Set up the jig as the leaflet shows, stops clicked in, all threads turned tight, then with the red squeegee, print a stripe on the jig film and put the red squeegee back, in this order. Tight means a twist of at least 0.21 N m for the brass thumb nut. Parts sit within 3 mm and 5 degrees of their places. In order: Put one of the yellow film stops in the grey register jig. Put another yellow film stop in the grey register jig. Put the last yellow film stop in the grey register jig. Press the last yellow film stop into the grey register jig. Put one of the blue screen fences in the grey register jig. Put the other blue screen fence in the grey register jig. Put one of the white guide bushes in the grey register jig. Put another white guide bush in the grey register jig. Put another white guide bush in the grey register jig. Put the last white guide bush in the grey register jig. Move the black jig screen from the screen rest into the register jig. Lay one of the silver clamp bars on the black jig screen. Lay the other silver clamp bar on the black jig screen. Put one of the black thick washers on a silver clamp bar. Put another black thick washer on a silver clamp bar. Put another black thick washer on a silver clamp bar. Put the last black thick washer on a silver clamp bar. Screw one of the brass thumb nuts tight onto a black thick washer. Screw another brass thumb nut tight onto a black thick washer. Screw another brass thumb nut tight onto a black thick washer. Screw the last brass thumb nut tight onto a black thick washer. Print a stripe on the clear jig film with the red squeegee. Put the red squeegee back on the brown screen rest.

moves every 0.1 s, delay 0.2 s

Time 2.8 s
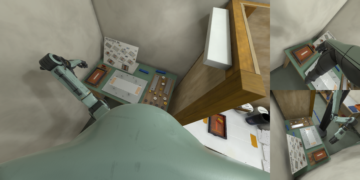C561 R391639370500600500504500600115t519487648i527625649m505626650r484626645e447632294

hold
Rm500498500
Ri497500500m500477498r500488501
Ri495500500m501448482r500451492
Ri493500499m502436455r502430465
Rm502454450r503441438
Rm502481465r504473445
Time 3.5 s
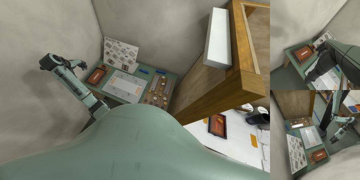C561 R391639370500600500504500600098t519487648i523624649m506585639r483591643e447632294

hold
Rm500498492r500500491
Ri500501500m500499494
R505500499t500503501i500497500m500500496
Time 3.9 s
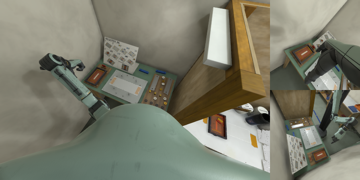C561 R391639370500600500504500600081t520487647i520621650m508553595r487548581e447632294

R512501499t500507501i500494500
R521503498500501500500t500510501i500491500
R530503497500502500500t500511500i500490500
R539504496500502500500t500510500i500490500
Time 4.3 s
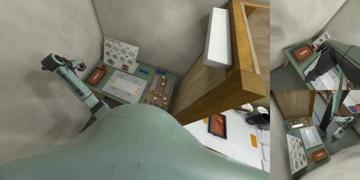C561 R396640369500600500505500600070t520494649i520614650m508552590r487548580e450635293

R546505495500503500500t500510500i500490500
R550506494499503500500t500510500i500490500
R551506494499503499500t500511500i500489500
R551506494500503499500t500511500i500489500
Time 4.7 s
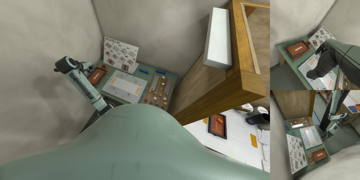C561 R416642367499600500509500600051t520507649i520601650m508552590r487548580e461643290

R551506495500503499500t500510500i500489500
R551506495499503499500t500510500i500489500
R551506494499503499500t500510500i500493500
R551506494500503499500t500510500i500495500
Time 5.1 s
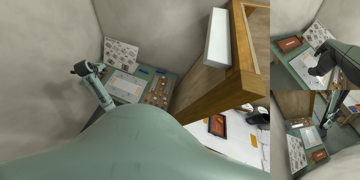C561 R439645365499600500513500599031t520520649i520587650m508552590r487548580e473649285

R550506495500503499500t500499500
R550505495500503500500t500506499i501489498m500500498r500500499
R550505495500503500500t500501500i500498500m500500499r499500500
R551506494500503499500t500505500m500500501r500500501
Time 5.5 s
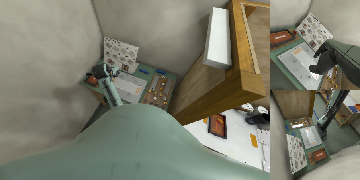C561 R458647362499600500517500599023t520526649i520582650m508552590r487548580e482653281

R551506494499503499500t500502500i499500500m500500501r500500501
R550506494499503499500t501513497i502488497m500500498r500501498
R550506495500503499500t500502500i500501500m500500501r500500499
R550506495m500500501r500500501
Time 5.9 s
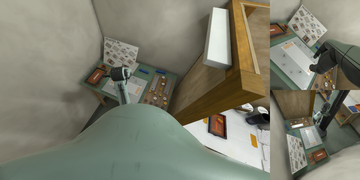C561 R481649360499600500521500598016t520531649i520579650m508552589r487548580e492656275

R551506494500503499500r500500501
R551505494500503499500
R550506494500503499500
R550506494500503499500
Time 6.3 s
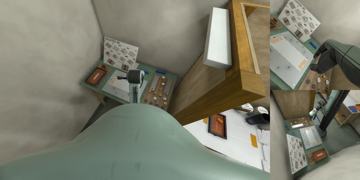C561 R504652357499600500525500597015t520532649i521580650m508552590r486549580e499658269

R550506495500503499500
R546505495500503499500
R539504496500503499500
R530503497
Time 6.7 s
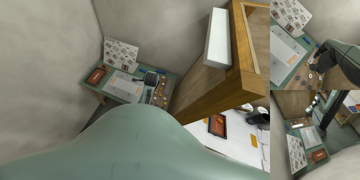C561 R527655355499600500529500596015t520532649i521580650m508552590r486549580e505658267

R522502498500501499500
R514502498
R508501499500501500500
R504500500
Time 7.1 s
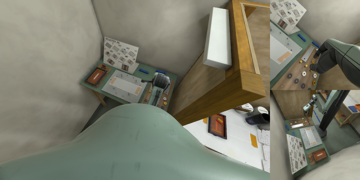C561 R539656353500600500531500595015t520532649i521580650m508552590r486549580e508658267

R502500500
hold
hold
hold
B499500503
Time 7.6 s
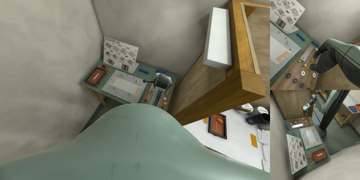C561 R541656353500600500532500595015t520532649i521580650m508552590r486549580e509658267

B498500509
B496500518
B493500528
B491500536
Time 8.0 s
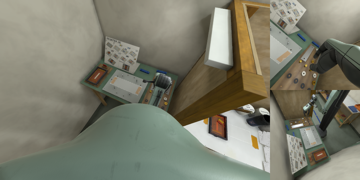C561 R541656353500600500532500595015t520532649i521580650m508552590r486549580e509658267

R499499499 B490500543
B488499549
R499500501 B487499555
R499500500 B486499558
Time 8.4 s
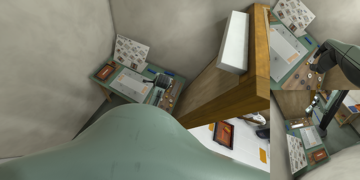C561 R541656353500600500532500595015t520532649i521580650m508552590r486549580e510658267

B485499561
B485499563
B485499564
B485499562
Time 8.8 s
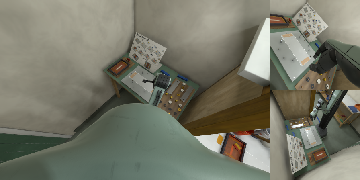C561 R541656353500600500532500595015t520532649i521580650m508552590r486549580e510658267

B485499559
R500500500 B486499556
B488499551
B489499545
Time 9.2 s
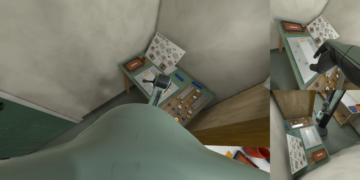C561 R540656353500600500532500595015t520532649i521580650m508552590r486549580e509658267

B491499538
R501500500 B493500531
B495500522
B496500514
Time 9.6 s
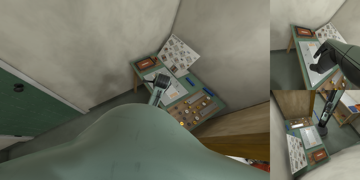C561 R541656353500600500532500595015t520532649i521580650m508552590r486549580e509658267

R501500500 B499500506
B506500502
B517500502
B527500504
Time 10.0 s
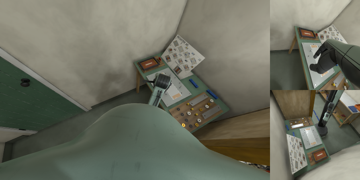C561 R541656353500600500532500595015t520532649i521580650m508552590r486549580e509658268

B537500507
B545500508
B551500509
B554500510
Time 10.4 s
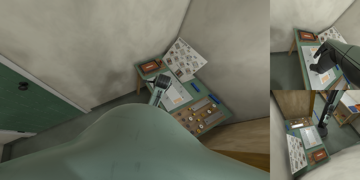C561 R541656353500600500532500595015t520532649i521580650m508552590r486549580e509658264

B556501510
B556501510
B554500508
B549500506
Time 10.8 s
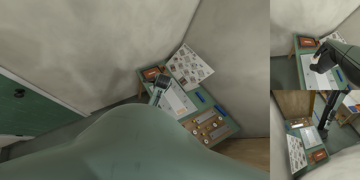C561 R541656353500600500532500595015t520532649i521580650m508552590r486549580e509658264

B543500507
B534500506
R500499498 B524500505
B514500503
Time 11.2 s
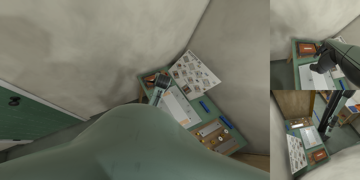C561 R541656353500600500532500595015t520532649i521580650m508552590r486549580e509658266

B505500499
B500500493
B498500485
B498500476
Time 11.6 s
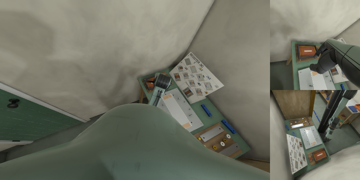C561 R541656353500600500532500595015t520532649i521580650m508552590r486549580e509658267

B498500469
R501500500 B497500463
B497500456
B497500450
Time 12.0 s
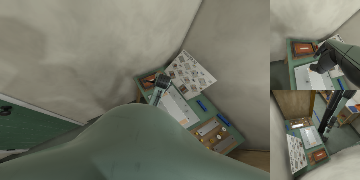C561 R541656353500600500532500595015t520532649i521580650m508552590r486549580e508658267

R501500500 B496500446
B495500443
R500500500 B496500439
B496500436
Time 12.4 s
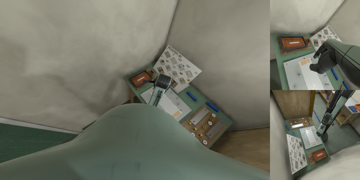C561 R541656353500600500532500595015t520532649i521580650m508552590r486549580e508658267

B495500435
B495500435
B495500435
B495500437
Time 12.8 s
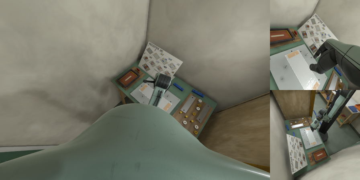C561 R541656353500600500532500595015t520532649i521580650m508552590r486549580e508658267

B496500439
B496500443
B496500447
B497500452
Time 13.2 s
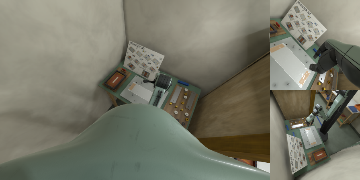C561 R541656353500600500532500595015t520532649i521580650m508552590r486549580e509658267

B497500458
B497500466
R499500500 B498500472
B499500480
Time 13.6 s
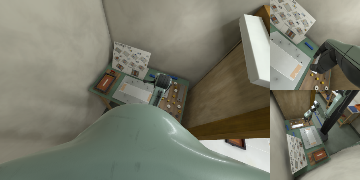C561 R541656353500600500532500595015t520532649i521580650m508552590r486549580e509658267

B499500488
R499500501 B499500495
hold
hold
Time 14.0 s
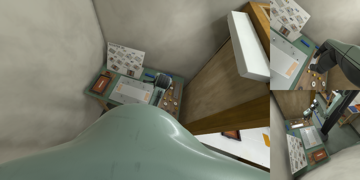C561 R541656353500600500532500595015t520532649i521580650m508552590r486549580e509658267

hold
R500504500e500504500
R500512500e500512500
R500520500e500519499
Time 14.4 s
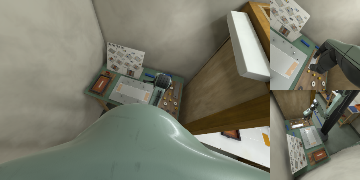C561 R541656353500600500532500595015t520532649i521580650m508552590r486549580e509658267

R500524500e499521497
R500524500e498521497
R500522500e499520498
R500519500e500520500
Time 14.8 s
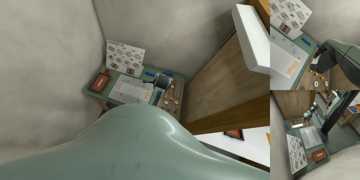C561 R541658353500600500532500595015t520532649i521580650m508552590r486549580e509657266

R501519500e501520501
R501520500e500520501
R500517500e501520502
R500510500e502516505
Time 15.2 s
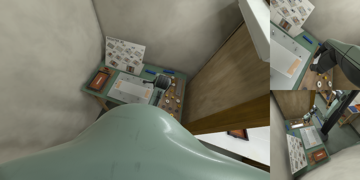C561 R541658353500600500532500595015t520532649i521580650m508552590r486549580e508657266

R500503500
hold
hold
hold
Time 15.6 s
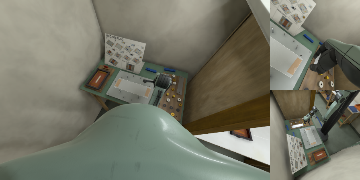C561 R541656353500600500532500595015t520532649i521580650m508552590r486549580e509658267

hold
R506505498500499500500
R514510496500497500500
R523514494500495500500
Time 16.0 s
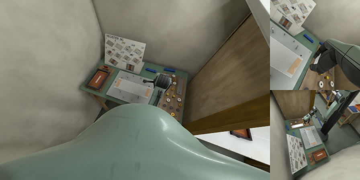C561 R541656353500600500532500595015t520532649i521580650m508552590r486549580e509658267

R529518493500494500500
R530521493500494500500
R528522493500494500500
R522519494501495499500
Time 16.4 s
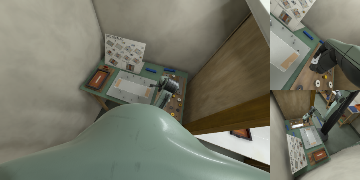C561 R552663350499600500524500597015t520532649i521580650m508552590r486549580e511658264

R515515496501497499500
R507511498
R501508500
R500505500
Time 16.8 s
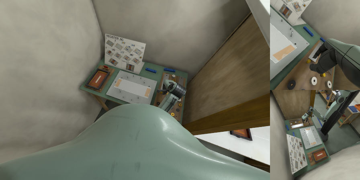C561 R561672348500600500517500598015t520532649i521580650m508552590r486549580e512659262

R500502500
R500501500
hold
hold
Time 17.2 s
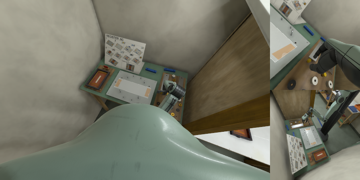C561 R561673348500600500518500598015t520532649i521580650m508552590r486549580e512659261

hold
R499504504t500501500
R498509509499500500500t500506499i500496499m500500499r500500499
R497515510t500501500i500499500m499500500r500499500
R498518509t500503500i500498500m500500499
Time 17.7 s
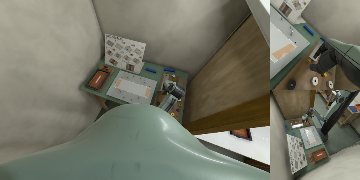C561 R561675349500600500518500598014t520533649i521580650m508552590r486549579e512659262

R499517504t501507499i501494499m500500497r500500498
R499512501t500499500i500500501m500500501r500501500
R500508500m500500501r500500501
R500505500i499503501m500500502
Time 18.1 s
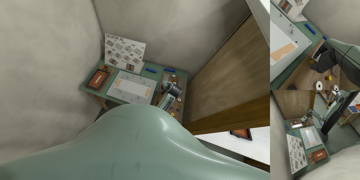C561 R560681352500600499518501598008t520537648i521577650m508552588r486548579e511659261

R500503500
hold
Rt500499500
hold
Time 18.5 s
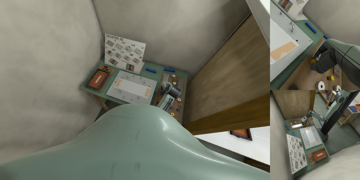C561 R560684352500600499518501598012t520534648i520578651m508552589r486548580e510659260

Rt500501500i500497499
Rt500504501i501494500
Rt500504500
Rt500505500i501495500
Rt500505500i501494500
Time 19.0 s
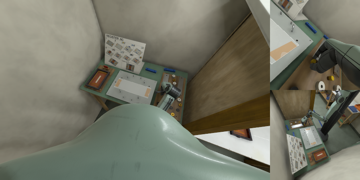C561 R560684352500600500518500598008t520536649i521575650m508552590r486548580e510659260

Ri500499500
Rt501510497i502489496m500500499r500500499
Rt502521492i503478491m500500496r500500496
R500499500t503530487i505469485
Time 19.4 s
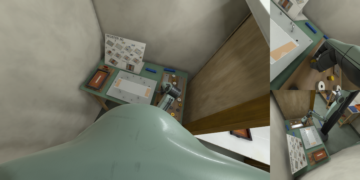C561 R560684352500600500518500598004t520539649i522572651m508552589r486548580e510659260

R500496500i505470487m500500496r500500496
R499491500i506469486m500500496r500500497
R496486501500499500500m500500496r500500497
R492484502t505528489m500500496r500501497
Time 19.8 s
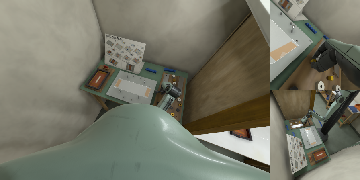C561 R560683352500600500518500598001t519542648i524571650m508552585r486548575e510659260

R481487506500498500500m500500496r500501497
R468492509500497500500
R456495513500496500500m500500497r500501497
R448498515500495500500
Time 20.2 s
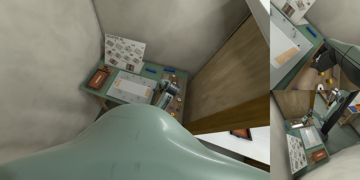C561 R551676355500600500515500599001t518541648i521570650m508553579r486549571e509659261

R445499516500494501500t506529488m500501497r500501498
R445500516500494501500
R445500516500494501500r500502499
R444500516500494501500
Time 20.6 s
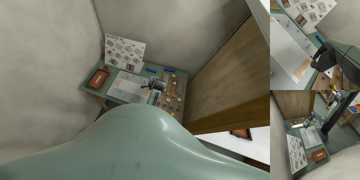C561 R530676361501600499507501600002t519541648i521570650m508553577r486550569e505659261

R444500516501494501500
R445500516501494501500
R445500516500495501500
R445500516500495501500
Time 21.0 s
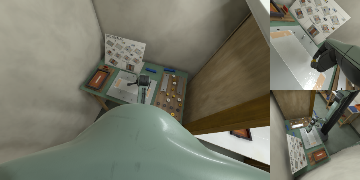C561 R502676369501600499497501600002t519541648i521570650m508554576r486552568e501659264

R445500516501494501500
R445500516501494501500
R444500516500494501500
R446500515500494501500
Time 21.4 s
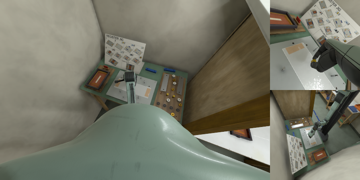C561 R480676375501600499490501599002t519541648i521570650m508554576r486552568e498658269

R454501514501495501500
R463502511501496501500
R473503508
R481504506500498501500
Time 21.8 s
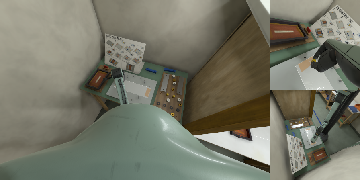C561 R458676381501600499482501598002t519541648i521570650m508554576r486552568e491655278

R491506503
R498507501
R501504500
R501502500
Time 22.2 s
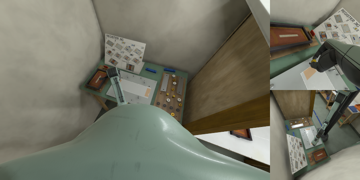C561 R451679383500600499480501598002t519541648i521570650m508554576r486552568e488654281

hold
hold
hold
R500502498503500499500
R499504497504500498500
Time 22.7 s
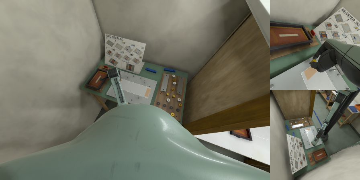C561 R451680384500600499480501598002t519541648i521570650m508554576r486552568e488654280

R499506498503500499500
R499507500
R500508501
R500508500
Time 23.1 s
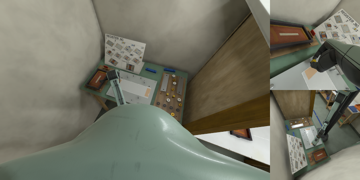C561 R451681383501600503480497598002t519541648i521570650m508554576r486552568e489655277

R500509499
R501511499
R501512500
R501513500
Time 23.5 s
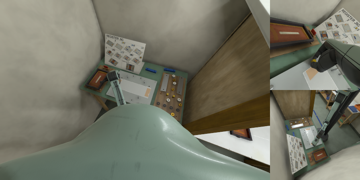C561 R450684384501600504480496598002t520541648i521570650m508554576r486552568e489656277

R501512500
R500510499t504529488
R500505499
R501501500
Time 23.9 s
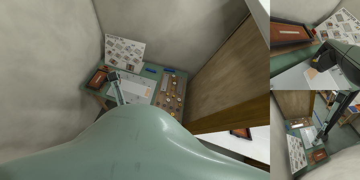C561 R450685384501600504480496598002t520541648i521570650m508554576r486552568e489656277

R501500499
hold
R500500499
hold
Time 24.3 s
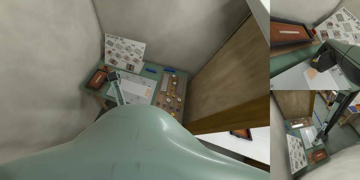C561 R451685383501600504480497598002t519541648i521571650m508554576r486552568e489656276

Rt502522492i504476490
Rt501508498i501492498
Rt500499500i500501500
hold
Rt500499500
Ri500500499
Rt501497500i500502500
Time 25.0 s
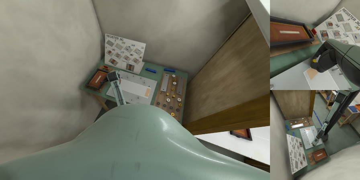C561 R451685383501600504480497598005t519539648i521573650m508554576r486552568e489656276

Rt500492500i499507499m500499503r500498503
Rt501490500i499508499m500500505r500499506
Rt500490501i499505500m500497507r500499506
Rm500499508r500499507
Rt500495501m500501505r500498505
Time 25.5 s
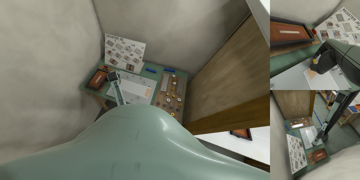C561 R451685383501600504480497598016t519532648i520580649m508553580r486551572e489656276

R500499500t500497501i500499500m500502504r500498504
R500495500m500500503r500499503
R501490500t500501500m500500503
R502483500t500504500
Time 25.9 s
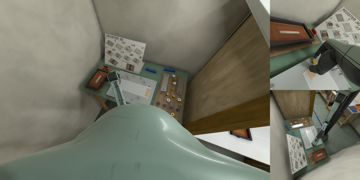C561 R451684383501600503480497598021t519527649i520581650m508553586r486548578e489656276

R505477499500501500500t500505500m500500502
R516475495500503500500
R529477490499506500500
R542483486499509500500
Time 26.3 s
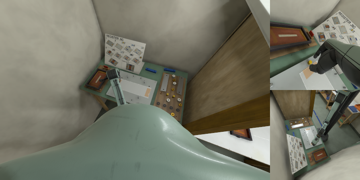C561 R453676383501600504481496598017t519531649i520581650m508552589r486548580e489655278

R552490483499510500500
R556496482499511500500
R557499482499512500500
R557501481499511500500
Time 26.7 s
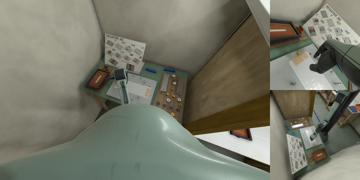C561 R472669376501600503494497600016t519532649i520581650m508552590r486548580e493657273

R557501481499511499500
R557500481499512499500
R557500482499512500500
R557501482499511500500
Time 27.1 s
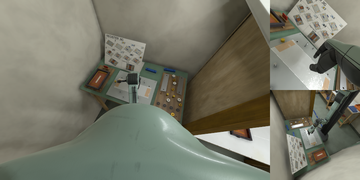C561 R501669367501600502514498599016t519532649i520581650m508552590r486548580e500659262

R557501482500511499500
R557501481500512499500
R557501481499512499500
R557500481499512499500
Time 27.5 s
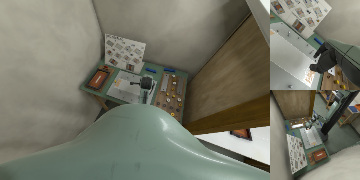C561 R523669359500600502529498596016t519532649i520581650m508552590r486548580e502660258

R557500482499512499500
R557501482499511499500
R556501482499511500500
R549501484499510500500
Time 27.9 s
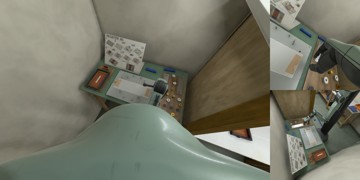C561 R548669351500600501545499589016t519532649i520581650m508552590r486548580e505660257

R540502487499508499500
R529504491500506499500
R520505494500504499500
R511507497
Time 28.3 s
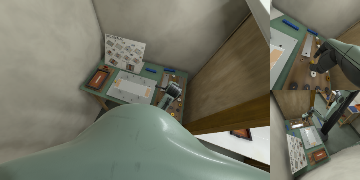C561 R568670344499600501557500582016t519532649i520581650m508552590r486548580e509659260

R503507499500501499500
R500505500
hold
hold
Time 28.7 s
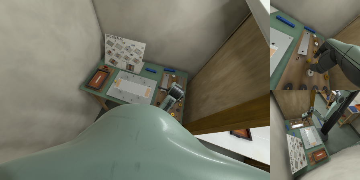C561 R572673343500600501559499581016t519532649i520581650m508552590r486548580e510659259

hold
hold
R501505505499500500500t500502500
R502511510t501506499i501495499m500500499r500500499
R502515511t500502500i500499500m499500500r500500499
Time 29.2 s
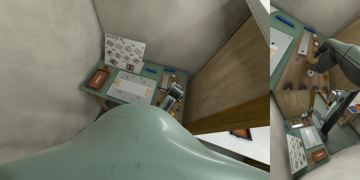C561 R572673343500600501559499581016t519532649i520581650m508552590r486548580e510659259

R502518509t500503499i500497500
R501517504t499498500i499500500r500500501
R500513500r500500501
R500508500
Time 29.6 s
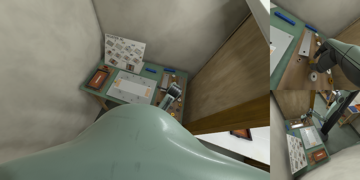C561 R573681347500600499559501581010t520536648i521579650m508552589r486548579e510659260

R500505500t500499500
hold
R500501500
hold
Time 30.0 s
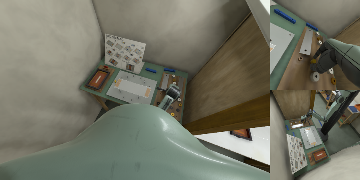C561 R573684347500600500559500581012t519534649i520578650m508552590r486548580e509659259

hold
Rt500502500
Rt500505500i500497500
hold
Rt500504500i500496500
Rt500504500i500496500
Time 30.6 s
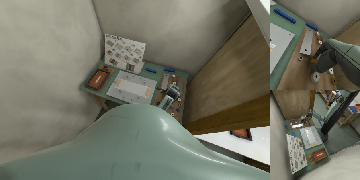C561 R573684347500600500559500581009t519537649i521577650m508552590r486548580e509659259

Rt500504500i500496500
Rt500504500i501496500
Rt501505498i501495498m500501499r500500499
Rt502517494i503484494m500500497r500500497
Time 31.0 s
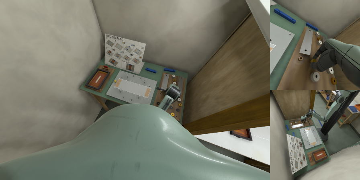C561 R573684347500600500559500581004t519540649i521574650m507552590r486548580e509659259

Rt503528489i504474489m501500496r500500496
R500499500t503529488i505472488m501500496r500500496
R500496500m500500496r500500496
R500491500t504529488m500500496r500500497
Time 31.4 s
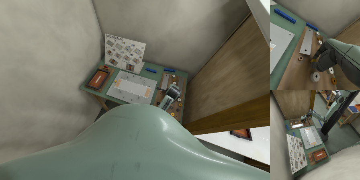C561 R573684347500600500559500581001t519542648i521572649m508552586r486548576e509659259

R499484500m500500496r500501497
R498478501m500500496r500501497
R491473504499498500500
R482470508499496500500m500500496r500501497
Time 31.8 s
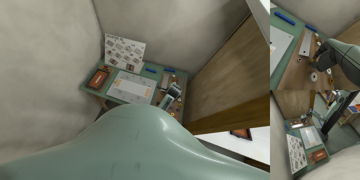C561 R573679347500600500559500581001t518543648i521572649m508553581r486549572e510659260

R468474515500494500500
R455481521500492500500
R448488524499490501500t505528488m500501498r500501498
R446495525500489501500
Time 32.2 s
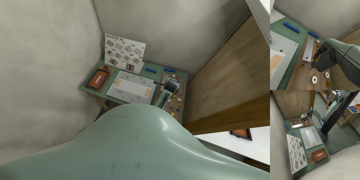C561 R559666354501600500552500585001t518543648i521572649m508553577r486550569e510658265

R446499525500489501500
R445500525500489501500
R445501525500489501500
R445501525500489501500
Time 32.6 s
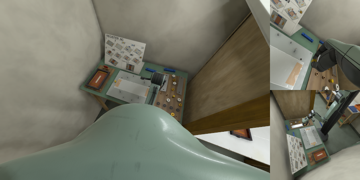C561 R538665364501600499539500592001t518543648i521572649m508554575r486551567e508658268

R445500525501489501500
R446501525501490501500t506528489r500501500
R446501525500490501500
R445500525500489501500
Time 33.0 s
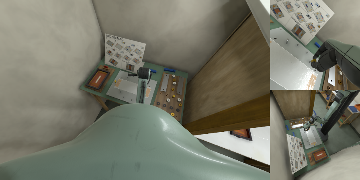C561 R510665376501600499522500598001t519543648i522572649m508554575r486551567e502656276

R445501526501489501500
R446502525501489501500
R446506525500489501500
R448511524500490501500
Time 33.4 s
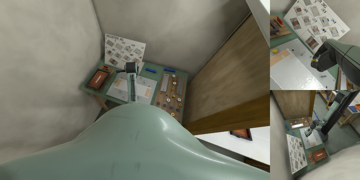C561 R486665387501600499505501600001t519543648i522572649m508554575r486552567e496653285

R459518519501492501500
R472523513501494501500
R484524507
R493521503501499501500
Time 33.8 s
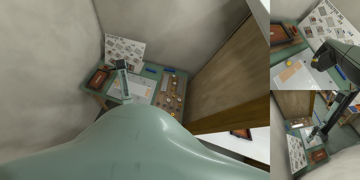C561 R469671395501600499494502600001t519543648i522572649m508554575r486552567e491651290

R499515501
R500510500
R501505500
R501502500
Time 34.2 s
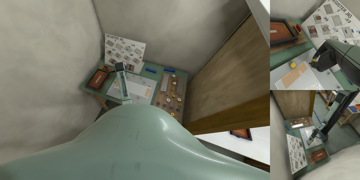C561 R466679396501600499492501600001t519543648i522572649m508554575r486552567e490651288

hold
Rt507528488
R500500500
hold
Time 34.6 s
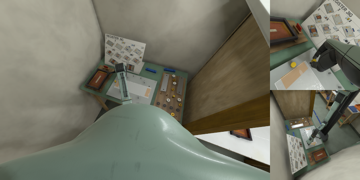C561 R466680396500600499492501600001t519543648i522572649m508554575r486552567e490651288

hold
R499502499503500499500
R499504497505500499500
R499505497
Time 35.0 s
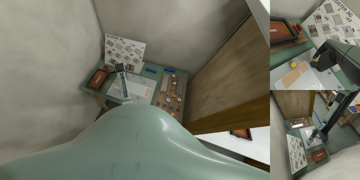C561 R466680397501600500492500600001t521543648i522572649m508554575r486552567e490651288

R499507499
R500508500
R500508500
R500509500
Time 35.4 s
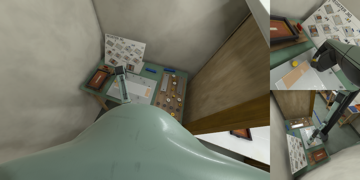C561 R465683396501600504492496600001t521543648i522572649m508554575r486552567e491653285

R500510500
R500512500
R500514500
hold
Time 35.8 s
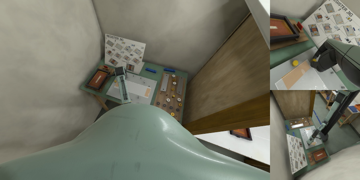C561 R465685397501600504492496600001t521543648i522572649m508554575r486552567e491653285

Rt503528489i505472488
R500506500
R500501500500500499500
R500500500
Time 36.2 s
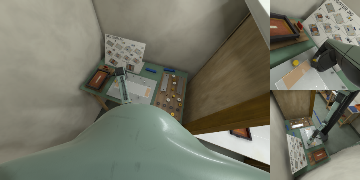C561 R465685397501600504492496600001t520543648i521572649m508554575r486552567e491653285

hold
hold
Rt502515495i503485495
R500500500t500499500i500499500
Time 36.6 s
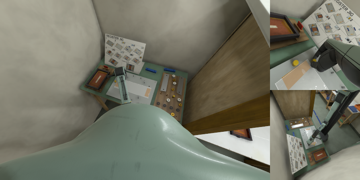C561 R465685396502600504492496600001t520543648i521572649m508554575r486552567e491653284

Ri500501500
R500500500
Rt500500499i500500499
Rt501499500i500501500
Rt500495500i499504500m500500501r500500501
Rt500491500i498507500m500500502r500498505
Rt500490501i499506500m500499508r500499506
Rt500492501i500503500m500499505r500499506
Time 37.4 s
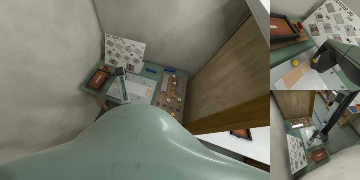C561 R465685396502600504492496600011t519536648i520578650m508554576r486551569e491653284

Rt500496501i500499500m500499509r500499506
R500500500r500498505
R500497500m499500506r500498504
R500493500
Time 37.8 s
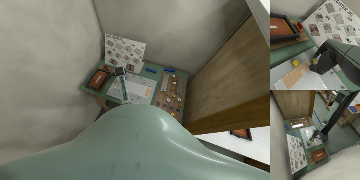C561 R465685396502600504492496600017t519530649i520581650m508552586r486549577e491653284

R500487500t500502500m500500502
R501480499r500500501
R507474497499501500500i500500501
R515470493499503500500t500501500
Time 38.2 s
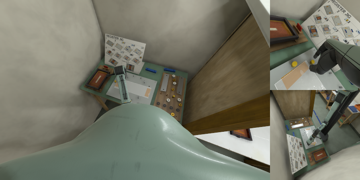C561 R465680396502600504492496600017t519530649i520580650m508552589r486548579e491653284

R527472488500505500500t500501500
R541478481500508500500
R549486477499510501500i500500499
R552494476499510501500
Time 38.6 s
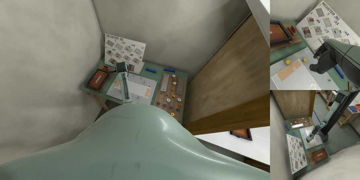C561 R475668392502600504498496600016t520531649i520581651m508552589r486548580e492653285

R553499476499510500500
R553501475498511499500
R552501475498511500500
R552501475499510500500
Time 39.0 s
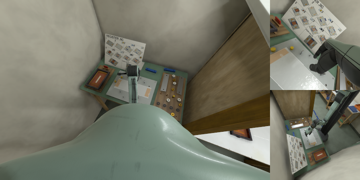C561 R500665379501600503515497599015t520532649i521580650m508552589r486548580e500657275

R553501475499510499500
R554501475499511499500
R553501475499511500500
R553501475499511500500
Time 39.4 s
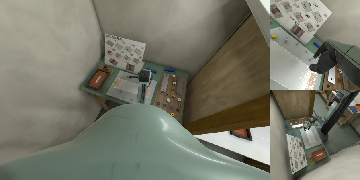C561 R524666368501600503531497595015t520532649i521580650m508552589r486548580e504658268

R553501475499511500500
R553501475499510500500
R553501475499510499500
R553501475499511499500
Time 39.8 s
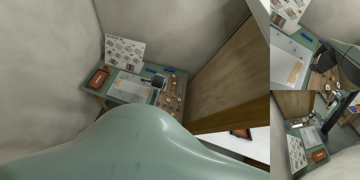C561 R544666358499600502544498590015t520532649i521580650m508552589r486548580e507659264

R553501476499511500500
R553502476499511500500
R548505477499510499500
R540507481499508499500
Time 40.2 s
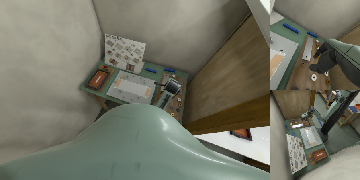C561 R567666348499600501558499582015t520532649i521580650m508552589r486548580e511658263

R529509486499506499500
R519512491499504499500
R510513495
R504510498500501499500
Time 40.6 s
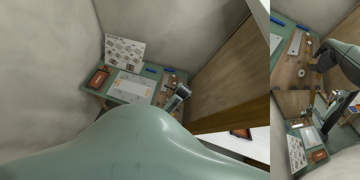C561 R584670340499600500566500575015t520532649i521580650m508552589r486548580e515658263

R500506500
R500503500
hold
R500501500
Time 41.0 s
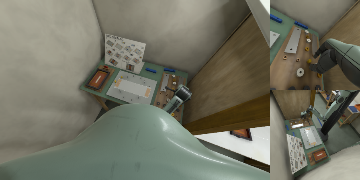C561 R585673339500600500567500574015t520532649i521580650m508552589r486548580e514658261

hold
hold
hold
R501504505t500502500i500498500
R503509508t500506499i500496499r500500499
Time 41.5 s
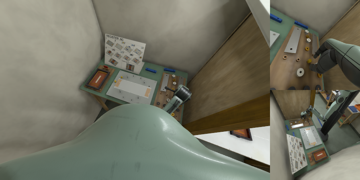C561 R585674339500600500567500574015t520532649i521580650m508552589r486548580e514658261

R503514508t500501500i500501500r500501500
R502517507t500503499i500499500r500501500
R501516504t501509498i501492499m500500497r500500498
R500512501t500499500i500499500m500501500r500499500
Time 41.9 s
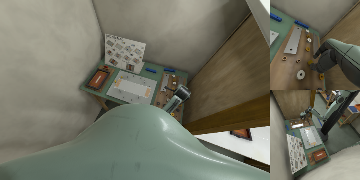C561 R586677342500600500567500574011t520535648i521578649m508552589r486548579e514658262

R500508499t500503500i500497500r500499500
R500505500t499494501i499505501r500500501
hold
hold
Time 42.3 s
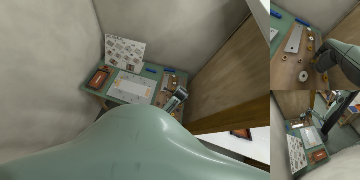C561 R586683343500600500567500574007t520538648i521576649m508553589r486548579e513659261

hold
hold
Rt500503500i500497500
Rt500504500i500496500
Ri500496500
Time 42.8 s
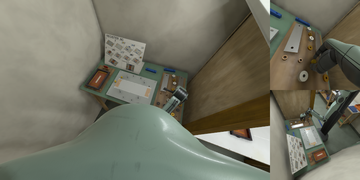C561 R586684343500600500567500574013t519534648i520579650m508553589r486548579e513659261

Rt500503500i500496500
Rt500503500i500496500
Ri501496500
Rt500499500i500499500
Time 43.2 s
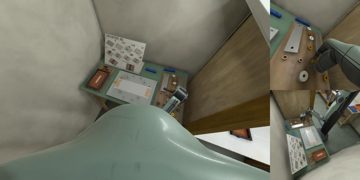C561 R586684343500600500567500574006t519538648i521574650m508553589r486548579e513659261

Rt501509498i502490497m500499499r500500499
Rt502519494i503481493m500500496r500500496
Rt503527490i504474489
R500498499m500500496r500500496
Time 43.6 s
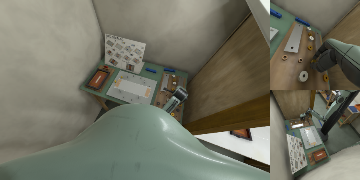C561 R586684343500600500567500574002t520540648i522571650m508553588r486548578e513659261

R500494499t503527489i505473488m500500496r500500497
R499488501t504527489m500500496r500500497
R497482502t504528489i505472488m500500496r500501497
R490480505499498500500i503471487m500500496r500501497
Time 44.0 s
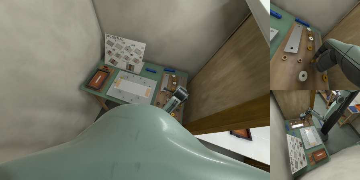C561 R586681343500600501567500574001t519542648i523571650m508553582r487548573e514658261

R480482511499496500500t506527489r500501497
R467486518500494500500t508524491i502474489m500500497r500501497
R456491524500492500500t509520493i501479491m500501497r500501497
R449495527500491501500t510523492i504476490r500501498
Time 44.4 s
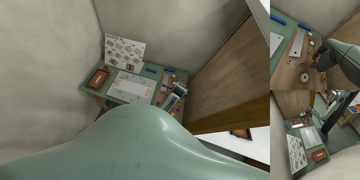C561 R579674346500600500564500577000t515543647i525570650m508553579r486550570e514658263

R447498528500491501500t509527490i505473488r500502499
R449500528500491501500t507528489i501471487
R448502528500490501500t508528489i499470486
R453504526501491501500i502470486
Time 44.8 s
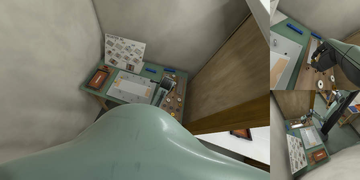C561 R557672358501600500553500585000t518543647i527570650m508554576r486552567e510658265

R461506522501493501500t510529488
R471509516500495501500
R481512510500496501500
R490512505t505530488i505471487
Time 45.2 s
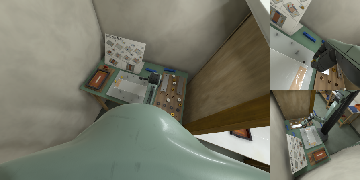C561 R537674369500600499542500591001t520542648i522570650m508554576r486552567e507658268

R497510501
R500507500t501527489i505473488
Rt500519493i502479492m500500499r500500499
R500501500t498512496i502486495
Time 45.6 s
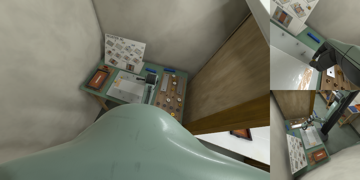C561 R533679371500600499540501592001t524542648i523571650m508554576r486552567e505658267

hold
hold
Rt499514496r500500501
hold
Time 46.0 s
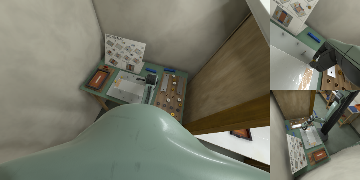C561 R533679371500600500540501592002t523541648i521571650m508554575r486552566e505658267

hold
R501503500
R501506500
R500507500
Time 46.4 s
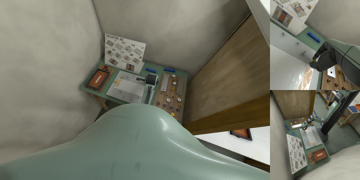C561 R534680371500600500540501592003t522541649i521571650m508554575r486552567e505658266

R500507500501500499500
R500508500
R500509500t499516495i503485495m500500501
R500512500t499519494i503482494
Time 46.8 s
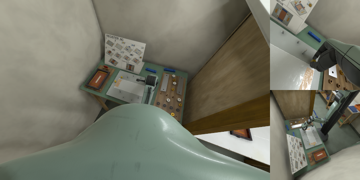C561 R534682371500600501540499592003t522541649i521570650m508554575r486552567e505659265

R501515499t500522492i504479492
R501515499t501524491i504476490
R501511500t501520492i503481491
Rt501517494i502484493
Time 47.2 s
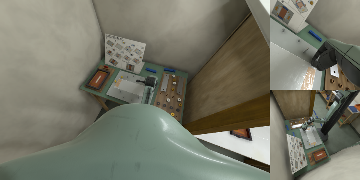C561 R534686371500600501540499592000t521549646i524562648m508554576r486552567e504659264

R500508500t501519492i502481491
R500503500t502522490i503477489
R500499500t499494503i498507503m499498514r500496512
R501498499t499498503i499504503
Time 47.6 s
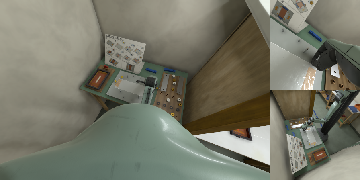C561 R534686371500600501540499592000t520550646i523562648m508554576r486552567e504659264

Rt499500502i499502502
R500499500t500504501i500497501
Rt501511496i502489496m500501499r500500499
Rt502524491i504477491m501500496r500500497
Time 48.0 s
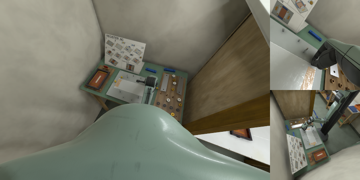C561 R534685371500600500540499592000t519547649i522565650m507552590r486548579e504659264

Rt504532485i506469485r500500496
Rt503527488i504474488m500499498r500500498
Rt502509495i501492495m500500501r500500501
Rt501488500i497514501m500500503r500500503
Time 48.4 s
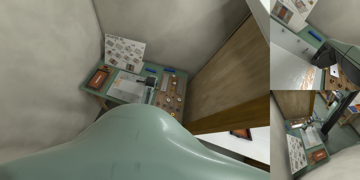C561 R534685371500600500540500592000t518551648i523562650m508552586r486548576e504659264

Rt501482501i497515500m500501503r500500504
Rt500482502i497516501
Rt500490501
hold
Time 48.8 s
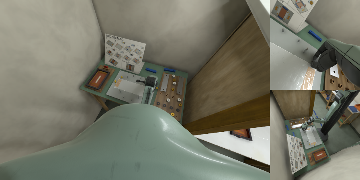C561 R534685371500600500540500592006t519538649i521574650m508552589r486548579e504659264

hold
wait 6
R500497500
R500494500
R498490496
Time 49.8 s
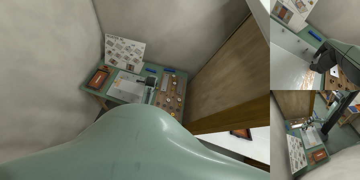C561 R534685371500600500540499592015t519532649i520580650m508553589r486548580e504659264

R495485488
R494486485
R495492488
R497499493
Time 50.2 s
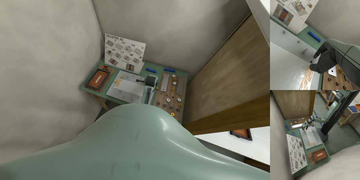C561 R533680369501600501540499592015t519532649i520580650m508553589r486548580e504659263

R499504498
R500506500
R500507500
R500506500
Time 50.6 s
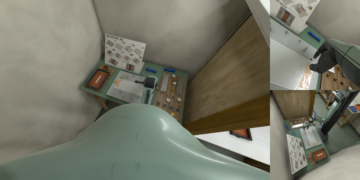C561 R531679365501600501540499592015t519532649i520580650m508553589r486548580e503659261

R500506500
R500506500
R501506500
R501505500
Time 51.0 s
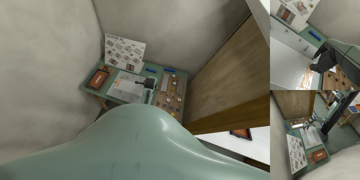C561 R531682365500600500540500592015t519532649i520580650m508553589r486548580e503660259

hold
R499497500
R499491500
R500487500
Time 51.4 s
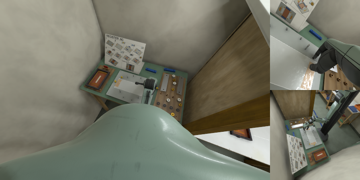C561 R532684365500600500540500592015t519532649i520580650m508553589r486548580e503660259

R500486500
R500489500
R500495500
hold
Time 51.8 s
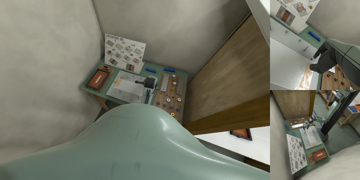C561 R531678365500600501540499592015t519532649i520580650m508553589r486548580e503659261

hold
R506500500499500499500
R513500499498500497500
R520500499497500495500
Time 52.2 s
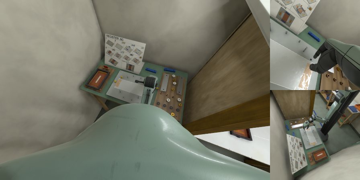C561 R531677365500600500540499592015t519532649i520580650m508553589r486548580e503659261

R526500498497501493500
R528501498496501492500
R527501498496501492500
R522501499497501494500
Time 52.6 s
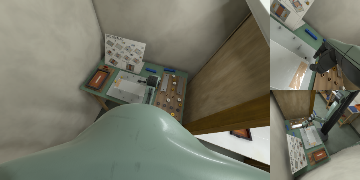C561 R542678364509600496541500591015t519532649i520580650m508553589r486548580e505659265

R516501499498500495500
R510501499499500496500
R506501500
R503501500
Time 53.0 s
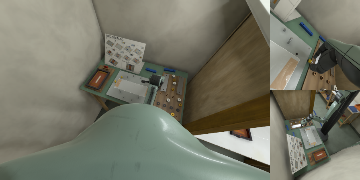C561 R551678364517598491541501591015t519532649i520580650m508553589r486548580e506658266

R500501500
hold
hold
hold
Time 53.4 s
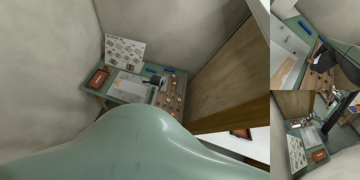C561 R552678364518598491541500591015t519532649i520580650m508553589r486548580e507658266

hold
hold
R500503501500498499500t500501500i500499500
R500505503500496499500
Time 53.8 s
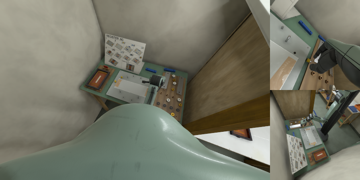C561 R552678364518598491541500591015t519532649i520580650m508553589r486548580e507658266

R500507505500495499500
R499509506500494499500
R499514505499494499500
R500517503500495499500
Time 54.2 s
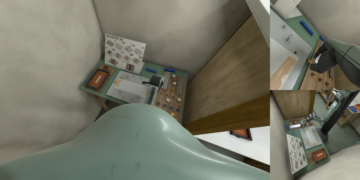C561 R552680365520598492537500593014t519533649i520579650m508553589r486548580e507658266

R500515502
R499511500500499500500
R499508500
R500505500
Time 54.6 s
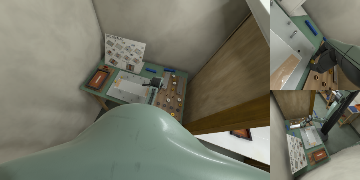C561 R552687367522597493530500595014t520533649i520579650m508553589r486548580e506659265

hold
R500501500
hold
hold
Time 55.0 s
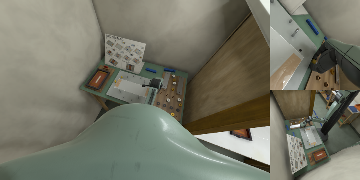C561 R552689367522597493530500595014t520533649i520579650m508553589r486548580e506659264

Rt500504500i500496500
Rt500506500i501494500
Rt500506500i501494500
Rt500506500i501493500
Rt500505500i501493500
Rt500501499
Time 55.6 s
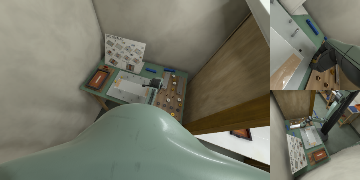C561 R552689367522597493530500595007t520538649i521575651m508553589r486548580e506659264

Rt500504498i501493497r500500499
Rt501509497i502489496m500500497r500500497
Rt501513496i502488495m500500496r500500496
Rr500500496
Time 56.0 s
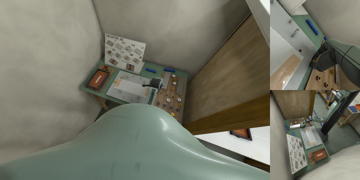C561 R552689367522597493530500595004t519539649i521572651m508553589r486548579e506659264

Rm500500496r500500496
Rt502512497m500500496r500500497
R500499500m500500496r500501497
R500496500m500500496r500501497
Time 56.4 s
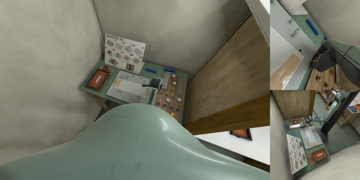C561 R552689367522597493530500595003t519541648i521572650m508553584r486548574e506659264

R500491500t502510497i502490497m500500496r500501497
R500486500t501506498i501493498r500501497
R497485504501501502500t501505499i500495499m500500498r500501498
R491488510502502505500r500501500
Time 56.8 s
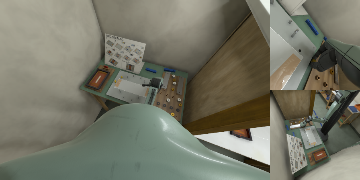C561 R552687367522597493530500595003t519541649i521572650m508553579r486549571e506659265

R487492515502503507500m500500501
R485496518502503509500r500500501
R486500517503503508500
R490503513502502506500
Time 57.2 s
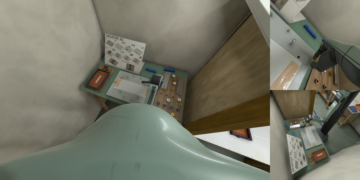C561 R547682372514599495533500594004t519540649i521572651m508553578r486551570e508657271

R494505507501501504500
R498506502
R499505500
R500503500501500500500
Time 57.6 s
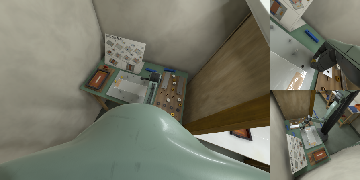C561 R543683377506600497536501593004t519540649i521572651m508553579r486550570e508657273

hold
hold
Rt501504499i500496499r500500501
Rt500501500i500498500r500500501
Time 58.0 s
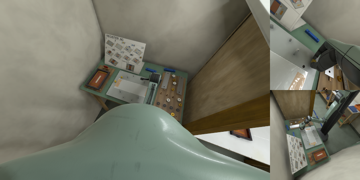C561 R543685377505600498536500593004t519540649i521572651m508553579r486550570e508657272

Rt500499500i500501500r500500499
Rr500500499
Rt500499500i500501500
Rt500499500i500502500
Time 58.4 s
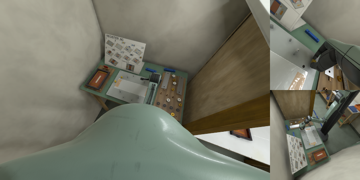C561 R543685377505600498536500593006t519539649i521573651m508553579r486550570e508657272

Rt500497500i499504500
Rt501494500i499508500m500500502r500499503
Ri499508499r500499506
Rt500497500i499507499m500500502r500499507
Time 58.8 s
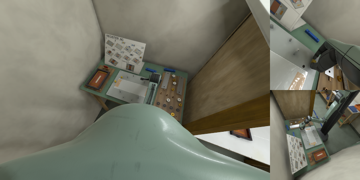C561 R543685377505600498536500593009t519537649i521575650m508553579r486550570e508657272

Ri500502500m500498505r500499506
Ri500498500m500498505
Rm500499505r500500502
R499500501499500497500
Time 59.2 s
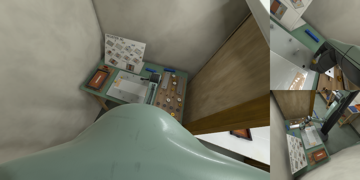C561 R543685377505600498536500593016t519532649i520583650m508552584r487549578e508657272

R498500501497500493500i500499500m500500503r500500501
R497500501495500488500m500501502
R496500501494500484500
R495501502494500483500m499501501
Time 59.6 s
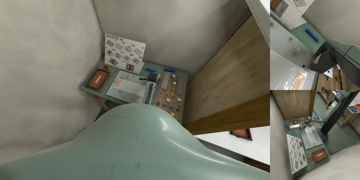C561 R543685377513599495536500593014t519532649i520580650m508551588r487549579e507657272

R495502502493500483500
R496502502493500482500
R497503502493500482500
R496504501493499483500i500499500
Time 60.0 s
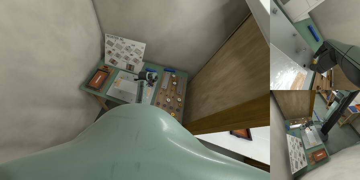C561 R542685377538591485536500593015t519532649i520580650m508552589r487548580e504657274

R496504501494499483500
R497504501494500484500
R498504500494500487500
R499503500496500490500
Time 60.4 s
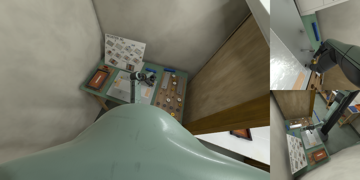C561 R542685377561576477536500593015t519532649i520580650m508552589r487548580e500656277

R499503500498500494500
R499502500499500497500
R500501500
hold
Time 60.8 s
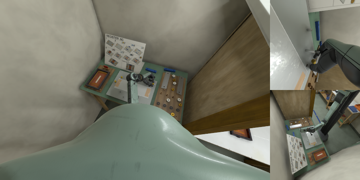C561 R541686377571565473536500593015t519532649i520580650m508552589r487548580e498656278

hold
R501501499499497501500t500505499i500497500
R501502498499494502500t500506499i500496500
Rt500505500i500495500
Rt501503500i501494500
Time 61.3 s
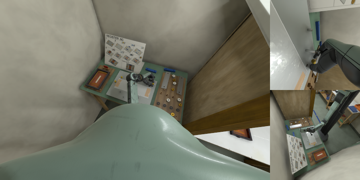C561 R541686377571565474534500594014t519533649i520579650m508552589r487548580e498656278

Rt500503500i501493499
R500502499t500504500i501492499
R500498499i501492499
R500494499t500503500
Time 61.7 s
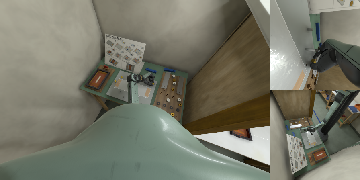C561 R542686377572566477531500595006t519539648i520577651m508552589r487548580e498656276

R500488500500499502500t501504499
R500485499501500505500t501511497i501491497m500500497r500500497
R500488498503500510500t502517494i503484494m501500496r500500496
R500492497504500514500t502518494i503483494
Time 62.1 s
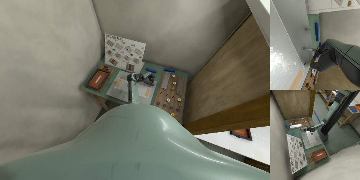C561 R541683377571567477530501595004t519540649i521573651m508552589r487548580e498656276

R501495496505500519500t502519494i503482494m500500496r500500497
R500495496506500523500t502518494m500500496r500500497
R500496496507500525500m500500496r500500497
R500497496507500525500m500500496r500501497
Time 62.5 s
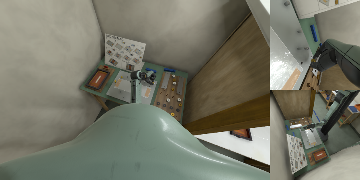C561 R541680376555582482530502595002t520542648i521572650m508552585r487548575e501657275

R500498495507500525500m500500496r500501497
R501498495507500525500
R501499495507501525500m500501497r500501497
R501500495507501524500
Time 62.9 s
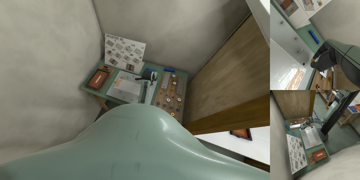C561 R539679374515599493528503596002t520542648i521572650m508553579r487549571e507657272

R501501495507500524500
R500502495507500525500m500501499r500502498
R500502495507500525500
R500502495506500524500
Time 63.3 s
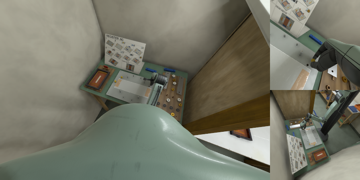C561 R537679373483598502527503596002t520542648i521572650m508554577r486550568e510657270

R500502496506500521500
R500503497505500517500
R500503498504500513500
R500502499503500510500
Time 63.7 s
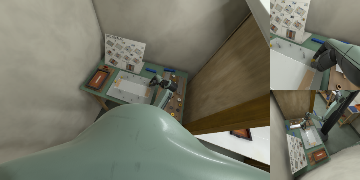C561 R536679371446584512526503596003t520542648i521572650m508555576r486552567e514657267

R500503499501500506500
R500503499500500503500t502513496i502488496
R500502499t501508498i501492498
R500502500
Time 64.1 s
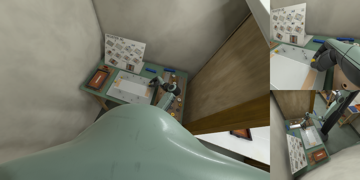C561 R535680371436576515526503597003t520542648i521572650m508555576r486552567e515657266

hold
hold
hold
R499501500501500500500
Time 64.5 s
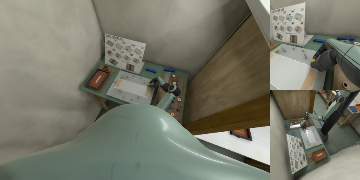C561 R535681370436575515526503597003t520541649i521573651m508555576r486552567e515657266

R500504499
R500506499501500500500
R500505500
R500504500
R500505500
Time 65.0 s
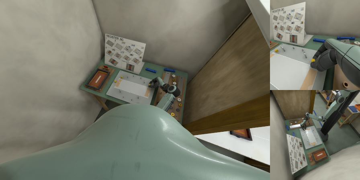C561 R535683370436575516526502597003t520541649i521573651m508555576r486552567e514658265

R500506500t501510497i501491497
R500500500500500500500t501512497i502489497
Rt500513496i502488496
hold
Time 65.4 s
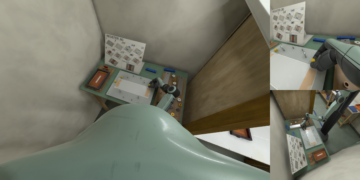C561 R535683371435575516526501597003t520541649i521572650m508555576r486552567e515658266

Ri502487496
Rt501513496
hold
Rt502512496i502488496
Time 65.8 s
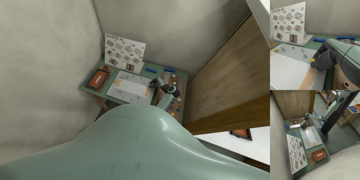C561 R535683370435575516526501597003t520541649i521572650m508555576r486552567e514658265

Rt501510497i501490497
R500499500499500500500t501512496i502489496
R500498500498500498500t501511497i502490497
R499498501498500495500
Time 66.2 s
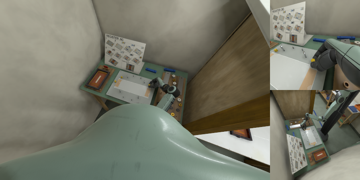C561 R535683370436575516526501597003t520541648i521572650m508555576r486552567e514658265

R499499501498500495500
R499501500499500497500
R500503500
R500503500
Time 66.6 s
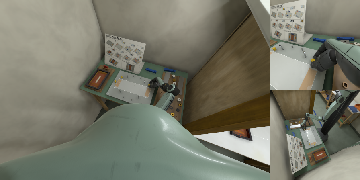C561 R535683370440578514526503597003t520542648i522573650m508555576r486552567e514658266

R501504500t501512496i501488496
R500504500t501514496i502486496
R500505500t501516495i502484495
R500506500t501518494i503482494
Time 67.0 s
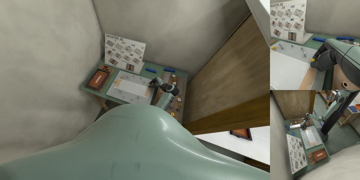C561 R535684371440579514526502597003t521542648i521572650m508555576r486552567e514658266

Rt501521493i503480493
Rt500523492i503478492
R500500500
Ri504478492
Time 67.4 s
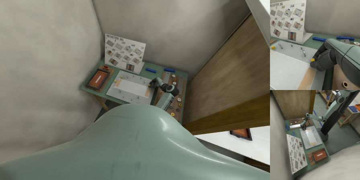C561 R536685371440579514526502597002t522542648i522572650m508555576r486552567e514658266

hold
hold
hold
hold
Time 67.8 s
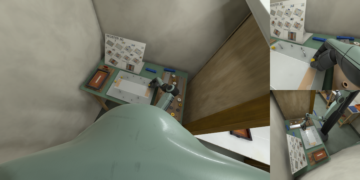C561 R536684370440579514526503597002t521542649i521572650m508555576r486552567e514658266

R499504500500500501500t501528488i505471488
R499506500t501530487i505470487
R500508499500500501500
R500511500500500502500
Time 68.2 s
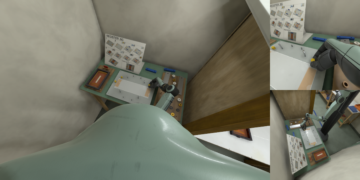C561 R535685371439578514526502597001t521543648i521572650m508555576r486552567e514658266

R499512500
R498513500500500501500t501529488i504469486
hold
hold
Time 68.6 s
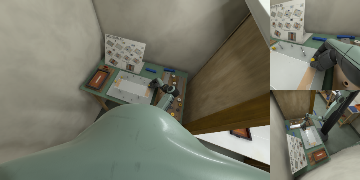C561 R536686371438577515526502597001t522543648i523572650m508555576r486552567e514658266

R497507501
R497503501
R498502501
hold
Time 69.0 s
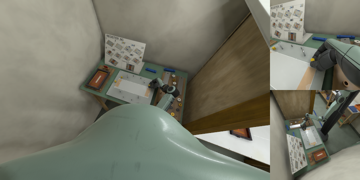C561 R536686371437576515526502597001t522543648i523572650m508555576r486552567e514658266

hold
R498502500t501515495i502484494
R498501501t501500500i500499500
Rt500499500i500501500
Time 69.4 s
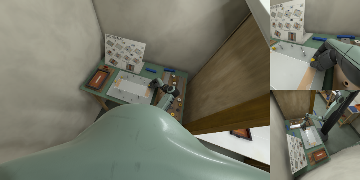C561 R536686370437577515526502597002t521543648i523572650m508555576r486552567e514658266

R498500500
R498496500t500500499i500501500
R499491500
R499486500500500497500t501495500i500504500m500500501r500500501
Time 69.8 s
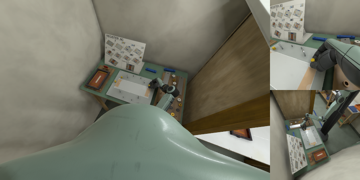C561 R535685370438577515526502597005t521540648i523574651m508555576r486552567e514658265

R498484499498500493500t499490500i498508499m500499506r500498505
R495488497496501487500t499492500i498506499m500500507r500496508
R494492495495501481500m500500507r500497508
R492495494495501479500t499499500i499500500m500500506r500499507
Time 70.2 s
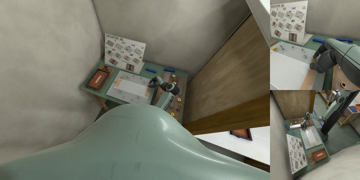C561 R535679370447584513527502596016t521532648i521581650m508554581r487550572e512658265

R492496495495501479500m500500503
R493498495494501478500m499500503r500500503
R493498495494501479500
R494498496495501483500
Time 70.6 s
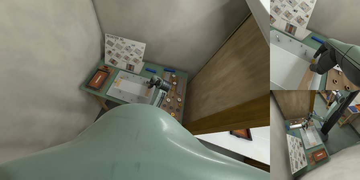C561 R533678367478597506529501596017t520531648i520581650m508554586r487549579e507659263

R496499497497500488500m500499502
R497500499498500492500
R498500499498500496500
R499500500499500498500m500500501
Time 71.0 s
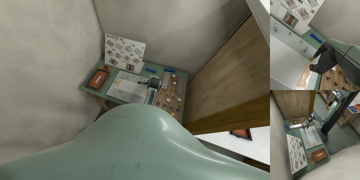C561 R532678365497600501530500595017t520531648i520581650m508553588r487548579e505659262

hold
hold
hold
R500502500
R500505500
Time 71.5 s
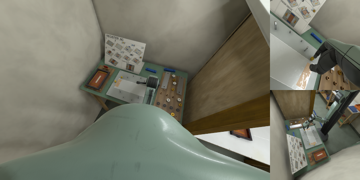C561 R532678365500600500531500595017t520531648i520581650m508553589r487548579e504659262

R500506500
R500505500
R501505499
R501506499
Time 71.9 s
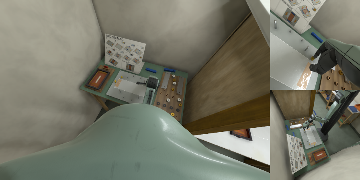C561 R532680365500600500531500595017t520531648i520581650m508553589r487548579e504659261

R501506500
R501508499
R500509499
R500510499
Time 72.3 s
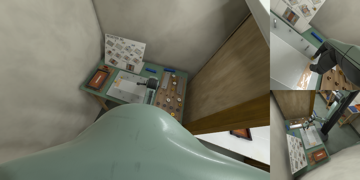C561 R532681366500600501531499595016t520531648i521580649m508553589r487548579e504660260

R500510499i499502501
R499509498i499503502
R499504498i499504502
R499498499i499505501
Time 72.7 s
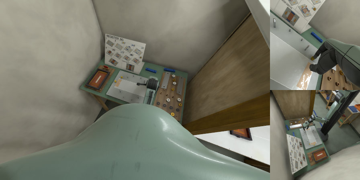C561 R532681366500600502531498595015t520531648i520578649m508553589r487548579e504660260

R500493500
R500488500i500502500
R500491500i500499500
hold
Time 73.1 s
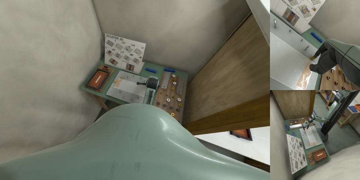C561 R532679365500600500531500595017t520531648i520582650m508553590r487548579e504659260

hold
R500500500
R500499501t500498501i500501500
R501496505i500502500
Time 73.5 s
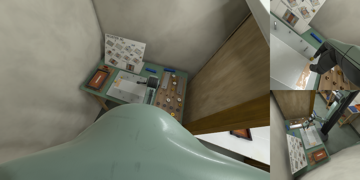C561 R532678365500600500531500595017t520531648i520581651m508553590r487548579e504659262

R502494511
R504494521500501500500
R506496530500502500500
R507497539500502500500
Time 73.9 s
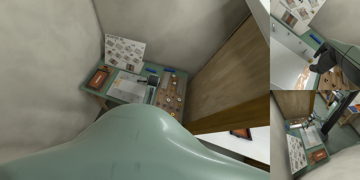C561 R533676369500600500531500595020t520529649i520583651m508553590r487548579e505659265

R509498546500503500500
R510498550501503499500
R509499550501503499500
R509500549501503500500
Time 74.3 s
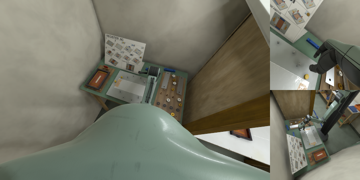C561 R537675390500600499535501594020t520529649i520583651m508553590r487548579e510653285

R509500548501503500500
R509501542
R507502534502502499500
R505504524502502499500
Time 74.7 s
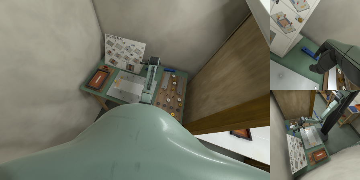C561 R540675409499600498538502592020t520529649i520583651m508553590r487548579e513645299

R503505516
R502506508
R501506502
hold
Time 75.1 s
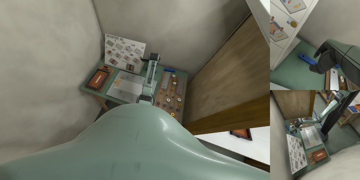C561 R542677419500600499540501592020t520529649i520583651m508553590r487548579e515639308

R500502499
hold
hold
hold
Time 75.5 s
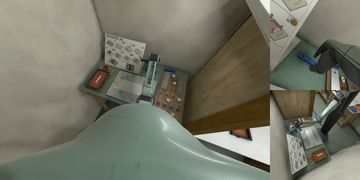C561 R542678419500600500540500592020t520529649i520583651m508553590r487548579e514639308

R500505505t500501500i500499500
R500510509
R500515510
R500519508
R500517504
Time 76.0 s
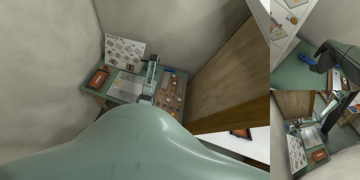C561 R543681421500600500540500592019t520530649i520582651m508553590r487548579e515638310

R500512501
R500508500
R500506500
hold
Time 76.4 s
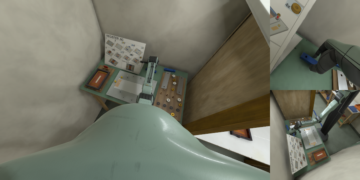C561 R543688423500600500540500592018t520530649i520582651m508553590r487548579e515638310

hold
hold
Rt500505500i500494500
Rt500506500i501493500
Rt500506500i501493500
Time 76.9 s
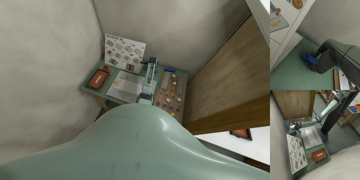C561 R543689423500600500540500592018t520530649i520582651m508553590r487548579e515638310

Rt500505500i501493500
Rt500505498i500494498
Rt501513496i502486495m500500497r500500498
Rt502522493i503479492m500500496r500500496
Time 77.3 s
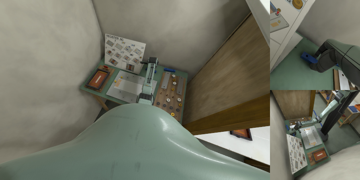C561 R543689423500600500540500592010t520535649i521576651m508553590r487548579e515638310

Rt502524492i504478492
R500497500m500500496r500500496
R500493500i504478492m500500496r500500497
R500487500m500500496r500500497
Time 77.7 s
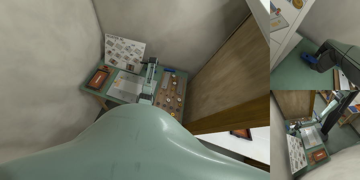C561 R543689423500600500540500592008t520536649i521574650m508553586r487549576e515638310

R500481499m500500496r500501497
R498475496
R494469492t503522493m500500497r500501497
R487469483m500500497r500501497
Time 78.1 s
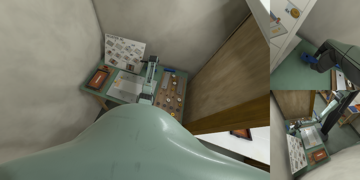C561 R543684423500600500540500592008t519537648i522574650m508553581r487549572e515638310

R479473472
R474480463t504523493m500501497r500501498
R469488457499499501500
R466495453
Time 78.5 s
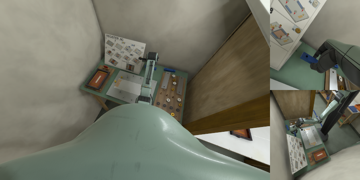C561 R537671415501600501540499592008t519537648i522574650m508553577r487550569e512641305

R465499451498499500500
R465501451498499500500
R465501452
R465501451499499501500
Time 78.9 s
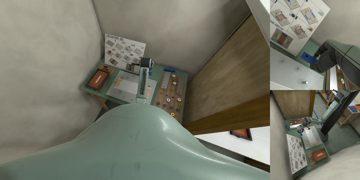C561 R521667392501600501539499592009t520537648i522574650m508554575r487551567e503653285

R465501451
R465501451498499500500
R465502451
R465503451498499501500
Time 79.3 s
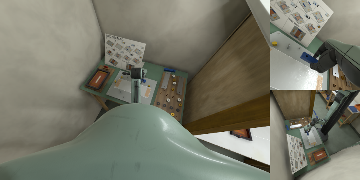C561 R505667371500600502538498593009t520537648i522574650m508554575r487551567e499659267

R465504451
R467507455499499501500
R473513462
R480517472
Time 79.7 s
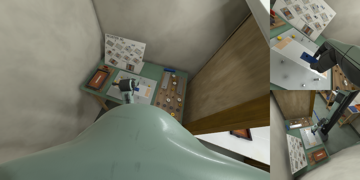C561 R490668349500600501537499593009t520537648i522574650m508554575r487551567e499660248

R488518484
R494517492499499500500
R498513497
R500509499t505523493r500501500
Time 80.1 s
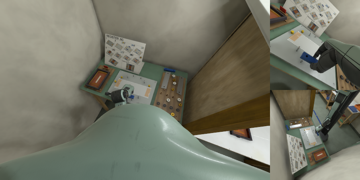C561 R482675339500600501536499593009t520537648i522574650m508554575r487551567e503660238

R500504500
R500501500500500501500
hold
R500500500
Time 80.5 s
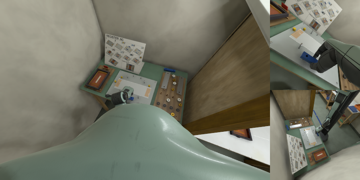C561 R482678338500600500536500593009t521537649i522574650m508554575r486552567e504660237

hold
hold
R500501500
R501503499500499499500
R501504499
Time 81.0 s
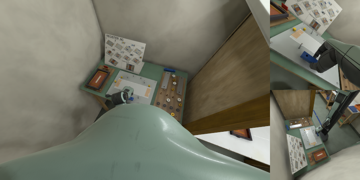C561 R482679338500600500536500593009t521537649i522574650m508554575r486552567e504660237

R501505499500499499500
R501505499
R500505500
R500505500
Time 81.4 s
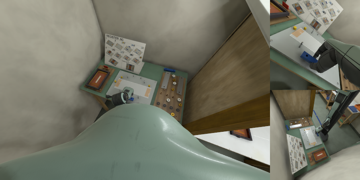C561 R482681338501600500534500594009t521537649i522574650m508554575r486552567e504660236

R500505500
R500505500
R500505500
R500505500
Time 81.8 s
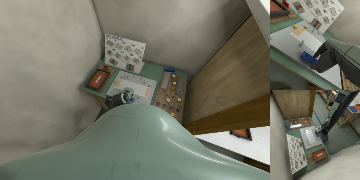C561 R482683338501600500534500594009t521537649i522574650m508554575r486552567e505659235

R500504500
hold
hold
Rt502517495i502483495
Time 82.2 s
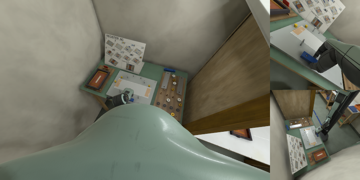C561 R482685338501600500534500594009t521536649i522574650m508554575r486552567e505659234

Rt500506499i500494499
Rt500499500i500501500
hold
Rt500499500
Ri500500499
Rt501498500i500502500
Rt500494500i499507500m500499504r500499503
Rt499494500i498507500m500498508r500499506
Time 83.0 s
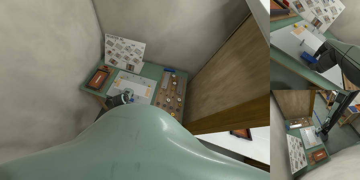C561 R482685338501600500534500594012t521534649i522577650m508554575r486552567e505659234

Rt498497500i498504500m500498509r500499506
Rm500499508r500499507
Rm500500503r500499506
Rm500500503r500498505
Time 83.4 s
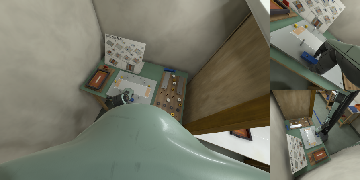C561 R482685338501600500534500594020t520529649i520584650m508552584r487551573e505659234

Rm500500503
R500499500
R500495500m500501502
R500490500
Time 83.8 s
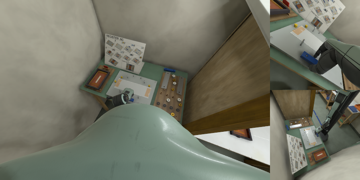C561 R482685338501600500534500594020t520529649i520584650m508551588r487548579e505659234

R502483501
R505477504
R514477511
R525479519500499500500
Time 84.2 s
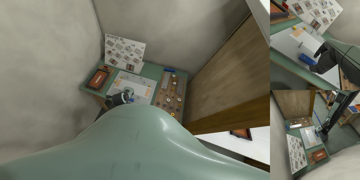C561 R483679338501600500534499594020t520529649i520583650m508552589r487548579e504660236

R535486525501499500500
R541492530502499499500
R544496533502499499500
R546498534502499499500
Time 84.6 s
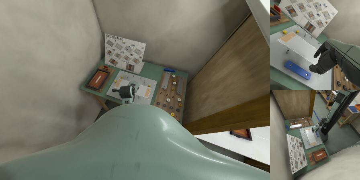C561 R495671347500600501533499594020t520529649i520583650m508552589r487548579e500660244

R548499534502499499500
R548500535502499499500
R547500535502499499500
R547500535502499499500
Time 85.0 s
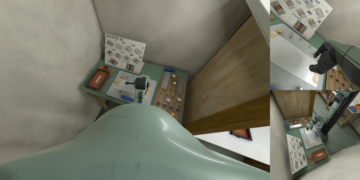C561 R516670363501600503531497595020t520529649i520583650m508552589r487548579e501660257

R548500535502499499500
R548500535502499498500
R547500535503499498500
R546501535503499499500
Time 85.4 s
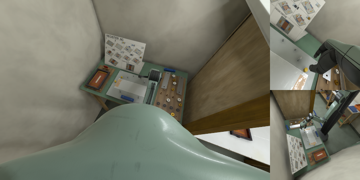C561 R538670378501600505529495596020t520529649i520583650m508552589r487548579e508657272

R547501535502499499500
R547500535502499499500
R547500535503499499500
R546500535503499499500
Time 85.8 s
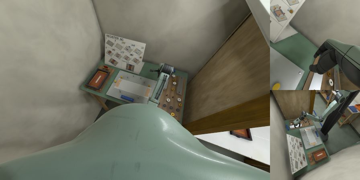C561 R559670394502600507527493596020t520529649i520583650m508552589r487548579e518651287

R544501533
R541502531502499499500
R536504529503499499500
R532506525
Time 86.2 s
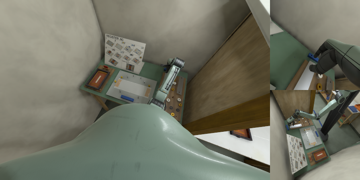C561 R582671411502600509525491596020t520529649i520583650m508552589r487548579e534636304

R526509520502500499500
R516512514
R508513508
R502511503501500499500
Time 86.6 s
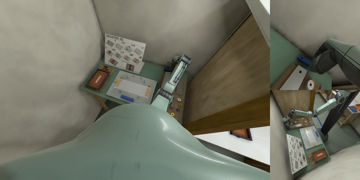C561 R594673419502599511524489596020t520529649i520583650m508552589r487548579e541627310

R498507501
R498504500
R499502501
hold
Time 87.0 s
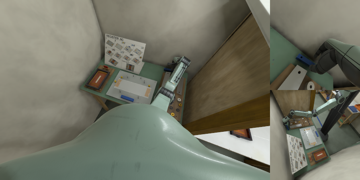C561 R595677420503599512524488596020t520529649i520583650m508552589r487548579e543625312

hold
hold
R497505503t500502500i500498500
R495510507
R495515508
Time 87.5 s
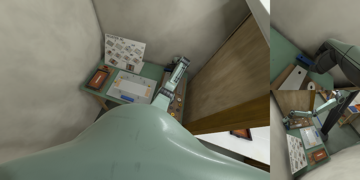C561 R595678420503599512524488596020t520529649i520583650m508552589r487548579e543625312

R496519506
R497518502
R499512500
R500507500
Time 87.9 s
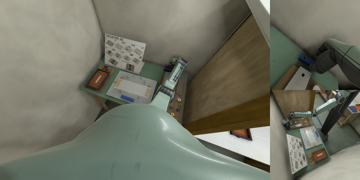C561 R593685423503599511524488596017t520531649i520582650m508552589r487548579e543622314

R501505500
hold
hold
Rt500499500
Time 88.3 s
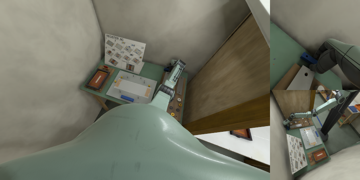C561 R593688424503599512524488596017t520531649i520582650m508552589r487548579e543621315

hold
Rt499502500i500497500
Rt500505500i501494500
Rt500505500i501493500
Rt500505500i501493500
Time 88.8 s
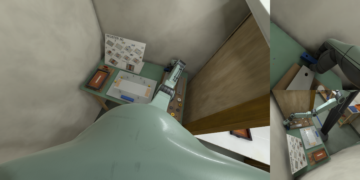C561 R593688424503599512524488596016t520532649i520581650m508552589r487548579e543621315

Rt500501499i500497499
Rt501509497i501490497m500500498r500500499
Rt502518495i503482494m500499496r500500496
Rt502524492i503478492
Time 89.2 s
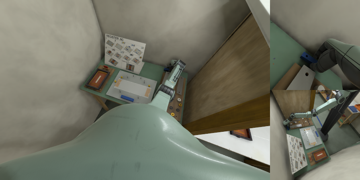C561 R593688424503599512524488596010t519535649i521576651m508552590r487548579e543621315

Rt502523493m500500496r500500496
R499496500t502523493i504478492m500500496r500500497
R499491500m500500496r500500497
R499484500m500500496r500501497
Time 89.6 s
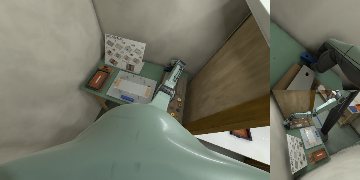C561 R593689423503599512524488596007t519537648i521575650m508552585r487548575e543622315

R498480499
R489478497500501500500m500500496r500501497
R477479493499501501500
R466483490499501501500m500501497r500501497
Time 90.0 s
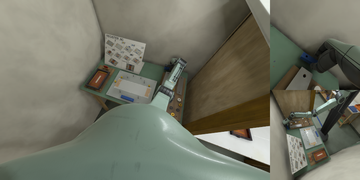C561 R592681423503599512524488596008t519537648i521574650m508552580r487549571e540625313

R457489488499501500500
R452494486498502500500
R448498485498502501500t503523492m500501499r500501499
R446500484498501501500
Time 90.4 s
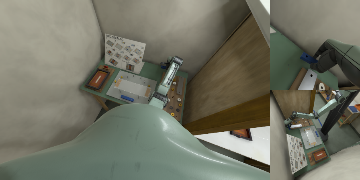C561 R578675419503599511526488596008t519537648i521574650m508553577r487550568e533634308

R446501484498501501500
R447500484498502501500
R446501484498502501500
R446501484498502501500
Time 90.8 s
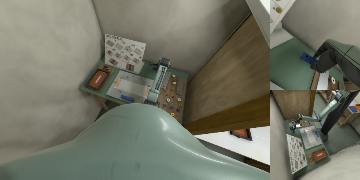C561 R552674411503600509529490595008t519537648i521575650m508554576r487551567e517646297

R446501484
R446500484498501501500
R446501484498502501500
R452502486498502501500t504523493
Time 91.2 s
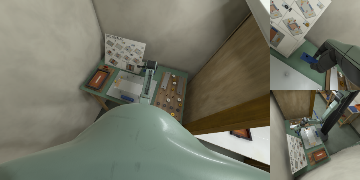C561 R531674405503600508532492594008t519537648i521575650m508554576r487551567e509650291

R460503489
R470504492
R479505494499501501500
R488506496
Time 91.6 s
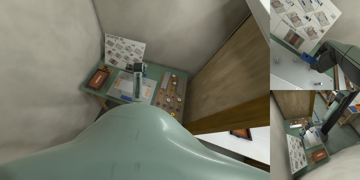C561 R509675398502600506534493594008t520537648i521575650m508554576r487551567e500653285

R496506499
R499505500
hold
hold
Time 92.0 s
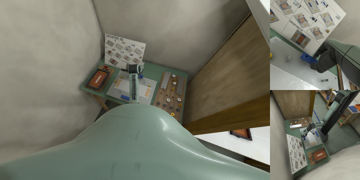C561 R505677396502600505535494593008t520537648i521575650m508554576r487551567e499654284

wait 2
R501501500
R500503501501501499500
R500504501
R499505501501501499500
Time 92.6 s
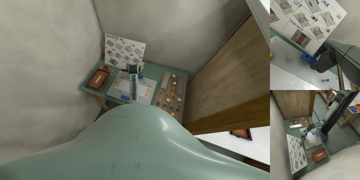C561 R505678396501600505535495593008t520537648i521575650m508554576r487551567e499654283

R500505501
R500505500501501500500
R501505500
R500505499500500500500
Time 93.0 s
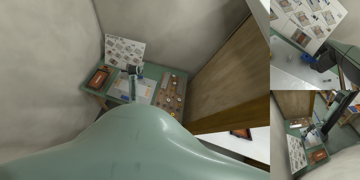C561 R504680397503600507537493593008t520537648i521575650m508554576r487551567e499654283

R500505499
R500505500
R500505500
R500504500
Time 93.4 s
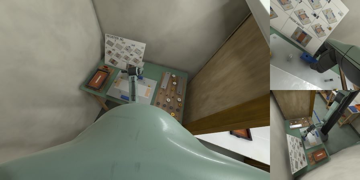C561 R504682397503600507537492593008t520537648i521575650m508554576r487551567e499654281

R500502500
hold
hold
Rt503514496i502487496
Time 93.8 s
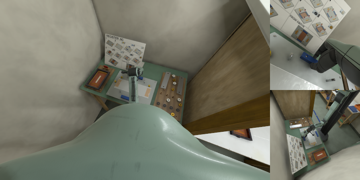C561 R505684397503600507537492593008t520537648i521575650m508554576r487551567e499655281

Rt500502499i500498499
Rt500499500i500501500
hold
Rt500499500
Ri500501500
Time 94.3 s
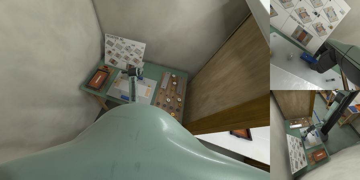C561 R505684397503600507537492593012t520535649i521576650m508554576r487551567e499655281

Rt500497500i499504500
Rt500493500i498509500m500499505r500498505
Rt500491500i498509500m500498509r500499506
Rt500494500m500498509r500500508
Rm500500503r500499507
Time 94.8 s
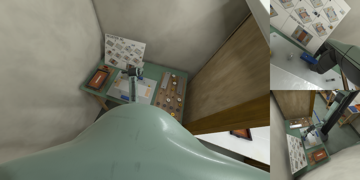C561 R505684397503600507537492593019t519530649i520583650m508553579r487550570e499655281

Rm500500503
Rr500499503
hold
R500497500m499500503r500500501
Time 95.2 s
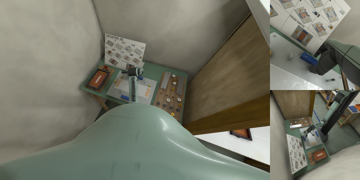C561 R505684397503600507537492593025t519525649i519587650m508552586r487549578e499655281

R500493500
R501488500m500501502
R505482500
R513479500499501500500m500501501
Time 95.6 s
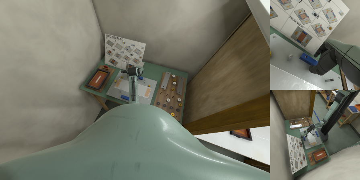C561 R505682397503600507537492593025t519525649i519587650m508551589r487549579e499655281

R527482500499502500500
R541486501499502501500
R552492500499503501500
R559496500499504500500
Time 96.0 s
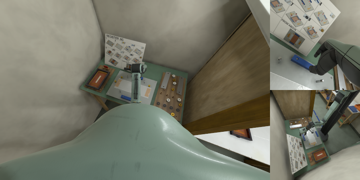C561 R514674397503600506539493592026t519525649i519587650m508552589r487549579e501653285

R561499500499504500500
R561499500499503500500
R561499501499503500500
R561499501499504500500
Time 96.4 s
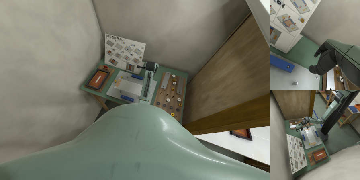C561 R540672397502600504544495590026t519525649i519587650m508552589r487549579e509651288

R560500500499504500500
R560500500499504500500
R560500500499504500500
R557500500499503500500
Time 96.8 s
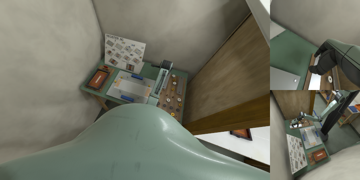C561 R570672397501600502549498587026t519525649i519587650m508552589r487549579e523645295

R549501500499503500500
R538502500
R527503500500502499500
R517504500
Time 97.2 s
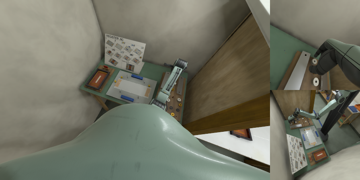C561 R591673397499600500552500585026t519525649i519587650m508552589r487549579e533640299

R507506500
R501507500
R499504500
hold
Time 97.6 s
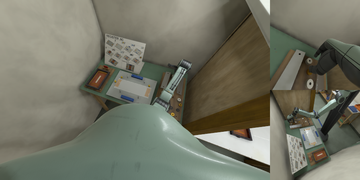C561 R597675397500600500553500585026t519525649i519587650m508552589r487549579e537637300

hold
hold
hold
R501505504500503500500i500498500
R501510508500505500500t500505499i501494499m500500499
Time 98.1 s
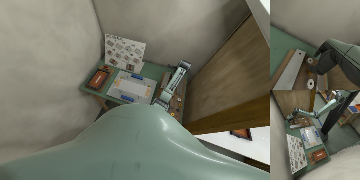C561 R597676397500600500553500584026t519525649i519587650m508552589r487549579e537637300

R502516509500505500500t500501500i500498500m500501500
R502519508500505500500t500503499i500496499
R501517504500504500500t500500501i500501500m500500501
R500513501
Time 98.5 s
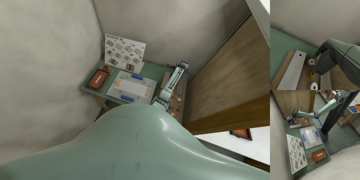C561 R598681400500600500559500581022t520528648i520584650m508553589r487549579e537636302

R500509499
R500505500
R500503500
hold
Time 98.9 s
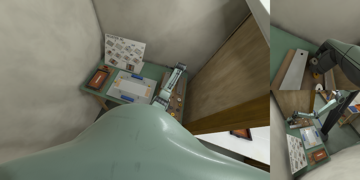C561 R598686401500600500561500579022t519528649i520585650m508552590r487549579e536636303

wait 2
Rt500505499i500497500
Rt500507499i500496500
Rt500506500i500496500
Rt500504500i500496500
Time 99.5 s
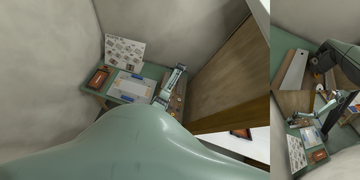C561 R598687401500600500561500579021t520529649i520584650m508552590r487549579e536636302

Rt500503500i500496500
Rt500500499i500499500
Rt501506498i501494498m500500498r500500499
Rt501512497i502488497m500499496r500500496
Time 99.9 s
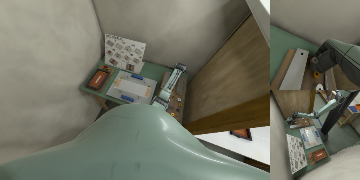C561 R598687401500600500561500579013t520534649i520580650m508552590r487549579e536636302

Rt501516496i502484496
Rt501516496i502485496m500500496r500500496
R500497500t501517496i502484496m500500496r500500497
R500494500i502484495m500500496r500500497
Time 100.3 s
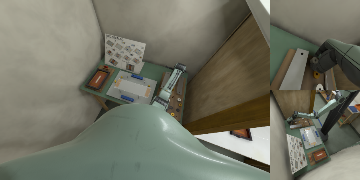C561 R598687401500600500561500579010t520536648i521578650m508552586r487549576e536636302

R500488500t502517495i503483495m500500496r500501497
R499481500t502517495i503482495m500500496r500501497
R495475500500499500500t502518495m500500496r500501497
R489471500500498500500r500501497
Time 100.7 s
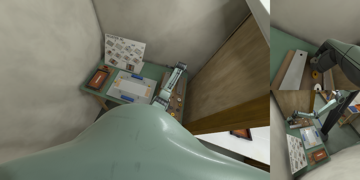C561 R598683401500600500561500579010t520536648i521578650m508552581r487549572e536636302

R476472500500496500500t502519494i503481494m500501498
R460475499499494500500t502521493i503479493r500501498
R449483498499492500500m500502499
R444491498499491500500m500501499
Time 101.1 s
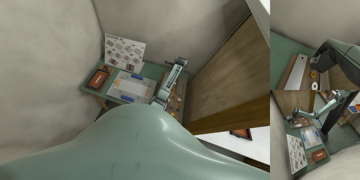C561 R590671401500600501557499582010t520537648i521579650m508552577r487551568e534637302

R442498497499491501500m500501499
R442500498499491501500
R442501498499490501500
R442501498500490501500
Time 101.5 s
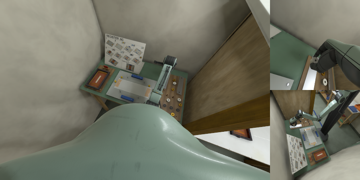C561 R562667399501600500545499589010t520537648i521578650m508554576r487551567e521644298

R441501498500491501500
R441501498499491501500
R442501498499491501500
R443502498499491501500
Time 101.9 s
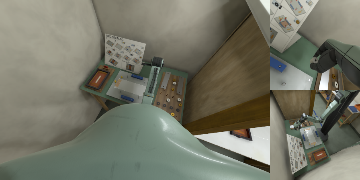C561 R540667399501600501533499594010t520537648i521578650m508554576r487551567e514648295

R443501498500491501500
R442500497500491501500
R442500497500490501500
R443501498500490501500
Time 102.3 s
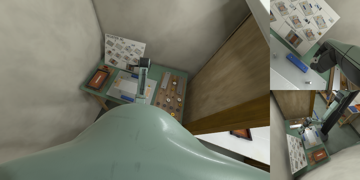C561 R514667398501600500520500598010t520537648i521578650m508554576r487551567e505650292

R448502498499492501500
R457502498499493501500
R467503499500495501500
R476504499500496501500
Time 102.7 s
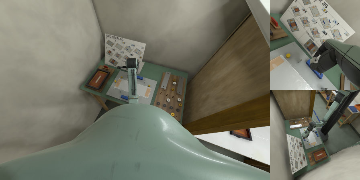C561 R488668397501600500505500600010t520537648i521578650m508554576r487551567e496651291

R485506499t503514496i502485496r500501500
R494507500t502508498i501491498
R499505500
R501503500
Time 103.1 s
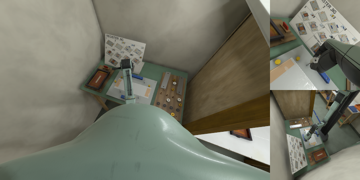C561 R480670396500600500502500600011t520536648i521579650m508554576r487552567e494651290

hold
hold
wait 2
R500501499501500500500
R499502497
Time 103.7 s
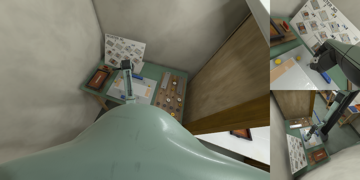C561 R480671396500600500502500600012t521536648i521579650m508554576r487552567e494651289

R499503497501500500500
R499504498
R500506499
R500506500
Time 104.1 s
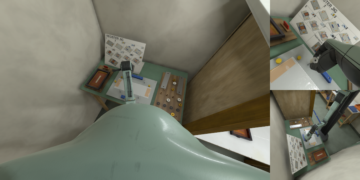C561 R480672396500600501502499600012t521536648i521579650m508554576r487552567e494652288

R500506500
R500505500
R500505500
R500505500
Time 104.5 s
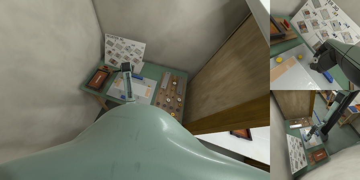C561 R480675395500600501502499600012t521536648i521579650m508554576r487552567e495652287

R500505500
R500505500
R500506500
R500506500
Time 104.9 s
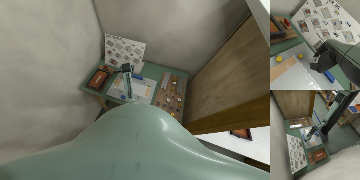C561 R480677395500600501502499600012t521536648i521579650m508554576r487552567e495653286

R500505500
R500505500
R500505500
R500506500
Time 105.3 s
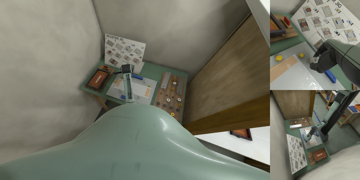C561 R480680396500600501502499600012t521536648i521579650m508554576r487552567e495653285

R500506500
R500505500
R500505499
R500505499
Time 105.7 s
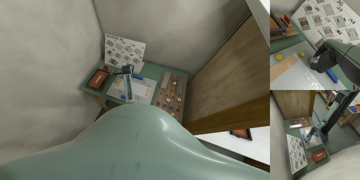C561 R480682396500600501502499600012t521536648i521579650m508554576r487552567e495653284

R500505500
hold
Rt500508498
hold
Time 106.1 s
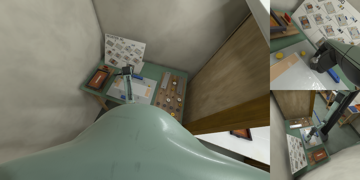C561 R480685395500600501502499600012t521536648i521579650m508554576r487552567e495654283

hold
Rt500506499i501494499
Rt500501500i500499500
Rt501500500i500501500
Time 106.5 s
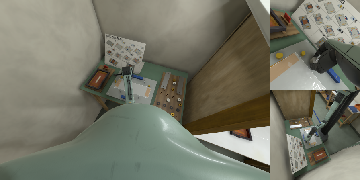C561 R480685395500600501502499600012t520536648i521579650m508554576r487552567e495654283

Rt501500500
Rt500499500i500501500
Rt500499500
Rt500496500i500503500
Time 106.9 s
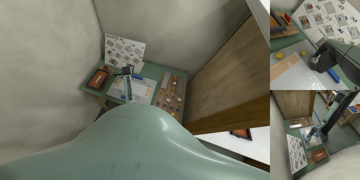C561 R480685395500600501502499600014t521534649i521581650m508554576r487552567e495654283

Rt499492500i499506500m500499505r500498504
Rm500499507r500497507
Rm500500507r500497508
Rm500500507r500499507
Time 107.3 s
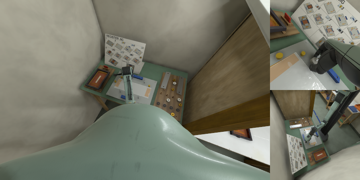C561 R480685395500600501502499600023t520527649i520586650m508553580r487550571e495654283

Rm500500503r500499505
Rm500500503
Rm500500503r500500502
R500498500m500499504
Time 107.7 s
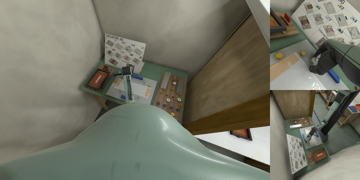C561 R480685395500600501502499600025t519526649i520587650m508553586r487548579e495654283

R500493500m500500502
R501488500m500500501
R502481500
R507476499500501500500
R520474496500504500500
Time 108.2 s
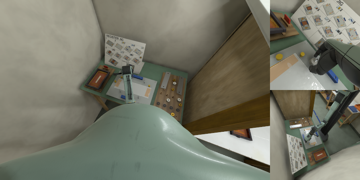C561 R480682395500600501502499600025t519526649i520587650m508552589r487549580e495653284

R534477494500508500500
R547484492499511500500
R556491490499512500500
R559496489499513500500
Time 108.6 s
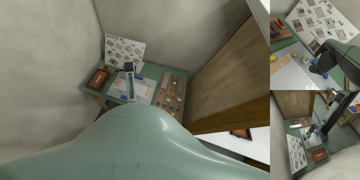C561 R489671394500600502508498600025t519526649i520587650m508552589r487549580e497653286

R560499489499513499500
R560500490500513499500
R559501490500514499500
R560501489499514499500
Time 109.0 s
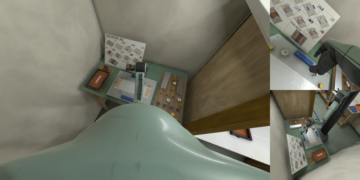C561 R515668389500600501527499596025t519526649i520587650m508552589r487549580e503654284

R560500489499513499500
R560499490500513499500
R560500490500514499500
R559500489500514499500
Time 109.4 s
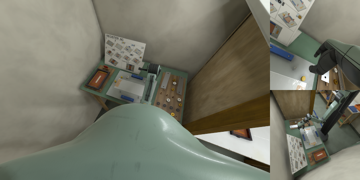C561 R545668384500600501549500587025t519526649i520587650m508552589r487549580e512653283

R559500490500513499500
R560501490500513499500
R557502490500513499500
R548505491500511499500
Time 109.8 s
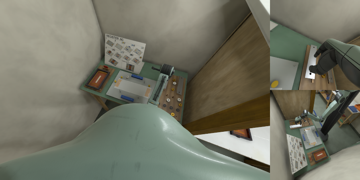C561 R568668380500600501564500577025t519526649i520587650m508552589r487549580e519651285

R537508494500508499500
R524511496500506499500
R514512498500504499500
R506511500
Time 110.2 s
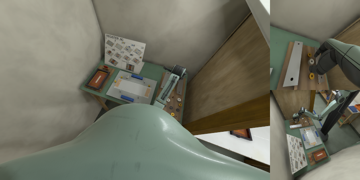C561 R590671375499600500576500565025t519526649i520587650m508552589r487549580e526648287

R501507501
R499504500
R499502500
hold
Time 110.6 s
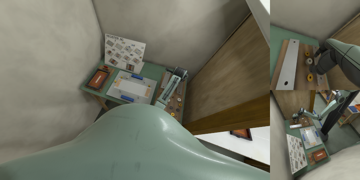C561 R594675375500600500578500563025t519526649i520587650m508552589r487549580e527649286

hold
hold
R502505504t500502500i500497500
R504511507
R504516507t500501500
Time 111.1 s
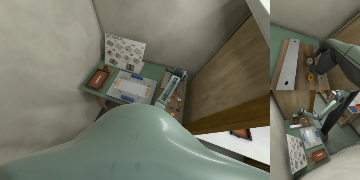C561 R594676375500600500578500563025t519526649i520587650m508552589r487549580e527649286

R504519506500500500500
R502517503
R500513500
R500509499
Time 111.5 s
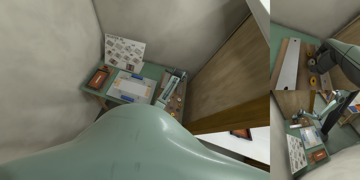C561 R596682378500600500578500563022t520527649i520585650m508552589r487549580e528648287

R500505500
hold
hold
hold
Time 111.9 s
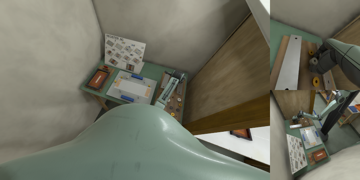C561 R596687378500600500578500563022t520527649i520585650m508552589r487549580e527648287

Rt500503500i501495500
Rt500505500i501493500
Ri501493500
Rt500505500i501493500
Rt499505500i500494500
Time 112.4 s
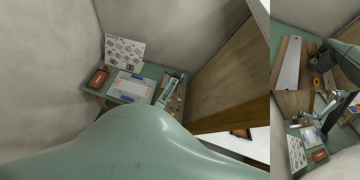C561 R596687378500600500578500563018t520530649i521581651m508552589r487549580e527648287

Rt500501499i500497499
Rt500509498i501490497m500500498r500500498
Rt502518495i503482494m500499496r500500496
Rt503524493i504478492
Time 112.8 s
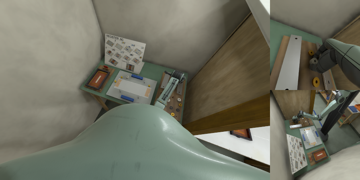C561 R596687378500600500578500563013t519532649i521575650m508553589r487549579e527648287

Rm500500496r500500496
R500498500t502523493i503477492m500500496r500500497
R500494500i503477492m500500496r500500497
R500488500m500500496r500501497
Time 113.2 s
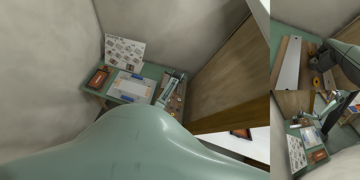C561 R596687378500600500578500563010t520534648i521575650m508552584r487549574e527648287

R499482500
R495476499500499500500m500500496r500501497
R488471498500497500500
R475471495499495500500m500501497r500501497
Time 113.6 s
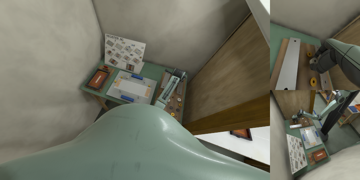C561 R595679378500600501578499563010t520534648i521575650m509552579r487550571e527648288

R460475492499491501500
R449483491499489501500
R444492490499488501500
R442498490499487501500
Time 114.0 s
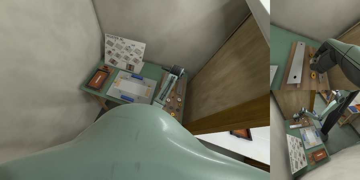C561 R579668375501600500569499572011t520534648i521575650m509553576r487551568e522651285

R441500490500487501500
R441500490500487501500
R442501489499487501500
R442501489499487501500
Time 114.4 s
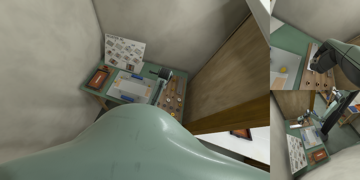C561 R553667371501600501554499584011t520534648i521575650m509553576r487551568e512656275

R442501490499488501500
R442501490499488501500
R442501490500487501500
R442501490500487502500
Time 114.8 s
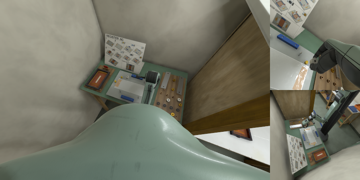C561 R531667367501600500540499592011t520534648i521575650m509553576r487551568e506658269

R443501489499487502500
R443501489499487501500
R442501490500487501500
R441501490500488501500
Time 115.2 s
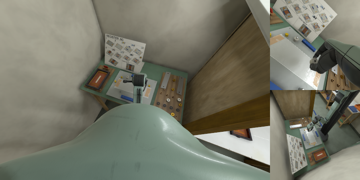C561 R505667362501600500521500598011t520534648i521575650m509553576r487551568e501659262

R441501489499487501500
R447501490499488501500
R455502492500490502500
R465504494500492502500
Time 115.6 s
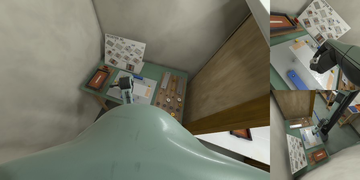C561 R477667357502600500500500600011t520534648i521575650m509553576r487551568e497660259

R475505496500494501500
R484506498
R494507499
R499505500
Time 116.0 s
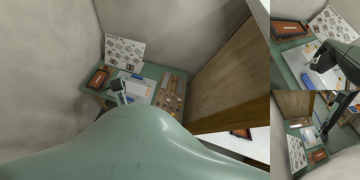C561 R466669355501600500492500600011t520534648i521575650m509553576r487551568e496660258

R500503500500499501500
hold
hold
hold
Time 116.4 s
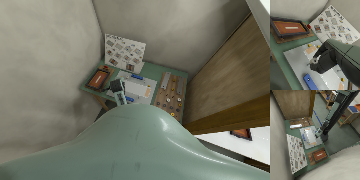C561 R465671355500600500491500600011t520534648i521575650m509553576r487551568e496660257

hold
R500502500
R500504501
R500505501500500501500
R500505500
R500505500
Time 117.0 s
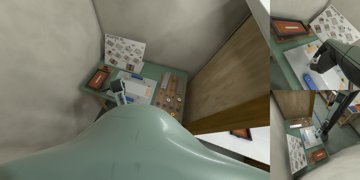C561 R465672355500600500491500600011t520534648i521575650m509553576r487551568e496660256

R500505500
R500505500
R500505500
R500505500
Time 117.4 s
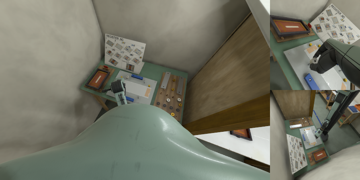C561 R465674355499600500491500600011t520534648i521575650m509553576r487551568e497660255

R500506500
R500506500
R500505500
R500505500
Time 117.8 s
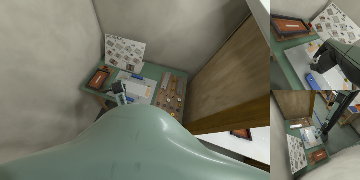C561 R465677355499600500491500600011t520534648i521575650m509553576r487551568e497660254

R500506500
R500506500
R500505500
R500505500
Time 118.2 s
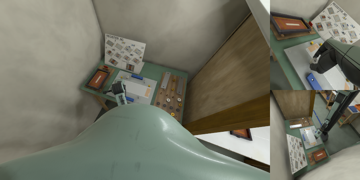C561 R465679355499600500491500600011t520534648i521575650m509553576r487551568e498660253

R500505499
R500505500
R500505500
R500505500
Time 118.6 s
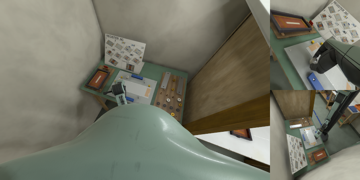C561 R465682355499600500491500600011t520534648i521575650m509553576r487551568e498660251

R500506500
R500505500
hold
hold
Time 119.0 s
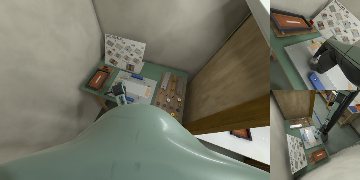C561 R465684355499600500491500600011t520534648i521575650m509553576r487551568e499660250

Rt502519495i503481494m500501499r500501500
Rt501507498i501493498m500501500
Rt500499500i500501500m500499500r500499500
Rm500499501r500499500
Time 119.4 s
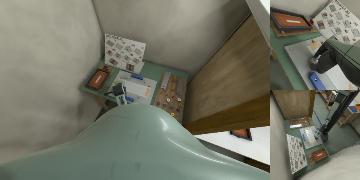C561 R465685355499600500491500600011t520534648i521575650m509554576r487551568e499660250

hold
Rt500499500i500500499
Rt500498500i500502500
Rt500494500i499508500m500500502r500499503
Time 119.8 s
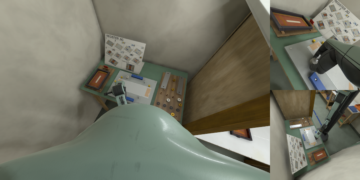C561 R465685355499600500491500600014t520532649i521577650m509553577r487550568e499660250

Rt500492500i499510500m500500505r500499506
Rt500495500i499507500m499500507r500499506
Rt500499500m499500507r500499507
Rm500500507r500499506
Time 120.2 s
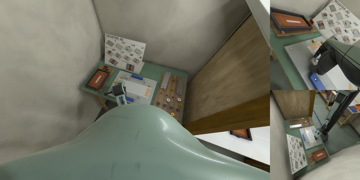C561 R465685355499600500491500600025t519525649i520585650m509553580r487549572e499660250

Rm500499504
Rm500500503r500500502
R500499500m500500502r500500501
R500495500
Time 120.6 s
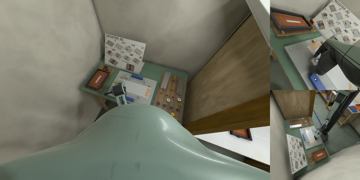C561 R465685355499600500491500600025t519525649i520587650m508552588r487548579e499660250

R500490500
R502483499
R505477499500501500500
R516474497500504500500
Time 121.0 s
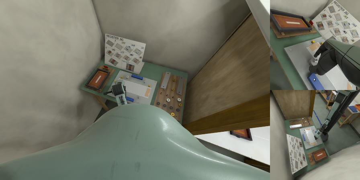C561 R465681355499600500491500600025t520526649i520587650m508552589r487548580e498660251

R530476495499507499500
R545482492499509499500
R556489490500511500500
R561495488500512500500
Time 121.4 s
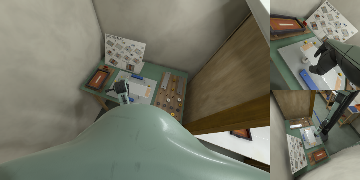C561 R478670353499600500500500600025t520526649i520587650m508552589r487548580e499660252

R562499488499513499500
R561501489499513499500
R561501489499513498500
R562500489499513498500
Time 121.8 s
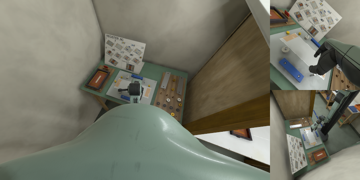C561 R501668348498600500517500599025t519526649i520587650m508552589r487548580e500660247

R562500489500513499500
R562501489500513499500
R562501488499513498500
R562500488499513498500
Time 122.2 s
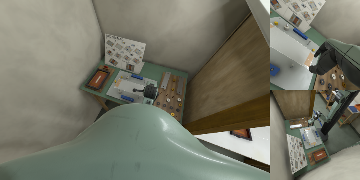C561 R529668343498600501536500593025t519526649i520587650m508552589r487548580e499660246

R562500489499513499500
R562501489499513499500
R562501489500513498500
R562501489500513498500
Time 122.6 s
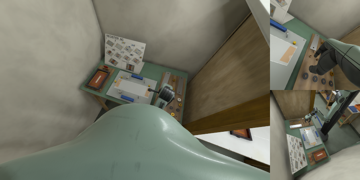C561 R556668338498600500553501585025t519526649i520587650m508552589r487548580e503660252

R561502489499513498500
R553505490499511499500
R543507492500509499500
R530510495500507498500
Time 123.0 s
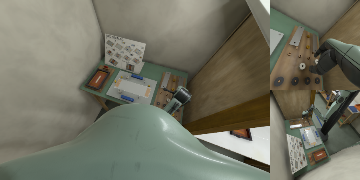C561 R583669333499600500568501573025t519526649i520587650m508552589r487548580e512659259

R519512497500504498500
R509512498500502499500
R503510499
R500506500
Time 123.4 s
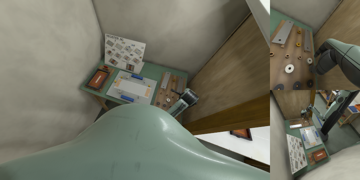C561 R595674331499600500574500567025t519526649i520587650m508552589r487548580e517658261

hold
R500501500
hold
hold
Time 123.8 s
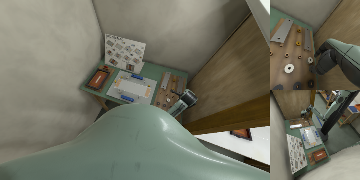C561 R595676331500600500574500567025t519526649i520587650m508552589r487548580e516658260

hold
R502504504t500501500i500498500
R504510508t500505499i500494499m500500499r500500499
R505515509t500501500i500498500m500500501r500500501
R504518508m500500501
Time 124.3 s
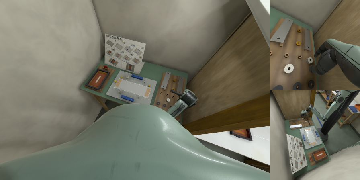C561 R595677331500600500574500567025t520526649i520587650m508552589r487548580e516658260

R502516505t500499500r500500501
R500513501
R499509500
R500505500
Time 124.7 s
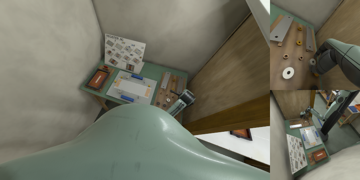C561 R597684334500600500574501567022t519527649i520585650m508552590r487548580e516658260

hold
hold
hold
Rt500503501i500495500
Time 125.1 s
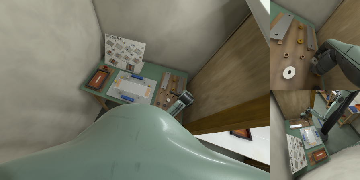C561 R597687334500600500574500567022t519527648i520585650m508552590r487548580e515658260

Rt500504501i501494500
Rt500504500i501493500
Rt500506500i501493500
Rt500506500i501494500
Rt500501500i500498500
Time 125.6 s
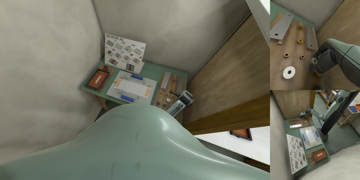C561 R597687334500600500574500567016t520531649i521579650m508552590r487548580e515658260

Rt500508498i501490497m500500498r500500498
Rt501517495i502482494m500499496r500500496
Rt502523492i504477491
Ri504478492m500500496r500500496
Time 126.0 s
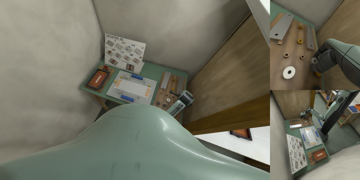C561 R597687334500600500574500567012t520533649i521576650m508552589r487548579e515658260

R500498500t502524493i504477492m500500496r500500497
R500494500m500500496r500500497
R500489500m500500496r500500497
R499483500
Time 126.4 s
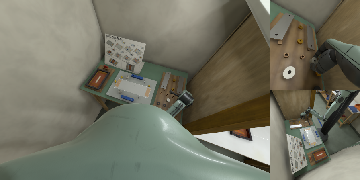C561 R597686334500600500574500567010t520534648i521575650m508552583r487548574e515658260

R496476502t502523493m500500496r500501497
R491471505500498500500
R481472512499496500500m500501497r500501497
R469475520499493500500
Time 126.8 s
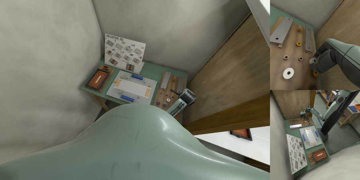C561 R596677335500600500574500567010t520534649i521575650m508552579r487549571e517658262

R460481525500491500500m500502498r500501498
R455490528500491501500
R453496529500491501500r500502499
R453499529500490501500
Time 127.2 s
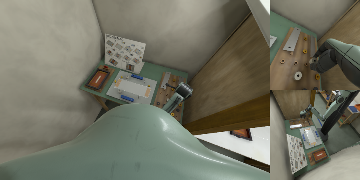C561 R584668343501600500568499574011t520534649i521575650m508553577r487550568e516657265

R453500529500490501500
R453500529500490501500
R453500529501490501500
R453501529501490501500
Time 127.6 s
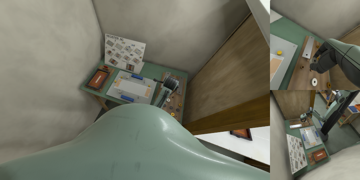C561 R562667356501600499556500583011t520534649i521575650m508554576r487552567e512658267

R453501528500490501500
R453501528500490501500
R457501527501491501500
R465502523501493500500
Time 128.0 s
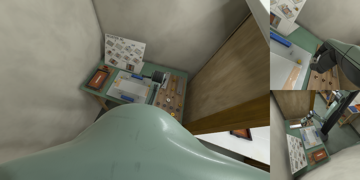C561 R541667368501600499543501590011t520534649i521575650m508554576r487552567e508657272

R473503517501494500500
R480505511501496501500
R488505507500497501500
R496506503
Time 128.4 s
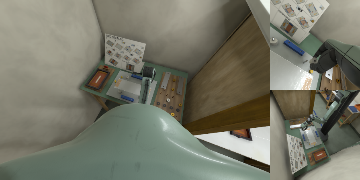C561 R525668378501600499532500595011t520534649i521575650m508554576r487552567e505656277

R500505501
R500504499
hold
R500500500
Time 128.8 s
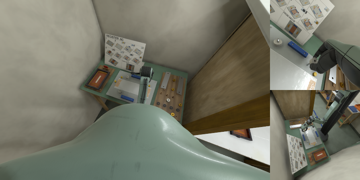C561 R522671380500600499530501595011t520534649i521575650m508554576r487552567e505656277

hold
hold
hold
R501501500501500500500
R501503500502500501500
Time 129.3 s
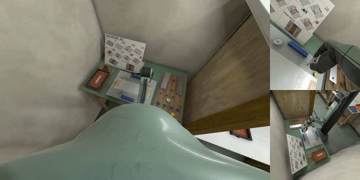C561 R522671380500600499530500595011t520534649i521575650m508554576r487552567e505656277

R501504500
R500505500
R500506500
R500506500
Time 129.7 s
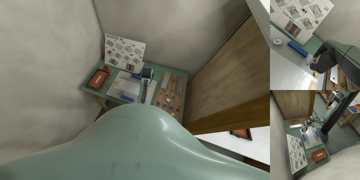C561 R522672381499600501530499595011t520534649i521575650m508554576r487552567e505656275

R500505500
R500505500
R500505500
R500505500
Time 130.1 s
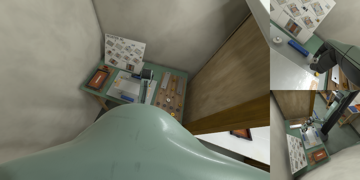C561 R522675380499600501530499595011t520534649i521575650m508554576r487552567e504657274

R500505500
R500506500
R500506500
R500506500
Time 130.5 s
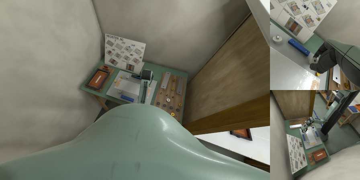C561 R522677381499600501530499595011t520534649i521575650m508554576r487552567e504657273

R500505500
R500506500
R500506500
R500505500
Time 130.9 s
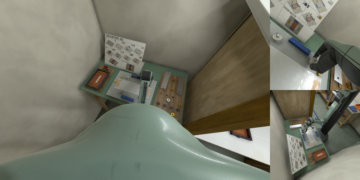C561 R522680380499600501530499595011t520534649i521575650m508554576r487552567e504657272

R500505500
R500505500
R500505500
R500505500
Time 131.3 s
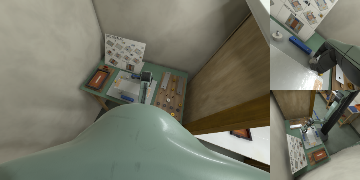C561 R522683380499600501530499595011t520534649i521575650m508554576r487552567e504658271

R500504500
R500502500
hold
hold
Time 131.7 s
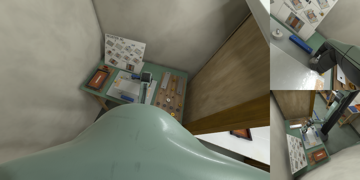C561 R522684380499600501530499595011t520534649i521575650m508554576r487552567e504658270

Rt501512497i502488497
Rt500499500i500499500
Ri500501500
hold
Rt500500499i500501500
Rt500499500
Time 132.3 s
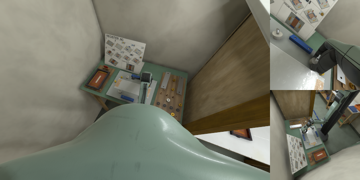C561 R522684380499600501530499595014t520532649i521577651m508554576r487552567e504658270

Rt500496500i499505499m500500501r500500501
Rt500492500i499509499m500499506r500498505
Rt500493500m500498509r500497508
Rt500497500i499505500m500498509r500497508
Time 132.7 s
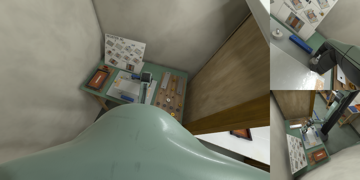C561 R522684380499600501530499595018t520530649i521580650m508554576r487552568e504658270

Rm499500507r500499506
Rt500501500m499501505r500500504
Rm500500503r500500503
R500499500m500500502
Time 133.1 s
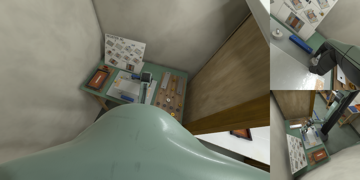C561 R522684380499600501530499595026t520525649i520587650m508552587r487548577e504658270

R500497500
R500493500
R501487499
R502481497500501500500
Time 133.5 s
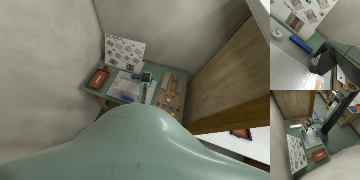C561 R522683380499600501530499595025t520525649i520587650m508552589r487548580e504658271

R508480491500502500500
R518482482500504500500
R527487473499506500500
R534492465499508500500
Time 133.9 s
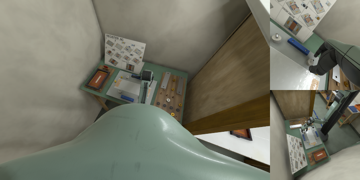C561 R524676378500600502531499595025t520525649i520587650m508552590r487548580e504657272

R538497461499509500500
R539499461499509500500
R538500460499509500500
R538501460499509499500
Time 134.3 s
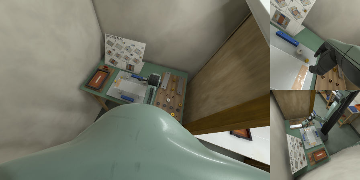C561 R540672362499600501544499590025t520525649i520587650m508552590r487548580e505659262

R539501461499509499500
R539502461499509499500
R536502464499509499500
R530502469499507499500
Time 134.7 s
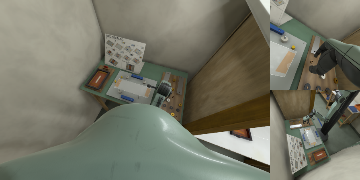C561 R555672346499600501554499584025t520525649i520587650m508552590r487548580e505660255

R523504476499505500500
R517505484499504500500
R510506491499503499500
R504507496
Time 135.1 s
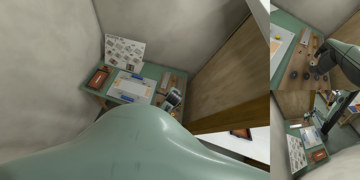C561 R570674331499600501563500577025t520525649i520587650m508552590r487548580e503660251

R501506499
hold
R500501500
hold
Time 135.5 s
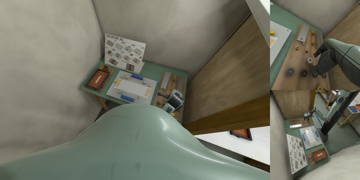C561 R572676330500600500565500576025t520525649i520587650m508552590r487548580e503660250

hold
hold
R501505505t500502500i500498500
R502510509t500506499i501494499m500500499r500500499
R503514509t500501500i500499500m500501500r500500501
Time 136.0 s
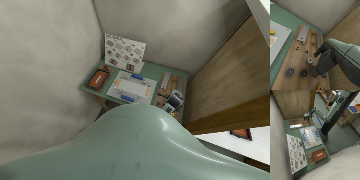C561 R572677330500600500565500576025t520525649i520587650m508552590r487548580e502660250

R503517507t500502500i500498500r500501500
R501516504t501510498i501490498m500500498r500500498
R500513501t500501500i500499500m500500501r500500499
R500508500t499497501i499503501m500500501r500500501
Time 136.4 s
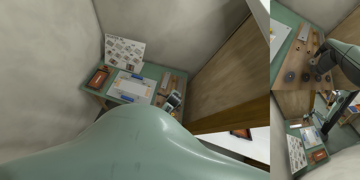C561 R573683334500600500565500576021t520529648i520584650m508553589r487549580e503660250

R499505500t499493501
Rr500500501
R500501500t500499500
hold
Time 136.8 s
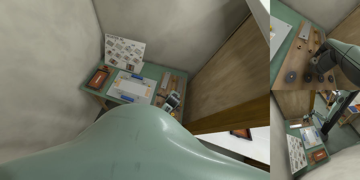C561 R573687334500600500565500576022t519528649i520585650m508553590r487549580e502660249

hold
Rt500502500i500497500
Rt500505500i501494500
Ri501494500
Rt500504500i501494500
Rt500504500i500494500
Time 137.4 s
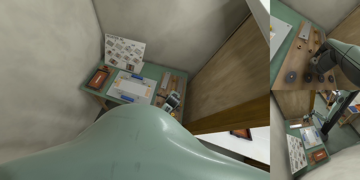C561 R573687334500600500565500576017t519530649i520581650m508553590r487549580e501660249

Rt500504500i500494500
Rt500502500i500495499
Rt501511497i502488496m500500497r500500497
Rt502520494i504480493m500499496r500500496
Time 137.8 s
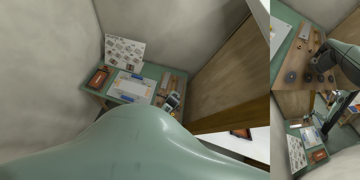C561 R573687334500600500565500576013t519533649i520577651m508553590r487549580e502660249

Rt502523493i504478492
R500499500t502524493i503478492m500500496r500500497
R500496500t502523493i503477492m500500496r500500497
R500491500m500500496r500500497
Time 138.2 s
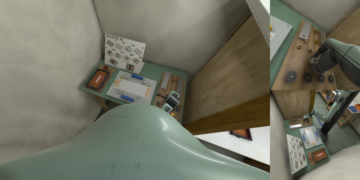C561 R573687334500600500565500576010t519534648i521575650m508552585r487549576e502660249

R500485500m500500496r500500497
R498479500m500500496r500501497
R492473501500498500500
R484470502500495500500m500501497r500501497
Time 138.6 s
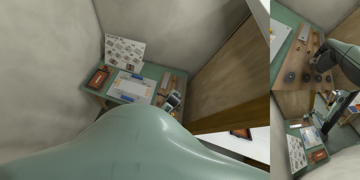C561 R573682334500600500565500576010t519534648i521575650m508552580r487549572e502660250

R468473503499490500500
R453478504499486500500
R446487504500485501500m500501498r500501498
R443494504500484501500
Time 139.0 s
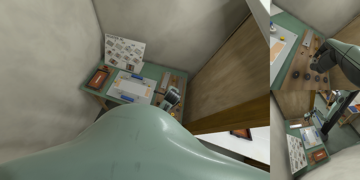C561 R562670335501600500556499583011t519534648i521575650m508553577r487550569e503660252

R442499504500483501500
R442500505500483501500
R442501505500483501500
R444502505500483502500
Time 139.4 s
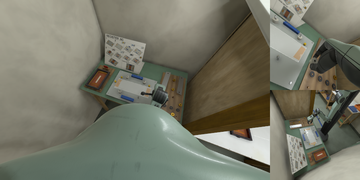C561 R533667337501600500531499595011t519534648i521575650m508554575r487551567e498660244

R451502504500485502500
R460503503500488501500
R471504503500491501500
R479505502500494502500
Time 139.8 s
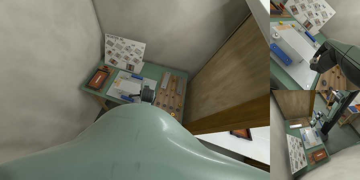C561 R512668339502600500510500600011t519534648i521575650m508554575r487551567e498660240

R489507501
R497507500500499501500
R500504500
R500502500
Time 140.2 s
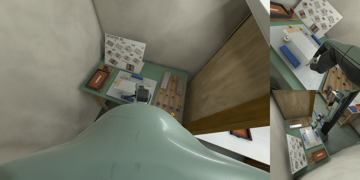C561 R506670339500600500504500600011t519534648i521575650m508554575r487551567e498660238

hold
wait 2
R500501500
R501504500
R501505500499500501500
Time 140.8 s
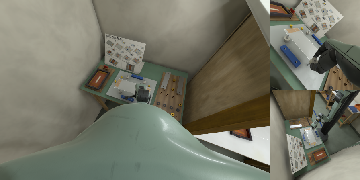C561 R506671339500600500504500600011t519534648i521575650m508554575r487551567e498660237

R500505500
R500505501
R500506500
R500505500
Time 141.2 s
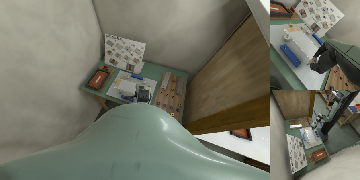C561 R506673339499600499504501600011t519534648i521575650m508554575r487551567e498660237

R500505500
R500505500
R500506500
R500506500
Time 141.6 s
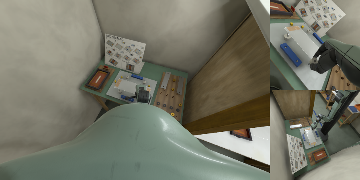C561 R506675339499600499504501600011t519534648i521575650m508554575r487551567e498660236

R500505500
R500505500t503523493i503478492r500501500
R500506500
R500506500
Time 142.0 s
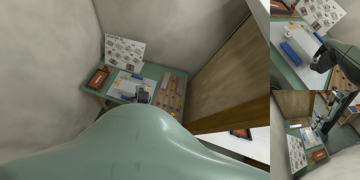C561 R507678339499600499504501600011t519534648i521575650m508554575r487551567e497660234

R500505500
R500505500
R500505500
R500505500
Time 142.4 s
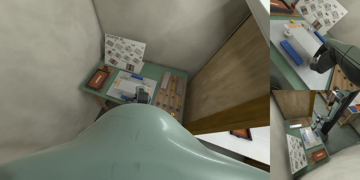C561 R507680339499600499504501600011t520534648i521575650m508554575r487552567e497659233

R500505500
R499506499
R500506499
R500504500
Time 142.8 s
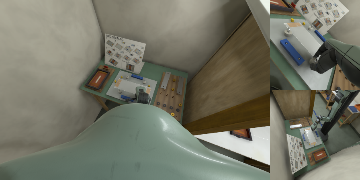C561 R506683339499600499504501600011t520534648i521575650m508554575r487552567e497659231

hold
hold
hold
Rt502512497i502489497
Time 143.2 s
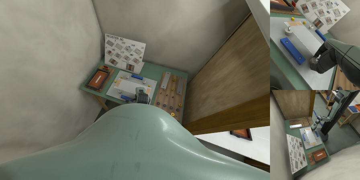C561 R506685339499600499504501600011t520534648i521575650m508554575r487552567e497659231

Rt500501500i500499500
Rt500499500i500501500
hold
Rt500499500i500500499
Ri500501500
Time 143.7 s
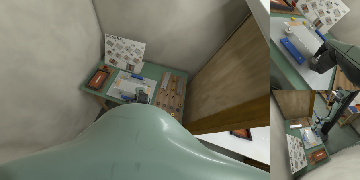C561 R506685339499600499504501600014t520532649i521577650m508554575r487552567e497659231

Rt500496500i499505500m500500501r500500501
Rt500491500i499510500m500500502r500498505
Rt500493500m500498509r500497508
Rt500497500i500505500m500500507r500497508
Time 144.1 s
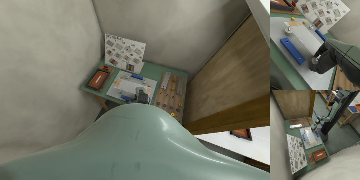C561 R506685339499600499504501600018t520530649i520580650m508554576r487552568e497659231

Ri500501500m500500507r500499506
Rt500501500m500500506r500500504
Rm500498505r500500503
Rm500500504
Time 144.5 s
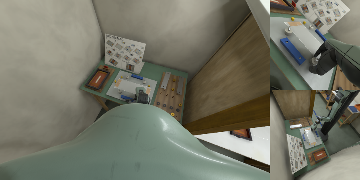C561 R506685339499600499504501600026t520525649i520587650m508553585r487548577e497659231

R500498500
R500494500
R500489500
R500484500
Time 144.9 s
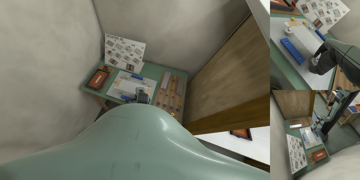C561 R506684339499600499504501600025t520525649i520587650m508553589r487548579e497659231

R500480500
R500477500
R500479500
R500485500
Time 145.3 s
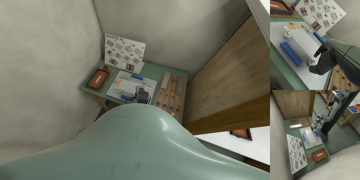C561 R506676339499600499504501600025t520525649i520587650m508553590r487548579e497659234

R500491500
R500497500
hold
hold
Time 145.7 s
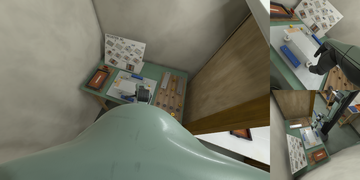C561 R506670339499600499504501600025t520525649i520587650m508553590r487548579e498660239

Rt500498500i500504500m499500501
Rt499482502i500521498m499504512r500500507
Rt499458496i500542491m497533539r498510531
Rt500443483i502552482m497570541r496553554
Rt500452477i507542481m498591522r494598537
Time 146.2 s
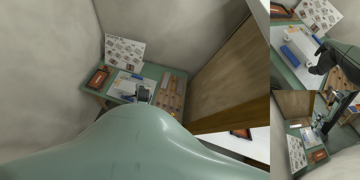C561 R506670339499600499504501600044t519515650i520601649m507555598r487548584e498660239

Rt499471481i505522488m500565501r499587512
Rt500489490i505513492r501555488
Rt501496495m500513494r502519491
Rt501499498m500508496r501510494
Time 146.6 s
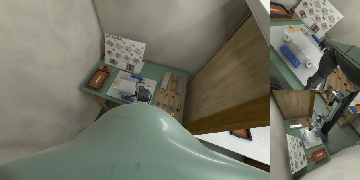C561 R506670339499600499504501600115t519458628i526651629m505648631r483647628e498660239

R500498500
R500491500i500500499e500491500
R500483500e500482500
R500478500e500479501
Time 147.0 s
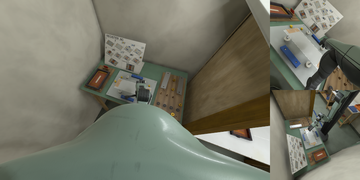C561 R506670339499600499504501600115t519457626i527655627m505656627r484656622e498660239

R500478500e500480501
R500481500e500480499
R500488500e500483497
hold
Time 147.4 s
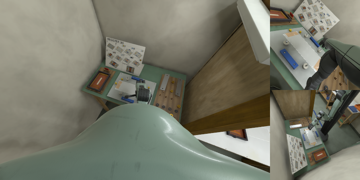C561 R506669339499600499504501600115t519457626i527655626m505656627r484657622e498661239

hold
hold
hold
R493500504500497500500t500501501i500499501m500499501r500499501
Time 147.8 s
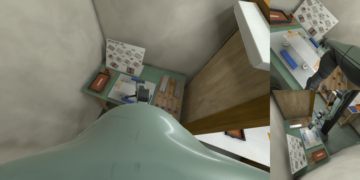C561 R506671339499600499504501600115t519457626i527655626m505656627r484657622e498660238

R485501508500494500500t500505504i500496505m500496505r500495505
R476502512500492500500t500506504i500495505m500495505
R468503516500489500500t500505504i500495505m500495505r500495505
R459505521500486500500t500502503i500499501m500499501r500496504
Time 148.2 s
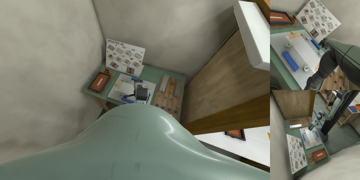C561 R500671343499600499496501600115t520460629i527652630m505652631r484653626e499660242

R452505525501483500500t500504503i500496502m500498501
R449505526501482501500t500500499i500498501m500498501r500499501
R449506525500482501500t500502501m500499501
R449506526501482501500t500507504i500497502m500498501
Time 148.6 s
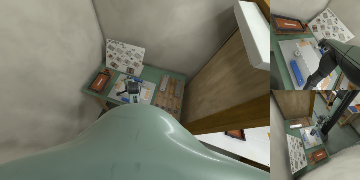C561 R480673353501600499472501596115t520464632i527648632m505649633r484649630e499660253

R448505526501482501500t500500502i500501500m501500500
R449505526501482501500t500503502i500498501m500498501
R449505526501481502500t500496499i500501500m500500501
R449505526501482502500t500497499
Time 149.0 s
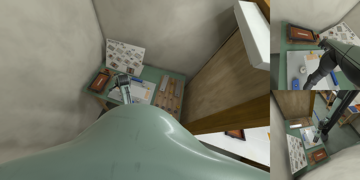C561 R460676363501600499449502586115t519467634i527647633m505648633r484649630e496659264

R449505526501482501500
R449505526501482501500
R450505526501482501500
R451506525501483501500
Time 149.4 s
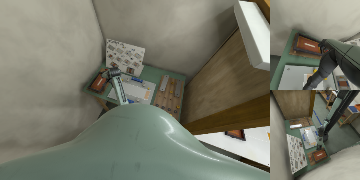C561 R434679376501600499425502566115t520464633i527647633m505648634r484649630e486652285

R453507524501484502500
R460508521501486502500
R467509518501488501500
R476511513501491501500
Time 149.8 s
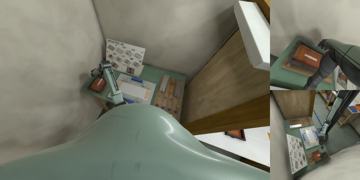C561 R415682385501600499412502547115t520464633i527647633m505648634r484649630e478645297

R485512508501494501500
R493511505
R498508502
R501504500
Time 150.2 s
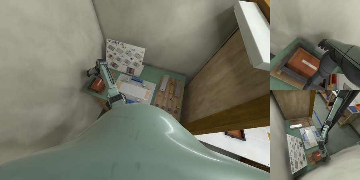C561 R405687390501600499407501536115t520464633i527647633m505648634r484649630e472636307

R501502500
hold
R500501500
hold
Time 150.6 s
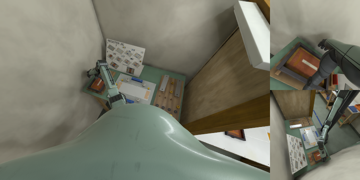C561 R405688391501600500407501536115t520464633i527647633m505648634r484649630e472636307

hold
R501505500t500501501i500499501m500499501r500498501
R501512501500500501500t500503502m500499500r500497503
R501516501t500508505i500495502m500497501
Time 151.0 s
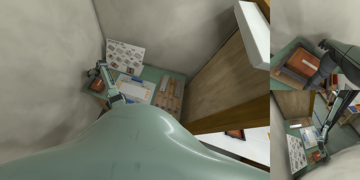C561 R405689391501600500407501536115t520464633i527647633m505648634r484649630e472636307

R501517501t500502502i500498502m500498502
R500515500t500504502i500497502m500498501
R500511499t500511505i500493503m500496501
R500507500t500498499i500501500m500500501
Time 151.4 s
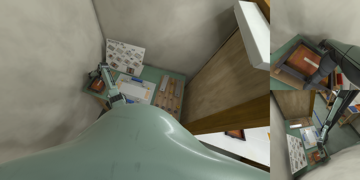C561 R406696391500600500407500536115t519469637i527644636m505646636r484646632e472637307

R500504500t500499500i500499501m500499501
Rt500496498i500502500m500501500r500494504
R500501500t500496498i500502499m500501500r500499500
Rr500501499
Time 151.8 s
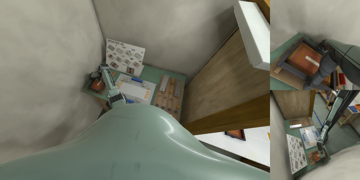C561 R406699391500600500407500536115t519470638i527642637m505644637r484646633e472636307

hold
Rt500502501i500498502m500498502r500498502
R500500500500499500500t500506503i500494504m500494504r500493505
Rt500510505i500491506m500491506r500490507
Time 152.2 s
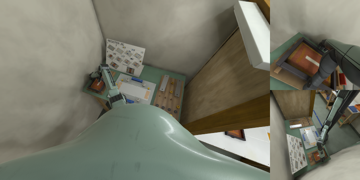C561 R406699391500600500407500536115t519467636i527644636m505645637r484645633e472637307

Rt500511506i500490507m500490507r500489507
Rt500506504i500489507m500489507r500489507
Rt500496498i500499500m500500499r499500500
Rt500502500i500497500m500500498r500498501
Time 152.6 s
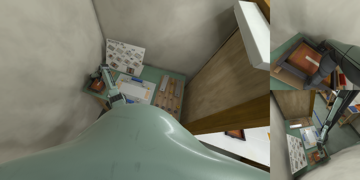C561 R405699391500600500406499535115t520473640i527637643m505636645r484635641e472636307

Rt499512504i500496500m500500498
R500500500t500517506i500492502m500496500r500496501
R500496500m500496501r500495501
R500491500t500517504i500488505m500491503
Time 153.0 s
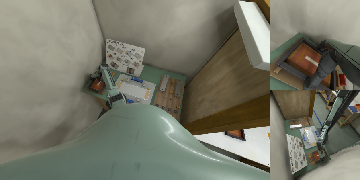C561 R406699391500600500406500535115t520474640i527636642m505636643r484635641e472636307

R500484500t499517505r500496501
R502478499t497516504
R508472497
R516469495
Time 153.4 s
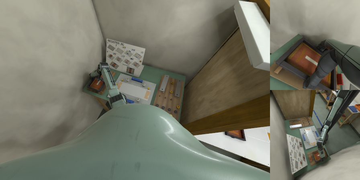C561 R406694391500600500406500535115t522476641i527636642m505635644r483635641e472637307

R531472492
R545477488
R554486485
R556494484
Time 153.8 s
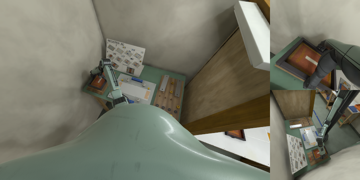C561 R416682388500600501406499535115t521476641i527636642m505636644r483635641e477640304

R557499484t496514504r501495502
R556500484
R557501484
R557501484
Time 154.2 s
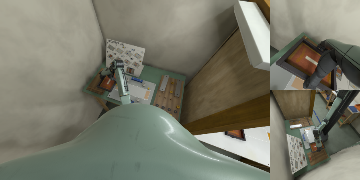C561 R444679380499600501406499535115t520476641i527636643m505635644r484635641e491649293

R557501484
R557501484t497515504m501492502r500494502
R556503484
R554507485
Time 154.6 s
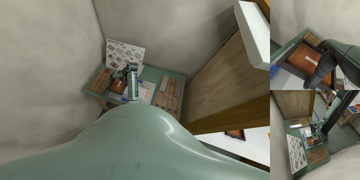C561 R469679373499600501406499535115t520476641i527636643m505635644r484635641e500653286

R546512487
R535515490
R521517494
R511518497
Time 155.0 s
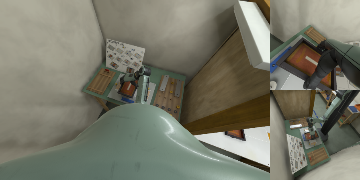C561 R488683367499600501406499535115t520476641i527636643m505635644r484635641e505654282

R504514499
R501508500
R500503500
hold
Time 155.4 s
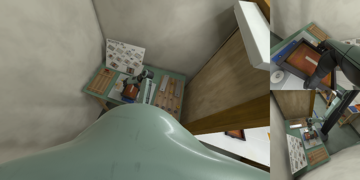C561 R492690366500600500406500535115t520476641i527636643m505635644r484635641e506655279

hold
R500500500i500489504r501493502
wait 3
R500500499499500501500
R501502499498500502500
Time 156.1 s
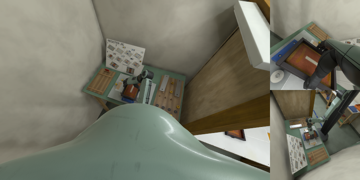C561 R492690366500600500406500535115t520476641i527636643m505635644r484635641e506655279

R502503500
R501504500
R500504500
R500504500
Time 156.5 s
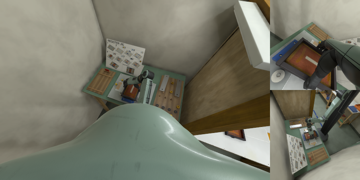C561 R493692366498600498406499535115t520476641i527636643m506635644r484635641e506655279

R500505500
R500505500
R500505500
R500504500t498514504r500492503
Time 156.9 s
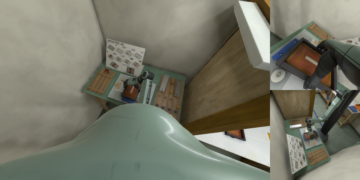C561 R493694366498600498406499535115t520476641i527636643m506635644r484635641e507655279

R500504499
R500505499
R500505500
R500505500
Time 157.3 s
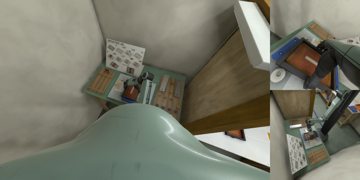C561 R493697366498600498406499535115t520476641i527636643m505635644r484635641e506655278

R500503500
R500501500
hold
hold
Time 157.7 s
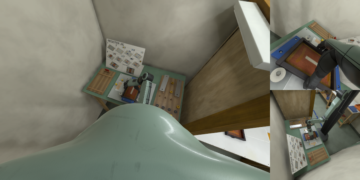C561 R493698366498600498406499535115t520476641i527636643m505635644r484634641e506655278

Rt499512504i500492503m500494502r500493502
Rt498504501i500497501m500498500r500498501
Rt499500500i500501500m500500499r500501500
Rt499499499i500501499m500501499r500501499
R500500500r500501499
Rt499499499i500500499m500501499
Rt499498499i500503498m500503498r500503498
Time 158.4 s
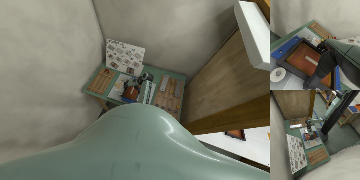C561 R493698366498600498406499535115t521474640i527638642m505637643r484636641e506655278

Rt500493496i500507494m500507494r500507494
Rt499490493i500509492m500510492r500508492
Rt500494496i500507494r500507494
Rr500507495
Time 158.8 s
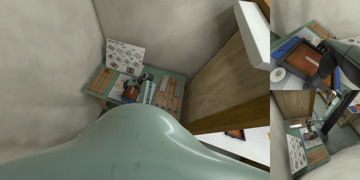C561 R493698366498600498406499535115t520466636i527644636m505644637r484642635e506655278

Rt500500499
hold
hold
R500499500
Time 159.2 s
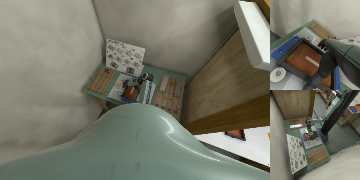C561 R493698366498600498406499535115t520463633i527648633m505648634r483649630e506655278

R500495500t500500501
R500491500
R500485500
R500480500
R500476500
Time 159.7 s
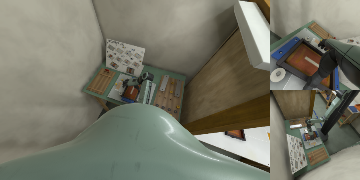C561 R493696366498600498406499535115t519463633i527648633m505648634r483649630e506655278

R500476500
R500481500
R500487500
R500494500
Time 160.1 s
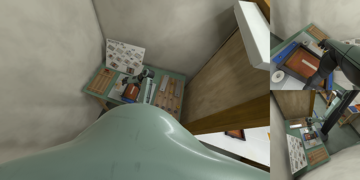C561 R493686366498600499406499535115t519463633i527648633m505648634r484649630e507655280

hold
hold
Rt500501500i499499501m500499500
Rt500505504i497494506m499486504r500490504
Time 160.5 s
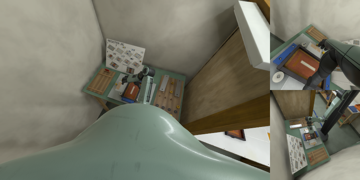C561 R493683366498600498406499535115t520463633i527648633m505648634r484649630e507654282

Rt501512509i495486511m500435496r500453507
Rt499519512i494481513m502417476r501410480
Rt499518510i495483510m503429452r502417455
Rt501512506r499452449
Rt501505502m502491480r500486471
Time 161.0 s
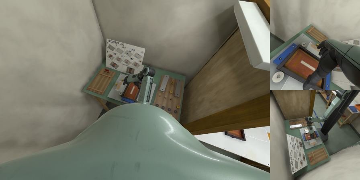C561 R493683366498600498406499535115t520475642i522636644m504585630r486596635e507654282

Rm501498494r501498491
Rm500500498r501500493
hold
hold
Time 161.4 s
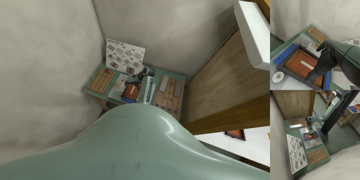C561 R493683366498600498406499535083t520486647i520625648m508552591r485548585e507654282

R507500502t500502501i500492502
R516500504500499499500t500505502i500489502
R525500505499499498500t500508501i500487501
R533500507499500498500t500510501i500489500
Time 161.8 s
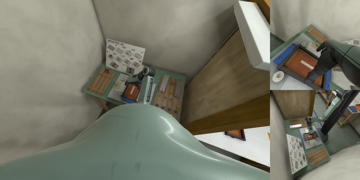C561 R494683366498600498406499535082t520487647i520623649m508553590r486549580e508654282

R543500509499500497500t499510500i500490500
R550500510499500496500t499510500i500490497
R553500511499500496500t500510500i500489491
R553500512499499495500t500510499i501490486
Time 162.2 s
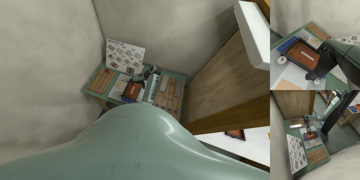C561 R509683369501600497406502534062t520498649i520607650m508553590r486549580e513651287

R553500511499499495500t500510494i500496492
R553499511499500495500t501510487i501497492
R553499511499500495500t502509485i501499497
R552500511499499495500t501509498i501493496m500500499r500500499
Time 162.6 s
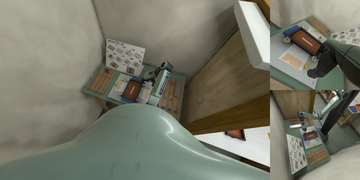C561 R533683374507600495406508533042t520512647i520593637m508553590r486549580e523645296

R552503511500499495500t499498502i500500499m500499500r501500500
R551505511500500495500t500500496m500500501
R544508510500500496500t500505495i501497500m500500499r500500499
R533511508500500497500t500499497i500501500m500501500r500500501
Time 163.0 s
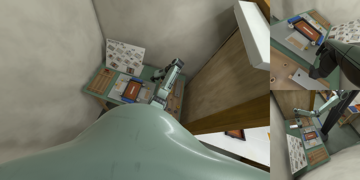C561 R560684379514599494407515532032t521520639i521590633m508552589r487549579e538632307

R520514505500500497500t500500499i500500499
R510514502t500498497i499503500m500500501r500500501
R504512501
R501507501i500501500
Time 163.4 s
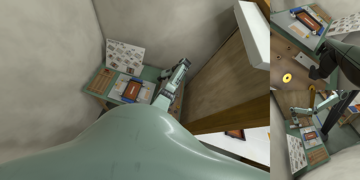C561 R572689382517598493407518532031t521521634i522590633m508553589r487549580e544625311

R499504501
hold
R499501500
hold
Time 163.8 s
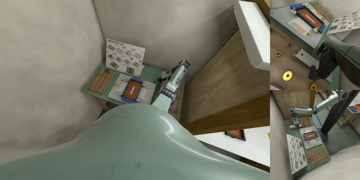C561 R574693382518598493407519532032t521521631i521591633m508553590r487549580e544624311

hold
hold
R500496500
R500490500
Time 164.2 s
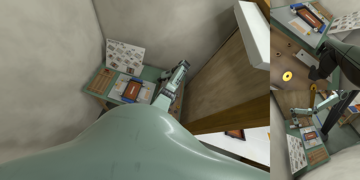C561 R573693382518598493407519532032t521521631i521591633m508553590r487549580e544625311

R500483500
R500480500
R500482500
R500487500
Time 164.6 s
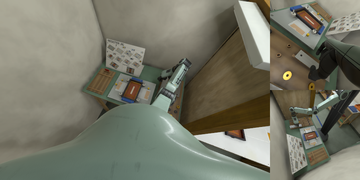C561 R574687382518598494407519532032t521521631i521591633m508553590r487549580e544625311

R500494500
hold
hold
hold
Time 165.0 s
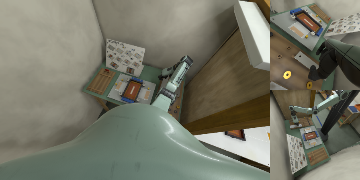C561 R574683382518598493407519532032t521521631i521591633m508553590r487549580e544625311

R500499500
Re500504501
R500499500e500509501
Re501513501
Re501514502
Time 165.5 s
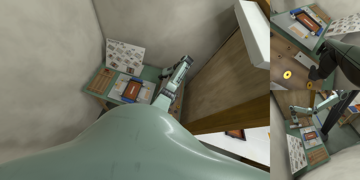C561 R574681382518598493407519532032t521521631i521591633m508553590r487549580e544625311

Re501515502
Re501514502
Re501511502
R500501500e501508502
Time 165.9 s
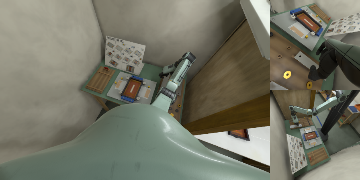C561 R574674382518598494407519532032t521521631i521591633m508553590r487549580e545623311

Re501505501
hold
hold
hold
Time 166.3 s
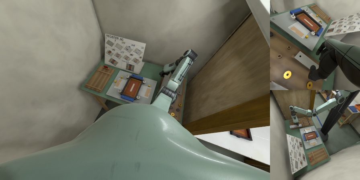C561 R574670382518598493407519532032t521521631i521591633m508553590r487549580e545623312

hold
R502501505500502500500
R505502510501504501500
R507508513501504501500
R507515514501505501500
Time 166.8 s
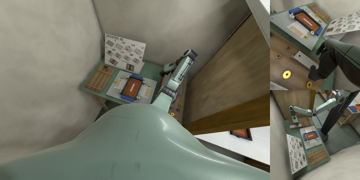C561 R575671385517598493408518535032t521521631i521591633m508553590r487549580e546621313

R505517509
R502514503
R500510501
R500506500
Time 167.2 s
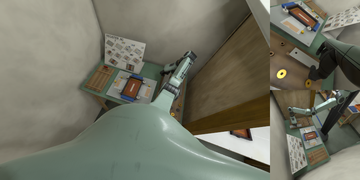C561 R577677388515599493410517539032t521521631i521591633m508553590r487549580e548617315

R500503500
hold
R500501500
hold
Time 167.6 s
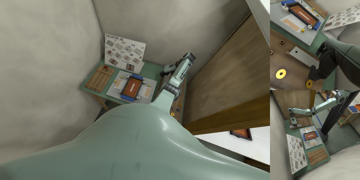C561 R577679389516599493410517539032t521521631i521591633m508553590r487549580e548617315

hold
hold
R500506500
R500512500500501500500
R500516500
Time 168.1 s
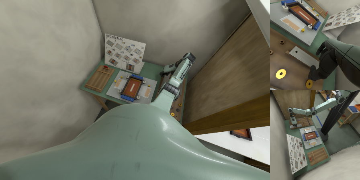C561 R577680389516599493410517539032t521521631i521591633m508553590r487549580e548617315

R500518500
R500515500
R500511500
R500507500
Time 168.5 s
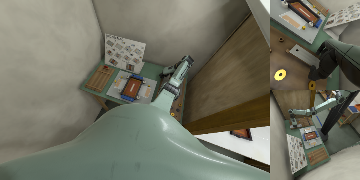C561 R577686389516599493410517540032t521521631i521591633m508553590r487549580e548617315

R500504500
hold
hold
hold
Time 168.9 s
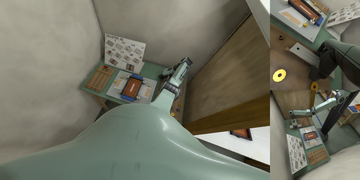C561 R577690389516599493410517540032t521521631i521591633m508553590r487549580e548616316

Rt501503498i501497498
Rt501507498i501493498
Rt501510498i501490498
Ri500500499
Rt500501500i501496498m500500498r500500499
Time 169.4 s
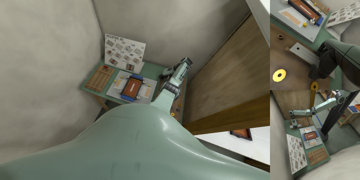C561 R577690389516599493410517540026t522525630i522588631m508553590r487549580e548617316

R500501500t500501500i501494498m500500496r500500497
Rt501502498i501491498r500500496
Rt501504498m500500496
R501500500t501507497i501492498m500500496r500500497
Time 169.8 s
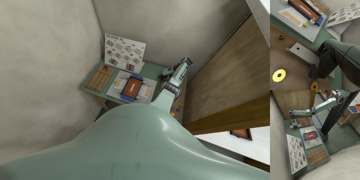C561 R577690389516599493410517540027t522524630i522587631m508553587r487549577e548617316

R501498500i501491498r500501497
R500496500i501490497m500500497r500501497
R500493500t500508497i502490496
R499488500t500509497i502489496m500500498r500501498
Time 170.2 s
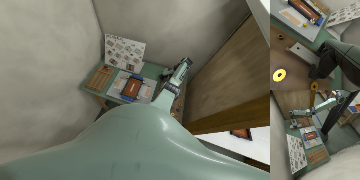C561 R577689389516598493410517540026t523524629i522587631m508553582r487549573e548617316

R499482500
R496477499
R491473499t500511497i502487495m500500498r500500498
R481474498500500501500
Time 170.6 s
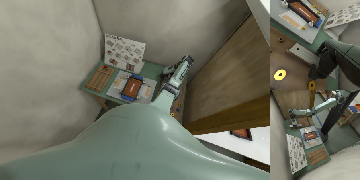C561 R577683389516598493410517540026t523525629i522587631m508553581r487550572e548618315

R470476496500499502500
R459482494500499503500t500513496i502486494m500501498r500501499
R448488493500500503500
R442494492500499503500t500514496i502485494m500501498r500501498
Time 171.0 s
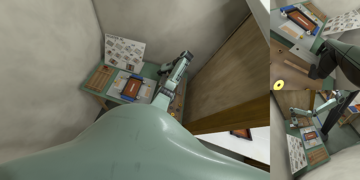C561 R566672387514599494409515539026t523524630i522587631m508553579r487550570e543624313

R441498492501499504500
R441500492501499504500
R441501492501499504500
R440500492501499504500
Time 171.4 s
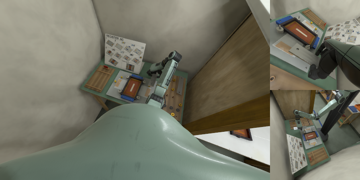C561 R541670384510599496408511539027t522524630i522587631m508554576r487552568e530635307

R440500492500499504500
R441500492500499504500
R442500492501499505500
R441500492502499505500
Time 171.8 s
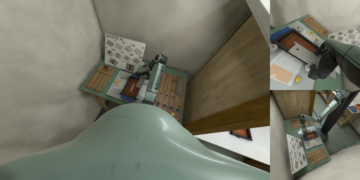C561 R514670380506600498407506537027t522524630i522587631m508554576r487552568e518644300

R441500492501499504500
R446500493501500503500
R455501494501500503500
R466503495501499503500
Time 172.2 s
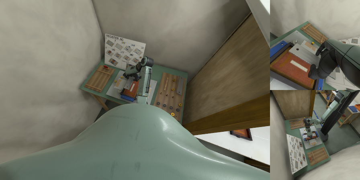C561 R487670377501600499407501536027t522524630i522587631m508554576r487552568e507648295

R476504497
R485505499501500502500
R493506499
R499505499
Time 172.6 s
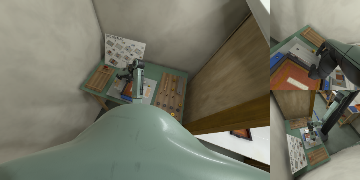C561 R473672375498600501407498536027t522524630i522587631m508554576r487552568e501651290

R501502500
hold
hold
hold
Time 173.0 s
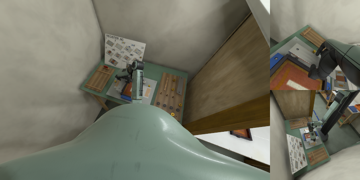C561 R472674375497600501407497536027t522524630i522587631m508554576r487552568e501651289

hold
R500501500498500501500
R500502500497499501500
R500502500497499501500
R500502500497499502500
R500502500497499502500
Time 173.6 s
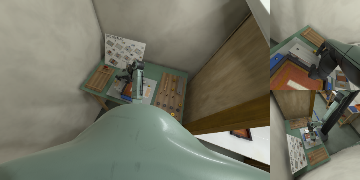C561 R472675375496600498406497535027t522524630i522587631m508554576r487552568e502651291

R500501500
hold
Rt499514495m500500499
hold
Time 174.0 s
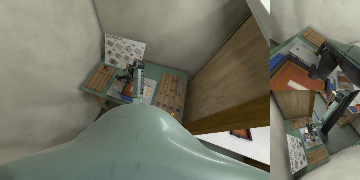C561 R472676375494600495406496534027t522524630i522587631m508554576r487552568e502650292

hold
R500500500499500500500
hold
hold
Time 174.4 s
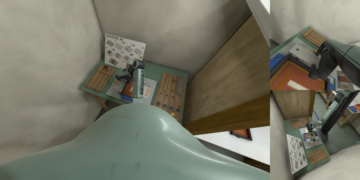C561 R472676375494600495406496534027t521524630i522587631m508554576r487552568e502650292

hold
R500499499
R500500499500501501500
R500502499
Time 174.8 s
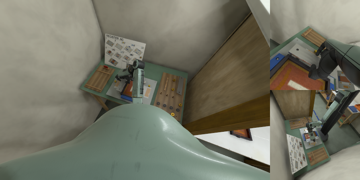C561 R472676375494600494406496534027t521524630i522587631m508554575r487552568e502650292

R500504499
R500505499
R500505500
R500504500
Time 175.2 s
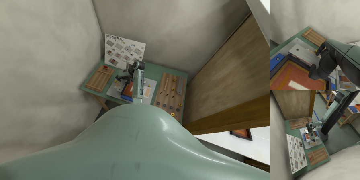C561 R472677374493600494406496535027t521524630i522587631m508554575r487552568e502650291

R500504500
R500504500
R500504499
R500504499
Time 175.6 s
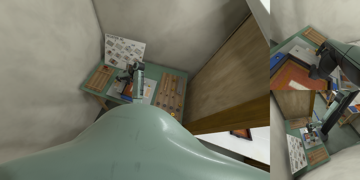C561 R472680374493600494406496535027t521525630i522587631m508554575r487552568e502651290

R500505500
R500505500
R500504500
R500503500
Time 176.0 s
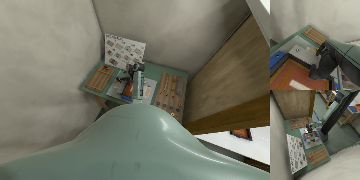C561 R472682374493600494407496535027t521525630i522587631m508554575r487552568e502651290

hold
R500503500499500500500
hold
hold
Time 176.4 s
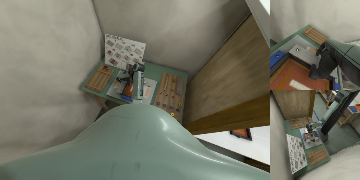C561 R472682375493600494407496535027t521525629i522587631m508554575r487552568e502651290

hold
R500502501
R499502501
R498502501
R498502500
R498502499
R499502498
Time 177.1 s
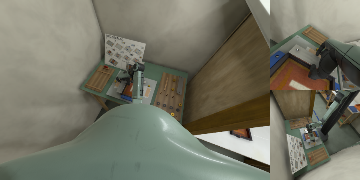C561 R472682375493600493407496535027t522524630i522587631m508554575r487552568e502651290

R500503498
hold
R501503498
R502503499
R502503500
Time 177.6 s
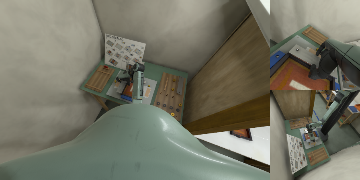C561 R472682374493600494407495536027t521524629i522587631m508554575r487552568e502651290

R501501501
R500498502
R499499501
R498499501
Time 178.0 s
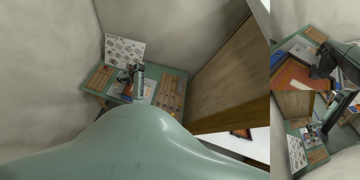C561 R473683374493600493407496535027t521524629i522587631m508554575r487552568e502651290

R498500500
R499499499
R499499498
hold
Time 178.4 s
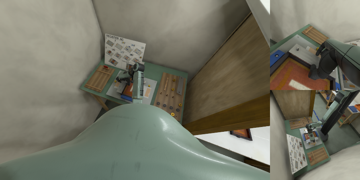C561 R472683375493600493407496535027t521524630i522587631m508554575r487552568e502651290

R500499499
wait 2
Rt500507498i501492497
R500498500t501500500i500499500
R500497500t500499500i500501500
R500496500
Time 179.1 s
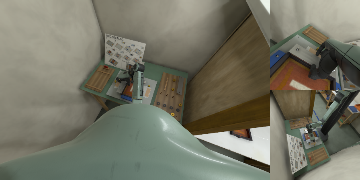C561 R472683374493600493407496535027t521524630i522587631m508554575r487552568e502651290

R500495500t500498500i500502500
R500493500t499496503i499505502m500499506r500498505
R500489500t499498502i499504502m500499507r500499506
R500484500t500499501m500500507r500499506
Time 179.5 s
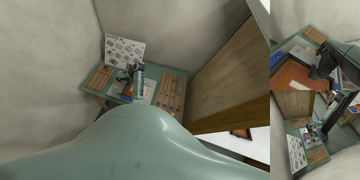C561 R472682374493600493407496535029t522523630i522588631m508554575r487552568e502651290

R500481499m500500507r500499506
R500480500m500500506r500499505
R500485500m500499505r500499504
R500490500
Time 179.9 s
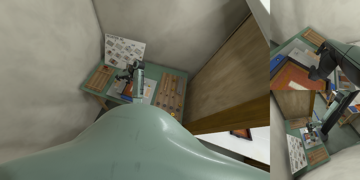C561 R472675374493600494407496535032t521521632i521592633m508553584r487550575e502650292

hold
R500499500r500500501
hold
hold
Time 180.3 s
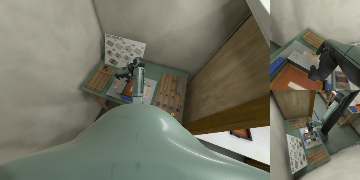C561 R472670374493600493407496535032t522521631i521592633m508552589r487549579e502649294

R500497500
R500491500e500491500
R500483500e500482500
R500478500e500478500
R500476500e500478501
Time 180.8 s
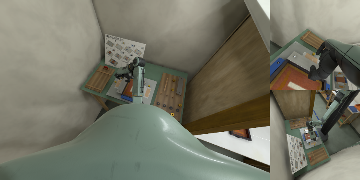C561 R472670374493600493407496535032t522521631i521592633m508552589r487549580e502649294

R500477500e500479501
R500481500e500481499
R500489500e500485498
hold
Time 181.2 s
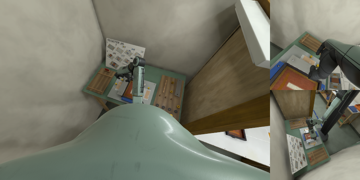C561 R472669374493600493407496535032t522521631i521592633m508552589r487549580e502650294

hold
hold
hold
hold
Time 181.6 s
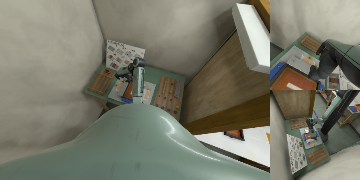C561 R472670374493600493407496535032t522521631i521592633m508552589r487549580e502649294

R507500500500505499500
R515501500500510499500
R523502499500514499500
R530503499500519499500
R538504500500525498500
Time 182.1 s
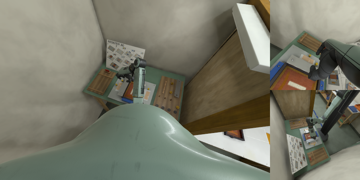C561 R477670374493600494411497545032t522521631i521592633m508552589r487549580e504651290

R545504500500530498500
R548504500500531498500
R548505500500531497500
R548505500500532496500
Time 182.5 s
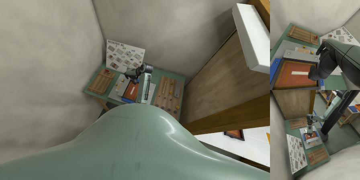C561 R494672374493600496436498577032t522521631i521592633m508552589r487549580e507655280

R547505500500532496500
R547505500500532497500
R548505500500531497500
R548504500500531496500
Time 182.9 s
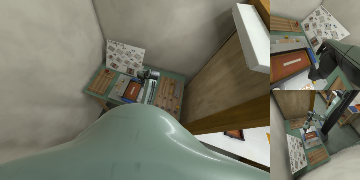C561 R513674375495600498474500597032t522521631i521592633m508552589r487549580e508656274

R548505500500532496500
R548505501500532498500
R548505501499532500500
R549505501498532502500
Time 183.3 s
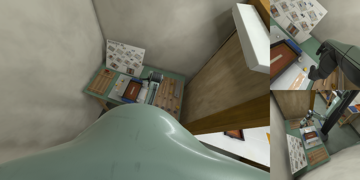C561 R538677374498600500529501596032t522521631i521592633m508552589r487549580e509657272

R549504501498531503500
R549504501497531503500
R549505501497532503500
R549505501498532503500
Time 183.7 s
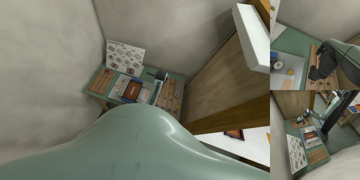C561 R557678375494600499566505575032t522521631i521592633m508552589r487549580e513655277

R549504500498531504500
R549504500497531504500
R549505500497531503500
R546507501498530503500
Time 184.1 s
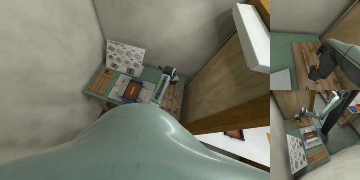C561 R579681375486599501593513536032t522521631i521592633m508552589r487549580e522649288

R543508500498529503500
R538510500498525502500
R532514500498521502500
R523516500499515502500
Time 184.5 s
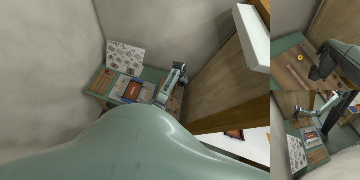C561 R599684375481598505597520490032t522521631i521592633m508552589r487549580e534639300

R514516501500509501500
R506514501500504499500
R501510500
R499506500
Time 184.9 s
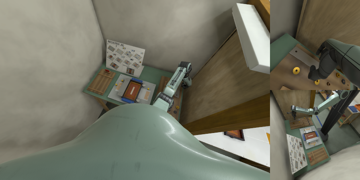C561 R610691375479597508591523466032t522521631i521592633m508552589r487549580e542630306

R500503500500500500500
hold
hold
hold
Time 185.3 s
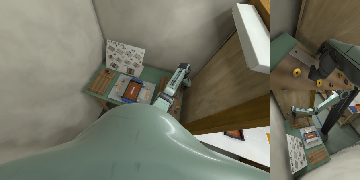C561 R610694375480598508591522465032t522521631i521592633m508552589r487549580e542630307

R499506501
R498513501499500499500
R499517501
R500518502
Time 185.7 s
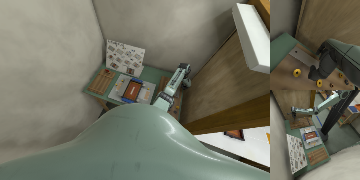C561 R610695375480598508591522465032t522521631i521592633m508552589r487549580e542629307

R500515501
R499511499
R499508499
R500505500
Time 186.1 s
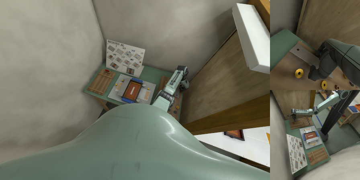C561 R610703375480598507591521465032t522521631i521592633m508552589r487549580e543628308

hold
R500501500
hold
hold
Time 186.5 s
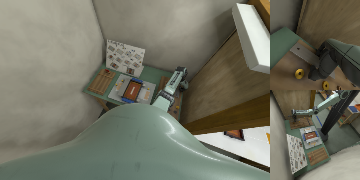C561 R610705375481598507591521465032t522521631i521591633m508552589r487549580e543628309

Rt501504497i501497497
Rt501507497i501494497
Rt500510498i501491498
Rt500501499i500499499
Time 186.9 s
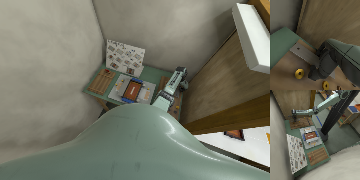C561 R610705375481598507591521465029t522523630i522589631m508552589r487549580e543628309

Rt500502499i500498499m500500498r500500498
Rm500500497r500500497
Rt500504499i500496499m500500497r500500497
Rm500500498r500500497
R500500500t501505499i501495499m500500498
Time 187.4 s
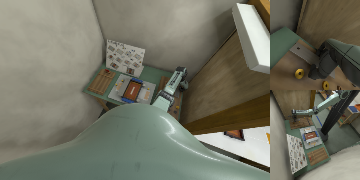C561 R610705375481598507591521465026t522525629i522588630m508552587r487549577e543628309

R500498500i501494499m500500497r500501498
R500496500t501506498r500501498
R500493500t500507498i501493498m500500498
R500488500t500508498i501492498m500501498r500500498
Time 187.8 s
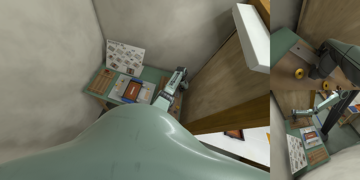C561 R610705375480598507591521465026t522525629i522588631m508552584r487549575e543628308

R499482500
R496477500500497499500t500509498i501490497m500500498r500500498
R491473499500492499500
R485474498501486499500t501511497i502489496m500500498
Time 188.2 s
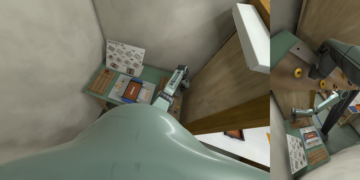C561 R610699375481598507592521466026t522525629i522588631m508553581r487550572e542629307

R479478497501480498500r500501499
R473484495501475497500t501512496i502488495r500501498
R468488495502471496500
R465493495502468496500t500513496i502487495m500500498
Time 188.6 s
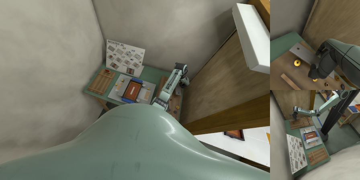C561 R600687374483599503598517496026t523525629i522587631m508553579r487551571e533641298

R464496494502467496500
R464498494502467497500t500514495i502486494m500501498r500501499
R464499494502467497500
R464500495502467496500
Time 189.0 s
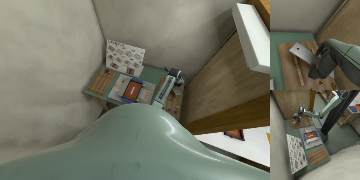C561 R587685371489599500592510539026t523525629i523587631m508553578r487551569e525649287

R464500495502467496500
R464500494502467497500
R464500494502467498500t501515495i503485494m500500499r499500499
R465500494502467498500
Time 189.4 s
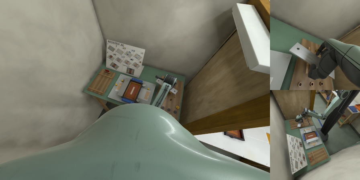C561 R571685369497600498561503579027t523525629i522587631m508554577r487552569e516655275

R465500494502467500500
R465501494501467502500
R465500494500467502500
R465500494500467502500
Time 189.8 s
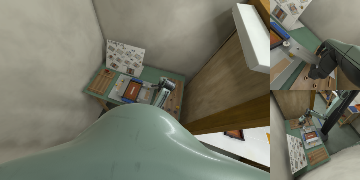C561 R555685366501600501514499599027t523525629i523587631m508554576r486552568e512658267

R465500495500467502500
R466500494500467502500
R465500494500466502500
R465500495500466502500
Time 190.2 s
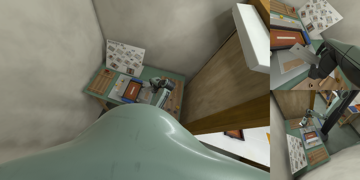C561 R539685363500600501463499593027t523525629i523587631m508554576r486552568e512658267

R465501495500467502500
R467501495500469502500
R473501496499474502500
R479502496499480502500
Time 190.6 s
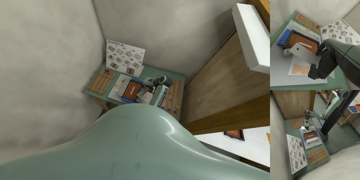C561 R523686361499600503422498562027t523525629i523587631m508554576r486552568e513657271

R484503497499485501500
R490504498499490501500
R495505500
R499505500500499501500
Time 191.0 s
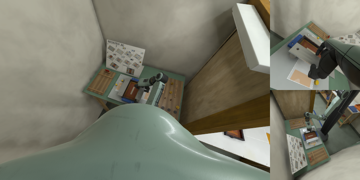C561 R515687359498600502407497537027t523525629i523587631m508554576r486552568e513655276

R500503500
R500501500
hold
hold
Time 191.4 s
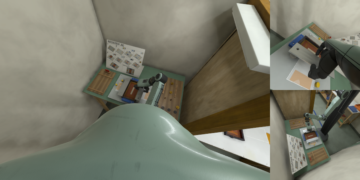C561 R514689359496600501407496535027t523525629i523587631m508554576r486552568e513655277

hold
R500500499
R500503499499501499500
R500504499
R500505499499501499500
R500505499
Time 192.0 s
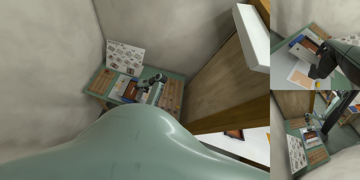C561 R514690359497600501407497536027t523525629i523587631m508554576r486552568e512655276

R500504500500500499500
R500504500
R500504500
R500504500
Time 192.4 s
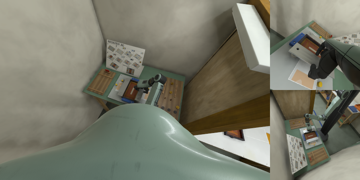C561 R514692359498600500407499537027t523525629i523587631m508554576r486552568e512656276

R500504500
R500504500
R500504500
R500504500
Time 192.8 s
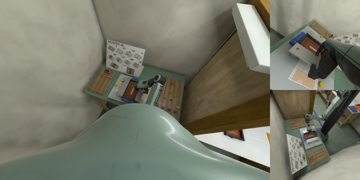C561 R514695359499600500407499537027t523525629i523587631m508554576r486552568e512656275

R500504500
R500504500
R500504499
R500504499
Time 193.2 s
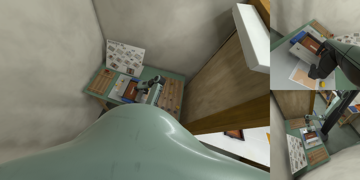C561 R514697359498600500407499537027t523525629i523587631m508554576r486552568e512656275

hold
R500500500
hold
hold
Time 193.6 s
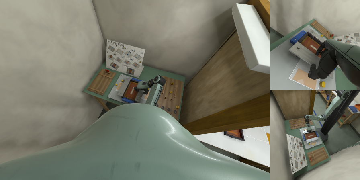C561 R514697359499600500407499537027t523525629i523588631m508554576r486552568e512656275

hold
hold
hold
hold
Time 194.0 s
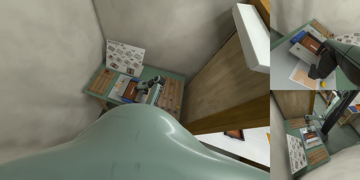C561 R514698359499600500407499537027t523525629i523587631m508554576r486552568e512656275

R500500500
R500501501
R499502501
hold
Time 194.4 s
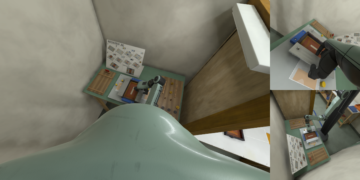C561 R514698359499600500407499537027t523525629i523587631m508554576r486552568e512656275

R498500499
R498499498
R499499498
R500499498
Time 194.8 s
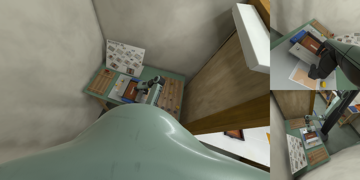C561 R513698359499600500407499537027t523525630i523587631m508554576r486552568e511656274

R501500498
R502500499
hold
R502499501
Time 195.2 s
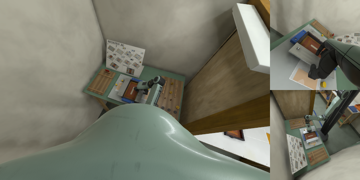C561 R514698358499600500407499537027t522525630i523587631m508554576r486552568e511656274

R501500502
R500500502
R499500501
R498500501
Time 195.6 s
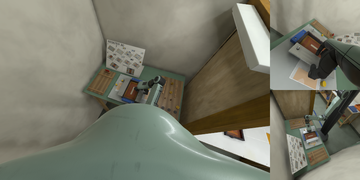C561 R514698359499600500407499537027t523525629i523587631m508554576r486552568e512656275

R498500500
R499500499
hold
R500499498
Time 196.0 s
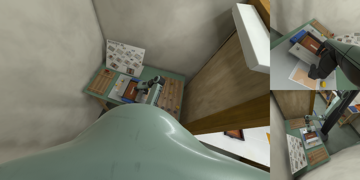C561 R514698359499600500407499537027t523525629i523587631m508554576r486552568e512656275

hold
hold
R500498500t502514496i501487495
Rt501506499i501494498
R500498500t499500500i501500500
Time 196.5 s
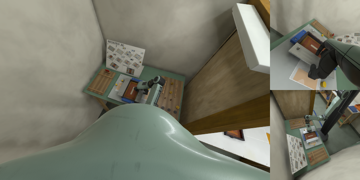C561 R514698359499600500407499537027t523525629i523587631m508554576r486552568e511656274

R500496500t500499500i500501500
R500493500
R500490500t500498500i499503500m500499502r500499502
R501484499500502500500t499496502i499504502m500499507r500498506
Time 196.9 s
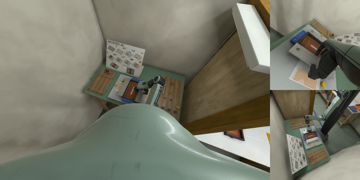C561 R514697359499600500407499537027t522525630i523587631m508554576r486552568e512656275

R503479498499504500500t499497502i499503502m500498509r501497508
R507480495500509500500m500499509r501498508
R510484491500515500500t499500500m500500506r501499506
R513490487499520500500m500501504
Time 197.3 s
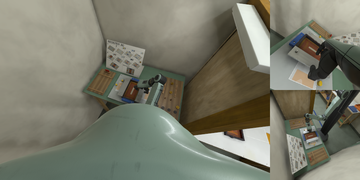C561 R514691358499600500408499540031t522521631i522591633m508552582r486549573e512656275

R516494485499523500500r500500502
R516497486500524500500
R516500486500525500500
R517501485500525499500
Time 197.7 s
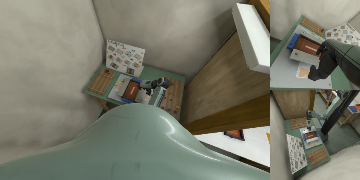C561 R520685353498600500424499565032t521521631i522591633m508553589r487548579e510658267

R516500486500524499500
R514500488500520499500
R511501490499516499500
R508501493499512499500
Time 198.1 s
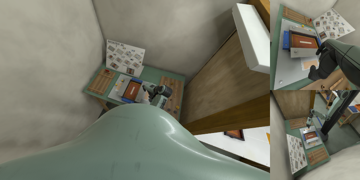C561 R528685347498600500454499589032t521521631i522591633m508553589r487548580e504660255

R506500495500509499500
R504500497500506500500
R502500497500504500500
R502500499
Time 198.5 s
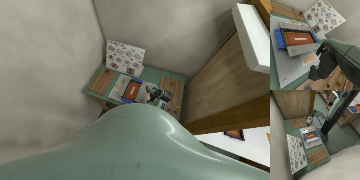C561 R532685343499600500474500596032t521521631i522591633m508553589r487548580e501660249

R501500500
hold
hold
hold
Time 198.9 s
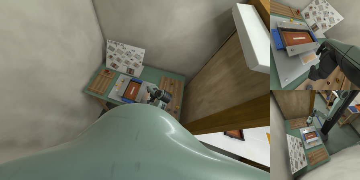C561 R533685343499600500476499597032t521521631i522591633m508553589r487548580e500660249

hold
R500499500e501503501
Re502507503
Re503511504
Re504514506
Re505516507
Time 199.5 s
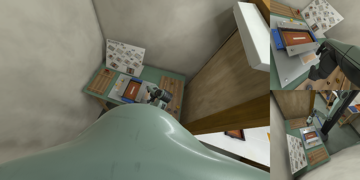C561 R533683343499600500476499597032t521521631i522591633m508553589r487548580e501660249

Re505518508
Re506519509
Re507519510
Re507518510
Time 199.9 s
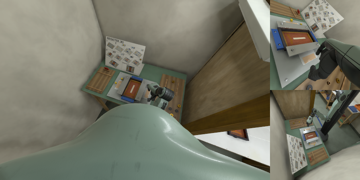C561 R533674343499600501476499597032t521521631i522591633m508553589r487548580e503660253

Re507517510
Re507515510
R500501500e506513508
Re504510507
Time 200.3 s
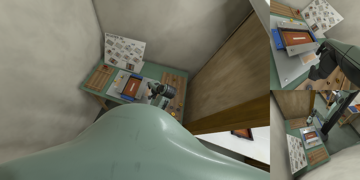C561 R533667343499600501476499597032t521521631i522591633m508553589r487548580e506659256

hold
Re502503502
hold
hold
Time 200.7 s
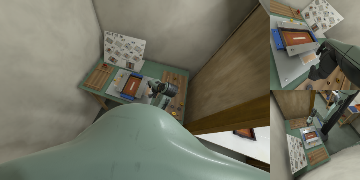C561 R533663343499600500476499597032t521521631i522591633m508553589r487548580e507659259

hold
R500500500500501500500t500500499
R502500497500503500500t501504497i500496497
R505500494500506500500t501505498i500495498
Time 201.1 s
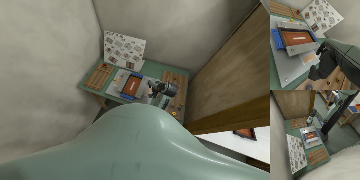C561 R533663343499600500476499597032t521521631i522591633m508553589r487548580e508659259

R508500492500510500500
R510501489500513500500i500497500
R512501485499517499500
R515501482499521499500
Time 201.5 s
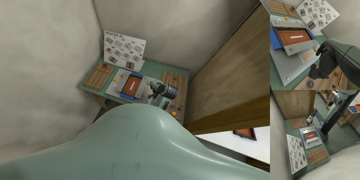C561 R536663339499600501491499600024t522526629i522586631m508553589r487548580e505660255

R516502482500521499500t500500499i500497499
R516503481500521499500i500499500
R516505481500522500500t500501499i500498499
R516506482499521499500t500501500i500501500
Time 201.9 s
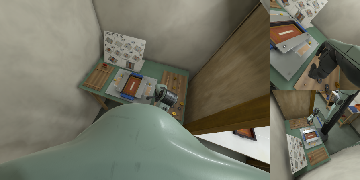C561 R542663332499600500519500598023t522526629i523584630m508553589r487548580e501660250

R514509485499518499500
R511510488500515499500
R508512491500510499500
R504514495499506499500
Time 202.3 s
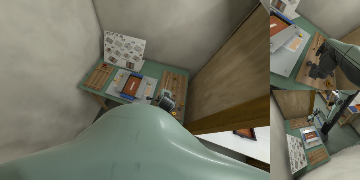C561 R549666325499600500547500588022t522527628i523584630m508553589r487548580e496660243

R501512498
R500508499
R500504500
hold
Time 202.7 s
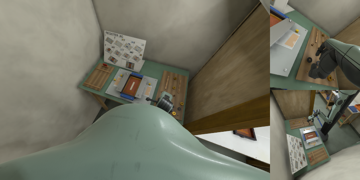C561 R550672322500600500554500584022t522528628i523584630m508553589r487548580e492660238

hold
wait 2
R501505504
R502511509501500501500t500503499i500497499m500500499r500500499
R502515510t500501500i500499500m500500501r499500500
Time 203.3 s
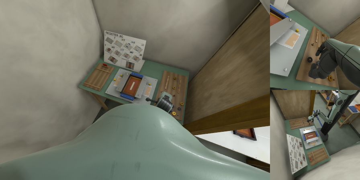C561 R550673323500600500554500584022t522528628i523584630m508553589r487548580e492660238

R501518508t500502500i500498500m500499500
R501517504t501505499i501495499m500500497r500501497
R500513501t500500501i500500501m500500501r501500500
R500508500t500499501i500502501m500500501
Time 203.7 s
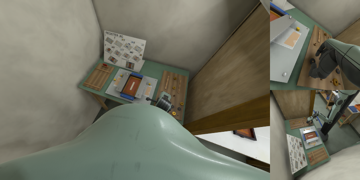C561 R551680326499600500554500584019t522529628i523582630m508552589r486548579e492660237

R500505500
hold
hold
hold
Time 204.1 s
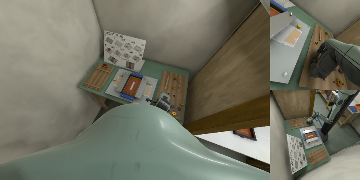C561 R551683327499600500554500584019t522530629i523583631m508552589r487548579e491659236

Rt500504500i500496500
Rt500505500i500495500
Ri500495500
Ri501495500
Rt500501500i501495500
Rt500502500i501495500
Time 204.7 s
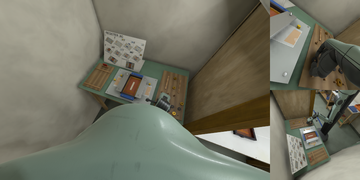C561 R551683327500600500554500584012t522534629i523578631m508552589r487548579e491659236

Rt500498500i500499500
Rt500501499i500498499m500500499r500500499
Rt501503498i501497498m500500496r500500496
hold
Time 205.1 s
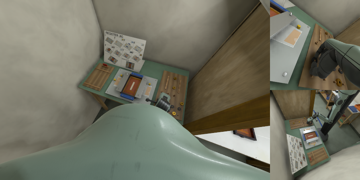C561 R551683327500600500554500584010t522534629i524575631m508552589r487548579e491659236

R500498500t501504498i501495498m500500496r500500496
R500494500m500500496r500500497
R500488500m500500496r500500497
R499482500m500500496r500500497
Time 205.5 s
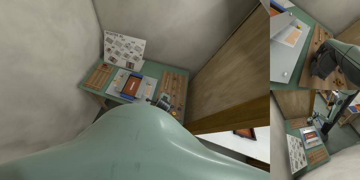C561 R551683327499600500554500584009t523535629i524575631m508552585r487548575e491659236

R496476504500499500500m500500496r500501497
R489472511500497500500m500500496r500501497
R479474521499495500500
R468480532499493500500t499503498m500501498r499501498
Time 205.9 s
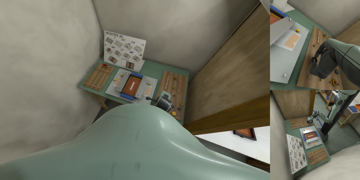C561 R550675327500600501554499584009t523535629i524575631m508553580r487549571e493660239

R461487540500491500500
R458494542500490501500
R457498542500490501500m500501499r500502499
R457499543501490501500
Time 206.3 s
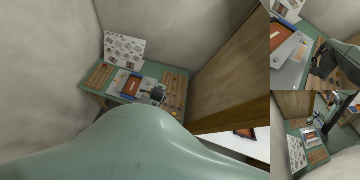C561 R537666340501600500545499589010t522535629i524575631m508553577r486550569e500660248

R457500543501489501500
R458500542500489501500
R458500542501490501500
R457500543501490501500
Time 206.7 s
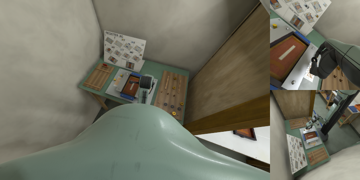C561 R516665362501600500528500596010t522535629i524575631m508554576r486552568e502659266

R457500543501490501500
R458500542501490501500
R461501539501491501500
R468502533501492501500
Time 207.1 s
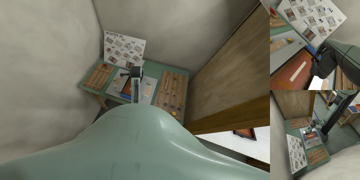C561 R497665381500600499514501599010t522535629i524575631m508554576r486552568e498655281

R475503525501494501500
R482504518501496501500
R490506511501497501500
R496507505
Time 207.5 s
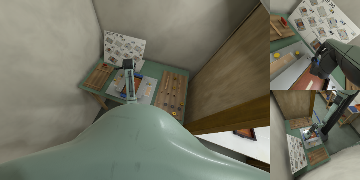C561 R484665393500600499503501600010t522535629i524575631m508554576r486552568e495651289

R500507501501500500500
R501504500
hold
hold
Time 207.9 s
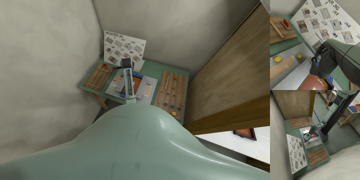C561 R481668396500600500501500600010t522535629i524575631m508554576r486552568e495651290

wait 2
R501502500
R501504500
R501505500
R500505500
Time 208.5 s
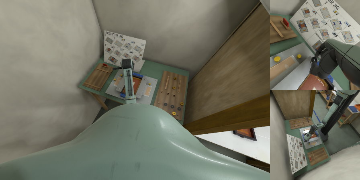C561 R481669396500600500501500600010t522535629i524575631m508554576r486552568e495651290

R500505500
R500504500
R500504500
R500505500
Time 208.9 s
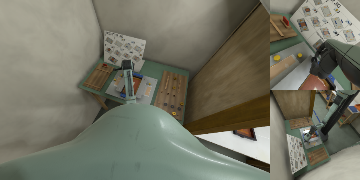C561 R482671396500600500501500600010t522535629i524575631m508554576r486552568e495652289

R500505500
R500504500
R500504500
R500504500
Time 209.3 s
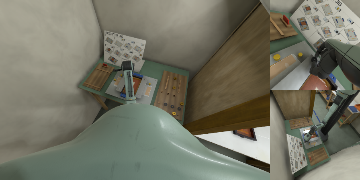C561 R482673396500600500501500600010t522535629i524575631m508554576r486552568e495652288

R500504500
R500503500
hold
hold
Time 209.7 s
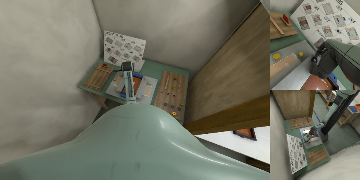C561 R482675396500600500501500600010t522535629i524575631m508554576r486552568e495652288

Rt500503499i500495498
Rt500501499i500498499
Rt500500499i501500500
Rt500499500i500501500
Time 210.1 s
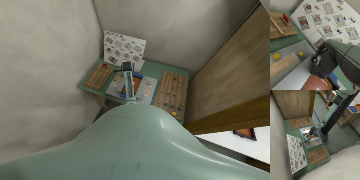C561 R481675396500600500501500600010t522535629i524575631m508554576r486552568e495652287

Ri500501500
Rt500498500i500502500
Rt500496500i499506500m500499505r500498505
Rt500492502i498508500m500499507r500499506
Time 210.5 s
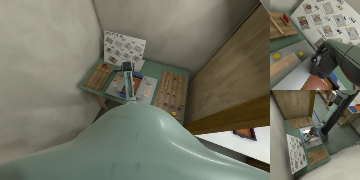C561 R482675396500600500501500600011t522535629i524575631m508554576r486552568e495652287

Rt500494501i498507500m500500507r500499506
Rt500498500m500500507r500499506
Rm500499506r500498505
Rm500499505r500498504
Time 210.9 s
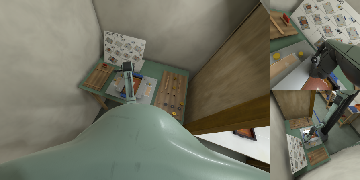C561 R482675396500600500501500600023t522527630i522584631m508554583r486550574e495652287

R500499500
R500496500r500500502
R500492499r500500501
R503488497500501500500
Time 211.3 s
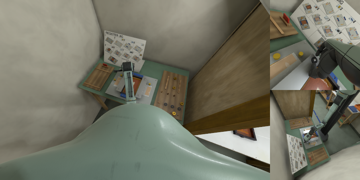C561 R482675396500600500501500600021t522528629i522585631m508552589r486548579e495652288

R507486493500502500500
R516490485500504500500
R524495477500506500500
R532498469499508500500
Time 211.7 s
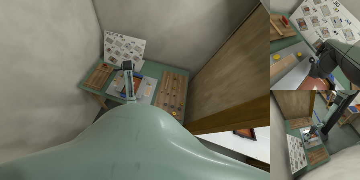C561 R483670395500600501503499600021t522528629i522585631m508552589r486548580e495652288

R538499463499509500500
R541500461499509500500
R541500461499510500500
R541501461499510500500
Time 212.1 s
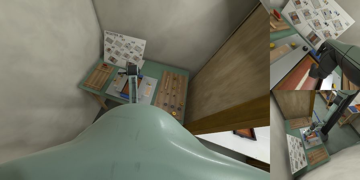C561 R497669381500600501514499599021t522528629i522585631m508552589r486548580e499656277

R541501461499510499500
R541500460499510499500
R541500460499510499500
R541501461499510499500
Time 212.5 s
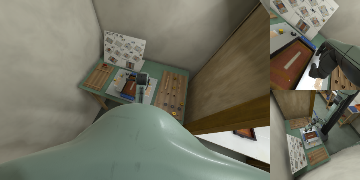C561 R517669362499600501531499595021t522528629i522585631m508552589r486548580e502660259

R542501461499511500500
R541501461499511500500
R541501460499510499500
R541501461499510499500
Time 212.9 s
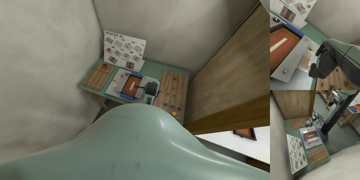C561 R533669346499600501544500590021t522528629i522585631m508552589r486548580e501660250

R541501461499510499500
R537502465499509499500
R531502471499508499500
R523503478499506499500
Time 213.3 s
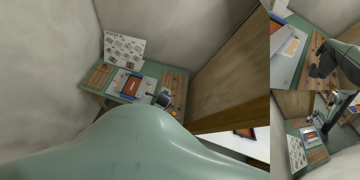C561 R553669327499600501558500581021t522528629i522585631m508552589r486548580e496660243

R516505485499504499500
R510507491499503499500
R504507497
R501505500
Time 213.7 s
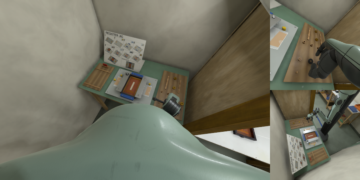C561 R562671318499600501565500576021t522528629i522585631m508552589r486548580e494660242

hold
R500501500
hold
hold
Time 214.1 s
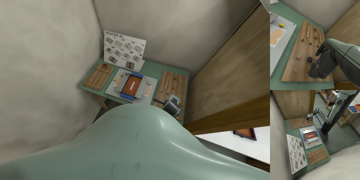C561 R563673317500600500565500576021t522528629i522585631m508552589r486548580e493660241

R501504504t500501500i500499500
R503510509
R503515509
R502517507500500499500
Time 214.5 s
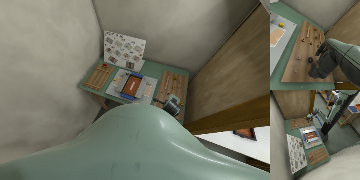C561 R563674319500600500565500576021t522528629i522584631m508552589r486548580e493660242

R501516504
R500512501
R500508500
R500505500
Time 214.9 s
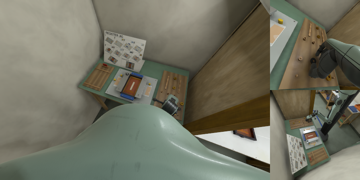C561 R564682321500600500565500576020t522529629i522584631m508552589r486548580e493660240

R500502500
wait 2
Rt500503500i501496500
Rt500504500i501495500
Ri501495500
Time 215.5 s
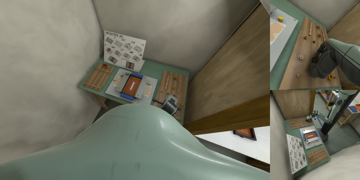C561 R564683321500600500565500576020t522529629i523584631m508552589r486548580e492660240

Rt500503500i500495500
Ri500495500
Rt500502500i501495500
Rt500503500i501495500
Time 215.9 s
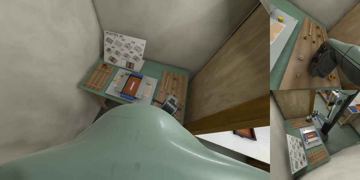C561 R564683321500600500565500576013t522533629i524578631m508552589r486548580e492660240

Rt500504500i501495500
Rt500501499i500498499
Rt500503497i500496497m500500497r500500497
R500499500t500504497m500500496r500500496
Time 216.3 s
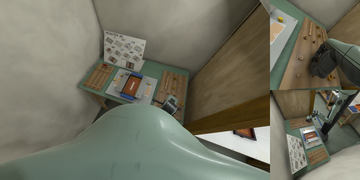C561 R564683321500600500565500576009t522535630i524574632m508552589r486548580e492660240

R500495500t501506497i501494497
R500488500t500505498m500500496r500500496
R499482500m500500496
R496476501500499500500m500500496r500500497
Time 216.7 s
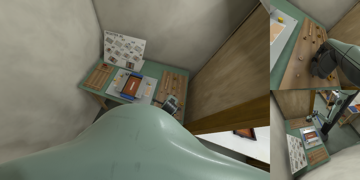C561 R564682321501600500565500576009t522535629i524574631m508553586r486548576e492660240

R491470503500497500500m500500496r500501497
R480468507499494501500
R464471512499491501500m500500496r500501497
R452478517500488500500
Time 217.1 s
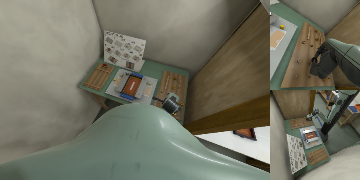C561 R562671322501600501564499577009t522535629i524574631m508553581r486549572e496660243

R446489519500486501500m500501497r500501497
R444496518500485501500
R444499518500485501500
R444501519500485502500r500502499
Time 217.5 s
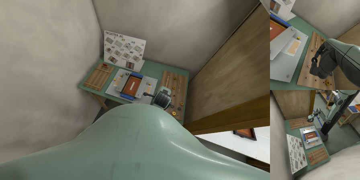C561 R540661330501600500548499588010t522535629i524574631m508553576r486550568e498660243

R443501520500485502500
R443500519500485501500
R444501519500485501500
R444501519500485502500
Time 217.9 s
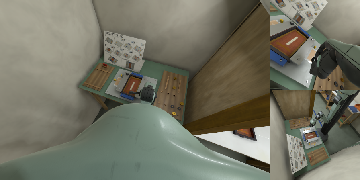C561 R515661338502600500527500596010t522535629i524574631m508554576r486552567e499660245

R443500519500485502500
R444501519500485502500
R444503519501485502500
R448504517501487501500
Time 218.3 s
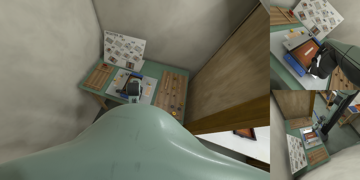C561 R493661345502600499508501600010t522535629i524574631m508554576r486552567e499660251

R457506514500489501500
R469510511500491502500
R479513507500494502500
R489512503500497501500
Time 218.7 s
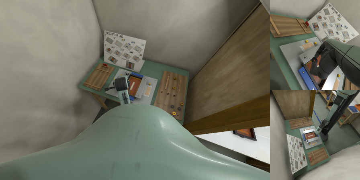C561 R472663353502600499488501599010t522535629i524574631m508554576r486552567e497660259

R496510501
R499507500
R500504500
hold
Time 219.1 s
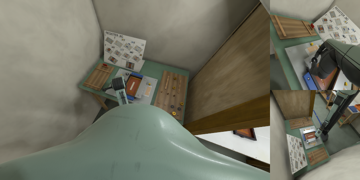C561 R466668355501600499483501598010t522535629i524574631m508554576r486552567e496660259

hold
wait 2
R499501501
R499503502501500501500
R500504502
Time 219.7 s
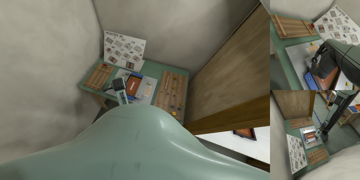C561 R465669355500600500483501598010t522535629i524574631m508554576r486552567e496660258

R500504501
R500504500
R500505500
R500505500
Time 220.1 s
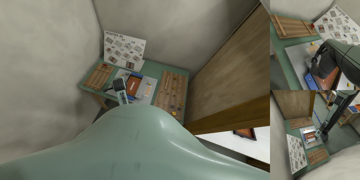C561 R465671355499600500483500598010t522535629i524574631m508554576r486552567e497660257

R500505500
R500504500
R500504500
R500504500
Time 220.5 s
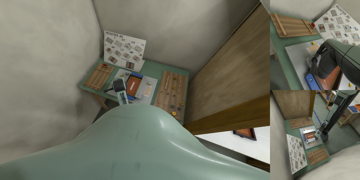C561 R465673355500600500483500598010t522535629i524574631m508554576r486552567e497660256

R500504500
R500503500
R500502500
hold
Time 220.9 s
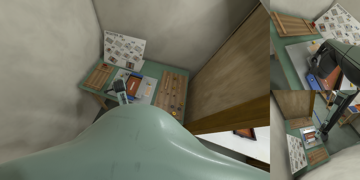C561 R465675355499600500483500598010t522535629i524574631m508554576r486552567e497660255

hold
R500500500t500502499i500497499
Rt500500501i500499500
R500499500t500499500i500501500
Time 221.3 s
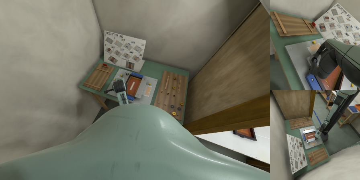C561 R465675356499600500483499598010t522535629i524574631m508554576r486552567e497660255

R500498500
R500495500t500498500i500502500m500500501r500500501
R501491499t500496500i499506500m500499506r500498505
R506487498500501500500t500493499i499509499m500499507r500496508
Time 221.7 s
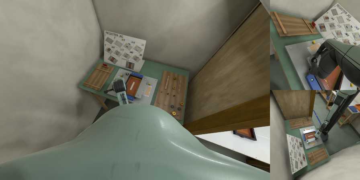C561 R465674355499600500483500598011t522534630i524575631m508554576r486552567e497660255

R513487495500503500500i499508499m500500507r500497508
R525491490499507500500t500497499m500500507r500499506
R536496486499510500500m500500506r500500505
R546498483500512500500
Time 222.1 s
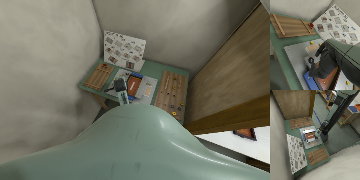C561 R470669354499600500486499599022t522527629i523584630m508553584r486548576e498660254

R553500480500514499500m500500502
R555501479500515499500
R555501479500515499500
R555500479499514499500
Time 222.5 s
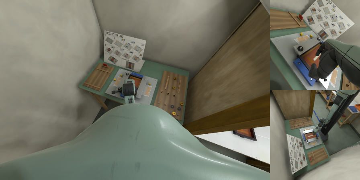C561 R491668346499600501506500600022t522527628i522585630m508553589r486549579e500660243

R555500479499514499500
R554501479500515499500
R553501480500515499500
R553500480499514498500
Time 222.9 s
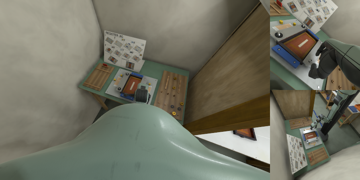C561 R512668337498600500525500597022t522527628i522585630m508552589r486549579e498660237

R553501480499514498500
R554501480499515499500
R555501480499515499500
R556501479499515498500
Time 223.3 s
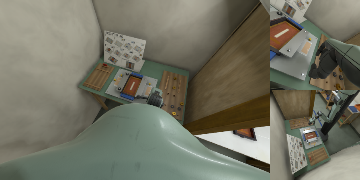C561 R539669327498600501548500588022t522527628i522585630m508552589r486549579e493660237

R555500479500514498500
R549501482500513499500
R541502485499511499500
R530504489499508499500
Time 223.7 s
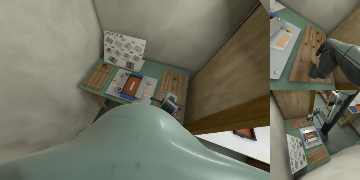C561 R560669319499600501564500577022t522527628i522585630m508552589r486549579e494660242

R522505492499506498500
R512506496
R504507499500501499500
R501506500
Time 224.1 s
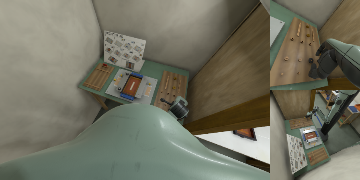C561 R574671313499600501573500568022t522527628i522585630m508552589r486549579e498660246

hold
hold
hold
hold
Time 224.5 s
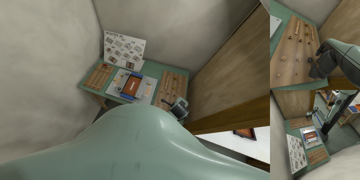C561 R576673313500600501574500567022t522527628i522585630m508552589r486549579e497660246

R502505504499500500500t500502500i500499500
R504510508i500497499
R504515508t500501500i500499500
R503517506t500502500i500498500
R501516503t501506499i501495499m500500497r500500497
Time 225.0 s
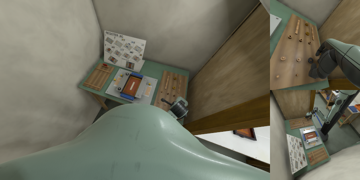C561 R576675315500600500574500567020t522529628i523584630m508552589r486549579e498660246

R500513501t500500501i500500501m500500501r500500501
R500508500t500499501i500502501r500500501
R500505500
Rt500499500
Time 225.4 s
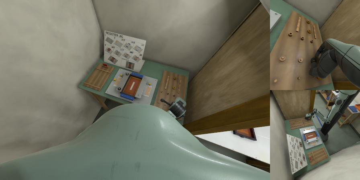C561 R577682316499600500574500567015t523532628i523580630m508552588r486548578e497660245

hold
hold
Rt500504500i500496500
Rt500505500i500495500
Ri501495500
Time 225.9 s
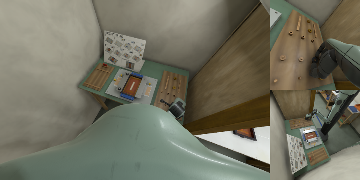C561 R577683316500600500574500567019t522530629i523583631m508552590r486549580e496660244

Ri501495500
Rt500501500i501495500
Rt500501500i500495500
Rt500499500i500498500
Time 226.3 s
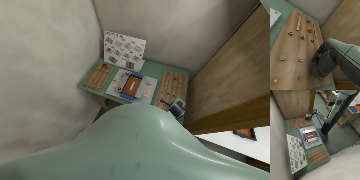C561 R577683316500600500574500567011t522535629i524577631m508552590r486549580e496660244

Rt500501499i500498499m500500499r500500499
Rt500503498i500497498m500500496r500500496
hold
R500498500t500505499i501495498m500500496r500500496
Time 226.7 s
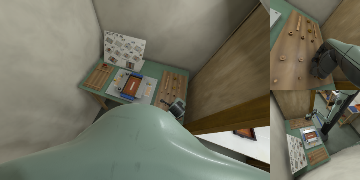C561 R577683316500600500574500567010t522534629i524574631m508552590r486549580e496660244

R500494500i501494498m500500496r500500497
R500488500t500504498m500500496r500500497
R499482500m500500496r500501497
R496476505499499500500
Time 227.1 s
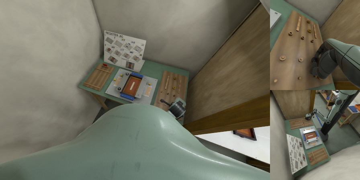C561 R577681316500600500574500567009t522535629i524574631m508553584r486549574e497660245

R491472512499498500500m500500496r500501497
R482474522500495500500
R471480534500492500500m500500497r500501497
R464487542500490500500m500501497
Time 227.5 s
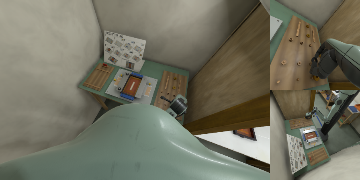C561 R575672319500600500573500568009t522535629i524574631m508553580r486550571e501660248

R462493545500489501500
R461498545500489501500r500501499
R462500546501489501500
R462501546501489501500
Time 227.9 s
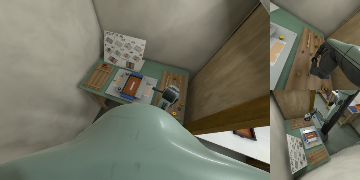C561 R561665336501600499563500578010t522535629i524574631m508554576r486551568e505660255

R461501545501489501500
R461500545501489501500
R462501545501489501500
R465502542501490501500
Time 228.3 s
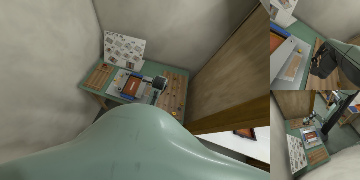C561 R541665359501600499547501588010t522535629i524574631m508554576r486552568e506658267

R470502535501491501500
R477503527501493501500
R484504520501495501500
R490505512501497500500
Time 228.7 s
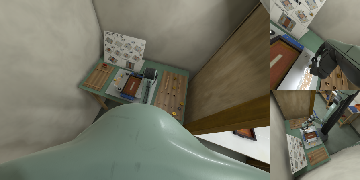C561 R528666374501600499535501594010t522535629i524574631m508554576r486552568e506656275

R496507504
R499507501
hold
R501501500
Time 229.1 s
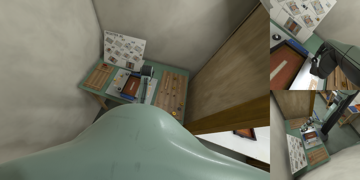C561 R523668380501600499531501595010t522535629i524574631m508554576r486552568e505655278

hold
hold
hold
R499501500
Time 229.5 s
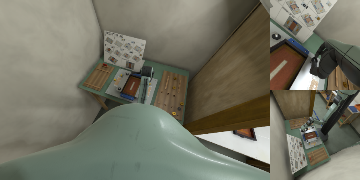C561 R523669380500600500531500595010t522535629i524574631m508554576r486552568e505656278

R499503500500500501500
R499504500
R500504500
R500504500
R500504500
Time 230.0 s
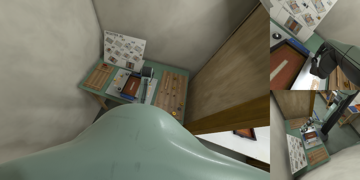C561 R523670380500600500531501595010t522535629i524574631m508554576r486552568e505656277

R500505500
R500505499
R500504499
R500504500
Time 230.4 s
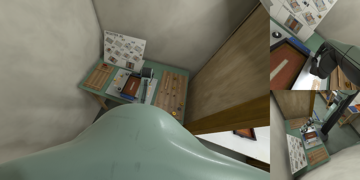C561 R523673380500600500531501595010t522535629i524574631m508554576r486552568e505656276

R500505500
R500505500
R500503500
R500501500
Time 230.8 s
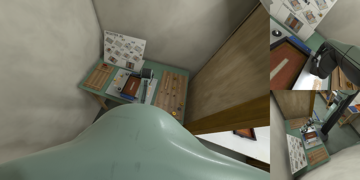C561 R523675380500600500531501595010t522535629i524574631m508554576r486552568e505656275

hold
hold
Rt500502499i500497498
Rt499500500i500499500
Rt500499500i500501500
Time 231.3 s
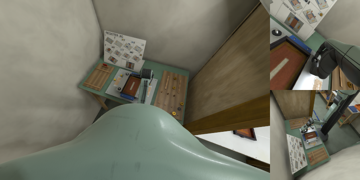C561 R523675380500600500531501595010t522535629i524574631m508554576r486552568e505657275

hold
Rt501498500i500502500
Rt500498500i500502500
Rt500495500i499505500m500500501r500500501
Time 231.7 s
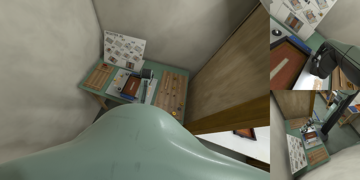C561 R523675380500600500531501595011t522534629i524575631m508554576r486552568e505657275

Rt500492501i499509499m500499506r500498505
Rt500495500m500498509r500499506
Rt500499499m500498509r500499506
Rt500501499m500500507r500499506
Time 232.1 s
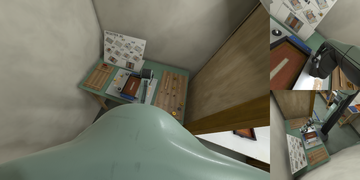C561 R523675380500600500531500595019t522529629i523580631m508553577r486551569e505657275

Rm500501505r500499505
Rr500499504
R500499500
R500496500
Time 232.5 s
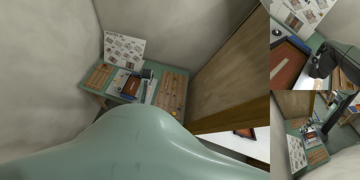C561 R523675380500600500531501595022t522528629i523585630m508552588r486549577e505657275

R500492500
R503489497500501500500
R507487492500503500500
R514489484500506500500
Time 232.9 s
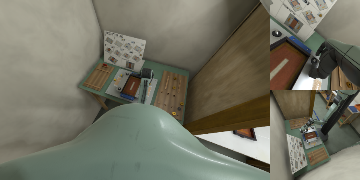C561 R523673380500600500531500595022t522528629i523585630m508553589r486549579e505656275

R523493474500510500500
R531497465500514500500
R538499459500516500500
R541500456499517500500
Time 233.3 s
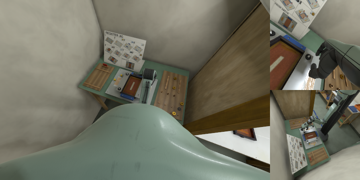C561 R531669371499600501542500591022t522528629i523585630m508553589r486549579e505658269

R541501455499518500500
R541501454499519499500
R541500454499519499500
R541500454499518499500
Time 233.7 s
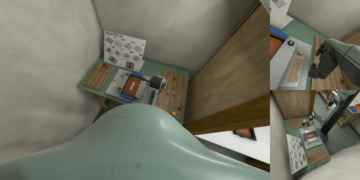C561 R549669351499600501565500576022t522528629i523585630m508553589r486549579e505660258

R542501454499518499500
R542501455499519499500
R542501454498519499500
R538501458498517499500
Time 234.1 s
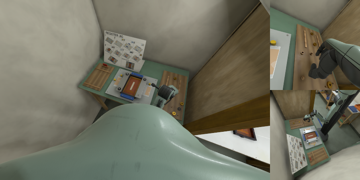C561 R565669333499600501582500558022t522528629i523585630m508553589r486549579e503660253

R532502465499514499500
R525503473499511499500
R518504480499508499500
R512505488499505499500
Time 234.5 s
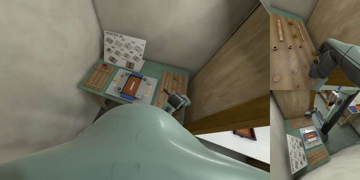C561 R583669313499600501594501533022t522528629i523585630m508553589r486549579e503660251

R505507495
R501506499
R500503500
R500501501
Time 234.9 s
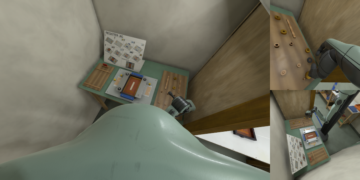C561 R587672309500600500596500527022t522528629i523585630m508553589r486549579e503660250

hold
R500500500
hold
hold
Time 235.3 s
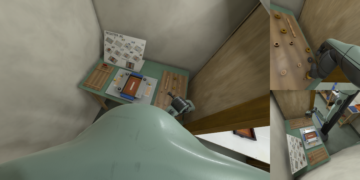C561 R587672309500600500596500527022t522528629i523585630m508553589r486549579e503660250

R504505503t500501500i500499500
R507510505t500504499i500496499m500500499r500500499
R508515505t500501500i500499500m499500500r500500501
R506517505t501505499i501496499m500500498r500500499
R503516503t500499501i500501501m500500501r500500501
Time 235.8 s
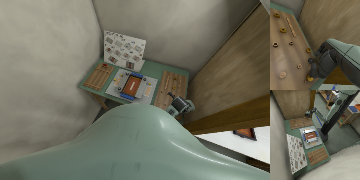C561 R589676310500600500596500527019t522530628i523583630m508553589r486549579e503660250

R501513500
R500508499501501500500
R499505500t500499500
hold
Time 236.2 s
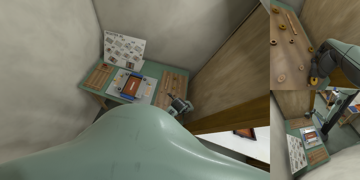C561 R590682311500600500596500527019t522530629i523583631m508552589r486549580e502660249

R500501500
hold
hold
Rt500502500i500498500
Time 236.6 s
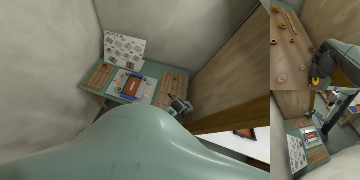C561 R590683311500600500596500527020t522529629i523583631m508553590r486549580e501660249

Rt500505500i500495500
Ri501495500
Ri501495500
Rt500502500i501495500
Ri500495500
Rt500502500i500495500
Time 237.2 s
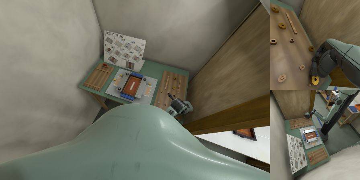C561 R590683311500600500596500527013t522534629i524578631m508553590r486549580e501660249

Rt500500499i500498499m500500499r500500499
Rt501503498i501497498m500500496r500500496
hold
R500499500t501505498i501496498m500500496r500500496
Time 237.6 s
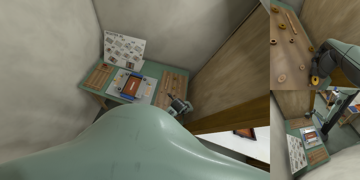C561 R590683311500600500596500527011t522534629i524574631m508553589r486549579e501660249

R500496500m500500496r500500497
R500491501m500500496r500500497
R499484501500499500500m500500496r500501497
R497478501500498500500m500500496r500501497
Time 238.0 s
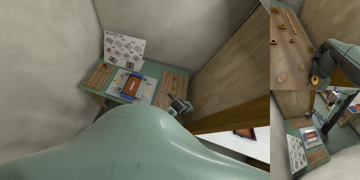C561 R590682311500600500596500527009t522535629i524575630m508553583r486549574e502660249

R490473503500495500500
R479472507500491500500m500500497r500501497
R463477513500484500500
R449483518499478501500m500501498r500501497
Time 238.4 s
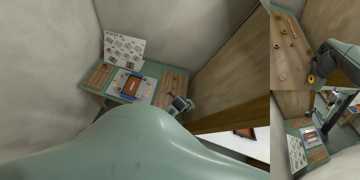C561 R588673312500600501595500531009t523535629i524575631m508553579r486550571e504660251

R443491519500476501500
R442497519500475501500
R442500520500474501500
R441500521501474501500
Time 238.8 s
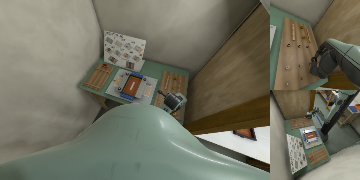C561 R565665320501600500579499561010t523535629i524575631m508554577r486551568e498660245

R441500520501474502500
R441501520500474502500
R441501520500474501500
R442501520501474501500
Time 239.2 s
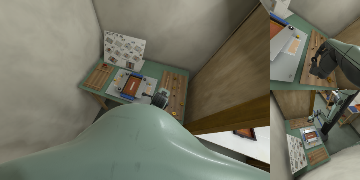C561 R542665328501600500554500584010t523535629i524575631m508554576r486551568e496660240

R450501517501478502500
R459502514500482502500
R470504511500487502500
R479505508501491502500
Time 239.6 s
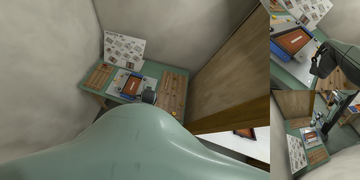C561 R517665336501600500519500598010t523535629i524575631m508554576r486551568e498660240

R489507504501495502500
R497507500500498501500
R500505500
hold
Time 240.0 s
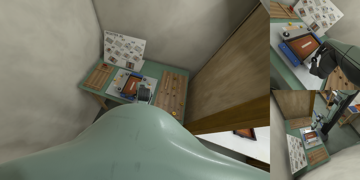C561 R507667339500600500505500600010t523535629i524575631m508554576r486551568e498660240

R500501500
hold
hold
hold
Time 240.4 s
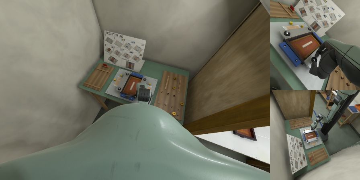C561 R507668339500600500504500600010t523535629i524575631m508554576r486551568e498660239

R500501500
R500504500
R500505499
R500505499
R500505500501500500500
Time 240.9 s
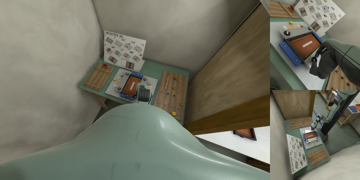C561 R507669339500600500504500600010t523535629i524575631m508554576r486551568e498660239

R500504500
R500504500
R500505500
R500505500
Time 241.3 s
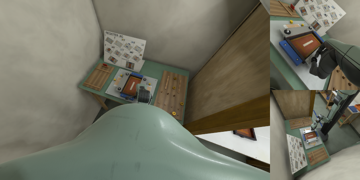C561 R507672339500600501504499600010t523535629i524575631m508554576r486551568e498660236

R500504500
R500504500
R500504500
R500504500
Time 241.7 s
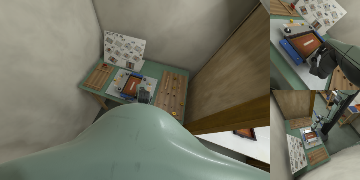C561 R507673339500600501504499600010t523535629i524575631m508554576r486551568e497660235

hold
hold
Rt500503499i500496499m500500499r500501500
Rt500501500i500499500m500500499r500501500
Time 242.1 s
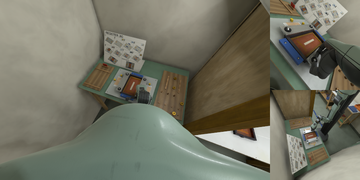C561 R507675339500600501504499600010t523535629i524575631m508554576r486551568e497660235

Rt500499500i500501500m500500501r500499500
Rm500500501r500499500
Rt500498500i500502500
Rt500496500i499505500m500499505r500499505
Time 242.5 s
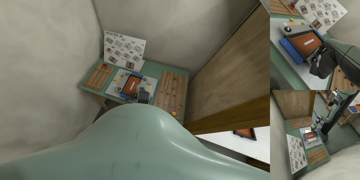C561 R507675339500600501504499600010t523535629i524575631m508554576r486551568e497660234

Rt500493500i499508500m500498508r500498507
Ri499508500m500499509r500498508
Rm500500507r500499507
Rm500501505
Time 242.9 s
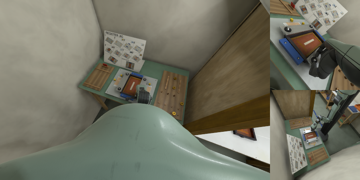C561 R507675339500600501504499600017t523531629i523580631m508552581r486549572e497660234

Rr500500503
R500499500t500501500
hold
R500496500
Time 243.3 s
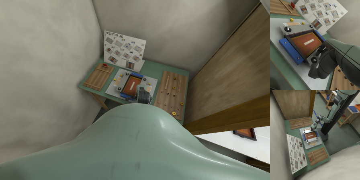C561 R507675339500600501504499600023t523527629i523585631m508553589r486548579e497660234

R500493500
R500489500
R500484500
R500481500
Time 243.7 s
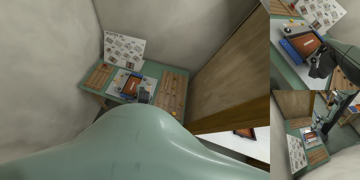C561 R507673339500600501504499600022t523528629i523585631m508553589r486548579e497660235

R500481500
R500485500
R500490500
R500496500
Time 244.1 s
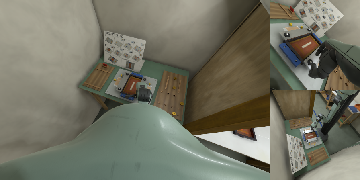C561 R507666339500600501504499600022t523528629i523585631m508553589r486548579e498660241

hold
hold
Rt500499501i500501502m500500501
Rt500493510i500509512m499501514
Rt501480518i501524518m498511537
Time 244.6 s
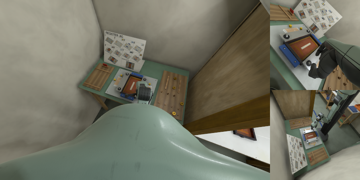C561 R507663339500600501504499600022t523528629i523585631m508553589r486548579e499660243

Rt501470517i504534514m499545554
Rt498468508i507527505m501569543
Rt498480501i507514500m502550521
R500499500t497491499m502528502
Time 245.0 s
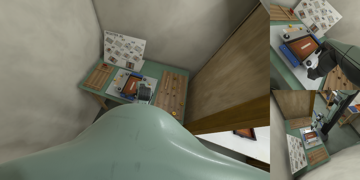C561 R507663339500600501504499600061t523509647i524611649m506566629r486548579e499660243

Rt498496499m501512499
Ri501500500m500509500
hold
hold
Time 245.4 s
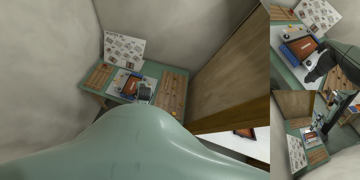C561 R507663339500600501504499600115t520488648i530625649m508621649r486548579e499660243

hold
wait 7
R508500497500503500500t500506502i500496501m500499500
R517500494500506500500t500510502i500493501m500495500
R526500490500509500500t500512501i500490501m500492500
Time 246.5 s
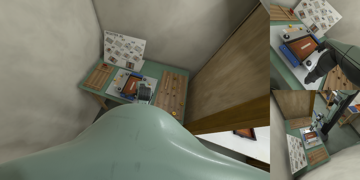C561 R508663339500600501505499600115t519487647i531625649m508626650r486548579e499660243

R535500487499513500500t500512500i500490500m500490500
R545500483499517499500t500509500i500490500m500489500
R552500479499519499500t500509500i500490500m500489500
R554500475500520499500t500509500i500490500m500489500
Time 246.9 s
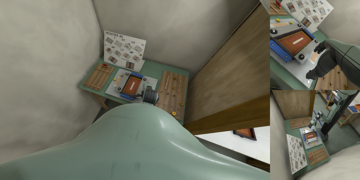C561 R524663333499600500525500597090t520503649i531610650m508615650r486548579e497660241

R554500472500521499500t500510500i500490500m500489500
R552500469499521499500t500509500i500490500m500489500
R550500466499520499500t500509500i500490500m500489500
R548500464499520498500t500508500i500489500m500489500
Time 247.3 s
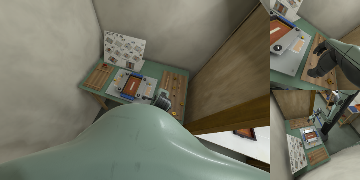C561 R545663322499600501550500586068t520513649i531599650m508602650r486548579e495660240

R546501463498519498500t500509500i500489500m500489500
R539503467498516499500t500509500i500494500m500489500
R531505473499513499500t500508500i500495500m500495500
R522508481499510499500t500504500m500496500
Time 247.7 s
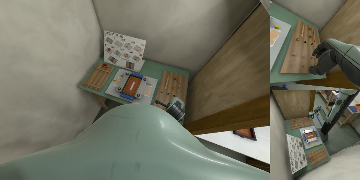C561 R567663305499600501575500566041t520525649i531585650m508586650r486548579e494660243

R513510488499507499500t500502499i500497499
R507510494t501509498i499494499m500494499r500500498
R502508498t500501500i500499500m500499500r500500501
R500505500i500501500r500500501
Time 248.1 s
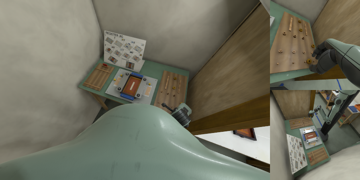C561 R574667299499600500582500558031t520531648i531580650m508581650r486548579e492660243

hold
hold
hold
hold
R502505504t500501500i500499500m500499500
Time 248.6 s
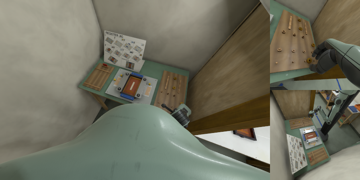C561 R574669299500600500582500558032t520531649i531581650m508582650r486548580e491660243

R504511507
R505516508
R504519506
R502517503
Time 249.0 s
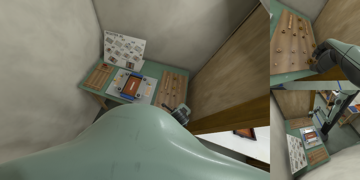C561 R576673301500600500581500558030t520532649i531580650m508581650r486548580e491660242

R501513501
R500509500
R500506500
hold
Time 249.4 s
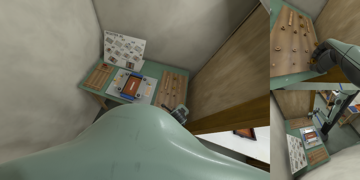C561 R577679302500600500581500558030t520532649i531580650m508581650r486548580e489660241

hold
Rt500502500i500499500m500498500
Rt500505500i500496500m500495500
Rt500506500m500495500
Rt500506500i500496500m500495500
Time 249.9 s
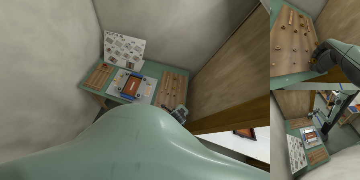C561 R577680302500600500581500558028t520532649i531580650m508579650r486548580e489660241

Rt500506500i500496501m500499500
Rt500501499i500496500
Ri500497500
Rt500509498i499497499m500495499r500500499
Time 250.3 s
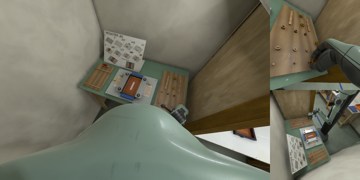C561 R577680302500600500581500558021t520536650i531575651m508577651r486548580e489660241

Rt501514497i499496499m500493498r500500496
Rm500494498
R500500500t501513496i499495498m500494497r500500496
R500496500t501513497r500500497
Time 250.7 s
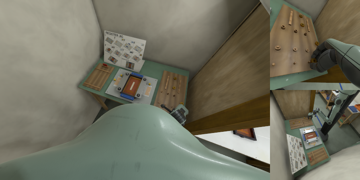C561 R577680302500600500581500558019t520537649i531574650m508576651r486548577e489660241

R500491500m500493497r500500497
R500484500r500501497
R499478502r500501497
R494473506500497500500
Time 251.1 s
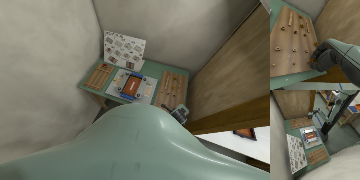C561 R576677302500600500582500558019t520537649i530574650m508576650r486548573e489660241

R487471512499494500500t501513496r500501497
R477473524499489500500t501514496r500501497
R466479534500484501500t501516495i499494498m499492497
R460487539500481501500t501517495i499493498m499491497r500501498
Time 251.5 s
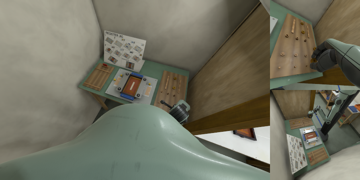C561 R572665306501600499578500563019t520537649i530574650m508576650r486550570e495660244

R458494541500481501500r500502499
R458498541501481501500
R457500541501480501500
R457501542501480501500
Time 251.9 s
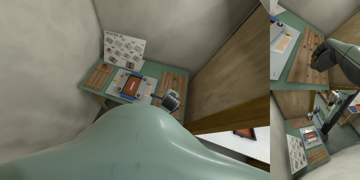C561 R555660324501600499557500582018t520538649i531574650m508576650r486552567e500660248

R458501541501480502500
R458500541500480502500
R458500541501480501500
R457500542501480501500
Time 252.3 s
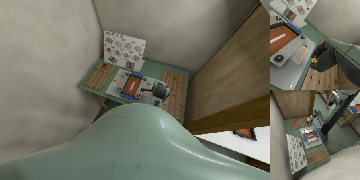C561 R536660342501600499530501595018t520538649i531574650m508576650r486552567e503660253

R457500542501480501500
R458500542501481501500
R458501541501481502500
R458500541501480502500
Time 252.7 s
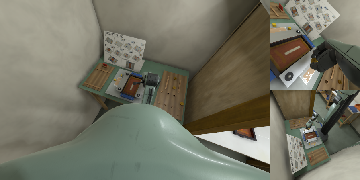C561 R517660360501600499500501600018t520538649i531574650m508576650r486552567e505659266

R457500541501480501500
R457501542501481501500
R458501541501481501500
R464501535501483501500
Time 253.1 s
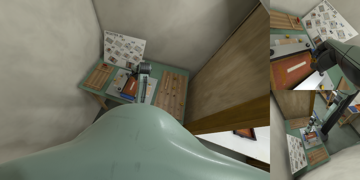C561 R498661378501600498470502595018t520538649i531574650m508576650r486552567e504655281

R471502528501487501500
R479503521501490501500
R485504514501493501500
R492506508
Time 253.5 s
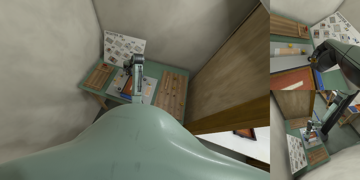C561 R484661392501600498449502586018t520538649i531574650m508576650r486552567e501648295

R498507503501499501500
R500505500
hold
hold
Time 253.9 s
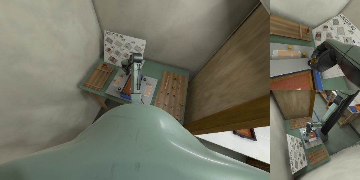C561 R481664396500600499445501583018t520538649i531574650m508576650r486552567e500647298

R500500500
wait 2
R500501499
R500502499501500500500
R500503499
R500504499
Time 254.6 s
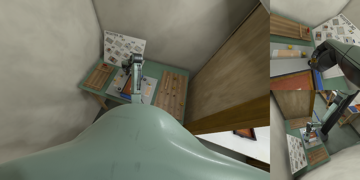C561 R481664395500600499445501583018t520538649i531574650m508576650r486552567e500647297

R500505500
R500505500
R500505500
R500504500
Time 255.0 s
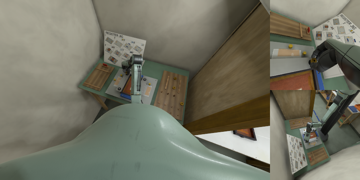C561 R481666395500600500445500583018t520538649i531574650m508576650r486552567e500648296

R500503500
hold
hold
Rt501508498i499496499m500495498
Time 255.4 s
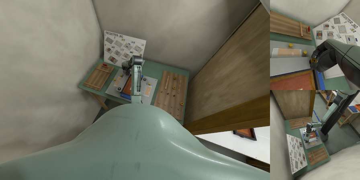C561 R481668395500600500445500583018t520538649i531574650m508576650r486552567e500648296

R499501501t500499500i500499500m500499500
R498501500i500501500m500501500
R496502498
R490502494t501500500i500502500m500502500
R487500490t500499500i500502500
R494499484t500495500i500505500m500504500r500500501
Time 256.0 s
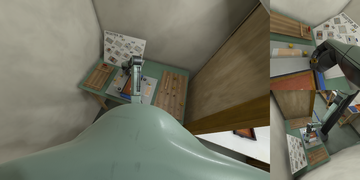C561 R480668395500600500445500583021t519536649i531575650m508577651r486552567e500649295

R504500482m500504499r500498505
R511500494r500499506
R516500508t500499500m500497498r500499506
R520500514m499492498r500499506
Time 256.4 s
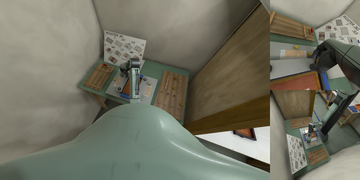C561 R477668389500600501445499583031t519532649i531580650m508586652r486552569e499651290

R524501514m499489497r500498505
R526500510m499488497r500498504
R523501509i498492499m500492498
R499501517i497486498m500499500
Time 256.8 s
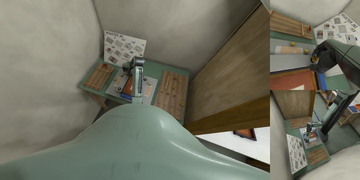C561 R484668393500600500444500583036t519531649i532587651m508585650r486549577e502649294

R473500523i498487498m500502501r500500501
R468500511i500497499
R476500494i501502500
R478499487t505504499
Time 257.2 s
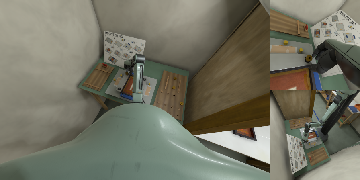C561 R483669401500600500445500583028t519531649i530578650m508579649r486548579e501646300

R478500485t511508499
R491500477t513513499
R510501471t507511498
R519500485t500502500
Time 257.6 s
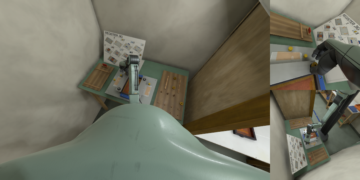C561 R474668397500600500445500583036t517525649i531580650m508580649r486548580e497648297

R521499504t497498500
R523501514t497497501
R525502514m498489497
R526501510m499487497
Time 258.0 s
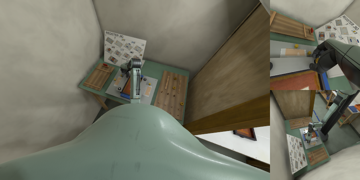C561 R479668391500600501444499583032t521534648i531580650m510590652r486548580e500651292

R523501509m500492498
R499501517i497487498m501500500
R473500523i498488498m500503501
R468500511i499496500
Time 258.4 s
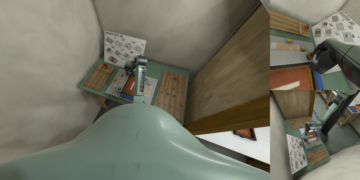C561 R489669396500600500445500583032t520532649i532589651m508577649r486548580e504648296

R476500494i500501501
R478499487
R477500485t511507500i501502500
R490500477t512512499
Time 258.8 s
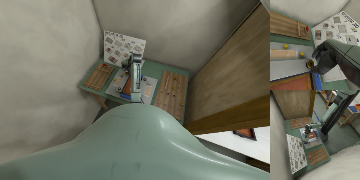C561 R479669400501600500445501583035t510526649i530578650m508580650r486548580e500646299

R510501471t507511499i500501500
R520501485t500502500
R521500505t498499500
R523500514t497497500
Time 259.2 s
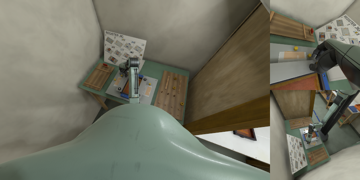C561 R477669389500600501445499583028t523534648i531580650m508582650r486548580e500651290

R525502514m498490497
R526501510m499488497
R523501509i498493499m500493498
R499501517i498487498m501500500
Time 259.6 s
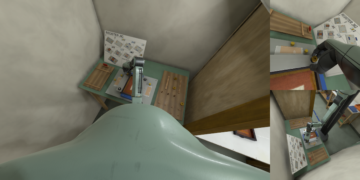C561 R484669393500600500444499583035t520532648i532587651m508584651r486548580e502649293

R472500523i499488498m500502501
R468500511i500497499m500503501
R476500494i500502500
R478499487t504504500
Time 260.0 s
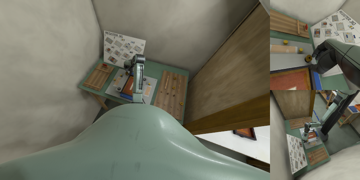C561 R483669401500600500445500583028t520531648i530578650m508579649r486548580e501646300

R478500485t511508500
R491500477t512513500
R510501471t507512499
R519501485t500502500
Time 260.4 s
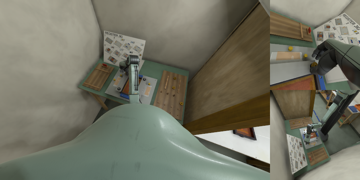C561 R474669397500600500445500583037t517525649i530580650m508581650r486548580e497648297

R521500505t498498500
R523500514t497497500
R525502514m498489497
R526501510t499499500i500499500m499487497
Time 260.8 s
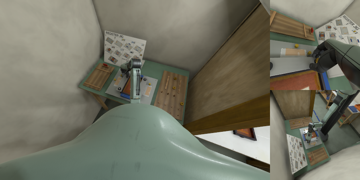C561 R481669392500600501444499583033t521533649i530580650m510590652r486548580e501650293

R523501509i499493499m499492497
R499502517i498487498m500499500
R473500523i498488498m500503501
R468499511i499497500
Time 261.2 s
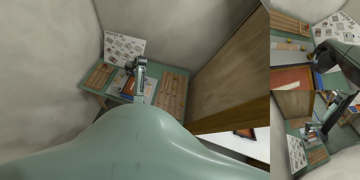C561 R489669396500600500445500583032t520532649i532589651m508577649r486548580e504648296

R476500494i500501501
R479500487t505504500i501503501
R478500485t512507500
R490500477t513512499
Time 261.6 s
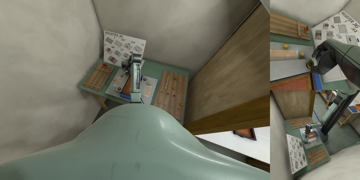C561 R478669399501600500445500583037t509524649i530579650m508580650r486548580e498647297

R509501471t508511499
R520501485t500502500
R522499505t497498500
R523500514
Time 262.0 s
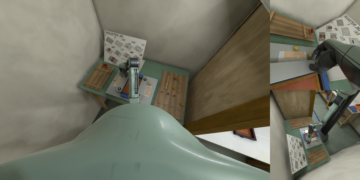C561 R477669389500600501445500583028t523534648i531581650m508582650r486548580e500651290

R525502514t498498500m498489497
R526501510m499488496
R523501509i498493499m500493498
R499501517i497487497m501500500
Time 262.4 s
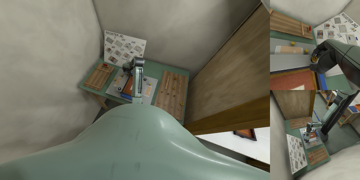C561 R484669393500600500444499583035t520532648i533587651m508584651r486548580e502649293

R473500523i498487497m500502501
R468500511i499496499m500503501
R476500494i500501501
R478499487i501503501
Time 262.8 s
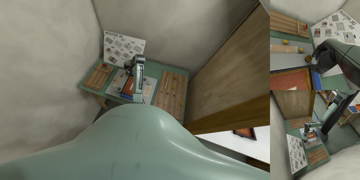C561 R483669401500600500445500583029t520531649i530579649m508579649r486548580e501646300

R478500486t511508500
R491500478t512513499
R510501471t507512499
R519501484t500502500
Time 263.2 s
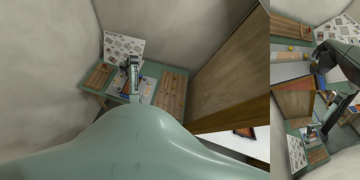C561 R474669397500600500445500583036t517525649i531580650m508581650r486548580e497648297

R520500503t498498500
R514500509t497497500m499495499
R508501506t498498500m498489497
R505501501m498487497
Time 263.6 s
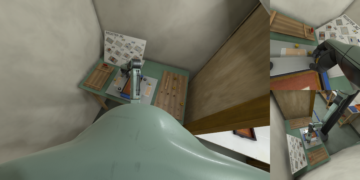C561 R479669391500600501444499583032t521534648i531580650m510590652r486548580e500651291

Rm499487497
Rm499485496
R502501498m499483495
R508501502m499482495
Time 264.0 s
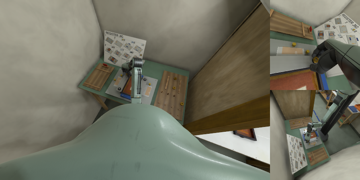C561 R481669392500600501444499583034t519532648i531580650m508589652r486548580e501650292

R517501506m499481494
R524501508m500481494
R526501508i498495499m500485494
R507501514i496488498m501501500
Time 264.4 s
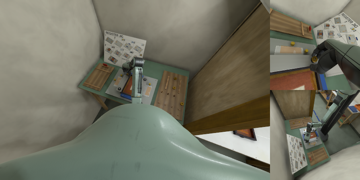C561 R483669393500600501444499583033t519532648i533586651m507582650r486548580e502649293

R481500523i496484498m501510504
R469499516i499494499m501511504
R475500498i501500500
R479500488i501503501m500503501
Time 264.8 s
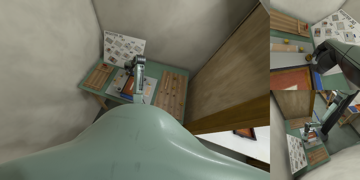C561 R484670400499600500445500583025t519532648i530579649m508573647r486548580e501646299

R476501487t510506501
R485500480t515509500
R501500468t519515500
R516501478t505506499
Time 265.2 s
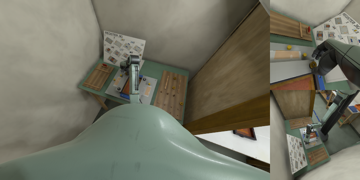C561 R475670398501600500445500583040t506521648i531580650m508580650r486548580e497648297

R521500499t498500500
R522500513t496498500
R526501517t497498500m498493498
R528501513m497488497
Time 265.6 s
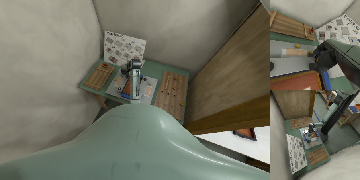C561 R480669391500600501444499583032t522534649i531580650m510589652r486548580e501650292

R529499509m498489497
R509500514i497489498m499497499
R480500523i498486497m500501500
R467500516i499495499m501503501
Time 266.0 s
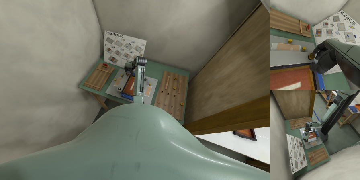C561 R489670396500600500445500583031t520532649i531587651m507578649r486548580e503648297

R473500498i500501500
R479500488
R476500486t511505500
R481500484t516506501
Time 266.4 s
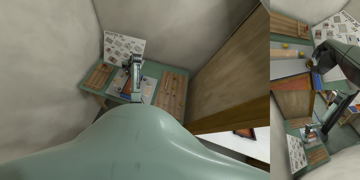C561 R479669400501600500445500583033t510527648i530579650m508580650r486548580e500646299

R495500482t519514500
R510501490t509510499
R519501502t501501500
R518501507t497498500
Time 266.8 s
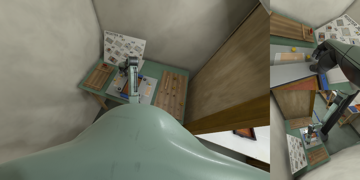C561 R475670394500600501445500583030t520532649i530581650m508580650r486548580e499649294

R510501505t496497500
R504500502
R501499501
hold
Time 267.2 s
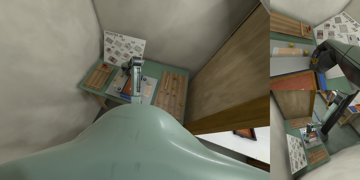C561 R480670395500600500445500583029t521532648i530581650m508580650r486548580e500649294

R500500500
Rm500499500
Rt499503500i500497500m500496500
Rt499504500i500496500m500495500
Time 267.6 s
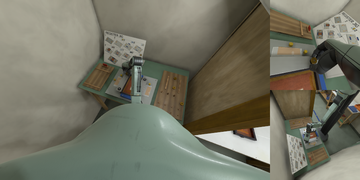C561 R481670395500600500445500583030t520532648i530581650m508580650r486548580e500649295

Ri500496500m500495500
Rt500503500i500496500m500499500
Rt500503500i500496500m500500499
Rt500499500i500499500m500498499
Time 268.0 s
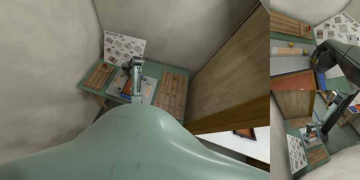C561 R481670395500600500445500583023t519535648i530577650m508577650r486548580e500649295

Rt501511497i499495498m499492497r500500498
Rt502520494i499491497m499488496r500500496
Rt502517495i499492497m499490496
Rt502518494i499492497m500490496r500500496
R500500500500503500500t502518494i498491497r500500497
R500499500500507500500t501518494m500489496r500500497
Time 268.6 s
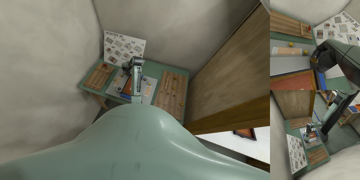C561 R481670395500600500445500583018t520538648i531575649m508575649r486548577e500649295

R500499500500509500500r500501497
R500500500500510500500r500501497
R500499500500512500500
R500499500500513500500t504521493i499491497m499488495r500501497
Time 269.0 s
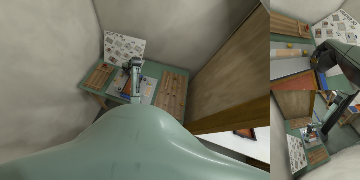C561 R481670395500600500452500588018t518538648i530574649m508576650r486549573e500649293

R501500500500514500500t506524492i499490497m499486494r500501497
R501499500500515500500t507527490i498489496m499485493
R500499500501515499500i497488496r500502498
R500499500501516499500t508526490
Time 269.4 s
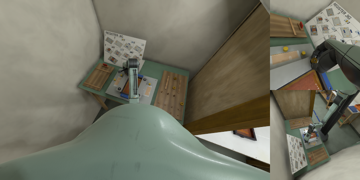C561 R481670395499600500470500595016t516539647i531573649m508575649r486550569e498651291

R501499501500516500500t510526490
R501499501500516500500
R501499500500516500500
R501499500500516500500
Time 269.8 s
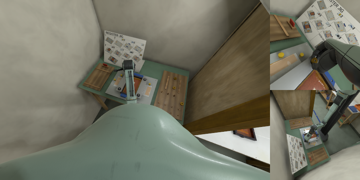C561 R480670395500600501493499600015t514539647i531572649m508575649r486552567e496652289

R502499500500517499500t513526490m500484493
R502499500499517499500
R502499500499517500500
R502499500500517500500t515526490
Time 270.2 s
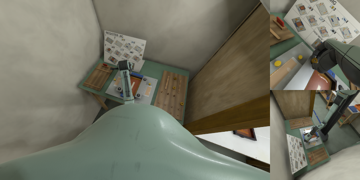C561 R480670395500600501520499598016t513540647i531572649m508576650r486552567e492651289

R502499500500512499500
hold
Rt516527490
hold
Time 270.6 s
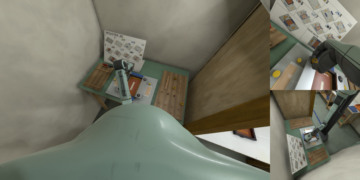C561 R480670395500600501538499593016t514539647i531571649m509577650r486552567e490651290

R501500500500500500500
Rt517527489m498482492
hold
hold
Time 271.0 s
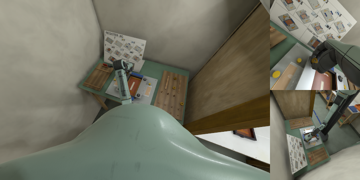C561 R480670396500600501537499593016t515539647i531572649m509577650r486552567e490651290

Rt517528490m499483493
R500500500500500500500
hold
hold
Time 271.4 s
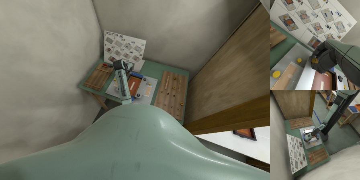C561 R480670396500600501537499593016t516539647i531572649m508576650r486552567e490651290

Rt517528489i497489496
Rt511517495i498493498m500490496
Rt502503499i500499499m500498499
Rt499500500i500501500m500501500
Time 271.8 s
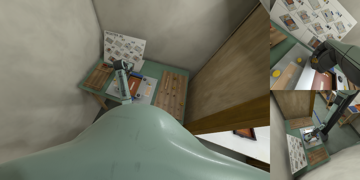C561 R480670396500600501536499593016t517539648i531572649m507576650r486552567e490651290

Rt500499500
Ri500501500
Rt501499500i500501500m500501500
Rt501497500i500504500m500504500
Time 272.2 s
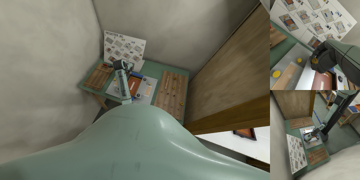C561 R480670396500600501537499593020t515536648i531574649m507578650r486552567e490651290

Rt503493500i499508500m500506499r500498505
Rt503494501i499509501m500505500r500496508
Rt502497501i500505501m501501500r500497509
Rt501499501r500499507
Ri500499500
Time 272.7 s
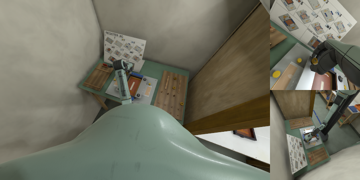C561 R479670396500600501537499593032t518531648i531581649m508583649r486550572e490651290

Rt501500500r500500503
hold
hold
R502491500499502500500t501501500m500499500
R505483498499503500500
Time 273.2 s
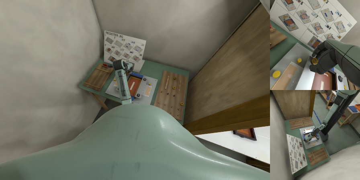C561 R479670396500600501537499593033t519530649i531582650m508582650r486548579e490651290

R512480493500503500500
R522481486500503500500
R536486477500504500500
R546493470499505500500
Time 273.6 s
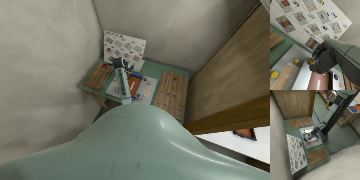C561 R482664394500600501540499591032t520531649i531582650m508582650r486548580e490650291

R550497467499506500500
R550499466499507500500
R550501466499507500500
R550501467499507499500
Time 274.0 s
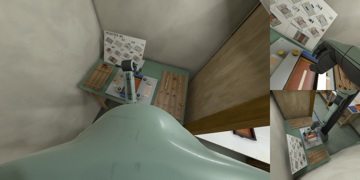C561 R504660380499600501548499588032t520531649i531582650m508582650r486548580e498655281

R550501467499506499500
R550501467499506499500
R551501467500507499500
R551500467500507499500
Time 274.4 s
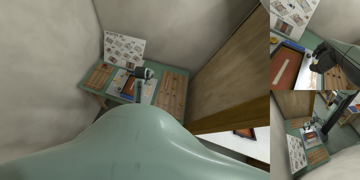C561 R526660365500600501557500582032t520531649i531582650m508582650r486548580e504658270

R550500467499507500500
R550500467499507500500
R550501467499506499500
R550501467499506499500
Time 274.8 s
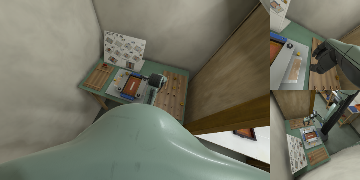C561 R546660352499600501564500577032t520531649i531582650m508582650r486548580e507659265

R550500467500507499500
R550500468500507499500
R550502468499507499500
R549504468499506499500
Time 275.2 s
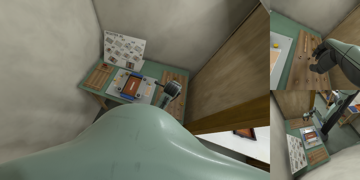C561 R571660335499600501572500569032t520531649i531582650m508582650r486548580e512659260

R541507472499505499500
R532510479499505499500
R521513487
R512515493500502499500
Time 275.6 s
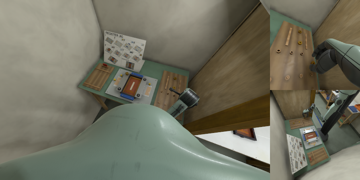C561 R589662323499600501577500564032t520531649i531582650m508582650r486548580e516658260

R505513497
R500509499
R499505500
hold
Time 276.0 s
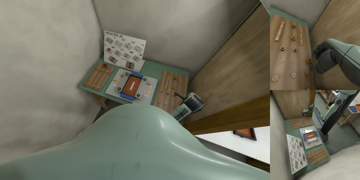C561 R596668319499600501579500561032t520531649i531582650m508582650r486548580e515659258

hold
R500501500
hold
R500500500
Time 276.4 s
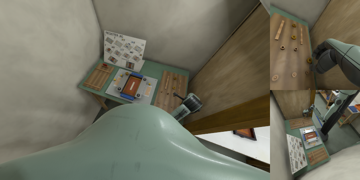C561 R595669319500600500579500561032t520531649i531582650m508582650r486548580e514659257

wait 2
R502504504t500501500
R504509508t500505499i500498500m500498500r500500499
R505514509t500501500i500499500m500499500r500500501
R504518507t500503500i500498500m500499500r501500500
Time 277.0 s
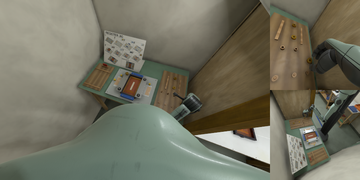C561 R596671320500600500579500561031t520531649i531582650m508581650r486548580e515659257

R502516504t499498500i500499500r500500501
R500512501500500499500
R500509500
R500505500
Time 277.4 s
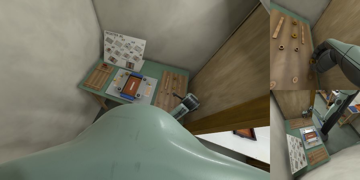C561 R597677323500600500579500561027t520534649i531580650m508580650r487548580e514659257

R500502500
hold
hold
Rt500501500i500499500m500499500
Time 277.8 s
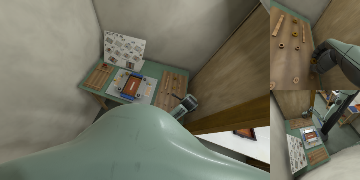C561 R598680323500600500579500561029t519532648i531580650m508580650r486548580e512659256

Rt500504500i500495500m500495500
hold
Rt500504500i500495500m500495500
Rt500499500i500495500m500495500
Ri500500499m500495500
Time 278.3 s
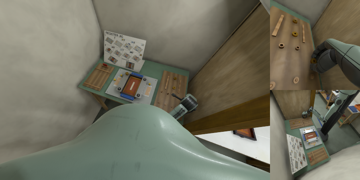C561 R598680323501600500579500561022t519535649i531576650m508575650r486548580e512659256

Rt501505499i499498499m500499499r500500499
Rt501513497i499497499m499498498r500500496
Ri499495499
R500496500t501510498r500500496
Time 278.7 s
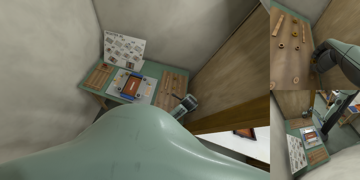C561 R598680323501600500579500561021t519534648i530574650m508574650r486548580e512659256

R500491500i499493498m500496498r500500497
R499484500r500500497
R497478500500499500500t501510498r500500497
R492472502500497501500m500496499r500501497
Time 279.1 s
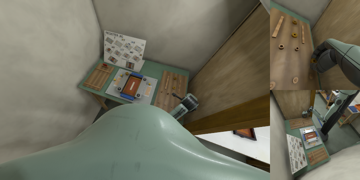C561 R597676323501600500579499561019t519536648i530574650m508574649r486549574e514659257

R483470505500494501500t501512497r500501497
R467473508499488500500i499493498m500495499r500501497
R452479511499482500500t501514496i499492498m500494498r500501497
R444487513500479501500
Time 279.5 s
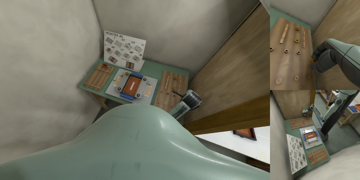C561 R591665324500600500575499566019t519536649i530574650m508574649r486550571e516658259

R442495514500479501500t501515496i499490498m500493498r500501498
R442499514500479501500i499490497r500502499
R442501514500478501500
R442501514500478502500
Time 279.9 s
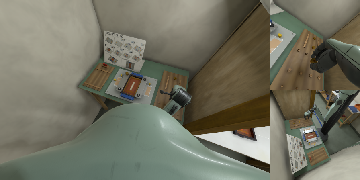C561 R567660330501600500551499586018t519536648i531574650m508573650r486551568e510659257

R442501514500478502500
R442501514500478501500
R441500514500479501500
R441500513500479502500
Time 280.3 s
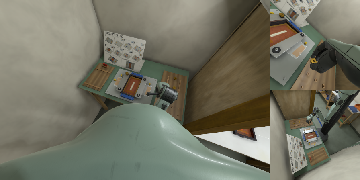C561 R541660336501600500520500598018t519536649i531573650m508573650r486552567e504660253

R442501513500478502500
R442501514500478501500
R442500515500479501500
R442500514501479502500
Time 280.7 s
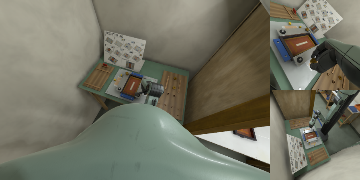C561 R515660342502600499487501599018t519536649i531573650m508573650r486552567e502660253

R442500514501478502500
R441501514500478502500
R443501514500479502500
R450502512500482502500
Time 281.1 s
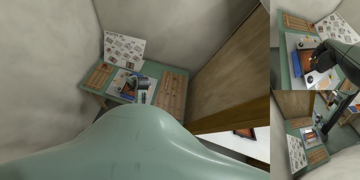C561 R489660349502600500456501590018t519536649i531573650m508573650r486552567e501660259

R459502510500485501500
R470503507500489501500
R480505505501492502500
R490506503
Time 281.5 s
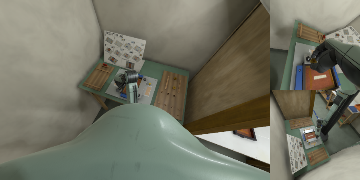C561 R468661353502600499433502574018t519536649i531573650m508573650r486552567e498658269

R497507501500499501500
R500505500
R500502500
hold
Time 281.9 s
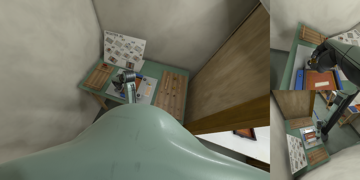C561 R465664354500600500430501572018t519536649i531573650m508573650r486552567e497658269

hold
R500500500
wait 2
R500501500
R499503501
R499504502
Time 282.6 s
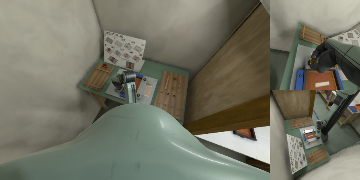C561 R465664354500600500430500572018t519536649i531573650m508573650r486552567e497658268

R500504501
R500504500
R500505500
R500505500
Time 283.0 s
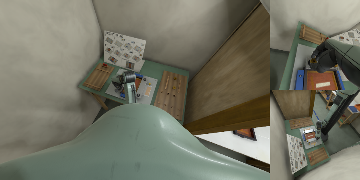C561 R465666355500600500430500572018t519536649i531573650m508573650r486552567e497658267

R500504500
R500503500
hold
hold
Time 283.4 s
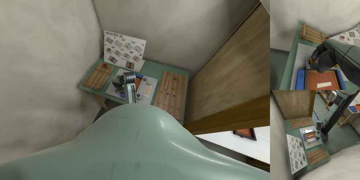C561 R465668355500600500430500572018t519536649i531573650m508572650r486552567e498659266

R500502500t501508498i499496499m500497499
R500502499t500501500i500499500m500499500
R499502498t500499500i500501500m500501500
R497502496
R492502491t500499500i500501500m500501500
R489501486i500502500m500501500
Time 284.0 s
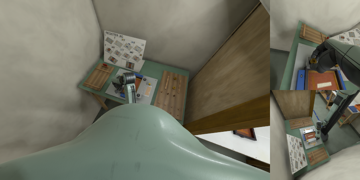C561 R464668354500600500430500572021t519534649i532574650m508574650r486552567e498659266

R496500482t500496500i500505500m500503499r500500501
R506500482t500497500i500506500m500505499r500498505
R513500496t500498500m500503498r500499506
R515501511i499502500m500499498r500499506
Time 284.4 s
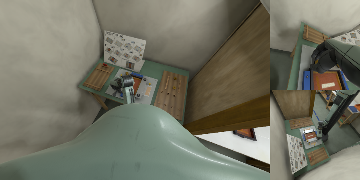C561 R462668349500600500430500572029t519532649i532577650m508582651r486552568e498659261

R517501518m498494497r500499506
R521501518t501501500m498489497r500498505
R524500515m498488497r500498504
R520500513i498492499m500494499
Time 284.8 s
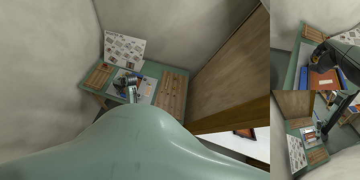C561 R468668352500600500430500571036t519531649i532585651m508587650r486550576e499659262

R495501515500501499500i498487498m500500501
R468500517i499489498r500500501
R467499505i500498499
R479500489i500502501
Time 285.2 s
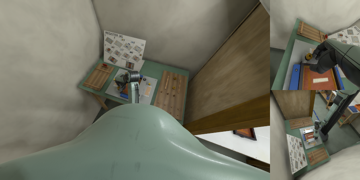C561 R468669359500600500431500572029t520532649i530580650m508579649r487548579e498658268

R482500483i500503501
R482500481t513508500
R496500475t515514499
R515501473t509513498
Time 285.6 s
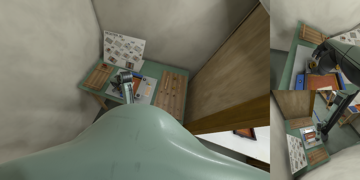C561 R459668356501600500430501572040t512521649i530580650m508580650r486548580e495658268

R523500488t500502500
R519500507t497498500
R519501517t496497501
R522502518m499488497
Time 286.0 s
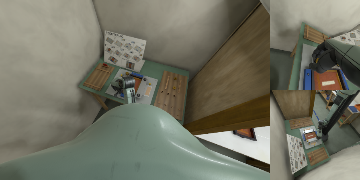C561 R464668349500600501430499571031t523534648i530580650m509589652r486548580e498660260

R524500515t499499500m499487496
R520500513i498491498m500493498
R495501516i498487498m500500501
R468501517i499489498m500503502
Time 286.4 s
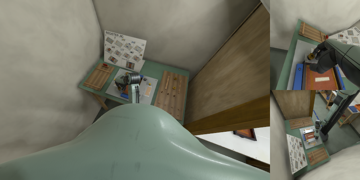C561 R473668356500600500430500572033t520532649i532590651m508578649r486548580e499659265

R467500505i500498500m500503501
R478500490i500502500m500502500
R482500483
R482500481t512507500
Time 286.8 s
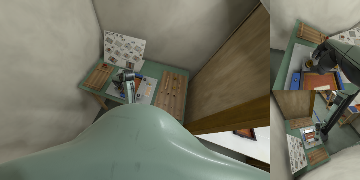C561 R463669359501600500431501572033t511527648i530578650m508580650r486548580e497658270

R495500475t515513500
R515501473t509513499
R523500489t501503500
R519499507t497498500
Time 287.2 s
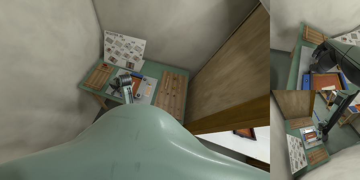C561 R461669350501600500431500572029t522532649i530580650m508581650r486548580e498659263

R518501517m499493498
R521502518m498487497
R524501515t499499500i500499500m499487497
R520501513i498492499m499491498
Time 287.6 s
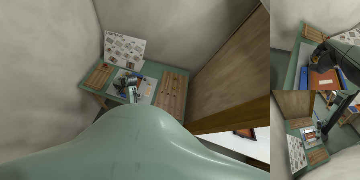C561 R469669353500600500430500571035t520532649i532588651m508584650r486548580e499659263

R495501516i498487498m500501500
R469500517i499488498
R467500505i500497500
R477500490i500502501
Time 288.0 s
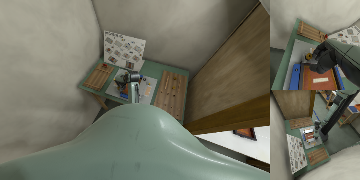C561 R468669359500600500431500572028t520532649i530580649m508578649r486548580e498658268

R481500484t505504500
R482500481t512508500m500501500
R496500475t514514500
R515501473t508513499
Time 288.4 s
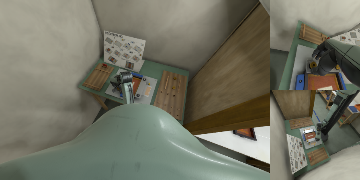C561 R459669356501600500430501572040t513521649i530580650m508580649r486548580e495658268

R523500489t500502500
R519500508t497498500
R518501517m499493499
R521501518t498498500m498488498
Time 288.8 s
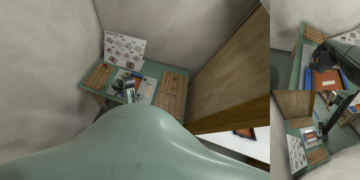C561 R465669350500600501430499571033t521534649i530580650m510591652r486548580e498660261

R524500515m499487497
R520501513i498492498m500492498
R495501516i498487498m500500499
R469500518i499489498m500503501
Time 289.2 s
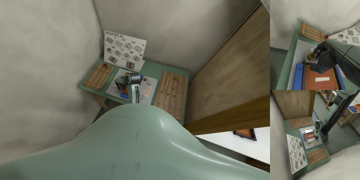C561 R473669356500600500431500572031t519532649i531587651m508577649r486548580e499659266

R466500505i500497500
R477500489i501501500
R482500483t506504500i501503501
R482501481t513507500
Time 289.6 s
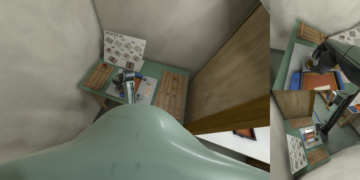C561 R463669359501600500431501572033t511527649i530578650m508580650r486548580e497658270

R495500476t515513499i500501500
R515500473t509512499
R523500489t500502500
R519500508t497498500
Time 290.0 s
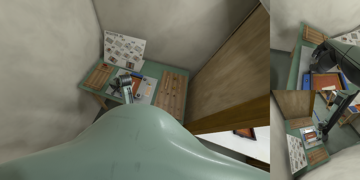C561 R461669350501600500431500572029t522533648i531580650m508580650r486548580e498659263

R518501517t496497500m499493498
R521502518m498488497
R523501515m499487496
R520501513i497492499
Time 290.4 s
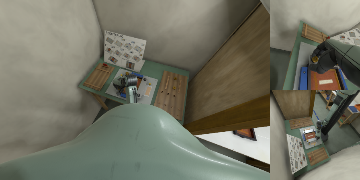C561 R468669352500600500430500571035t520532648i532585651m509587652r486548580e499659262

R495501516i497487498m500501500
R469500518i498488498
R467500505i500497499
R478500489i501502500
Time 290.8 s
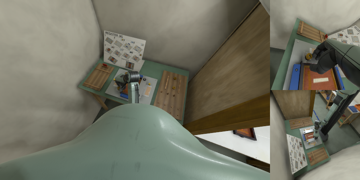C561 R466669360500600500431500572028t520532648i530578649m508579649r486548580e497658270

R481500483
R481501482t512507501
R496500476t514513500i500501501
R515501473t509513499
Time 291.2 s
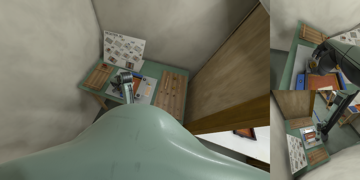C561 R458669355501600500430500572037t516524649i531580649m508580649r486548580e495659266

R522500488t501502499
R518499506t497498500
R511501511
R507502506m498488497
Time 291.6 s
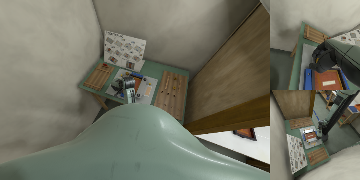C561 R464669349500600501430499572032t523534648i531581650m510589651r486548580e498660259

Rm499487497
R503500499m499486497
Rm499484496
Rm499482495
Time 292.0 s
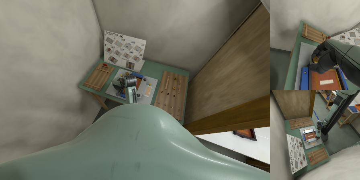C561 R466669351500600500430500572035t520532649i531581650m509590652r486548580e499659261

R509501505m499481495
R517500511i500499499m499480494
R523500512m499481494
R519501512i498491498
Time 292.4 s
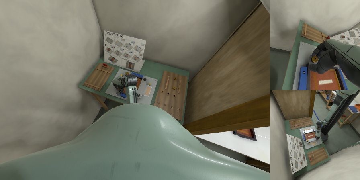C561 R469669353500600500430500572032t520532649i532588651m507577649r486548580e499659263

R495501516i497486497m501507502
R469500518i498488498m501511504
R468500505i500497500m501511504
R479500490i501502501
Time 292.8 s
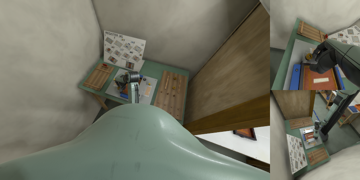C561 R466669360500600500431500572026t520532649i530578649m508575648r486548580e497658270

R481500484
R481500481t512507500
R496500475t515513499i500501500
R515501473t509513498
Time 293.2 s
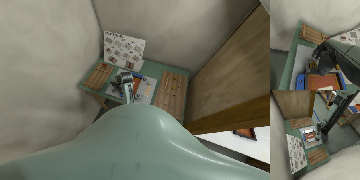C561 R459669356501600500430501572040t512521649i531580650m508580650r486548580e495658267

R522500488t500502500
R519500508t497498501
R518501518t496497501m499493498
R521501518m498488496
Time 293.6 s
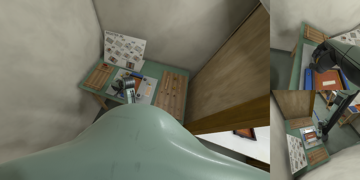C561 R464669349500600501430499572032t523534648i531580650m510589652r486548580e498660259

R524500515m498487496
R520501513m499492497
R496501517i496486498m500500501
R470500518i498487498m500503501
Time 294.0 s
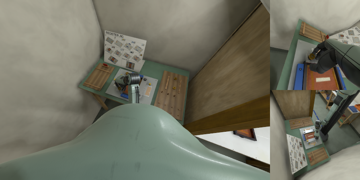C561 R472669356500600500430500572034t520532649i533592651m508578649r486548580e500659265

R467500505i499496500
R477500490i500501501
R481500483i501503501
R481500482t513506500
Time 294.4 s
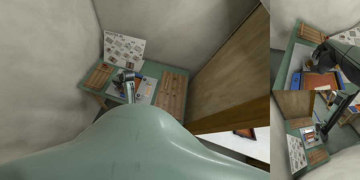C561 R463670359501600500431501572033t511527649i530578650m508580649r486548580e497658269

R490500482t517510500m500501501
R503500484t519515499
R513500496t505506499
R517501507t499499501
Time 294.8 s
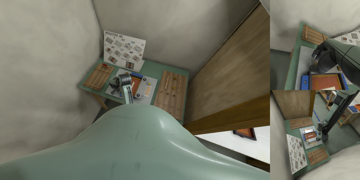C561 R459670352501600500430500572030t520531649i531580650m508581650r486548580e497659264

R513501510t496497501
R506501506
R502500502t498499500
hold
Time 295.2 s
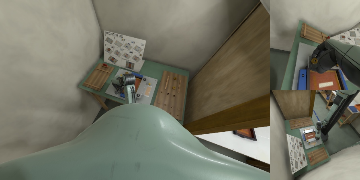C561 R464670354500600500431500572029t521532649i531580650m508581650r486548580e497659263

hold
hold
Rt500503500i500497500m500497500
Rt500506500i500494500m500494500
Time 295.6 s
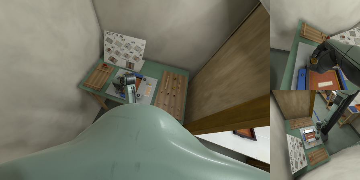C561 R465670354500600500431500572030t520532649i531580650m508581650r486548580e498659264

Ri500494500
Rt500505500i500494500m500494500
Rt500501499i500497499m500499499
Rt501512496i499492497m500494497r500500498
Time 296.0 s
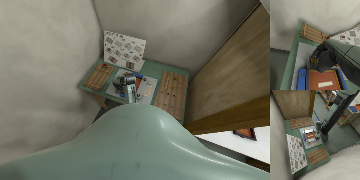C561 R465670354500600500431500572020t520536649i531576651m508576651r486548580e498659264

Rt502523492i498487496m500489495r500500496
Rt503531488i497484494m500485493
Rt502524492i497487496m500489496r500500496
Rt502521493i497489496m499491496r500500497
Rr500500497
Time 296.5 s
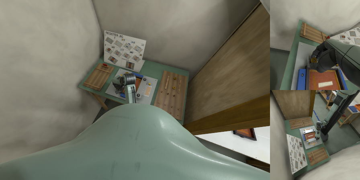C561 R465670354500600500431500572016t520539648i532574650m508574649r487548576e498659264

R500500500500504500500r500501497
R500499500500508500500
R500499500500510500500r500501497
R500500501500511500500t504524492i498487496m500489496r500501497
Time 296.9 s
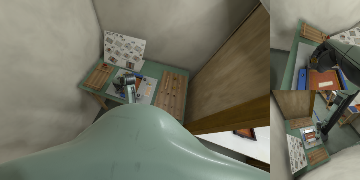C561 R465670354500600500432500574017t519538648i531574650m507574649r486549573e498659264

R501499501500512500500t506527490i498486495m500487494r500501497
R501499501501513500500t507530489i497485495m500486494r500501498
R500500501501515500500r500502498
R500499501500515500500t508530489r500501499
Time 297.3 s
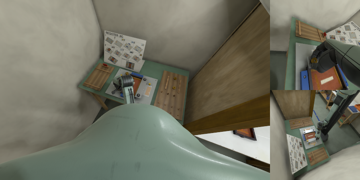C561 R465670354500600500445500584016t516539648i532573650m508575650r486550569e498659261

R501499501500515500500t510530489
R501500501500516499500
R501500500500517499500
R501499500500517500500t512531488m499485493
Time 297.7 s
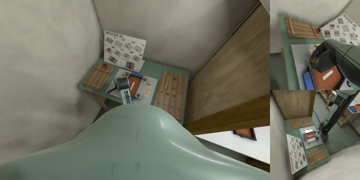C561 R465670354500600500465500594016t515538648i532573650m508575650r486552567e497660258

R501500501500516500500
R501500500500516500500
R501499500500517500500t514531488
R502500500500517499500
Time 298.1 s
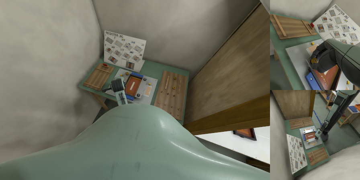C561 R465670354500600500488500599016t515538648i531573650m509575650r486552567e497660257

R501500500500517499500
R501499500500516500500
R500499500500510500500t516531488i497485494
hold
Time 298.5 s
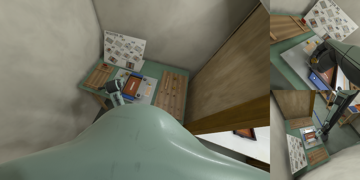C561 R465670354500600501513499599016t514539648i532573650m509575650r486552567e495660258

hold
Rt513524492i497488496m499489496
Rt504508498i499496499m500496499
Rt500499500i499500500m500501500
Ri500501500
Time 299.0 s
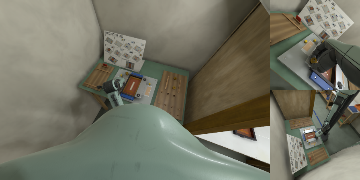C561 R465670354500600501521499598016t515539648i532573650m508574649r486552567e494660258

R499500500t501500500m500501500
Rt501500500i500501500m500501500
Rt501498500i500503500m500503500
Rt503493500i499508500m500508500r500499503
Rt505492500m500509500r500499506
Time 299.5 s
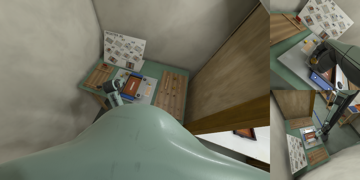C561 R465670354500600501522499598021t513536648i532575650m508576650r486552567e494660259

Rt505495501i499504500m500505500r500499506
Rt503499501m500499500r500499507
Rr500499506
Rr500498505
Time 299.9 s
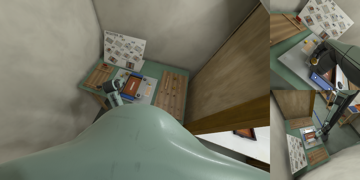C561 R465670354500600501522499598036t518529649i531583650m508585650r487550573e494660259

hold
hold
R500500500500492500500t501503500i499499500
R500500500500484500500t501507498i499497499m500498499r500500499
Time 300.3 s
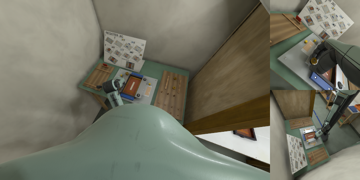C561 R465670354500600501522499598034t519529649i531582650m508582650r487548579e494660259

R501500500500482500500t501502500i500499500m500499500r500500501
R501500500500482500500t500499500i500499500r500500501
R500500500500483500500
R500500500500483500500
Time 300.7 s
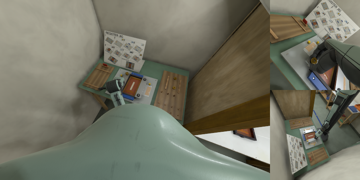C561 R465670354501600500499500600028t520533648i531581650m508581649r487548579e496660257

R501499500500482501500
R501499500500482501500
R501500500500483500500
R500500500500484500500
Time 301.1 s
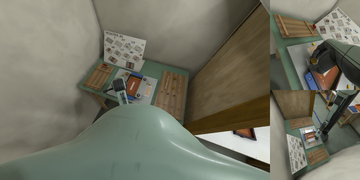C561 R465670354500600500475500597030t519532649i530580650m508581650r487548580e497660257

R500500501500490500500
hold
hold
hold
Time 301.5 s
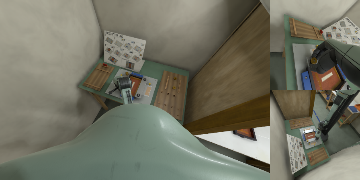C561 R465670355501600501453500589030t519531649i530580650m508581650r487548580e497660259

Rt500503500i500497500m500497500
Rt500505500i500495500m500495500
hold
Rt500504500i500495500m500495500
Rt500499500i500499500m500495500
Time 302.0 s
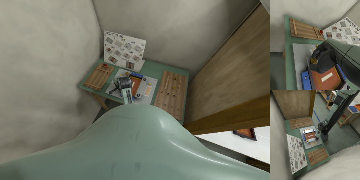C561 R465670355500600501454500589025t520534649i530578650m508579650r487548580e497660259

Rm500499500
Rt501512497i499494498m500496498r500500498
R500500499t502522494i499489497m500492496r500500496
Rt502520494i499490497
Rt502521493i498489496m499491496r500500496
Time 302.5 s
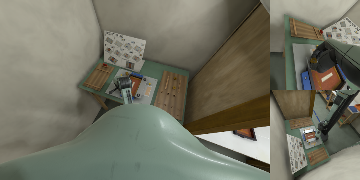C561 R465670355500600501454500589019t520537648i531575650m508575650r487548579e497660259

R499500500500502500500t502521493i498488496m499490496r500500497
R499500500500505500500t502523492i498487496m499489495r500500497
R500499500500508500500m500490496r500501497
R500500500499510500500t503526490i497487495m500489495r500501497
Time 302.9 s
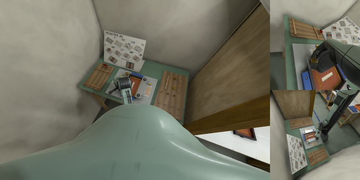C561 R465670354500600501457500590017t519538648i531574650m507574649r487548574e497660258

R500500500500512500500r500501497
R500500500500513500500t505526491m500488495r500501497
R500499500500513500500i498487496
R501499500500514500500t508528489i498486495m499486494r500501498
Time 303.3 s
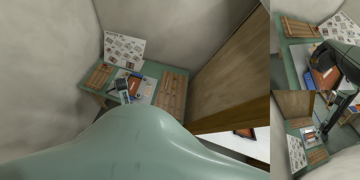C561 R465670354500600500474500597016t516539648i531573649m508575649r487550570e497660257

R501500500500514500500t510529489r500502498
R501500500500514500500
R501499501500514500500
R501499501500515500500
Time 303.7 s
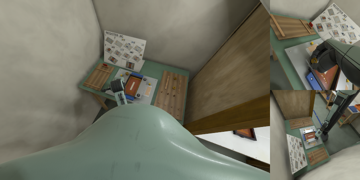C561 R465670354500600501492499600015t514539647i532572649m507575649r486551567e497660257

R501499501500516499500t514528489
R501499500499515499500
R501499500499512500500t517528489i496487495m500485493
hold
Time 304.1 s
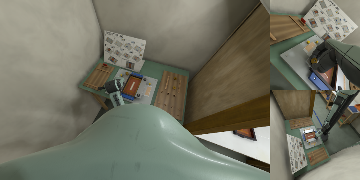C561 R465670354500600500516500599015t512540647i532572649m507575649r486552567e495660258

R499499500500502500500
Rt516528489i496484494m500489495
hold
R500500500t517528489i497483494
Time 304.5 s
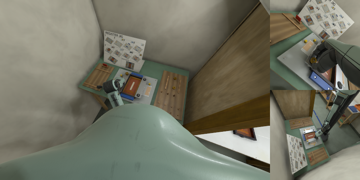C561 R465670354500600500522500598014t514540647i531574649m507572648r486552567e494660259

hold
R499500500
Rt517528489i496482494
Rt514525491i496484494m499490496
Rt507512497i498493498m500496498
Rt499500500i500500499m500501500
Rt500499500i500501500m501502501
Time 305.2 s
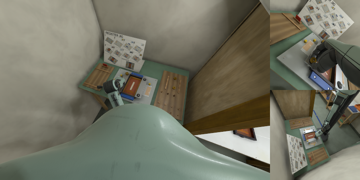C561 R465670354500600500522500598014t515540647i532575650m507570648r486552567e494660258

Rm500502500
Rt501499500i500501500m500502500
Rt501498500i500501500m500503500
Rt503494500i500505500m501508501r500499502
Rt505492500i499506500m501510501r500498506
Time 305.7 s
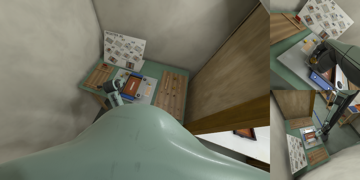C561 R465670354500600500522500598019t513537648i533577650m507573648r486552567e494660259

Rt504494501i499504500m501510501
Rt503497501i499501500m500503501r500499507
Rt501500501i499500500m500499500r500499506
Rr500499506
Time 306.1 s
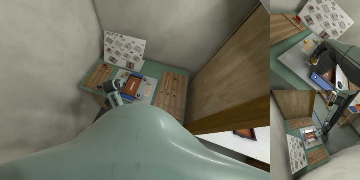C561 R465670354500600500522500598034t518530648i532582650m508584649r487550573e494660259

Rm500499500
hold
Rt501501500
R499500500500493500500t501502500
R498499501500483500500t501506499i500498500m500497499r500500499
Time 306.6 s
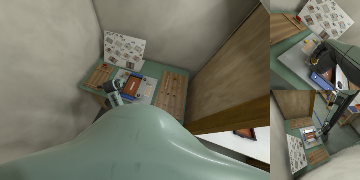C561 R465670354500600500522500598033t519530649i531582650m508583650r487549579e494660259

R499499501500478500500t500501500i500499500m500498500r500499500
R500499500500476500500t500499500m500499500
R500500500500476501500r500500501
R500500500500476501500
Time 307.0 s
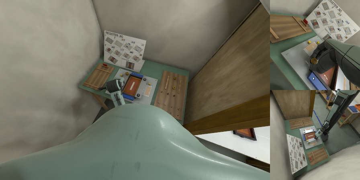C561 R465670354501600500495500600028t520533648i531581650m508581649r487548579e496660257

R500500500500477500500
R501499500500481500500
R501500500500488501500
hold
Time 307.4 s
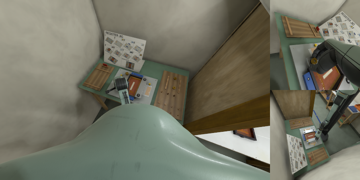C561 R465670354501600500464500593030t520532649i531581650m508581650r487548580e497660258

hold
Rt500501500
Rt500504500i500497500m500496500
Rt500505500i500496500
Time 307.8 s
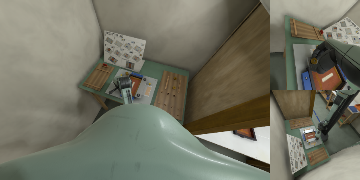C561 R465670354500600500454500589030t520532649i531581650m508581650r487548580e497660259

Ri500496500m500495500
Rt500504500i500496500m500495500
Rt500499500i500496500m499500500
Ri500496500m500501500
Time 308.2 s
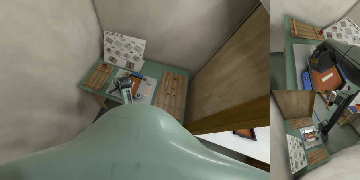C561 R465670354500600500454500589022t520536649i531576650m508577650r487548580e497660259

R500500500i500495500
Rt500504499i500499499m500498499
Rt501513497i499496498m500493498r500500497
Rt501516496i499494498m500492497r500500496
Rt501516495i498493498m500492497
Rt501519494i498491497m499491496r500500496
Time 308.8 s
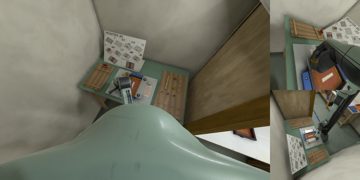C561 R465670354500600500454500589019t520537648i531573649m508576650r487549578e497660259

R500499500500502500500t502521494i498490497m499490496
R500499500500506500500r500500497
R500499500500509500500r500501497
R500500500500511499500t502520493r500501497
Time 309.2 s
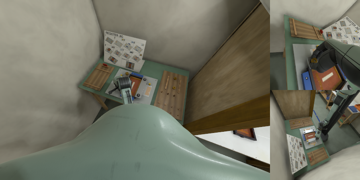C561 R465670354500600500456500590017t520538648i531573650m508576649r487549574e497660259

R500500500500512499500
R500500499500513500500m500489496r500501497
R500499499500514500500t505521493
R500499499500515500500t507524492i498489496m500487495r500501498
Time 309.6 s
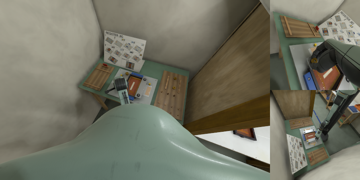C561 R465670354500600500475500597017t516538648i531572650m508576650r487550570e497660257

R500500499500515500500t508526490i498488495m499485493r500501498
R500499499500515500500t510528490i497488495m499484493
R500499499500516500500t512528490m499483493
R500499499500516500500
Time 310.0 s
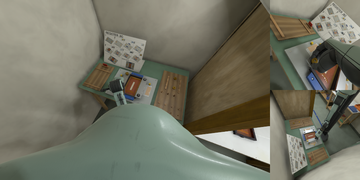C561 R464670354500600500494500600015t513539647i532571649m508577650r487551567e496660257

R500499499500516499500t514528490
R501499499500517499500
R501499499499517500500t516528490m498482492
R501499499499517500500
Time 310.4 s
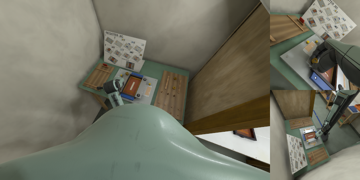C561 R464670354500600501518499598015t512540647i531571649m509578650r487551567e495660258

R501499499499517500500t519527490m498480491
R501499499499517500500
R503499499500513499500t509526489i498489496m499477490
R504499497t498518493m500476490
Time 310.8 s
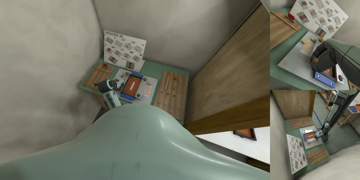C561 R463670354500600501544499590006t528548646i530567648m507579650r487551567e491659262

R504499496499502500500t494514494m500477490
Rt493515494
Rt495514495i498493498m498480492
R504499496t497507498i499497499m499490497
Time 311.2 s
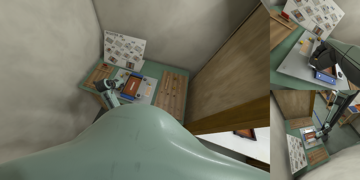C561 R463670355500600501548499588002t530550645i530565647m509577650r487551567e490659263

R506499496t500500499i500501500m501500500
R507500496t500500499m501501500
R506500497t499499499i500501499
R506500498t499499500m500500499
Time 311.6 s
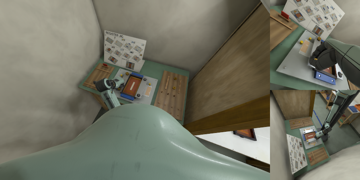C561 R464670355500600501548499588005t532549645i531567648m509579651r487551567e491659263

Rt498498500i499501499m500501499
Rt496492501i500506500m499505499r500499502
Rt490485503i500511501m499506500r500498506
R502500498t487482503i499512501m499503500r500498509
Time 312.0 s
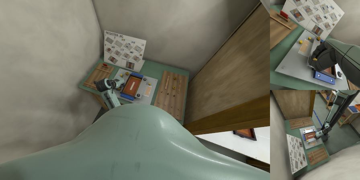C561 R464670355500600501548499587010t533546645i531571648m509580650r487551567e490659263

Rt485484502i499508501m500499500r500498508
Rt492493501i500503501m500499500r500499506
Rt499500500r500500504
hold
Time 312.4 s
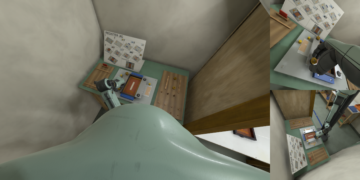C561 R465670354500600500549500587039t517526649i530583649m508583650r487548577e490659263

hold
R500500500500489500500t501503500i500498500m500497500
R501500500500479500500t501503500m500498500
R502500499500473500500t501513498i499494499m500494498r500500498
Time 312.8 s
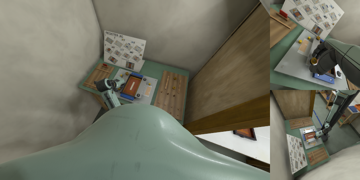C561 R464670354500600500546500589036t519528648i531583650m508583650r487549579e490659263

R501500499500470500500t500501500i500499500m500499500r500500501
R500500500500469501500t500505499i500497499m500497499r500500499
R500500501500469501500t499495501i500502501m500502501r500500501
R501500501501471500500t500497501
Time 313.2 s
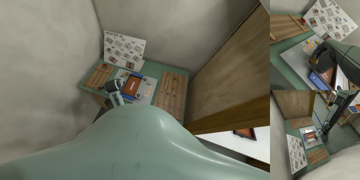C561 R465670354501600500505500600026t520534648i531579650m508579649r487549579e495660258

R501499500501473500500
R500499500500477501500
R500500500499482501500
R501500501500490500500
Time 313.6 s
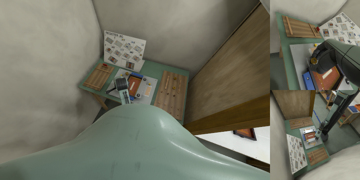C561 R465670354501600501458500591031t520531649i530581650m508581650r487549580e497660259

hold
R500500499
hold
hold
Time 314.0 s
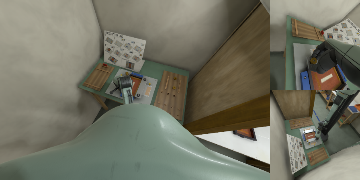C561 R465670355501600501450500587031t520531649i530581650m508581650r487549580e497660260

hold
Rt500505500i500495500m500496500
Rt500506500i500493500m500495500
Rt500506500i500493500m500495500
Rt500505500i500493500m500495500
Rt500506499i500495499m500497499
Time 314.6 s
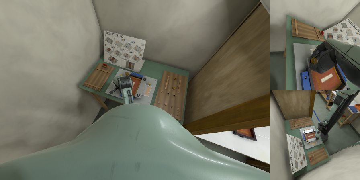C561 R465670354500600501451500587023t520535649i530577651m508578650r487549580e497660260

Rt501518494i499490496m499492496r500500497
Rt503529489i498486494m499488494r500500496
R500500500t503531488i497484494m499486494
Rt503531488i497483494m500485494r500500497
Rr500500497
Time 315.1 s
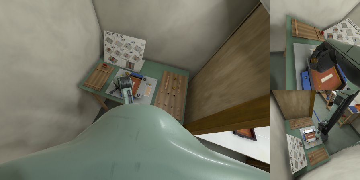C561 R465670354500600501451500587018t520537649i531574650m508575649r487549577e497660259

R500500501500502500500r500500497
R500500500500505500500r500501497
R500500500500508500500r500501497
R500500500500510500500
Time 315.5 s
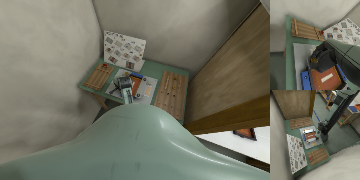C561 R465670354500600501452500588017t521538649i531573650m509575650r487549573e497660259

R500500500500512500500r500501497
R500500500500513500500
R500500500500513500500
R501500500500514500500t507531488i497486495m498484493r500501499
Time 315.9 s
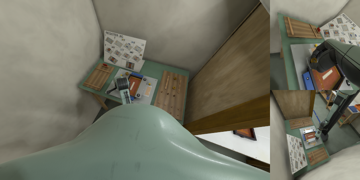C561 R465670354500600500466500594017t518538648i532572650m509575650r487550570e497660258

R501500500500515500500t508528490i497488496m498485494r500501499
R500499500500516500500t509529489i496487495m499485493
R501499500500516500500t511530489i496486495m499484493
R501499500500516500500
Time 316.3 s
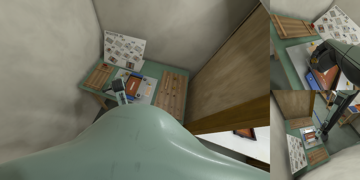C561 R465670354500600501487499599015t515539648i532571650m508575650r487551568e497660257

R501499500499516500500t513530489
R501499500499517500500
R500500500500517499500t515530489
R500500500500516499500
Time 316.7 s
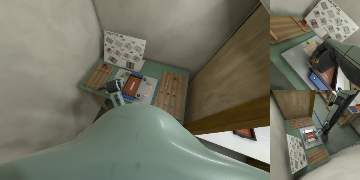C561 R464670354500600500514500599014t513540648i531571650m507576650r487551568e495660258

R501499500500513500500t518530488m500482492
R502499500499507500500
Rt520530488
hold
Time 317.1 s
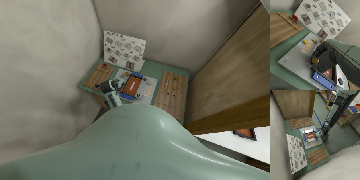C561 R464670354500600501532499595014t511540647i531569649m507577650r487551568e493659260

Rt521530488m499480491
R501500500500500500500
Rt523531488
hold
hold
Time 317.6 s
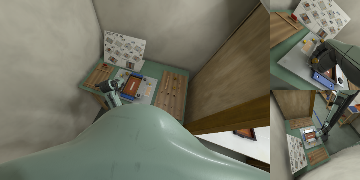C561 R464670354500600501531499595014t511540647i531569649m508577650r487551568e493659260

R500500500500500500500
hold
Rt505525489i497489495m499479490
Rt489515494i498488496m499483494
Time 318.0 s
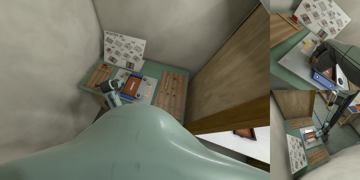C561 R464670354500600501530499595011t527543648i531568649m508577650r487551568e493659260

Rt489514494i498489496
Rt491513494i498490496m499484494
Rt491505497i499495498m500489495r500499502
Rt489489502i500507501m501499498r500498507
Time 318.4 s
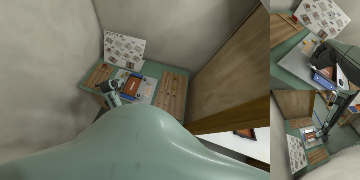C561 R463670355500600501531499595000t534554644i530567649m507574650r487551568e493659260

Rt490476504i501514501m501507499r500499509
Rt489474505i501514502m501508500r500500508
Rt487478503i501512501m500507500r500499506
Rt493492501i500505501m500503501
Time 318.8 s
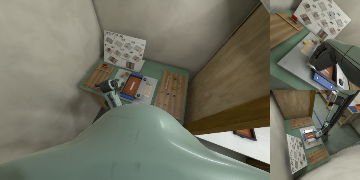C561 R464670355500600501531499595011t530545646i530573649m508577650r487550574e493659260

Rt497500500i500501500m500500501
Rt500504500m500499500
hold
Ri500499499
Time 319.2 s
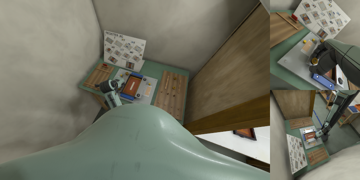C561 R464670354500600501531499595039t519526649i531584651m508583650r487549580e493659260

Rt500501500
hold
R500499500t500501500i500499500m500499500
R501492500500503500500t500503500
R503484500t500501500i500500501
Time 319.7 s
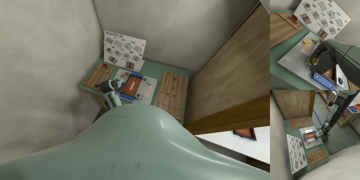C561 R464670354500600501531499595034t519529649i531582650m508582650r487549580e493659260

R512481500499502500500
R525481501499502500500
R540486501500503500500i500500499
R553492501500504500500
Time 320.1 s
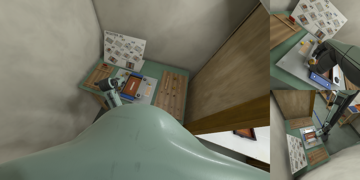C561 R466664354500600500534500594032t519531649i531582651m508581650r487549580e492659263

R559496502500505500500
R560498502500505499500
R560500501500505499500
R560500501500505499500
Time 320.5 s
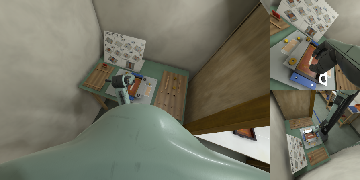C561 R488660355499600500540500592032t519531649i531582650m508581650r487549580e496659263

R559500502500504499500
R559500502500504499500
R560500502500505499500
R560500502501505498500
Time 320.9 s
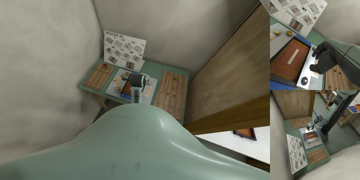C561 R518660356499600500546501589032t519531649i531582650m508581650r487549580e502659263

R560500502501505498500
R559500502500505499500
R560499502500505499500
R560500502500505499500
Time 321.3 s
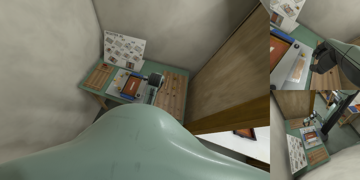C561 R542660356499600500552500586032t519531649i531582650m508581650r487549580e507658267

R560502502500505499500
R558503502500504499500
R550506502500504499500
R539510502
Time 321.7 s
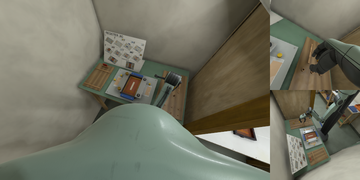C561 R572660357499600500558501581032t519531649i531582650m508581650r487549580e520654275

R526514501501502498500
R514515501501502499500
R505513501500501499500
R501510501
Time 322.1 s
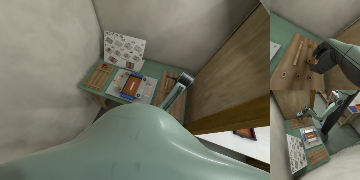C561 R586664357500600500561500579032t519531649i531582650m508581650r487549580e524653276

R500506501
hold
hold
R499500500
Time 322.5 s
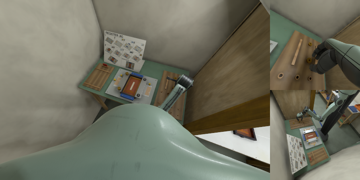C561 R588668357500600500562500579032t519531649i531582650m508581650r487549580e524654275

hold
R500500500
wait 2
R501505504t500501500m500499500
R503511509
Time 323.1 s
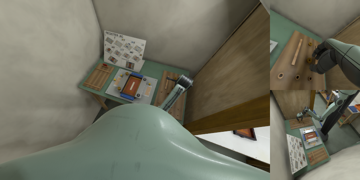C561 R588669357500600500562500579032t519531649i531582650m508581650r487549580e524654275

R503516510t501507499i500498500m500497499r500500498
R502519508t500501500m500499500r500499500
R501517504t500504499m500498499r500500499
R500513501t500497500m500501500r500500501
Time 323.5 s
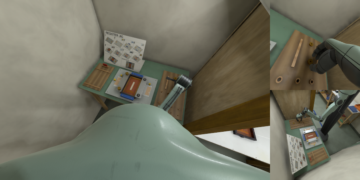C561 R589673360500600500562500579029t520533648i531582650m508580650r487549579e524653275

R499508500
R500505500t500497501m500501501
hold
R500501500
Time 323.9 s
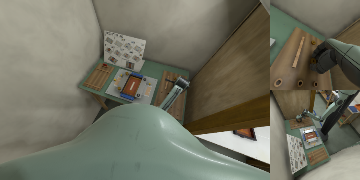C561 R589679362500600500562500579029t520532648i531580650m508580649r487548580e523654274

hold
hold
R500500500500500501500t500504500i500498501m500496500
Rt500506500i500496501m500495500
Rt500506500i500495500m500495500
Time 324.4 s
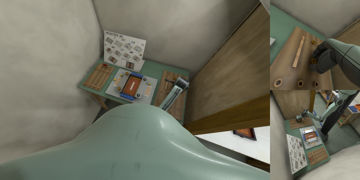C561 R589680362500600500562500579029t520532649i531580650m508580650r487548580e522654274

Rt500502500i500493500m500495500
Ri500498500m500499500
Rt500507498i499496499m500498499r500500499
Rt501514496i499494498m500496498r500500496
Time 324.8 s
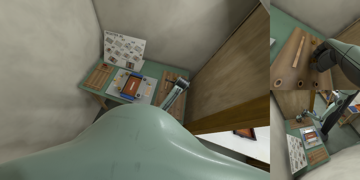C561 R590680362500600500562500579021t520535649i531576651m508574650r487548580e523654274

Rt502517495i499492497m500493497
R500498500r500500496
R499494500i499491497m499492497r500500497
R499487500r500500497
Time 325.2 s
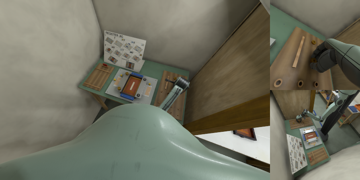C561 R589680361499600500562500579018t520538648i531575650m508574650r487548575e523654274

R499481500t501515496r500501497
R496475502500498500500
R489470504500495500500r500501497
R475470507500490500500
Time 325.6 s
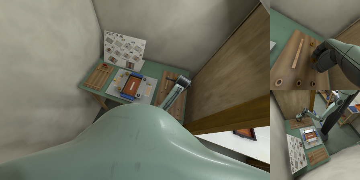C561 R589673362500600500561500579017t520538648i531575650m507574650r487549572e524653275

R459475511500483500500m500493497r500501497
R448483514500479500500
R444492515499477500500
R442497516499476501500r500501499
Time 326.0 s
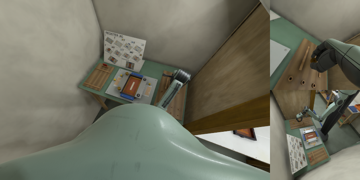C561 R572661366501600501541499591017t520538648i531575650m508574650r487550568e523653279

R442499516500477501500
R443500515500477501500
R443501515500476501500
R446502515500478501500
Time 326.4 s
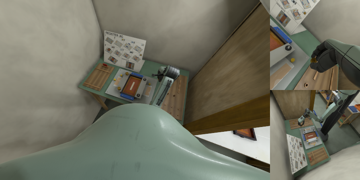C561 R549660372501600500511500599017t520538648i531575650m508574650r487551568e518653280

R455502512500482501500
R466503509500485502500
R475504507500489502500
R485506505500494501500
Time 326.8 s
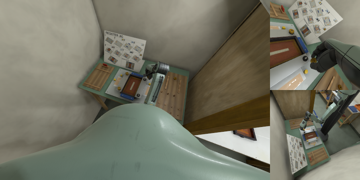C561 R526661379501600500477500597017t520538648i531575650m508574650r487551568e514652284

R494507502
R498506500
hold
R500501500
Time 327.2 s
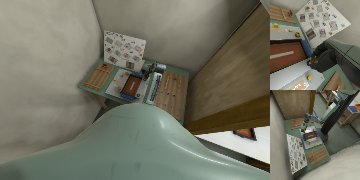C561 R522663380500600500472500596017t520538648i531575650m508574650r487551568e512653284

hold
hold
hold
R500501500
R501504499
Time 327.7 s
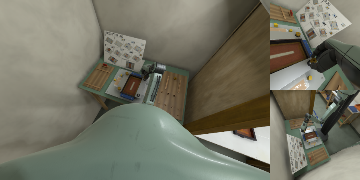C561 R522664380500600500472500596017t520538648i531575650m508574650r487551568e512653284

R501505499
R500505499
R500505499
R500504500
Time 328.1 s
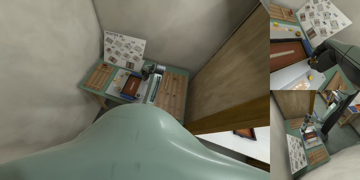C561 R522665380500600500472500596017t520538648i531575650m508574650r487551568e512653283

R500504500
R500505500
R500504500
hold
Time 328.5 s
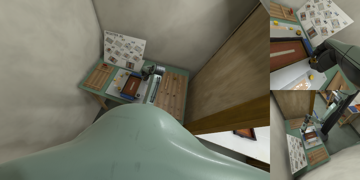C561 R522667380500600500472500596017t520538648i531575650m508574650r487551568e512653282

hold
R500501500t501509498i499495499m500496499
R499501501501499500500t500502500i500499500m500499500
R498501500t500499500i500501500m500501500
R495501499500500500500
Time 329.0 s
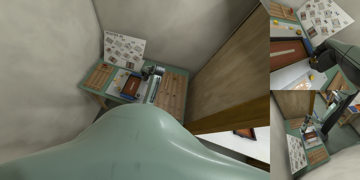C561 R522668380500600500472500596018t520537649i532575650m508574650r487551568e512654282

R488501498i500501500m500501500
R483501494t500500499i500502500m500501500
R487500486t501497499i500505500m500502499
R497500481m500504499r500498505
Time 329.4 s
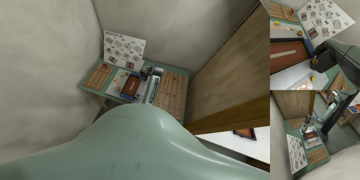C561 R519668379500600500472499596022t519535649i532576650m507577650r487551568e510654281

R509500490i499503500m501501498r500499506
R518500503t500498501r500499506
R524500508m499493498r500499507
R527501506m498489497
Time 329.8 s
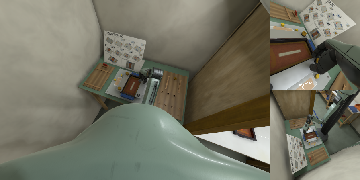C561 R520668376500600501471499596034t520532648i531581650m510590651r487550573e510655278

R528500502m499488497r500499504
R524500502i498492499
R504501516i498487498m500500501r500500501
R481500530i499488498m500502502
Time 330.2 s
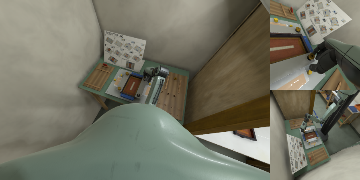C561 R529668377499600501471499596034t520531649i532590651m508579648r487549579e513654280

R473500520i500497499m500503501
R476500501i500502500
R476499493t505505500m500501500
R474500492t511507500
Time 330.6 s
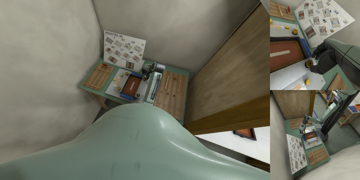C561 R523669385500600500472500596033t512527649i530578649m508580650r487549579e513652286

R484500481t513513499
R501501469t508513498
R515500479t501502499
R521499498t497498500
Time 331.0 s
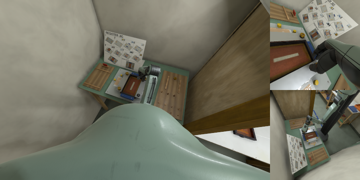C561 R517669376500600501472499596028t522534648i530580650m508581650r487549579e509656277

R525501507m499494499
R528502506m498488497
R528501502m498488497
R524501502i498492499
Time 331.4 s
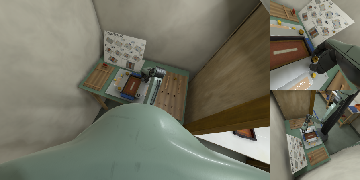C561 R524668377499600501471499596034t520533648i532585650m509587651r487549579e511655278

R503501516t500499500i498487498m500501500
R481500530i499489499
R473500520i500498500m501503501
R475499501i500502500
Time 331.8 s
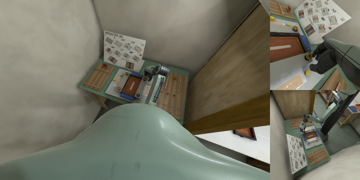C561 R527669383499600500472499596028t520532648i530579649m508579649r487549579e514653283

R476499493t505504500
R475500492t512507500i500502500
R484500480t514513500
R500501468t509513499
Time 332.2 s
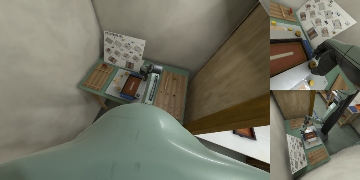C561 R517669384500600500472500596040t512521649i530580649m508581650r487549579e510653285

R515501479t501503500
R521500498t497498500
R525500507m498494498
R528501506m498489497
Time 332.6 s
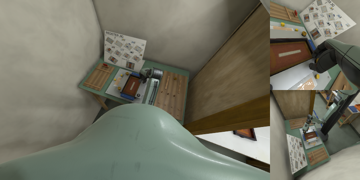C561 R520668376500600501471499596032t522534649i530580650m510590652r487549579e510655278

R528501502t499499500m498487497
R524501502i498492499
R504501516i498487498m501500500
R481500530i499489498m501503500
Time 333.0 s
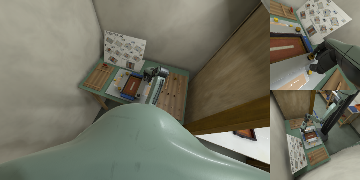C561 R530669378499600501472499596032t520532649i531587651m507577649r487549579e514654281

R473500520i500498500m501503501
R475500501i501502501
R476500493t505504500
R475500492t512507500
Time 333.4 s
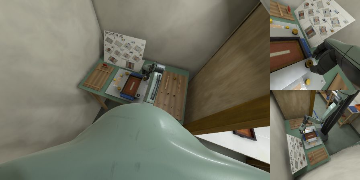C561 R523669385500600500472500596033t512527649i530578649m509580650r487549579e513652285

R484500480t514513500
R501501469t508513499
R515500479t501502500
R521499498t497498500
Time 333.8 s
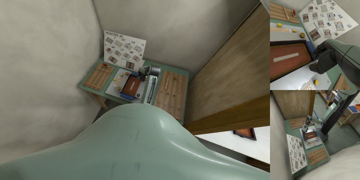C561 R516669377500600500472500596029t522533649i531580650m509580650r487549579e510655280

R525501507m498494498
R528502506m497489497
R528501502t499499500m498488496
R524501502i497492499
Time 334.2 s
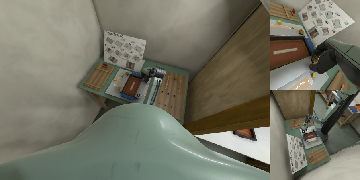C561 R525669377499600501471499596034t520532649i533588651m508583650r487549579e513654279

R504501516i497487498m500500501
R481500530i498488497m500503501
R473500520i500497499
R475500501i501502500
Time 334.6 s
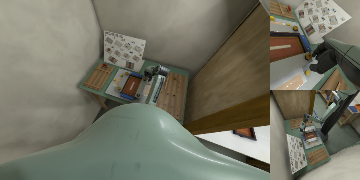C561 R527669382499600500472499596028t520532649i530579650m508579649r487549579e514653283

R476500493t505504500
R475500492t512507500
R484500480t515512500
R500501469t509513498
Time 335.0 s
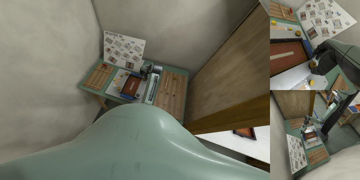C561 R517669384500600500472500596040t512521649i531580649m508581649r487549579e510653284

R515501479t501502500
R522500498t497498500
R525500507m499494499
R528501506m499488498
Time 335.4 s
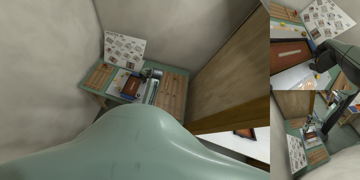C561 R520669376500600501471499596033t522533649i531580649m509590652r487549579e510656277

R528501502t499499500i499499500m499488497
R524501502i497492499
R504501516i497487499m500501500
R481500530i498489498
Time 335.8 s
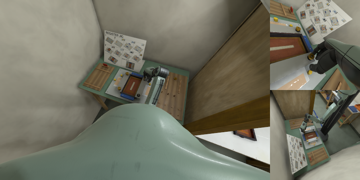C561 R530669378499600501472499596032t520532649i531588651m508578649r487549579e514654281

R473500520i500498500
R475500501i501502500
R476500493t505504500
R475500492t512507500
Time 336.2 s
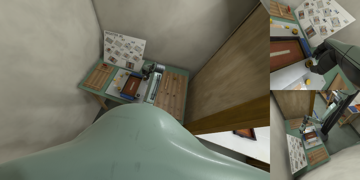C561 R523669385500600500472500596034t512527649i530578650m508580649r487549579e513652285

R484500480t514513499
R501501468t508513498
R515501479t500503500
R520500498t497498500
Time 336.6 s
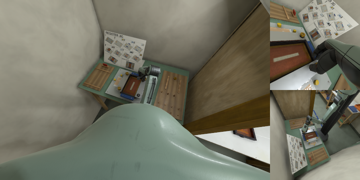C561 R517669375500600501472499596028t523534648i531580650m508580649r487549579e509656276

R516501505t496497501
R509501502m498489497
R504501498m499488497
Rm499487497
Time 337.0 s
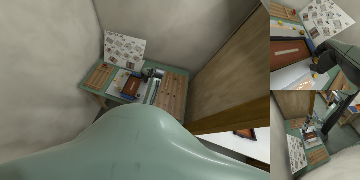C561 R521669376500600501471499596033t520532648i531580650m509589651r487549579e510655277

Rm499485497
R503501498m499483496
R511501500m499482495
R520501501m499481495
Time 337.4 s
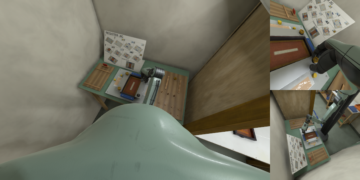C561 R521669376500600501471499596034t519532649i531581650m508588652r487549579e511655277

R526501500m499482494
R524501502i497492499
R505501517i496486499m501505502
R482500529i498488498m501511504
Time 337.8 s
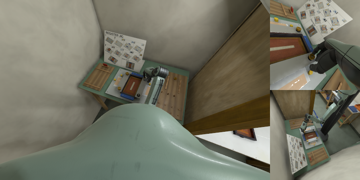C561 R530669378500600501472499596028t519532649i532588651m507569646r487549579e514654281

R474499519i500497499m501511503
R476499501i501502500
R476500494t505504500
R475500492t513506500
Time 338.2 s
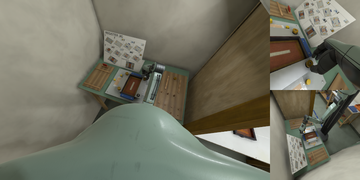C561 R523669385500600500472500596032t512527649i530577649m508580649r487549579e513652285

R483500478t517509500i500501500
R495501467t520515499
R511500479t505505499
R521500499t499499500
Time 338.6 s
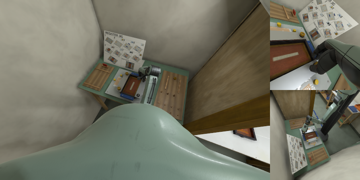C561 R516669378500600501471499596030t520531649i531580650m508581649r487549579e509655280

R526501507t496497501
R530501507m498491498
R529500502m498488497
R526499502i498493499m499492498
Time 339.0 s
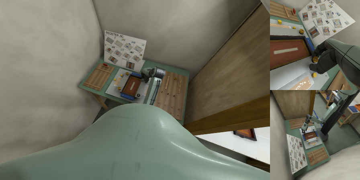C561 R523670376499600501471499596035t521532649i532584650m509588651r487549579e511655278

R505500516i497487498m500499500
R481500530i498488498m500502501
R472500520i500498500
R475500501i501502501
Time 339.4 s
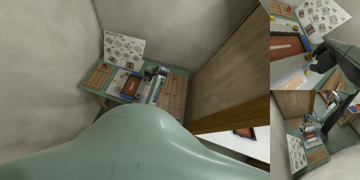C561 R527670383499600500472499596029t520531649i530580650m508578649r487549579e513653283

R476500493m500501500
R475500493t512508500i500502500
R483499490t515513500
R497500485t512515498
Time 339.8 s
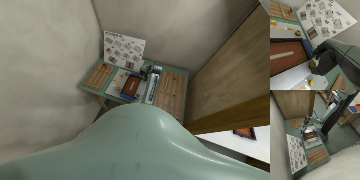C561 R518670384500600500472500596040t508521649i531580650m508580650r487549579e510653284

R512501490t502503499
R520501498t497498500
R516501502
R508501502
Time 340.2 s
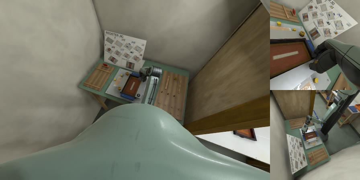C561 R519670379500600501472499596027t523534648i531581650m508581650r487549579e510655279

hold
hold
hold
hold
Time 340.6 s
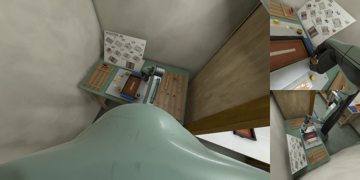C561 R522670380500600500472499596029t520532649i531581650m508581650r487549579e511654281

R500500501t500501500i500499500m500499500
Rt500504500i500495500m500495500
R501500500
R501500499t499504500i500495500m500495500
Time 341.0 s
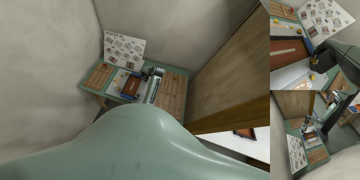C561 R522670380500600500472500596027t520533649i531579650m508579650r487549579e511654281

Rt499504500i500499500m500495500
Rm501500500
Rt500505499i499495499m500497499
Rt502516495i499490497m500492496r500500497
Rt502521493i498487496m499489495
Rr500500496
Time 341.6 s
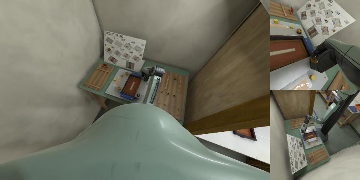C561 R523670380500600501472499596019t520538649i531576650m508575650r487549579e511654281

R500500500500501500500t502521493i498487496m499489496r500500497
R500499500500504500500m500489496r500500497
R500499500500507500500r500500497
R500500500500509500500r500501497
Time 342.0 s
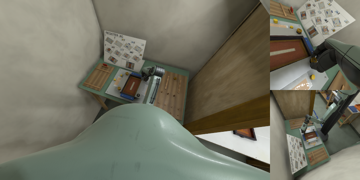C561 R523670380500600500473499596017t520539648i531576650m507574649r487549575e511654280

R500500500500511500500
R500499500500513499500t504522492r500501497
R500500500500513499500t505524492i497487496m499489496r500501497
R500500500500514500500t506527490i497485495m499487494r500501497
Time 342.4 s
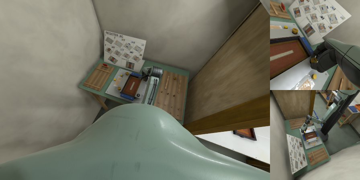C561 R522670380500600500488500599016t518539648i532575650m508574649r487550571e510655279

R501499500500515500500t508530489i497485495m499486494r500501498
R501500500500515500500r500501499
R501500500500516500500t511530488m500485493
R501499500500517500500
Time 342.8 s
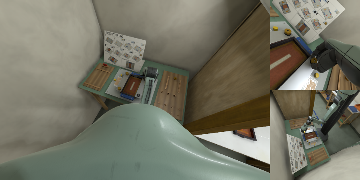C561 R522670380500600500513500599015t515539648i532573650m507574650r487551568e507656276

R501499500500516500500
R501500500500516499500t513529489i496485495
R501500499500517499500t515529489m498484493
R500499499500517500500
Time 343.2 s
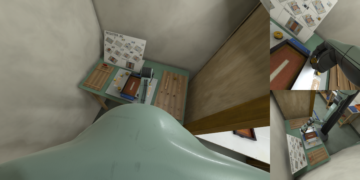C561 R522670380500600501533499594015t513540648i532573650m509575650r487551568e505656276

R500500500499516500500t516530488i496484494
R499500500499516500500
R497499501500515500500t516530488i496483493m500490495
R497499501500509500500
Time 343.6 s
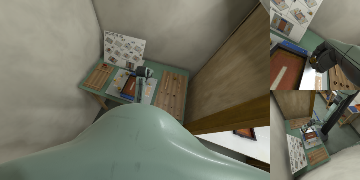C561 R522670379500600501558499581013t514540648i532574650m507570648r487551568e502656278

hold
Rt518529488i496481493m499491496
hold
R499500500500500500500t519529488
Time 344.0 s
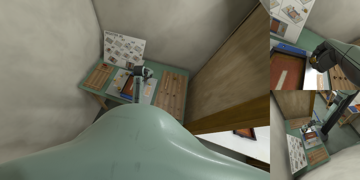C561 R522670379500600501564499577012t514541647i532575650m508570648r487551568e501656278

hold
Rt520529488m500493497
hold
Rt514525491i496482494m500494498
Rt507511497i498492498m500498499
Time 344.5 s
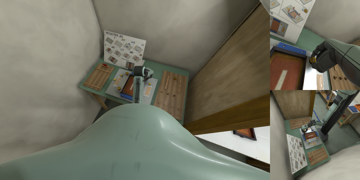C561 R522670379500600501564499577012t515541647i533575650m507569648r487551568e501656278

Rt499500500i499500500m500501500
Rt500499500i500501500
Rm500501500
Rt502499500i500501500
Rt502498500i500502500m500502500
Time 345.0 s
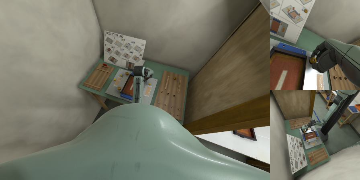C561 R522670379500600501564499577015t513539647i533577651m507570648r487551568e502656278

Rt503493500i499506499m500507500r500499502
Rt505490501i498507499m501512501r500498506
Rt505492501i498504500m502513502r500497508
Rt503497501i499500500m501506501r500498508
Rm500500501r500499506
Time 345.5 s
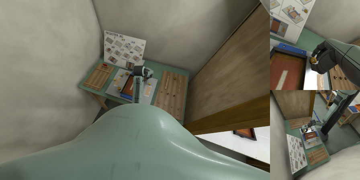C561 R522670379500600501564499577028t516533648i532582650m507577648r487550570e502656278

Rm500498500
hold
hold
R500500501500491500500t500502500i500498500m500498500r500500501
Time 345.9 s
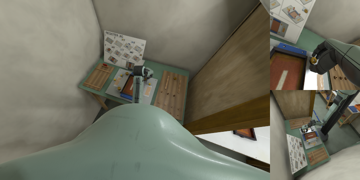C561 R522670379500600501564499577034t519529649i531583650m508582650r487548579e502656278

R500499501499481500500t501505499r500501500
R500499500500476500500t500501500i500499500m500499500r500500501
R500499500500474500500t500503500i500499500m500498500r500500499
R501500500500474500500t500499500m501500500r500500501
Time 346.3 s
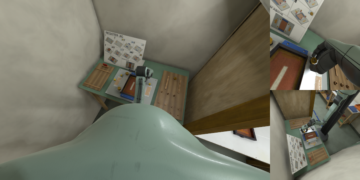C561 R522670380500600500548500588029t520532648i531581650m508581650r487549579e503656277

R501500501501476501500m500501500
R500500500501479501500m500501500
R500499500500484500500
R500500500500491500500
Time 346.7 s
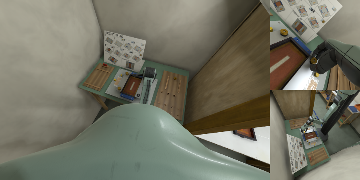C561 R522670380500600501508499600030t519532648i531580650m508581650r487549580e507656276

Rr500500499
hold
hold
Rt500502500i500497500m500497500
Rt500504500i500496500m500495500
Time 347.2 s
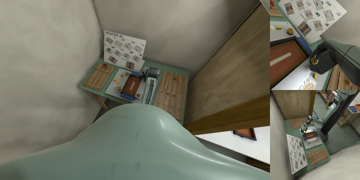C561 R522670380500600501500499600030t519532648i531580650m508581650r487549579e508656277

Ri500496500m500495500
Rt500503500i500495500m500495500
Rt500503500i499500500m500495500
Ri500501500m500500499
Rt501509498i499494499m500495498r500500499
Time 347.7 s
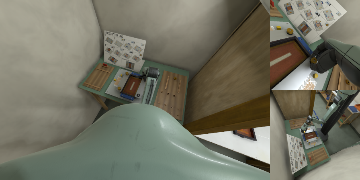C561 R522670380500600501500499600021t520536648i531577650m508575650r487549579e508656277

Rt502519494i499488497m499490496r500500496
Rt502519493i498488496m499489495
Rt502520494i498487496m499489496r500500496
R500499500t502521493r500500497
Rr500500497
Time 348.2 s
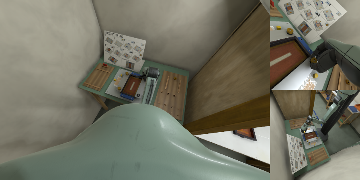C561 R522670380500600501500499600017t520538648i531575650m508574649r487549576e508656277

R500499500500502500500t502522493m500489496r500501497
R500499500500506500500i498487496r500501497
R500500500500509500500t502523492m500489495r500501497
R500500499500511500500t503524492r500501497
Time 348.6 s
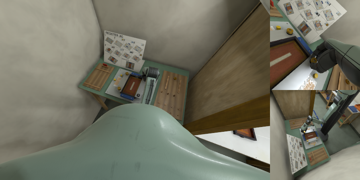C561 R522670380500600501501499600017t520538648i531574650m508573650r487549572e508656277

R500499499500512500500t503525492
R500500500499512500500t505525491i497487495m499488494r500501498
R500500500499513500500t506528490i496485495m499486494r500501499
R501499499500515500500t508529489m499485493
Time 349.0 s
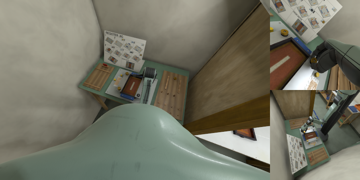C561 R522670380500600501517499599016t517538648i532573650m508574650r487550569e506656276

R501499499500516500500
R501500499500516500500t510528489i497485494
R501500499500516500500
R501499499500516499500t514529489
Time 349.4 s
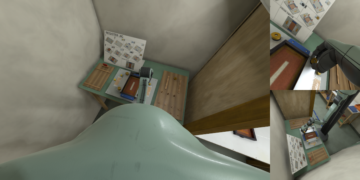C561 R522670380500600501541500591016t513539647i531573650m508574650r487551568e504656276

R500499499499517499500
R500499500499517500500
R498499500500513500500t517528490m499483493
R498499500500506500500
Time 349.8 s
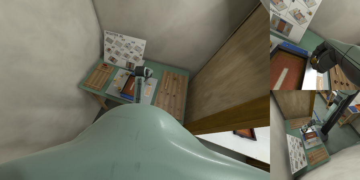C561 R522670380500600501561499579015t512539647i532572649m508574650r487551568e502655278

Rt518528489i496485494m500486493
hold
hold
R497499502500506500500
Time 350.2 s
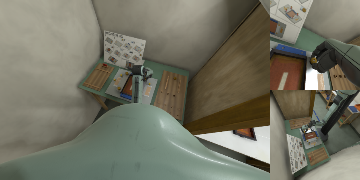C561 R522670380500600501568499574014t513540647i532573650m508572649r487551568e501655279

R496499502500511500500t518528489i496483494m499487494
R496499502500508501500
Rt520529489
hold
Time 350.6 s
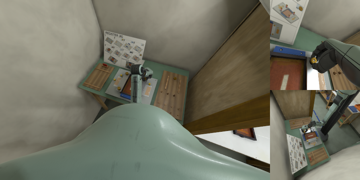C561 R522670380501600501574499567014t512540647i532573650m508572649r487551568e500655280

Rt522529489
R496499503500501500500t522529488i495482493
R496499504500506500500
R496499504500511500500
R496499504500508500500
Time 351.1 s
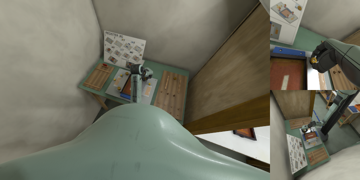C561 R522670380501600501576499565013t512540647i532573650m507572649r487551568e500655281

hold
R496499503500501501500
hold
R499500501500500500500
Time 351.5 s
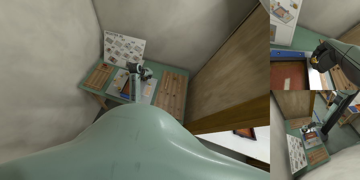C561 R522670380501600501581499559013t512540647i531574650m507571649r487551568e499654283

hold
hold
hold
R500500500500500500500i496480492
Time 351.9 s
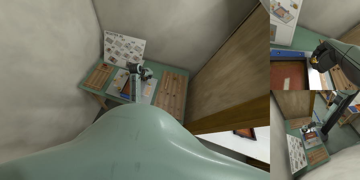C561 R522670380501600501581499559013t512540647i531574650m507571649r487551568e500654282

hold
hold
Rt522529488m500490495
R500500500500500500500
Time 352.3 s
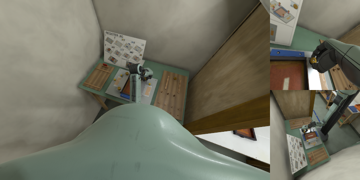C561 R522670379501600501580498560013t513540647i531574650m507570648r487551568e500655281

hold
hold
Rm499492496
hold
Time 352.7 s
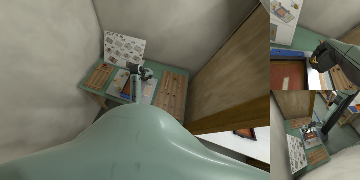C561 R523670379501600501579498561013t515540647i531575650m508569648r487551568e500655281

Rt512517495i497488496m500496498
Rt501501500i500499500m501500500
Rt500499500i500501500m501501500
Rm500501500
Rt502500500i499501500m500501500
Rt502499500m500502500
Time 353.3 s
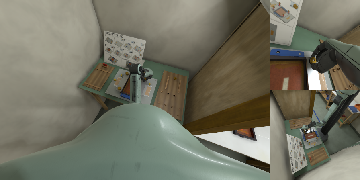C561 R523670379501600501580498560016t513538648i532577650m508569648r487551568e500655281

Rt502496500i500504500m500505500
Rt504492500i500507499m501512501r500498505
Rt506491500m501513501r500497508
Rt504495501i500502500m501507502r500497508
Rt502500501i500499500m500501501r500499506
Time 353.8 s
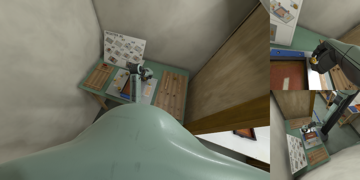C561 R522670379501600501580498560026t516534648i531581650m508576648r487551569e500655281

Rr500500504
hold
Rr500500502
hold
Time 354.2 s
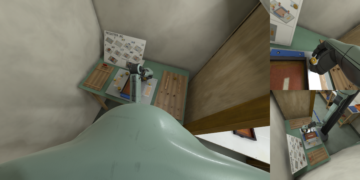C561 R522670379501600501580498560034t520529649i531583650m508582650r487548578e500655281

R499496501500501500500i500499500
R497489503499503501500
R501483504
R512480503500499500500
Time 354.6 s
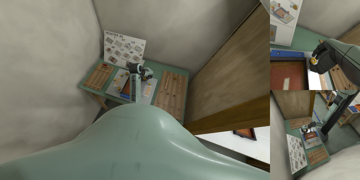C561 R522669380501600501581499559033t520530649i531582650m508582650r487548580e500654282

R528482502500496500500
R543488502500494500500
R552494503500493500500
R555498503500493500500
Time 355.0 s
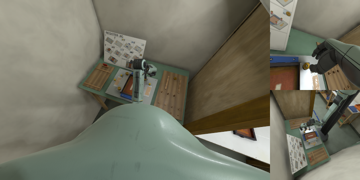C561 R531661381500600501579499561033t520530649i531582650m508582650r487548580e502652287

R555499503500493500500
R554499503500493500500
R554500503501493500500
R555500503501493499500
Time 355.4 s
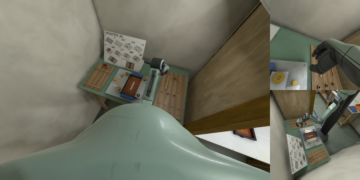C561 R555660382500600500572501570033t520530649i531582650m508582650r487548580e513650290

R555501503501493499500
R554503503501493499500
R549505503501494499500
R541509502501495500500
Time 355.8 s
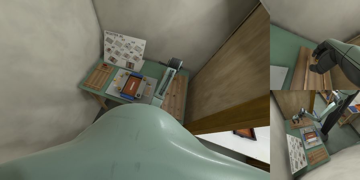C561 R579660384500600500563500577033t520530649i531582650m508582650r487548580e525646293

R529512502501496500500
R517514501500498499500
R508514501500499499500
R502510501
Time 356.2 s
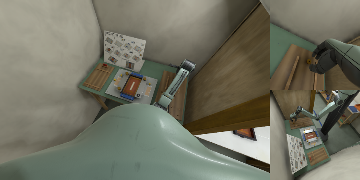C561 R596665384499600500557500582033t520530649i531582650m508582650r487548580e535642294

R499507500
hold
hold
R500500500
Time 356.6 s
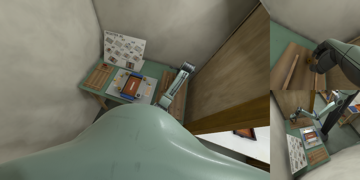C561 R597669385500600500557500582033t520530649i531582650m508582650r487548580e535642293

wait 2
R500505504t500501500m500499500
R501511508t500503500i499499500
R502516509t500509498i499496499m500496498r500501498
R501518508t500501500i499500500m500499500r500501500
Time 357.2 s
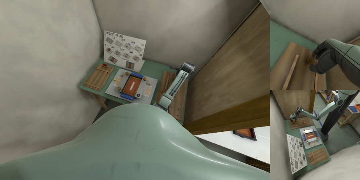C561 R597670385500600500557500582033t520530649i531582650m508582650r487548580e535642294

R500516504i500500501
R500512501r500500501
R500509500
R500505500
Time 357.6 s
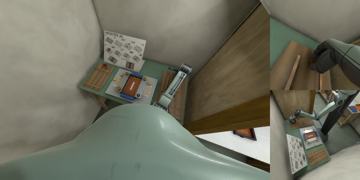C561 R598678388500600500557500582028t520533648i530581650m508580650r487549580e535642294

hold
hold
hold
Rt500504500i500495499m500497500
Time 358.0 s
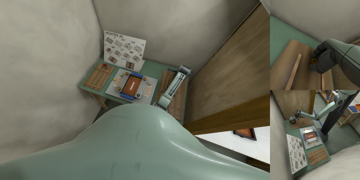C561 R598680388500600500557500582029t520532649i530580650m508580650r487549580e534642294

Rt500505500i500493499m500495500
Rt500505500i500494500m500495500
Rt500499500i500499500m500495500
Rt500499500i500501500m500495500
Rt500504499i500497499m500499499
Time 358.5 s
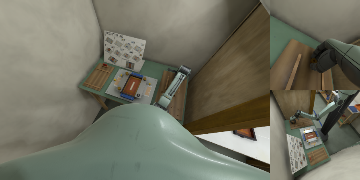C561 R598680388500600500557500582021t520535649i531575650m508576650r487549580e534642294

Rt501511498i500494499m500498499r500500497
hold
R500498500i499496499m500497499r500500496
R500495500m500496498r500500497
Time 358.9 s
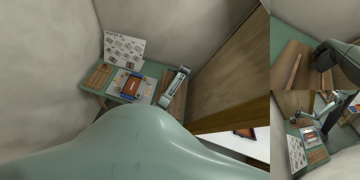C561 R598680388500600500557500582019t520536649i531574650m508575650r487549577e534642294

R500488500t500510497i499494498m500495498r500500497
R499481500r500500497
R496476498500499500500r500500497
R491471495500497500500t501510497r500501497
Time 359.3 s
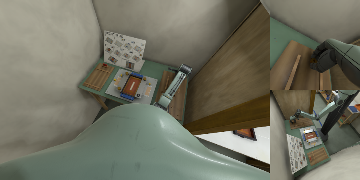C561 R598675388500600500557500582018t520537649i531574650m508575650r487549574e535642294

R479471489500493500500t501511497r500501497
R465475481500489500500t501513496i498494498m499494497r500501497
R456482475499486500500t502514496i498493498r500501497
R452491473499485500500t502515496
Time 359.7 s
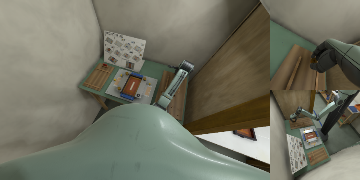C561 R591664385501600501550499586018t519537648i531574650m508575650r487550570e534643294

R450497473499485501500i499492498r500501499
R449500473499484502500t501514496
R450501473499484501500
R450501472499484501500
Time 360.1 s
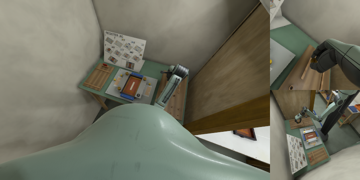C561 R569660373501600501530499595018t520538648i531574650m507574649r487551568e525650284

R449501472499484501500
R450501473499484501500
R450501473499484501500
R450501472499484501500
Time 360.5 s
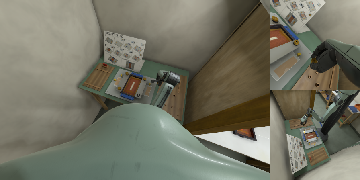C561 R547660361502600501506499600017t520538648i531574650m507574649r487551568e516656273

R449502472499484502500
R450502473499484502500
R454502475499485501500
R461502479499488501500
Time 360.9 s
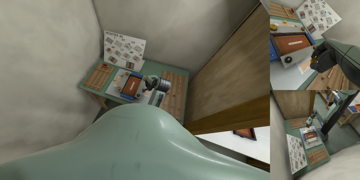C561 R522660347501600501479499598017t520538648i531574650m507574649r487551568e505660259

R470503483499491501500
R479505488499493501500
R487507493499495501500
R494507497
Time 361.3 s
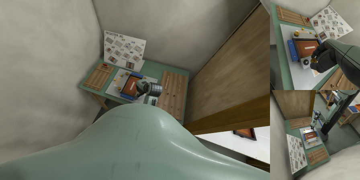C561 R509661340501600501466500594017t520538648i531574650m507574649r487551568e502660253

R499506499
hold
hold
R500500501
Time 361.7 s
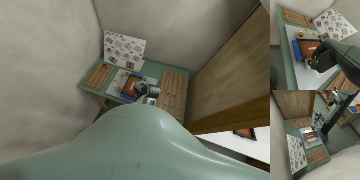C561 R507664338500600500463500593017t520538648i531574650m507574649r487551568e500660249

hold
R500500500
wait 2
R500501500
R499503500t500513496i498491497
R499504500
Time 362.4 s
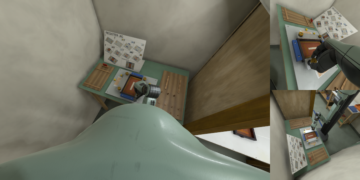C561 R507664339500600500463500593017t520538648i531574650m507574649r487551568e500660249

R499504500
R500504499
R500504499
R500504500
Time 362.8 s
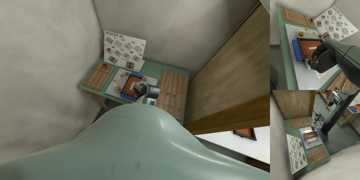C561 R506666339500600500463500593018t519537648i531573650m507574649r487551568e500660247

R500505500
R500504500
hold
hold
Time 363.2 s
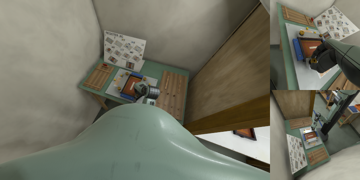C561 R506668338500600500463500593017t519537648i531573650m507574649r487551568e499660246

Rt501510498i499494498m500496499
R500501501t500503499i500498499m500499499
R499501500t500499500i500501500m500501500
R496501499
R489501496i500501500m500501500
R484500492t501500500i500501500m500501500
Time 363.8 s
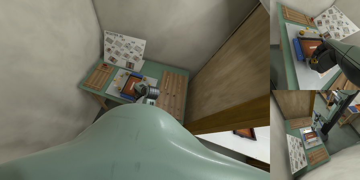C561 R506668339500600500463500593021t518535648i531574650m507576649r487551568e499660246

R490500485t501498499i500503500m500502499
R500500482t500497500i500504500m500502499
R510500492m500500499
R517500504
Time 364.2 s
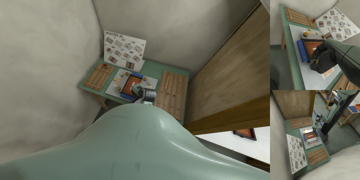C561 R502668334500600500463500593026t519534648i531576650m508582650r487551568e498660241

R523501509m499491498
R527501508m498487497
R527500505m498486496
R523501505i497490499m499491497
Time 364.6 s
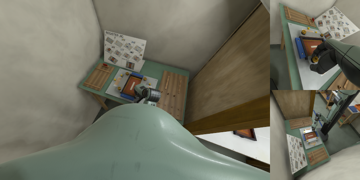C561 R508668335500600501462499592034t519532648i532584651m508587651r487551568e498660243

R501501517i497484498m501500500
R478500527i498486498m501503502
R473500516i499496499m501504502r500499502
R477500498i500503500m500503501r500498506
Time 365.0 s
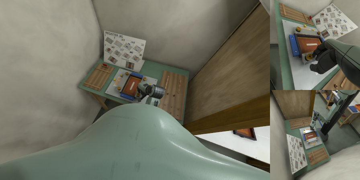C561 R509668344500600500463500593025t519532648i530576650m507577648r487551568e501660252

R476499492501500501500t506504500i501506500
R475500490t513507500m500501500r500499504
R487500479t516514499
R505501469t509513498
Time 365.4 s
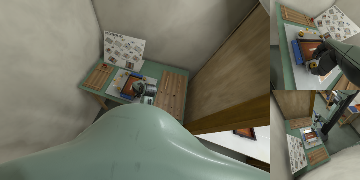C561 R501668342500600500463500593040t511521649i530579649m508580649r487549573e499660249

R517500481t500502500r500500502
R520500500t497498501r500499504
R524501509t496497501
R526501509m499488497r500500502
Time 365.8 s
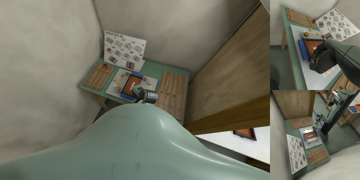C561 R505668334499600501462499593033t521534648i531580649m509590652r487549576e498660241

R526501505t499499500m499487497
R522501504i498492499m500493498
R501501517i497486499m500500501
R478500528i498487499m500503501
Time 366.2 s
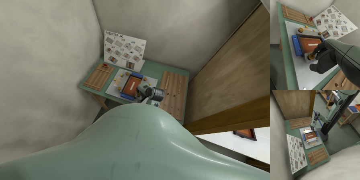C561 R514669337499600501463499593032t520532649i532589651m508577649r487549578e500660247

R472500517i499496500
R477500499i501502500m500502500r500500501
R477500492t506505500
R476500490t512508500
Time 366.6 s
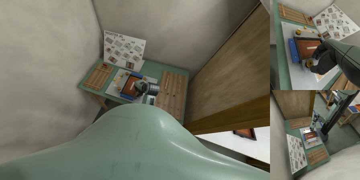C561 R506669344501600500463501593033t511526649i530577650m508580650r487549578e501660251

R487500479t514514499i500501500
R504501469t508513498
R516500481t500502500
R520500500t497498501r500500501
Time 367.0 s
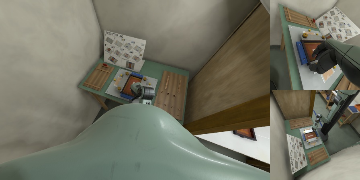C561 R501669336500600500463500593029t522533648i531580650m508581650r487549579e499660243

R524501510t496496501
R526501510m498488497
R526501505m499487497
R523501504i498492499m500492498
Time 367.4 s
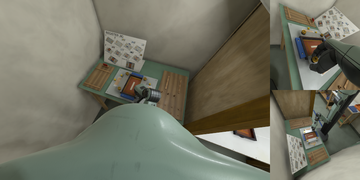C561 R508669335499600501462499592035t520532649i532585651m508587651r487549580e498660242

R501501517i497487498m501500500
R478500528i498488498m500503501
R472500517i500496499
R476500499i501501501
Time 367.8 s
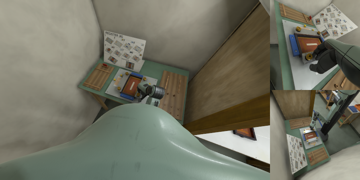C561 R510669343500600500463500593028t520532649i530579650m508579649r487549580e501660251

R476500492i501503500m500501500
R476500490t512508499i500503500
R488500480t513514499
R505501469t507511498
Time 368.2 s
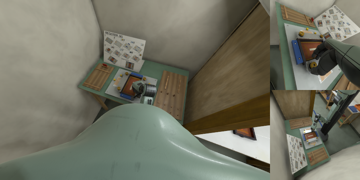C561 R500669341500600500463500593036t517525649i531580650m508581650r487549580e499660247

R516500481t500502500
R520500500t497498500
R523501510t497497501m499492498
R525501510m498487497
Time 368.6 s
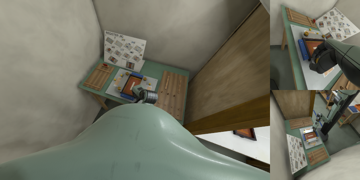C561 R505669334499600501462499593033t521533648i531581650m510591652r487549580e498660241

R526501505m498486496
R523501504i498492499m499491497
R501501517i498486499m500500501
R478500529i499487499m501504502
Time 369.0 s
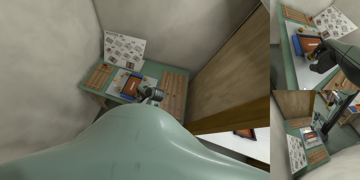C561 R514669337499600501463499593032t520531649i531588651m507577648r487549580e499660247

R472500518i500496500
R476500499i500502500
R476500492
R475500490t512508500i500503500
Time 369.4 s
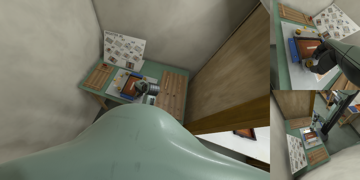C561 R505669343501600500463500593035t509525649i530578650m508580650r487549580e500660249

R487500479t513514499
R505501469t507512498
R516500481t500502500
R520499500t497498501
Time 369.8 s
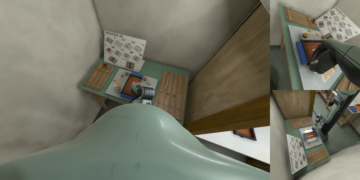C561 R501669336500600500463500593029t522533649i530581650m508580650r487549580e499660242

R523501510t497497501m498493498
R526502510m497487496
R527501505m498486496
R523501505i498491499
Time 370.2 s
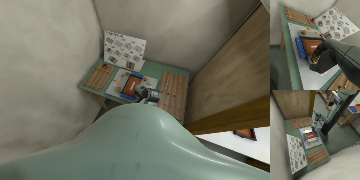C561 R508669335499600501462499592035t520532649i532585651m509587652r487549580e498660242

R500501517i498486498m500501501
R477500528i499488498m501504501
R472500517i500497499
R476500499i500502500
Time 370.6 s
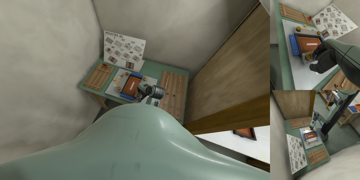C561 R511669342499600500463500593028t520532649i530579650m508578649r487549580e500660249

R476500492t505505499
R475500491t512509499
R487500480t513514499i500501501
R505501469t506511498
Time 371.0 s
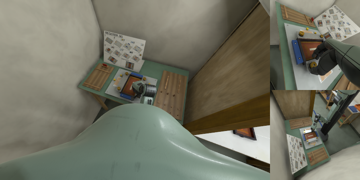C561 R500669341500600500463500593036t517525649i530580649m508581649r487549580e499660247

R516501481t500501500
R519500500t497498500
R514501507t497497501m498494499
Rm497488498
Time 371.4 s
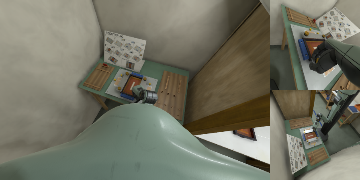C561 R504669334499600501462499593031t522534648i530580650m510589651r487549580e497660239

Rm498487497
Rm499486497
Rm499485496
R503501499m499483495
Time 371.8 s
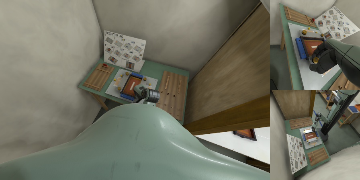C561 R506669335500600501462499593034t520532649i530580650m508589652r487549580e497660241

R511501501m499482495
R520501503m500481494
R525501503i500497499m500482494
R522501505i498491498
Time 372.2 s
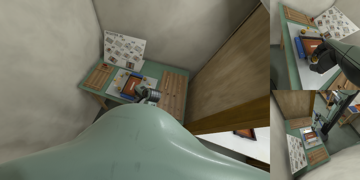C561 R510669336499600501462499593032t520532649i532589652m507578649r487549580e499660244

R500501517i498486497m501506502
R478500528i498486497m501511504
R472499517i500497500
R476499499i500502501m500505502
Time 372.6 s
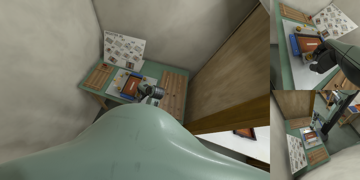C561 R511670342499600500463500593025t520532649i531579649m508573647r487549580e500660249

R476500492
R475500490t514508500m500501500
R486500478t518512500i500501500
R501500468t517516499
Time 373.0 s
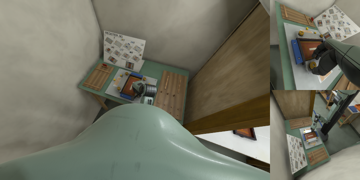C561 R502669342501600500463500593039t504522648i530580650m508580650r487549580e499660248

R514500481t502503499
R521500501t497498500
R524501510
R527501511m497489497
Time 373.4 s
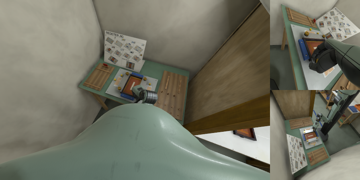C561 R504669333499600501462499593030t524535648i530580650m510588652r487549580e497660239

R528501506t499499500m498486496
R525500506m499489497
R503500518i497486498m500499500
R478500528i498487498m500503501
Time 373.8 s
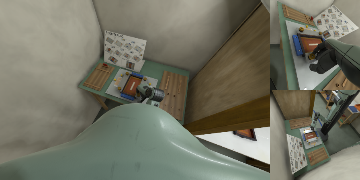C561 R514669337499600501462499593034t520532648i533592651m508579649r487549580e499660245

R471500517i500497499
R476500499i500502500
R476500492
R475500493t511509500
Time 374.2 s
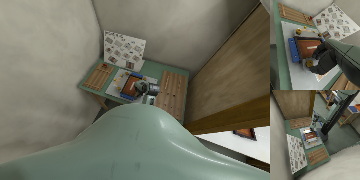C561 R506669344501600500463500593034t512525648i530578649m508580649r487549580e501660250

R484500489t516514500
R500500485t510515499
R513501491t501502500
R519500501t497498500
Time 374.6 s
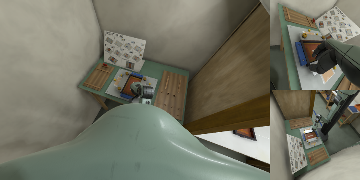C561 R500669339500600500463500593028t522533648i530580650m508580649r487549580e500660244

R515501504t496496500
R508501504
hold
hold
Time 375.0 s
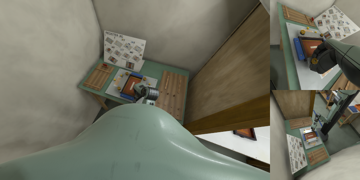C561 R506670338499600500463499593029t520532648i530580650m508580649r487549580e498660244

hold
hold
R501500500t500501500m500499500
R501500499t500504500i500497500m500496500
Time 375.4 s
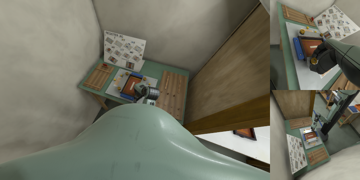C561 R506670339500600500463500593030t520532648i530580650m508580649r487549580e499660245

R501500499
Rt500504500i500496500m500496500
R500500500500504500500t500503500i500499500m500501500
R500500500500508500500t499503500i500501500
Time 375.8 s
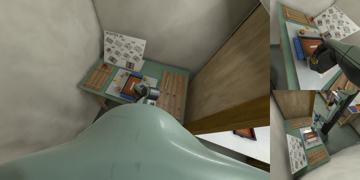C561 R507670338500600500463500593024t520535648i530578650m508578650r487549580e499660245

R500500499500510500500t499503500
R500500500500511500500i500498500m500498500
R500500500500512500500t501510497i499494499m500494498r500500497
R500500500500513500500t502512496i499492498m500493498r500500496
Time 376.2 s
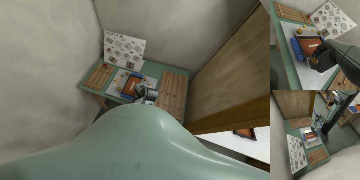C561 R507670338500600500475500597022t519538649i531579650m508579650r487549580e498660243

R500500500500514500500t502514496m500494498
R500500500500515499500t503516495i499491497m500493497r500500497
R500499500500516499500t505519494i499490497m500492497r500500497
R500499500501516500500r500500497
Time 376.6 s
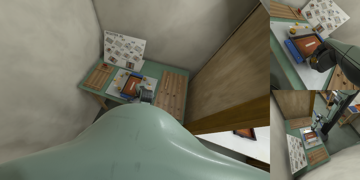C561 R507670338500600500495500600018t517539648i531577650m508576649r487549576e498660239

R500500500501515500500t507521492i498489497m499490496r500501497
R499499500500515500500t508525491i497488497m499489496r500501497
R499499500500516500500t509527490i497487496m499487495r500501497
R499500500500516500500t511527490r500501497
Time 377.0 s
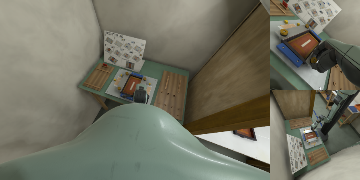C561 R507670338500600501519499598016t515540647i532576649m508576649r487549572e498660236

R499499500499516500500m499487494r500501497
R498499501499516500500t514526490
R498500501500516500500
R498499501500515500500
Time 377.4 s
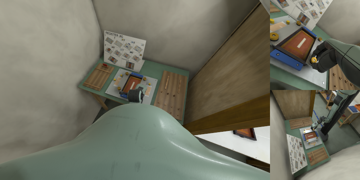C561 R506670338500600500543500591014t513541647i531576650m507574648r487551568e500660236

R498499501500509500500t515526490i497486495m500490496r500501500
hold
R498499501499501500500t517527489
hold
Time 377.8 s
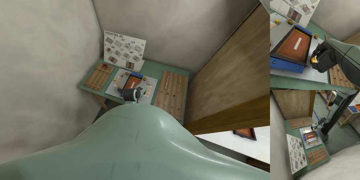C561 R506670338500600501557499582014t513541647i532575649m507574648r487552568e501660239

hold
R498499502500507500500
R497499503500513500500t518526489
R497499503500509500500
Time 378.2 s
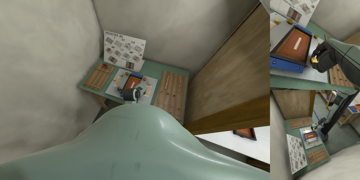C561 R506670338500600501559500581014t513542647i532576650m507574649r487552568e500660239

hold
Rt519527489i496485494
hold
R498499503499501501500
R498499503499507501500t521527489
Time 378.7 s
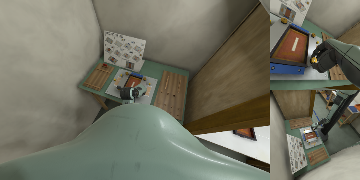C561 R506670338500600501567499574014t513541647i531576649m507574649r487552568e500660242

R497499504500512500500
R497499504500509500500
hold
R497499504500501500500
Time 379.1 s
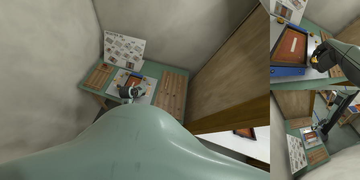C561 R506670338500600500575500567015t514541647i531576649m507574648r487552568e500660245

Rt509527489
R500500500t506526489i498485495
hold
Rt504526489
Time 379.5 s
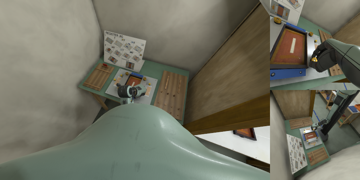C561 R506670339500600500576500565015t526541648i530576649m506574649r487552568e500660245

hold
R500500500t502526490
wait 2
Rt501525490
Rt500524491i497486495
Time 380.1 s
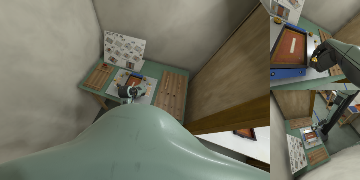C561 R506670338500600500575500566015t526541647i531576649m507574649r487552568e500660245

Rt500512496i499493498m501495498
Rt501500500i501500500m500499500
Rt501500500i500501500m500501500
Rt500499500
Ri499501500m500501500
Rt500499500i500501500m500502500
Rt499495500i500505500m500506500r500499501
Rt496492500i500507500m501507500r500498506
Rt495493501m501506501
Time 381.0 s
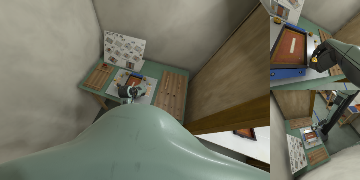C561 R506670338500600500576500565023t526537648i531580649m506578649r487551568e500660245

Rt495496501i500501501m501502501r500499507
Rr500499506
Rt498500500i500497500m501499500r500499505
Rr500499503
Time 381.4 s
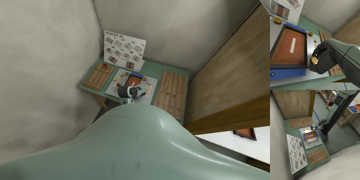C561 R506670338500600500576500565035t521530649i531585650m507583650r487549575e500660245

hold
Rr500500501
R499495501m500499500
R498487502
R494480507500499500500
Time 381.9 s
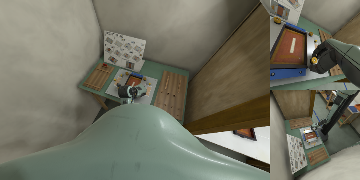C561 R506670338500600500576500565033t520530649i531582650m508583650r487548579e500660245

R488477513500498500500
R478481523500497500500
R468487533499495500500
R462493539499494500500
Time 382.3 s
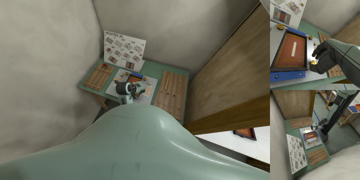C561 R503662341500600501575500566032t520530649i531582650m508582650r487548580e498660253

R460497541500494500500
R460499540501494501500
R461499540501494501500
R461499541500494501500
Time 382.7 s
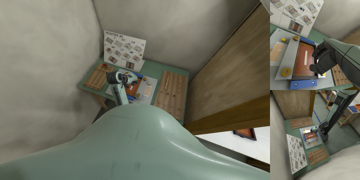C561 R487658358501600500569500572032t520530649i531582650m508582650r487548580e491657271

R460500541501494501500
R460500541501493501500
R460500540501493501500
R461500540501494501500
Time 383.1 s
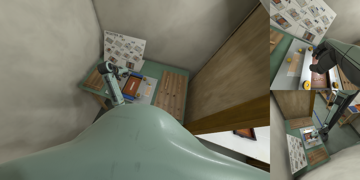C561 R467658378501600499561500579032t520530649i531582650m508582650r487548580e480649290

R461501540501494501500
R460500541501494501500
R460500541502494501500
R462500539502494501500
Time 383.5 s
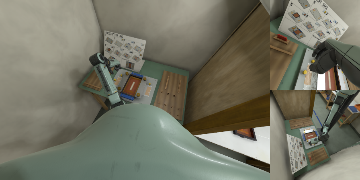C561 R451658394501600499554501584032t520530649i531582650m508582650r487548580e473642300

R465501536501494501500
R468501534501494501500
R471502530502495501500
R476503525502496501500
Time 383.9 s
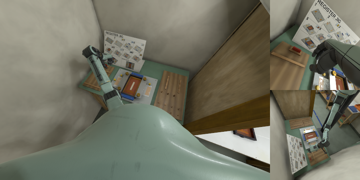C561 R434658411501600499546501589032t520530649i531582650m508582650r487548580e463628312

R482504519
R489505512501498501500
R496507505
R500507502
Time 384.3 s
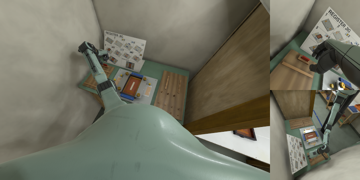C561 R423659422501600499541501591032t520530649i531582650m508582650r487548580e457616320

R501505501
hold
hold
hold
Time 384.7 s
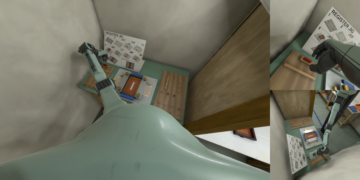C561 R422662424500600500540500592032t520530649i531582650m508582650r487548580e457615321

hold
R500505503t500503500i500498500m500497500
R499510507501498500500t500505500i500496500m500495500
R499513511501497500500t500505500i500496500m500495500
R499516512500497500500t500504500i500496500m500496500
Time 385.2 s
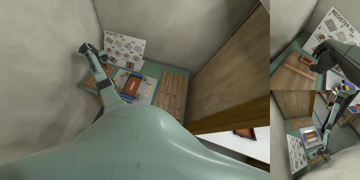C561 R422663425500600500540500592031t520531649i531582650m508581650r487548580e457614321

R499518509t500503499i499499500m500499500
R499518506501499500500t501512497i499495499m500495498r500500498
R499516503501499500500t499500500i500498500m500499500r500500501
R500512501t500504499i500497499m500497499r500500499
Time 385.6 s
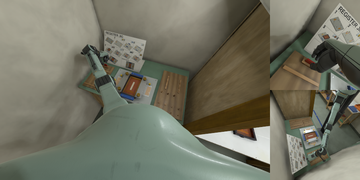C561 R421671429500600500536500593020t520537648i531577650m508576650r487548580e456609325

R500507500t499495502i500501501m500502501r500500501
R500505499
hold
R500501500
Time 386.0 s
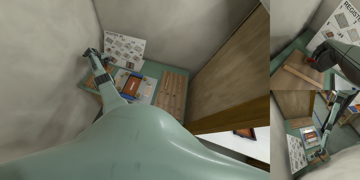C561 R421675430500600500536499593014t520541648i530574649m508573649r487548579e456608325

hold
hold
Rt500504499i500497499m500499500
Rt500507499i500494499m500495500
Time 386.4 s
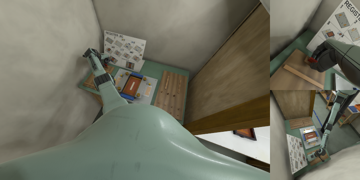C561 R421676430500600501535499593019t519537649i530576650m508575650r487548580e456608325

Rt500506500i500495500
Rt500504500i500496500m500495500
Rt500503500i500496500m500495500
Rt500499500i500495500m500495500
Rm499500500
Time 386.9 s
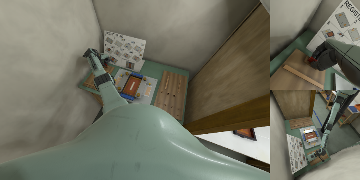C561 R421676430500600501536499593008t519543649i530570650m508570650r487548580e456608325

Rt501507498i500499499m500498499
Rt502520493i499495497m499494496r500500497
Rt503530488i498490495m499488493r500500496
R500499500t503529488i497487495m499486493
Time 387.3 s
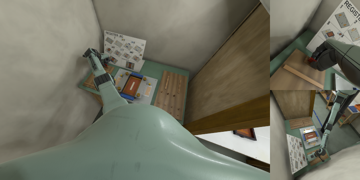C561 R421676430500600501536499593006t519542649i531567650m508568650r487548580e456608325

R500495500r500500497
R500491500r500500497
R501485499r500500497
R502480498r500501497
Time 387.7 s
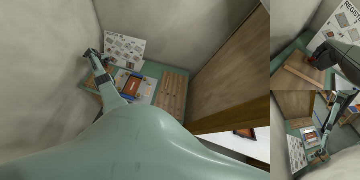C561 R421675430500600501536499593002t519546648i530568650m508567649r487549575e456608325

R505478494r500501497
R510479488
R514482483r500501497
R518488478
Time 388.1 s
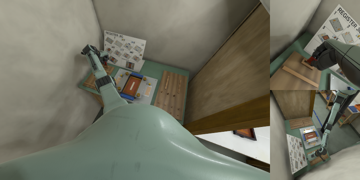C561 R422667429500600501536499593002t520546648i530568650m508567649r487549571e457612323

R520492475
R521494474r500501498
R525496470
R528499466
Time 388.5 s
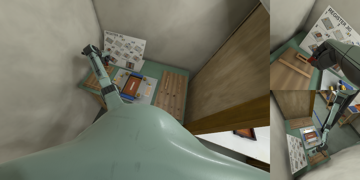C561 R430660418500600502535499593002t520546648i530568650m508567649r487550568e464628313

R530500463
R534501459
R536502456
R536501455
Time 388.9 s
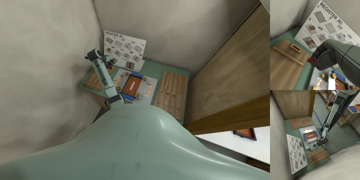C561 R441659405500600502535498593002t520546648i530568650m508567649r487551567e471638304

R536501456
R536501456
R536501456
R536501456
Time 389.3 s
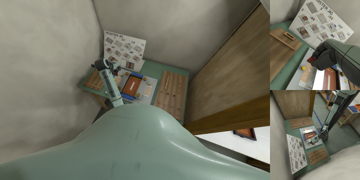C561 R457659385500600502535498594002t520546648i530568650m508567649r487551567e481650288

R536502456
R536504456
R533506460
R526507467
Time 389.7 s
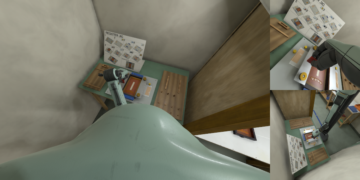C561 R473660365500600502535498594002t520546648i530568650m508567649r487551567e490657272

R519510476
R512513486
R506513493
R502510497
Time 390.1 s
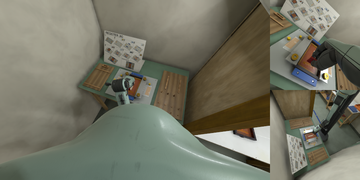C561 R485664350500600501535499594002t520546648i530568650m508567649r487551567e498660254

R500506500
R500503501
hold
hold
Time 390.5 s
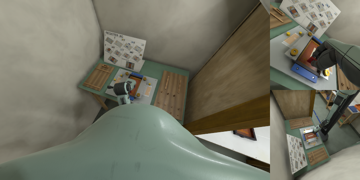C561 R486667348500600501535499593002t520546648i530568650m508567649r487551567e499660251

R500500499
hold
R500500500
hold
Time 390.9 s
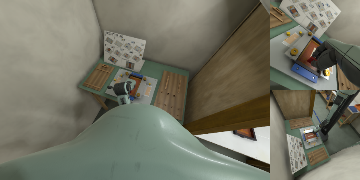C561 R486667348500600501536499593002t520546648i530568650m508567649r487551567e499660251

hold
R500502500501500500500
R500506499502499500500
R499509498503499499500
R499510498503499499500
R500509499503499500500t503526489i498486494
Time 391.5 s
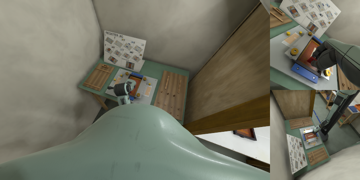C561 R486669348500600502535498594002t520546648i530568650m508567649r487551567e499660249

R500507500
R500505500
R500503500
R500502500
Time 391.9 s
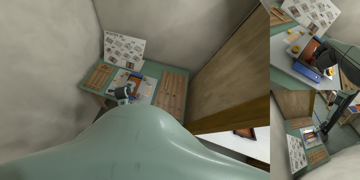C561 R486673348501600506534494594002t520546648i531567649m509567649r487551567e501660243

hold
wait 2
R501502500
R501502501
R501502503
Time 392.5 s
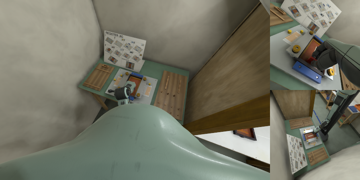C561 R486673348501600506534494594002t520546648i531567649m509567649r487551567e501660243

R502502506
R504502508
R505503510
R505502513
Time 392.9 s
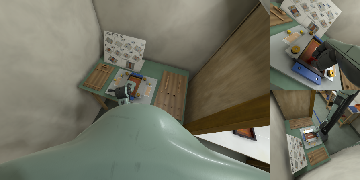C561 R487673350501600506534494594002t520546648i531567649m509567649r487551567e501660244

R505502515
R505502515
R506502515
R506501515
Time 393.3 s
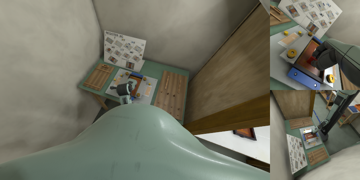C561 R489673355501600505534495594002t520547648i531568650m509567650r487551567e499660249

R506501515
R505501515
R505501514
R506501514
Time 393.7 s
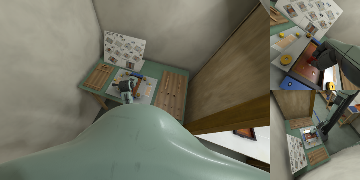C561 R491673361501600505534495594002t520547648i531568650m509567650r487551567e498660254

R506501515m498485492
R505501514
R505501514
R506501514
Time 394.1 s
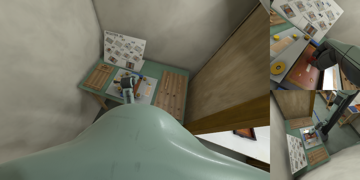C561 R493673367501600505534495594002t520547648i531568650m508567650r487551567e498660259

R506501514
R505501514
R505501514
R505501514
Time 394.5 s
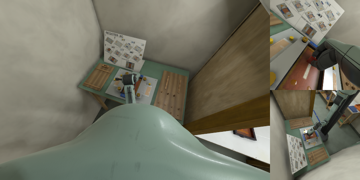C561 R496673373501600505534495594002t520546648i531568650m507567650r487551567e498659264

R505501514
R506501514
R506501514
R505501514
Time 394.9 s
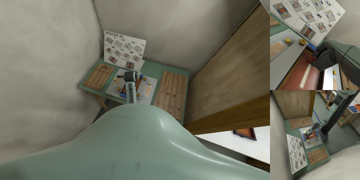C561 R498673379501600505534495594002t520546648i531568650m507567650r487551567e498658271

R505501513
R504501510
R503501507
R501501504
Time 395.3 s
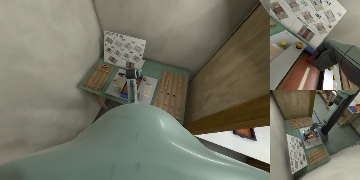C561 R500673385501600505534495594002t520546648i531568650m507567650r487551567e498657275

Rt502525489
hold
hold
R500496500t502524490m500487493
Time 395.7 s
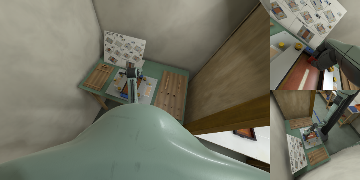C561 R500673386501600506534494594002t519546648i531568649m507567649r487551567e498656276

R500489500t501522492i498488495m500488494
R499481501t501520492m500489494
R496475502501500499500t501519493i498490496
R487472506502500499500t501519493
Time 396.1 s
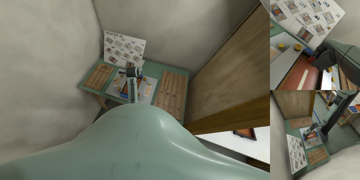C561 R500670385501600506534494594002t519546648i531567649m508567649r487551567e498656276

R477472512502500499500i498491497m499490495
R465477519504500498500t501518494
R454485523505499498500
R449492525506499498500
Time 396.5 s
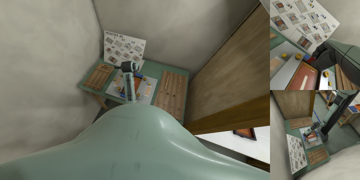C561 R493658390503600509534490594002t519545648i531567649m508567649r487551567e495654283

R449497525507500497500i498492497m499491496
R449499526507499498500
R448500526507499498500
R449501526507500498500
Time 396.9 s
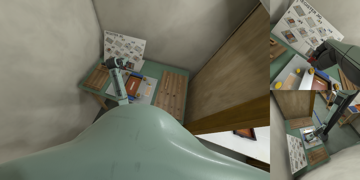C561 R471655401507598518533480592003t519545648i530567649m508567649r487551567e486650291

R448501526508499498500
R448501526508499498500
R449502525507499498500
R452506524507499498500
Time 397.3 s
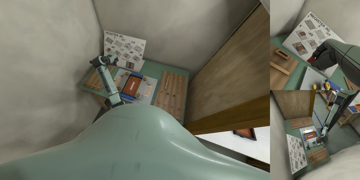C561 R447655413510595528531470590003t519545648i530567649m507567649r487551567e475644297

R456511523507499498500
R463517519505499499500
R473522514504499500500
R484523509503500500500
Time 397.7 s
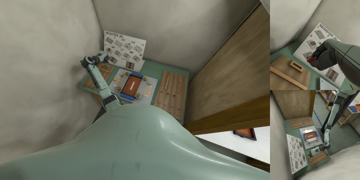C561 R427658424514592537529461587003t519545648i530567649m507567649r487551567e463635304

R493521505502500500500
R498517502
R500511500
R501505500
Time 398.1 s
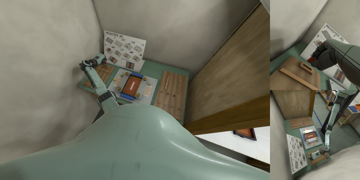C561 R420668428514591540529458586003t519545648i530567649m507567649r487551567e457629307

R501503500
hold
hold
hold
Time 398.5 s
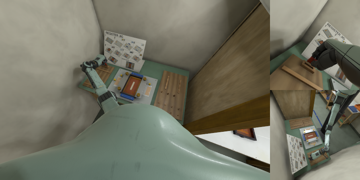C561 R420670428514591540529458586003t519545648i530567649m507567649r487551567e457629307

R500503499500501501500
R500506499t500517494
R500506499499501500500
R500505499
R499504499500500500500
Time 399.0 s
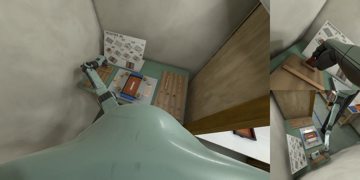C561 R420672428514591539530458586003t519545648i530567649m507567649r487551567e457629307

hold
R500500498498500501500
R500500498496500502500
R501500502491500503500
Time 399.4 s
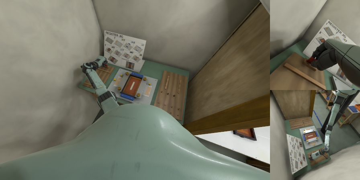C561 R420673427514591539530459586003t519545648i530567649m507567649r487551567e457629307

R502500505487500504500
R502502507485500506500
R503503507486500506500
R502503505490500504500
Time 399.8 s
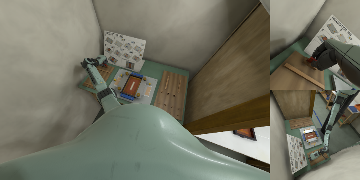C561 R420674428509596525532474591003t519545648i530567649m507567649r487551567e457625311

R502504503494500502500
R501502501497500501500
hold
hold
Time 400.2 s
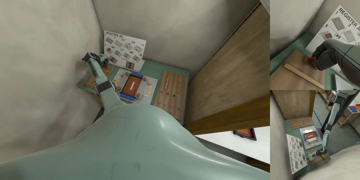C561 R421676429504599511533488594003t519545648i530567649m507567649r487551567e457617319

hold
R500500500t500513496i499494498m500494497
Rt500504499i500498499m500498499
Rt500499500i500501500m500501500
hold
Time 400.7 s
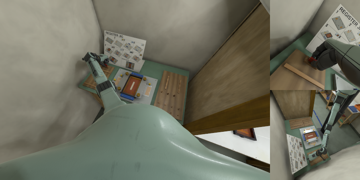C561 R421676429503599511533489594004t519544649i530567649m508567649r487551567e457617319

Ri500501500m500501500
Rt500500499i500501500m500501500
Rt500497500i500503500m500503500
Rt500492500i500507500m500507500r500499504
Rt500491500i500508500m500508500r500497507
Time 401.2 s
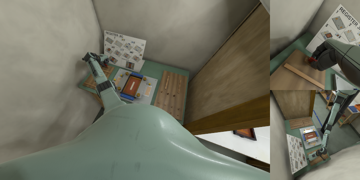C561 R421676429503599511533488594007t519543649i530569650m508569650r487551567e457617319

Rt501494500r500497508
Rr500499507
Rr500500505
Ri501500500r500500504
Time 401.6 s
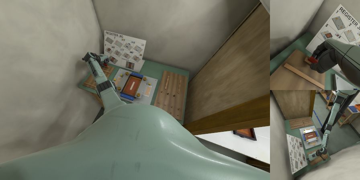C561 R421676429503599511533488594024t519534648i530577650m508577650r487548575e457617319

R500499500
R500498500t500501500
R500495500
R500491500
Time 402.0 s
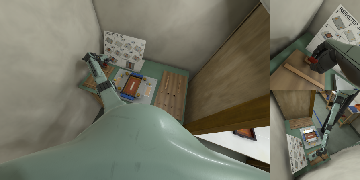C561 R421676429503599511533488594025t520534649i531578650m508577650r487548579e457617319

R500485500
R500479500
R500472500
R501466499
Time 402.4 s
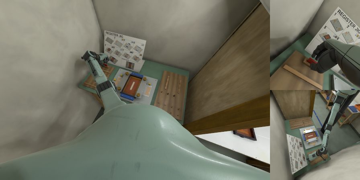C561 R421671429503599511533488594024t520535649i531578650m508577650r487548580e457617319

R503463492
R507465483
R510477474
R512490467
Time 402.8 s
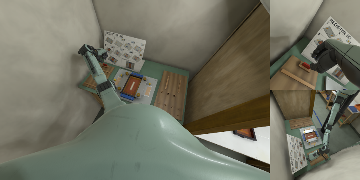C561 R422655427503599512533488594024t520535649i531578650m508578650r487548580e458620317

R512498466
R510501471
R507502478
R505502486
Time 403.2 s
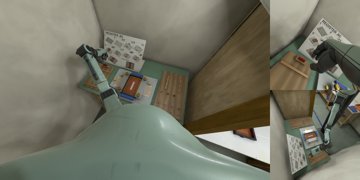C561 R426650415503599512533488594024t520535649i531578650m508578650r487548580e461629310

R503501493
R501501497
hold
hold
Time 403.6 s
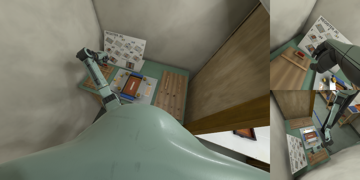C561 R429650408503599511533488594024t520535649i531578650m508578650r487548580e463634305

hold
hold
hold
hold
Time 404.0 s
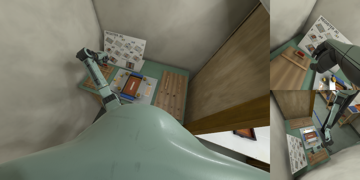C561 R429651408503599511533488594024t520535649i531578650m508578650r487548580e463634306

hold
hold
hold
hold
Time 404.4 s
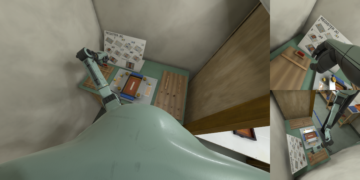C561 R429651408503599511533488594024t520535649i531578650m508578650r487548580e463634306

done
